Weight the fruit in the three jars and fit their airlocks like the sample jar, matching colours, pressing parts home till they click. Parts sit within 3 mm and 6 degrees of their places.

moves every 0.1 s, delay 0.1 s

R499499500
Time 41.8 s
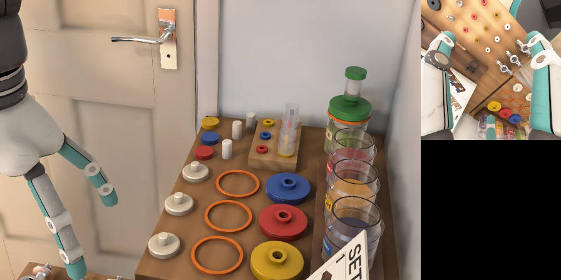C532 R452589351500600500543500590158t500410647i585472647m553573647r447573647l415472647e396460404

B495501500
B486502500
B478503500
B480502500
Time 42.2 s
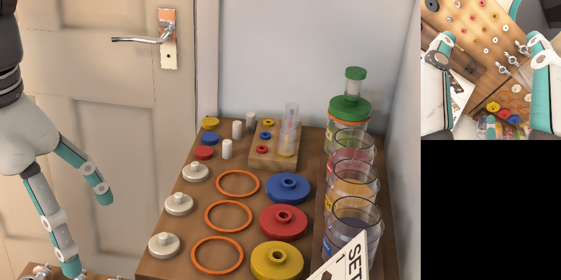C532 R449589352499600500543500590158t500410647i585472647m553573647r447573647l415472647e393460406

R498499501 B490503500
B503510500
B512523500
B517537500
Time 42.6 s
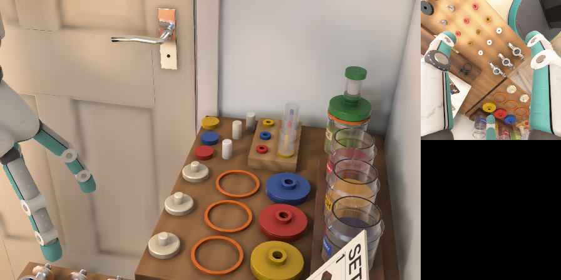C532 R446589356500600500543500590158t500410647i585472647m553573647r447573647l415472647e390460410

B520547500
B521551500
B521550500
B519545500
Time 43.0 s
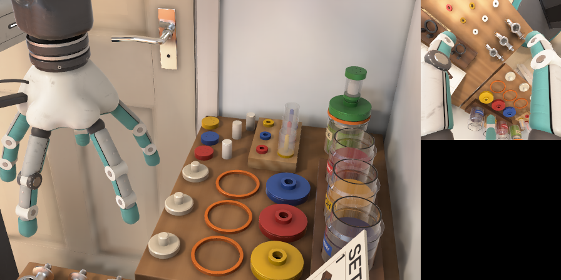C532 R464589372500600500543500590158t500410647i585472647m553573647r447573647l415472647e406460423

B515536499
B510524499
hold
hold
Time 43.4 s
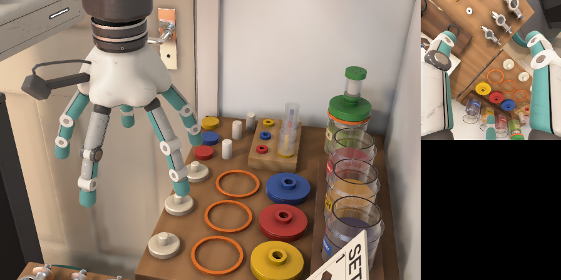C532 R476589382499600500543500590158t500410647i585472647m553573647r447573647l415472647e419460435

hold
hold
hold
hold
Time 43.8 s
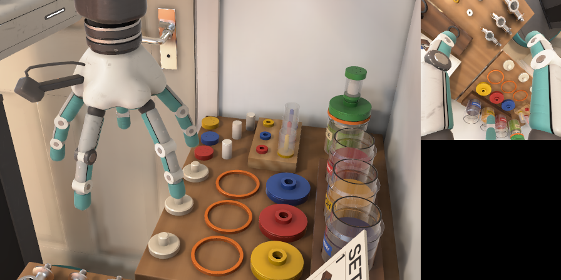C532 R474589381500600500543500590158t500410647i585472647m553573647r447573647l415472647e419460435

hold
hold
hold
Rt500506503i497501501m498497501r502498501l503501501
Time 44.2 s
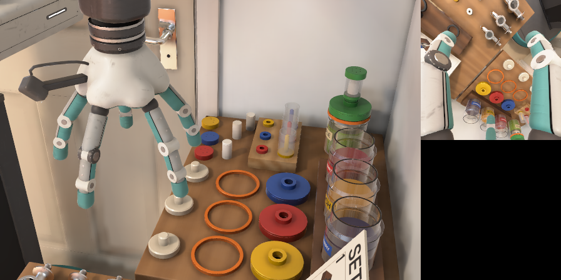C532 R475589381500600500543500590158t500410647i585472647m553573647r447573647l415472647e419460435

Rt500534510i485506506m491487506r510488506l514507506
Rt500566507i465514510m477470510r524470510l535516510
Rt500587491i454519508m471461508r532460508l545521508
Rt500579474i458517504m473464504r529463503l543519503
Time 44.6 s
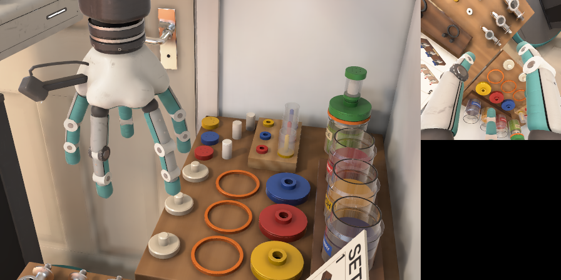C532 R475589381500600500543500590099t500461657i564481655m539554655r462554655l436482655e419460435

Rm483477500r517478500l526511500
Rt500521486i487505499
Rt500507495i490504498m494492498r505493499l509503499
Ri494502499l506502499
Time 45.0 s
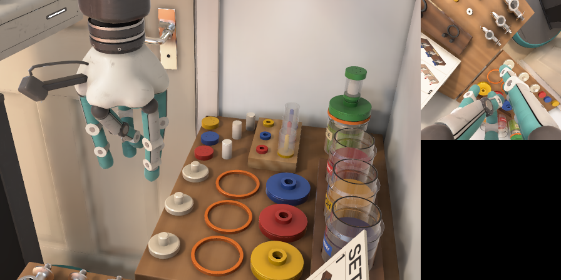C532 R475589381500600500543500590040t500524632i530495657m517525656r484526656l469497656e419460435

R500507505500502500500
R502522513500506500500
R503534520500509500500i500500499
R503539523500511500500i501500500
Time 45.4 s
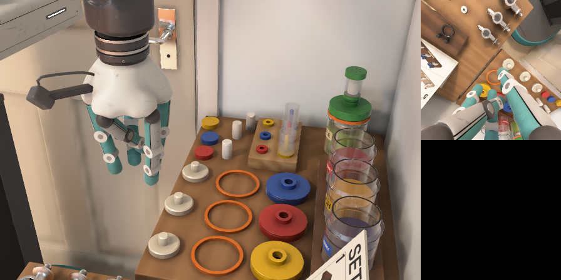C532 R476596385499600500549500587035t500525630i526496656m515521655r487522656l474498655e421461434

R503541525500511499500i500500499
R503541525500511499500
R503541524500512500500
R504542524500512499500
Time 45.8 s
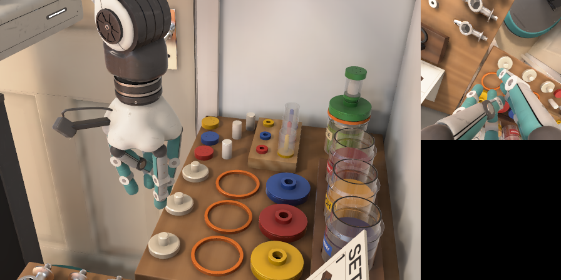C532 R478614396500600500563500578035t500525630i525496655m515521655r487522656l474498655e430466431

R503542524500511499500i500500501
R503542522500510499500
R503539518500508500500
R502533513500506500500
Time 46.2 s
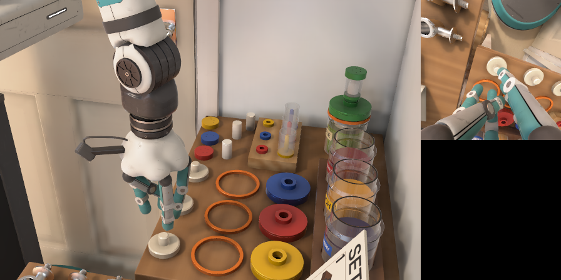C532 R480633406500600500575500567035t500525630i526496656m515521655r487522656l474498655e443476428

R500522508500504499500i500500499
R499509503i501500500
Ri501500500
hold
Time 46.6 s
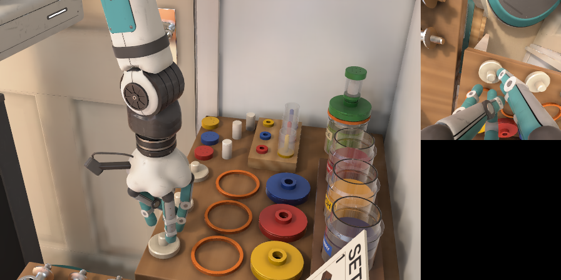C532 R480641409500600500578500563035t500525630i525496655m515521655r487522656l474498655e450483427

hold
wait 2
R498498499
hold
hold
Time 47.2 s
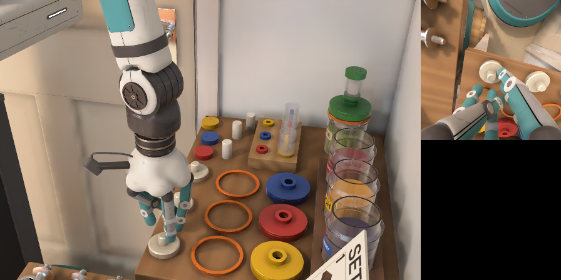C532 R480641408500600500578500563035t500525630i526496656m515521655r487522656l474498655e449483426

hold
R499506500
R499512501
R499513501
R499510500
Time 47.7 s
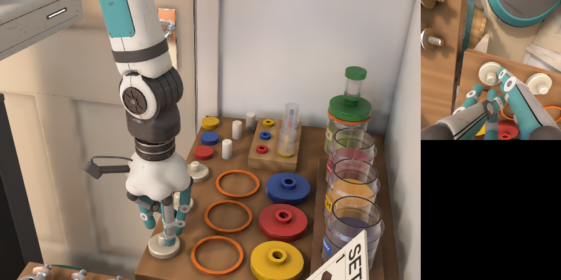C532 R480643409500600500578500563035t500525630i526496656m515521655r487522656l474498655e451485426

R499505500
hold
hold
Ri503494501m503503500r495502500l498492501
Ri492498498m494491497r502494498l507496499
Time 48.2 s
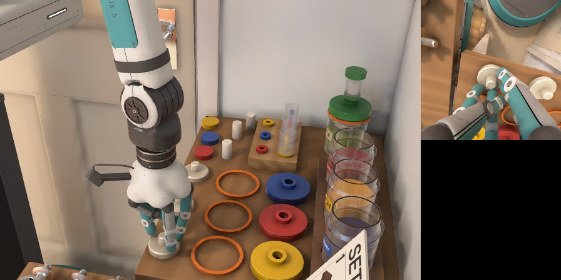C532 R480646409500600500578500563035t500525630i526496656m515521655r487522656l474498655e452487425

Ri488500497r505490497l512499497
Ri489503497m494491496r506490496
Ri489503496m494491496r506491496l511503496
Ri489503496m494491495r506491496l511503496
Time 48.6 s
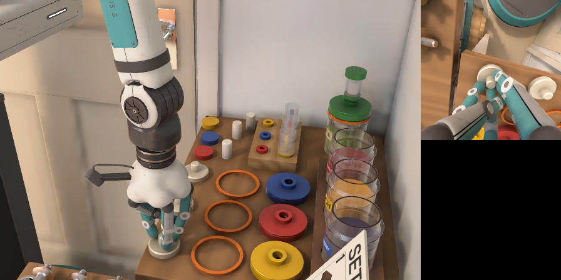C532 R480646409500600500578500563022t500525630i515495653m509513652r491513652l484495653e452487425

Ri489504495m494491495r507491495l511503496
Rm493492495l510504495
Rm494493496l510505495
hold
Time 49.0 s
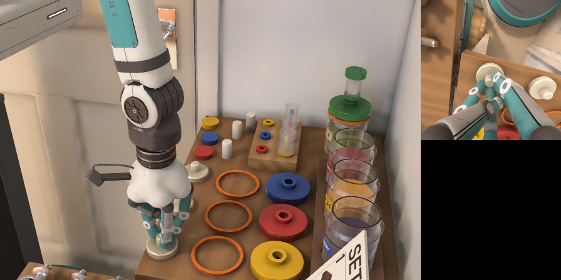C532 R480646409500600500578500563018t500525630i514494653m508510651r492510651l485494653e452487425

Rr506494496
Rm494494496
R500497499
R506482498
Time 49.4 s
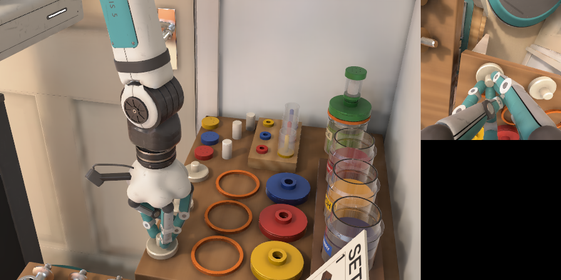C532 R480646409500600500578500563018t500525630i514494653m508510651r492510651l485494653e452487425

R515466497
R527460497
R537463495
R544469493
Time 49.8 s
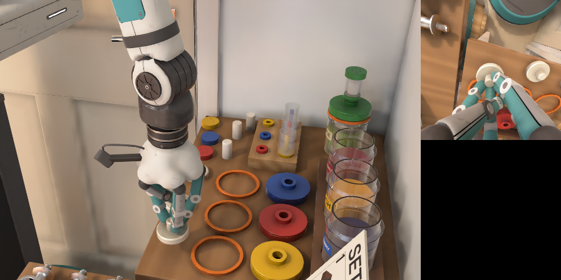C532 R487635408500600500578500563017t500525630i514494653m508509650r492510651l485494653e448480429

R547474493
R549477493
R549479493
R549480493
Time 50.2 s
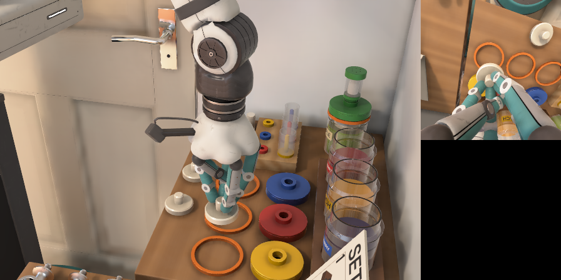C532 R508623405500600500578500563018t500525630i514494653m508509650r492510651l485494653e450480432

R550481493
R551483492
R551485492
R551488492
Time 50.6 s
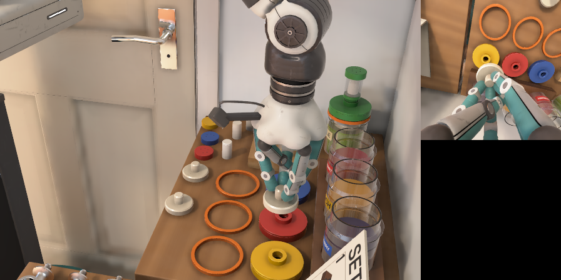C532 R530615402500600500578500563017t500525630i514494653m508509650r492510651l485494653e457488433

R550491493
R542499494
R530507495
R515506497
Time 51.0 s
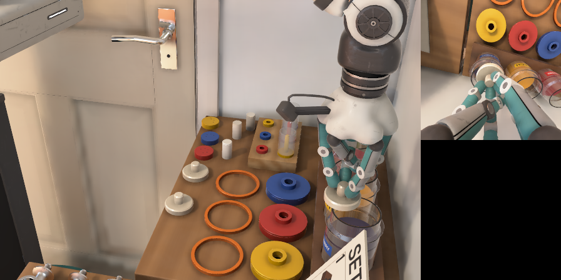C532 R552612399499600500578500563017t500525630i514494653m508509650r492510651l485494653e467504432

hold
R499498499
hold
R499500499
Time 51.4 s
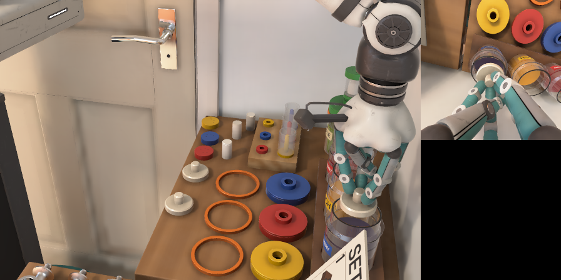C532 R556614398500600500578500563017t500525630i514494653m508509650r492510651l485494653e469509431

R498508498i494503497m496496498r504496498l506503497
R497517497
R498521498
R499519499
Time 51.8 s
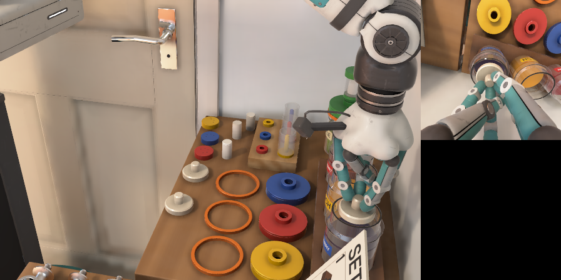C532 R556618397500600500578500563018t500525630i514494652m508510651r492510651l485494653e470511431

R498514499
R498509499
R498504500
hold
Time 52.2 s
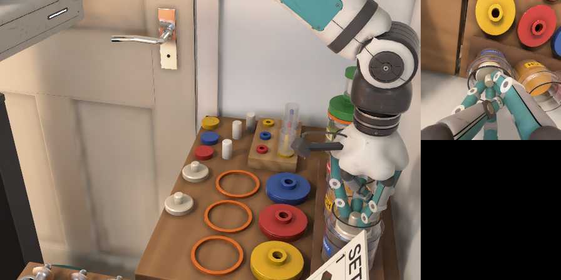C532 R556625397500600500578500563018t500525630i514494652m508510651r492510651l485494653e471516430

hold
hold
hold
R499496499i507502502m506511504r497511504l493502502
R499493499i508502502m506512505r497512504l491503502
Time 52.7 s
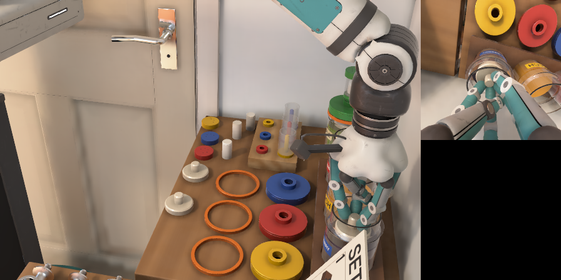C532 R556626397500600500578500563018t500525630i514494652m508510651r492510651l485494653e471516430

R498488500i510503502m506512504r497511503l490503502
R498485500i508501502m504507502r499505501l493502501
R499485500i504500501m504506502r498505501
R499487500r497505501l499501501
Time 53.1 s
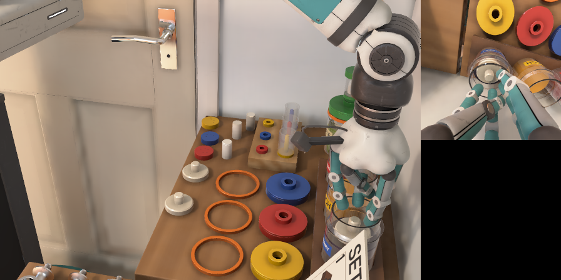C532 R556622397500600500578500563032t500526630i524497655m513519655r489520655l475498655e470513430

R498492500m501502500r498501500
Rr500499500l501500500
Rm499498499l501500500
Rm499498500l501500499
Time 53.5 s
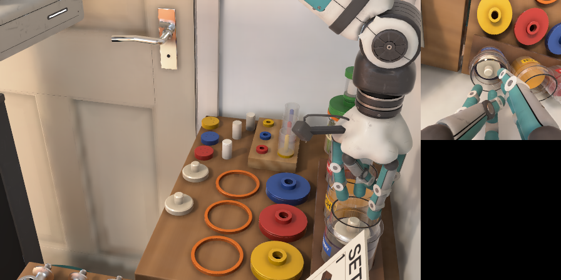C532 R556618397500600500578500563037t500526630i525497655m515523656r487523656l473498656e470511431

R499498500500501500500m499498500l501500499
R499491500500505500500r500499500l499499500
R498485500500510500500
R498487499500515500500
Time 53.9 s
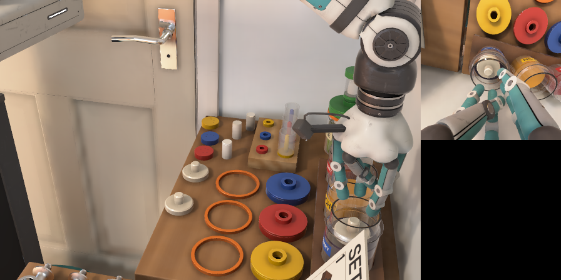C532 R556617397500600500580500560035t500525630i525497655m514521656r487523656l476499655e469510431

R498494499500518500500l499500500
R498497499500518500500
R498497499500518500500
R498498499500518500500
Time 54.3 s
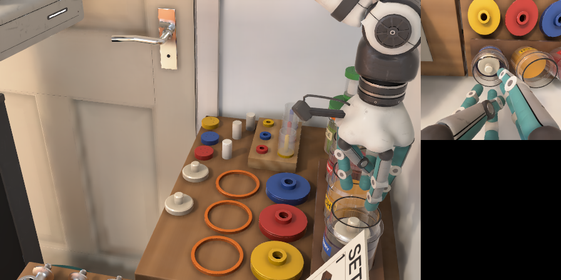C532 R556614397500600500592500539035t500525630i525497655m514521656r487522656l474498655e469509431

R498498500500518500500
R498499500500519500500
R498499500500519500500
R498499499500518499500
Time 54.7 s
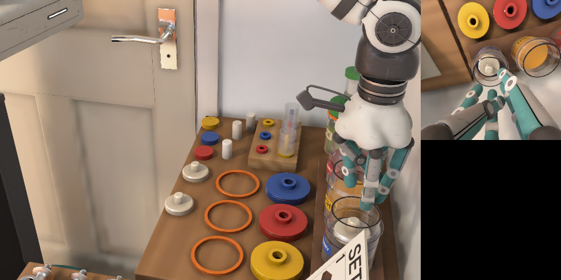C532 R555613397500600500599500511035t500525630i525497655m514521656r487522656l474498655e469508431

R498499499500518499500
R498499499501518500500
R498500500501518500500
R498501499500518500500
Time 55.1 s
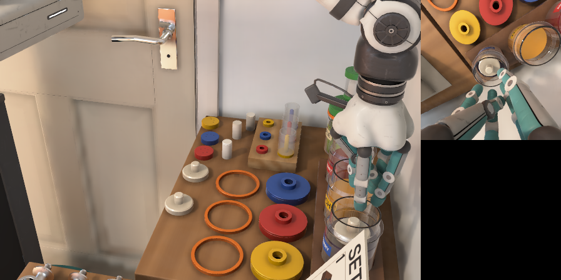C532 R555613397500600500599500483035t500525630i525497655m514521656r487522656l474498655e468508431

R498503500500518500500
R498509500500516500500
R498514499500513500500
R498510499500508500500
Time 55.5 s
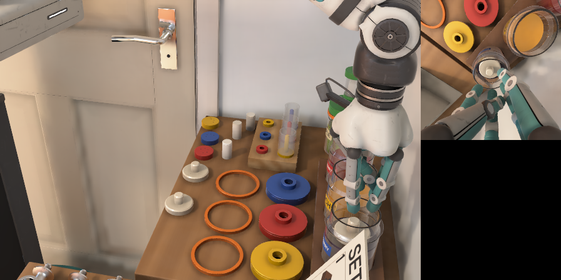C532 R555616397500600500591500458035t500525630i525497655m514521656r487522656l474498655e469509431

hold
R499498500
hold
hold
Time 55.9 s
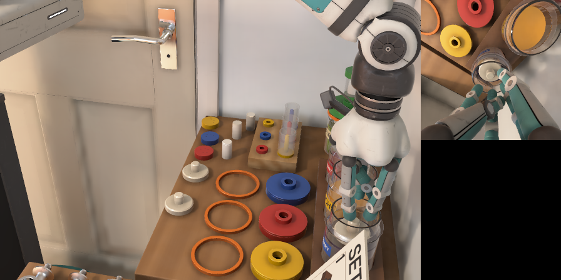C532 R555619397500600500587500451035t500525630i525497655m514521656r487522656l474498655e469511430

Rt500497503i497500497m499498497r501498497l503500497
Rt500493505i493499486m497496486r502495486l508499486
Rt500483512i498496467m499497467r500496467l503495467
Rt500480513i505495462m505505460r494504460l497494460
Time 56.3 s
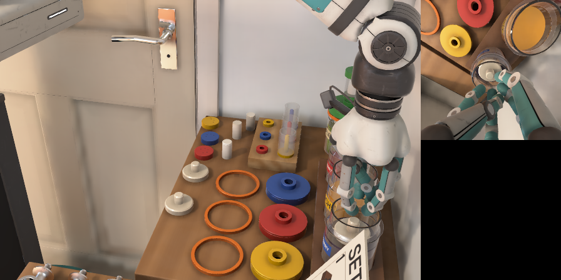C532 R555619397500600500588500452022t500522633i517497646m510515646r491515646l483499646e469511430

Rt500478514i509495470m505508469r495508469l491494472
Rt500484510i508497486r498507483l492496486
Rm502504495r498504495
Rt500497501i502499498m501502498r499502498l497499497
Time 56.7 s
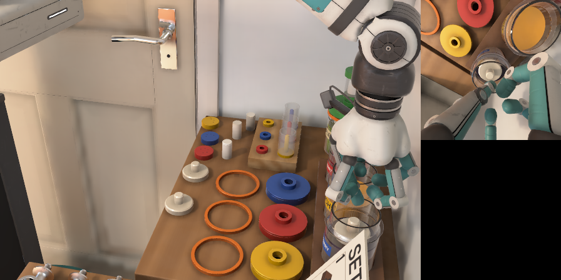C532 R555619397500600500588500452019t500502646i524492610m515521610r485521610l476492610e469511430

R498500498t500498500
R496508490
R494517483
R495518487
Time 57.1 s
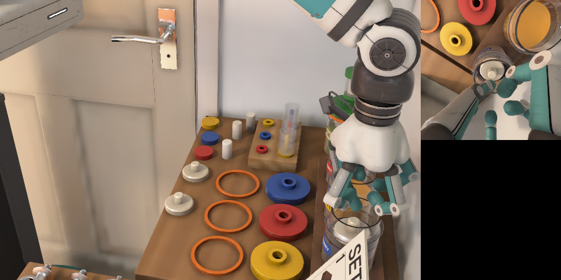C532 R554621394500600500588500452020t500500646i525492608m516522608r484522609l474492608e470512429

R497514496
R498507500
hold
hold
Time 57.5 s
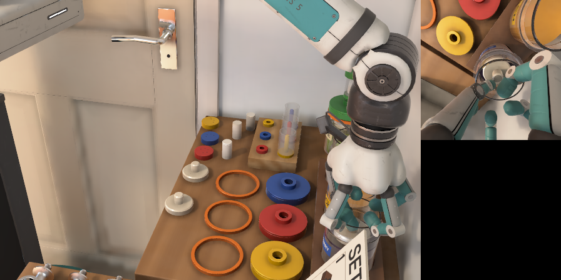C532 R554627392500600500588500452020t500500646i525492608m516522608r484522609l474492608e470517428

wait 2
R500499502
R500499504
R499499504
hold
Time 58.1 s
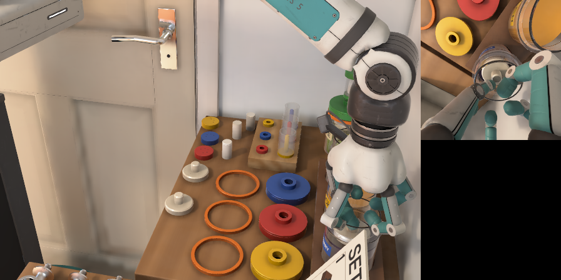C532 R554627393500600500588500452020t500500646i525492608m516522608r484522609l474492608e470517428

hold
hold
R499494498
R499489499
R500481504
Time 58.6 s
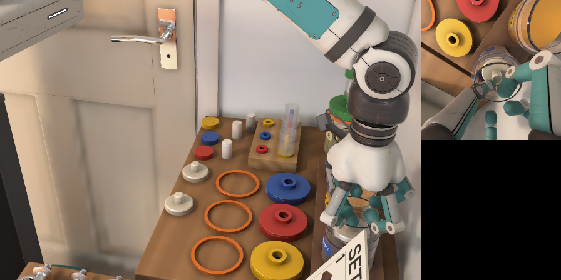C532 R554626393500600500588500452020t500500646i525492608m516522608r484522609l474492608e470516428

R500477509
R500483507
hold
hold
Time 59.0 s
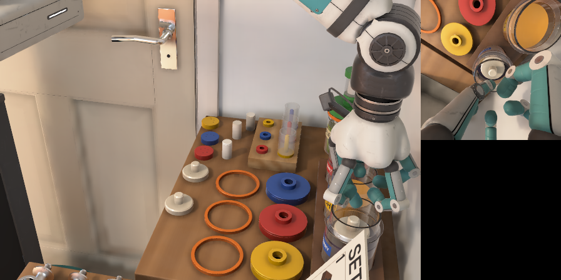C532 R555618396500600500588500452020t500500646i525492608m516522608r484522609l474492608e469511430

hold
Rl500500501
Rt500504498i497502510m498498510r502498510l503502511
Rt500510495i497503528m496495529r505495528l506505529
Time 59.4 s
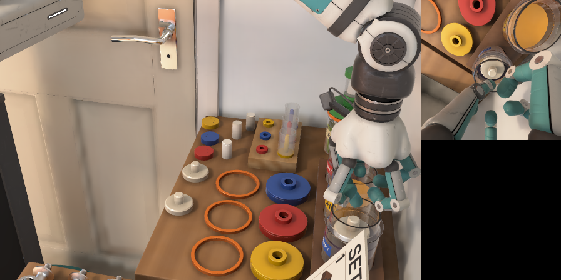C532 R555619396500600500588500452020t500500646i525492609m516522609r484522609l474492609e469511430

Rt500520488i497504540m497497540r504498540l503506539
Rt500521486i505502534m502504533r499505533l494504533
Rt500513490i500503516m500500516r501501516l499503516
Rt500505496i498502504
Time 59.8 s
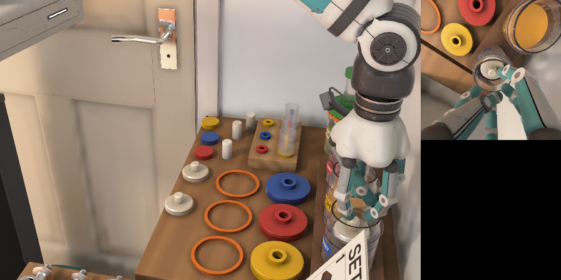C532 R555619396500600500588500452038t500522633i529494654m517524653r485525653l471496654e469511430

Rt500502498i498501501m497496500l505502500
Ri498501500m499498500r502498500l501501500
R497498501500499500500
R485493508500496500500
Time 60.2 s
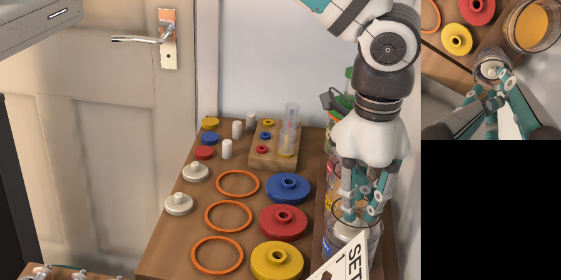C532 R555619396500600500588500452035t500525630i526496656m515521655r487522655l474498655e469511430

R471489515500493499500
R460494521500491499500
R455504524500489500500
R454510525500488501500
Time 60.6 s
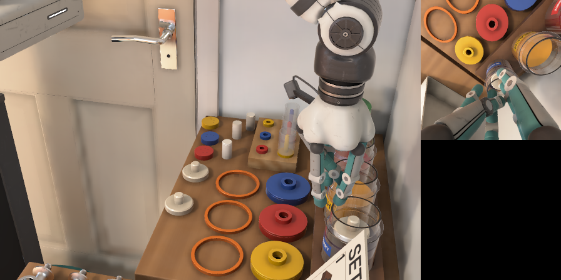C532 R542617403501600500593499462034t500525630i525496655m515521655r488522655l474498655e464497433

R455512525500488501500
R455514525501489500500
R455514525501489500500
R455515525500489501500
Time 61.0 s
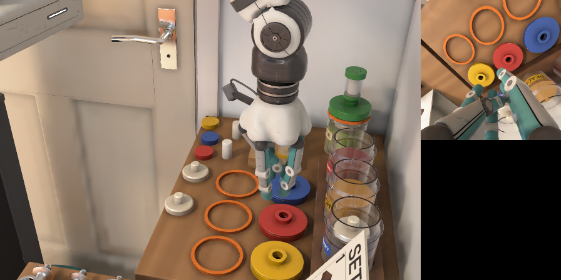C532 R522623414501600500598499479034t500525630i525496655m515521655r488522655l474498655e457486437

R455516524500489501500
R455516524500489500500
R456517524500488500500
R457518524500489500500
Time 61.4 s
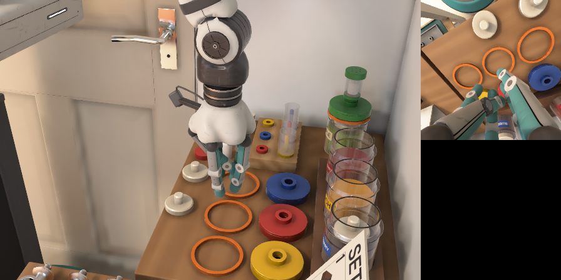C532 R503630426501600500600499496034t500525630i525496655m515521655r488522655l474498655e453480441

R458520523501490500500
R466521519501491500500
R475519513500494501500
R486511506500497501500
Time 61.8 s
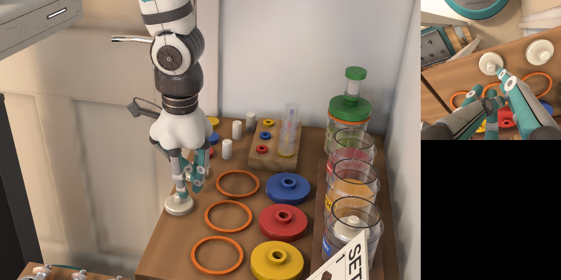C532 R487639435500600500599500511034t500525630i525496655m515521655r488522655l474498655e454480443

hold
hold
R499499500
R499500500
R499506500
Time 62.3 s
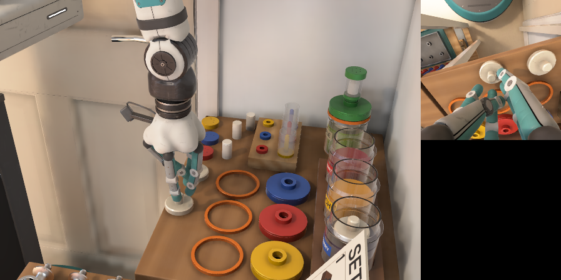C532 R485641436500600500599500512034t500525630i525496655m515521655r488522655l474498655e455481444

R500511500
R500512500
R500510500500500499500
R498505500
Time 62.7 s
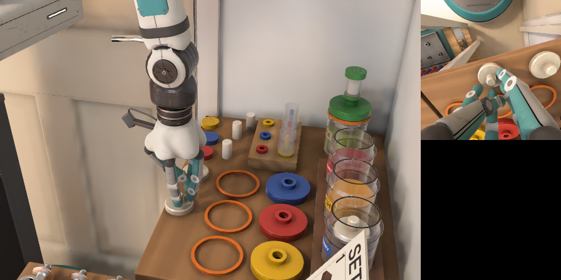C532 R485645436500600500599500512034t500525630i525496655m515521655r488522655l474498655e458484443

hold
hold
hold
Ri498496499r498498499l503494500
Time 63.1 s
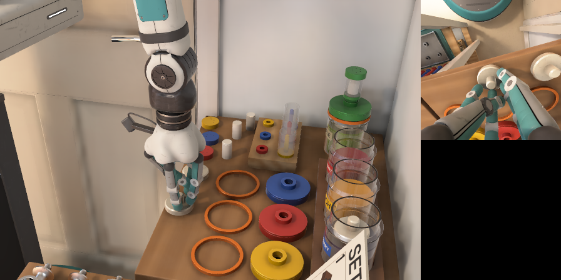C532 R485647436500600500599500512034t500525630i525496655m515521655r488522655l474498655e459486443

Ri488499497m493491497r504489496l513497497
Ri488500496r505490496
Ri489503496m494491496r506491496l511502496
Ri489503495m494491496r506491495l511503496
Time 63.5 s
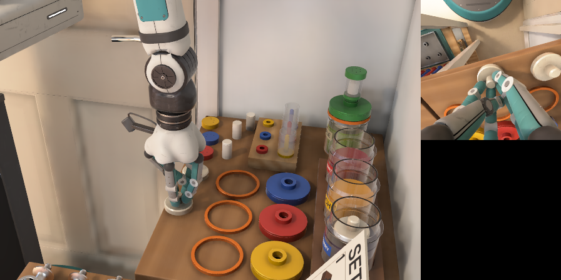C532 R485647436500600500599500512022t500525630i514495652m509513653r491513652l485495653e459486443

Ri490504495m494491495r506491495l510504495
Rm494491495r507491495l510504495
Rl510505495
Rr507493495
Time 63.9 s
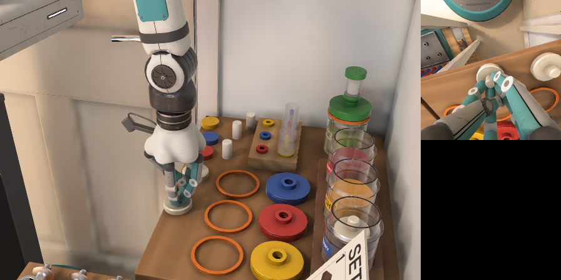C532 R485647436500600500599500512019t500525630i514494652m509511652r492510651l486494652e459486443

Ri490506495m494493496
hold
hold
R513486497
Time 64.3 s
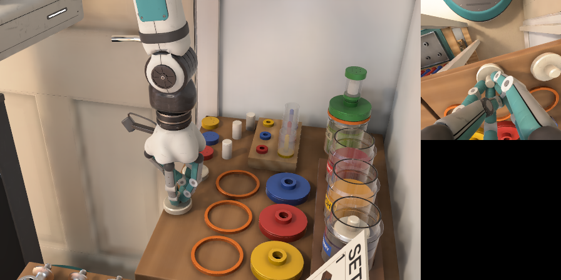C532 R485647436500600500599500512019t500525630i514494652m509511652r492510650l486494652e459486443

R527473495
R537468493
R542470492
R546472491
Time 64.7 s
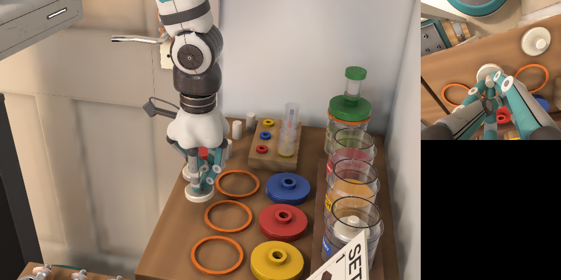C532 R501635433500600500599500512019t500525630i514494652m509511652r492510650l486494652e455481445

R547473491
R546473491
R546474491
R547475492
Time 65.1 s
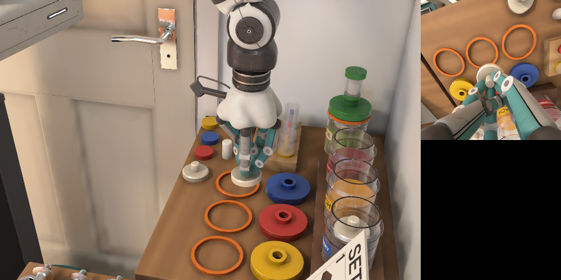C532 R519625430500600500599500512019t500525630i514494652m509511652r492510650l486494652e456482445

R547476492
R547477491
R548479491
R550482491
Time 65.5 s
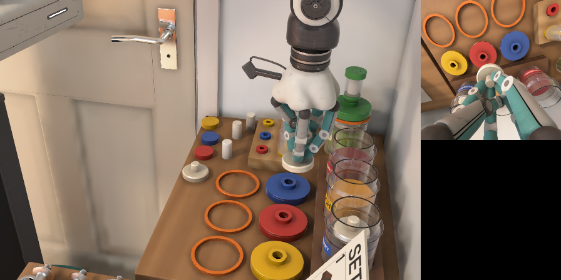C532 R540615426500600500599500512019t500525630i514494652m509511652r492510650l486494652e461488445

R549487491
R539500493
R526510495
R512509497
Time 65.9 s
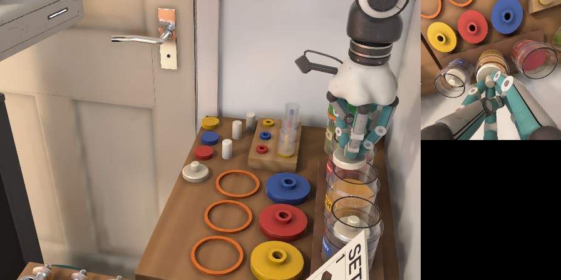C532 R561614423499600500599501512019t500525630i514494652m509511652r492510650l486494652e471506443

hold
hold
hold
R498508498
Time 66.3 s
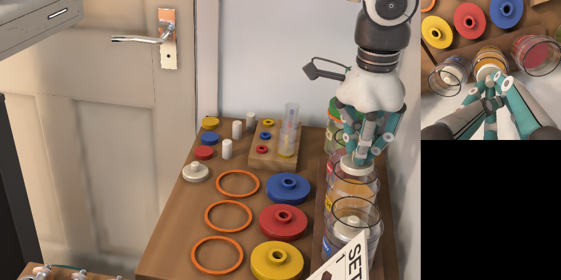C532 R562614423500600500599500512019t500525630i514494652m509511652r492510650l486494652e472507443

R497518498i494504497m496496498r504496497l506503497
R497521498
R498518499
R499514500m496495497
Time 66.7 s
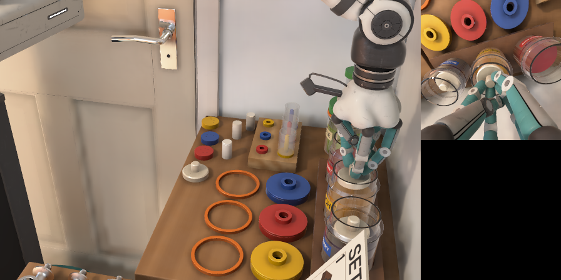C532 R561623422500600500599500512019t500525630i515494652m509511652r492510650l486494652e473511442

R499509500i493503497
R499503500
hold
R498499499
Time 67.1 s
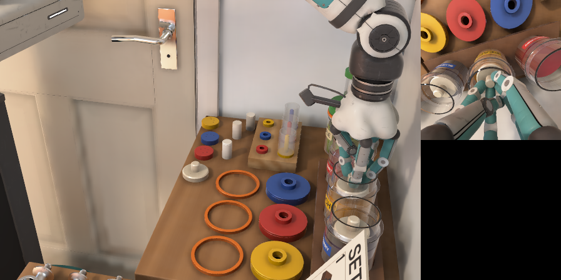C532 R561626422500600500599500512019t500525630i514494652m509511652r492510650l486494652e474513442

hold
hold
hold
R499496500i509502503m503508503r497511505l490505503
R499493500i510502503m504509503r497513505l488505503
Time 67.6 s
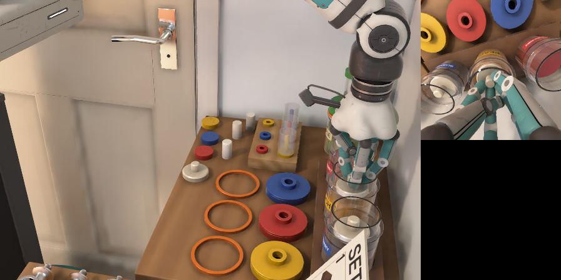C532 R561626422500600500599500512020t500525630i515494652m509511652r492511650l486494652e474513442

R498488500i512503503m504509503r497511504l485505503
R498485500i507501502m504506502l490502502
R499485499i503500501m502502501r497505502l491500502
R499487499r498501501
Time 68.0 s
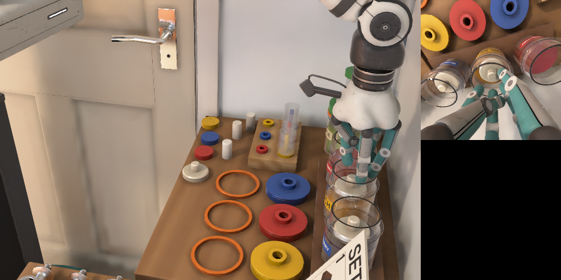C532 R561621423500600500599500512035t500526630i527497656m514521655r489523655l474500655e473510442

R498492499i498500500l495499501
Rr501498499l502499500
Rl504499499
Ri501500500
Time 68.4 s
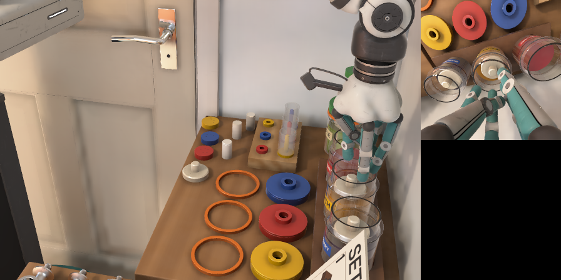C532 R561618422500600500599500512035t500526630i526496656m514521655r488522655l470499656e472508442

R499499500500499500500i502499500l503500499
R499499500500492500500i502499500
R498499500500485500500i499500500
R498499500500482500500
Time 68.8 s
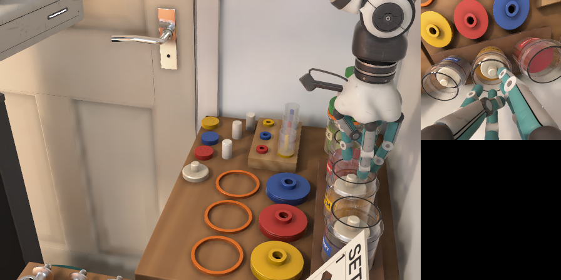C532 R561618422500600500598500521035t500526630i527496656m514521655r488522655l474499655e472509443

R498499500500482500500
R498499500500482500500
R498499500500483500500
R499499500500490500500
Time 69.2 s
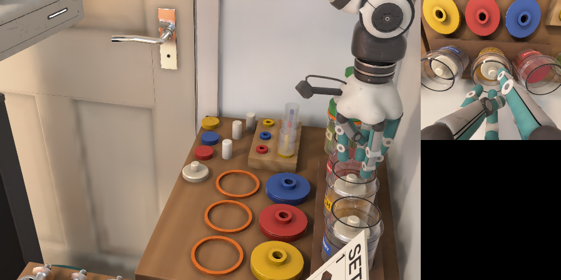C532 R561619423500600500589500546035t500526630i525496656m514521655r488522655l474499655e472509443

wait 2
R498499499500500500500
hold
Ri504499501
Rt500497503i495501497m498497497r501498497l503499497
Rt500491508i495499487m498496485r501495486l507498486
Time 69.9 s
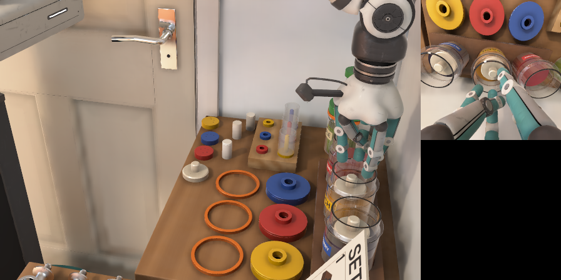C532 R561619422500600500586500552034t500525630i526496656m514521655r488522655l475499655e472509443

Rt500481513i497497467m500499467r499497468l502495467
Rt500479513i504495459m503503460r495502462l497494460
Rt500480512i509495471m504507472r496506471l491494472
Rt500487508i508496485l492496486
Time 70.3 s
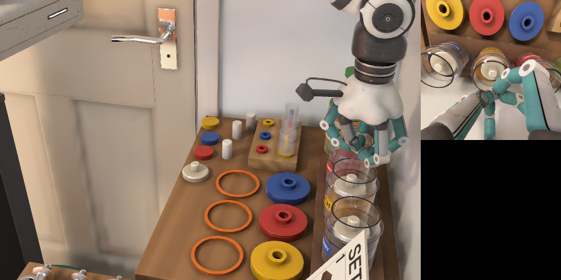C532 R561619423500600500586500551017t500508642i519494618m513516618r487516620l481495617e472509443

Rt500496502i505498495m503504497r498504496l496498495
Ri503499497m502503497r499502497l497499497
R498500501m501502496r499501497
R495508509m500501497l499500500
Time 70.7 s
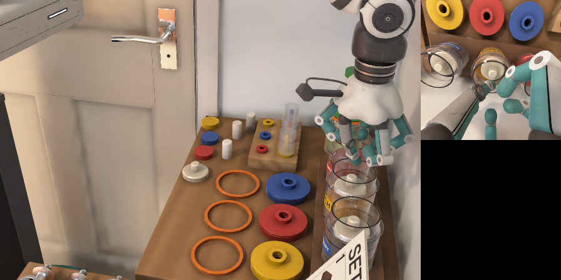C532 R561619423500600500586500551019t500500646i525492609m516521610r485521610l475492608e472509443

R493516516
R495517512
R497514504
R498507500
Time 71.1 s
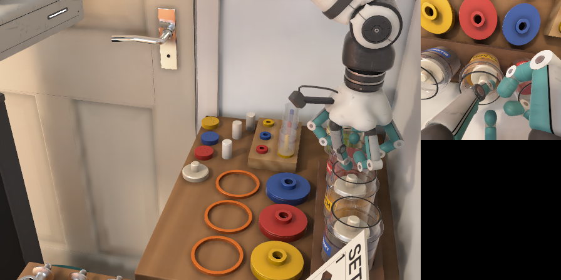C532 R559625427500600500586500551020t500500646i526492608m516522608r484521609l474492608e473510445

hold
hold
hold
hold
R500499497
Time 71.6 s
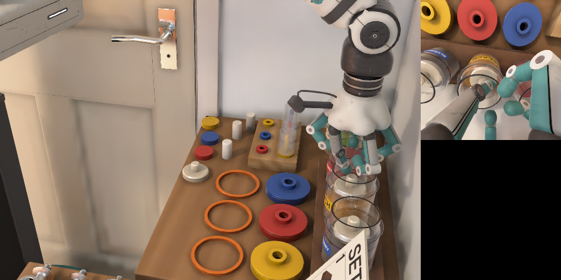C532 R559627427500600500586500551020t500500646i526492608m516522608r484521609l474492608e473511445

R500499494
hold
R499499498
hold
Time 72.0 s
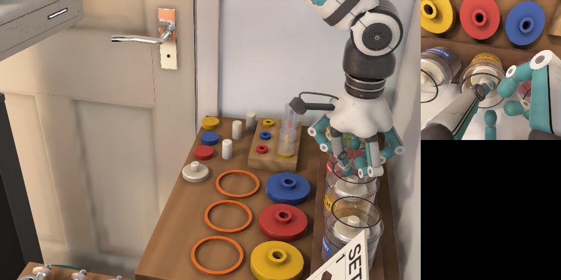C532 R560627426500600500586500551020t500500646i526492608m516522608r484521609l474492608e474511444

hold
R498495501
R498489501
R500481496
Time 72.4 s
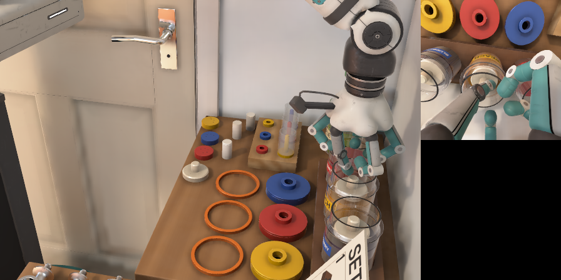C532 R560626426500600500586500551020t500500646i526492608m516522608r484521609l474492608e474511444

R501477491
R501483492
hold
R499499499
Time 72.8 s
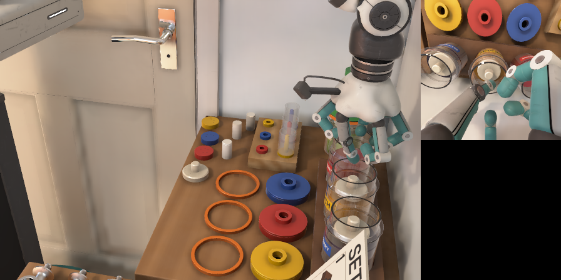C532 R560618424500600500586500552020t500500646i526492608m516522608r484521609l474492608e472508443

hold
Rm500500501
Rt500504498i497501510m498498511r502498510l503501510
Rt500512493i494504529m496495529r505496529l506504529
Rt500515491i497505540m497497539r505498540l503506540
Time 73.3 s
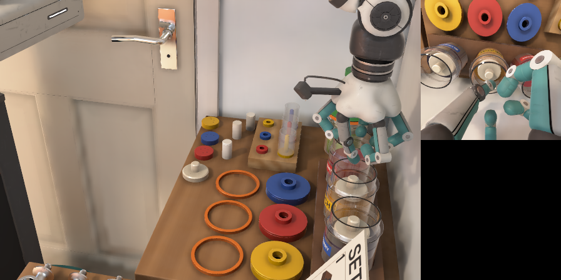C532 R560619424500600500586500551020t500501646i525492611m516522612r484521611l475492611e472508443

Rt500516490i505502533m502503533r500505533l494504533
Ri501502515m500500516r501501515l499504515
Rt500505497r502499504
Rt500506495i495502500m497496500r502498501
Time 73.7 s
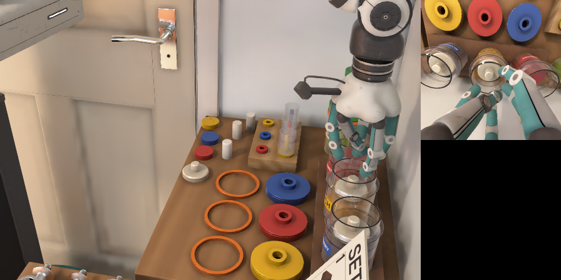C532 R561619424500600500586500551036t500520635i529494654m517524655r485525655l471496654e472508443

Ri496502500m499498500r501498500
R496498501i498501500m500500501r501499500l501501501
R485493507i501500501
R472490514l500500501
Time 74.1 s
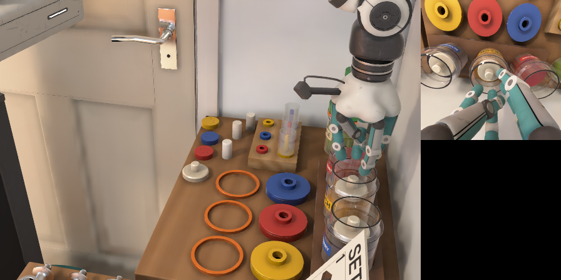C532 R560618424500600500586500551035t500525630i524497655m515521655r487522655l474498655e472507443

R462494520
R456503523
R455510523
R455512523
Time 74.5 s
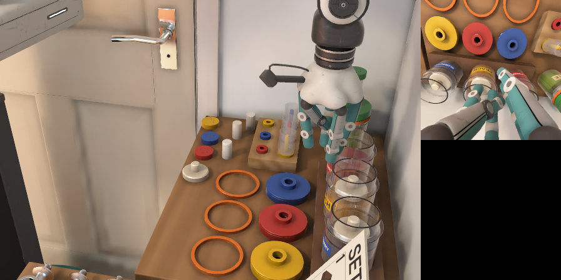C532 R545617432500600500586500551035t500525630i526496656m515521656r488522655l474498656e465493447

R456513523
R456514523
R456516523
R456516523
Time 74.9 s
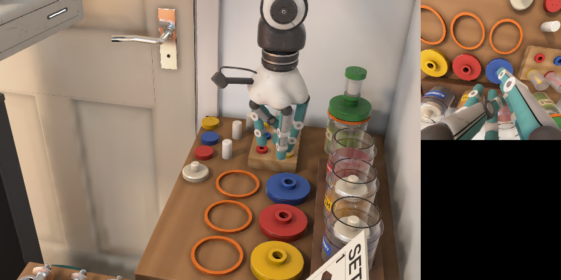C532 R526624442500600500586500551035t500525630i526496656m515521656r488522655l475499656e459484452

R456516522
R456517522
R457519522
R460520521
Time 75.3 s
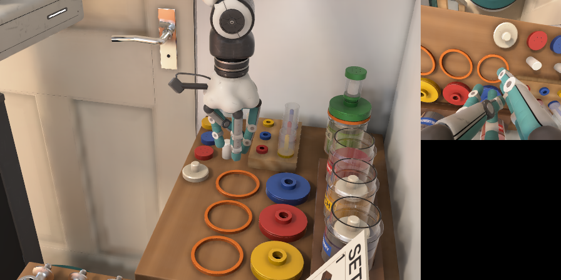C532 R507631453500600500586500551035t500525630i526496656m515521656r488522655l475499656e456480456

R467520517
R476518512
R487511506
hold
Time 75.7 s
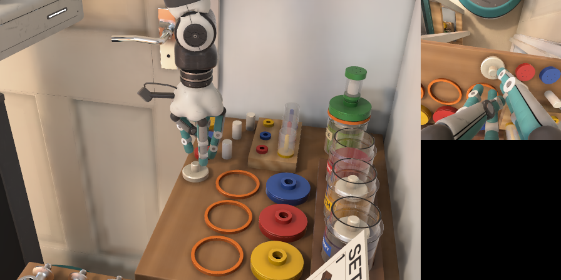C532 R493640460500600500586500551035t500525630i526496656m515521656r488522655l475499656e458482461

hold
hold
R500504499
R500510499
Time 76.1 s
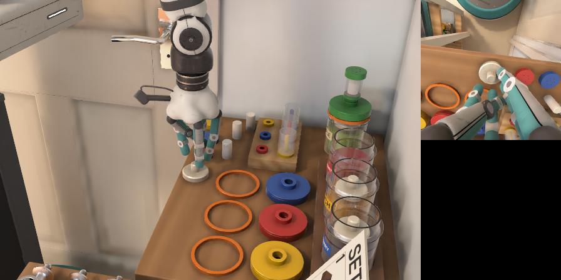C532 R492641461500600500586500551035t500525630i526496656m515521656r488522655l475499656e459482461

R499512500
R499510500
R499505500500500499500
hold
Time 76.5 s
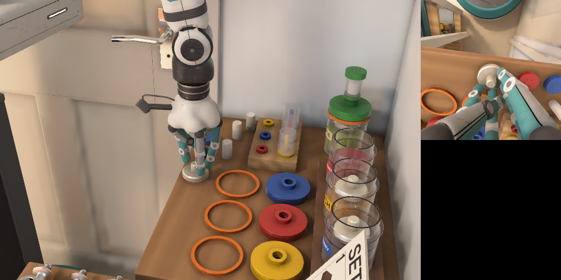C532 R493646461500600500586500551035t500525630i526496656m515521656r488522655l475499656e462486461

hold
R499499499
Ri503495501m503504501r495502500l497492501
Ri493498498m500499499r502492498l499493501
Ri488500497m495492498r505489497l506497499
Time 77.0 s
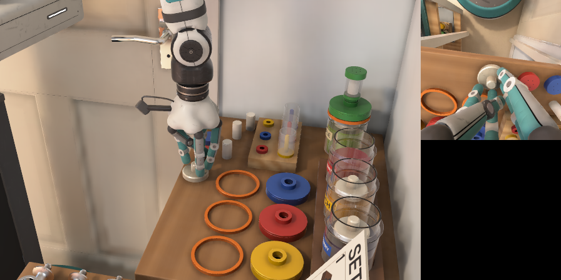C532 R493647461500600500586500551036t500525630i526495656m515522656r487522655l475497656e462486461

Ri489502497m493490497r506490496l511502497
Ri489503496m493491497r506491496l511503497
Ri489504496m493491496r506491495l511503496
Ri490504495m494491496r507491495l510503496
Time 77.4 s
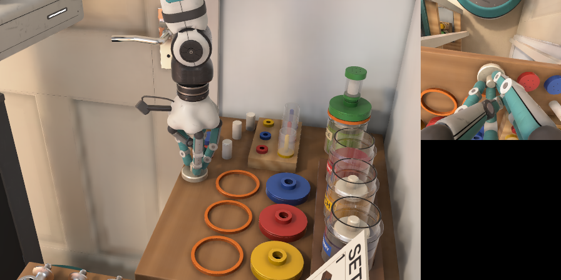C532 R493647461500600500586500551022t500525630i515495653m510514654r491512652l484495654e462486461

Ri490505495m493491496l511504496
Rm493491495r507493496
Rl510505495
hold
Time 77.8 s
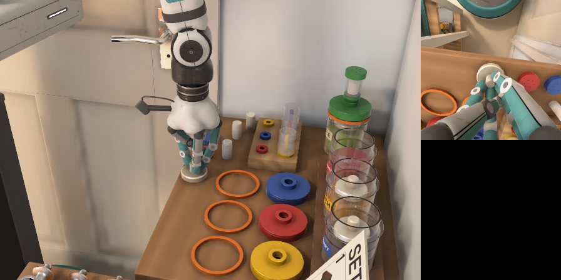C532 R493647461500600500586500551019t500525630i514494653m509511653r491510651l487495653e462486461

Ri489506495r506494496
hold
R500496499
R506481498
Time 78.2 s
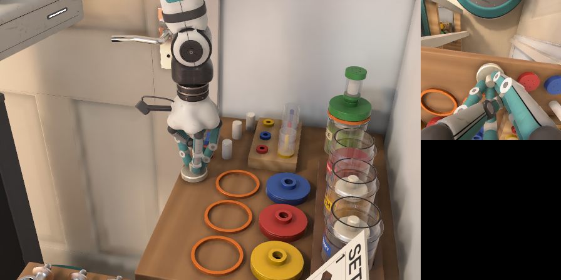C532 R493647461500600500586500551019t500525630i515494653m509511653r492510651l487495653e462486461

R514466497
R526461496
R536463494
R543468492
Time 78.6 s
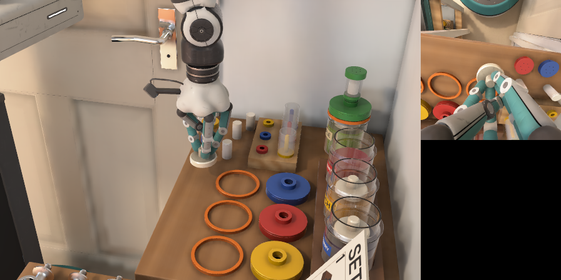C532 R499635460501600500586500551019t500526630i514494653m509511653r492510651l487495653e456480460

R546473492
R547476491
R548478491
R549481491
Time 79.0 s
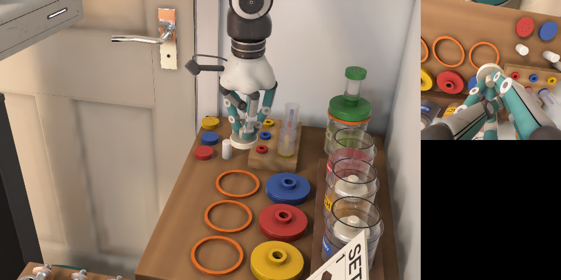C532 R520623456500600500586500551019t500526630i514494653m509511653r492510651l487495653e456480459

R550482492
R550483492
R550484491
R550487490
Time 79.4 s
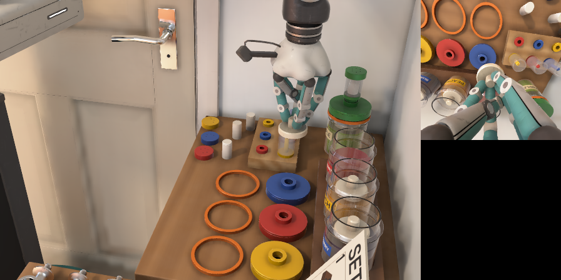C532 R542615453500600500586500551019t500526630i514494653m509511653r492510651l487495653e463488457

R549491491
R541499493
R530507495
R515506497
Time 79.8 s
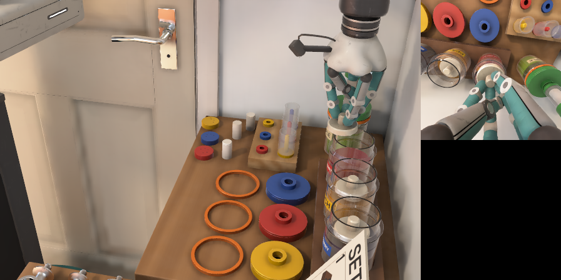C532 R563612449499600500586501551019t500526630i514494653m509511653r492510651l487495653e472504455

hold
hold
hold
R498508499
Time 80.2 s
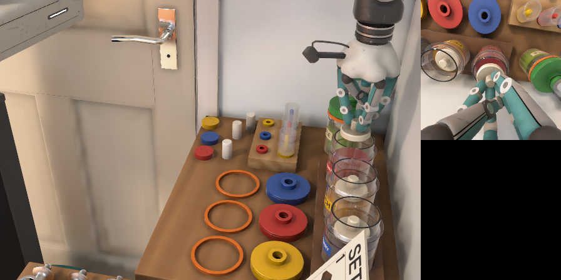C532 R567614448500600500586500551019t500526630i514494653m509511653r492510651l487495653e474509455

R498518498i493504497m496495497r504496498l506503497
R498521498
R498519498
R498514499
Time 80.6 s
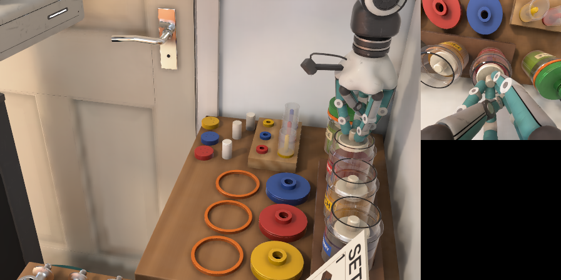C532 R567621448500600500586500551019t500526630i515494653m509511652r491510651l486495653e475512455

R498509500m496495498
R499503500
hold
hold
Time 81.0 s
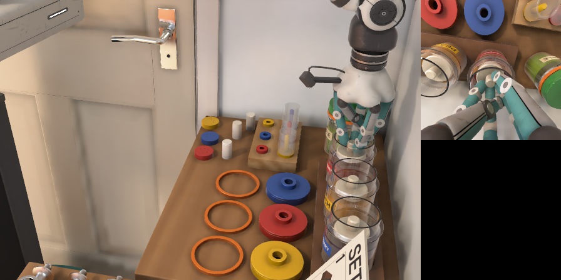C532 R567626448500600500586500551019t500526630i515494653m509511653r491510651l486495653e476515455

hold
hold
R498498500
R497498500
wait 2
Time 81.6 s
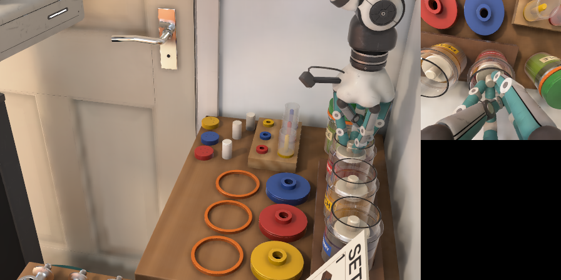C532 R567626448500600500586500551019t500526630i515494653m509511653r491510651l486495653e476515455

hold
R499497499i508502502m506511503r499509503l490505502
R499494499i509502502m507512503r499510503l488505503
R499488499i511503502m506511503r499511503l484503503
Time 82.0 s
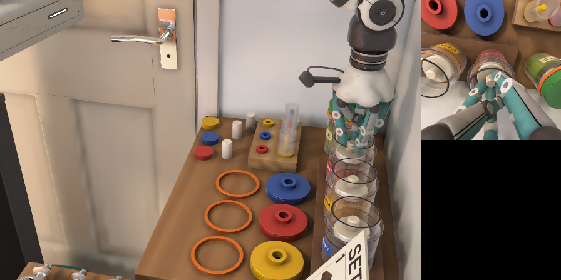C532 R567625448500600500586500551025t500526630i518496654m511515654r491514653l482498653e476515455

R498485500i507501502m502504501r498506502l495501501
R499484500i503500501r497504501l496499501
R499486499l497499501
Rm500499500l500499500
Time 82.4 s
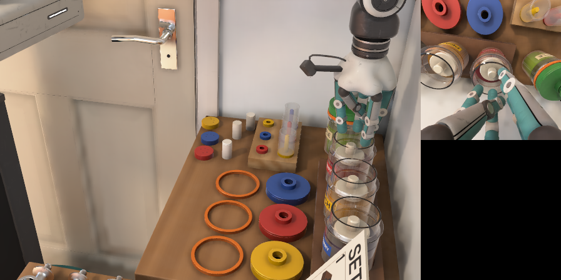C532 R567619448500600500586500551035t500526630i526497656m515522656r488521655l473499656e475511455

R498497499
R498499500
hold
R498499500500498500500
R498499500500492500500
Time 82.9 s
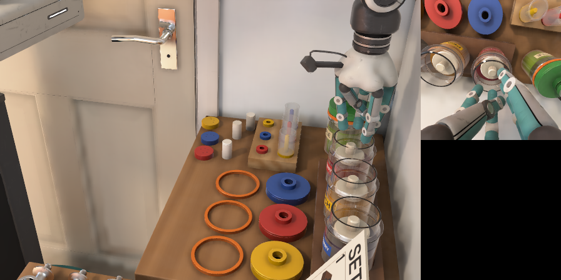C532 R567618448500600500586500551035t500526630i526497656m515521656r488522655l474499655e475510455

R498499500500485500500
R498499500500482500500
R498500500500483500500
R499500500500490500500
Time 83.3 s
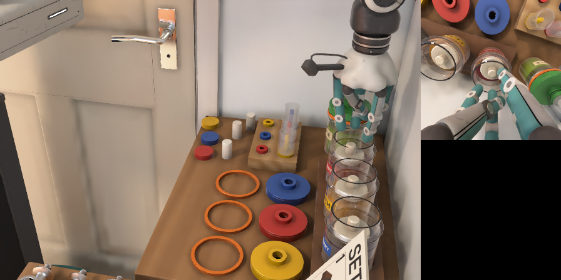C532 R567618448500600500574500567035t500526630i526497656m515521656r488522655l474499655e475510455

R499499500
hold
hold
Rt500499501i499500499m499499499r500499499l501500499
Rt500494505i495500493m497496492r503493492l505499493
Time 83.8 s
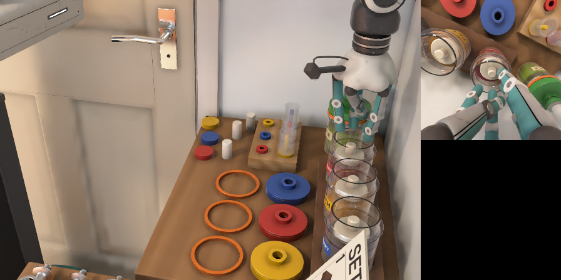C532 R567619448500600500568500573035t500526630i526497656m515521656r488522655l474499655e475511455

Rt500485511i494498477m498496477r501496476l505496477
Rt500481513i499496460m501500460r498499461l500494461
Rt500478513i508494462m505507462r494507464l492493462
Rt500483511i509496480m503509476l492495480
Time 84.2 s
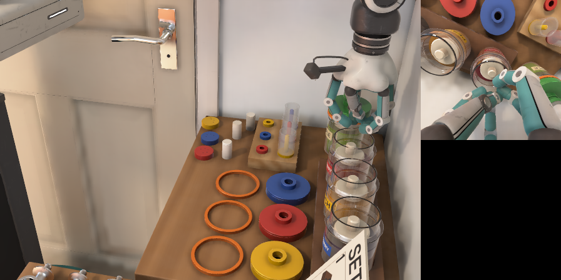C532 R567619448500600500568500573021t500518636i515497631m512513633r488514633l484497631e475511455

Rt500492504m503506491
Rt500498501i504499497m502503498r498503497l497499497
Rm501501499
R495504503t500499500
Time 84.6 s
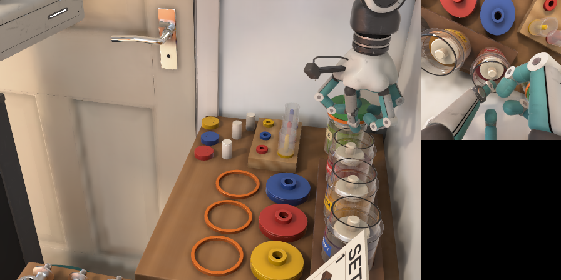C532 R567619448500600500568500573020t500501646i524492610m515521609r485521609l476492610e475511455

R489513511
R489518512
R494516506
R497511500
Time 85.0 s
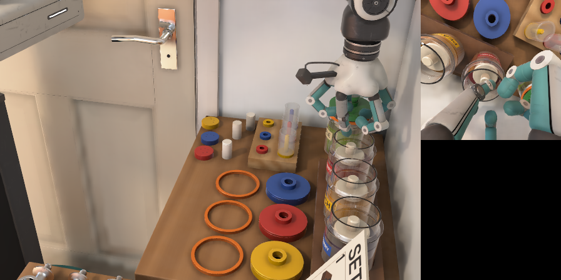C532 R564625452500600500568500573020t500500646i526492608m516522608r484522609l474492608e475511457

hold
hold
hold
hold
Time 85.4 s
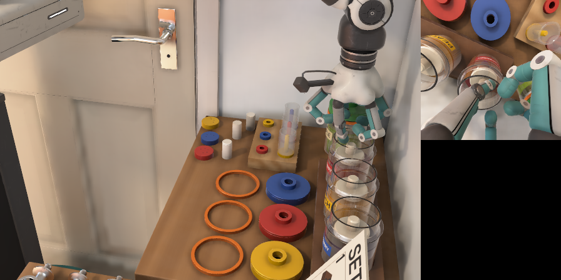C532 R564627452500600500568500573020t500500646i526492608m516522608r484522609l474492608e475512457

R500499498
R502499496
hold
hold
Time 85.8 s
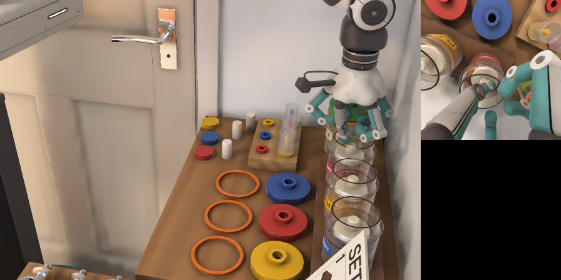C532 R565627451500600500568500573020t500500646i526492608m516522608r484522609l474492608e476513456

hold
R498495500
R498489500
R501481496
R504476492
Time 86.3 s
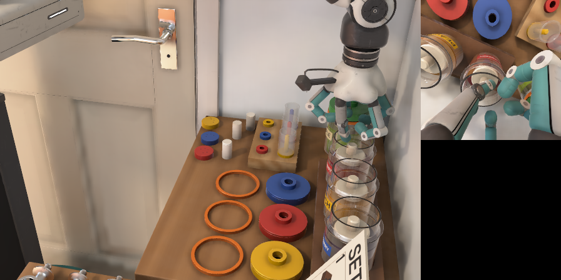C532 R564625451500600500568500573020t500500646i526492608m516522608r484522609l474492608e475511456

R503483493
hold
hold
hold
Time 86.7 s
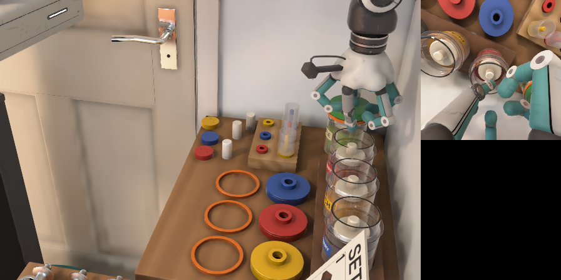C532 R566619449500600500568500573020t500500646i526492608m516522608r484522609l474492608e475510455

Ri500500501l500500501
Rt500504498i497501511m498498510r502498510l503502511
Rt500508496i494503529m496495529r505495528l506505529
Rt500518490i497504539m497497540r504498540l503506539
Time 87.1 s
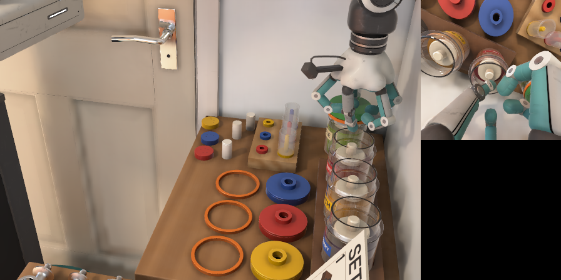C532 R566619449500600500568500573020t500502645i525492616m515521615r485521616l476493616e475510455

Rt500520487i505502533m502504533r500505533l494504533
Rt500513491i501503516m500500516r502501516l499503516
Rt500508493m498498505
Rl505502500
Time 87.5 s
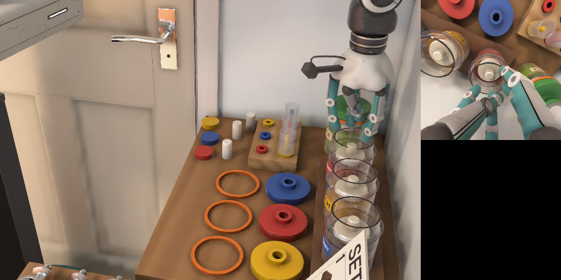C532 R566619449500600500568500573036t500522633i528495655m516523655r486524655l472497655e475510455

Ri498501500m499498500r501498500l501501500
R498497500
R494490500500499500500
R490483500
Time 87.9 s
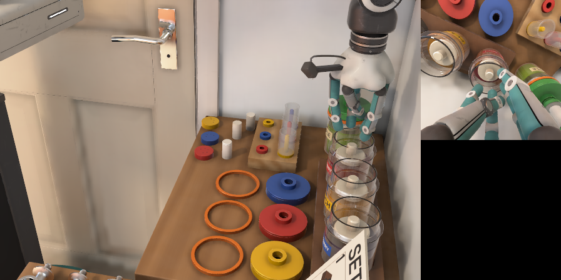C532 R566618449500600500568500573034t500525630i525497655m514521655r488522655l474498655e474509455

R491486500
hold
hold
hold
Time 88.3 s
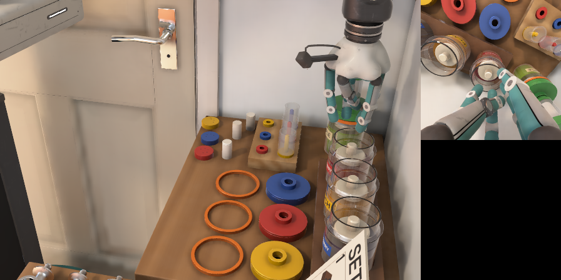C532 R563614449500600500568500574034t500525630i525497655m514521655r488522655l474498655e472504455

Ri501500500m500501500r500501500
Rt500485512i510496502m506508502r494508502l491496502
Rt500455525i523490502m515520502r480525502l477490502
Rt500425523i542483497m527536497r468540496l459481497
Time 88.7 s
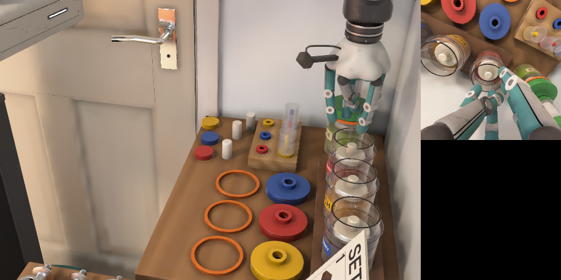C532 R563614449500600500568500574036t500507644i535493657m520529657r481531657l465494657e472504455

Rt500405504i548481491m531542491r470538492l451479491
Rt500433494i534486491m522530491r480525492l465485491
Rt500468492l482492494
Rt500491496i511496495m507509495r493508495l490496495
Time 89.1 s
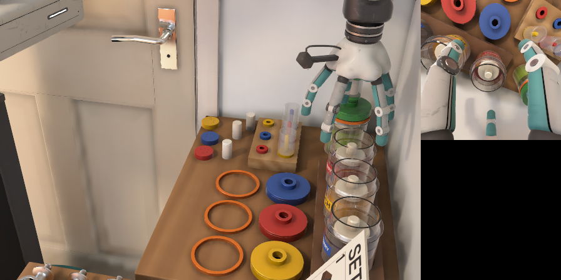C532 R563614449500600500568500574147t500418650i577475650m548566650r453566650l422475650e472504455

Rt500493497i507498497
R496499500t500497497i502499498m502502498r498503497l497499498
R482501500501499500500t500503498i496501499m498497499r502498499l503501499
R467504501501498500500t500508500i492502500m495494500r504494500l507502500
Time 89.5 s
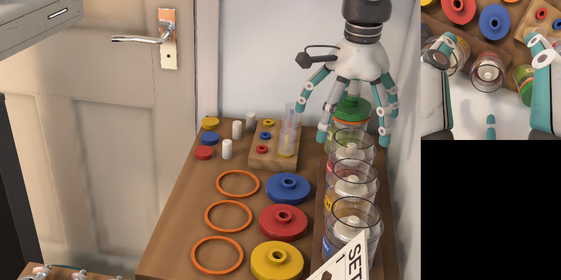C532 R562614449500600500567500574158t500412647i583473647m552571647r448571647l416473647e472504455

R457505502500497499500t500510500i491503500m494493500r505492500l509503500
R453506503t500510500i491503500m494492500r506492500l509503500
R453506503500497500500t500507500i490503500m494492500r506492500l510503500
R453508503500497501500t500505500i490503500m494491500r506492500l510503500
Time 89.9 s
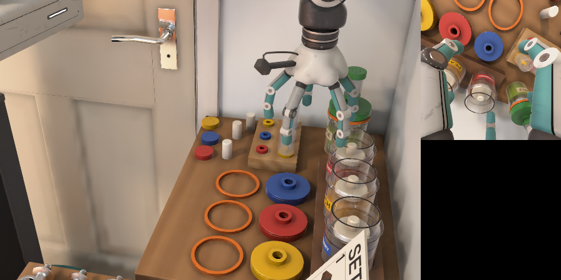C532 R544617450501600500565499576135t500425647i572476647m544562647r455562647l427476647e465491456

R454513502500497501500t500505500i490504500m494491500r506491500l510503500
R456518502t500506500i489504500m494491500r507491500l511504500
R461524502500498500500t500507500i489504500m494491500r507491500l511504500
R466531502500498500500t500508500i495501500m494492500r506492500l510503500
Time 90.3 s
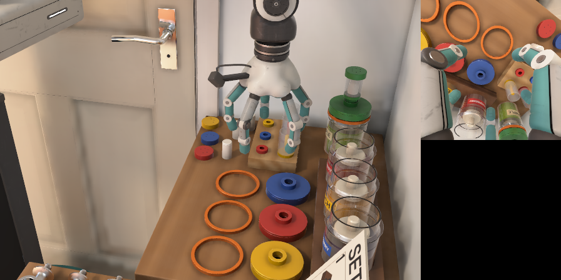C532 R524624452500600500562500579113t500432647i559481647m537551647r463551647l440481647e459483456

R474538501t500508500i495501500m497496500r503496500l504501500
R482541501500499500500t500508500i497501500m498497500r502497500l503501500
R490536500t500497500l502501500
R495528500t500498500i496502500m497497500r502497500l504501500
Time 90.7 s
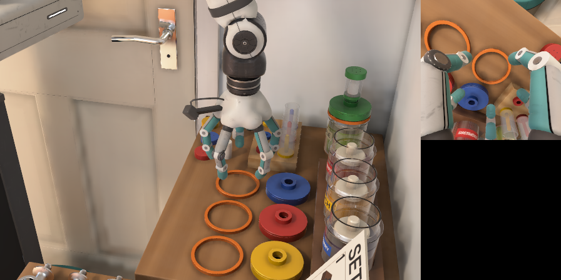C532 R515641452500600500560500580097t500442647i553483647m533545647r467545647l447483647e463488456

R497515500t500503500i499501500m499499500r501499500l501500500
R498504500500500500500t500505500
Rt500505500
Rt500501500i498500500m499499500r501498500l502501500
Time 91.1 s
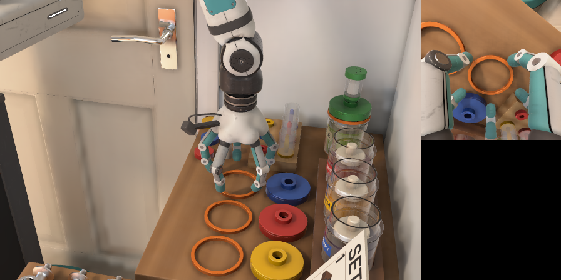C532 R514647452500600500560500580094t500443647i551484647m531544647r468544647l449483647e467494456

R499500499t500502500i500499500m501501500r499500500l499500500
R499504499l499500500
R499509500i501500500
R499511500r500501500
R499511500
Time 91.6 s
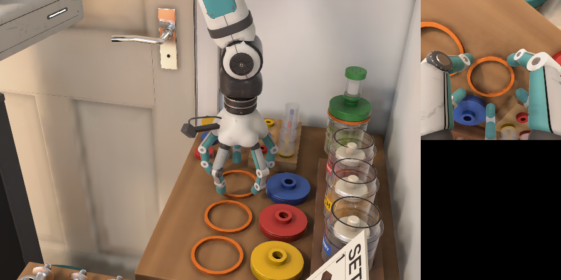C532 R514649452500600500560500580093t500445647i551483647m532544647r468543647l448483647e468496456

hold
hold
hold
hold
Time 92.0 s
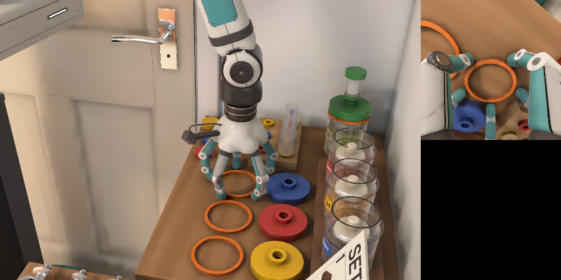C532 R514652453500600500560500580093t500445647i551483647m532544647r468544647l448483647e469498455

Rt500504500i497501500m498497500r502497500l503501500
Rt500505500i495501500m497496500r503496500l505502500
Rt500505500r503496500
Rt500505500i495502500m497496500r503496500l505502500
Rt500505500i495502500m497496500r503496500l505501500
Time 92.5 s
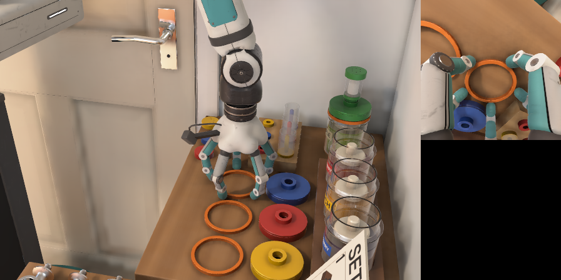C532 R514652452500600500560500580085t500449647i548484647m530541647r470541647l452485647e469498455

Rt500501500i499500500m499499500r500499500l501500500
Rt500501499i499500499m498498499r501499499l502500499
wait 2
Rm500499500
hold
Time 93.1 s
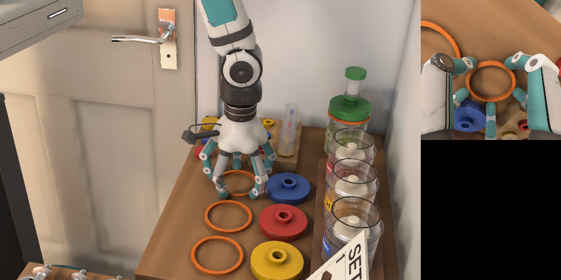C532 R514652453500600500560500580080t500452646i546485646m528539646r472539646l454485646e469498455

Ri499500500r500499500l501501500
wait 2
R499497499
R500486499
R501471499
R505459499500501500500
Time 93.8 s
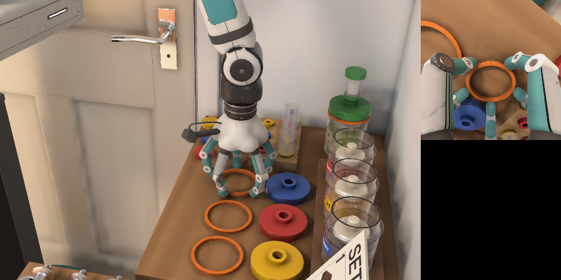C532 R514650452500600500560500580080t500452646i546485646m529539647r472539646l454486646e468496455

R511452499500502500500l502500500
R519452498500503500500r501499500
R528456497500504500500
R536464497500505501500l501500500
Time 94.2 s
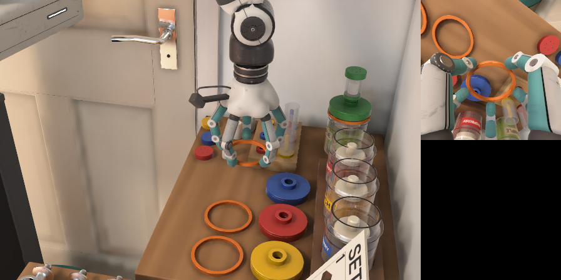C532 R520631452501600500562500578080t500452646i546485646m529539647r472539646l454485646e461485456

R543473496500506501500
R548481496500506500500
R550487496500506499500m499499500
R551493496500507499500
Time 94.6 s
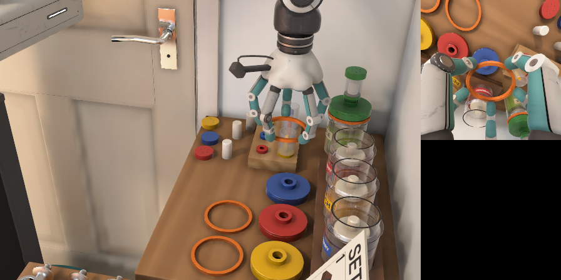C532 R539618450499600500569500573080t500452646i546485646m529539647r472539646l454485646e463488456

R551496495500507500500
R546501495500506500500r500499500
R536506496500505499500m499500500
R522507498500503498500
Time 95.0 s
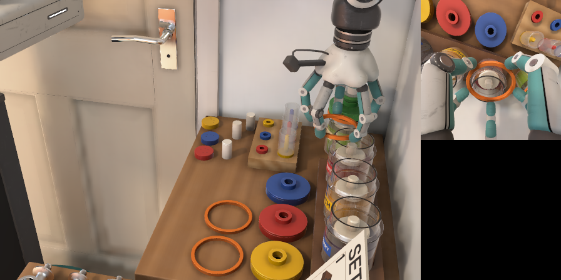C532 R561617449499600500575501566080t500452646i546485646m529539647r472538646l454485646e472504455

R509503499
hold
hold
hold
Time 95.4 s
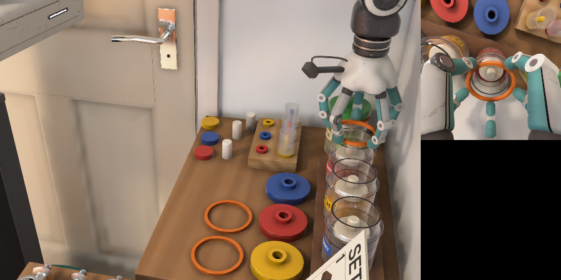C532 R567620448500600500577500564080t500452646i546485646m528539647r472538646l454485647e475512455

R499501500m500499500
R498504500
hold
R498500499
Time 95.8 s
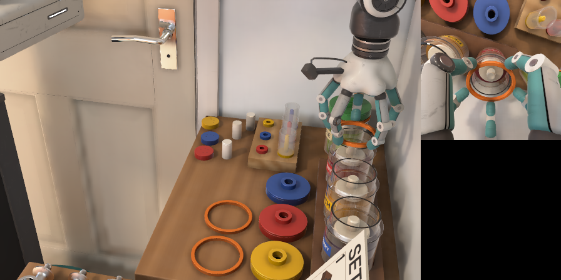C532 R567621448500600500577500564080t500452646i546485646m529539647r472538646l454485647e475512455

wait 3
Rl501500500
Rt500499500i501500500m500501500r500501500l499500500
Rm501501500r499501500
Rt500499500i502499500l499500500
Rt500499500m501501500r499501500l499499500
hold
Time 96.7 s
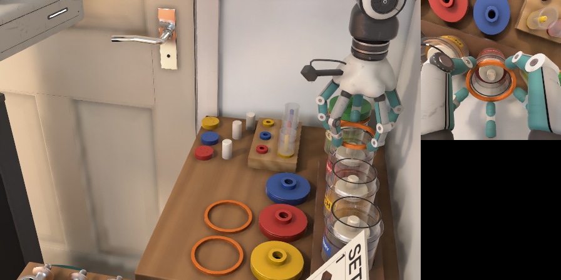C532 R567621448500600500577500564082t500451646i547485646m529540647r471539646l453485647e475512455

Rr499501500
Rt500499500r499501500l499500500
hold
R499501500
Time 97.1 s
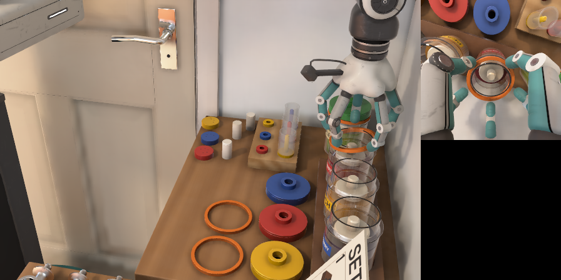C532 R567621448500600500577500564084t500450646i547484646m530540647r471540646l452484647e475512455

R499503500501501500500
R498504500i501500501
R498504499500500500500
hold
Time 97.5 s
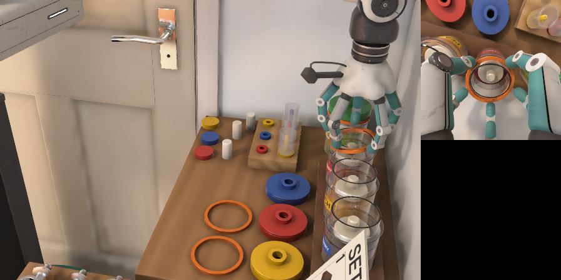C532 R567622448500600501578500563085t500449646i548484646m530541647r470540646l452485646e476513455

hold
hold
Rt500496500i503499500m502503500r498504500l496499500
Ri504499500m503504500
hold
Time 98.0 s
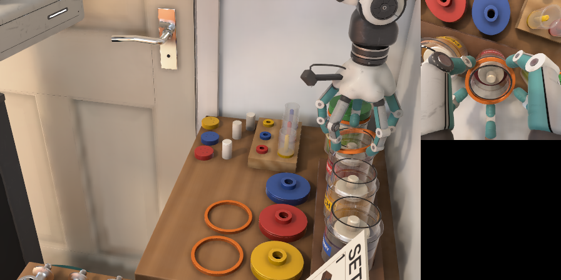C532 R567623448500600500578500563088t500447646i550484647m531542647r469542646l450484647e476514455

Rm501502500l498499500
hold
R499497500
R499493500
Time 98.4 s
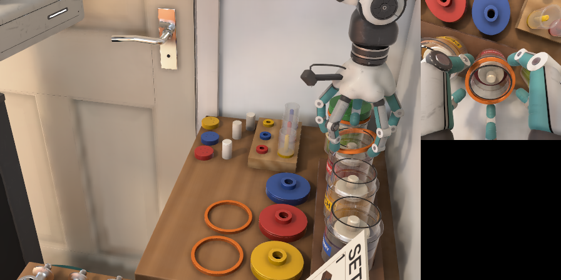C532 R567623448500600500578500563093t500446646i552483647m532544647r468544646l448483646e476514455

R498488499
R498489499
hold
R499498500
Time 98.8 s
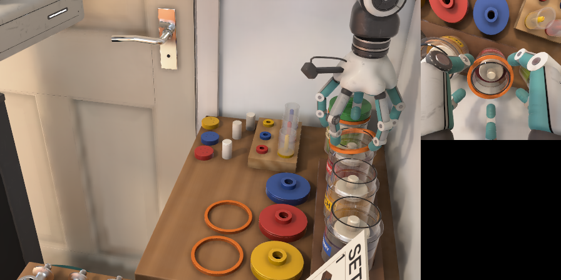C532 R567620448500600500578500563093t500446646i552483647m532544647r468544646l448483646e475512455

hold
hold
R499496500
R499495499
hold
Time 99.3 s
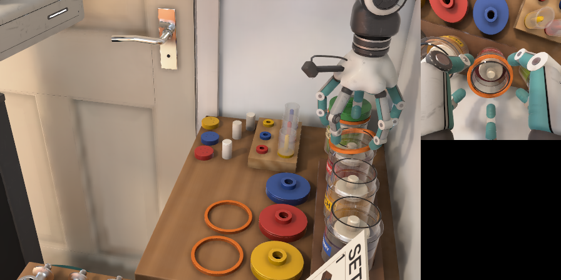C532 R567619448500600500578500563093t500446646i552483647m532544647r468544646l448483646e475511455

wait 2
Rt500503500i497501500m498497500r502497500l503501500
Rt500507500i493502500m496494500r504494500l507502500
Rt500510500i490503500m494492500r506492500l510503500
Rt500510500i489504500m494491500r506492500l511503500
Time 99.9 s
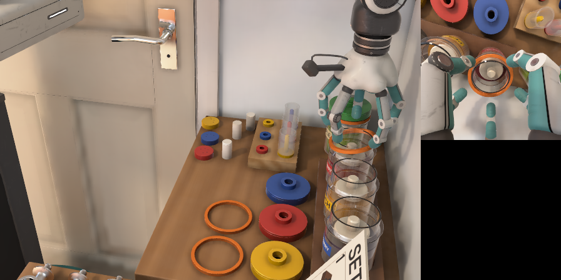C532 R567619448500600500578500563084t500450646i548484647m530541647r471540646l452484647e475511455

Rt500501500i497501499m498498499r501498500l502501500
R498498500t500500501i499500500m499499500l501500500
Rt500503500i498501500m498498500r501498500l502501500
Rt500502500i497501500m499498500r501498500
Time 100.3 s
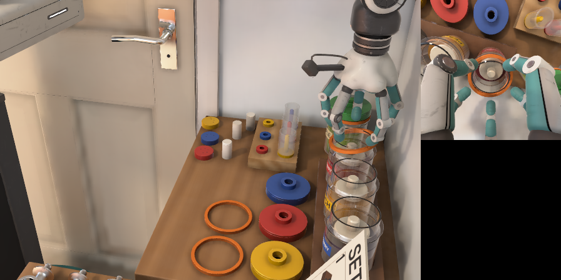C532 R567619448500600500578500563073t500455647i542486647m526536647r473536646l458486647e475511455

Rm498498500r502498500l503501500
Rt500501500m499499500
Rt500502500i498501500m499498500r501499500l502501500
hold
Rl501500500
Ri501500500m500501500l499500500
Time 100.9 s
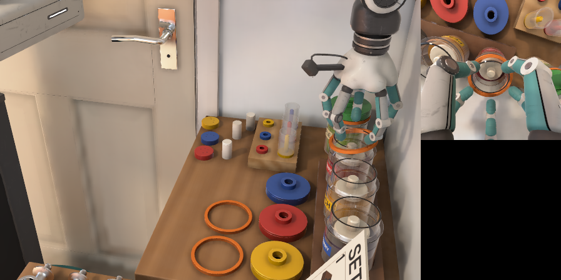C532 R567619448500600500578500563066t500459647i538488647m524532647r476534646l462488646e475511455

Rm500501500
R499500500
R498502500
R498503500
R499502499
R500502499
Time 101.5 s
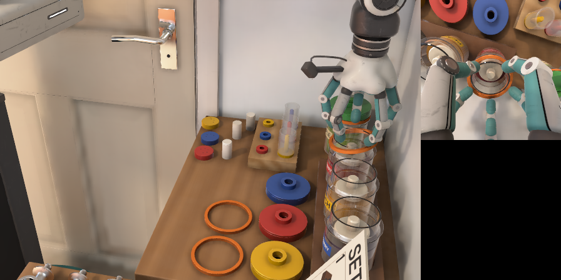C532 R567620448500600500578500563066t500459647i539488647m524533647r476534646l461488647e475511455

R499502499
R499502499
R498502499
R498502499
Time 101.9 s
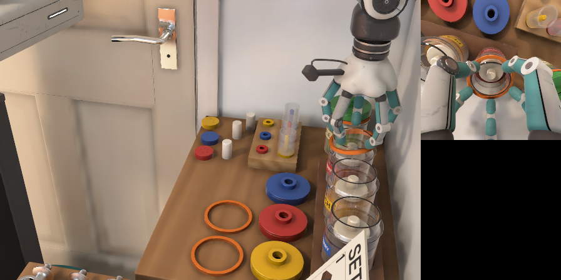C532 R567621448500600500578500563066t500459647i539488647m524533647r476534646l461488647e476513455

R498501500
R498497501
R497492501
R498490500
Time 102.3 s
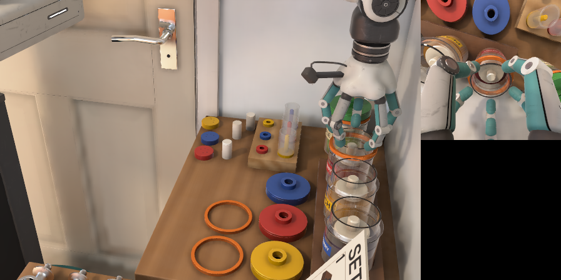C532 R567622448500600500578500563066t500459647i539488647m524533647r476534646l461488647e476513455

R499492499
R499494499
hold
hold
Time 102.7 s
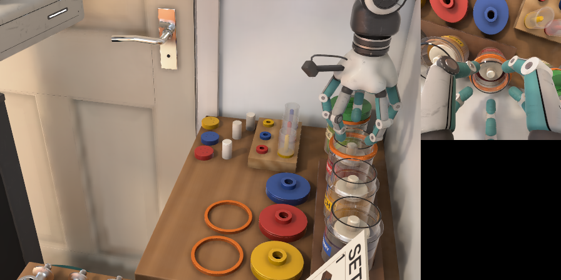C532 R567619448500600500578500563066t500459647i539488647m524533647r476534646l461488647e475511455

hold
R482495494500498500500t500496500i503499500m503503500r498502500l497499500
R465493488500496500500t500493500i507498500m505506500r496505500l493497500
R454496484500495500500t500490500i509497500m506508500r494508500l491497500
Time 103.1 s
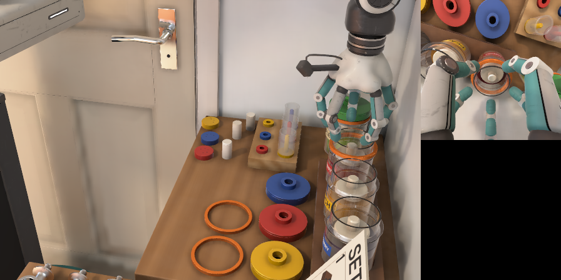C532 R562618447500600500576500565070t500457647i541487647m525535647r475535646l459487647e474508454

R450503483500494500500t500490500i510496500m506508500r494509500l490497500
R450508482500494500500
R450510482500494500500
R450512483500494501500
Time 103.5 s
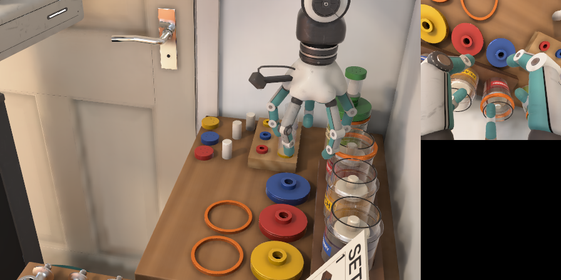C532 R541620439501600500570499571091t500446647i551483647m531543647r469543646l449484647e465492451

R451515483500494501500i501500500
R453520484500495500500
R455525485500495500500
R461532487500495501500
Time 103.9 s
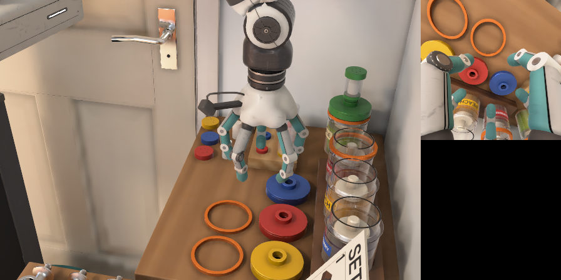C532 R520628432501600501564499577092t500446647i552483647m532544647r468544646l448484647e459485446

R469538489499496500500
R480538493
R489531497500499500500
R495517498
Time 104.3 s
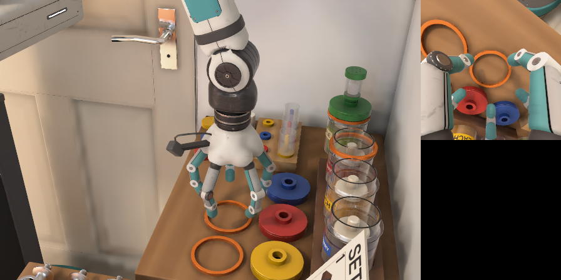C532 R509644428500600500560500580092t500446647i552483647m532544647r468544646l448484647e462490442

R498505499
hold
hold
R499504499
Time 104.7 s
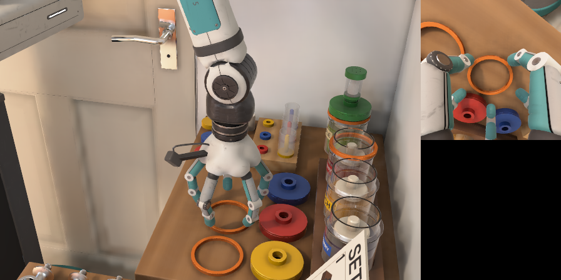C532 R509647428500600500560500580092t500446647i552483647m532544647r468544646l448484647e464493441

R499510499
R499512500
R499510500
R499505500
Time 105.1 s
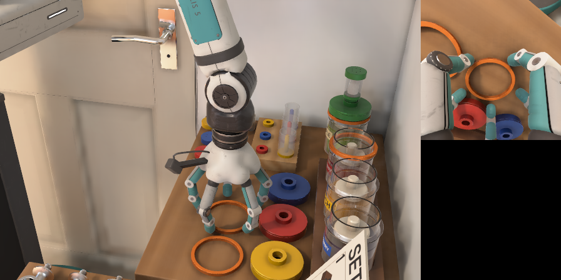C532 R509652428500600500560500580092t500446647i552483647m532544647r468544646l448484647e466496440

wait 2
Rt500502500i498501500m499499500r501498500l502500500
Rt500505500i495502500m497496500r503496500l505501500
Rt500505500
Rt500505500i495501500m497496500r503496500l505502500
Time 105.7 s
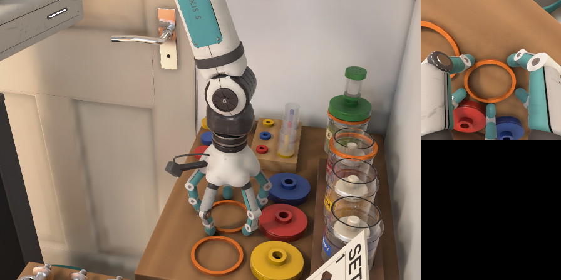C532 R509652428500600500560500580089t500448647i550484647m531542647r469543646l450484647e466497440

Rt500505500i495501500m497496500r503496500l505502500
Rt500499500i499500500m499500500r500499500l500499500
Rt500501500i498501500m499498500r500499500l502500500
hold
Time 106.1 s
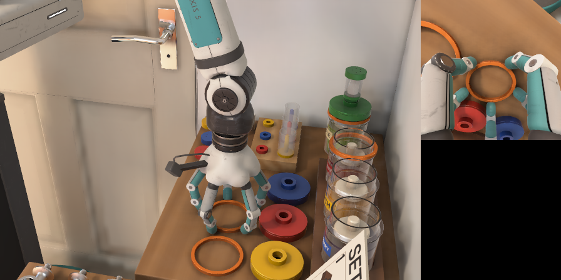C532 R509652428500600500560500580082t500451647i546485647m529540647r471540646l453485647e466497440

Rt500503500r501499500
Rm499498500
Ri498500499l502501499
Rt500501499m498498499
R499497499
R499493499r501498500l502500500
R500479499m499500500
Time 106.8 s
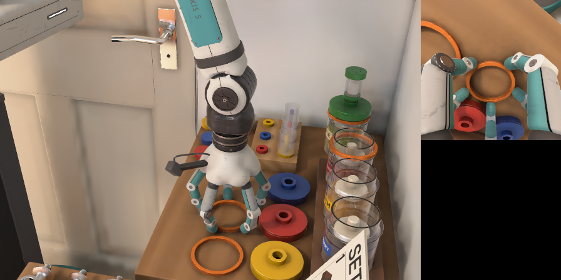C532 R509652428500600500560500580080t500452646i545485646m528538646r472539646l454485646e466497440

R503465499i499501500
R508455499r500499500
R514451498500499500500m500499500
R524454497500498500500
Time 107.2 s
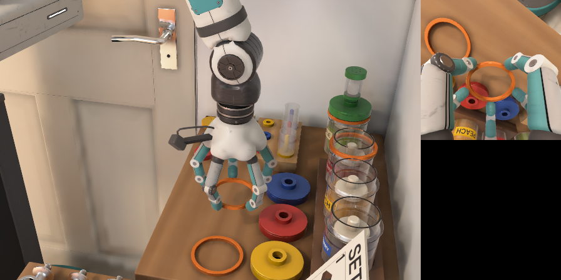C532 R511636428501600500560500580080t500452646i545486646m528539647r472538647l454485647e461488442

R532460497500497501500r501500500
R540469496500497501500
R546477495500496500500i499500500
R549485494500496500500
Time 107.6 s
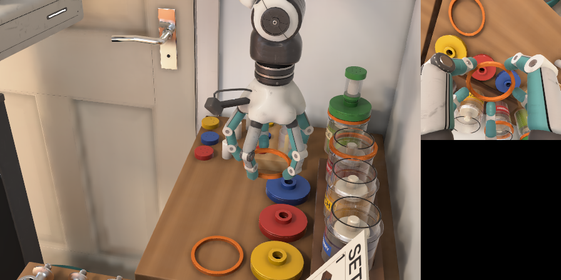C532 R527620426500600500556500583080t500452646i545486646m528539647r472539647l454485647e458484444

R550490494500496499500
R551494495500496499500r500499500
R549497495500496499500
R541504495500497499500l501501500
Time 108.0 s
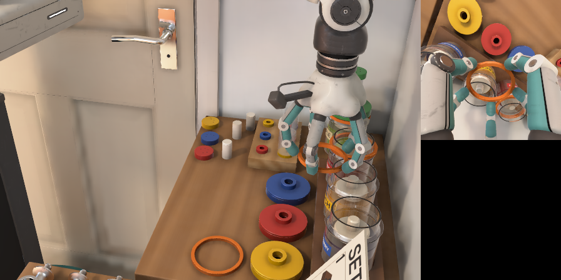C532 R550617424499600500551500586080t500452646i545486646m528539647r472539647l454485647e466495443

R529509496500498499500
R515506498
hold
hold
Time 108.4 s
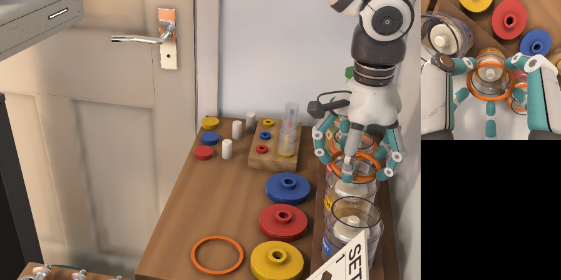C532 R561620423500600500549500587080t500452646i545486646m528539647r472539647l454485647e473509443

hold
R499502499
R499504499
R498503499
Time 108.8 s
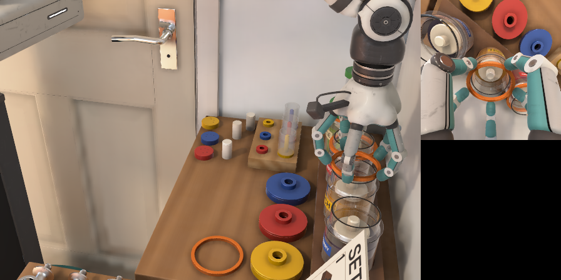C532 R561620423500600500549500587080t500452646i545486646m528539647r472539647l454485647e473509443

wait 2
Rl502500499
Rl501500500
Ri499500500
Rt500499500i501500500m500501500r500501500l499500500
Rm501501500r499501500
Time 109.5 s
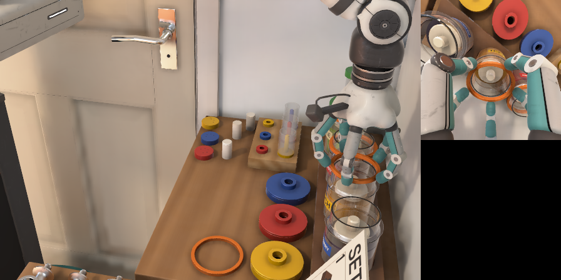C532 R561621423500600500549500587081t500451646i545486646m528539647r471539647l453485647e473510443

Rt500499500m501501500l499500500
Rt500498500i502499500m501501500r499501500l498500500
Rr499501500
Rt500499500m501501500r499501500
Ri501499500l500499500
hold
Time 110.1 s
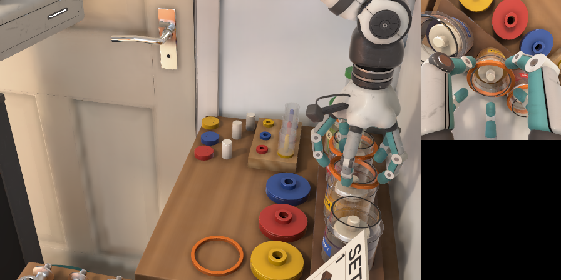C532 R561621423500600500549500587084t500450646i547485646m529540647r471540647l452485647e473510443

Ri501500500
hold
R499501500
R499503500
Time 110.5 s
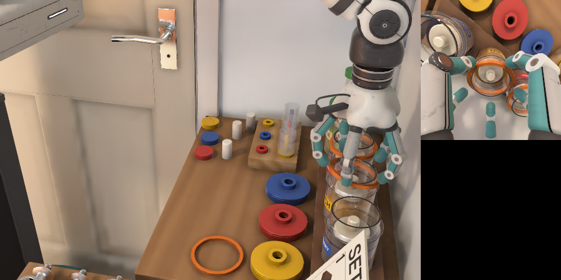C532 R561621423500600500549500587085t500450646i547485646m530541647r470541647l452484647e473510443

R498504500
R498504500
hold
R499500499
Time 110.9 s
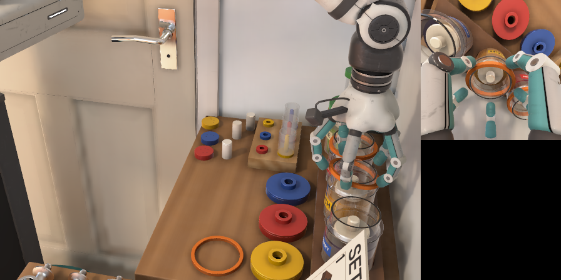C532 R561623423500600500549500587085t500450646i548485646m530541647r470541647l452484647e473511443

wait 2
Rt500498500i502499500m501502500r499502500l498500500
Rt500495500i505498500m503504500r497504500l496499500
hold
Rl497499500
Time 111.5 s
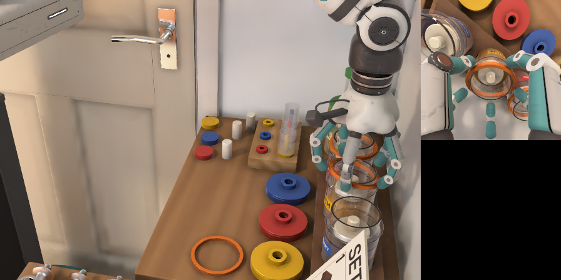C532 R561623423500600500549500587089t500447646i549484646m531542647r469542647l451484647e473511443

hold
R498497500
R498495500
R499491500
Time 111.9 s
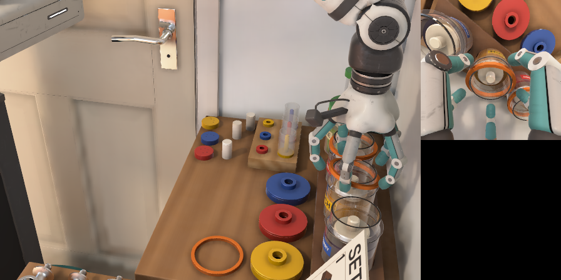C532 R561623423500600500549500587094t500445646i552483646m532545647r468544647l448483647e473510443

R499488500
R498491499
hold
hold
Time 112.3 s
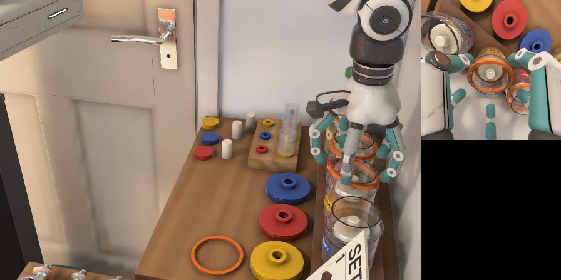C532 R561620423500600500549500587094t500445646i552483646m532545647r468544647l448483647e472509443

hold
R500497500
R500495500
hold
hold
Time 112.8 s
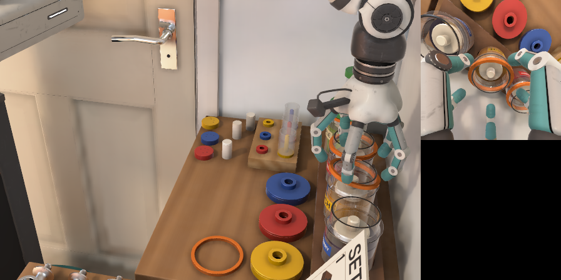C532 R561619423500600500549500587094t500445646i552483646m532545647r468544647l448483647e472509443

hold
Rt500503500i497501500m498497500r502497500l503501500
Rt500507500i493502500m496494500r504494500l507502500
Rt500510500i491503500m494492500r506492500l510503500
Rt500511500i489504500m493491500r507491500l511503500
Rt500501500i498501500m498498500r502498500l502501500
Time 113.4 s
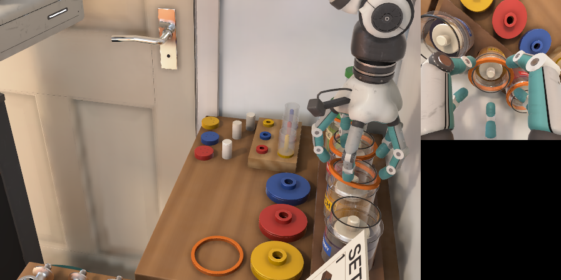C532 R561619423500600500549500587078t500453646i545485646m528538647r472538647l455485647e472509443

Rt500501500i498501500m499498500r502498500l502501500
Rt500502500i499500500m499498500r501498500l502501500
Rt500501500m499498500r501498500l502501500
Rt500501500i498501500m498498500r501498500l502501500
Rt500502500i498501500r501499500
Rt500501500m499498500r501498500l502500500
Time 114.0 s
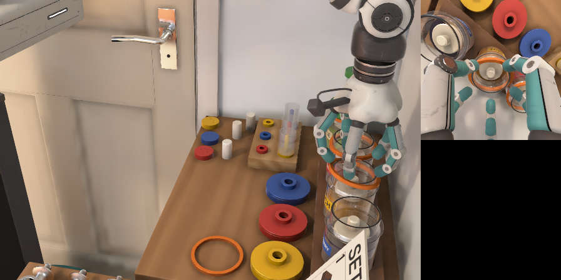C532 R561619423500600500549500587068t500457646i540487646m524534647r475533647l460487647e472509443

Rt500501500r501498500l502500500
Rm500499500r501500500l501500500
Rt500501500i498500500m499499500r501499500l502501500
Ri499500500m500501500r500501500l499500500
hold
Rr499501500
R499500500
R499501500
R498503500
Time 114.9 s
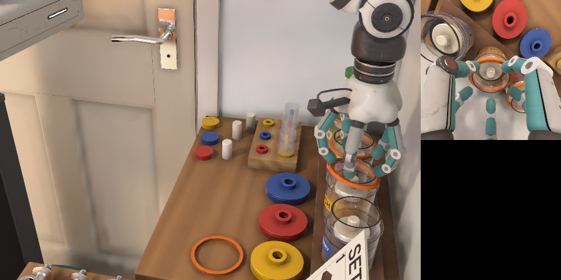C532 R561619423500600500549500587066t500459646i539487646m524533647r476533647l461487647e472509443

R498503500
R497502499
R497501499
R498502499
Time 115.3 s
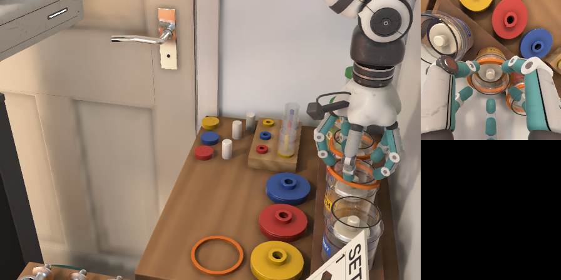C532 R561621423500600500549500587066t500459646i539487646m524533647r476533647l461487647e473509443

R499502500
R499502500
R499501500
R499497500
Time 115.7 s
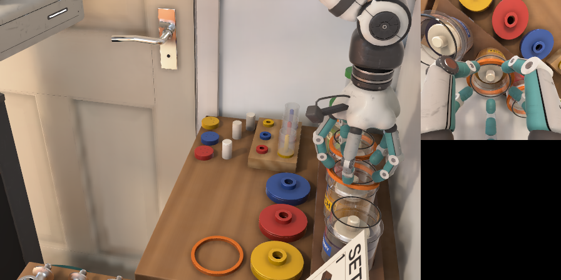C532 R561622423500600500549500587066t500459646i539487646m524533647r476533647l461487647e473510443

R499492500
R499490499
R498492499
R499495499
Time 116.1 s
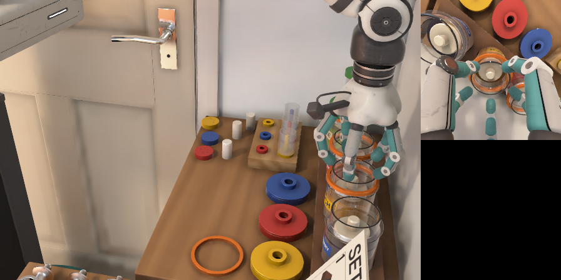C532 R561620423500600500549500587066t500459646i539487646m524533647r476533647l461487647e473509443

R499497500
hold
hold
hold
R482495494500501500500t500496500i504499500m503503500r498503500l496499500
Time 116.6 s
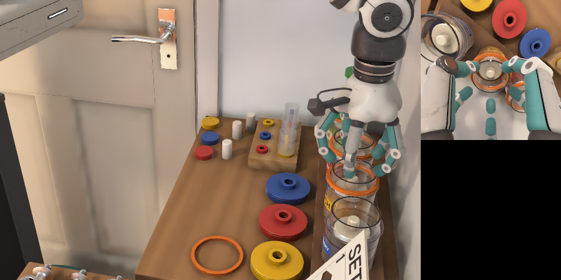C532 R561619423500600500549500587066t500459646i539487646m524533647r476533647l461487647e472509443

R465493488500503500500t500493500i508498500m505506500r496506500l493498500
R454496485501505500500t500490500i510497500m506508500r494508500l490497500
R451503484501505500500t500490500i510497500m506508500r494508500l491497500
R450508483500505500500
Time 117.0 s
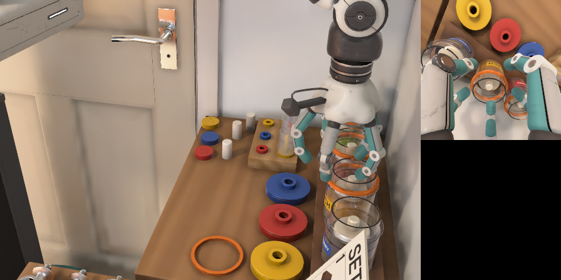C532 R549617419500600500552500585079t500452646i545486646m528538647r472538647l455486647e467497441

R450511483500505501500
R450513484500505501500l498499500
R451515484500505500500
R453519484500505500500
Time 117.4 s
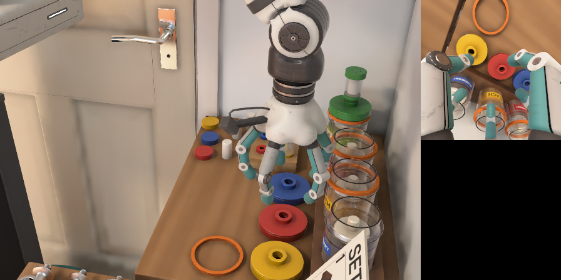C532 R527622412500600500559500581092t500445646i552484646m532543647r468543647l449484647e459488436

R456524485500504501500
R462533487500503501500
R469539490500503500500
R479537494
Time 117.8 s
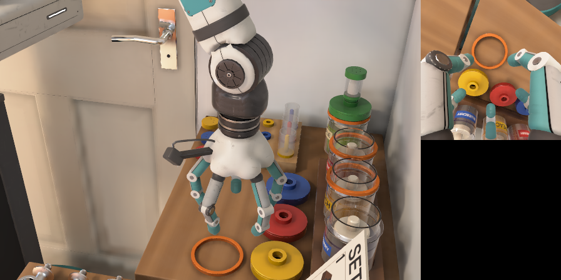C532 R509634406500600501564499577092t500445646i552483646m532544647r468543647l448483647e456487430

R489531497499501500500
R495518499
hold
hold
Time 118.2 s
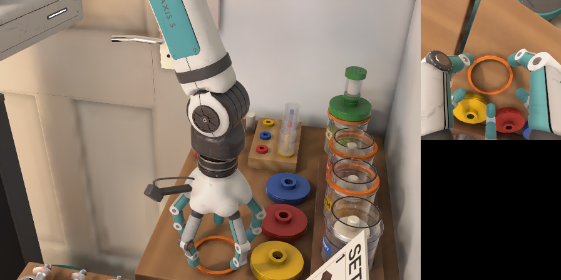C532 R503647404500600500565500576092t500445646i552483646m532544647r468543647l448483647e459495426

hold
R499505500
R500511499
R499512499
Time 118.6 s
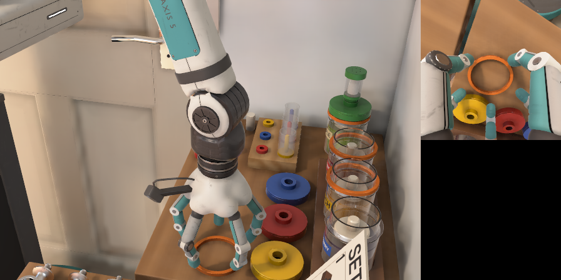C532 R503648404500600500565500576092t500445646i552483646m532544647r468543647l448483647e460496426

R499510500
hold
R499501500
hold
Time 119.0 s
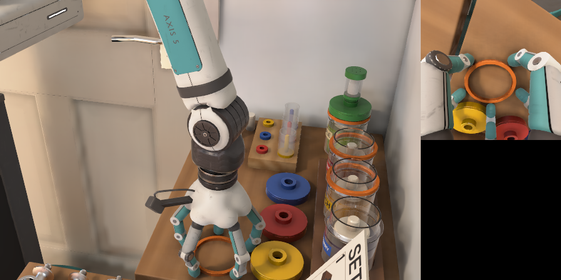C532 R503652404500600500565500576092t500445646i552483646m532544647r468543647l448483647e461499425

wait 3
Rt500503500i497501500m498497500r502497500l503501500
Rt500505500i495501500m497496500r503496500l505502500
Rm497496500r503496500
Rt500505500i495501500m497496500r503496500l505502500
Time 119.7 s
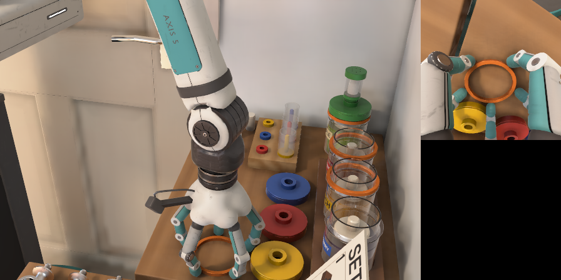C532 R503653404500600500565500576086t500449646i549484646m530541647r470541647l451484647e461499425

Rt500505500i496502500m497496500r503496500l505502500
Rt500501500i499500500m499499500r501499500l501500500
Ri498500500m499499500r501498500l502500500
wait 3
R499497500
R499493500
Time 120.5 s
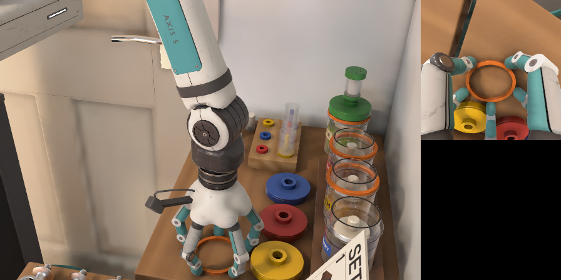C532 R503653404500600500565500576082t500451646i546485646m529539647r472539647l453485647e461499425

R502479499500501500500
R505465499500503500500
R512456498500505500500
R520453497500508500500
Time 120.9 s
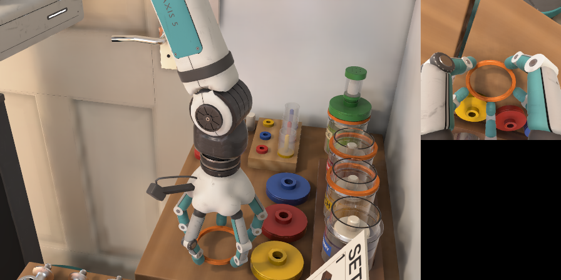C532 R504644404500600500567500574081t500451646i546485646m529539647r472539647l454485647e458493427

R530457495500512500500
R537463494501514500500
R542470494501516500500
R545477494500518500500
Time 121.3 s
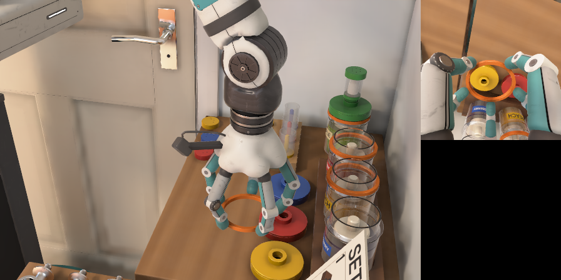C532 R517626402500600500578500562081t500451646i546485646m529539647r472539647l454485647e455487431

R546482494500518500500
R547486494500518500500
R547490493500518499500
R545494493500518499500
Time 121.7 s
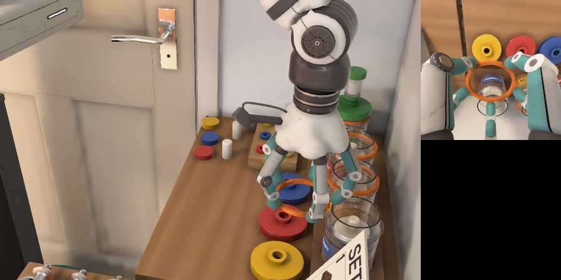C532 R538617399499600500592501539081t500451646i546485646m529539647r472539647l454485647e462495431

R536503495500515499500
R525511496500510499500
R513509497500505499500
hold
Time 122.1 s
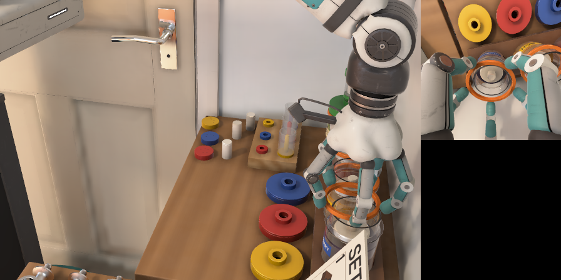C532 R554619397499600500598501517081t500451646i546485646m529539647r472539647l454485647e469510430

hold
hold
R499502500
R500505499
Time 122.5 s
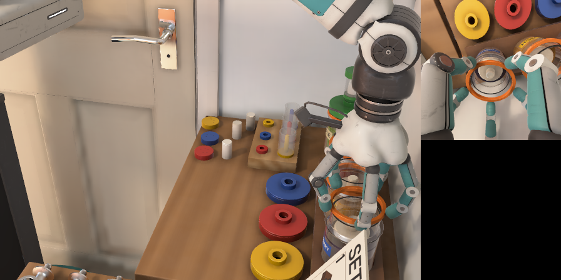C532 R555620397500600500599500516081t500451646i546485646m529539647r472539647l454485647e470512430

hold
hold
hold
R498499500
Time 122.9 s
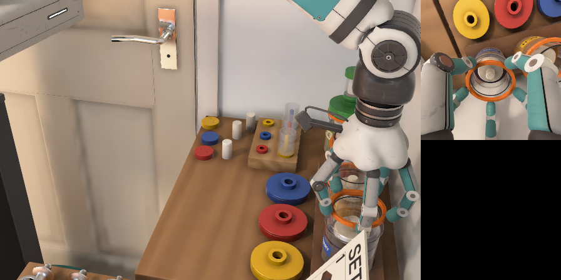C532 R556621397500600500599500516081t500451646i546485646m529539647r472539647l454485647e470513430

hold
Ri501500500r500500499l500500499
Rt500499500m500501500r499501500l499500500
Ri502500500m501502500r499502500l498500500
Rt500499500r499502500
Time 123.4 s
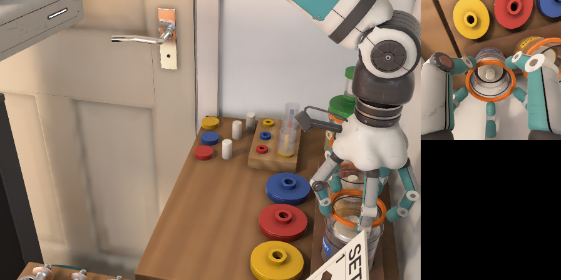C532 R556621397500600500599500516082t500450646i547485646m529540647r471539647l453484647e470513430

hold
hold
R498501500
R498503500
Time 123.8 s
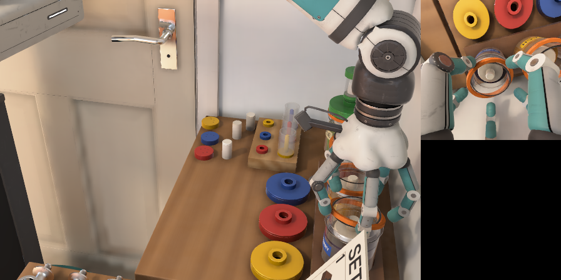C532 R556621397500600500599500516085t500450646i548485646m530541647r470541647l452485647e470513430

R499504499
R499504499
hold
hold
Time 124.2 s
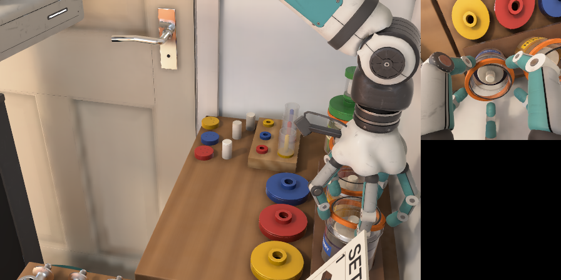C532 R556624397500600500599500516085t500449646i548485646m530541647r470541647l452484647e470514430

hold
Rt500496500i504499500m502503500r498503500l497499500
Rt500494500i505498500m503504500r497503500l496499500
Rt500496500m502503500r498503500
Rt500499500i502499500l498499500
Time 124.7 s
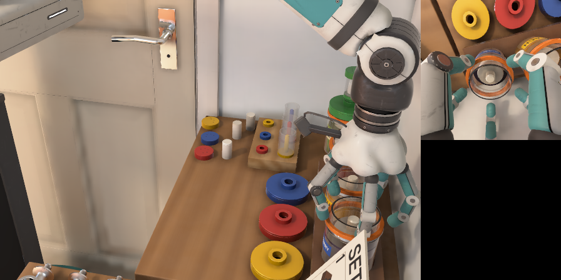C532 R556623397500600500599500516091t500446646i550484646m531543647r469543647l450484647e470514430

hold
R498497500
R498493500
R499488500
R499489499
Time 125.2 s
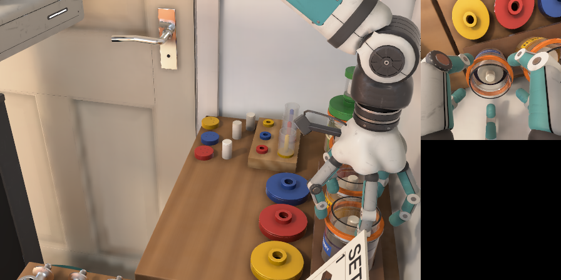C532 R556622397500600500599500516093t500445646i552483646m532544647r468544647l448483647e470513430

hold
hold
R498499500
hold
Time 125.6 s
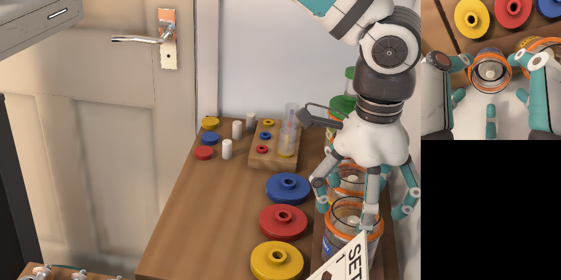C532 R556620397500600500599500516093t500445646i552483646m532544647r468544647l448483647e470512430

hold
R484492500500504500500t500504500i497501500m498497500r502497500l503501500
R468486501500508500500t500507500i493502500m496494500r504494500l507502500
R455490502500511500500t500510500i490503500m494492500r506492500l510503500
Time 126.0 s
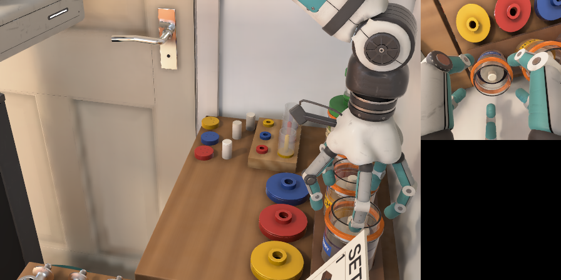C532 R551618397500600500599500512090t500447647i551483646m531543647r469543647l449483647e469509430

R450502502500512500500t500510500i489504500m493491500r506491500l511504500
R455516502500511500500t500511500i489504500m493491500r507491500l511504500
R465529501500508501500t500511500i489504500m493491500r507490500l511504500
R478541501500505501500t500511500i489503500m493491500r507490500l511503500
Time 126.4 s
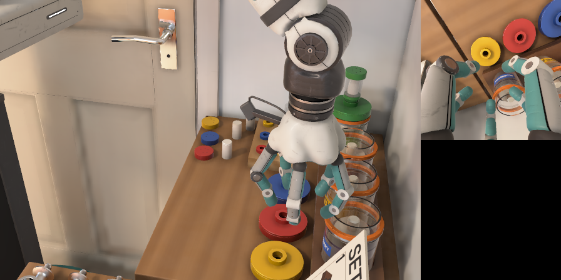C532 R532621398501600500600499495064t500460647i538488647m523532647r477532647l462488647e460493430

R488547500500503500500t500503500i498500500m499498500r501499500l502501500
R493543500t500505499i493502498m496494498r504495498l507502498
R496533500t500501500i498501500m499498500r501498500l502501500
R498517500t500504500i496502500m498496500r502496500l504501500
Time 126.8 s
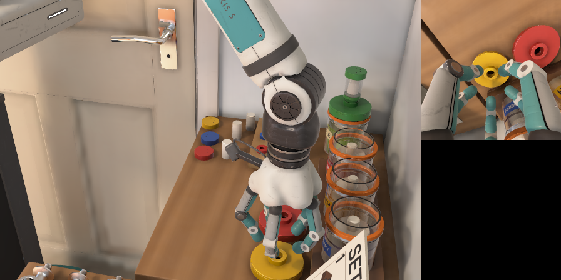C532 R527641398500600500600500492047t500468646i530490646m518526646r481526646l470490646e464501427

R499504500t500502500i498501500m499498500r501498500l502501500
Rt500507498i492503497m495493497r505493497l509503497
Rt500499500i500499500m499500500r500501500l501500500
R499500500t500503499i496501499m497496499r503497499l504501499
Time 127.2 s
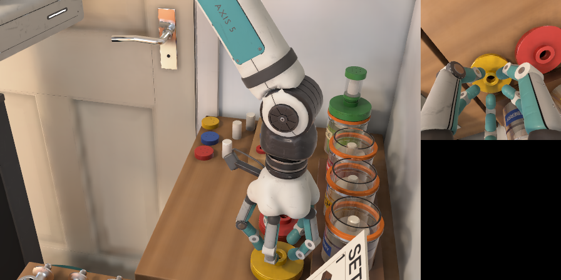C532 R527643398500600500600500492037t500473645i525492645m515521645r484521645l476492645e465505427

R499505500t500498502i502499502m502502502r499502502l497499502
R499509500t500499501
R499510500l497499501
R499509499i501500500
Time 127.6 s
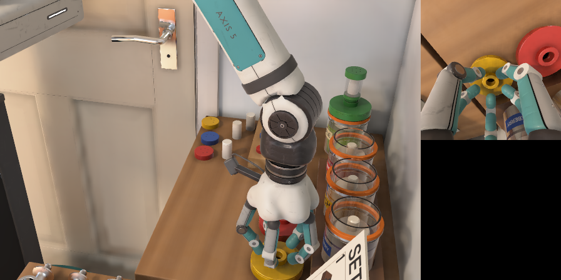C532 R527646398500600500600500492040t500471647i526491647m517522647r484523647l474491647e466506427

R498505499m500501500
hold
R499499500
hold
hold
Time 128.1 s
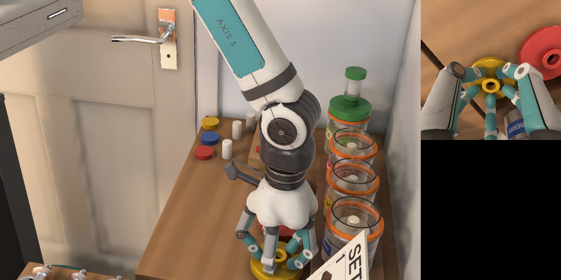C532 R527648398500600500600500492041t500471647i527491646m517523647r484523647l473491647e467508426

hold
Rt500504500i497501500m498497500r502497500l504501500
Rt500505500i496501500m497496500r503495500l505502500
Rt500505500i496501500m497496500r503495500l505502500
Rt500505500i496502500m497495500r503495500l505502500
Rt500505500i496502500m497495500r504495500l505502500
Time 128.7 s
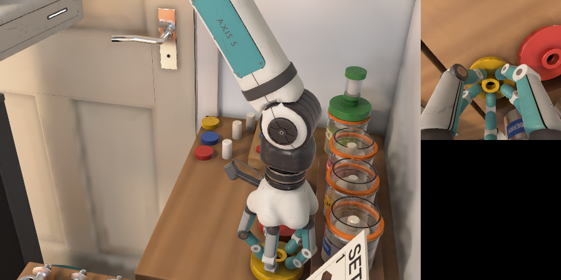C532 R527648398500600500600500492032t500476647i524492646m514520647r486519647l477493647e467508426

Rt500505500i495502500m497495500r504495500l505502500
Rt500500499i495501500m499499499r501499499l501500499
Rt500502499i499500500m497498499r502497499l503501499
Rt500507497i494502497m494493496r506492496l509503496
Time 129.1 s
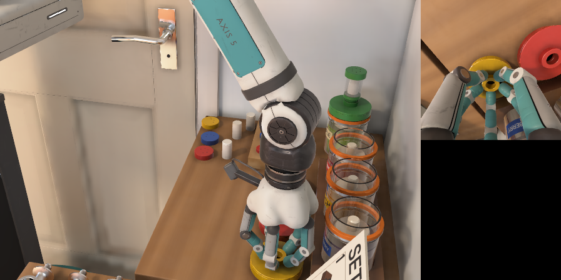C532 R527648398500600500600500492026t500478647i520494647m513517648r488517648l480493647e467508426

Rt500511495i489504493m491488493r509488492l514505493
Rt500513494i485505491m489485491r511485490l517506491
Rl516506491
Rr510486491
hold
Rm490486491
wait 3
R499480500
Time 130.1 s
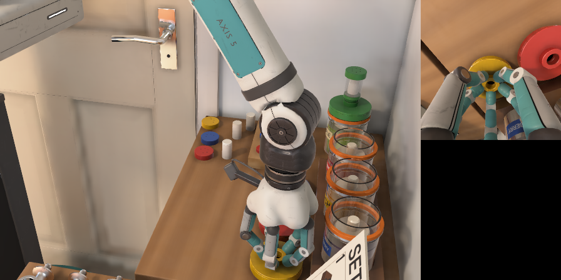C532 R527648398500600500600500492023t500480647i519494646m512516647r489515647l482494647e467508426

R499459500
R499448500
R500449501
R506450505501499500500
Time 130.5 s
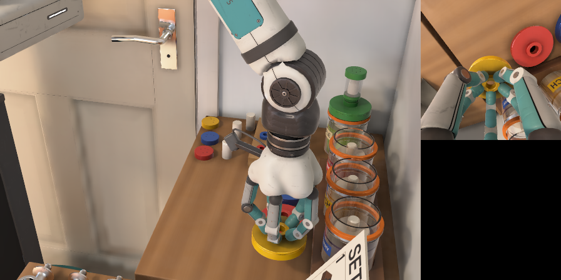C532 R528629398501600500600499492023t500480647i519494646m512516647r489515647l482494647e461495429

R513453510501497501500
R523461517500496501500r509486491l515507491
R531472523500495500500
R536484527500493500500
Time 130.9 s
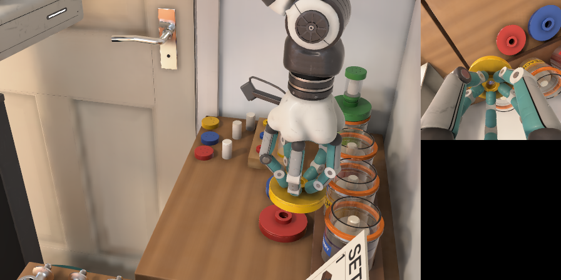C532 R535613404500600500600500496023t500480647i519494646m512516647r489515647l482494647e459489433

R538493529500492500500
R539501530500493500500
R538505529500493499500
R530511523501494499500
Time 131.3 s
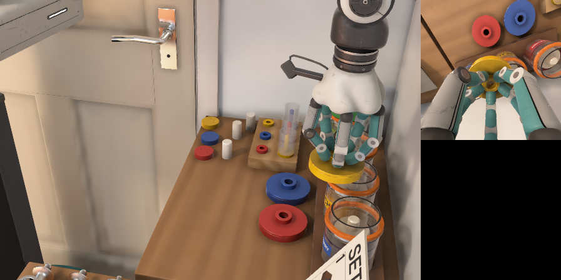C532 R553611417499600500600501507023t500480647i519494646m512516647r489515647l482494647e466497440

R520513515501496499500
R509509507
hold
hold
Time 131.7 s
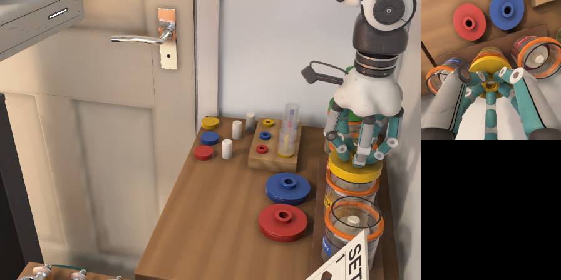C532 R561616423500600500599500512023t500480647i519494646m512516647r489515647l482494647e472507443

hold
R499500499
R500501499
R500501499
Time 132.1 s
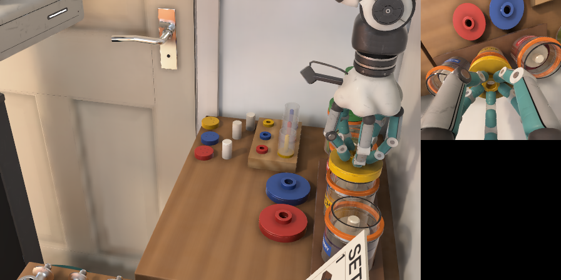C532 R561616423500600500599500512023t500480647i519494646m512516647r489515647l482494647e472507443

R499502499
R498504499i485504492m491485491l514508492
R498505499
R498503500
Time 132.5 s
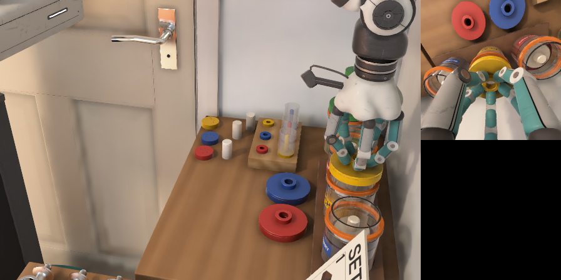C532 R561618423500600500599500512023t500480647i519494646m513516647r489515647l481494647e472509443

hold
hold
hold
R499503499
R499508499
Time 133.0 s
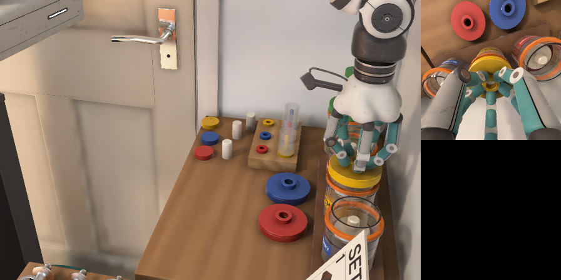C532 R561619423500600500599500512023t500480647i519494646m513516647r489515647l481494647e472509443

R498513500
R497516500
R497521500m490486491r508486492l514506492
R497524500500500501500i486505492m489487491r510486491l516505491
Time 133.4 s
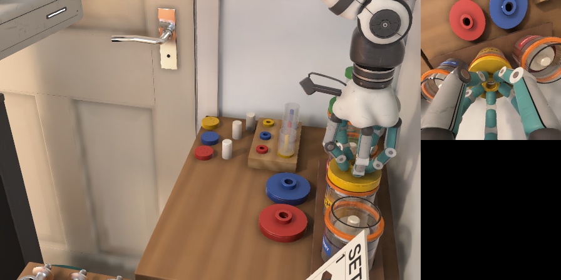C532 R561621423501600500599499512023t500480647i519494646m513516647r489515647l481494647e473510442

hold
R497523500
R497515500
R498507500
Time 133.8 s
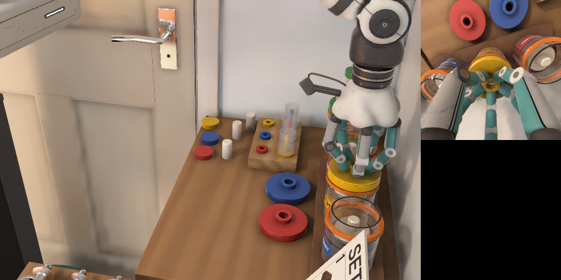C532 R561621423501600500599499512023t500480646i519494646m513516646r490515647l482494646e473512442

R498501500
R498496500
R499495500
hold
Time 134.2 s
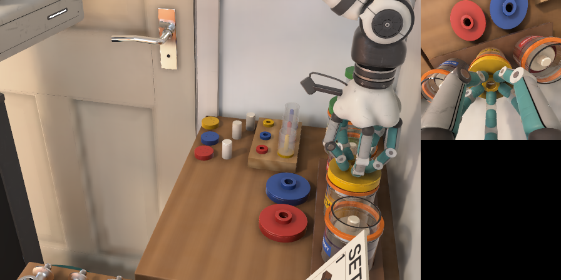C532 R561621423500600500599500512023t500480647i519494646m513516647r490515647l482494646e473510443

hold
hold
R498498499t500506497i492502496m494492496r505492496l508503496
R498500499t500499500i500499500m500499500r501500500l501500500
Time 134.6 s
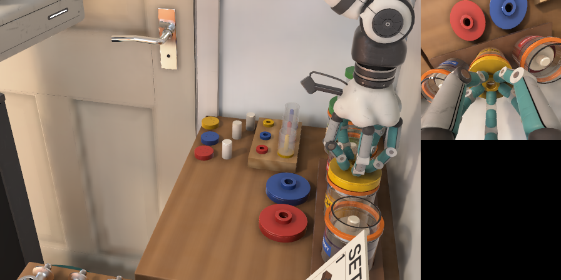C532 R561621423500600500599500512023t500480647i519494646m513516647r490516647l482494646e473510443

Rm501500500r500501500l499500500
Ri501500500
Rt500500499m500501499r500500499l500500499
Rt500499499i501500499m500501499r500501499l499500499
Rt500495499i504498499m503504499r497504499l495498499
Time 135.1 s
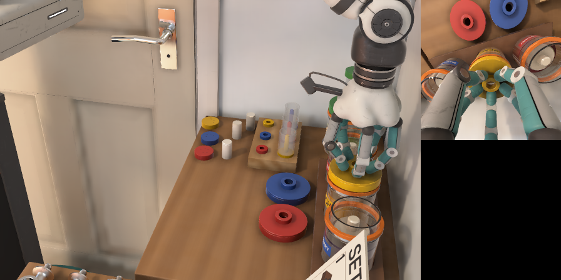C532 R561621423500600500599500512027t500478647i521494647m514518647r489517647l480493647e473510442

Rt500495500i504498500r495505499
R498498500t500499501i502499501m501501500r497503500l498499501
R493487500500501500500t500498500i504499500m501503500r497503500l497499500
R485475499500502500500t500498500i503499500l497499500
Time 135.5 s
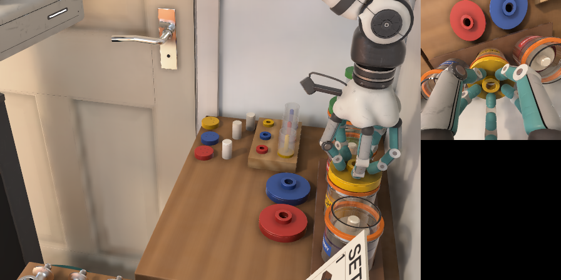C532 R561621423500600500599500512036t500474647i524492646m516521646r485521646l476492646e473510443

R471476499500505500500
R458488499500507500500
R454502499500508500500t500499500
R457515499500507500500
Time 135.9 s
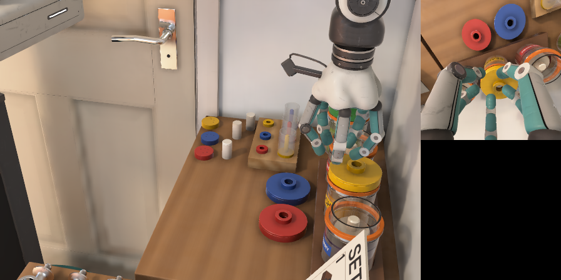C532 R550613423500600500600500505040t500472647i527491646m517523646r484523646l473491646e466495443

R467529499500506500500
R477538500500504501500
R486544500500502501500
R491544500500501500500
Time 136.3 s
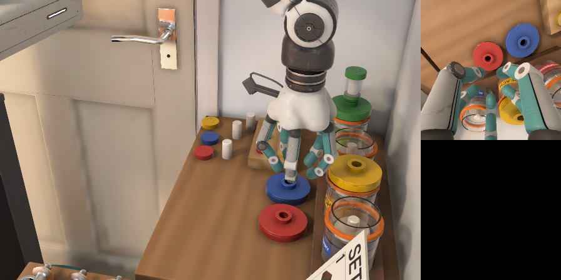C532 R535624423500600500600500496041t500471647i527491646m517523646r483523646l473491646e463492442

R494539500
R497530500
R498517499
hold
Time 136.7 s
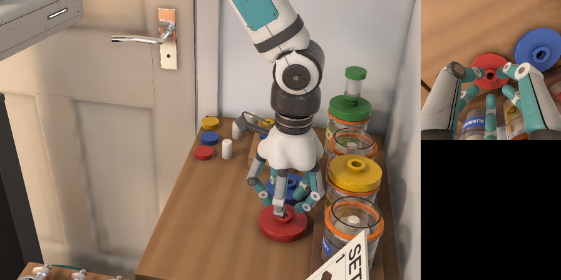C532 R533642423500600500600500495041t500471647i527491646m517523646r483523646l473491646e469502440

hold
hold
R499504500
R499510500
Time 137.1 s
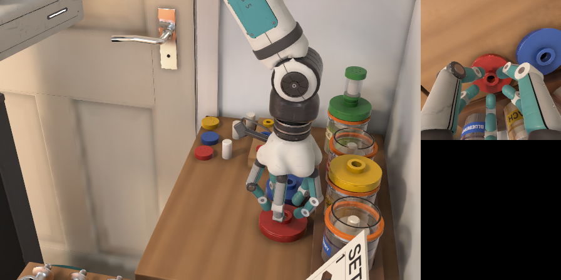C532 R533643423500600500600500495041t500471647i527491646m517523646r483523646l473491646e469503440

R499511500
R499508499
R499505499
hold
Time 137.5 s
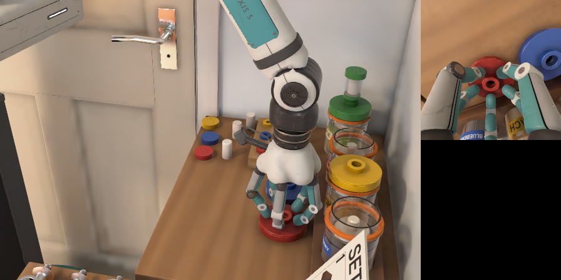C532 R533648423500600500600500495041t500471647i527491646m517523646r483523646l473491646e470506440

R499499500
hold
Rt500502500i499500500m500499500r500499500l501501500
Rt500505500i496501500m498496500r502497500l504502500
hold
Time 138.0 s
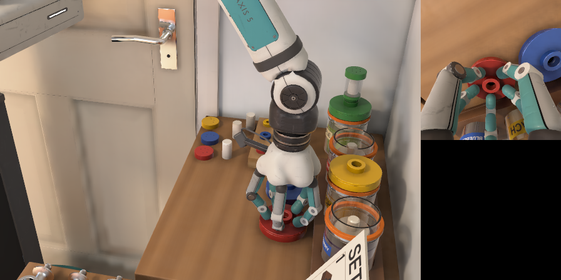C532 R533648423500600500600500495040t500472646i527491646m517523646r483523646l473491646e471506439

Rt500505500i496501500m497497500r503497500l504501500
Rt500505500i496501500m497497500r503497500l504501500
Rt500505500i496501500m497497500r503496500l504501500
Rt500505500i496502500m500499500l504501500
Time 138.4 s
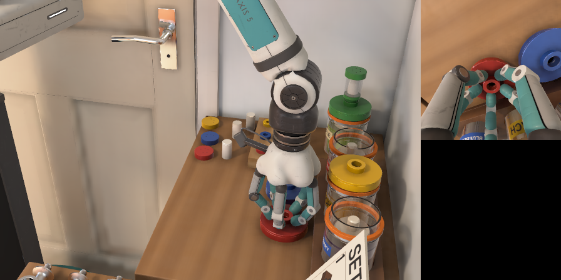C532 R533648423500600500600500495029t500479647i522493646m514519647r487519646l478493646e471506439

Rt500501500i496502500m501501500r500499500l505501500
Ri496502500l500500499
Rt500502499i499500499m499499499r501498499l502500499
Rt500506498i494501497m495493497r505493497l507502497
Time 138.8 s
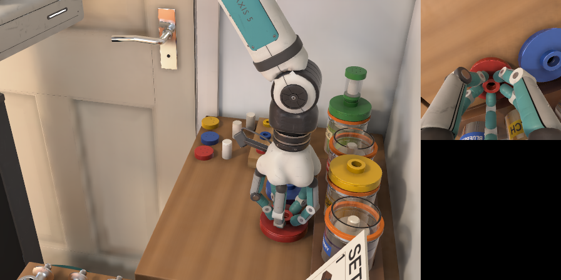C532 R533648423500600500600500495028t500480647i519494647m514519647r487519647l480493647e471506439

Rt500510495i488503493m492489494r508488493l513504493
Rt500508496i489503494m493491495r507490494l511504494
Ri490503495l510504495
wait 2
R499476500
R499453500
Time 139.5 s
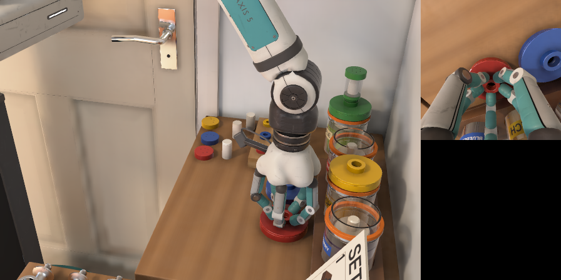C532 R533648423500600500600500495024t500482646i518495646m513517646r488517646l482494646e471506439

R499444499
R499446500
R504448503t500509495i488503494m492490494r508489493l512505494
R510451508501499500500t500510495i487503493m491489493r509487492l513505493
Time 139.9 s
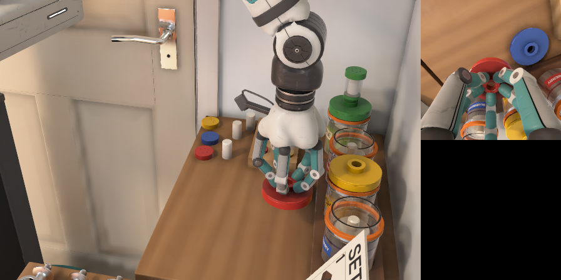C532 R533627423500600500600500495024t500482646i518495646m513517646r488517646l482494646e463492442

R522463517501497500500i486504493l514506492
R533476525500495501500t500510495
R539490529500494501500
R540498531500494500500t500507496i491502495m493492495r506491494l509504495
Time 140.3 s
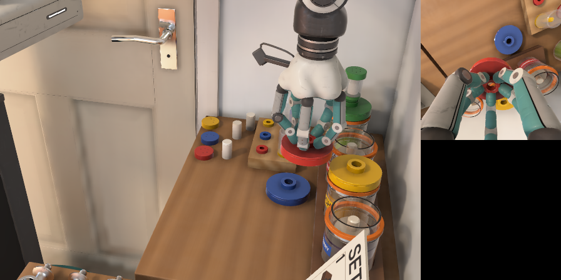C532 R543611430500600500600500500024t500482646i518495646m513517646r488517646l482494646e462488446

R540502531500494499500
R538505530500494499500
R531510524500495499500t500508496i490502495r507490494l510505494
R521514517500497499500
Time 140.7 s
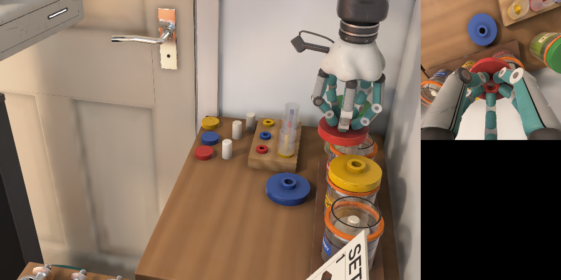C532 R561612443499600500600501509024t500482646i518495646m513517646r488517646l482494646e471501453

R510509508501498499500t500509496i488502494m492490494r508489494l512505494
Rt500508496i490502495m493492495r507490495l510505495
hold
Rt500507497i491502496
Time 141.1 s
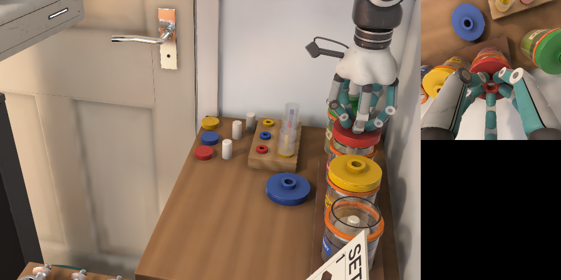C532 R567616448500600500599500513024t500482646i518495646m513517646r488517646l481494646e474509455

hold
R498500500
R497501499
R497502499
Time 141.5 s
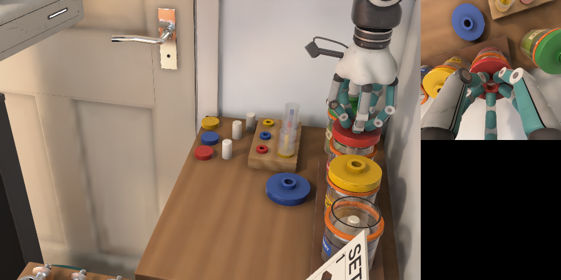C532 R567616448500600501599500513024t500482647i518495646m513517646r488517646l481494646e474509455

R498502499
R498504500
R498505500
hold
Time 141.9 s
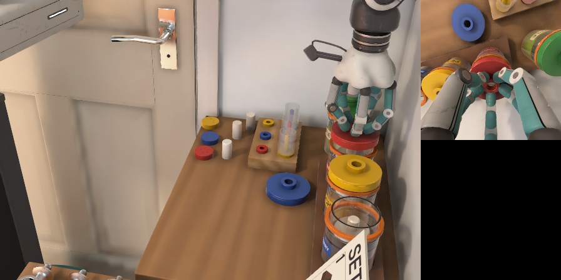C532 R566618448500600501599500512024t500482647i518495646m513517646r488517646l481494646e475510455

R499500499
hold
hold
R498503500
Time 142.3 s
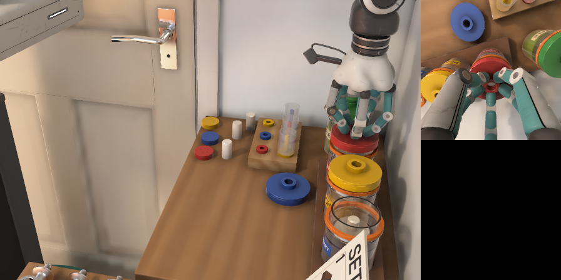C532 R566619448500600501599500513024t500482647i518495646m513517646r488517646l481494646e475510455

R498508500
R498513500
R497516500
R497520500t500509496i489503494m493491495r507489494l512504494
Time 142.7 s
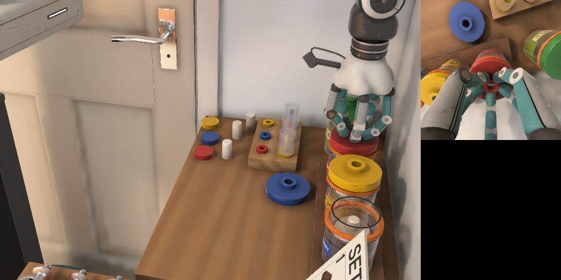C532 R566621448501600500599499512024t500482646i518495646m513517646r488517646l482494646e475512455

R497524500500500501500t500509495i487503493m492489493r508488493l513504493
Rt500510495i486504492m491488493r509487492l514505492
R496523500
R497515499
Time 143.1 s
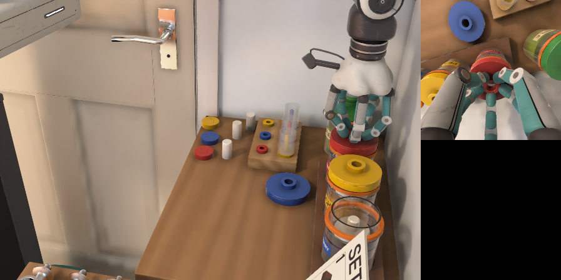C532 R566621448501600500599499512024t500482645i518495645m513517646r488517646l482494646e476513455

R498506499
R498500499
R498496500
R498495500
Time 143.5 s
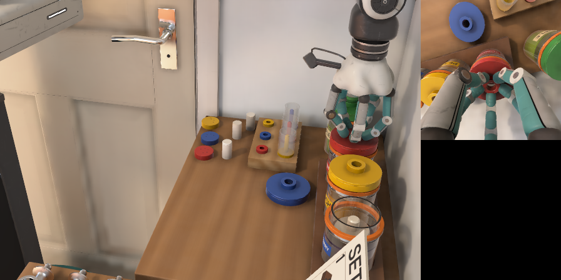C532 R566621448500600500599500513024t500482646i518495645m513517646r488517646l482494646e475513455

Rt500509496i488503494m492490494r508489494l512505494
R498495499t500510495i487504493m491489493r509487493l513505493
Ri486504492r509487492l514505492
Rt500509496i488503494m492490494r508489494l512505494
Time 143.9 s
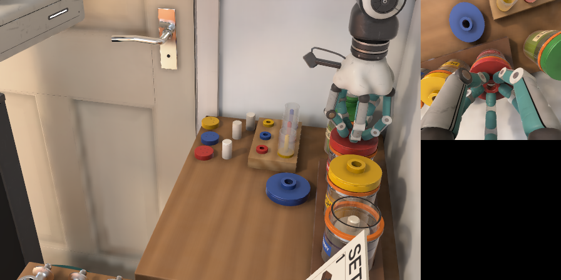C532 R566621448500600500599500512024t500482646i518495646m513517646r488517646l482494646e475511455

R499497500t500504499i495501498m497496498r503495498l505502498
R499499500t500499500i501500500m501500500r500501500l499500500
R498500500
Rm500501499r500501499
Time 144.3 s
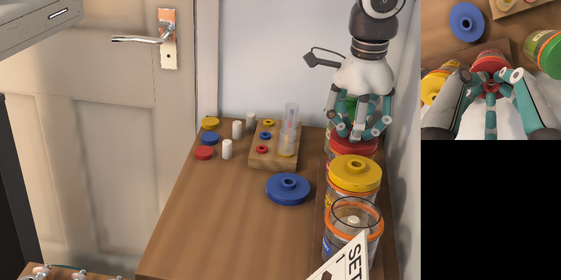C532 R566621448500600500599500512027t500481647i519494646m514518646r487518647l480493647e475511455

Rt500499499i500500499r499501499l499500499
Rt500498500i502499500m501502500r499502500l498500500
Rt500493500i505498500m503504500r497504500l495499500
Rt500492500r498503500
R498498499t500495500i501499500m500501500r499501500l499500500
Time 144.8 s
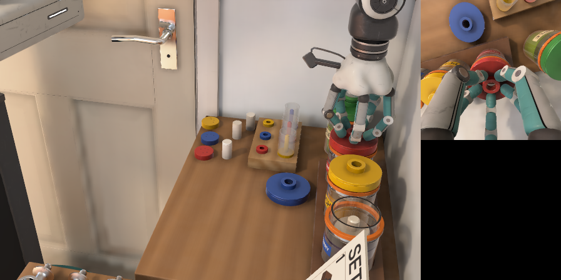C532 R566621448500600500599500512034t500476646i523493646m516521646r485521646l477492646e475512455

R495485499500501500500t500496500i503499500m501502500r498502500l497499500
R490469499500502500500i503499500
R476468499500504500500t500499500
R460479498500507500500m500501501r500500501
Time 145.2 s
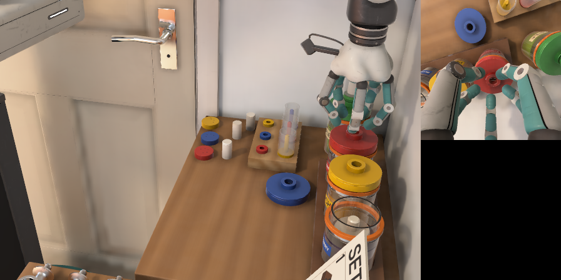C532 R564613448500600500599500510041t500471646i526492646m517523646r483523646l474492646e473506455

R453497497500508500500
R454513497500508500500r500499500
R462529498500507501500
R473540498500505501500
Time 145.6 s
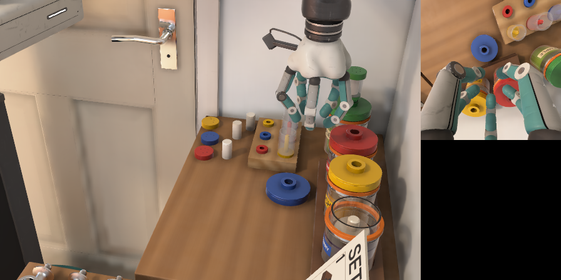C532 R544614447500600500600500498041t500471646i527492646m517524647r483523647l474491646e464489454

R484548499
R492550500500501500500l499500500
R496545500
R498536500
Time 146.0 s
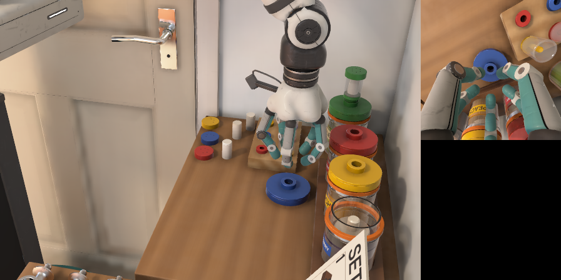C532 R539635447499600500600501495041t500471646i527492646m517523647r483523647l473491646e468496454

R498521499
R499507499
hold
hold
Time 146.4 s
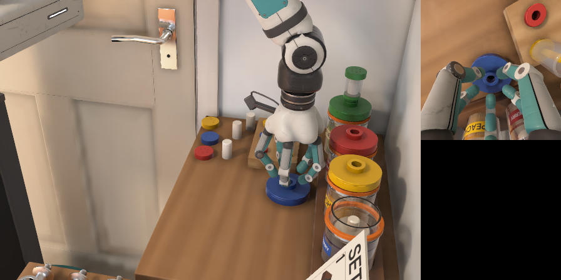C532 R539643447500600500600500495041t500471646i527492646m517523647r483523647l473491646e472503453

R499504500
R499509500
R499511500
R498509500
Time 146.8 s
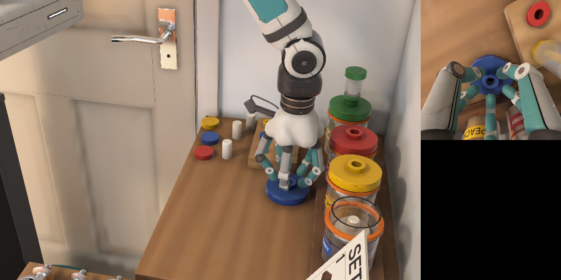C532 R539646447500600500600500495041t500471646i527492646m517523647r483523647l473491646e473505453

R498505500
R499500499
R499499499
hold
hold
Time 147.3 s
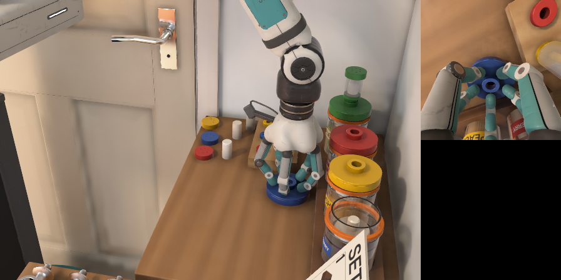C532 R539648447500600500600500495041t500471646i527492646m517523647r483523647l473491646e473507453

hold
Rt500503500i498500500m498497500r502498500l502501500
Rt500504500i496501500m497496500r503496500l504501500
Rt500504500m497495500
Rt500504500i496501500m497495500r503496500l504501500
Rt500504500i496501500m497495500r503496500l504501500
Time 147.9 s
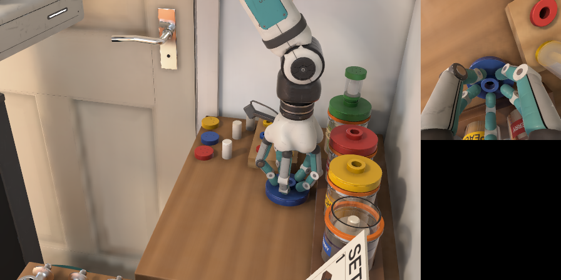C532 R539648447500600500600500495033t500475646i524492646m514520647r485520647l476492646e473507453

Rt500504500i496501500m497495499r503496500l504501500
Rt500499500i496501500m496495499r503496500l499500500
Ri496501501m499499500r501500500l499500500
Ri496502500r500500499
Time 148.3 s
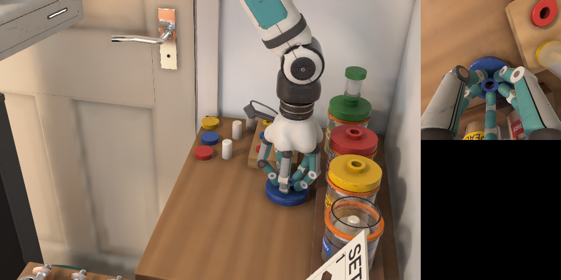C532 R539648447500600500600500495026t500477647i520493646m512516647r488516647l478493647e473507453

Rt500504499i497501498m497497498r503496498l505502498
Rt500508497i492503495m493491495r507490495l511503496
Rt500512494i487504491m490487491r511486491l516505492
Ri486505492m490487491
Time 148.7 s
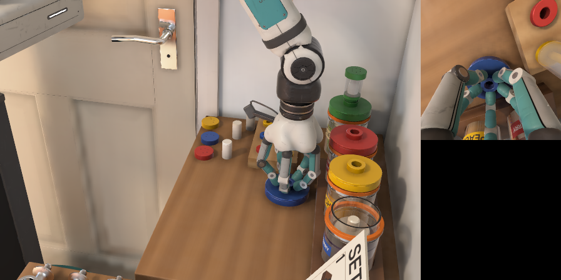C532 R539648447500600500600500495024t500478646i518494646m511514647r489515647l479493646e473507453

Rt500511495
Ri487504493
Rl514506493
hold
R499488500
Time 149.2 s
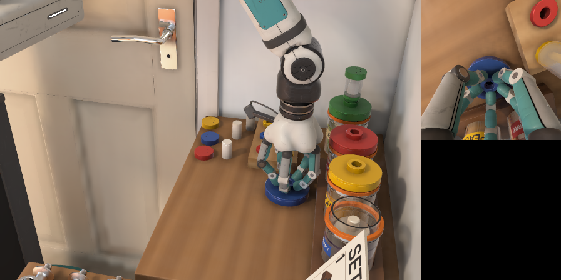C532 R539648447500600500600500495023t500478646i517494646m511514646r489515646l479493646e473507453

R499470500
R499455499
R499449498
R501450493500499500500
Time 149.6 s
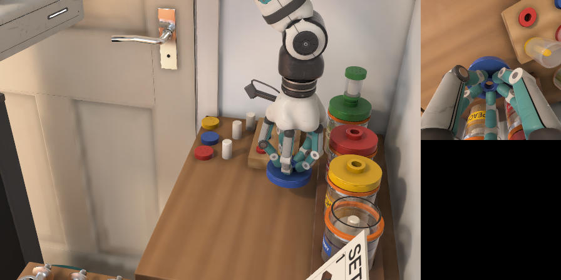C532 R539635447500600500600500495023t500478646i517494646m511514646r489515647l479493646e470499453

R503452486
R506458476500498500500
R510466466500497500500
R513477459500496501500
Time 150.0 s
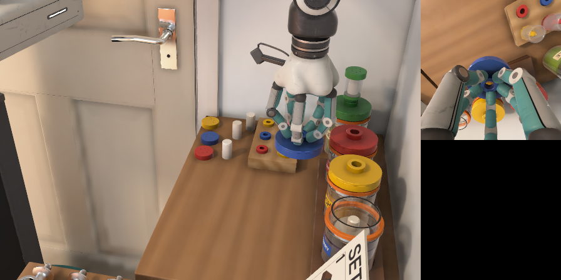C532 R541615439501600500600499497023t500478646i517494646m511514646r489515647l479493646e463488451

R514487455500495500500
R514494453500495500500
R514498452500495500500
R515502452500495500500i488504494r509486491
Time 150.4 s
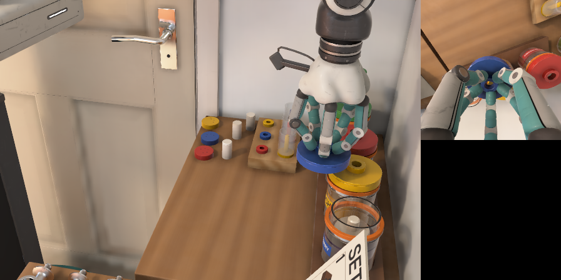C532 R548610419500600500600500505023t500478646i517494646m511514646r489515647l479493646e464492443

R515505452500496499500
R512508458500496499500
R509512469499497500500
R505511481499498500500
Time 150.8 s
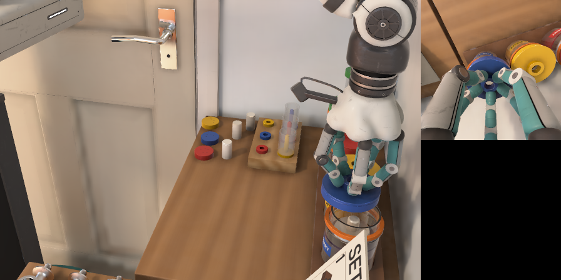C532 R554614400500600501599500511023t500478646i517494646m511514646r489515646l479493646e468504433

R501505492
hold
hold
hold
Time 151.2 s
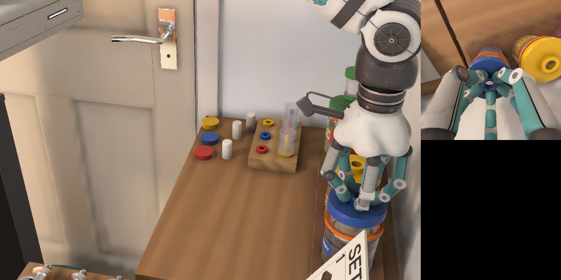C532 R555616397500600500599500512023t500478646i517494646m511514646r489515646l479493646e469510430

R500500501
R500501501
R499501501
R499502500
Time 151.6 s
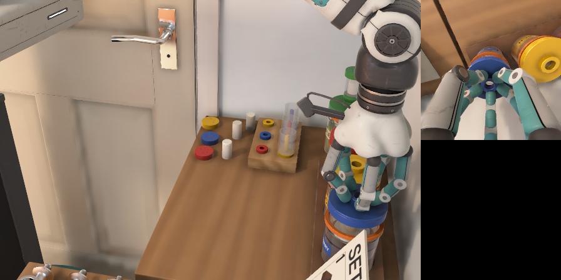C532 R556617397500600500599500512023t500478646i517494646m511514646r489515646l479493646e469510431

R499504500
R498505499
R498503499
hold
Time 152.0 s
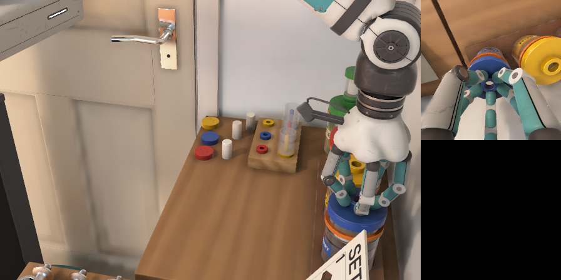C532 R556619397500600500599500512023t500478646i517494646m511514646r489515646l479493646e470512431

hold
hold
R499503500
R498508500
R498513500
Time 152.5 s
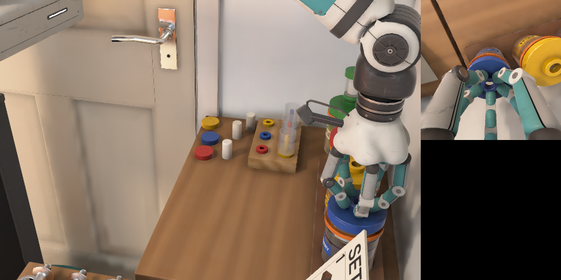C532 R556620397500600500599500512023t500478646i517494646m511514646r489515646l479493646e470512430

R497515500
R497520500i487505493r510487492l514505493
R497524501
hold
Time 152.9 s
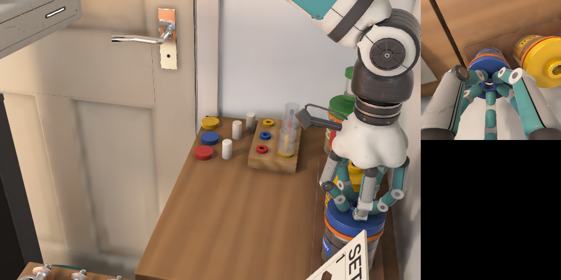C532 R556621397501600500599500512023t500478646i517494646m511514646r489515646l479493646e471514430

R497523501
R497515500
R498507500
R498501500
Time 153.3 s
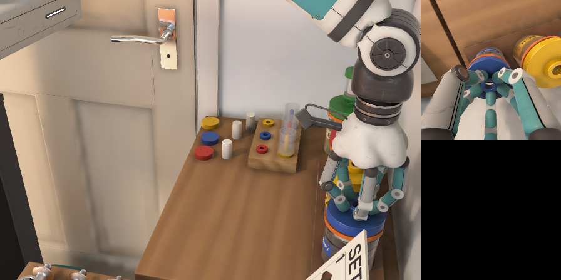C532 R556621397500600500599500512023t500478646i517494646m511514646r489515646l479493646e471514430

R498496500
R498495500
R498495500500500499500
hold
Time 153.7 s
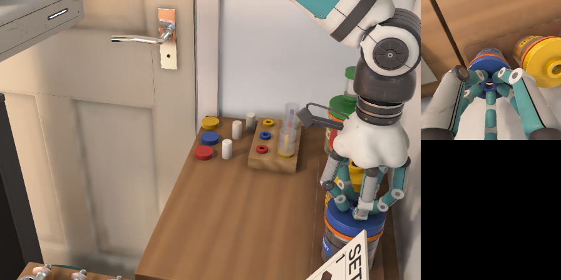C532 R556621397499600500599501512023t500478646i517494646m511514646r489515647l479493646e470513430

hold
R499498500t500505497i493502496m495494496r505493496l507503496
R499500499t500500499i499500500m500499500r500499500l501500500
Rt500499500i501500500m500501500r500501500l499500500
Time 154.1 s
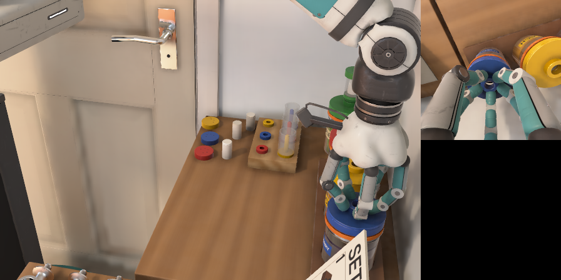C532 R556621397500600500599500512024t500478646i518494646m512514647r489515647l479493646e470512430

Rr500501500
Rt500499500i500500499m500500499r500501499l499500499
Rt500499500i501499500m500500499r499501500
R498500500t500497500i503499499m502502499r498502499l497499500
Rt500498500m502503500r497503500
Rt500499500i502499500l499499500
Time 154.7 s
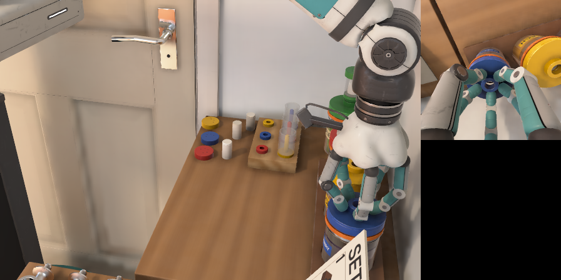C532 R556621397500600500599500512029t500475647i520493646m513516646r488518647l477492646e470513430

Rm500501500r499501500
R498490502t500498500i505498501m502504500r497504500l498499500
R498474505t500497500i505498500m503505500r496505500l497500500
R496464513t500497500i505499500r497504500
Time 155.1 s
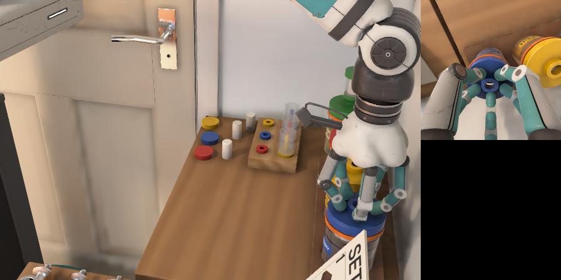C532 R555620397500600500599500512034t500474646i523492646m515519646r486520646l475491646e470512431

R492466526
R490476537
R490488544500501500500m500501500l499500500
R490500546
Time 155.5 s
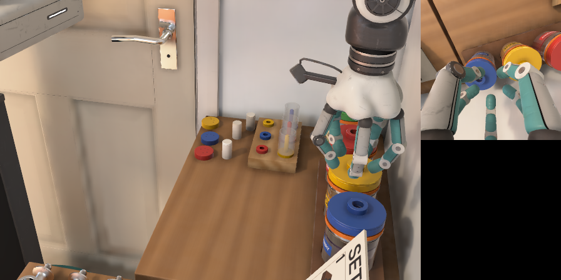C532 R553606408500600500599500512042t500471646i528491646m517523646r483524646l473491646e466498437

R489507546
R488512546
R489514545501501500500
R489516544
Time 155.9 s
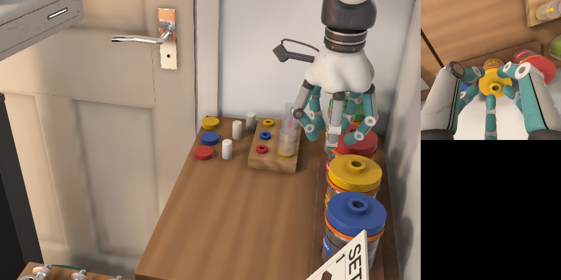C532 R549609429500600499599500511043t500471646i528491646m517524646r483524646l472491646e464491446

R489517544
R489518544500501500500
R490518543
R490519543
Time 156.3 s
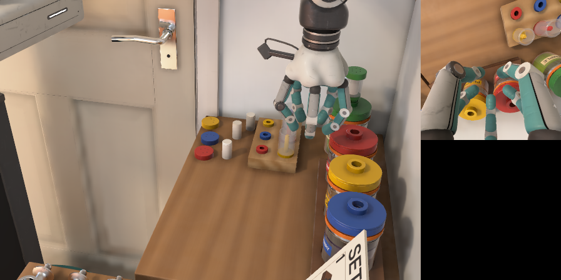C532 R544618451500600500600500510043t500471646i528491646m517524646r483524646l472491646e465491457

R489521542
R491521536
R493521527501501500500
R495515516
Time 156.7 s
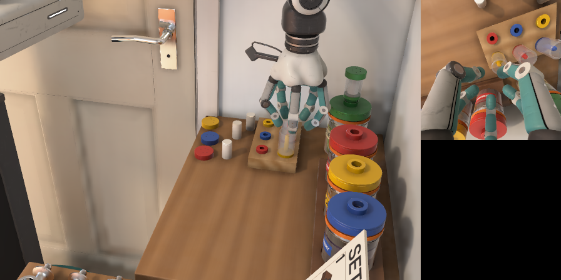C532 R541626467500600499600500509043t500471646i528491646m517524646r483524646l472491646e467493464

R497506506
hold
hold
hold
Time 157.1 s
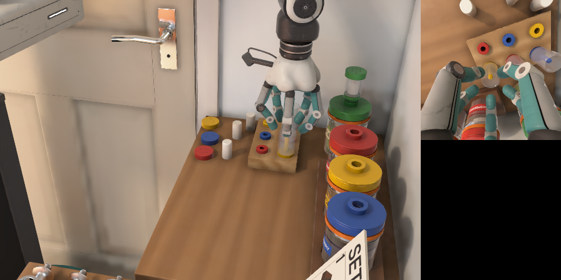C532 R540631471500600500600500509043t500471646i528491646m517524646r483524646l472491646e468495466

R499506500
R499513500
R499515500
R499513499
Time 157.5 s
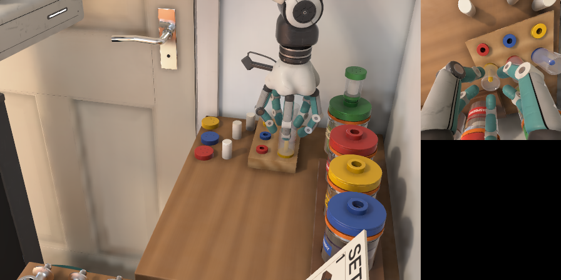C532 R540634471500600500600500509043t500471646i528491646m517524646r483524646l472491646e469498466

R499507499
hold
hold
hold
Rt500503500i497501500m498497500r502497500l503501500
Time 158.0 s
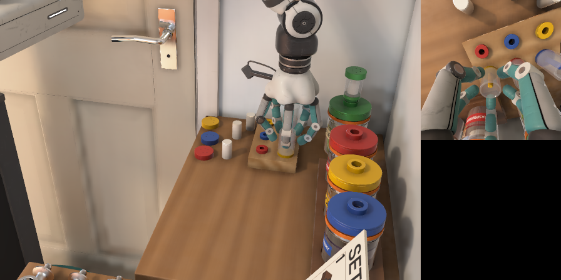C532 R540637471500600500600500509043t500471646i528491646m517524646r483524646l472491646e470500466

Rt500505500i496501500m497496500r503496500l504501500
Ri496501500
Rt500505500i496501500m497496500r503496500l504501500
Rt500505500i496501500m497496500r503496500l504501500
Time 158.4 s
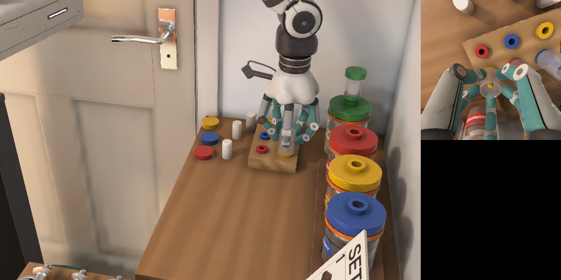C532 R540637471500600500600500509034t500475646i524492646m515520647r485521647l476492646e470500466

Rt500505500i496501500m497496500r503496500l504501500
Rt500499500i495502500m500500499r500500499l499500500
Rt500505497i494502497m496494496r504494496l506502497
Rt500514493i484505491m489485490r511484490l517506491
Rt500520489i477508484m484478484r516477484l526508484
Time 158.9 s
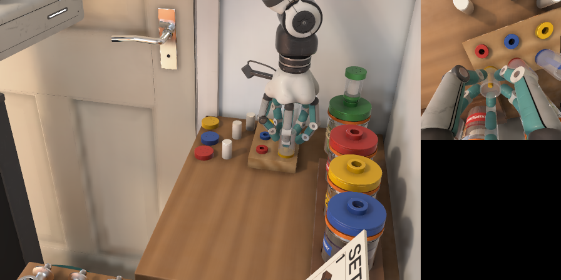C532 R540637471500600500600500509031t500477647i521493647m513519646r486519647l477493647e470500466

Rt500516492i481506489m487483489r513482488l521507489
Rt500515492l520507489
Ri482506490r513482488
hold
hold
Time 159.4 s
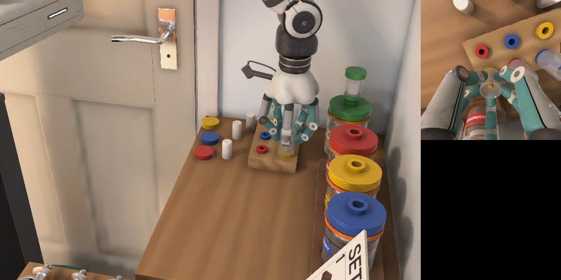C532 R540638471500600500600500509028t500479646i520494646m513518646r487519646l479493646e470500466

R498481501500499500500
R498464503500497500500
R497455508500492500500t500517491i480506488m486481487r513480487l522508487
R495457512500488500500i479507487r514479486
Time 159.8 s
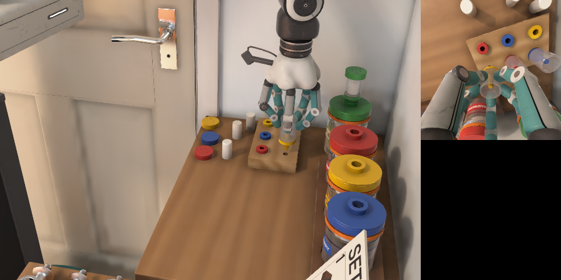C532 R540628472500600500599500512028t500479646i520494646m513518646r487519646l479493646e468495466

R495466516500485500500t500518490i478507486m485480486r515478485l524509485
R495477518500484500500m484480485r515477484
R495486518500483500500t500520489i476508484m484478484r516476483l526510483
R495492518500483500500
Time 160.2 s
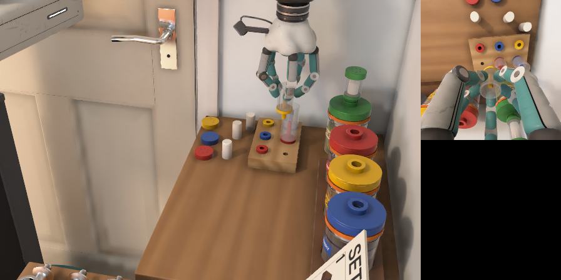C532 R538615479500600500594500535027t500479646i520493646m513517646r487518646l479493646e461486469

R495496518500483500500t500520488i475508483m483478483r516475482l527510482
R495498518500483500500t500521488
R495501518500483500500
R495503518500483500500
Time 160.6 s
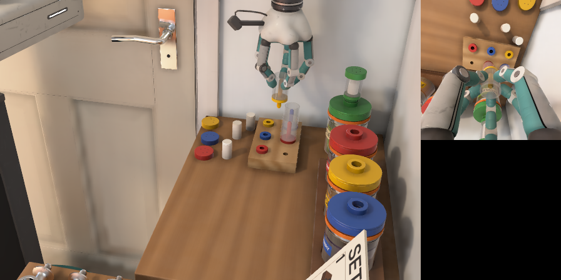C532 R537614487500600500582500558027t500479646i520494645m512517646r487518646l479493646e460485473

R495505519500483500500
R495509518501483500500
R495517518501483500500
R495523517500484500500
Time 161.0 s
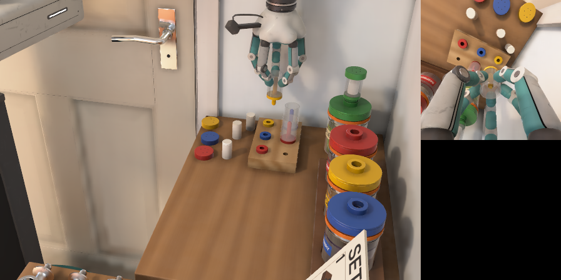C532 R535618496500600500564500577027t500479646i520494645m512517646r487518646l479493646e460486477

R496527512500489500500
R497526506500494499500
R498516502
R498504500
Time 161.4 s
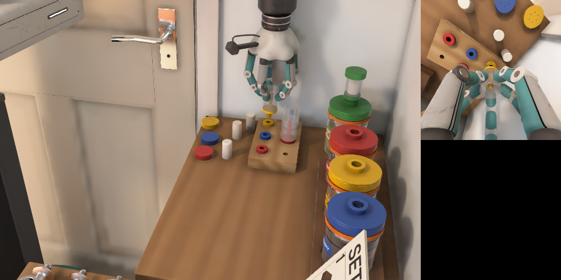C532 R534629500500600500551500586027t500479646i520494645m512517646r487518646l479493646e464493481

hold
hold
R499501499
R499504499
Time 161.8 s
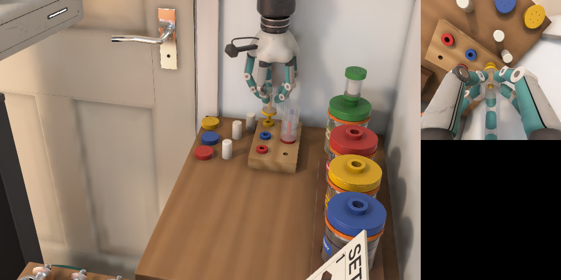C532 R534630500500600500552500586027t500479646i520494645m512517646r487518646l479493646e464494481

R499506499
R499506500m482478483r516474482l527511482
hold
hold
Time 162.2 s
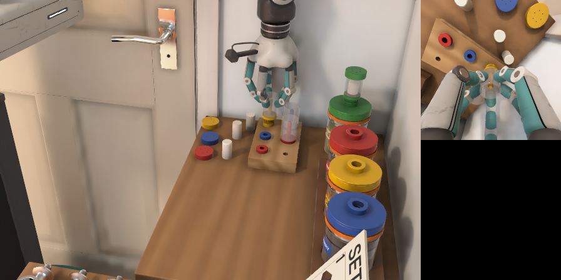C532 R534633500500600500552500586027t500479646i519494645m512518646r487518646l479493646e465496481

hold
R498506499
R498513499
R499516499
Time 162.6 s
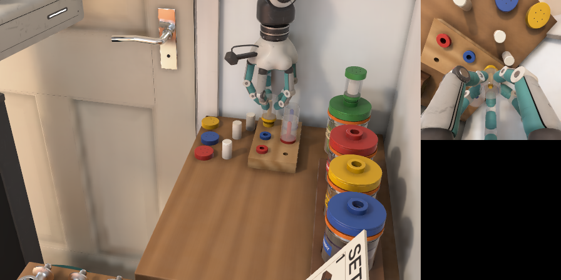C532 R534635500500600500552500586027t500479646i519494645m512518646r487518646l479493646e466497482

R499514500
R497518499i475508483m483476482r518475481l527509482
R496521499
hold
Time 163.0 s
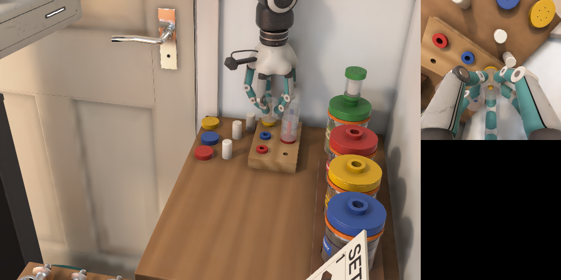C532 R534636501502600500552499586027t500479646i519494645m512517645r487518646l479493645e467499482

R497518498
R497511498500499502500
R497504498
R498498499
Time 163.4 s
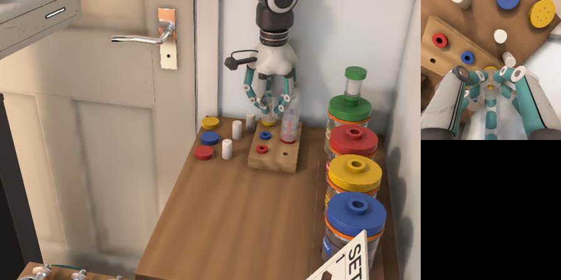C532 R534636501501600500551499586027t500479646i520494644m512517645r488518646l479493645e467499482

R498491499
R498481499
R498474499
R498481499
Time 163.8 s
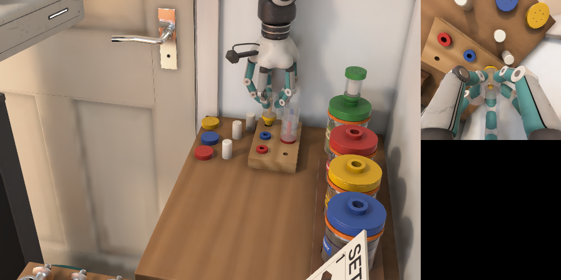C532 R534631501500600500551500586027t500479646i520494645m513517646r487518646l479493645e466496481

hold
hold
hold
hold
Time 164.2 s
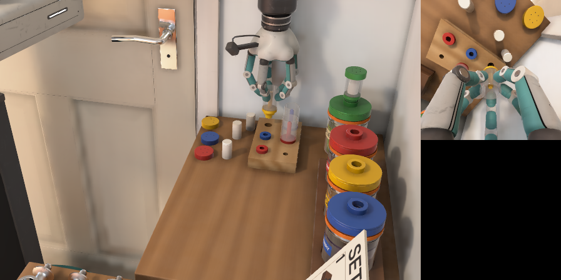C532 R534628500500600500551500586027t500479646i520494645m513517646r487518646l479493645e464493481

R500483493500501500500
R504468485500502500500
R508465474500503500500
R510471465500505500500
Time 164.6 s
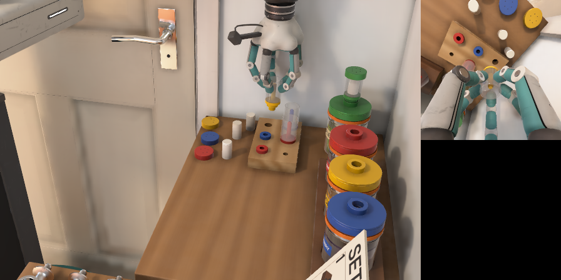C532 R536620496500600500553500585027t500479646i520494645m513517646r487518646l479493645e462489479

R513476459500506500500
R515480457500505500500
R514484456500505500500
R514486455499506500500
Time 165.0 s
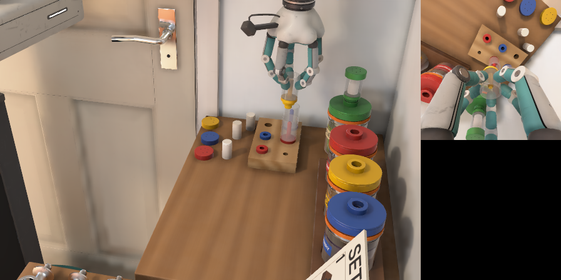C532 R542610478500600501559500580027t500479646i520494645m513517646r487518646l479493645e461486470

R514488454499506500500
R515490454500506500500
R515491454500506500500
R515491454500506499500
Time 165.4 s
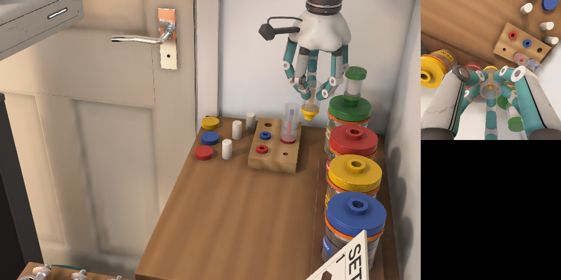C532 R549606458500600501567500575027t500479646i520494645m513517646r487518646l479493645e463487461

R514491454499506499500
R514492453499506500500
R515494453500506500500
R515497455500506499500
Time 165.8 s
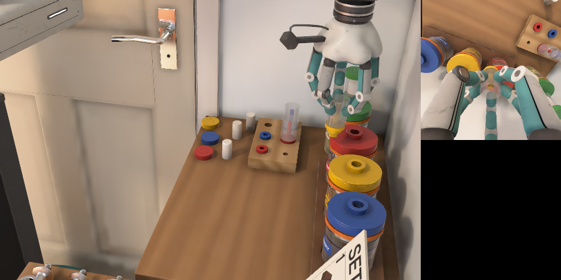C532 R556602438500600500573500568027t500479646i520494645m513517646r487518646l479493645e465492452

R512502463500505499500
R507505473500503500500
R503504486499502500500
hold
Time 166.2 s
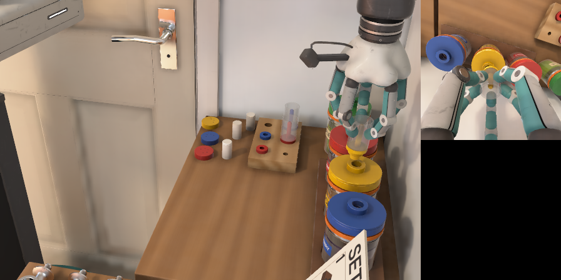C532 R561604423500600501577500563027t500479646i520494645m513517646r487518646l479493645e469500444

R499498500
hold
hold
R498501499t500520488i475509484l527508483
R498504499
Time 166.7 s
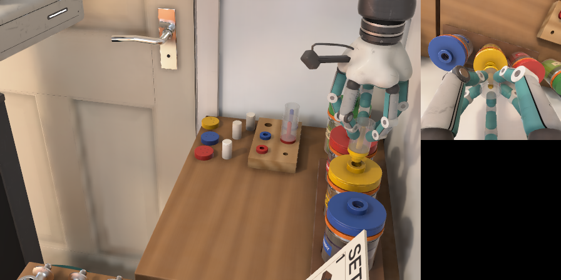C532 R561604423500600500578500563027t500479646i520494645m513517646r487518646l479493645e469501444

R498506499
R498506500
R498503500
hold
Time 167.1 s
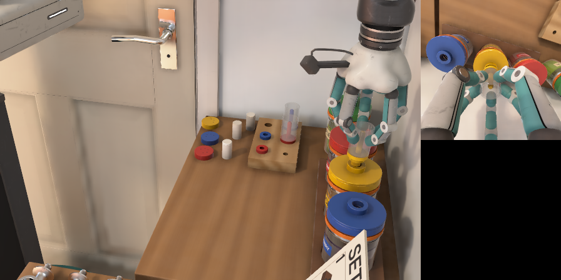C532 R561606423500600500578500563027t500479646i520494645m513517646r487518646l479493645e470502443

hold
R498499500
R498495500
hold
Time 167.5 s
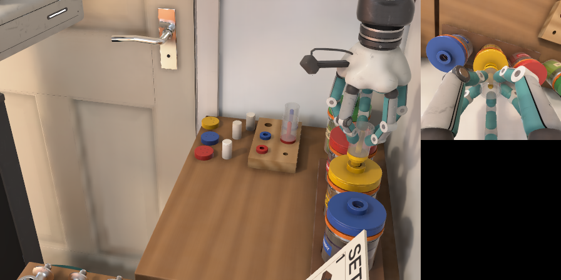C532 R561605423500600500578500563027t500479646i520494645m513517646r487518646l479493645e469502443

R498496499
hold
hold
R499499500
R500501500
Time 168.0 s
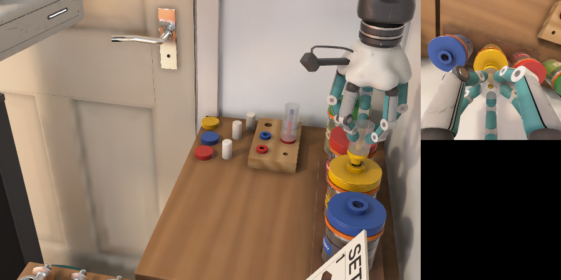C532 R561605423500600500578500563027t500479646i520494645m513517646r487518646l479493645e469501443

R499503500
R499505500
hold
R498503499
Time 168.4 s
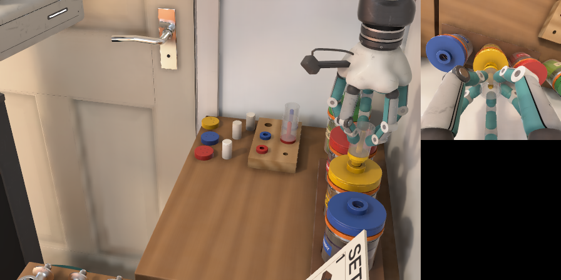C532 R562606423500600500578500563027t500479646i520494645m513517646r487518646l479493645e470502443

R498503499
hold
R498502500
R498498500
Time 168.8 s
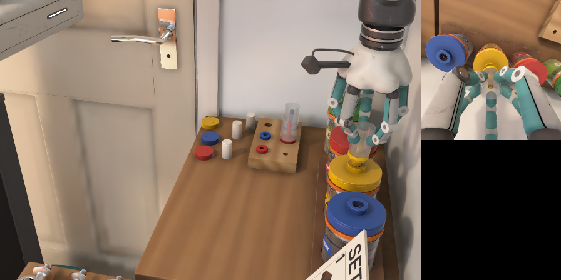C532 R562606423500600500578500563027t500479646i520494645m513517646r487518646l479493645e470503443

R497495500
R497495499
R497497499
R497499499
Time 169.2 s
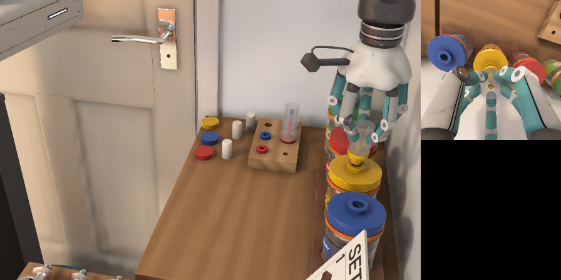C532 R561605423500600500578500563027t500479646i520494645m513517646r487518646l479493645e469502443

R498500500
R498502500
R498505500
hold
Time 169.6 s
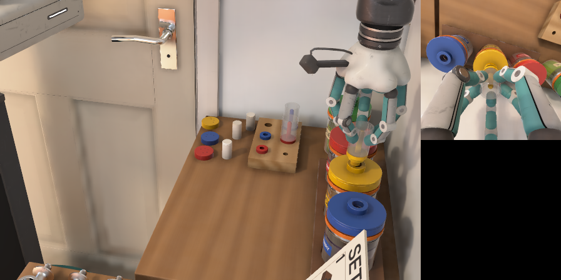C532 R561606423500600500578500563027t500479646i520494645m513517646r487518646l479493645e469502443

R498503499
hold
hold
R498499500
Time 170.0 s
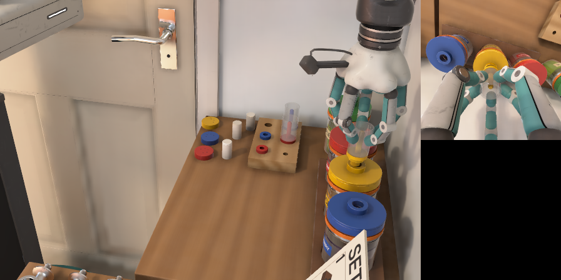C532 R561606423500600500578500563027t500479646i520494645m513517646r487518646l479493645e470502443

R498495500t500520489l527510483
R499495500
hold
R499499500
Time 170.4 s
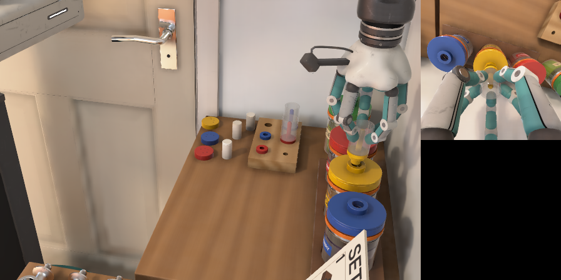C532 R561605423500600500578500563027t500479646i520494645m513517646r487518646l479493645e469501444

R499500500
R498503500
R498505500
hold
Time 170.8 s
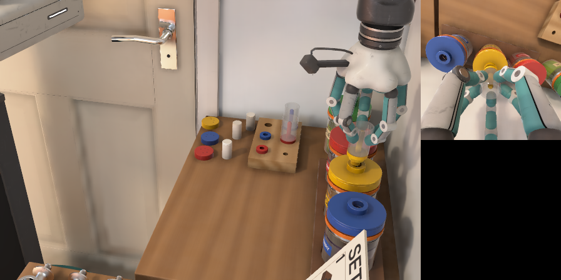C532 R561606423500600500578500563027t500479646i520494645m513517646r487518646l479493645e469502444

hold
R499499499
R498495499
hold
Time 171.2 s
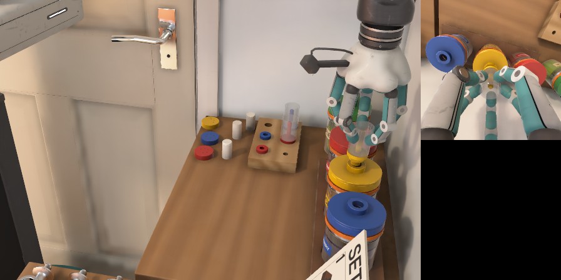C532 R561606423500600500578500563027t500479646i520494645m513517646r487518646l479493645e470502444

R498497498
hold
R499500499
R499503500
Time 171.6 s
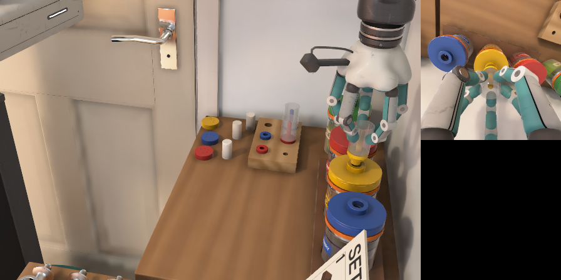C532 R561605423500600500578500563027t500479646i520494645m513517646r487518646l479493645e469501443

R499505500
R498503499
R498503499
hold
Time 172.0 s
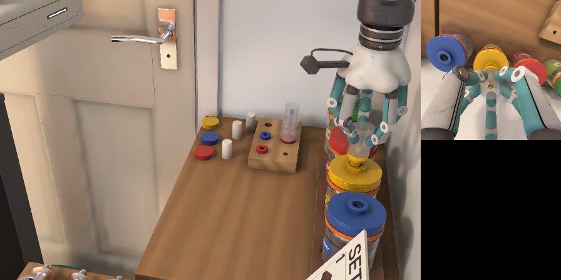C532 R561606423500600500578500563027t500479646i520494645m513517646r487518646l479493645e470502443

hold
R498499499
R498495499
R498495500
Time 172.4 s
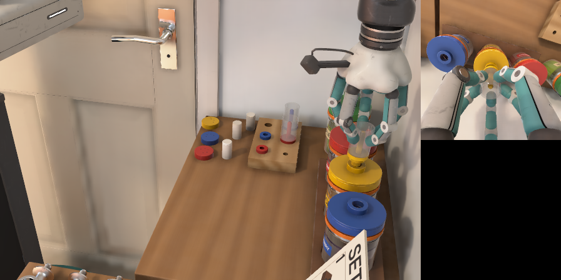C532 R561606422500600500578500563027t500479646i520494645m513517646r487518646l479493645e470502443

hold
hold
hold
R499499500l528509482
R500500501
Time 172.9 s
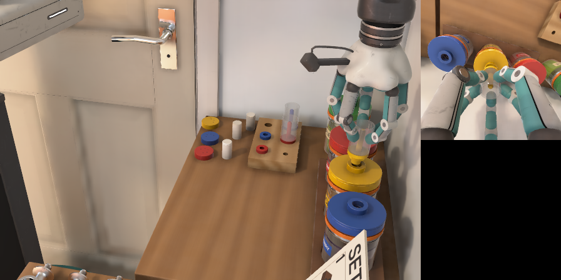C532 R561605423500600500578500563027t500479646i520494645m513517646r487518646l479493645e469502443

R499503501
R499505500
R498504500
hold
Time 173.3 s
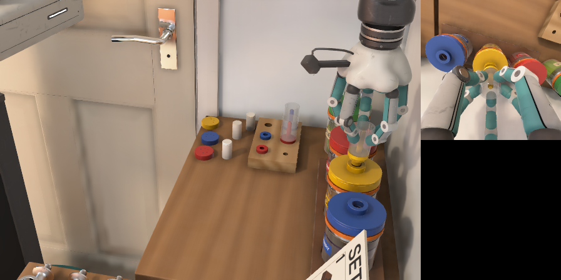C532 R562606423500600500578500563027t500479646i520494645m513517646r487518646l479493645e470502444

hold
hold
R498499500
R498495499
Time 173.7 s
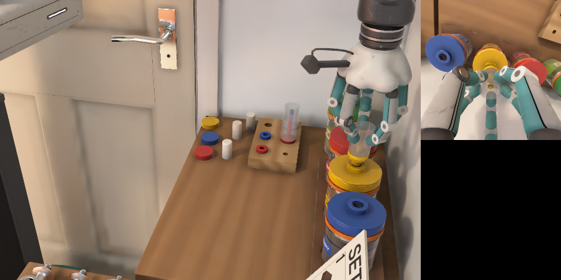C532 R562606423500600500578500563027t500479646i520494645m513517646r487518646l479493645e470502444

R498495498
R498497497
hold
R499500499
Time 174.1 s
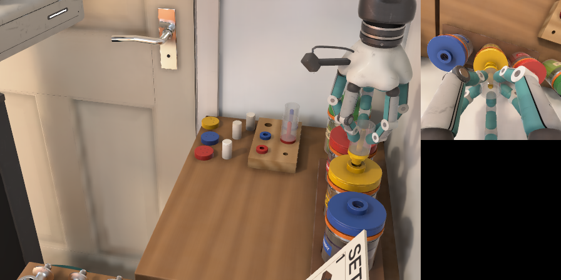C532 R561605423500600500578500563027t500479646i520494645m513517646r487518646l479493645e469502443

R499503500
R499505500
hold
hold
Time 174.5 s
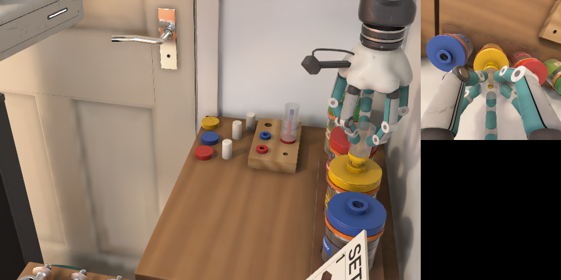C532 R562606423500600500578500563027t500479646i520494645m513517646r487518646l479493645e470502443

R498499499
R497495499
R496495501
R496497502
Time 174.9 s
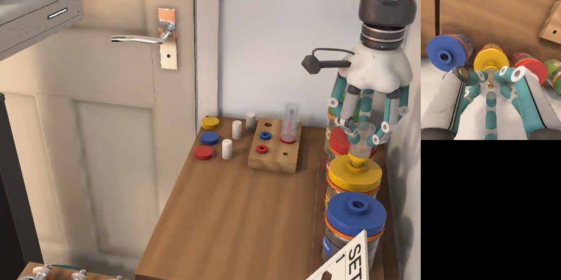C532 R561605422500600500578500563027t500479646i520494645m513517646r487518646l479493645e470502443

hold
R498500500
R498503500
R498505500
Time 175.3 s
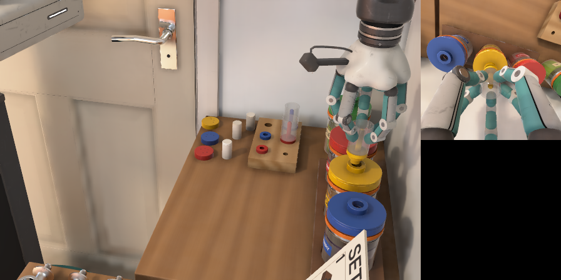C532 R561605423500600500578500563027t500479646i520494645m513517646r487518646l479493645e469501444

hold
hold
R498499499
R498495499
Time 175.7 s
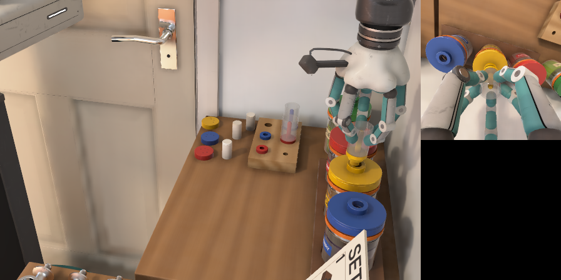C532 R561606423500600500578500563027t500479646i520494645m513517646r487518646l479493645e469502444

R499495498
hold
R498499498
R498500499
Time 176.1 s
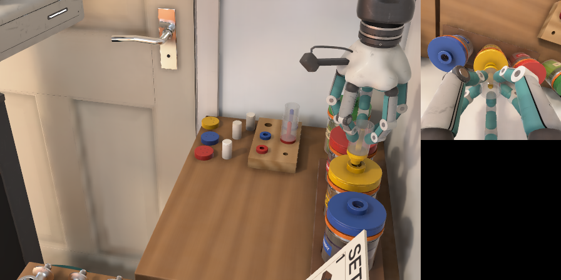C532 R561605423500600500578500563027t500479646i520494645m513517646r487518646l479493645e469501443

R498503499t500520489i474508483m482477482
R499505500
R499503500
hold
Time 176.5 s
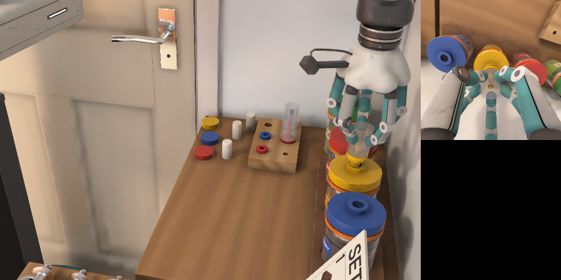C532 R561606423500600500578500563027t500479646i520493645m513517646r487518646l479493645e469502443

R498503499
hold
R498502499
R498499500
R498495500
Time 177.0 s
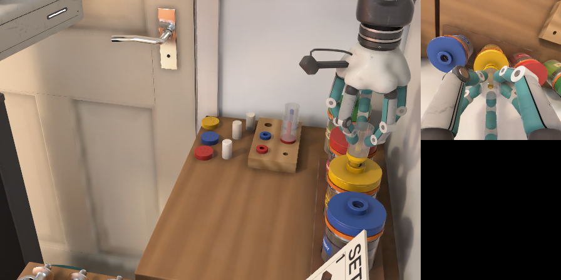C532 R561606422500600500578500563027t500479646i520493645m513517646r487518646l479493645e469502443

hold
hold
hold
R499498499
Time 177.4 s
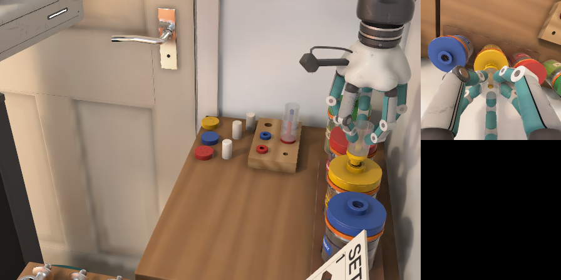C532 R561605422500600500578500563027t500479646i519493645m513517646r487518646l479493645e469501443

hold
R500499500
R501500501
R501503501
R500505500
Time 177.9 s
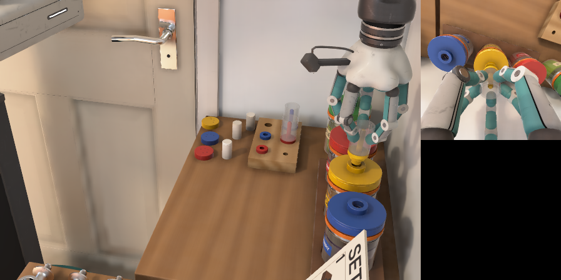C532 R561605423500600500578500563027t500479646i519493645m513517646r487518646l479493645e469502443

hold
R498501499
hold
hold
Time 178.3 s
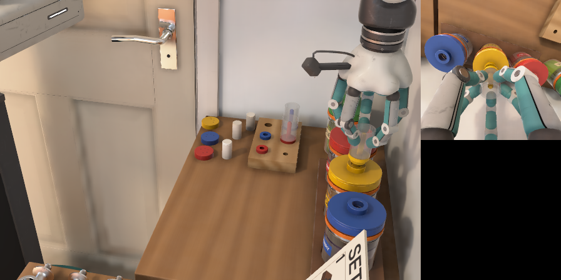C532 R562607423500600500578500563027t500479646i519493645m513517646r487518646l479493645e470503443

R498502500
R498506500
R498511500
R498515500
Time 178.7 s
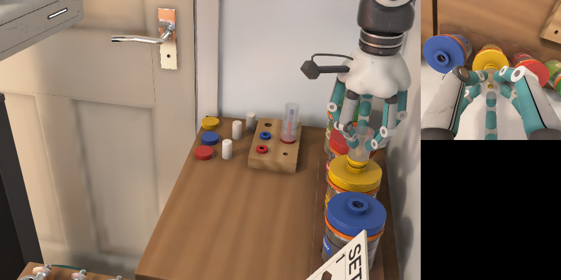C532 R562608423500600500578500563027t500479646i519493645m512517646r487518646l479493645e470503443

R497519500t500521488m483477482r517476482l527510483
R497523500
R497523500501500501500
R498521500
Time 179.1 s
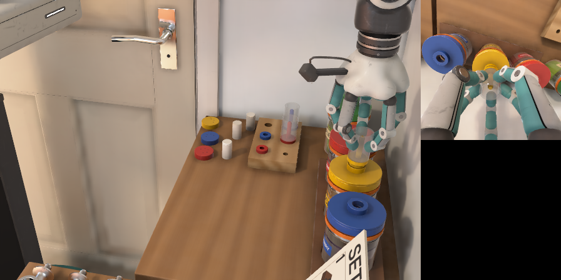C532 R561609423501600499578499563027t500479646i519493644m513517645r488518646l479493645e471504443

R498514500
R499505500
R499499500
R499495499
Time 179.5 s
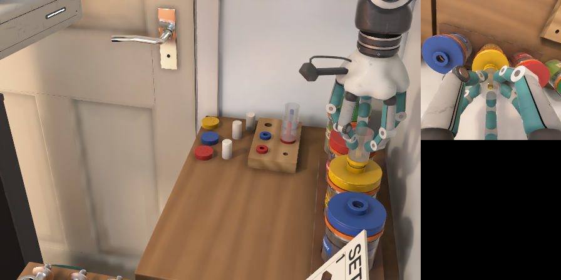C532 R561608423501600500578500563027t500479646i519493645m513517645r488518646l479492645e470504443

R499495499
R498495500
hold
hold
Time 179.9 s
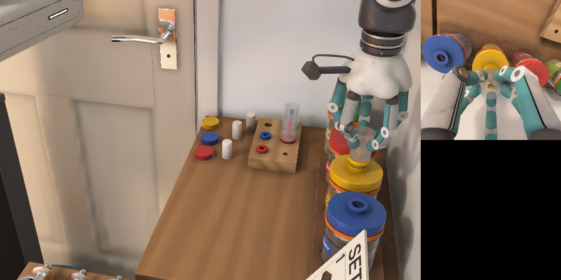C532 R562608423500600500578500563027t500479646i519493645m513517646r488518646l479493646e470503443

R499498499t500518490i478508486m485480485r515479485l524508486
R499500499t500508496i490504495m493491495r506490495l510503495
Rt500499500i500500501m499500500r500499500l500500501
Ri501500500m500501500r500501500l499500500
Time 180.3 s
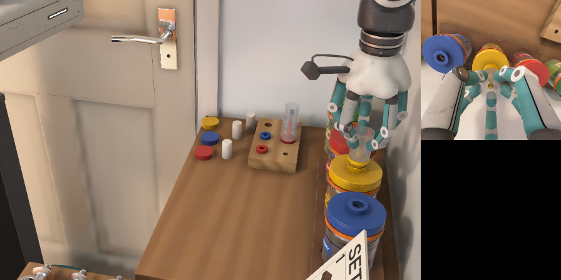C532 R562608423500600500578500563028t500478647i520493645m513517646r488519646l479493646e470503443

Rr500501499
Rt500500499i500500499m500500499l500500499
Rt500498499i501500499m501501499r499501499l498500499
Rt500496499i503499499m502503499r497503500l496499499
Ri503499500m502504500l496499500
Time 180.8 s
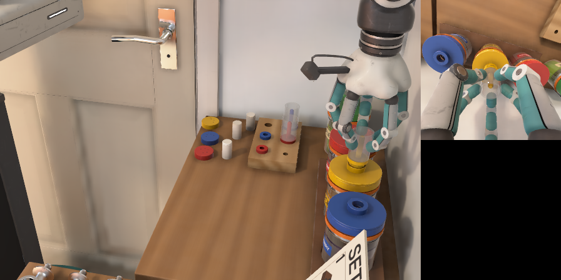C532 R562608423500600500578500563033t500475646i523492645m515519646r486520646l476492645e470504443

Rt500499500i503499499m501502500r499502500l498499500
R498496500t500498501i503500501m501502501r499501501l499500501
R497482502
R496466507500502500500m501502501r499501501l499500501
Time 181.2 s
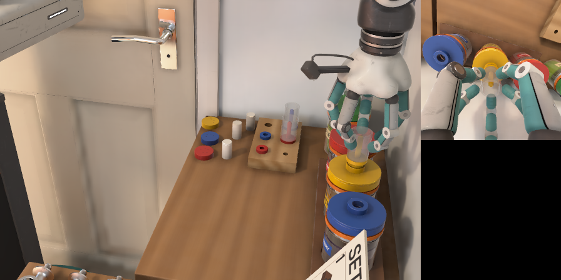C532 R562607423500600500578500563040t500472647i527491645m516522646r484523646l473491646e470503443

R493462518500505500500
R489468530500508500500r499500500
R487484539500510500500
R486500544500511500500
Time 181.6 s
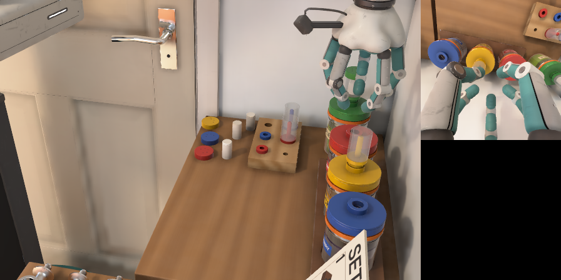C532 R559593433501600500583500556042t500471647i528491646m517523646r483524647l472491646e465493448

R485509546500512500500
R485511547501513500500
R484513546501512500500
R485515545501512500500
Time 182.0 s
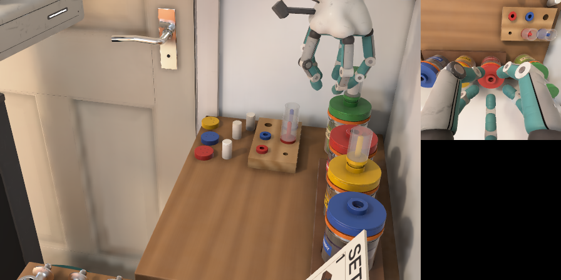C532 R553597453500600500592500539042t500471647i528491646m517523647r483523647l472491646e462487457

R485518544500511500500
R486522542500511500500
R487528538501510500500
R489533534501509500500
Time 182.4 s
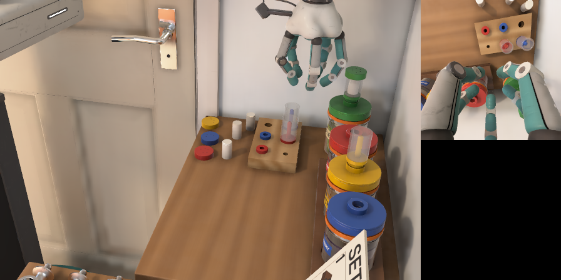C532 R547606473501600500597500523042t500471647i528491646m517523647r483523647l472491646e462486465

R491539527500507500500
R492542519500505500500
R495538511501503500500
R497530505
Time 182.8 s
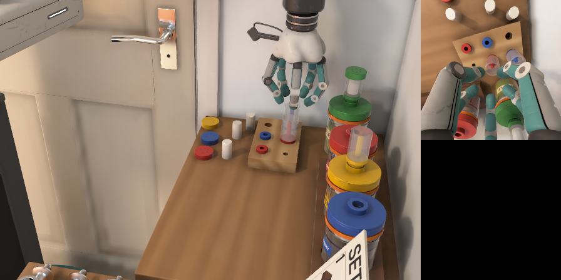C532 R544624483500600500599500513042t500471647i528491646m517523647r483523647l472491646e466494472

R498517502
hold
hold
hold
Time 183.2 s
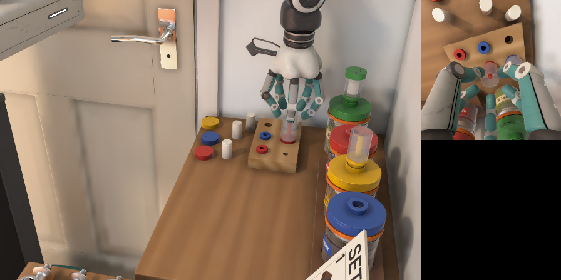C532 R544631484500600500599500513042t500471647i528491646m517523647r483523647l472491646e469499473

R498506499
R498514499
R498516499
R499513499
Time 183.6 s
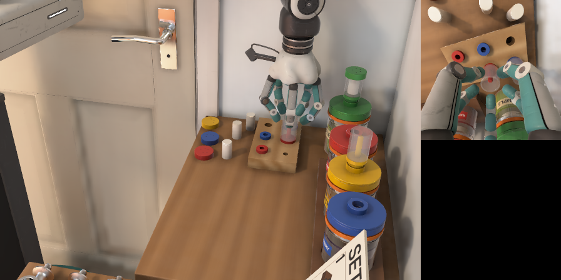C532 R543635484500600500599500513042t500471647i528491646m517523647r483523647l472491646e470501473

R499506500
hold
hold
hold
Rt500502500m499499500r501498500l501501500
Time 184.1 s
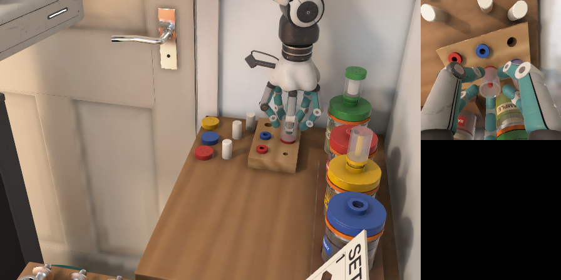C532 R543637484500600500599500513042t500471647i528491646m517523647r483523647l472491646e471503473

Rt500506500i497501501m497496500r503496500l504502500
Rr503496500
Rt500506500i496502500m497496500r504495500l505501500
Rt500506500i495502500m497496500r504495500l505501500
Rt500501500i495502500m497496500r501499500l505501500
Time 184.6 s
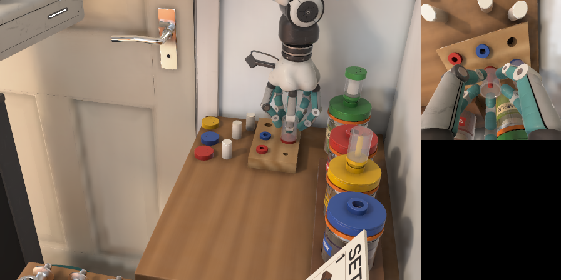C532 R543637484500600500599500513032t500477647i525492647m514520647r486520647l476493647e471503473

Rt500500499i495502500m500500499r500500499l500500499
Rt500504498i498500499m498498499r502496498l502501499
Rt500512495i489504494m492489494r509487493l513504494
Rt500519491i479507487m485480487r516478486l524508487
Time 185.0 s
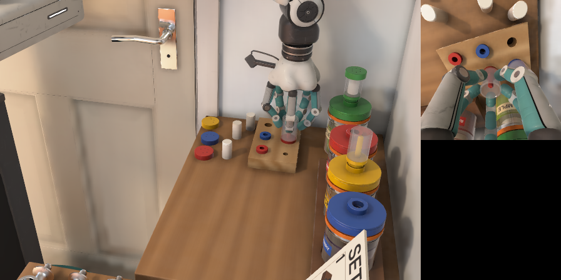C532 R543637484500600500599500513030t500478647i521493647m514519647r486519647l477493647e471503473

Rt500524486i472509481m481475480r520473479l530509480
R499499499r518473480l529509481
Rt500523487
hold
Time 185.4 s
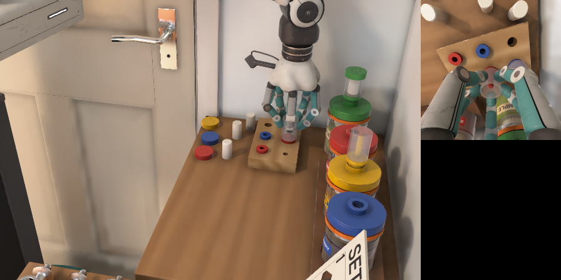C532 R543638484500600500599500513027t500479647i520494646m513517646r488519647l479494646e471503473

hold
R498485499
R496471498
R488469492
R477477485
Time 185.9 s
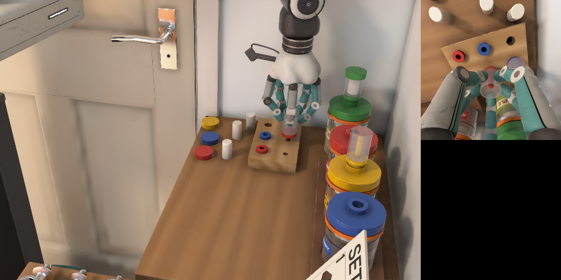C532 R543632484500600500599500513027t500479647i520494646m513517646r488519647l479494646e469499473

R471487480
R469496478
R476506483
R485512490
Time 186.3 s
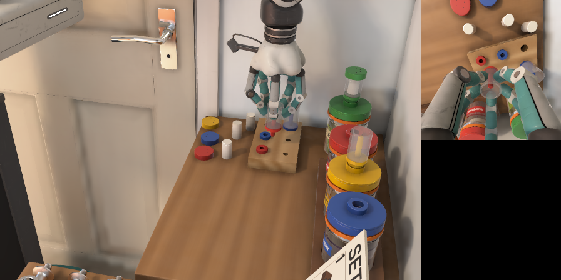C532 R532626476500600500599500513027t500479647i520494646m513517646r488519647l479494646e463488469

R492509495
hold
hold
hold
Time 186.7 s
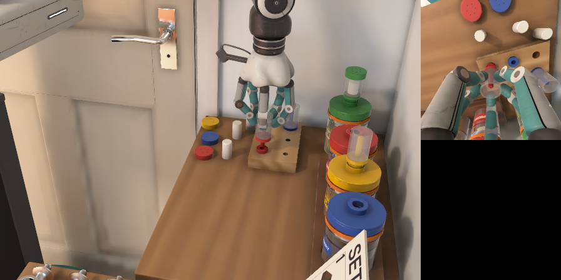C532 R528629474500600500599500513027t500479647i520494646m513517646r488519647l479494646e463488467

R499501500
R499504499i474509483m481476481r517472480
R499506499
R499506499
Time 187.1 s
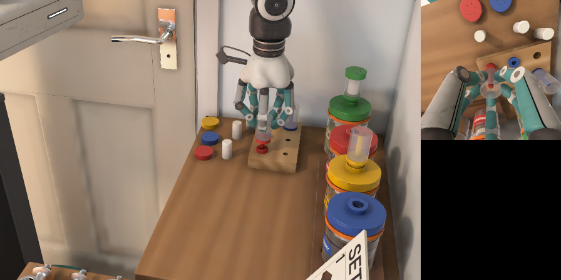C532 R528631473500600500599500513027t500479647i520494646m513518646r487518647l479493646e463489467

R499504500
hold
hold
hold
R498506499
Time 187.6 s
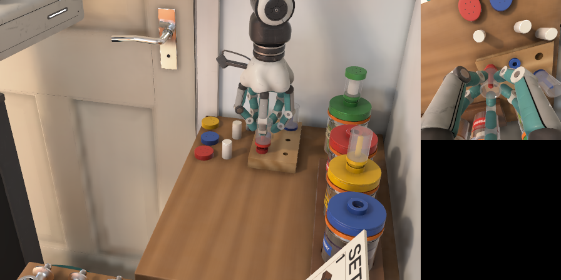C532 R528633474500600500599500513027t500479647i520494646m513518646r487518647l479493646e464490468

R498513499
R499515500
R499514500
R498518500i473508482m482476481r519474480
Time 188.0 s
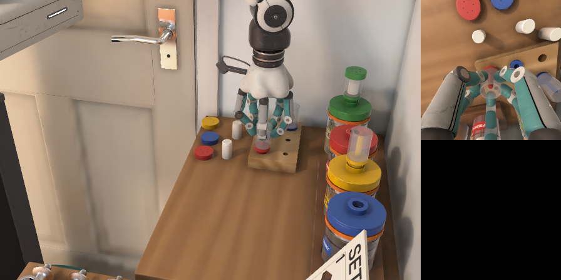C532 R528636473500600500599500513027t500479647i520494646m512517646r487518647l479493646e466492468

R498521499
R498521499
R498519499
R498512499
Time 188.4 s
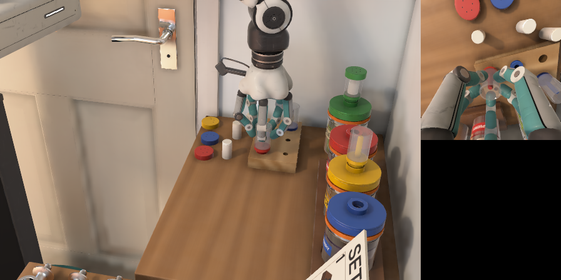C532 R528636474501600500599499513026t500479647i519494645m512517645r487518646l479493646e467493468

R498504499
R498498499
R499492499
R499482499
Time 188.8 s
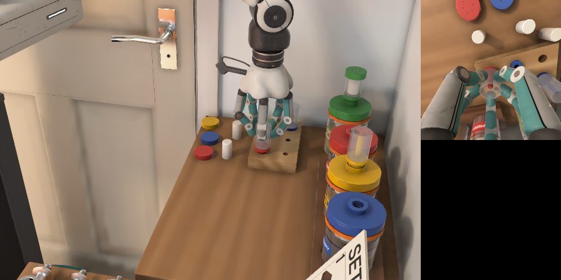C532 R528636474500600500599500513027t500479647i519493645m512517646r487518647l478493646e466492468

R498474499
R497481500
hold
R499499500
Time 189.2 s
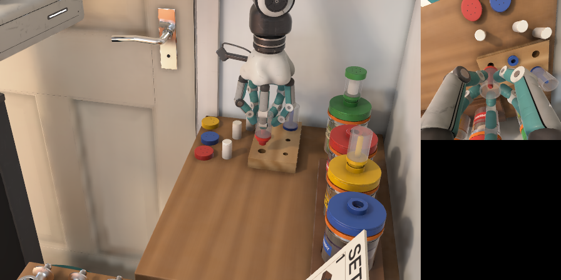C532 R528628473500600500599500513027t500479647i519493645m512517646r487518647l478493646e462487467

hold
hold
R503482497
R508466494
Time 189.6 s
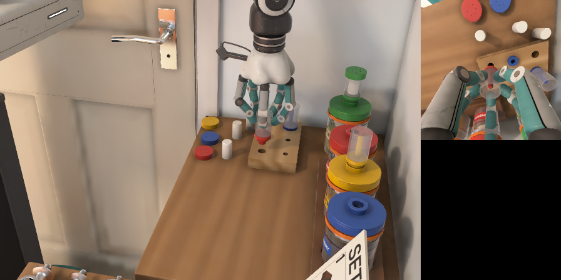C532 R528628474500600500599500513027t500479647i519493645m512517646r487518647l478493646e462487467

R516461488
R524464482
R531470478
R535476476
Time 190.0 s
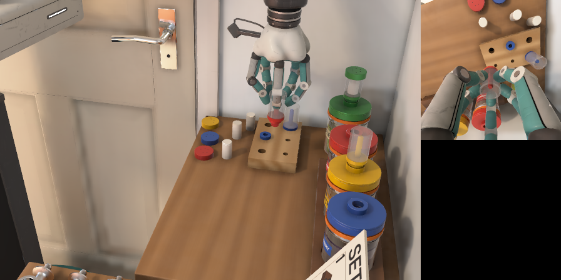C532 R535613469500600500599500513027t500479647i519493645m512517646r487518647l478493646e459483464

R537481475
R538484474
R538487474
R537490475
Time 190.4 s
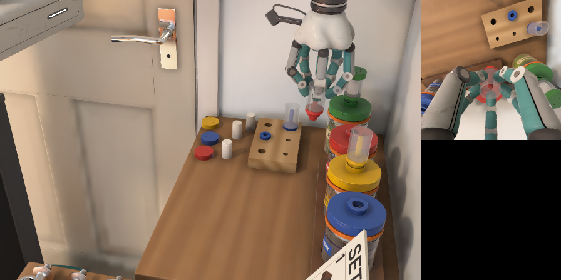C532 R552605458500600501599500513027t500479647i519493645m512517646r487518647l478493646e464489459

R531497479
R522504484
R511504491
Ri474509483r518473479l529510481
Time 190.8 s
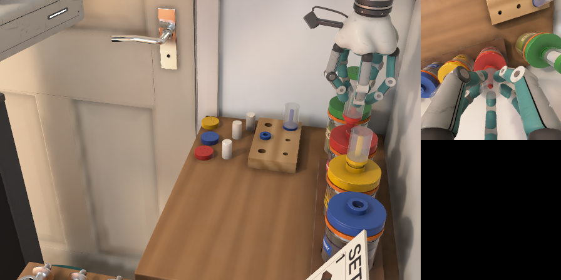C532 R566603449499600501599500513027t500479647i519493645m512517646r487518647l478493646e471502455

hold
hold
hold
R498502500
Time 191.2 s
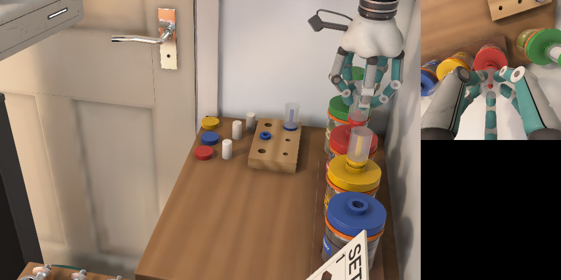C532 R567604448500600500599500513027t500479647i519494645m512517646r487518647l478494646e472503455

R498504500
R498506500
R499505499
R499503499
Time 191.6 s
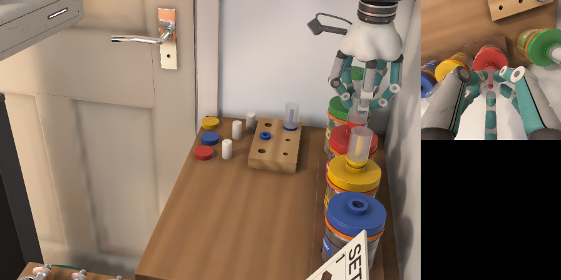C532 R567606448500600500599500513027t500479647i519494645m512517646r487518647l478494646e472504455

hold
hold
hold
R498502500
R498506500t500523487l530508481
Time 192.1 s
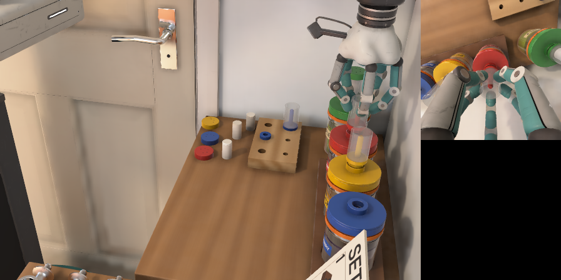C532 R567607448500600500599500513027t500479647i519494645m512517646r487518647l478494646e473505455

R498511500
R497517499
R496521499
R496524499t500523486r519474480l529510482
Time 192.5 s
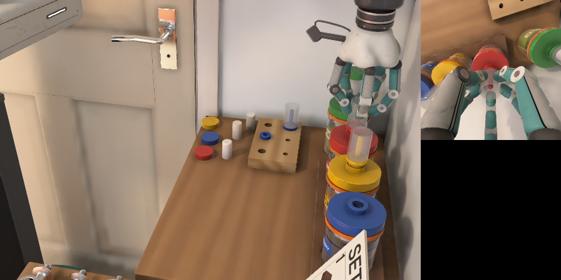C532 R567608448501600500599499513027t500479647i520493645m512517646r487518647l479493646e473506455

R497524500
R497522500
R497515499
R498506499
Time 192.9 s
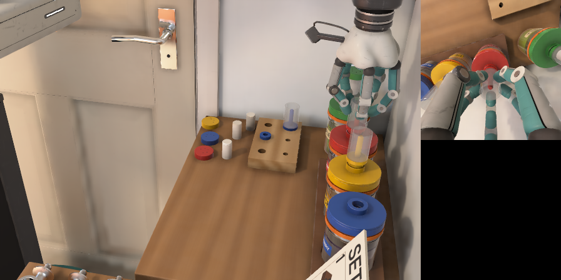C532 R567609448502600500599498513027t500479647i519494645m512517645r487518646l478494646e473506455

R498500499
R498496499
R498496499
hold
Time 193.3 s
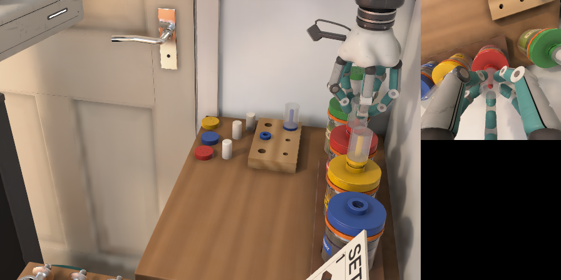C532 R567608448500600500599500513027t500479647i520494645m512517646r487518647l478494646e473505455

hold
R498498500t500512494i486505492m491487492r510486491l516505492
R499499500t500499500i499500500m500499500r500499500l501500500
Ri501500500m500501500r499500500l499500500
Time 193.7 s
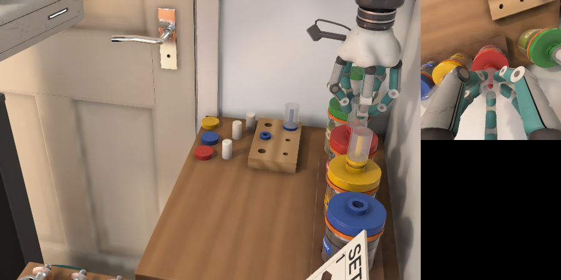C532 R567608448500600500599500513027t500478647i520493645m513517646r487518647l478494646e473505455

R498500499r500501500
Rt500500499m500500499r500501499l500500499
Ri500500499m500501499l499500499
Rt500496499i504499499m502504499r497504499l496499499
Rt500494500i506498500m503505500r496505500l495498500
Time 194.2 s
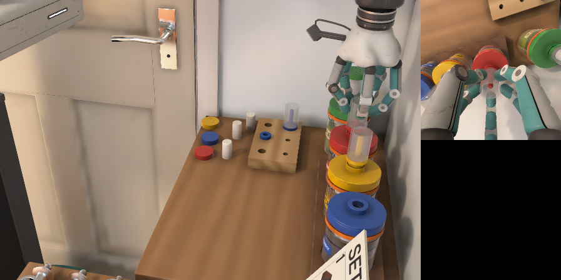C532 R567608448500600500599500513032t500476647i522493646m514519646r486520647l476493646e473505455

Rt500496500i507498501r497503500
Rt500499500i503499501m501502501r499501500l499499501
R498495500t500499500i501500501m501501501
R498480503
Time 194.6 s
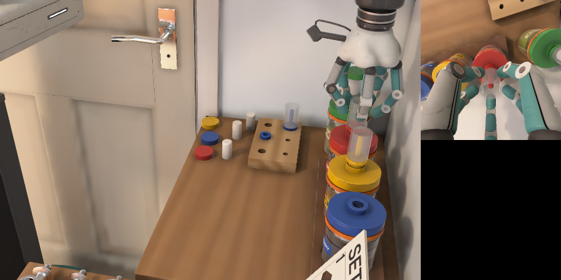C532 R567608448500600500599500513042t500471647i528491646m517523646r483524647l472491646e473505455

R496464507
R491459518
R485466530
R482482540t500501500
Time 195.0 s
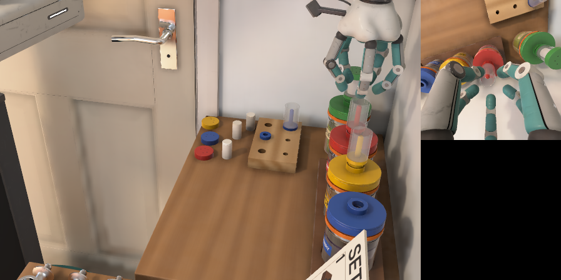C532 R565596452500600500599500513043t500470647i528491647m517524647r483524646l472491647e469497457

R480498545
R479511546
R480518544
R481523542
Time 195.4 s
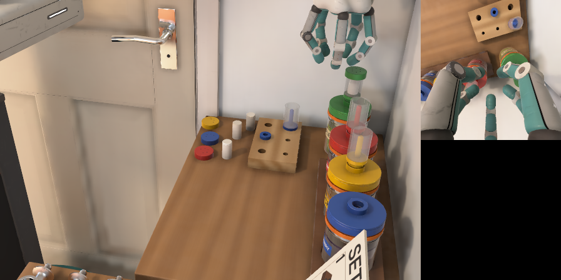C532 R557594471500600500599500513042t500471647i528491647m517524647r483524646l472491647e464489465

R482527540
R483533535
R485538530
R488543524
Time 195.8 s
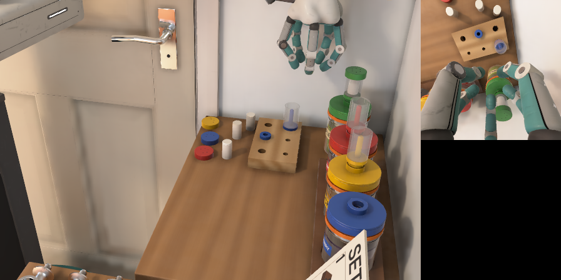C532 R550606489500600500599500513042t500471647i528491647m517524647r483524646l472491647e464490474

R491545518
R494541510
R497533504
R498518501
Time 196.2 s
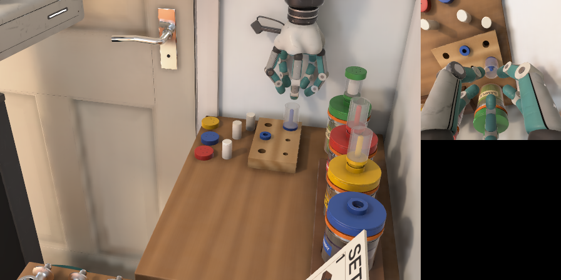C532 R547626497500600500599500513042t500471647i528491647m517524647r483524646l472491647e468499479

hold
hold
hold
R499506499
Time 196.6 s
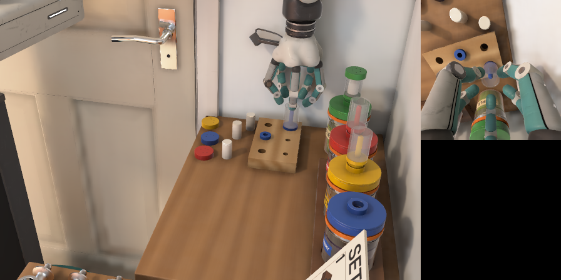C532 R546631498500600500599500513042t500471647i528491647m517524647r483524646l472491647e470502479

R499514499
R498516499
R499512500
R498507500
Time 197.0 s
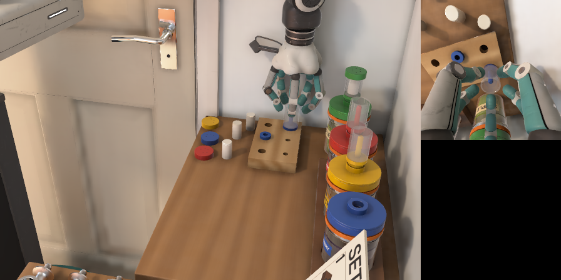C532 R546636498500600500599500513042t500471647i528491647m517524647r483524646l472491647e471506480

hold
hold
hold
Rt500502500i498500500m499498500r501499500l502501500
Rt500505500i495501500m497496500r503496500l505502500
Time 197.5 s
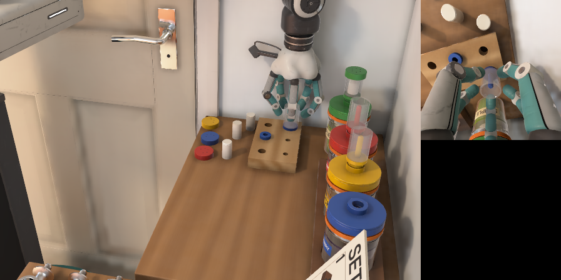C532 R546638498500600500599500513042t500471647i528491647m517524647r483524646l472491647e472507480

Rt500505500i495502500m497496500l505502500
Rt500505500i495502500m497495500r503496500l505502500
Rt500505500i495502500m497495500r503496500l505502500
Rt500503500i495502500m498498500r503496500l506502500
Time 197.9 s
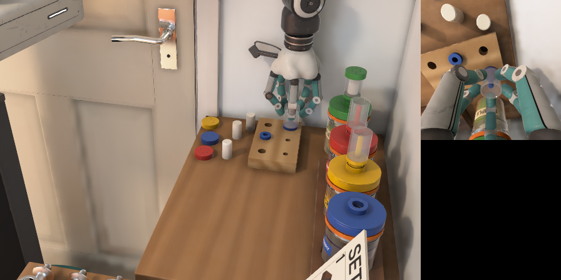C532 R546638498500600500599500513032t500477647i523493647m514519647r486520647l477493647e472507480

Rt500504498i494502497m495494497r503495497l507502497
Rt500512493i483505490m489485489r510486490l518505489
Rt500520489i474508483m483477482r516478483l527508482
Rt500521488i472509481m482476481r517476482l529509480
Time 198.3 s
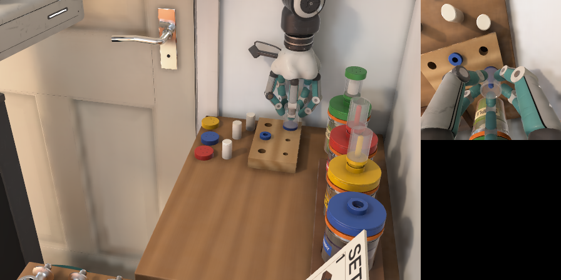C532 R546638498500600500599500513028t500478646i521493646m513517646r487518646l479494647e472507480

Ri473509482r516477483
hold
Rt500520488
Rl529508481
hold
R499496499
R499485499
R496473498
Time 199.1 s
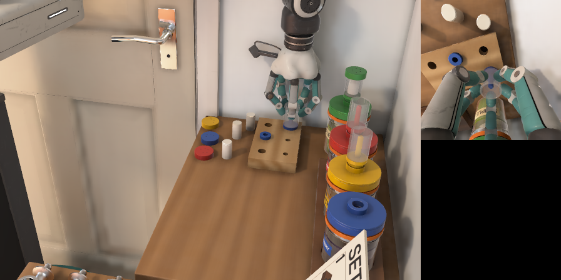C532 R546637498500600500599500513027t500479646i520493646m513517646r487518646l479494646e471507480

R487470492
R478476485
R471487480
R469497478
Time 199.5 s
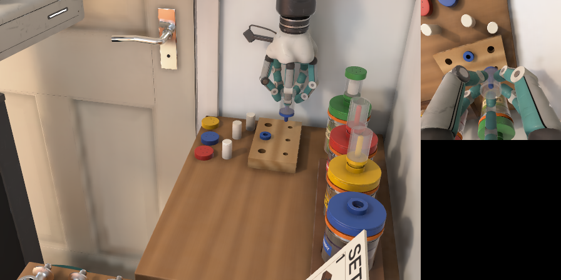C532 R541627494500600500599500513027t500479646i520493646m513517646r487518646l479494646e466496477

R476507483
R485512490
R492509496r515477483l529507480
hold
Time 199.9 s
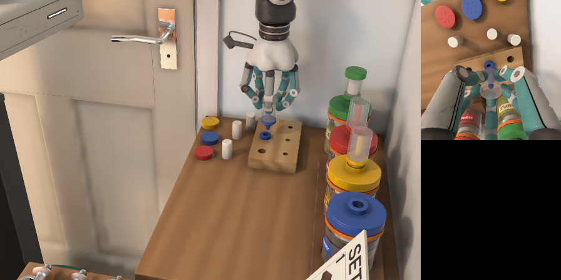C532 R532629487500600500599500513027t500479646i520493646m513517646r487518646l479494646e464490474

hold
hold
R499501499
R499504499
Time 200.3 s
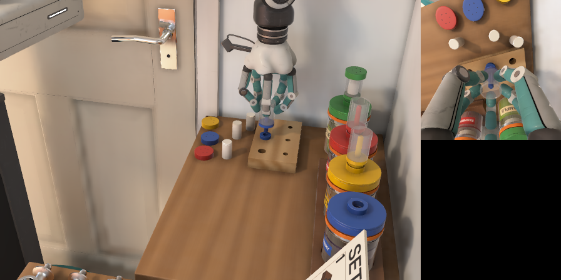C532 R531630487500600500599500513027t500479646i520493646m513517646r487518646l479493646e464491474

R499506499
R499506499
R498504499
hold
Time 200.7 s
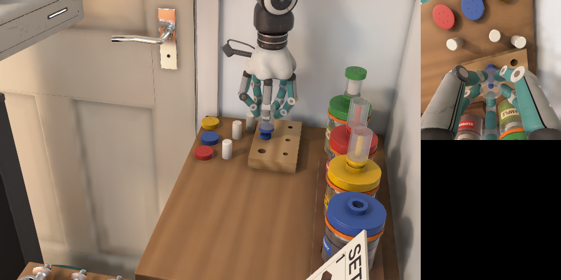C532 R531633487500600500599500513027t500479646i520493646m513517646r487518646l479493646e465492474

hold
R499498500
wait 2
R499506499
R499513499
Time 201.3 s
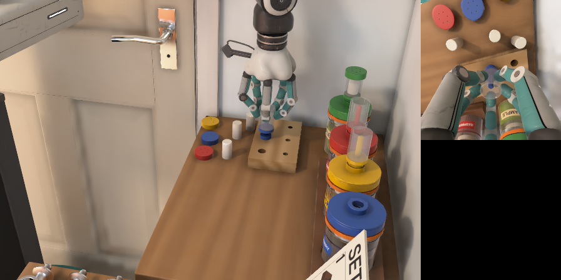C532 R531633487500600500599500513027t500479646i520493646m513517646r487518646l479493646e465493474

R498516500
R498514500
R497518499r516477483l528509482
R497521499
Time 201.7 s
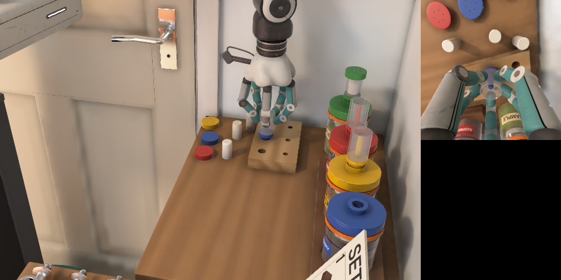C532 R531636487501600500599499513027t500479646i520493645m513517646r487518645l479493646e467495475

R497520499
R497519499
R497512499
R498504499
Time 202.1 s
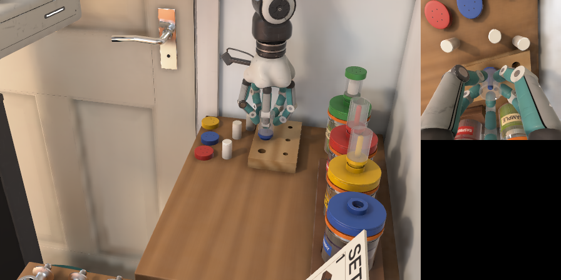C532 R531637487501600500599499513026t500478646i520493645m512516645r487517645l479494646e467496475

R498498499
R498491499
R498481499
R498474499
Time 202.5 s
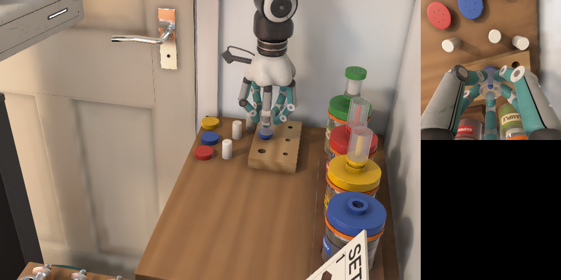C532 R531636487500600500599500513027t500478646i520493645m512517645r487517645l478494646e466495475

R498481500
R498493500
hold
hold
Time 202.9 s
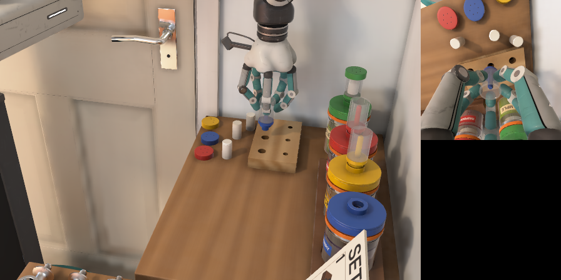C532 R531628487500600500599500513027t500478646i520493645m512517645r487517645l478494646e463490474

hold
hold
R500482494
R502465487
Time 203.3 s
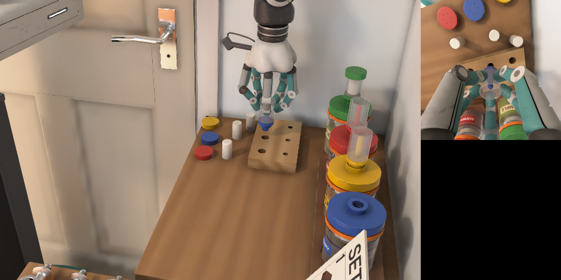C532 R531628487500600500599500513027t500478646i520493645m512517645r487517645l478494646e463490474

R505460476
R507466466
R510472459
R512477456
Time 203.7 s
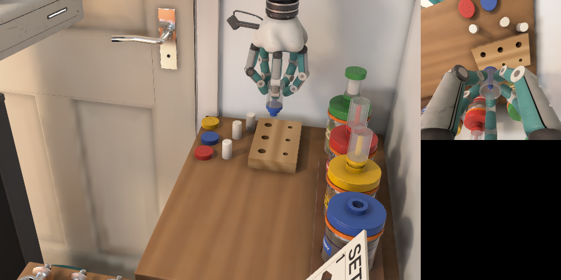C532 R534612475500600501599500513027t500478646i520493645m512517645r487517645l478494646e458482468

R512482454
R511485453
R511487452
R512489452
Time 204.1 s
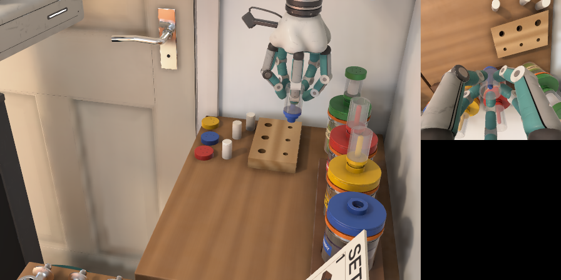C532 R540605455500600501599500513027t500478646i520493645m512517645r487517645l478494646e458481459

R512491452499501500500
R512493451
R512493451
R512494451
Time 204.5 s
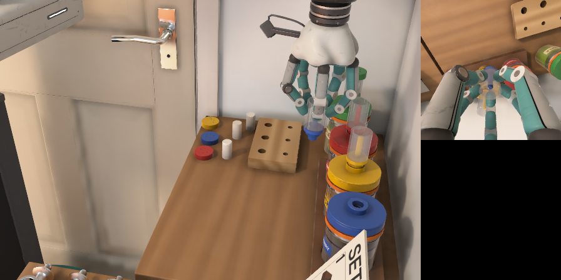C532 R546602433500600500599500512027t500478646i520493645m512517645r487517645l478494646e460484450

R512495451
R512496451
R512498451
R511502453
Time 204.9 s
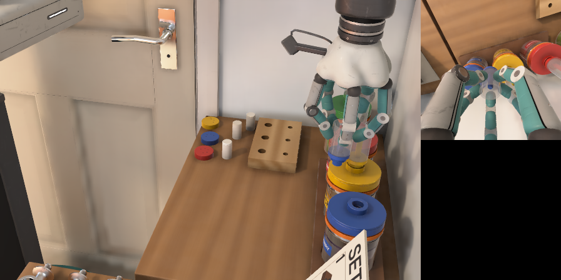C532 R552600412500600500599500512027t500478646i520493645m512517645r487517645l478494646e463492440

R509508462
R506512474
R502508487
R499502496
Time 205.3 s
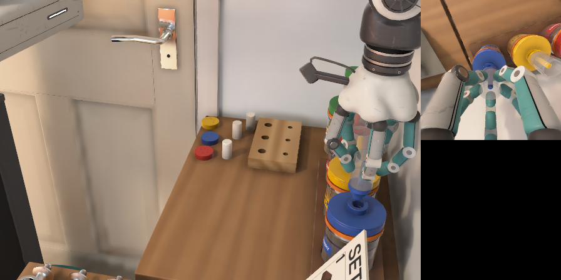C532 R556604397500600500599500512027t500478646i520493645m512517645r487517645l478494646e467503432

hold
hold
hold
R499501499
R499504499
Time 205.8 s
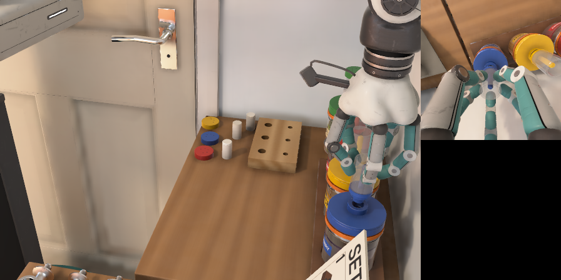C532 R556604397500600500599500512027t500478646i520493645m512517645r487517645l478494646e467504432

R499506499
R498506500
R498503500
hold
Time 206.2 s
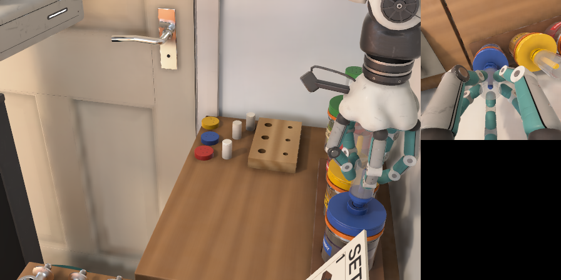C532 R556606397500600500599500512027t500478646i520493645m512517645r487517645l478494646e467505431

hold
R498499500
R498496500
R498495500
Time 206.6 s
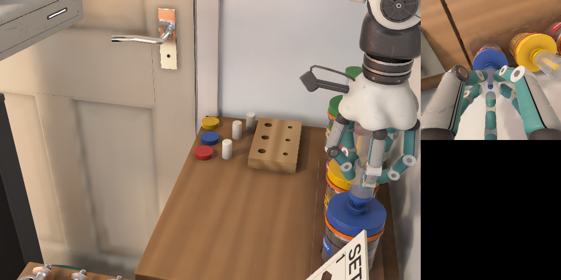C532 R556606397500600500599500512027t500478646i520493645m512517645r487517645l478494646e467505431

hold
hold
hold
R499500499
R500501499
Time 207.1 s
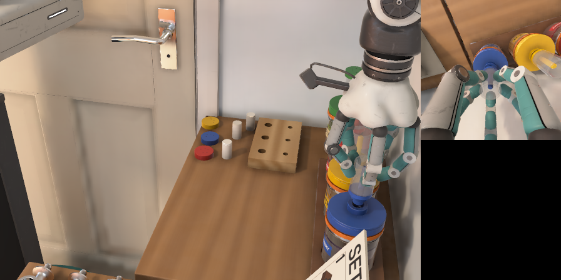C532 R556605397500600500599500512027t500478646i520493645m512517645r487517645l478494646e467504431

R499503499
R498505499
hold
hold
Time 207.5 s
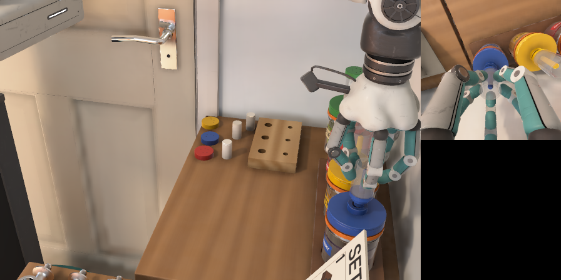C532 R556606397500600500599500512027t500478646i520493645m512517645r487517645l478494646e467505431

hold
R499499500
R498496500
R497496500
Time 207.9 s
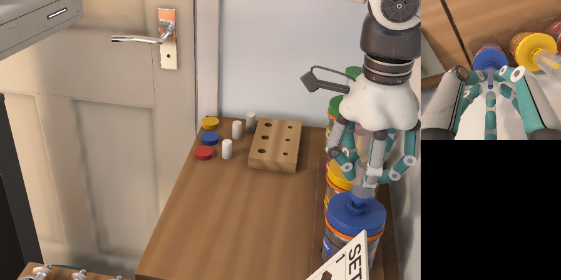C532 R556606397500600500599500512027t500478646i520493645m512517645r487517645l478494646e467505431

hold
R497498500
R498500500
R499503500
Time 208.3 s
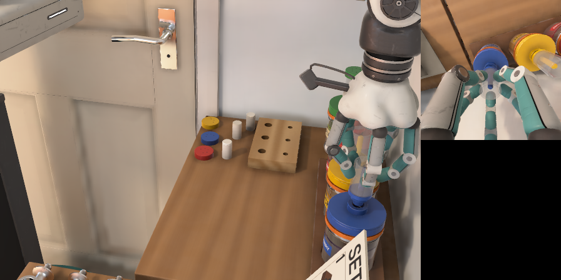C532 R555605397500600500599500512027t500478646i520493645m512517645r487517645l478494646e467504431

R499505500
R498503500
Rt500520489m483477482r517477482
hold
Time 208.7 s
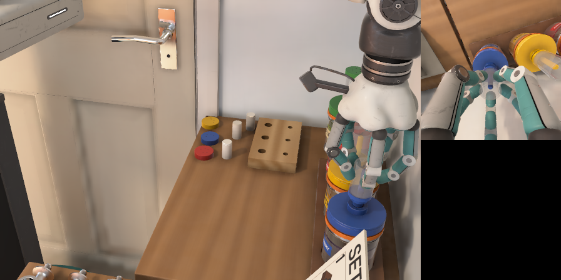C532 R556606397500600500599500512027t500478646i520493645m512517645r487517645l478494646e467505431

hold
R498499499
R498496500
R499495500
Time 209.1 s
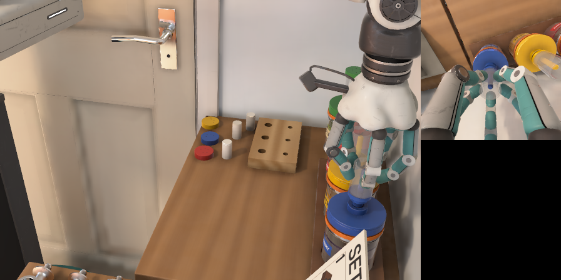C532 R556606397500600500599500512027t500478646i520493645m512517645r487517645l478494646e467505431

hold
R499499500
hold
R499503499
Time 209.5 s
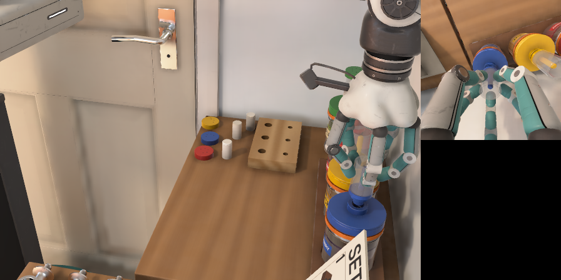C532 R556605397500600500599500512027t500478646i520493645m513517645r487517645l478494646e467504432

R499505499
hold
R498500500
hold
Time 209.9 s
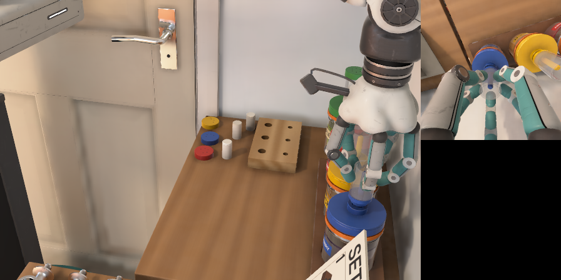C532 R556607397500600500599500512027t500478646i520493645m513517645r487517645l478494646e468506431

hold
R499502499
R499507499
R498512500
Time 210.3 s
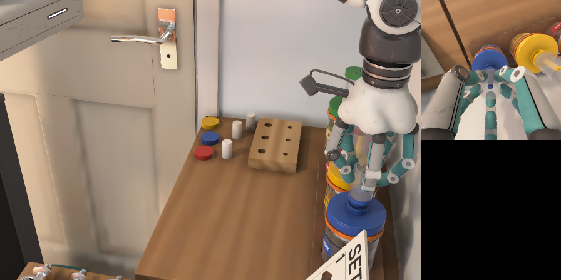C532 R556608397500600500599500512027t500478646i520493645m512517645r487517645l478494646e468506431

R497516501
R497520501t500521488m483478483r516478483
R497523500
R497523500
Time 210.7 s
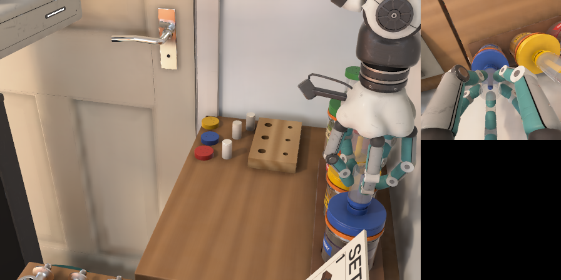C532 R556609397501600499599499512026t500478646i520492645m512516645r487517645l479494646e468507431

R497522501
R498514500
R498505500
R499500500
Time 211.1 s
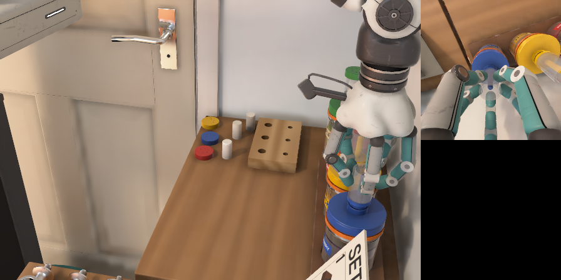C532 R556609397501600499599499512027t500478646i520493645m512516645r487517645l479494646e468507431

R499496500
R499495500
hold
hold
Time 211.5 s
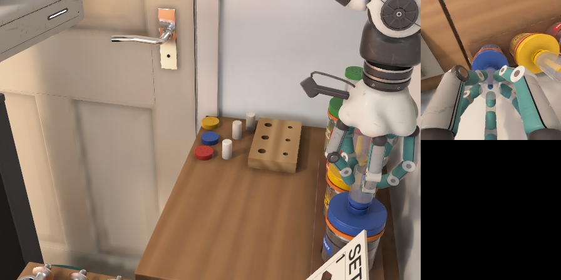C532 R556608397500600500599500512027t500478646i520493645m513517645r487517645l478494646e468506431

R498498500t500511495i486505493m491488493r509488493l516505492
R498499500t500499500i499500500m500499500r500499500l501500500
Ri501500500m500501500r500501500l499500500
R499500499
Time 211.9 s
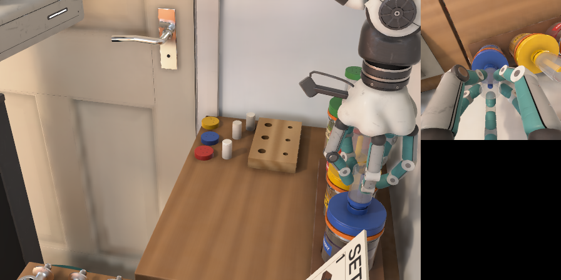C532 R556608397500600500599500512030t500476647i521492646m513517646r486518646l477493647e468506431

Rt500500499m500500499r500500499l500500499
Ri500500499m500501499r500501499l500500499
Rt500497499i503499499m502503499r498503499l497499499
Rm502503500r498503500
Rr499501500
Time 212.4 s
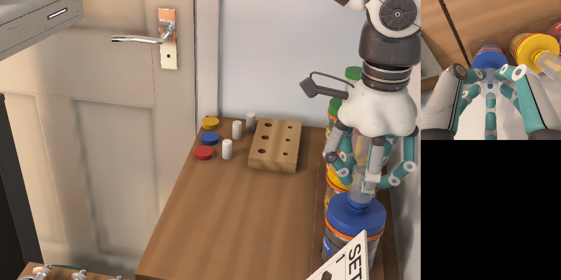C532 R556609397500600500599500512033t500474646i523491646m514519645r486520645l476493646e468506431

R498499500i502500501r500501501l499500501
R498496500t500500501m501501502r499502502l500500501
R498480500t500503501i499502502m499499502r501499502l503500501
R497464502500499500500t500501500i498501500m499499500r501499500l503500499
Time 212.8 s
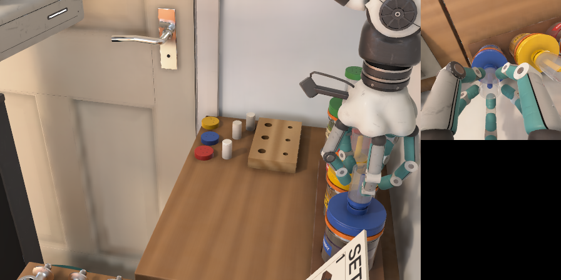C532 R556608397500600500599500512038t500472646i526491646m516521646r484522646l473492647e468506431

R492463515500497500500t500501500i500501500m499499500r500499500l502500500
R486473529500494500500t500501500i499501500r501499500
R483488540500492500500
R481503545500491500500i499500500
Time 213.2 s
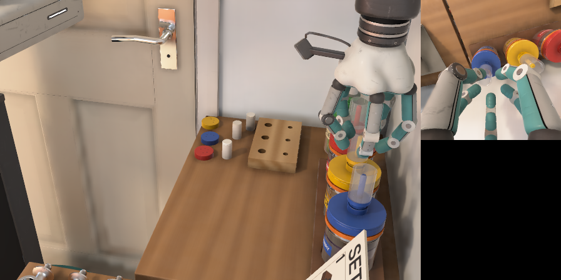C532 R553595404500600500599500517036t500474646i525492646m515520647r485521647l476492647e463494436

R480512546501490500500
R480515545501491501500
R480517545500491501500
R480519545500491500500
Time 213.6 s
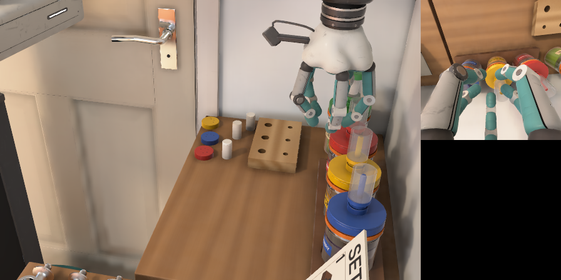C532 R545598424500600500595500530034t500475646i524492647m515520647r486521647l476492647e459485445

R481519544501491500500
R481520543501491500500
R481521543500491500500
R481522543500491500500
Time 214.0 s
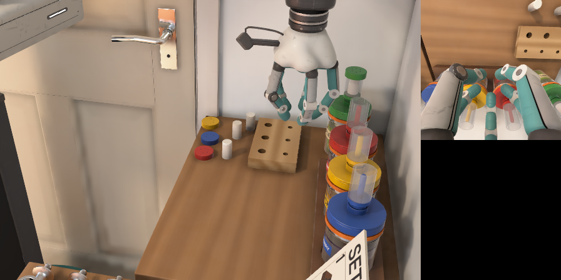C532 R536609446500600500589500545034t500475646i524492647m515520647r486520647l476492647e457481455

R481522543501492500500
R481522543501492500500
R482522543500491500500
R482522543500491500500
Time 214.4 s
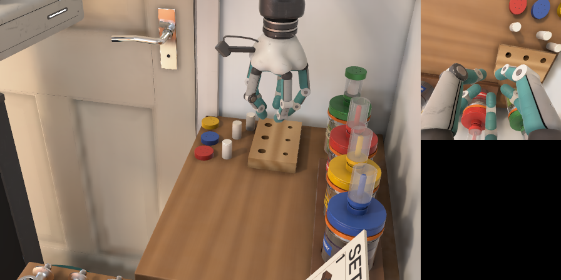C532 R530618463500600500584500555034t500475646i524492647m515520647r486521647l476492647e458482462

R481523542501491500500
R481523542501492500500
R482524541500492500500
R483525539500492499500
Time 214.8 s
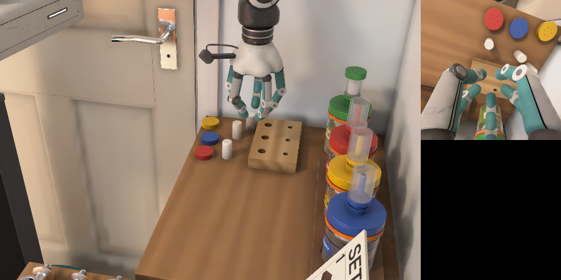C532 R522628482500600500576500565034t500475646i524492647m515520647r486520647l476492647e460485472

R485525532501493500500
R489520523501495500500
R494511512
hold
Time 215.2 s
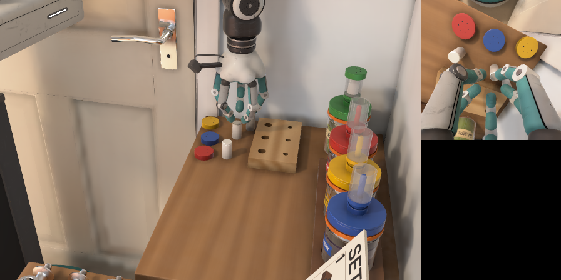C532 R516639496500600500568500573034t500475646i524492647m515520647r486521647l476492647e462491481

R499499499
hold
hold
hold
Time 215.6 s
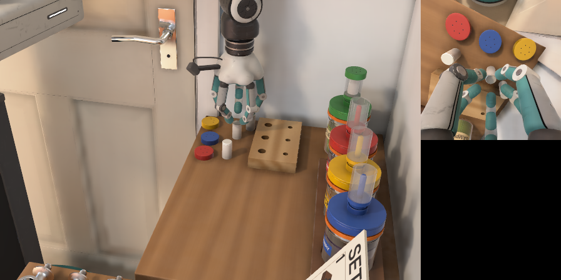C532 R516640497500600500568500573034t500475646i524492647m515520647r486521647l476492647e463491482

R499504500
R499510500
R499512499
R499510499
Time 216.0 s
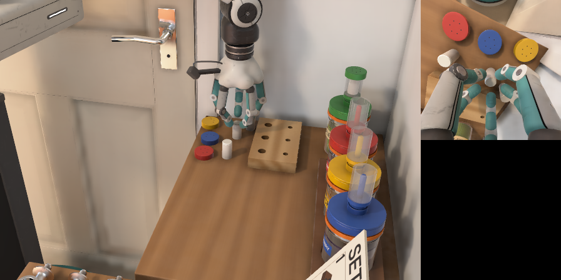C532 R516644497500600500568500573034t500475646i524492647m515520647r486521647l476492647e464494482

R499505500
R499501500
hold
hold
Rt500501500i498501500m498498500r501498500l502501500
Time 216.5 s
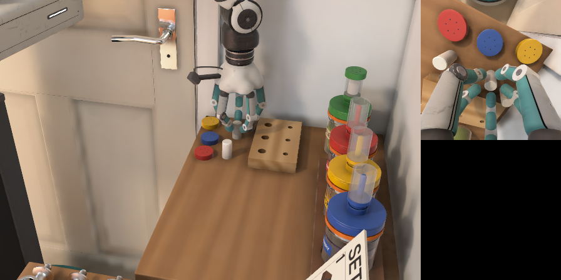C532 R516646497500600500568500573034t500475646i524492647m515520647r486520647l476492647e465495482

Rt500505500i495502500m497496500r503495500l505502500
Rm497496500l505502500
Rt500505500i495502500m496495500r503495500l506502500
Rt500505500i495501500m496495500r503495500l506502500
Rt500505500i495501500m496495500r504495500l506502500
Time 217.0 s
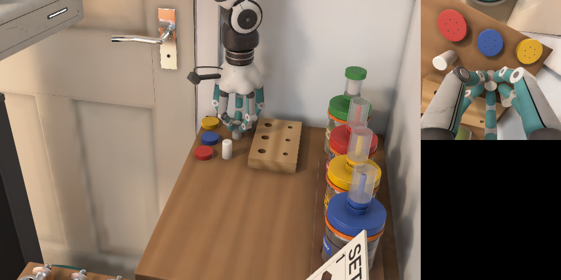C532 R516646497500600500568500573024t500480647i519494647m512516647r488516647l481494647e465495482

Rt500505500i495502500m496495499r504495499l506502499
Rt500501499i497501498m498497498r502497498l503501498
Rt500502498i496501497m497496497r503496497l504501497
hold
Rr503497498
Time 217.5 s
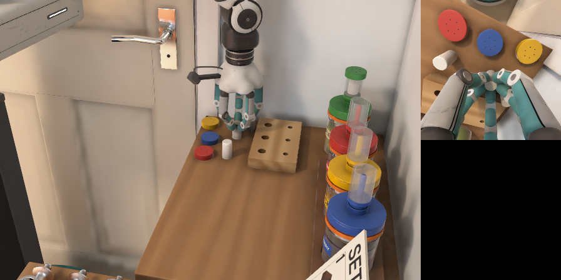C532 R516646497500600500568500573017t500483647i516495647m510513647r490513647l484495647e465495482

hold
hold
R501481497
R504462495
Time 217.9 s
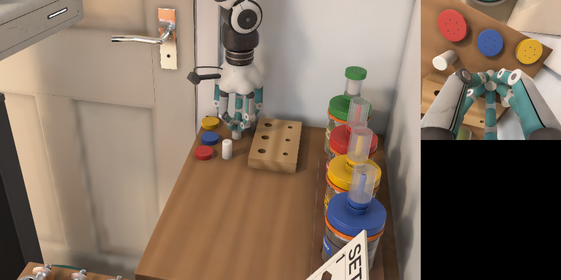C532 R516645497500600500568500573017t500483647i516495647m510513647r490513647l484495647e465495482

R508453490
R513453485500501500500
R519455481500502500500
R522459477500502500500
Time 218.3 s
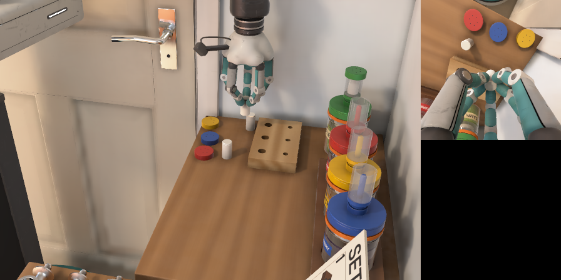C532 R521625492500600500569499572017t500483647i516495647m510513647r490513647l484495647e458484478

R525463474500502500500
R528467472500502500500
R530470470499502500500
R531472469499503500500
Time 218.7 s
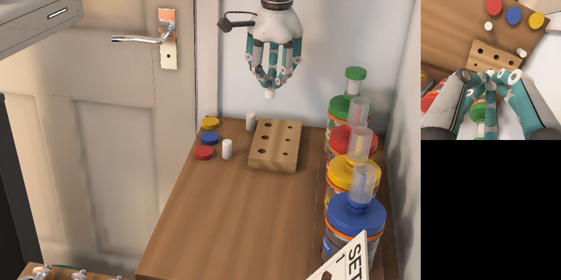C532 R533610481500600500571499570017t500483647i516495647m510513647r490513647l484495647e456480471

R531474468500503500500
R532476467500503500500
R532478467500503500500
R533478467
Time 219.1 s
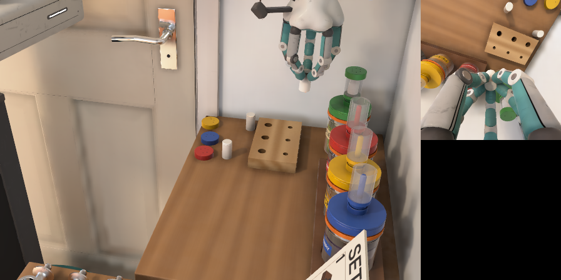C532 R548599466500600500574500567017t500483647i516495647m510513647r490513647l484495647e459483464

R533481466500502499500
R532485466500503499500
R527495472499503500500
R519504480
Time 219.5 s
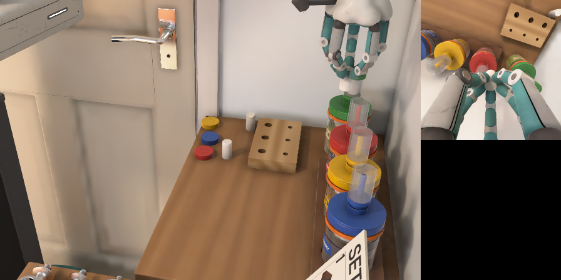C532 R563592452500600501577500564017t500483647i516495647m510513647r490513647l484495647e466492457

R509505489500501499500
hold
R498498500
hold
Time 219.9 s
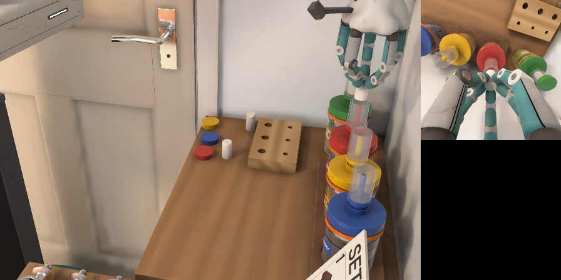C532 R567594448500600500578500563017t500483647i516495647m510513647r490513647l484495647e470498455

hold
hold
R499501500
R499503500
R499508500
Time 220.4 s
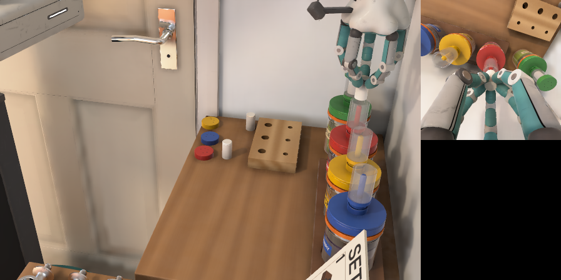C532 R567594448500600500578500563017t500483647i516495647m510513647r490513647l484495647e470499455

R499513499
R498516499
R498514499
R498508499
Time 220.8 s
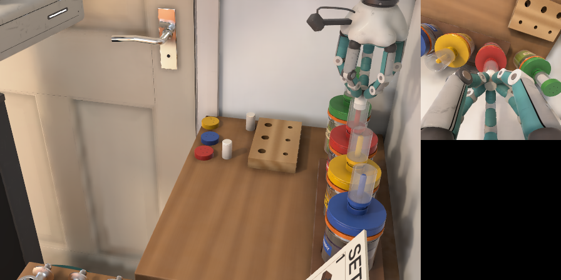C532 R567600448500600500578500563017t500483647i516495647m510513647r490513647l484495647e471501455

hold
hold
hold
Rt500501499i498500499m499498499r501498499l501501499
Rt500499500i499500500m500499500r500499500l501500500
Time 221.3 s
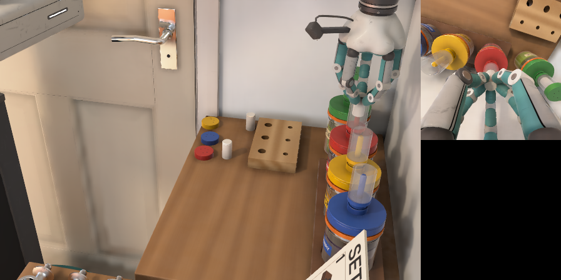C532 R567602448500600500578500563017t500483647i516495647m510513647r490513647l484495647e471502455

Ri501500500m500501500r500501500l499500500
Rm500501500r500501500
Rt500499500i501500500m501501500r499501500l499500500
Rt500498500i502500500m501501500r499501500l499499500
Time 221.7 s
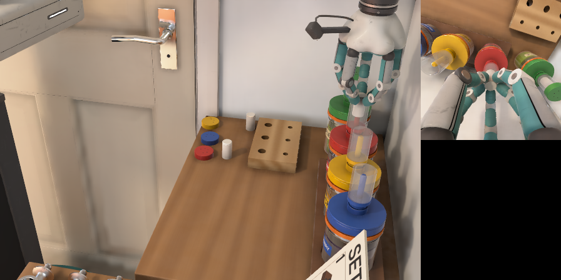C532 R567602448500600500578500563019t500481647i517494647m510514648r490514648l483494647e471502455

Ri502499500m501502500r499502500l498499500
Ri501500500r499503500
Rt500501500m501502500
Rt500501500m500501499r500501499
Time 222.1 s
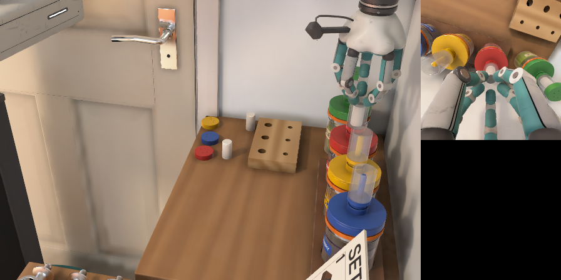C532 R567602448500600500578500563023t500479647i519494647m511515647r489515647l482494647e471502455

Rr500500499
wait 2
R489491512500503499500t500497500i503499500m502502500r498502500l497500500
R480485524501506498500t500495500i505498500m503504500r497504500l495499500
R473488534502508497500
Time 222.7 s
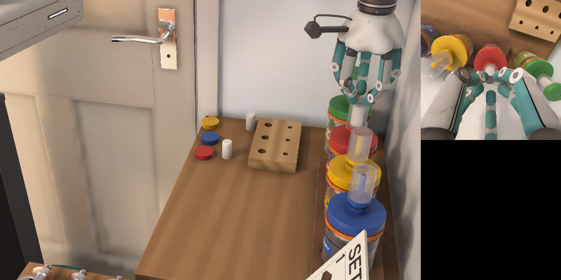C532 R565601450501600500579499562025t500480647i519494647m512517646r488517646l481493647e470499456

R469498538502509497500
R468504541502509496500t500499500i501500500
R468507541503510496500
R468509540503510497500
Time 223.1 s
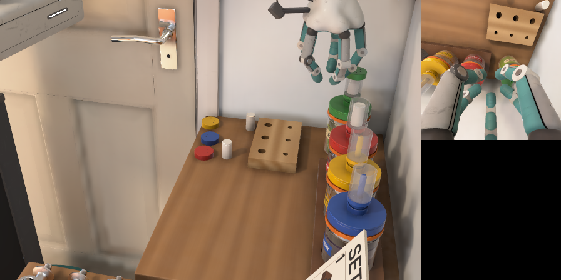C532 R553599466506600502586493551033t500476647i524492647m514520647r486520646l476492647e461485463

R469510539503510497500
R469513539503509496500
R470516538502509496500
R471522536502509497500
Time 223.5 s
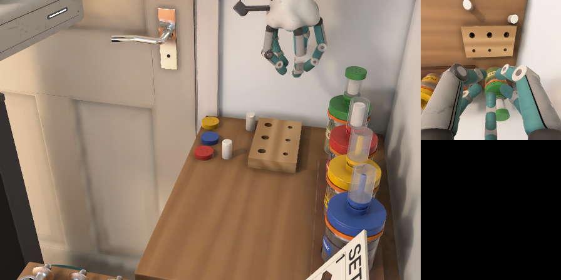C532 R540605484513599505592487537033t500475647i524492647m514520647r486520646l476492647e454478470

R473528534502508498500
R476533529502507498500
R480538525502506497500
R484543519502505498500
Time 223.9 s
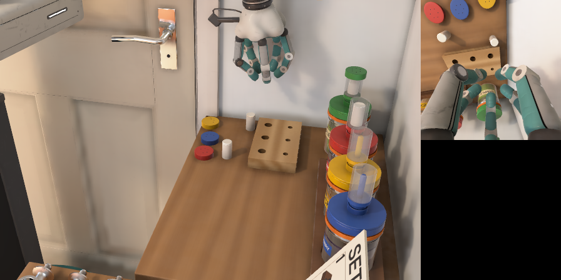C532 R529617499517598505595482525033t500475647i524492647m514520647r486520646l476492647e453479478

R488545514502503499500
R493540508501502499500
R496532503
R497518500
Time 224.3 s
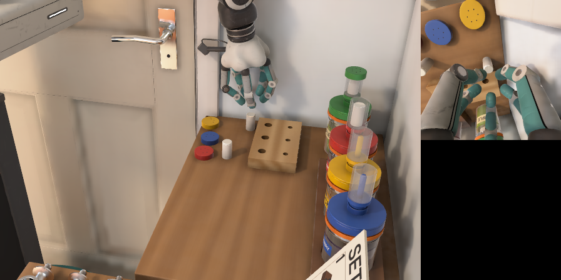C532 R525636506519598506596480519033t500475647i524492647m514520647r485520646l476492647e460489484

hold
hold
hold
hold
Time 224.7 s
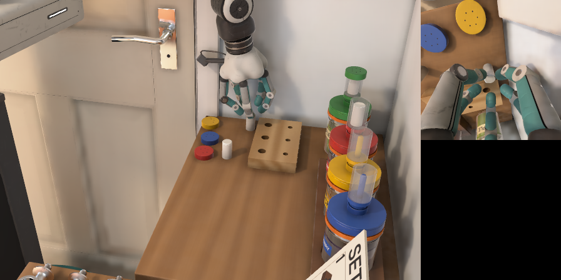C532 R524641506520598506596479519033t500475647i524492647m514520647r485520646l476492647e462492485

R499505500
R499510500
R499512500
R499510499
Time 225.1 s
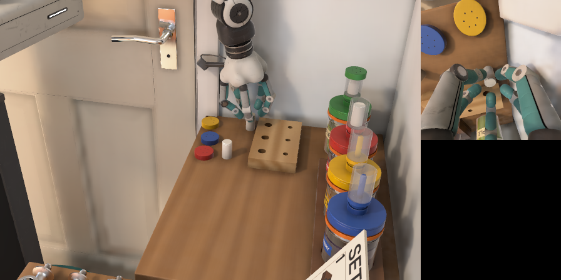C532 R524644506520598506596480519033t500475647i524492647m514520647r485520646l476492647e463494486

R498505499
hold
R499499500
hold
Rt500502500i498501500m499499500r501499500l503501499
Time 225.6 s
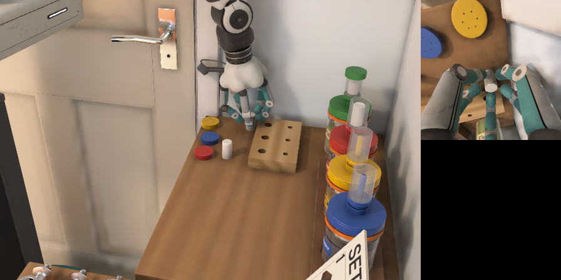C532 R524646506520598506596479519033t500475647i524492647m514520647r485520646l476492647e464496486

Rt500505500i495502500m497496500r503496500l506502500
Rt500505500i495502500l506502500
Rt500505500i494502500m497496500r503496500l505502500
Rt500505500i494502500m497496500r503496500l506502500
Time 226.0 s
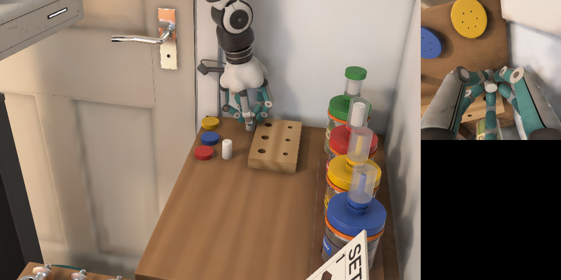C532 R524646506520598506596480519025t500480647i519494647m512517647r488517647l481494647e464496486

Rt500505500i494502500m497496500r503496500l506502500
Rt500505500i496501499m497495500r503496500l506502499
Rt500502498i495501497m498497498r502497498l504501497
Rt500502498m498496497r502496497l505501497
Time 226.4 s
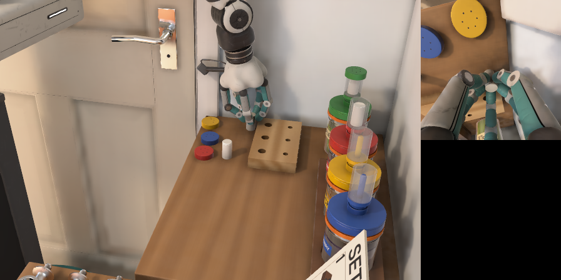C532 R524646506520598506596479519018t500484648i516495648m510515648r490515648l485495648e464496486

hold
Rm498497498r502497498
hold
hold
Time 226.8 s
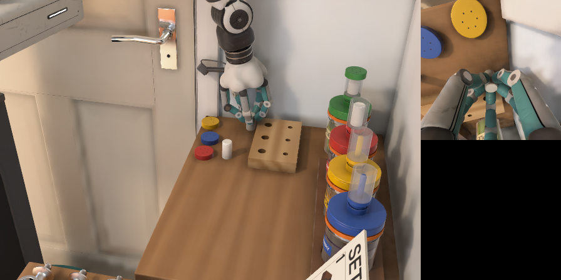C532 R524646506520598506596480519018t500484647i516495647m510514647r490514647l485495647e464496486

R499479498
R501459495
R505453484
R510458472
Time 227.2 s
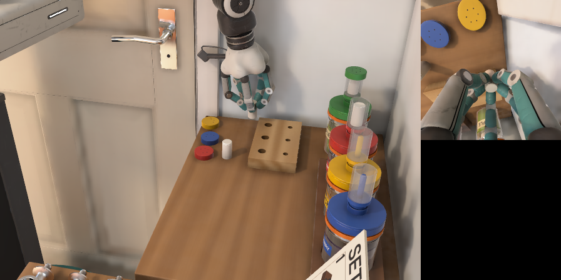C532 R525635505520598506596479519018t500484647i516495647m510514647r490514647l485495647e461490484

R515463464500500501500
R517467460
R518470457499500501500
R518472456499500502500
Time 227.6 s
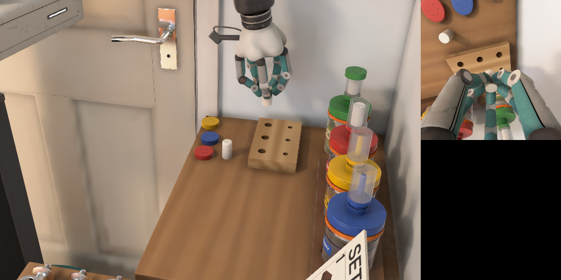C532 R532620489519598506596480519018t500484647i516495647m510514647r490514647l485495647e456481474

R519474455
R519475455
R519476455499500501500
R519476454
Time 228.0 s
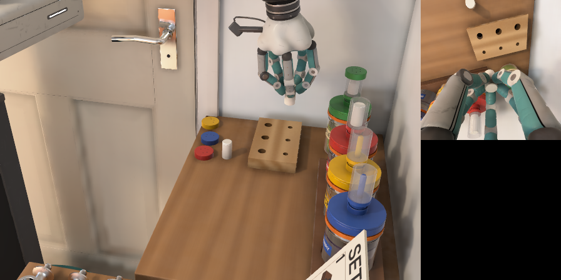C532 R540609469517598506597482519018t500484647i516495647m510514647r490514647l485495647e455478464

R519477454499500501500
R519478454
R519479454499500501500
R519480453
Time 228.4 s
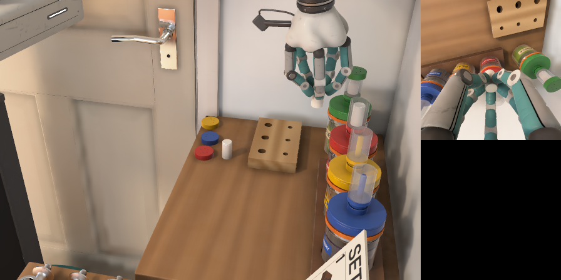C532 R549599449515599505597484519018t500484647i516495647m510514647r490514647l485495647e456479455

R520482452500501501500
R519485453500501501500
R516495461499500501500
R511504471
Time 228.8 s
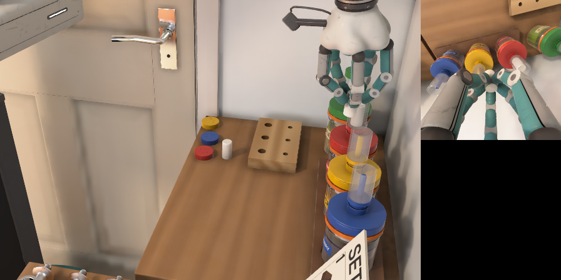C532 R558593428513599505597486519018t500484647i516495647m510514647r490514647l485495647e459485447

R505504485
R501500495
hold
hold
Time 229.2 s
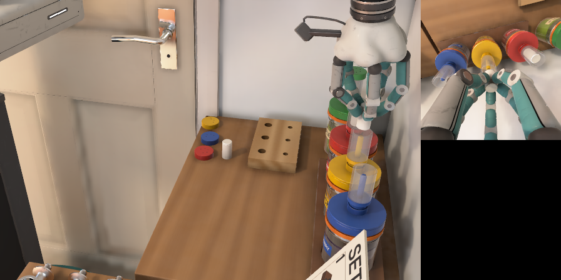C532 R561594423513599504597487519018t500484647i516495647m510514647r490514647l485495647e462490443

R497501500499500498500
R497504500498500497500
R497507500497500497500
R498510500498500497500
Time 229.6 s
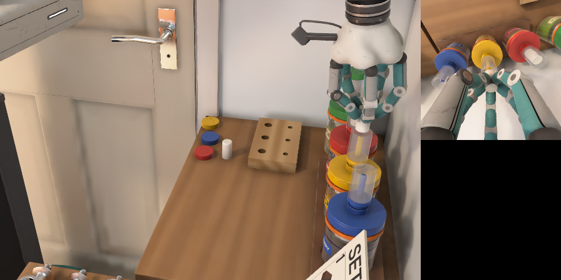C532 R561596423516599502597484519018t500484647i516495647m510514647r490514647l485495647e462489443

R498512500499500498500
R497511499
R498506499
hold
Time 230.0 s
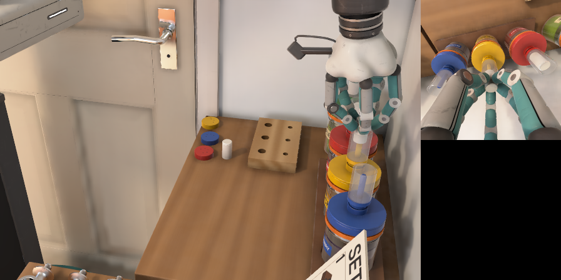C532 R560601423517598500597483520018t500484647i516495647m510514647r490514647l485495647e462489444

hold
R498499500
Rt500502499i497501499m498499499r501498499l504502498
Rt500501500i499500500m499500500r500499500l501501500
Rt500499500i501500500m501500500r500501500l499500500
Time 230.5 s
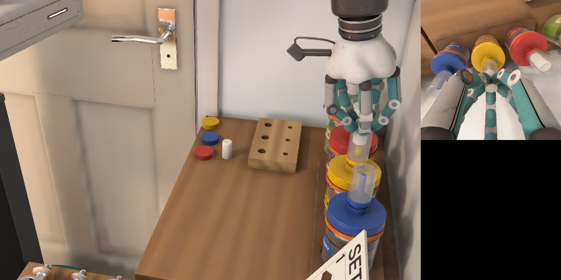C532 R560601423518598500597483520018t500484647i516495647m510514647r490514647l485495648e462490444

Rm501500500
Rt500499500m501501500r500501500
Rt500499500i501500500r499501500l499499500
Rt500498500i502499500m501502500r498502500l498499500
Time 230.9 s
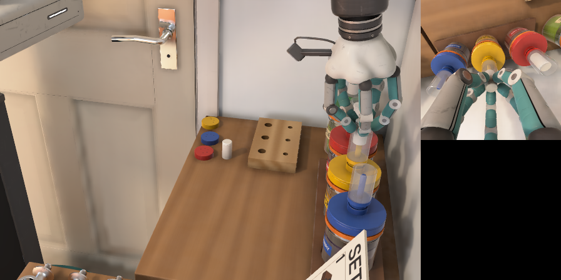C532 R560601423518598500597483520021t500482647i517495647m511515647r489515647l483495648e462490444

hold
Rm500501500r499500500l497499500
Ri501500499r500499500l498500499
Ri500500499l499500499
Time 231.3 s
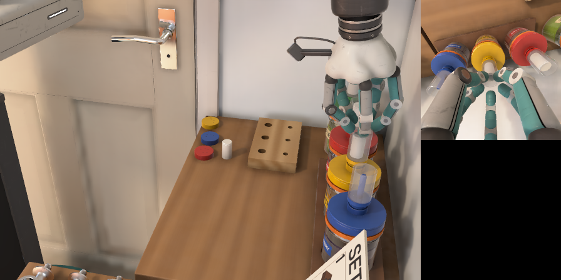C532 R560601423518598500597483520024t500480647i519494647m512517647r488517647l481494648e462490444

hold
Rm500499500
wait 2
R489492511500500501500t500497500i503499500m502502500r499503500l498499500
R478489522500500502500t500495500i505498500m503504500r497504500l496499500
R470498531500500503500t500495500l496499500
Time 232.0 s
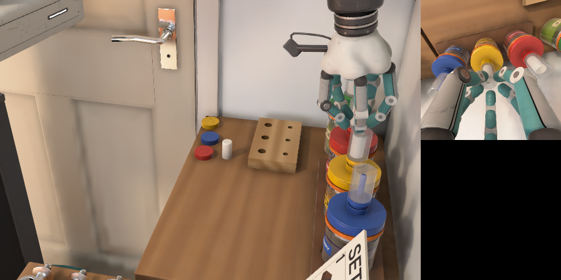C532 R558600426517599500597484520026t500479647i520493646m512517647r488517647l480493647e461488445

R466512535500500504500
R466521536500500503500i501500500
R466524535500500503500
R466525534500500504500
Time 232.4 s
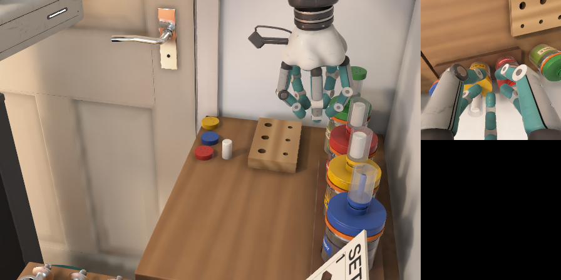C532 R543606441512599500597488520034t500475647i524492646m515520647r485520647l476493647e456480451

R467526534500500504500
R467528533500500503500
R467528533501500503500
R468528533501500503500
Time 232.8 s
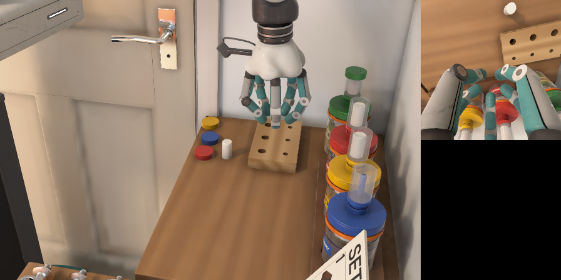C532 R529618456507600500598493519034t500475647i524492646m515520647r485520647l476492647e456479458

R469528533500500503500
R469530532500500503500
R470530530500499503500
R475529524501499503500
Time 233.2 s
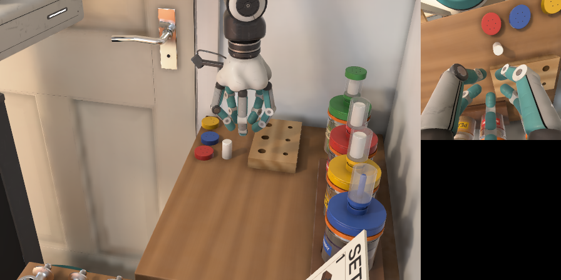C532 R516631471502600499598498519034t500475647i524492646m515520647r485520647l476492647e458482466

R483524517
R490514509
hold
hold
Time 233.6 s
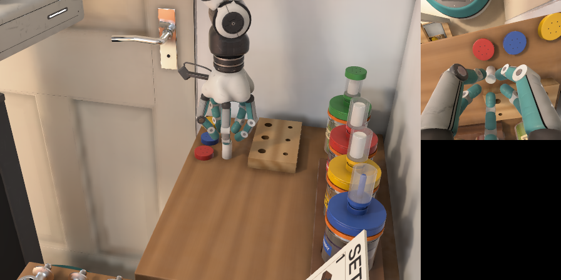C532 R510640478500600500598500520034t500475647i524492646m515520647r485520647l476492647e462487471

hold
hold
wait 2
R500499499
hold
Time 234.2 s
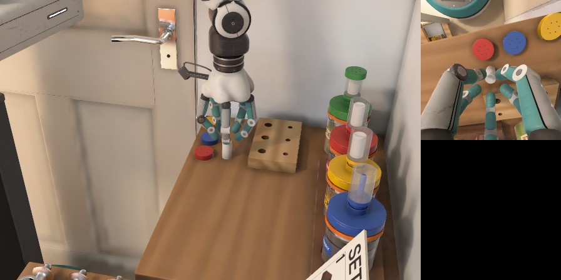C532 R510640478500600500598500520034t500475647i524492646m515520647r485520647l476492647e462487471

hold
hold
R499505500
R499511500
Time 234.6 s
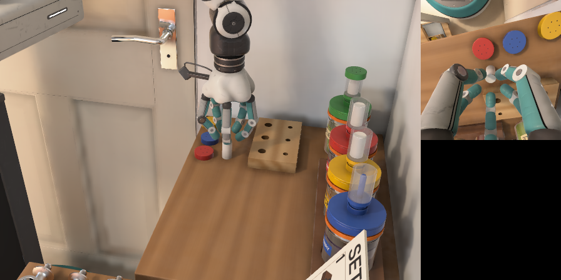C532 R510640477500600500598500520034t500475647i524492646m515520647r485520647l476492647e462487471

R498512500
R498510499
R499505499
hold
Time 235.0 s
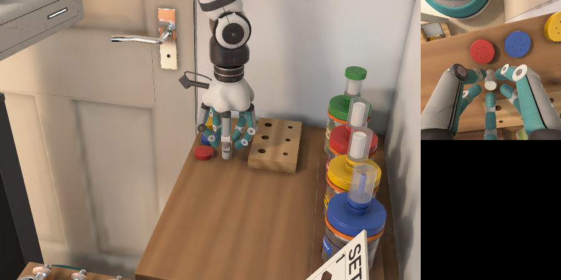C532 R510646477500600500598500520034t500475647i524492646m515520647r485520647l476492647e465491471

R499499500
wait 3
Rt500504500i497501500m497496500r503497500l504501500
Rt500506500i496501500m496495500r504496500l505501500
Rt500506500i496501500r504496500l505502500
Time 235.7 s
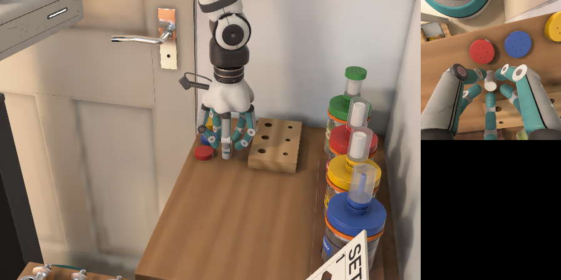C532 R510646478500600500598500520032t500476647i523493646m514519647r486519647l477493647e465491471

Rt500506500i495501500m496495500r503495500l505502500
Rt500506500i495502500m496495500r503495500l505502500
Rt500506500i495502500m496495500r503495500l506502500
Rt500501499i495502500m499499499r501499499l506502499
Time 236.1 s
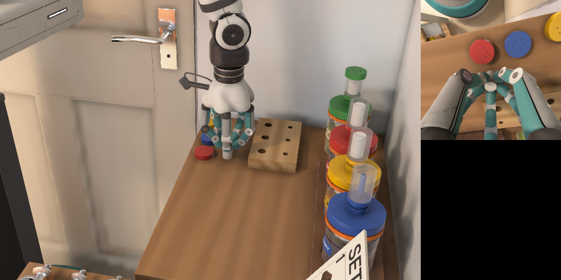C532 R510646478500600500598500520019t500483647i518494647m510514648r489514647l483495647e465491471

Rt500503498i498500499m497496498r502497498l503501499
Rt500505497i497501497m496494496r504495496l504501497
Rt500505498r504495497
hold
Ri497501499
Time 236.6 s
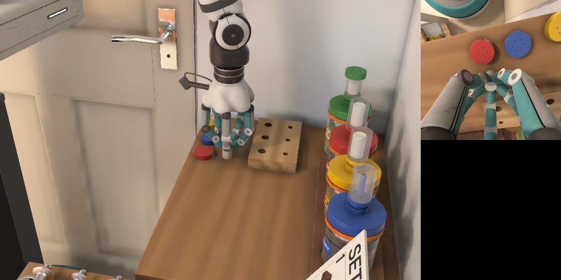C532 R510646478500600500598500520017t500484647i516495646m510513648r490513647l484495647e465491471

hold
hold
R502480495
R505462489
R509455479
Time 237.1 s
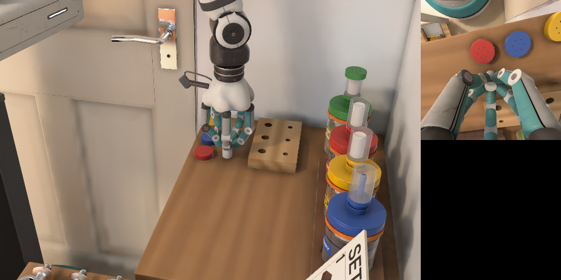C532 R511640476501600500598499520017t500484647i516495647m510513648r490513647l484495647e461486469

R514458472
R519462466
R520466463
R521468461
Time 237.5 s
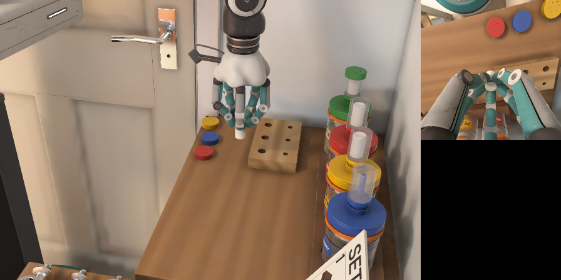C532 R517625466501600501598499520017t500484647i516495647m510513648r490513647l484495647e456479463

R521471459
R522473458
R523475458i496501498r503496498l504502498
R523476457
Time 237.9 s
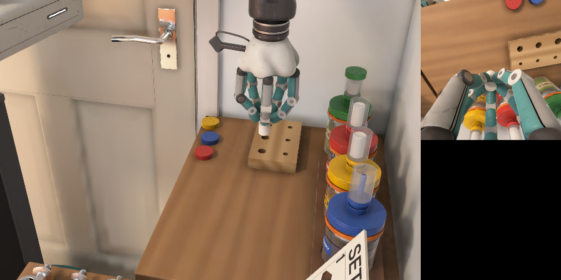C532 R527612448500600501598499520017t500484647i516495647m510513648r490513647l484495647e454477455

R523477457499500500500
R523478456
R523479456
R524479456
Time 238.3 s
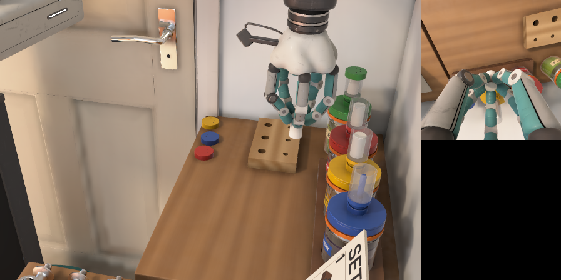C532 R538602429500600500598500520017t500484647i516495646m510513648r490514647l484495647e456481447

R524480456
R524483455
R523487456
R519495462
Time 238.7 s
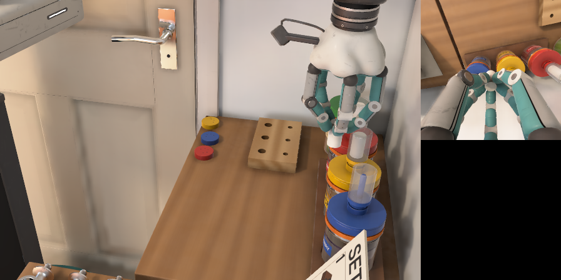C532 R549594409500600500598500520017t500484647i516495646m510513648r490514647l484495647e460489438

R514503472
R507504486
R501501496
hold
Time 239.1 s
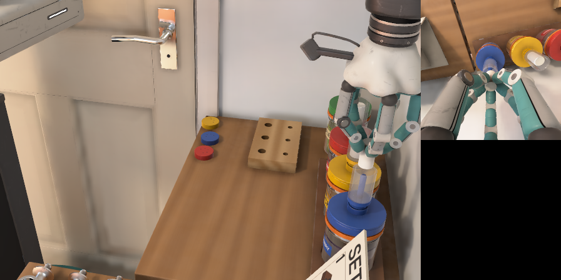C532 R556594397500600500598500520017t500484647i516495646m510513648r490514647l484495647e465499432

hold
hold
hold
R499501499
R499504499
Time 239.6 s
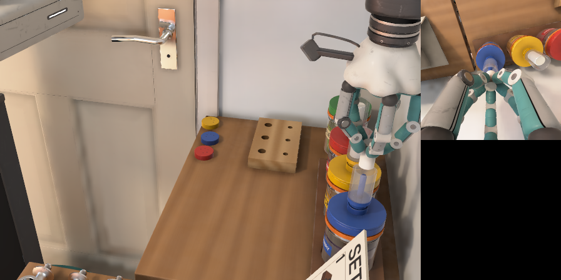C532 R556594397500600500598500520017t500484647i516495646m510513648r490514647l484495647e465499432

R498509499
R498513499
R498515499
R498513500
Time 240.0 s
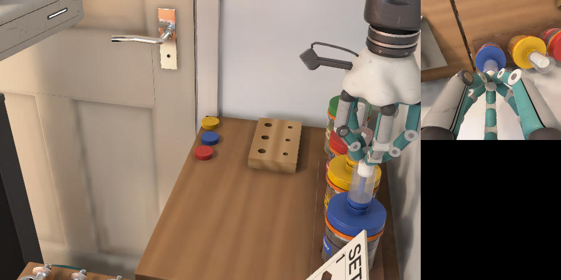C532 R556598397500600500598500520017t500484647i516495646m510513648r490514647l484495647e466501432

R497508500
hold
Rm495496497r502496498
hold
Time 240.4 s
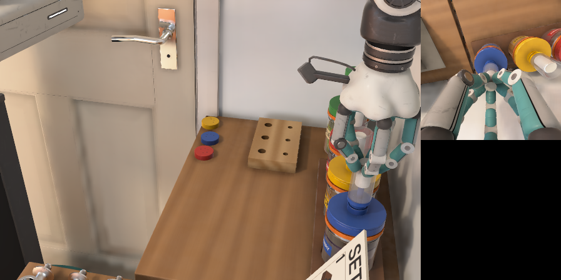C532 R555602397500600500598500520017t500484647i516495646m510513648r490514647l484495647e466502432

hold
hold
hold
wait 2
Rt500502499i498500499m498497499r502498499l502501499
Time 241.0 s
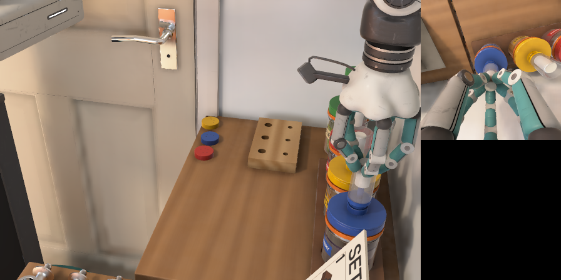C532 R555602397500600500598500520017t500484647i516495646m509514648r490513647l484495647e466502432

Rt500499500i500500501m500499500r501500500l501500500
Ri501500500m500501500r500501500l499500500
R498500499m501501500r499501500
Rt500499500i501500500m501501500l499500500
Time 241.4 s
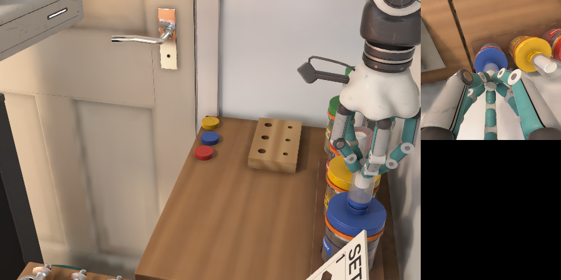C532 R555602397500600500598500520019t500482648i517495647m510514648r489514648l483494648e466502432

Ri502499500m501502500r499501500l499500500
Rt500496500i504499500m503504500r498503500l497499500
R498499500t500497500i502499500r498502500
Rm503505501
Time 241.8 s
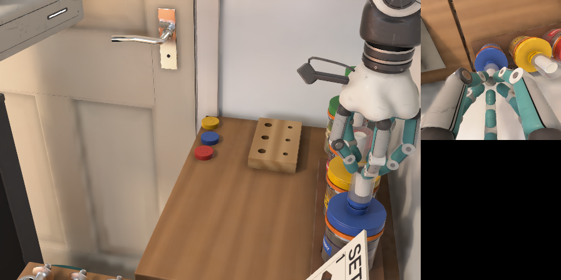C532 R555602397500600500598500520023t500480648i519494647m511515647r488516648l481494647e466502432

Ri499500500
Rm501501500r500500499l500500499
Rt500501499m499498499r501500499l501500499
hold
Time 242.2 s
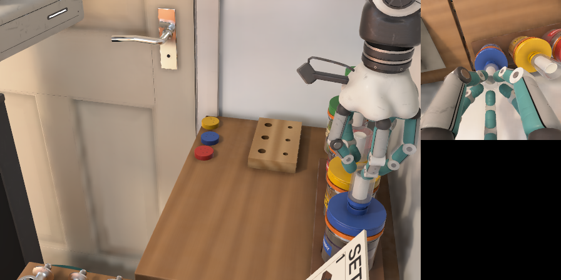C532 R555602397500600500598500520027t500479648i519494647m513519648r487517647l480494647e466502432

Rm499498499r501500500
hold
R494496506500501500500t500497500i503499500m502502500r498502500l497499500
R486489517t500493500i507498500m504505500r496505500l494498500
R479490528500501500500t500491500i510497500m506507500r494508500l491497500
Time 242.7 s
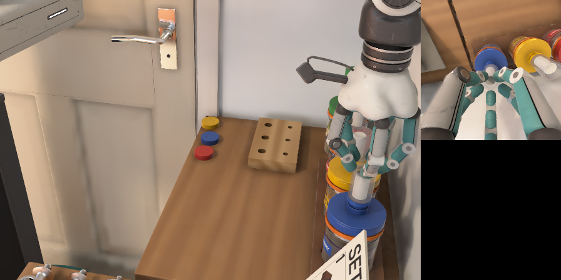C532 R554602398500600500598500519026t500479647i519494647m512517647r488517647l480493647e466501432

R474500535500501500500t500490500i511497500m507509500r494509500l489497500
R472511539500502500500t500493500
R471515539r497504500
R471517538501501500500i502499500l498499500
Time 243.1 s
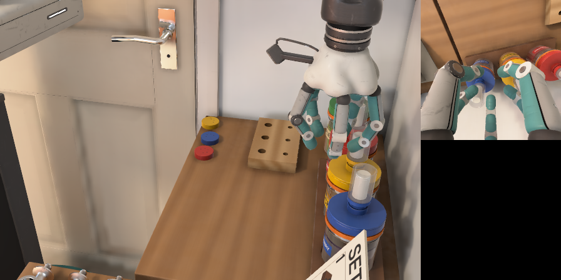C532 R544602412500600500598500517048t500468647i530490647m519526647r481526647l470490646e460488439

R472518537501501500500
R472519537500502500500
R472519537
R472520537500501501500
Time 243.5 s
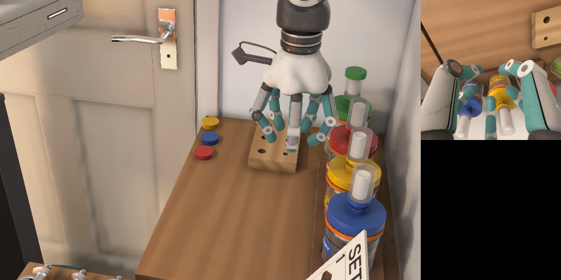C532 R532610429501600500599500515052t500466647i532490647m520528647r480528647l468489646e456481446

R473521536501501500500
R473521536501502500500
R473521536
R473522536500501500500
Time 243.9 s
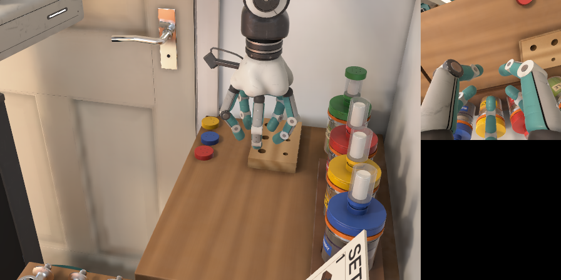C532 R519621448500600500599500513052t500466647i532490647m520528647r480528647l468489646e455479455

R473523536500501500500
R473523536501501500500
R474524535501502500500
R474525534
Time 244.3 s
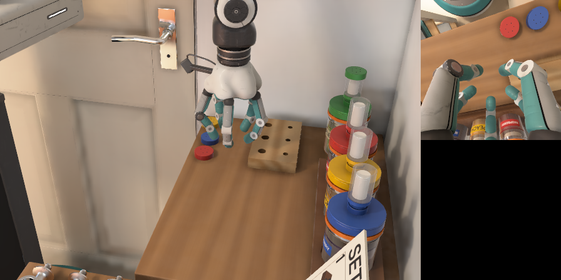C532 R509630462500600500599500511052t500466647i532490647m520528647r480528647l468489646e457480462

R475527533500501500500
R478528528
R484526520501501500500
R490518511
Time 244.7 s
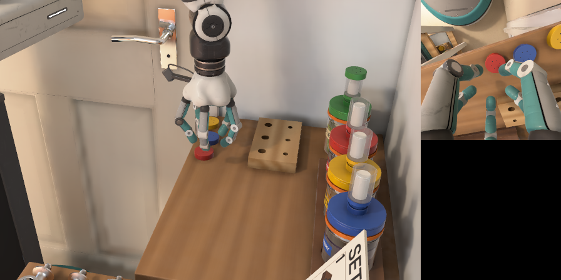C532 R499643476500600499600500509052t500466647i532490647m520528647r480528647l468489646e461486471

R496508504
hold
hold
hold
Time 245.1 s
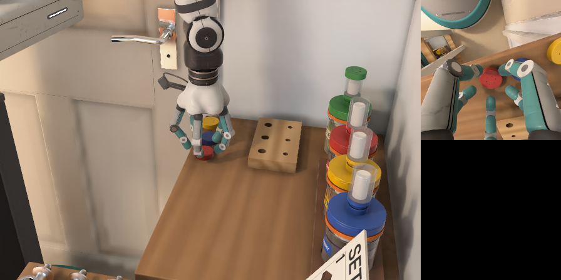C532 R497648479500600500600500509052t500466647i532490647m520528647r480528647l468489646e463489473

hold
R499504500
R499509500
R498510500
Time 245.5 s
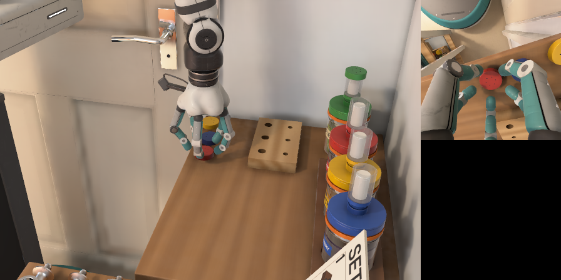C532 R497649479500600500600500509052t500466647i532490647m520528647r480528647l468489646e463490473

R499509499
R499505499
hold
hold
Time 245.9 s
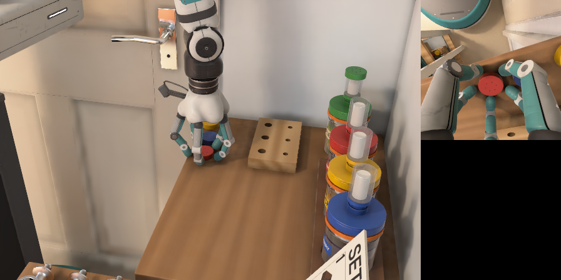C532 R497653479500600500600500509052t500466647i532490647m520528647r480528647l468489646e466493474

R499499500
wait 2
Rt500504500i497501500m498497500r502497500l503501500
Rt500506500i495501500m497496500r503496500l504501500
Ri495501500m497496500r503496500l504501500
Rt500506500i495502500m497496500r503496500l504502500
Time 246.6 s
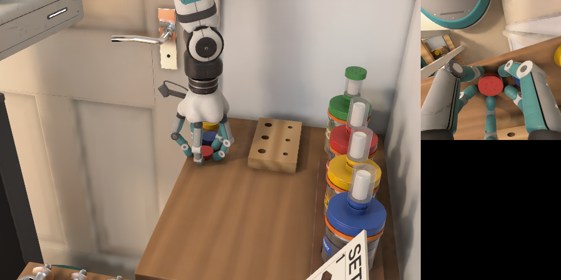C532 R497653479500600500600500509046t500470647i530490647m519526647r481526647l470490646e466493474

Rt500506500i495502500m497496500r503496500l504502500
Rt500501500i495502500m497496500r501498500l505502500
Ri499500500m500500499r500500499l505501500
Rt500505498i496501498m497496498r503496498l503501499
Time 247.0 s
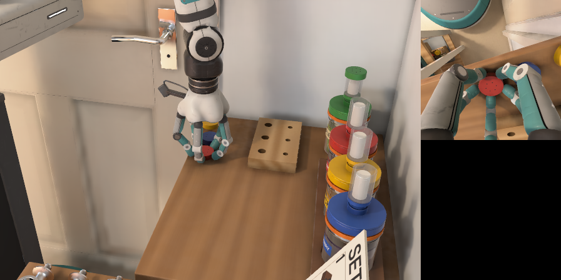C532 R497652479500600500600500509040t500473648i525492647m517523648r483523647l474492647e465493474

Rt500509497i492503496m494492496r506492496l507502496
Rt500512495i487504494m491488494r509488494l511504494
Rr509488494l512504494
hold
Ri489504495l511503495
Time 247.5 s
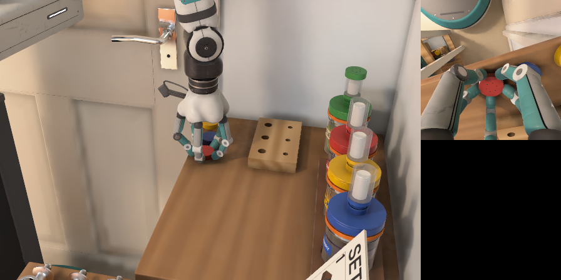C532 R497653479500600500600500509037t500476647i524492646m517522647r483523647l475492646e466493474

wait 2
R502480498
R506460496
R513451493
R520453490
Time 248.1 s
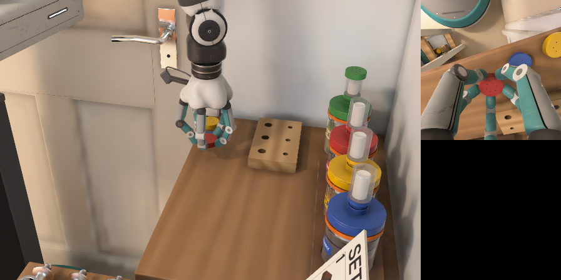C532 R499642478500600500600500509037t500476647i524492646m517522647r483523647l475492646e461487472

R528456487
R532460485500499500500
R536464483
R539467482
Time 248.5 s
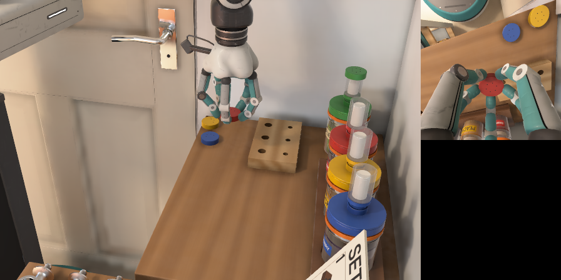C532 R512623473500600501600500510037t500476647i524492646m517522647r483523647l475492646e454477467

R541470481499499500500i489505495m491489494r509489494l510504495
R542473480
R542475480
R543476479
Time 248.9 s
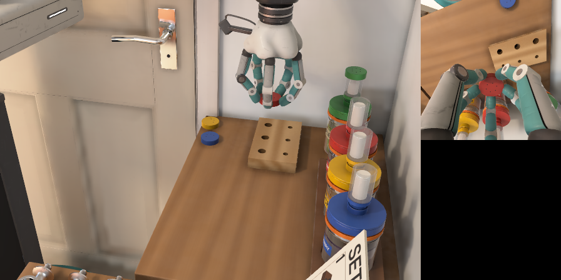C532 R531611464500600500599500510037t500476647i524492646m517522647r483523647l475492646e455478463

R544478479500499500500
R545479479
R545482479500499499500
R544485479
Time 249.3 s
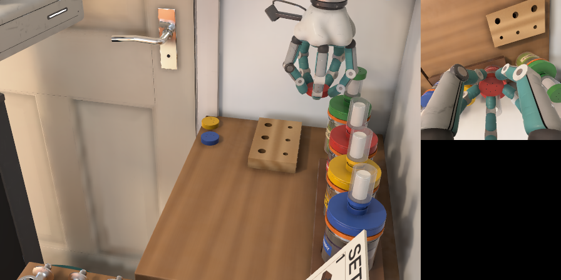C532 R551601455499600500599501511037t500476647i524492646m517522647r483523647l475492646e462486459

R537495483
R527503487
R514504493
hold
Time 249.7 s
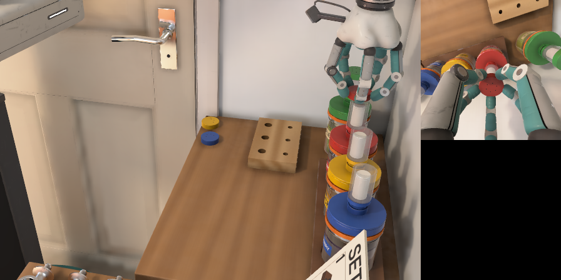C532 R566600448499600500599501512037t500476647i524492646m516522647r483523647l475493646e470500455

hold
R498499500
hold
R498500499
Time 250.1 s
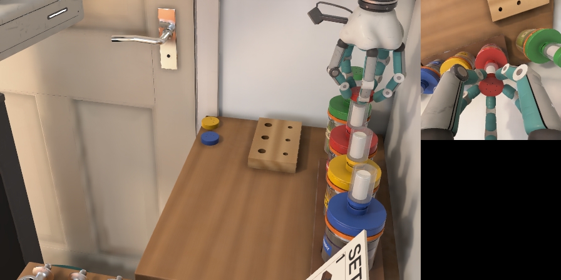C532 R566601448500600500599500512037t500476647i524492646m516522647r483523647l475493646e471501455

R497500499
R498501500
R498502500
R498504500
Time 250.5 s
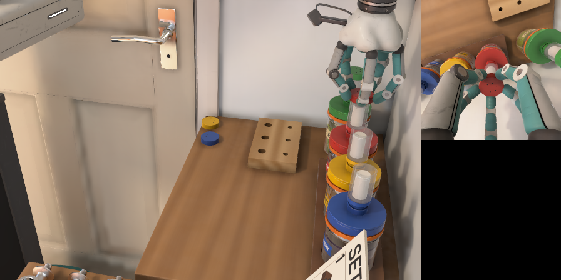C532 R566602448500600500599500512037t500476647i524492646m516522647r483523647l475493646e471501455

R498505499t500509496i489505494m490489493r510489494
hold
hold
R499499500
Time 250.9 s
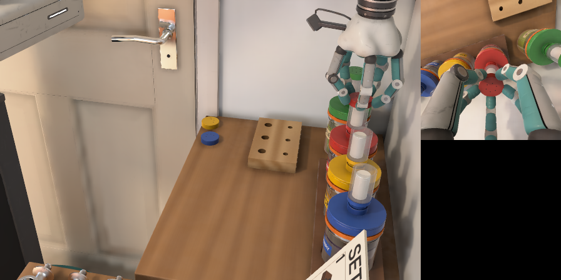C532 R566603448500600500599500512037t500476647i524492646m516522647r484523647l475492646e471502455

hold
R498500500t500512495i486506493m488486492r512486492l514506493
R498502499t500519490i476510486m482478484r518477484l524509486
R498505499t500525485i469512479m478471477r523471477l531511479
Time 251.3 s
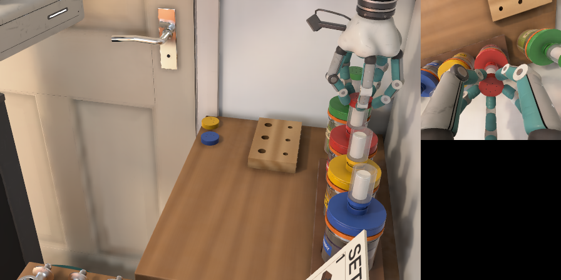C532 R566604448500600500599500512037t500476647i524493646m516522646r484523647l475493646e471502455

R498510500m477471477
R497515500r523471477
R497519500t500523487i469511479m478471477l529511481
R497522500t500524486i469509479m479470478r521471478l530509481
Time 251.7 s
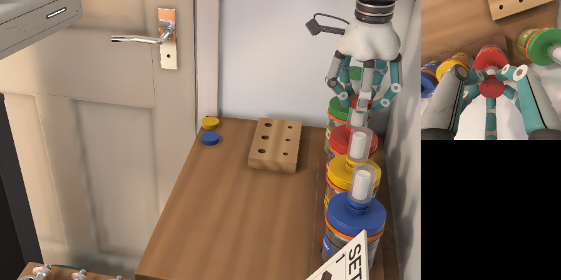C532 R566605448501600500599499512035t500478645i523494645m516523646r484523646l477493644e472503455

R497521500
R497519499
R497512499
R498503499
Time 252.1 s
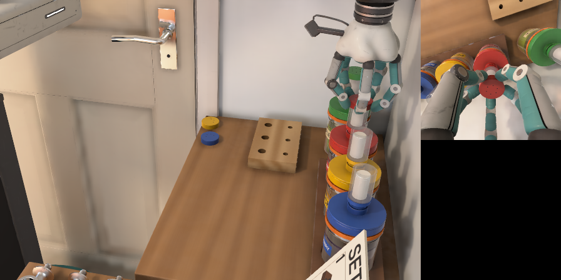C532 R566606448502600500599498512035t500478646i523493645m516522646r484522646l477492644e472504455

R499497499
R500493500
R500492500
hold
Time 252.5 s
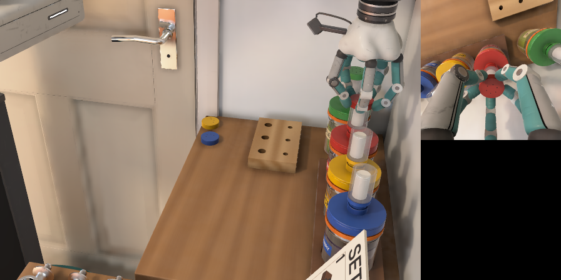C532 R567605448500600500599500512035t500477646i523493645m516522646r484522646l477492645e472504455

R499493500
hold
hold
hold
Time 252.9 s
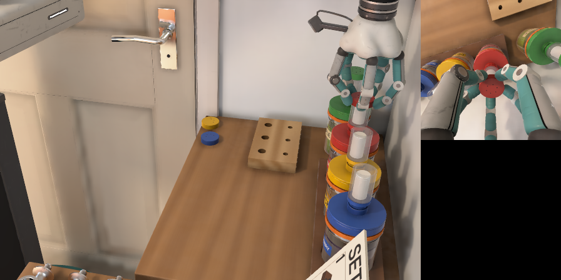C532 R567604448500600500599500512035t500477646i523493645m516522646r484522646l477492645e472503455

R498499499t500515492i480507489m486481489r514481489l519507490
R498500499t500503499i496501499m497496499r503496499l504501499
R498500499t500499500i500499500m501500500r500500499l500499500
Ri500500499r500500499l500500499
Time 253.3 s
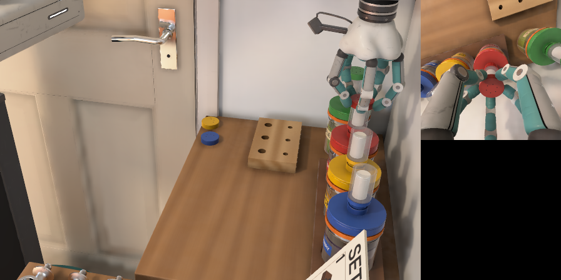C532 R567605448500600500599500512038t500476647i524493646m516523647r483523647l475492646e472503455

Rt500500499i500500499m500500499r500500499l500500499
R499499500t500500499i500500499m500501499l500500499
Rt500497499i503499499m502503499r498503499l497499499
Rt500493500i506498500m503505500r497505500l494499500
Rt500492500i506498501m502503500l492498501
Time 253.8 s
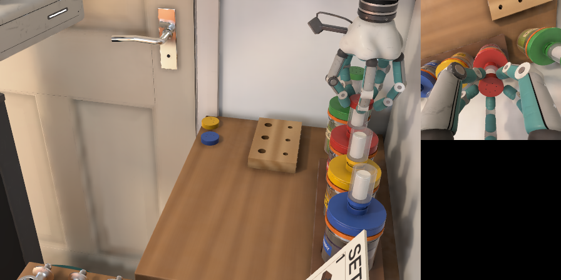C532 R567605448500600500599500512044t500472646i527491645m518525646r481525646l473490645e472504455

Rt500495500i503499501m501501500r499502500l495499501
R497496500i502499501
R494480502l500500501
R488465507500499500500
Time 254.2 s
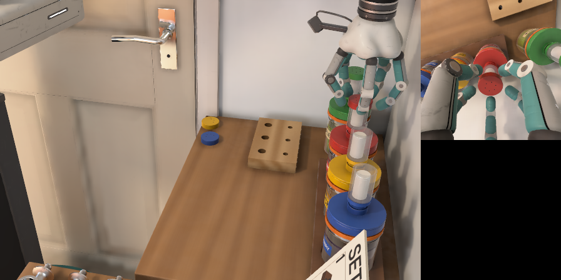C532 R567603448500600500599500512052t500466646i532490646m520527646r480528646l467489646e472503455

R475467516
R462479524500499500500
R456494528r500500501
R456507529500499501500
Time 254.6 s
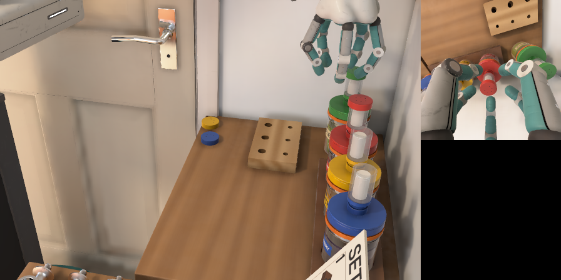C532 R555592457501600500599499513052t500466646i532489647m520527646r480528646l467489647e463488458

R457516528500498501500
R457520528
R458523528501499500500
R459525527501499500500
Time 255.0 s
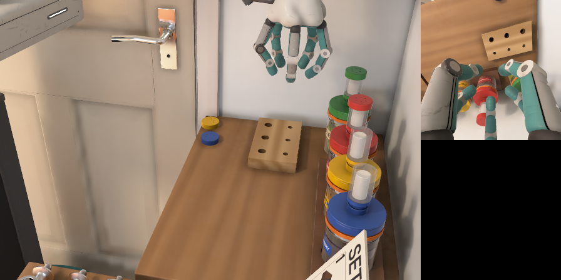C532 R536600469500600499599500515052t500466646i532489647m520527646r480528647l467489647e454478464

R460526526500498500500
R460528525
R462531524
R464534523501499500500
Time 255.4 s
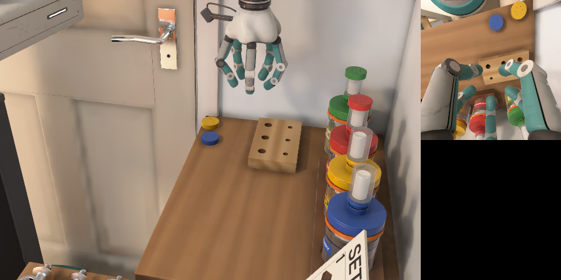C532 R519612481500600499599500517052t500466646i532489647m520527646r480528647l467489647e450474470

R467537522
R469540520500499500500
R474544517
R479546513501499500500
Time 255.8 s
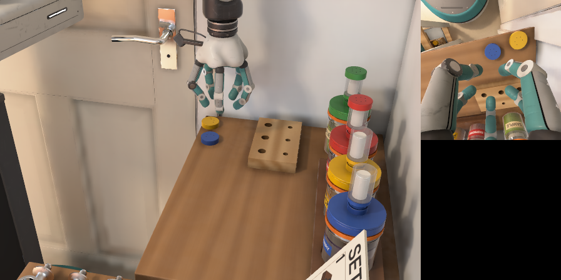C532 R505630491500600499598500519052t500466646i532489647m520527646r480528647l467489647e453479477

R486542507
R492534503
R496519501500500500500
hold
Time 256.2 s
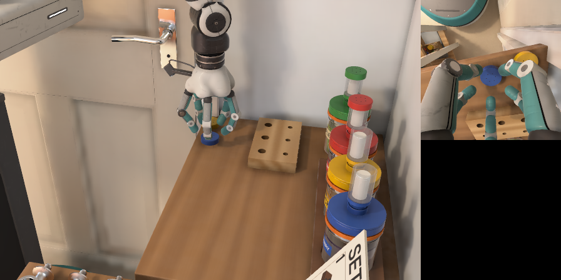C532 R500647494500600500598500519052t500465646i532489647m520527646r480528647l467489647e461490482

R499499500
hold
hold
R499504500
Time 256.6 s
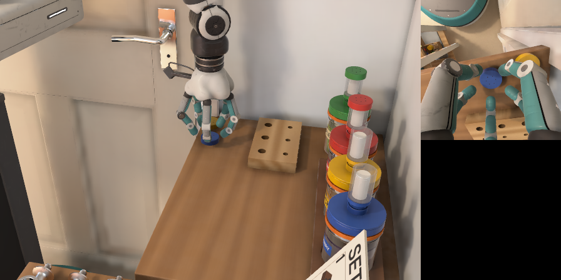C532 R500648494500600500598500519052t500465646i532489647m520527646r480528647l467489647e462491482

R499509500
R499510499
R499509499
hold
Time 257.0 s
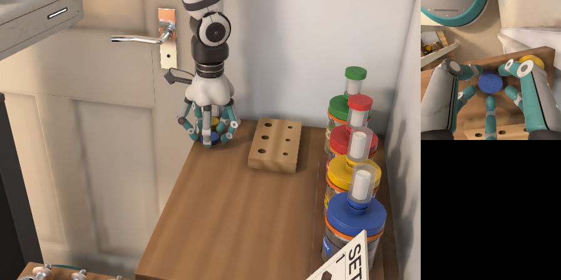C532 R501652494500600500598500519052t500465646i532489647m520527646r480528647l467489647e464495483

R499501500
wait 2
Rt500501500i498501500m499499500r502498500l502501500
Rt500504500i495502500m498497500r504496500l505502500
Rr504496500l505502500
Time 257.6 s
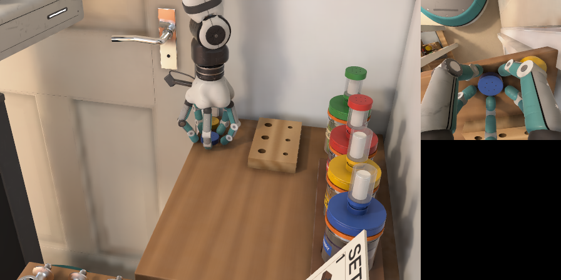C532 R501653494500600500598500519051t500466646i531490647m519527646r480527647l468490647e465495483

Rt500504501i495502500m498497501r503495500l505502500
Rt500504501i495502500m498497501r503495500l505502500
Rt500505500i495502500m497496500r503495500l505502500
Rt500506500i499500500m496495500r501499500l501500500
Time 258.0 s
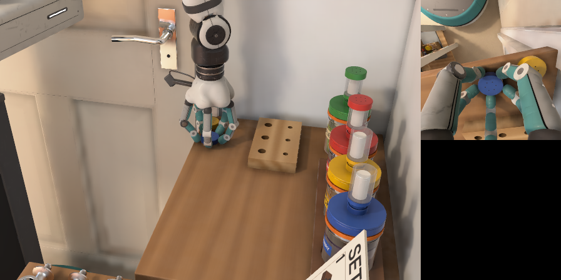C532 R501652494500600500598500519041t500471647i526492647m517523647r484522647l473491647e464495483

Rt500501499i500500499m496495499
Rt500504498i493502497m497496497r504494497l507502497
Rt500507496i489504495m495492495r507490495l512504495
Rt500510496i485505494m493489494r509487493l515505493
Rt500510496i486504494
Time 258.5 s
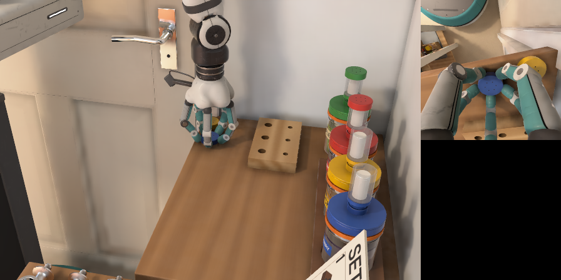C532 R501652494500600500598500519037t500473647i525492647m515521647r484521647l474492647e465495483

hold
hold
R502483493
R507467485
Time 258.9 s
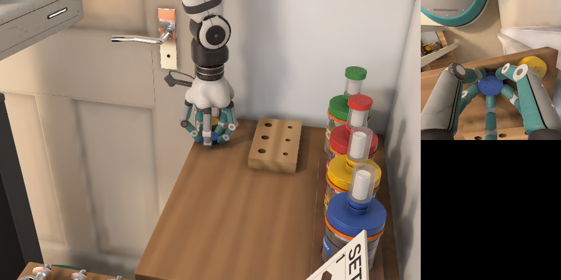C532 R501652494500600500598500519036t500473647i525492647m515521646r485521647l475492647e465495483

R512462476
R516465469
R519468465
R520471463
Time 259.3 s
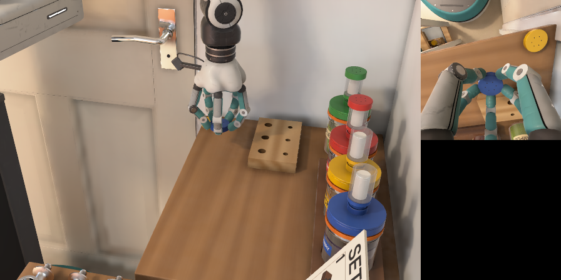C532 R507636482500600500598500519036t500473647i525492647m515521646r485521647l475492647e459485475

R521473462
R521475461
R521477460
R521478459
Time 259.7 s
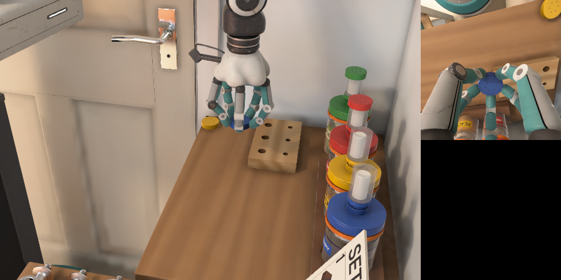C532 R517625466500600500598500519036t500473647i525492647m515521646r485521647l475492647e457480464

R522478459
R522479459
R521480459
R521480459
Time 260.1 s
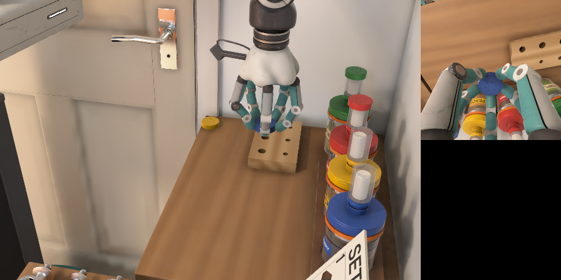C532 R527616448500600500598500519036t500473647i525492647m515521646r485521647l475492647e456480455

R522480459
R523481459
R522482458
R522482458
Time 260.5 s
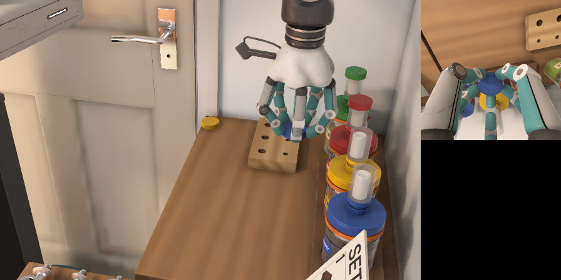C532 R537608429500600500598500519036t500473647i525492647m515521646r485521647l475492647e457482447

R522482458
R523484458
R523486457i486503494r507488494l513505494
R522489458
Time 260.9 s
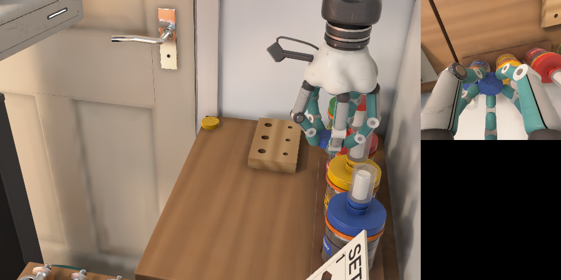C532 R548601411500600500598500519036t500473647i525492647m515521646r485521647l475492647e461489439

R518497465
R512504475
R506504487
hold
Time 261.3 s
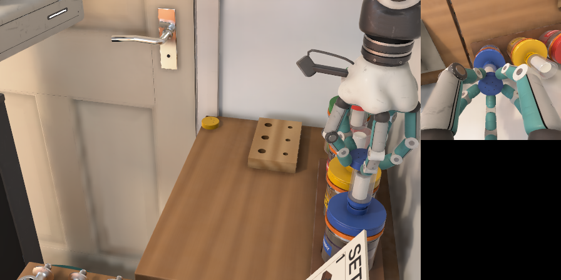C532 R555601397500600500598500519036t500473647i525492647m515521646r485521647l475492647e466501432

hold
hold
R499500499
R500501499
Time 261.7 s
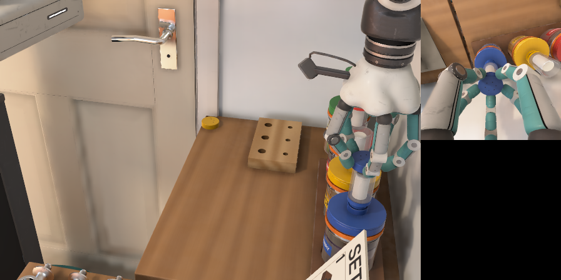C532 R555601397500600500598500519036t500473647i525492647m515521646r485521647l475492647e466502432

R499502499
R498502500
R498503500
R499505499
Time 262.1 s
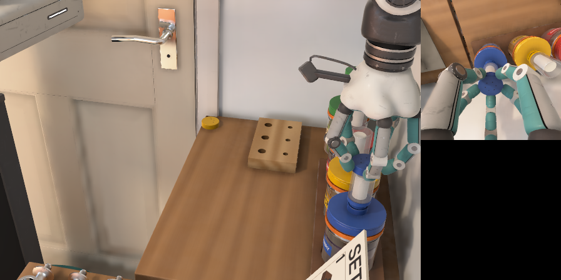C532 R556602397500600500598500519036t500473647i525492647m515521646r485521647l475492647e466503432

R499504499
hold
hold
hold
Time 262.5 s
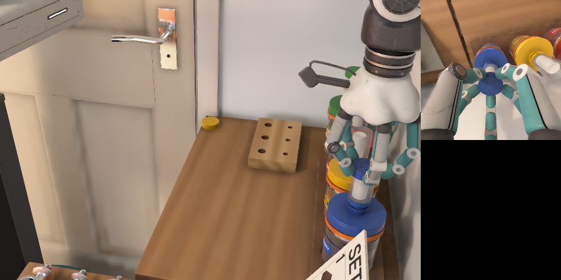C532 R556604397500600500598500519036t500473647i525492647m515521646r485521647l475492647e467504432

Ri487504494m494489495r506487494
R498500500t500516492i478507488m489482489r511480488l522507488
R498503500t500524487i468510480m482474481r518472480l532510480
R498508500t500526485i466511477m481472478r520470477l534511477
R498513500
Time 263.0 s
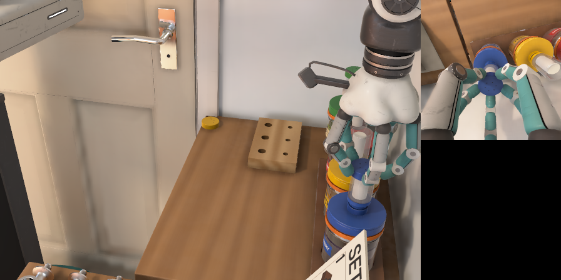C532 R556604397500600500598500519035t500474646i524492646m515520646r485520646l475492646e467504432

R497517500i467510478m482473479r519471478
R496521500i467511478m481473479r521472478
R496522500
hold
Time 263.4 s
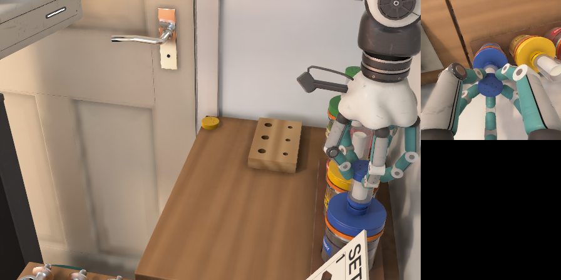C532 R556605397501600499598499519034t500474646i524493646m514520645r485520646l476492646e467505431

R497517500
R498508500
R499501500
R499495500
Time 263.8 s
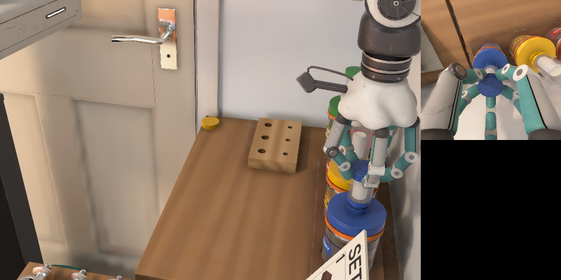C532 R556605397501600500598499519034t500475646i524493646m514521645r485520646l476492646e467505431

R499493500
R500493501
hold
hold
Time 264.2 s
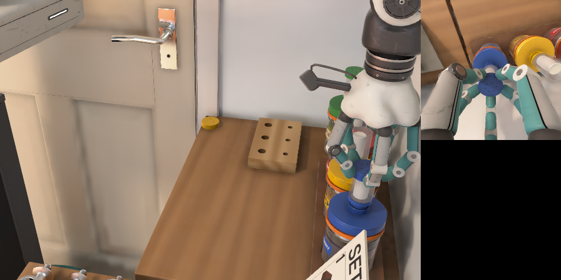C532 R556605397500600500598500519034t500474646i524493646m514521646r485520646l476492646e467505432

hold
hold
R498498500t500519490i473508484m485478485r516477484l526509485
R498500500t500507497i490503496m494492496r506492496l510503496
R499500500t500499500i500500501m500500501r501500500l501500500
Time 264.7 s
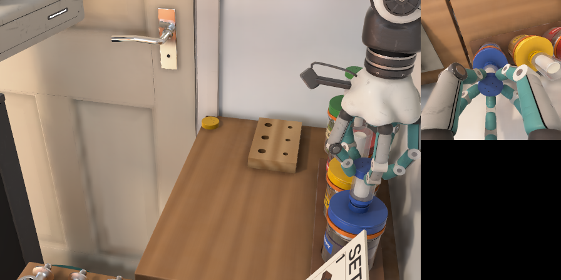C532 R556604397500600500598500519035t500474646i524493646m514521646r485520646l476492646e467504432

Ri501500500m500501500r500501500l500500499
Rt500500499m500500499l500500499
Rt500500499i500500499m500500499r500500499l500500499
Rt500498499i502500499m501502499r499502499l498500499
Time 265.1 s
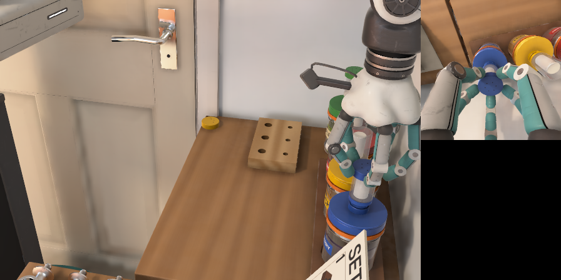C532 R556605397500600500598500519039t500472646i527492647m515523646r484522647l473491646e467505432

Rt500495500i505498499m503504500r497505499l495499500
R498499500t500495500i505498499m504504500l495499500
Rt500496500i503498500r498503500
R498498500t500498500i502499500m502502500r498502500
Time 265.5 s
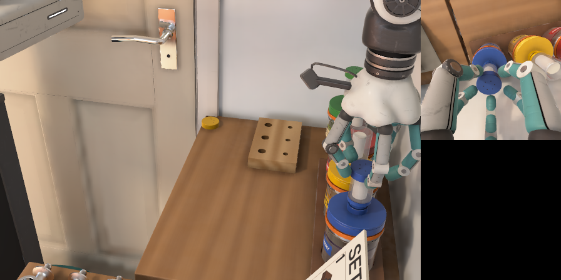C532 R556605397500600500598500519050t500466646i531490646m519526646r481526646l469490646e467505432

R495484505t500500501
R491468513
R485470528t500501500
R478484542i500500501r500500501
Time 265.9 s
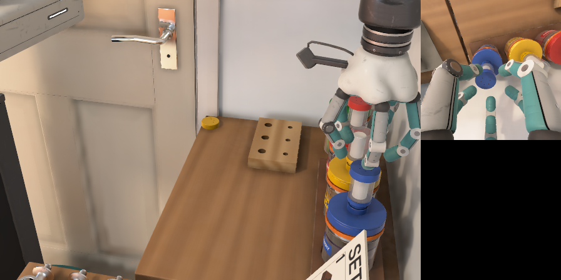C532 R554596401500600500598500519052t500466647i532490646m520527646r480528646l468490646e465499434

R476499547
R476508547
R476515546
R476517546
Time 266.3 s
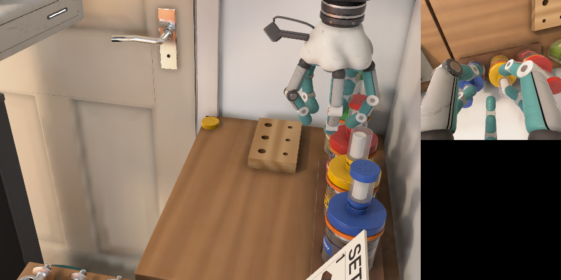C532 R544597422500600500598500519052t500466646i532490647m520527646r480528647l468490646e458485443

R476520545
R477521544
R477522543
R477523543
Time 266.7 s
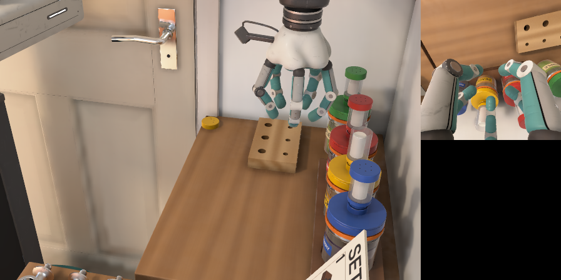C532 R535606442500600499598500519052t500466646i532490647m520527646r480528647l468490646e456480452

R478524543
R478524543
R478525543
R477525543
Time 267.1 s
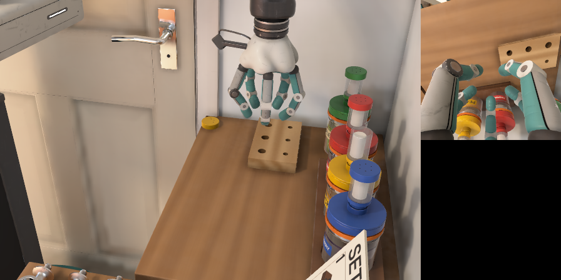C532 R525617462500600499598500519052t500466646i532490647m520527646r480528647l468490646e456479460

R477526542
R478526542
R479526542
R478526542
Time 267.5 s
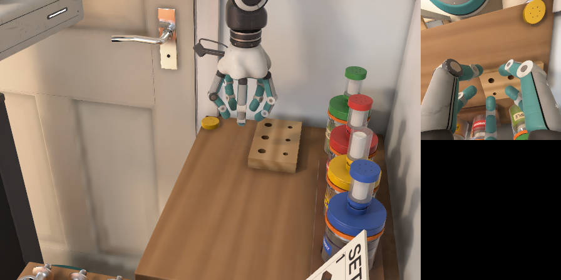C532 R516630481500600499598500519052t500466646i532490647m520527646r480528647l468490646e458482470

R478527541
R479528540
R482526533
R487523524
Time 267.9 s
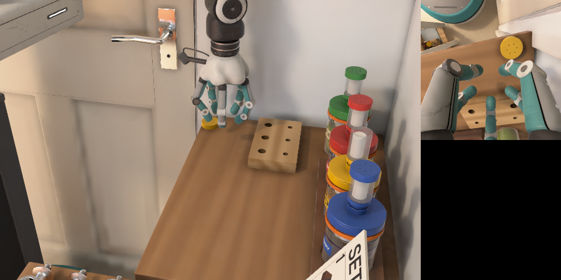C532 R507642499500600499598500519052t500466646i532490647m520527646r480528647l468490646e461489482

R493514513
R497504504
hold
hold
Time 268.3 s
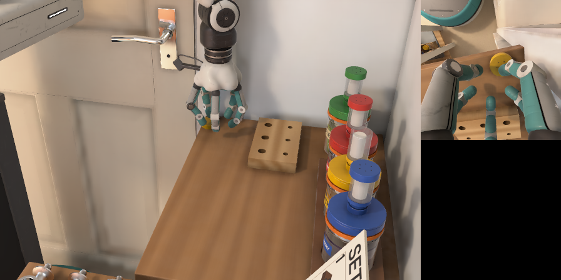C532 R505647504500600500598500519052t500466646i532490647m520527646r480528647l468490646e462493488

hold
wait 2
R500498500
hold
hold
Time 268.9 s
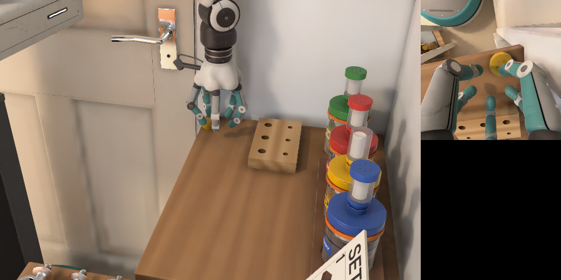C532 R505647504500600500598500519052t500466646i532490647m520527646r480528647l468490646e462493487

hold
R498503499
R498507499
R499507499
R499504499
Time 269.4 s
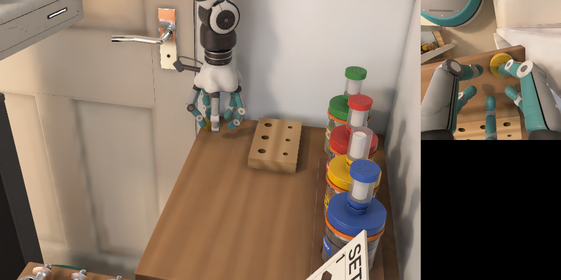C532 R505649504500600500598500519052t500466646i532490647m520527646r480528647l468490646e463494488

hold
Ri501500500
R499501495
R500501490i502499500
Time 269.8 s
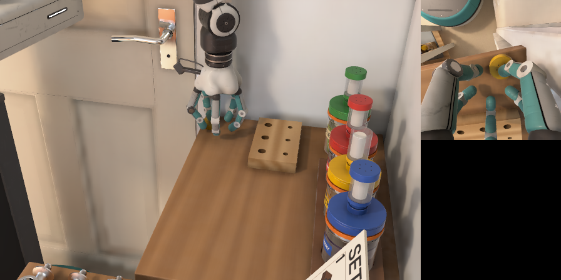C532 R505650504500600500598500519052t500466646i531490646m520527646r480528647l468490646e463495488

R501501488
R501501488
R499500492i500499501
hold
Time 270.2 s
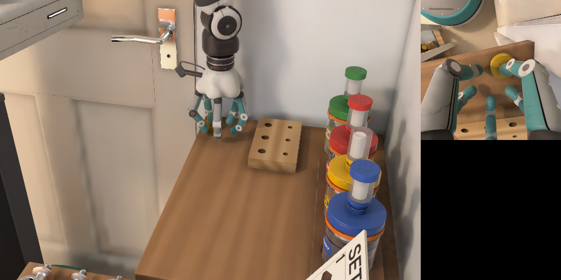C532 R506650500500600500598500519052t500466646i534490646m520527646r480528647l468490646e464495485

R498496499
R499492499
R499492499i499500500
hold
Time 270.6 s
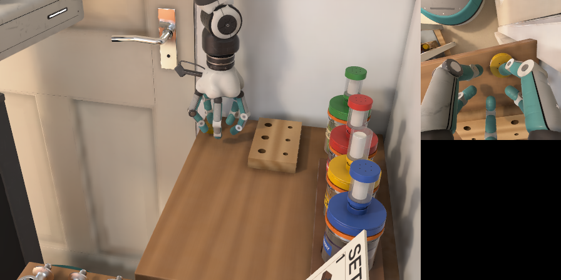C532 R506648499500600500598500519052t500466646i533489647m520527646r480528647l468490646e463494485

hold
hold
R493493510
R488488519
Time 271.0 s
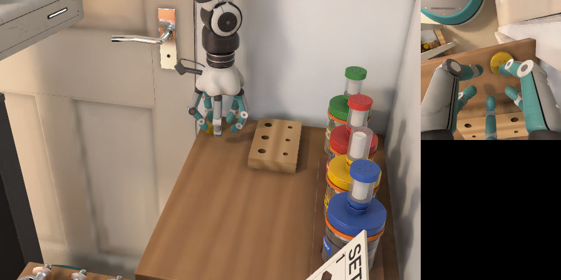C532 R506647499500600500598500519052t500466646i532489647m520527646r480528647l468490646e463493484

R488496518
R492507512
R496507506
hold
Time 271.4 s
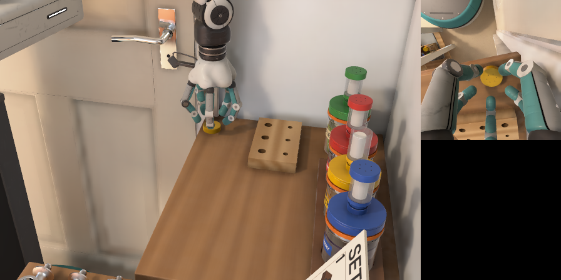C532 R502647506500600500598500519052t500466646i532489647m520527646r480528647l468490646e461492489

R498499499
hold
hold
hold
R499505500
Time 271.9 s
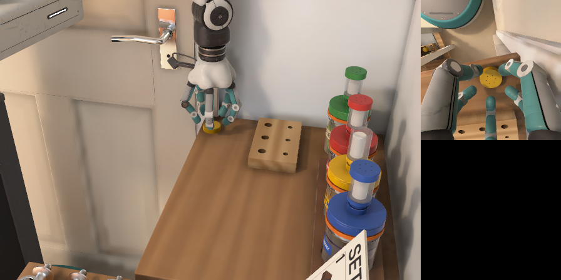C532 R502647506500600500598500519052t500466646i532489647m520527646r480528647l468490646e461493489

R499510500
R498511500
R499508500
R499504499
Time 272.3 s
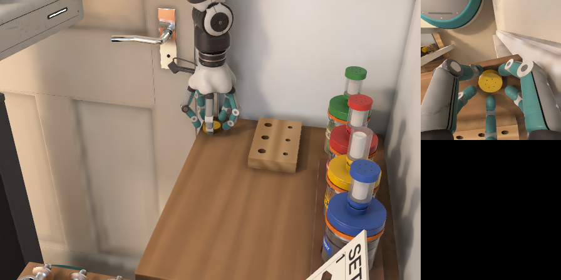C532 R502651506500600500598500519052t500466646i532489647m520527646r480528647l468490646e462495490

hold
hold
R499499500
Rt500501500i498501500m500499500r502498500l501500500
Rt500505500i495502500m498497500r504495500l504501500
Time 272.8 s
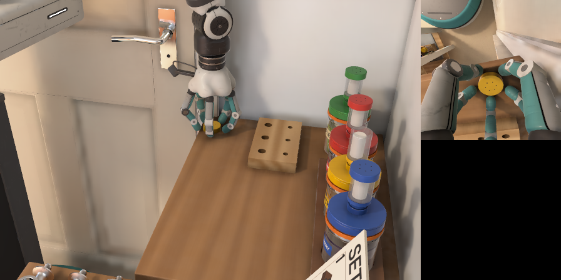C532 R502652506500600500598500519052t500466646i532489647m520527646r480527647l468490646e463497490

Ri495502500
Rt500505500i495502499m498497500r503495499l504501500
Rt500505500i495502499m498497500r503495499l504501500
Rt500505500i495502500m498497500r503495500l504501500
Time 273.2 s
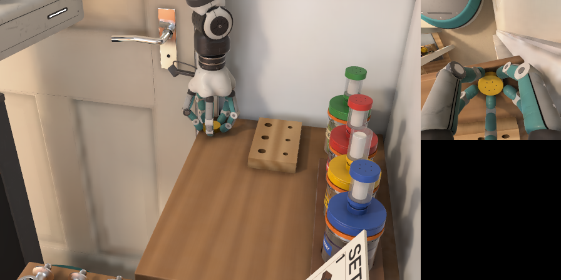C532 R502652506500600500598500519041t500472647i527491646m518524646r484522647l472491646e463497490

Rt500499500i501500500m498497500r501500500l504501500
Rm497497500r500500499l499500500
Rt500503498i496501498m499499499r503496498l502501499
Rt500508497i491503497m496495497r506492496l507502497
Rt500510496i487504495m494492495r508489494l512504495
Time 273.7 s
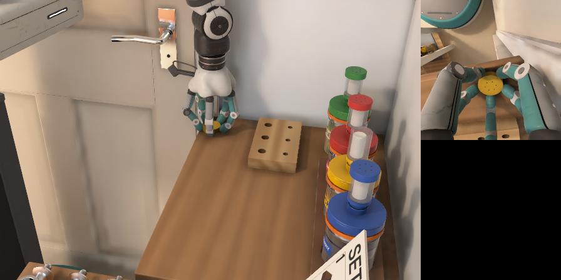C532 R502652506500600500598500519039t500472647i527491646m516522647r484522647l473491647e463497490

Rt500510497i487504495m493490495r509487494l512504495
hold
hold
Rt500510496
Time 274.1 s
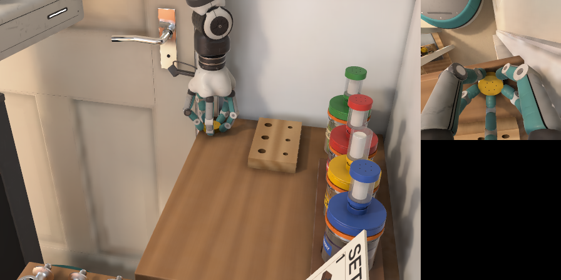C532 R502652506500600500598500519036t500474647i525492646m515521646r485521647l475492646e463497490

hold
hold
R503482494
R508466486
R514461477
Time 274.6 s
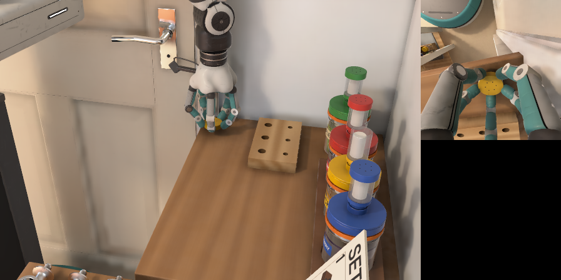C532 R503647505500600500598500519036t500474647i525492647m515521646r485521647l475492646e462494489

R519463471
R523466467
R524470465
R524472464i487505494m494491496l511505495
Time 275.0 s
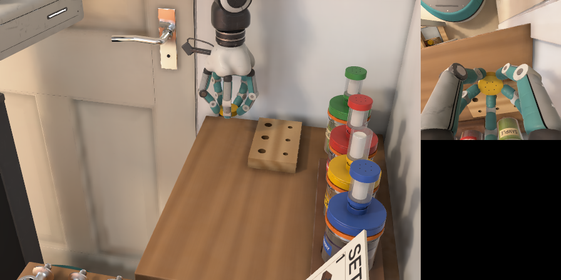C532 R512632492500600500598500519036t500474647i525492647m515521646r485521647l475492646e458485479

R525473463
R526475462
R526476461
R526477461
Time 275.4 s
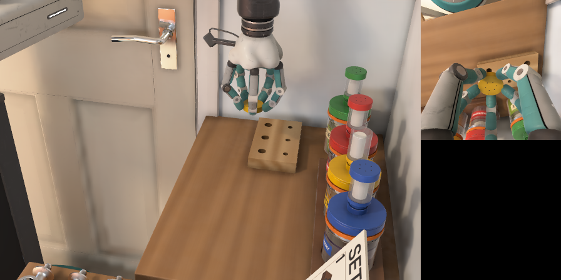C532 R524621475500600500598500519036t500474647i525493646m515522646r485521647l475492646e457481469

R526477461
R526478461
R527479461
R527479461
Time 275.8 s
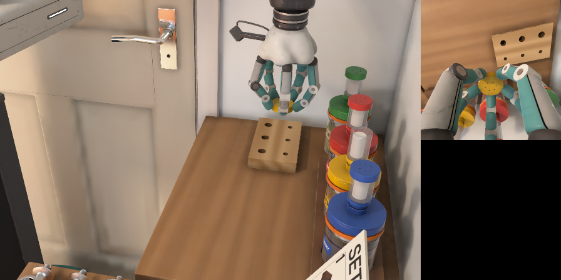C532 R536611458500600500598500519036t500474647i525493646m515522646r485522647l475492646e458482461

R527479460
R526480460
R527482460
R527484460
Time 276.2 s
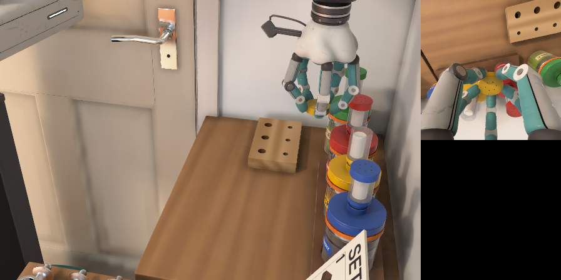C532 R549603441500600500598500519036t500474647i525493646m515522646r485522647l475492646e461486453

R527487460
R522495466
R516503475r509486492l510505495
R508503487
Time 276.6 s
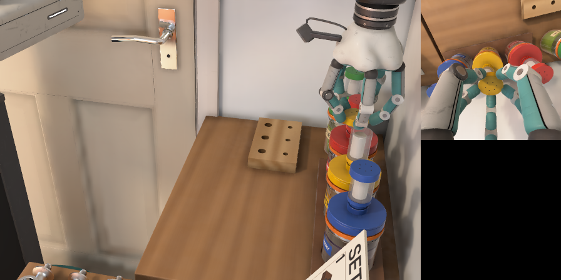C532 R560600425500600500598500519036t500474647i525493646m515522646r485522647l475492646e467496445

hold
hold
R498499500
hold
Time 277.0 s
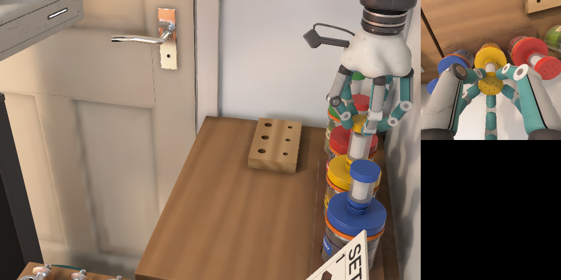C532 R561600423500600500598500519036t500474647i525493646m515521646r485521647l475492646e468499444

hold
R499501500
R499504500
R499506499
R498506499
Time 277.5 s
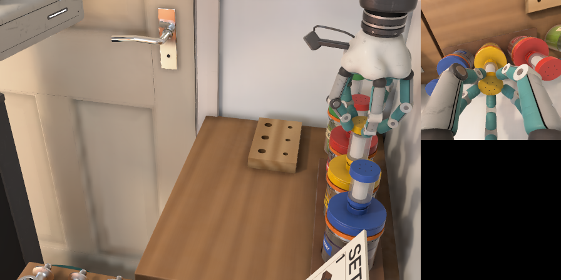C532 R561601423500600500598500519036t500474647i525493646m515521646r485521647l475492646e469500444

hold
hold
hold
R499497499m493491495l509504496
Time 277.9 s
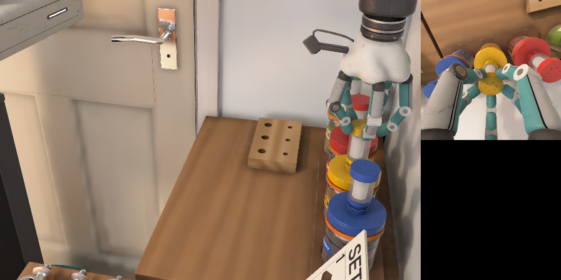C532 R561603423500600500598500519036t500474647i525493646m516522646r485522647l475493646e469501444

R498494500
R498494500
hold
hold
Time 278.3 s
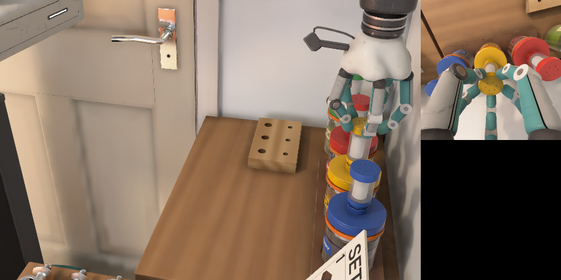C532 R561601423500600500598500519036t500474647i525493646m515522646r485522647l475493646e469500444

hold
R499500499
R499501499
R499503499
R499505499
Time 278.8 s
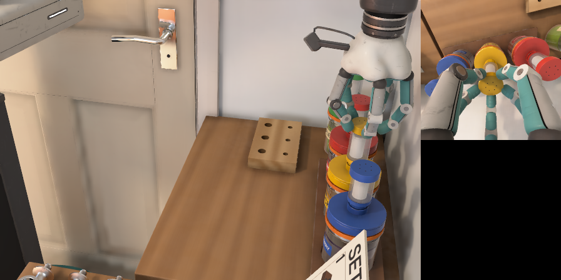C532 R561602423500600500598500519036t500474647i525493646m515522646r485522647l475493646e469500444

hold
R498502500
hold
hold
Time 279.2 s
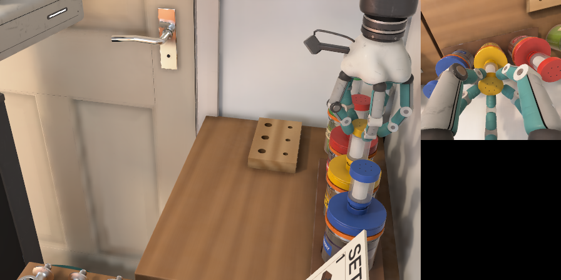C532 R562603423500600500598500519036t500474647i525493646m515522646r485522647l475493646e469501443

R498497499
R498493499
Ri487506494l509503497
R498496500
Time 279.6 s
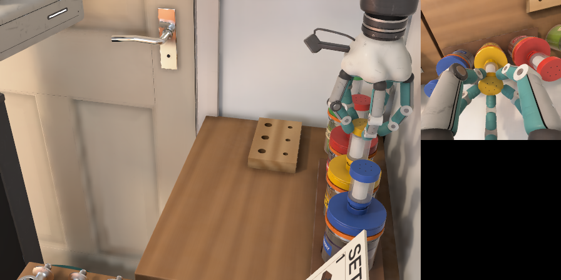C532 R562602423500600500598500519036t500474647i525493646m515522646r485522647l475493646e469501443

hold
hold
R498500500t500510495m495491496l510505496
R497502500
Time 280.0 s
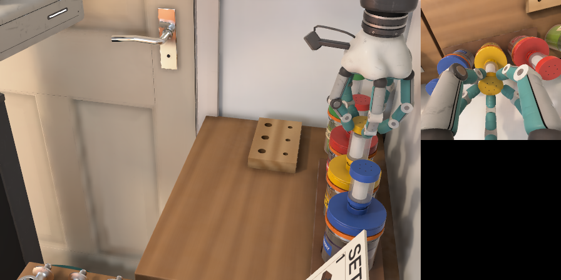C532 R561601423500600500598500519036t500474647i525493646m515522646r485521647l475492647e469500444

R497504500
R498505500
hold
hold
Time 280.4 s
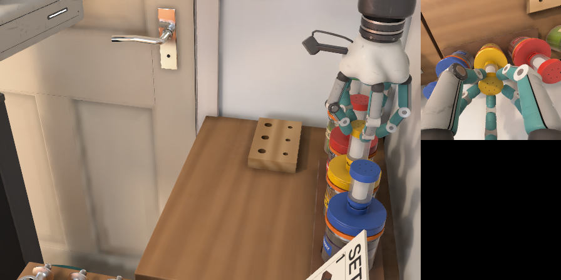C532 R561603423500600500598500519036t500474646i525493646m515522646r485522647l475492647e469500444

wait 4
R498499499
hold
hold
Rt500509496i487504494r510485491l509505496
hold
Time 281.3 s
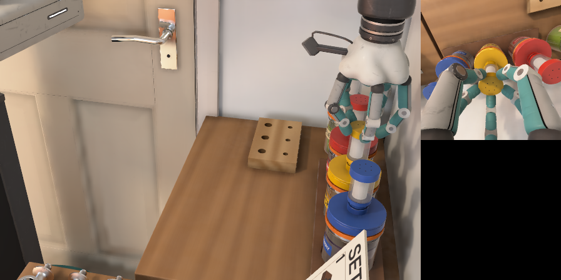C532 R561603423500600500598500519036t500474646i525493646m515522646r485522647l475493647e469500444

R498501500t500515493i479507489m489484491r516478485l518508491
R498503500t500523487i469510480m483475482r521470475l529510482
R498508500t500525485i467511477m481473480r522468473l531511480
R497513500i467511477r522468473
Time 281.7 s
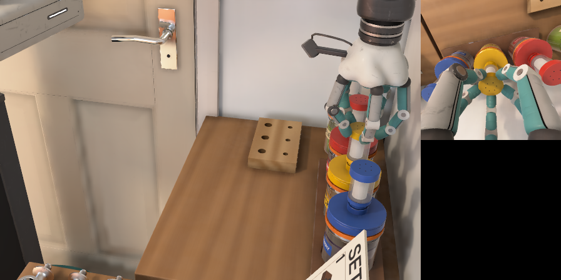C532 R561604423500600500598500519035t500475646i525493646m515521646r486521646l476493646e469501443

R496517500m482474481r521469474
R496520500
R496521500t500524486i467509479m482473480r520470478l532509479
hold
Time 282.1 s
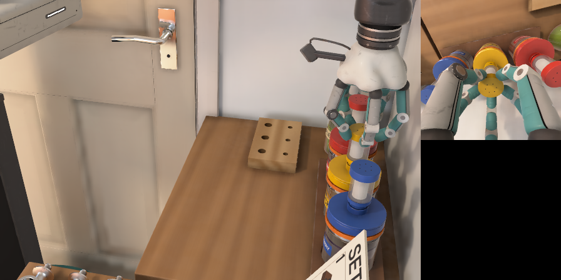C532 R561606423502600499598498519034t500475645i524493645m514521645r486521646l476494646e470502443

R497515500
R497507500
R498500500
R499494500
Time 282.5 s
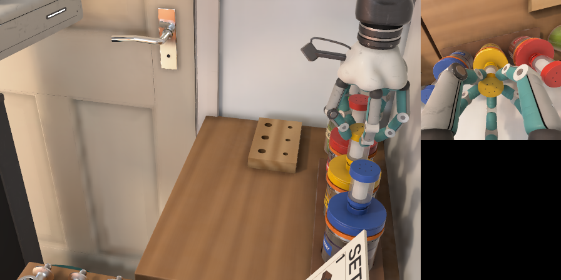C532 R561605423501600500598499519034t500475646i524493645m514521645r487521646l476493646e469502443

R499492500
R500492499
hold
hold
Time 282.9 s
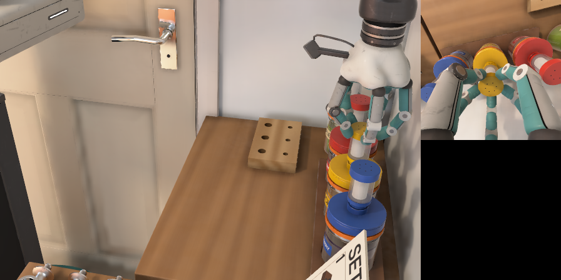C532 R562604423500600500598500519034t500475646i524492646m515521645r487521646l476493646e469502444

hold
hold
R499498500t500519490i474509484m485480486r516477484l525507485
R499500500t500507497i490503496m495493496r506491496l509503496
R498500500t500499500i500500501m500499500r500500501l500500501
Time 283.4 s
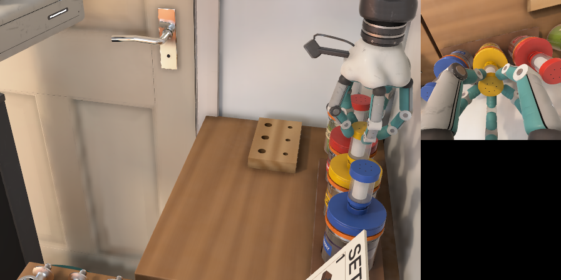C532 R562604423500600500598500519035t500474646i525493646m515521645r486521646l476493646e469501443

Ri500499500m501500500r500500499l499500500
Rt500500499i500500499r500500499
Rt500500499i500500499m500500499r500500499l500500499
Rt500498499i502500499m501502499r499502499l499500499
Rt500496500i505499499m503505500r496505499l496499499
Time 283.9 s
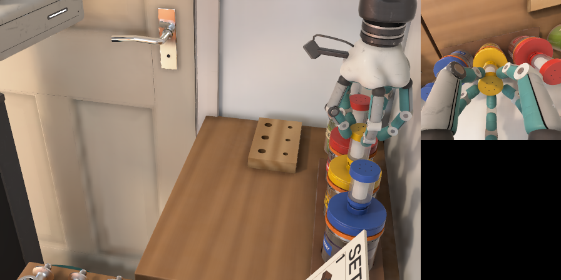C532 R562604423500600500598500519040t500471646i527491647m516522646r485523647l473492647e469502443

Rt500495500r496504500l495498500
Ri503499500m502502501
Rt500499501i501499501m501501501
R497499499l500499501
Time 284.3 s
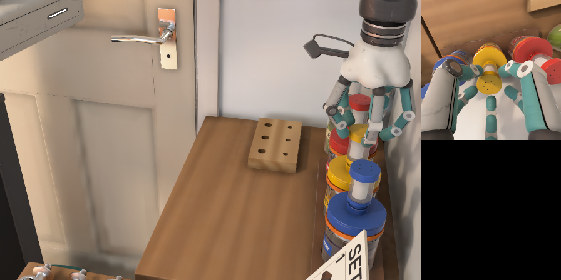C532 R562604423500600500598500519050t500466646i531490646m519526646r481527646l468490646e469502443

R496498498t500501500
Rl501500500
hold
hold
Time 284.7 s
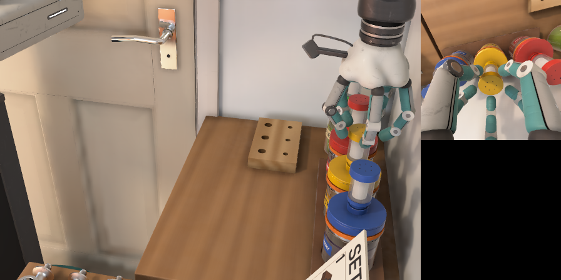C532 R561604422500600500598500519050t500467646i531490647m520527647r481527646l469490647e469501443

Rt500503500i496501500m498497500r501497500l504502500
Rt500505500i495502500m497496500r502496500l505502500
Ri495502500m497496500l505502500
Rt500505500i495502500m497496500r503496500l505502500
Rt500505500i495502500m497496500l505502500
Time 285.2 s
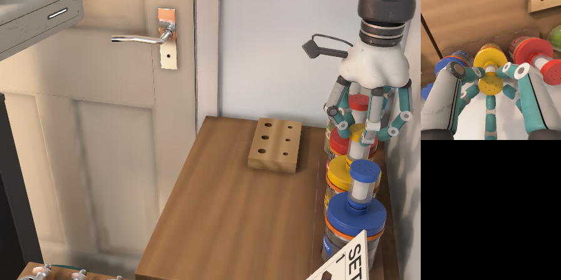C532 R561604422500600500598500519041t500472646i527491647m517523647r483523646l473492647e469501443

Rt500499500i499500499m499498500r503496500l501500499
Rt500503498i494502497m497496497r502497498l506501497
Rt500508496i488504494m493490494r506491495l513504494
Rt500514494i481506491m489485491r510487492l519506491
Ri481506490r510486491l519506490
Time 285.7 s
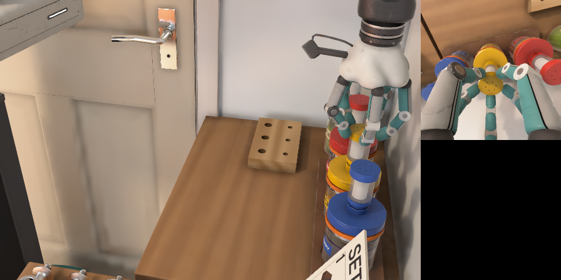C532 R561604422500600500598500519037t500473646i525492647m516521646r484521646l475492647e469501443

Rr510486492
Ri482506491
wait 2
R499495500
R499491500
R499488500
R498489499
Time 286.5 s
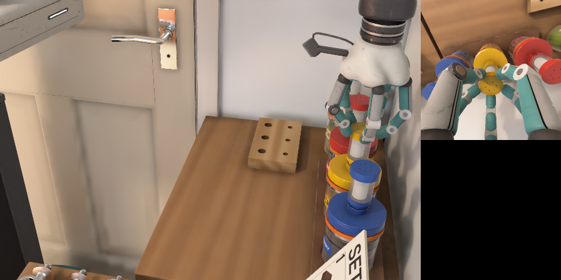C532 R561603423500600500598500519036t500474646i525492646m515521646r485521646l475492646e469501443

hold
R499500499
R499504500
R499504500
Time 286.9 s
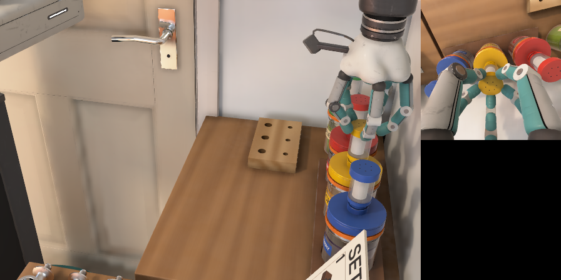C532 R561603422500600500598500519036t500474646i525492646m515521646r485521646l475492646e469500443

R498500500
hold
hold
hold
R499499499t500506497i490503496m495492496r505493496l510503496
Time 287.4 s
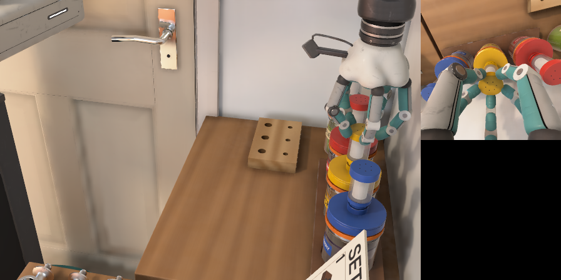C532 R561604423500600500598500519036t500474646i525492646m515521646r485521646l475492646e469501443

Rt500501500i499500500m500499500r500499500l501500500
Rt500499500i501500500m500501500r500501500l499500500
Rm500501500r500501500
Rt500500499i500500499m500501499r500501499l500500499
Rt500499499i501500499m501501499r499501499l499500499
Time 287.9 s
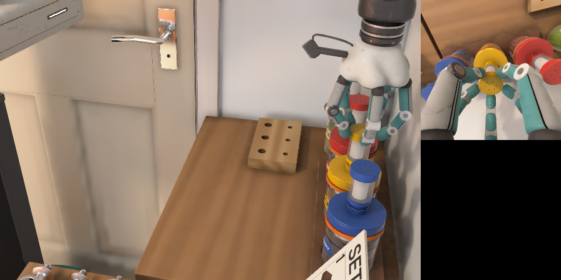C532 R561604422500600500598500519040t500472646i527491647m516523646r484523646l473492647e469501443

Rt500496500i504499500m502503500r497503500l496499500
Rt500496500i504499500r498503500l496499500
R498499500
Rm501501500r499501500l498499500
Rm501501500r499501501
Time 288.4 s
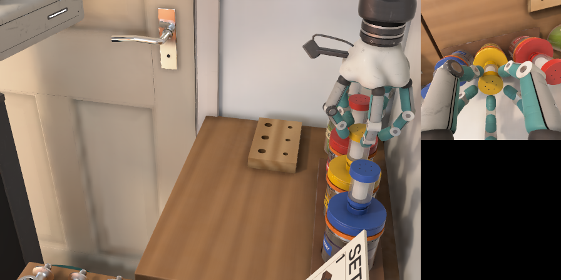C532 R561604423500600500598500519047t500468646i531490647m518525646r482525646l470490647e469501443

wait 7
R498499500
hold
hold
Rt500501500i498500500m500499500r501499500l502500500
Rt500504500i495501500m498496500r503496500l505501500
Rl505502500
Rt500504500i495502500m497497500r503496500l505502500
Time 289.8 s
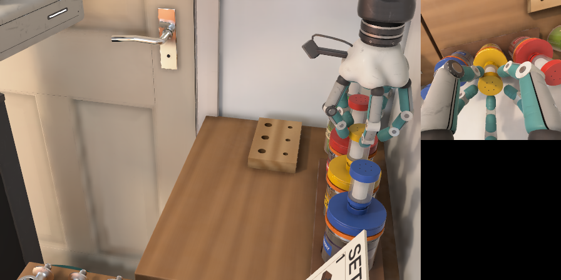C532 R561604423500600500598500519044t500470646i528491647m518524646r482524647l472490647e469501443

Rt500504500i495502500m497497500r503496500l505502500
Rt500504500i495502500m497497500r503496500l501500500
Rt500499500i498501499m500499500r501498499l502501499
R498499499t500504498i491503496m496494497r505493496l509503496
Rt500510495i485505492m492488493r509487492l516505492
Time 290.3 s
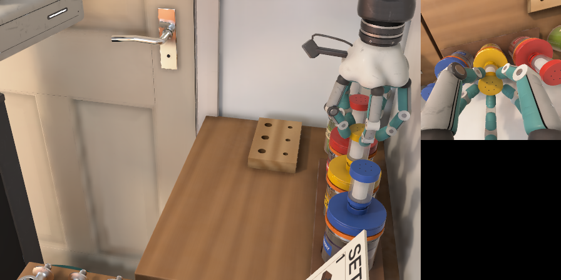C532 R561604423500600500598500519039t500472647i526492647m516522647r484522647l474491647e469501443

Rt500513494i481506490m489485491r511484490l520506490
hold
Rl518506491
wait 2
R498494500
R498491500
R500489499
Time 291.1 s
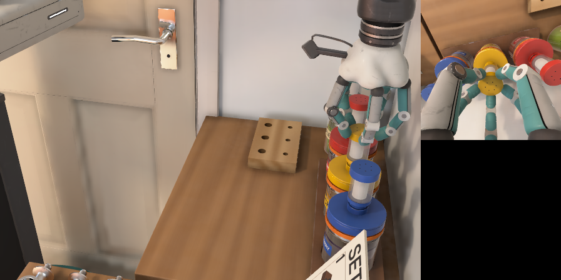C532 R561604423500600500598500519036t500474646i525492647m515521646r485521646l475492646e469501443

R501489499
hold
R499500500
R499504500
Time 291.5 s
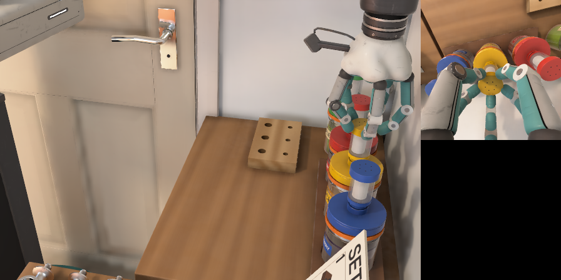C532 R561602422500600500598500519036t500474646i525492647m515521646r485521646l475492646e469501443

R499504500
hold
hold
R498497499
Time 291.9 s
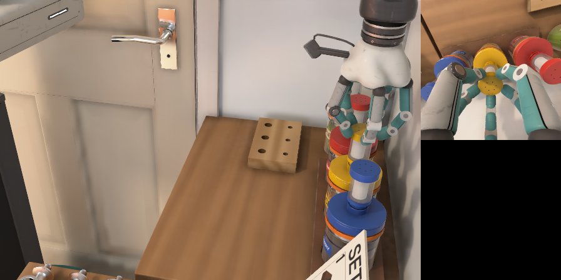C532 R562604423500600500598500519036t500474646i525492647m515521646r485521646l475492646e469501443

hold
R498499499t500509496i486504493m493489494r508489494l514504494
Rt500503499i495501498m497496498r503496498l505501498
Rt500499500i501500500m500501500r499500500l499500500
hold
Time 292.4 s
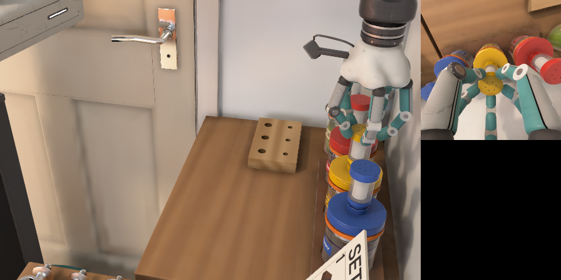C532 R562604422500600500598500519037t500473646i525492647m515521646r485521646l475491647e469502443

Rt500499500m500501500r500501500
Ri501500500m501500500r500501500l500500499
Rt500497500i503499500m502502500r499502500l498499500
Ri504499499m502503499r498503499l496499499
Rm502503500l496499500
Rt500499500i503499500r498502500
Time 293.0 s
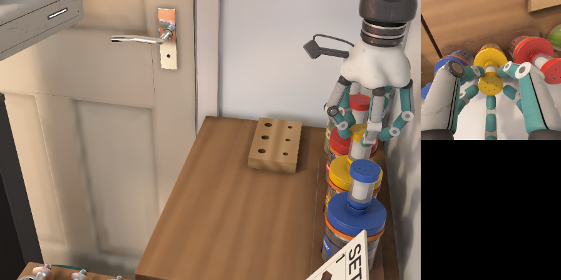C532 R562604422500600500598500519045t500469646i529491646m518525646r483525646l471490646e469502443

Rt500499500
Rt500499500
Rm501501500
Rt500499500r499501500
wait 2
R493481501t500496500i503499500m502503500r498503500l496499500
R486463503t500493500i507498500m504506500r496506500l493498500
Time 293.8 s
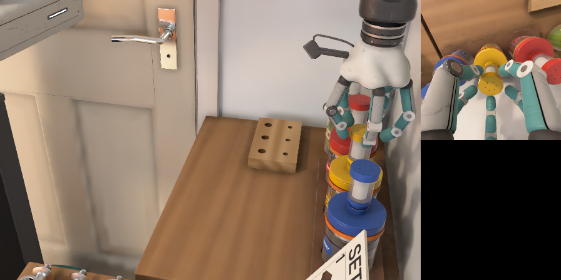C532 R562604422500600500598500519050t500467646i532490647m519527646r481527646l469490646e469502443

R472460506t500490500i509497500m506508500r494508500l490497500
R459469509t500489500i511496500m507509500r493509500l489496500
R452478510t500489500i511496500m507509500r493509500l489496500
R449486511t500491500i510497500m506508500r494508500l490497500
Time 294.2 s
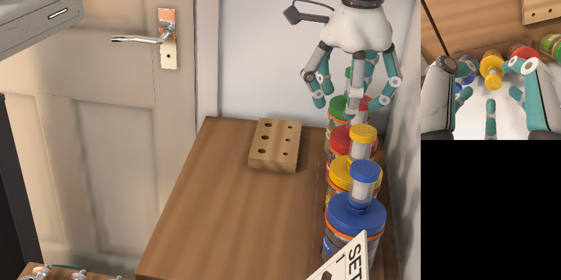C532 R551590425501600500598499519070t500456646i540487647m525534646r475534646l460487647e459485446

R447493511t500494500
R448497511m502503500r498503500
R457504509
R468509506
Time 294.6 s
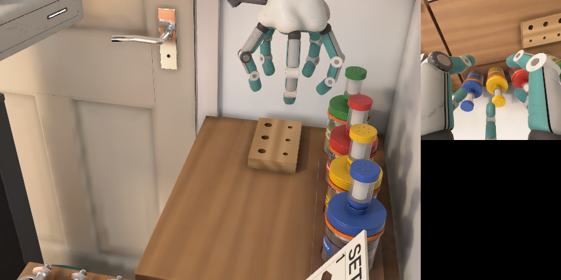C532 R528586430501600500598499519088t500447646i550484647m531542646r469542646l450484646e443469449

R483508503
hold
hold
hold
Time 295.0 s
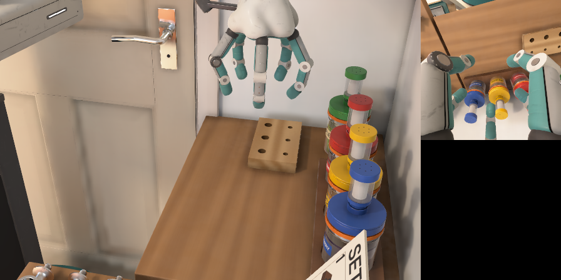C532 R520589432500600500598500519089t500447646i550484647m531542646r469542646l450484646e439466450

R511500486t500502500i498500500m499499500r501499500l502500500
R525502473t500505500i495501500m497496500r503496500l505501500
R533505465t500508500i492502500m495493500r505493500l508502500
R536505463t500510500i490503500m494491500r506491500l510503500
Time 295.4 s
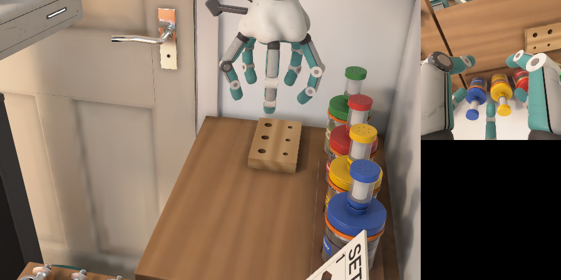C532 R526590427500600500598500519086t500449646i548484647m530541646r470541646l452484647e444470447

R536505463t500511500i489504500m493491500r507491500l511504500
R535505463t500511500i489504500m493491500r507491500l511504500
R535507463t500503499i495502499m497496499r503496499l505502499
R534509465t500500501i499500500m500499500r500500501l501500500
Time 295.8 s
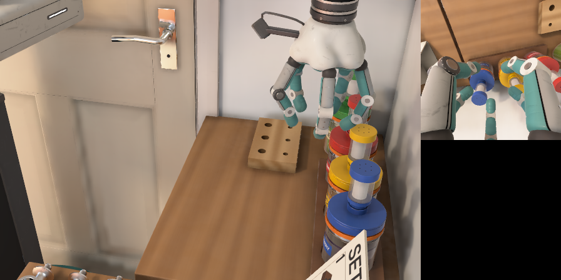C532 R542593410499600500598500519060t500462646i536488647m522531647r478531646l464488647e456483439

R527513471t500502500i498500500m499499500r501499500l502500500
R519515480t500504499i495502499m497496499r503496499l505502499
R509509490t500509497i487504496m492489496r508489496l512504496
Rt500501500i499500500m500499500r501499500l500500501
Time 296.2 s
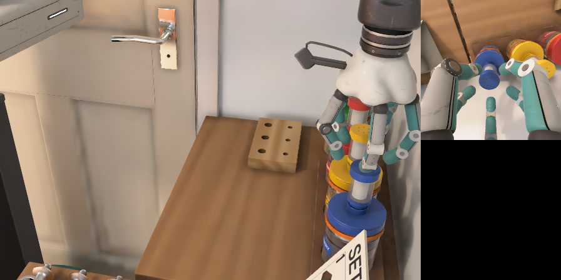C532 R555599398499600500598501519054t500465646i533489646m520528646r480528646l467489646e465500432

Rt500502500i497501499m498498499r502497499l503501499
Rt500497502i506498502m503505502r497504502l495498502
R499500499
R499505499
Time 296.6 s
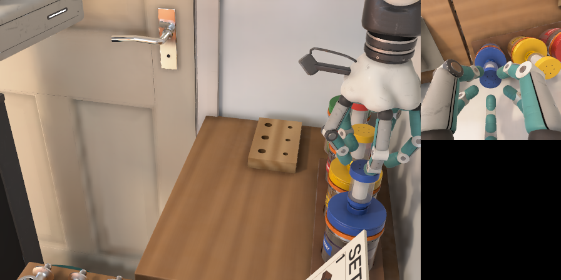C532 R555599397500600500598500519045t500468646i528491645m518524645r482524645l471491645e466501432

R498509499t500499500
R498510500r499501500l499500500
R499509500
R499505500
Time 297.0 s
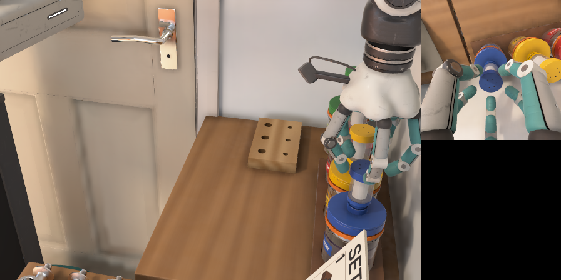C532 R555603397500600500598500519051t500466647i532489646m520527646r480527646l468489646e466503432

hold
hold
Rt500502500i499501500m500499500r501499500l501500500
Rt500505500i496502500m498497500r503496500l504501500
Rt500505500
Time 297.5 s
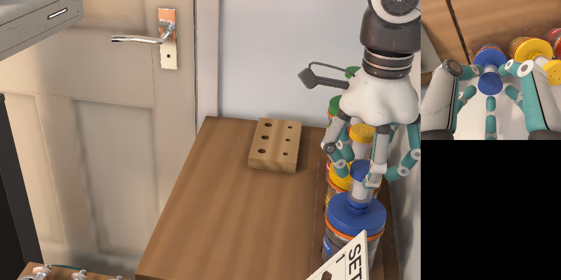C532 R556604397500600500598500519051t500467647i532489646m520527646r480527646l468489646e467504432

Rt500505500i495501500m498497500r503496500l504502500
Rt500505500i495501500m498497500r503496500l504502500
Rt500505500i495501500m498497500r503496500l504502500
Rt500499500i495502500m498497500r500499500l505501500
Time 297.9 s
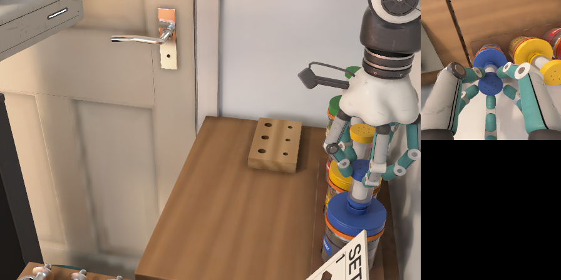C532 R556604397500600500598500519041t500472647i527491647m517524646r483523647l472491647e467504432

Ri500500499m497497501l500499500
Rt500505498i496501498m498498499r503496498l504501498
Rt500511496i489504495m494492495r507490495l511504495
Rt500515494i483506492m491487492r511485492l518506492
Rt500515493i481506490m490485491r512483490l519506490
Ri482506491l518505491
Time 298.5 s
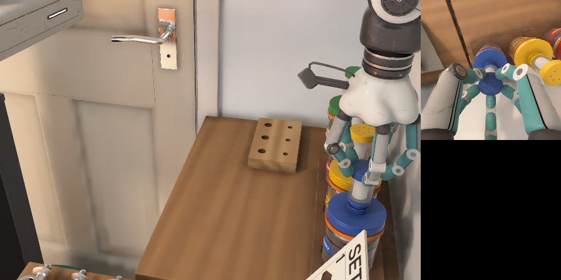C532 R556604397500600500598500519036t500474647i524492646m515521646r485521646l475492646e467504432

Rt500514494
Rm490486492
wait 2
R498495500
R498491500
R499489500
R500489500
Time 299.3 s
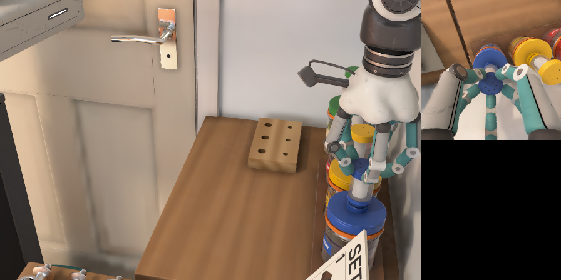C532 R556603397500600500598500519036t500474647i524492646m515521646r485521646l475492646e466503432

R499496500
R499500500
R499503500
R499502499
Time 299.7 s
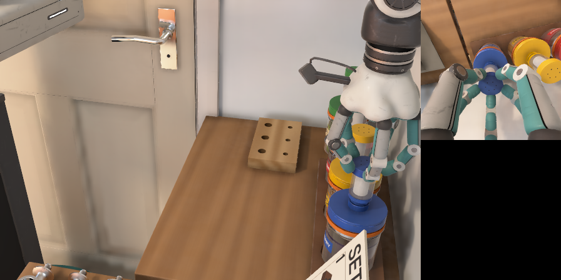C532 R556603397500600500598500519036t500474647i524492646m515521646r485521646l475492646e467503432

R498500499
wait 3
R498500500t500507497i491503496m495493496r506491496l509503496
Rt500500501i499500500m500499500r500499500l501500500
Rt500499500i501500500m500501500r500501500l499500500
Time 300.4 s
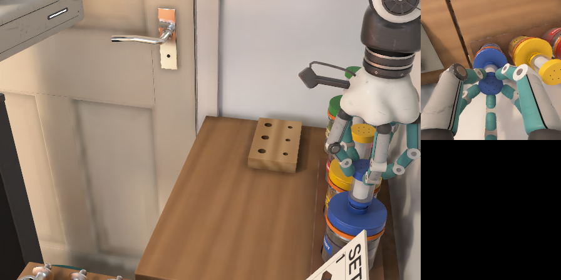C532 R556604397500600500598500519036t500474647i525492646m515521646r485522646l475492646e467504432

Rm500501500r500501500
R499500500t500500499i501500499m500501499r500501499l500500499
Rt500499499m501501499l499500499
Rt500495500i505499500m503504500r497504500l496499500
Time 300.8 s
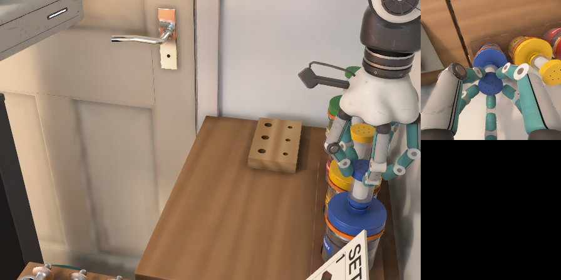C532 R556604397500600500598500519040t500472647i526492647m516523646r484523647l473491647e467504432

Rt500494499i505498500m503504501l494498500
Rt500496500l496499500
Rt500499500r499501500l499499500
hold
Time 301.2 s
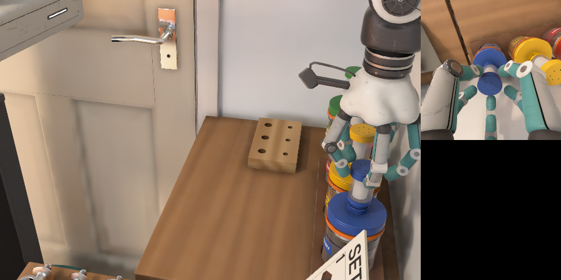C532 R556604397500600500598500519050t500466647i531490646m519526646r481527647l468490646e467504432

hold
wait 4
R491482501t500497500i503499500m503503500r498503500l497499500
R481467503t500493500i507498500m505506500r496506500l493498500
R468465506t500490500i509497500m506508500r494508500l491497500
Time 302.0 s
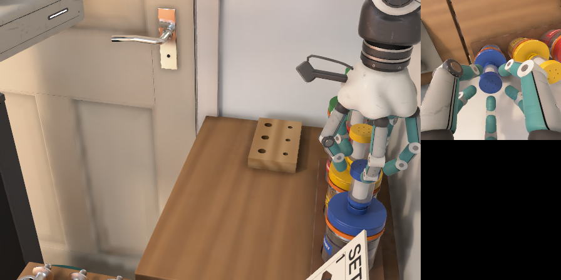C532 R554600398500600500598500519053t500465647i533489646m520528647r480528647l467489646e466501432

R458473509t500489500i511497500m506509500r493509500l489497500
R453480510t500489500i511497500m507509500r493509500l489497500
R451485511t500490500i510497500m506508500r494508500l490497500
R449490511t500494500
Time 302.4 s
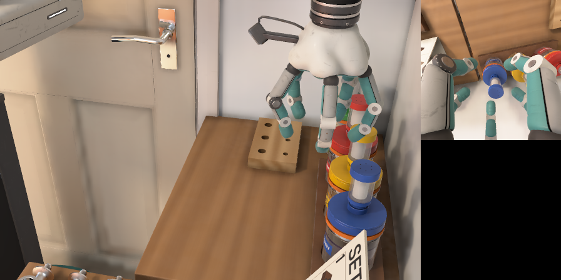C532 R536589402501600500598499519080t500451647i545486646m528539647r472539647l455485646e453481436

R450493510m502503500
R459501508
R470507506
R484506503
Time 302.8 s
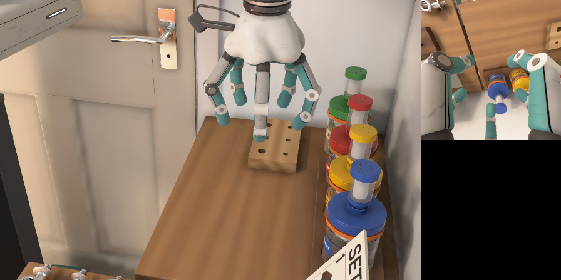C532 R517588406501600500598499519089t500447647i550484646m531542647r469542647l450484646e440469440

hold
R499499500
hold
hold
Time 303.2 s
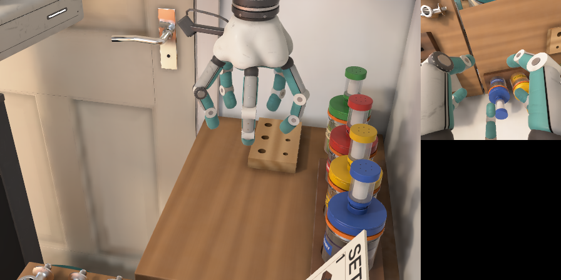C532 R514589407500600500598500519089t500447647i550484646m531542647r469542647l450484646e438468440

hold
hold
hold
hold
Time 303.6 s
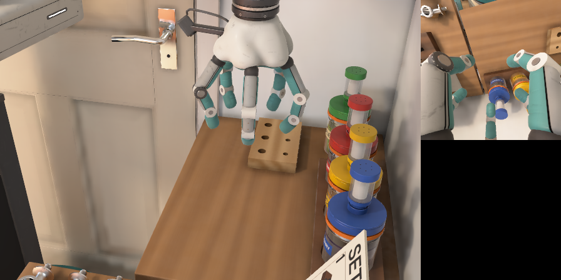C532 R514589407500600500598500519089t500447647i550484646m531542647r469542647l450484646e438468441

hold
hold
hold
hold
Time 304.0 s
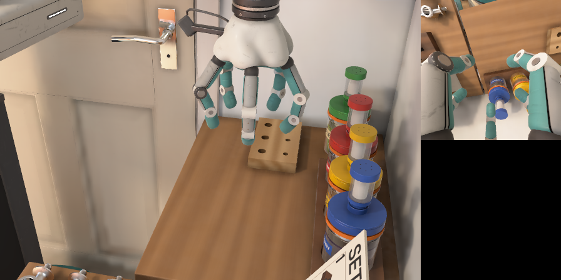C532 R514589407500600500598500519089t500447647i550484646m531542647r469542647l450484646e438468440

done
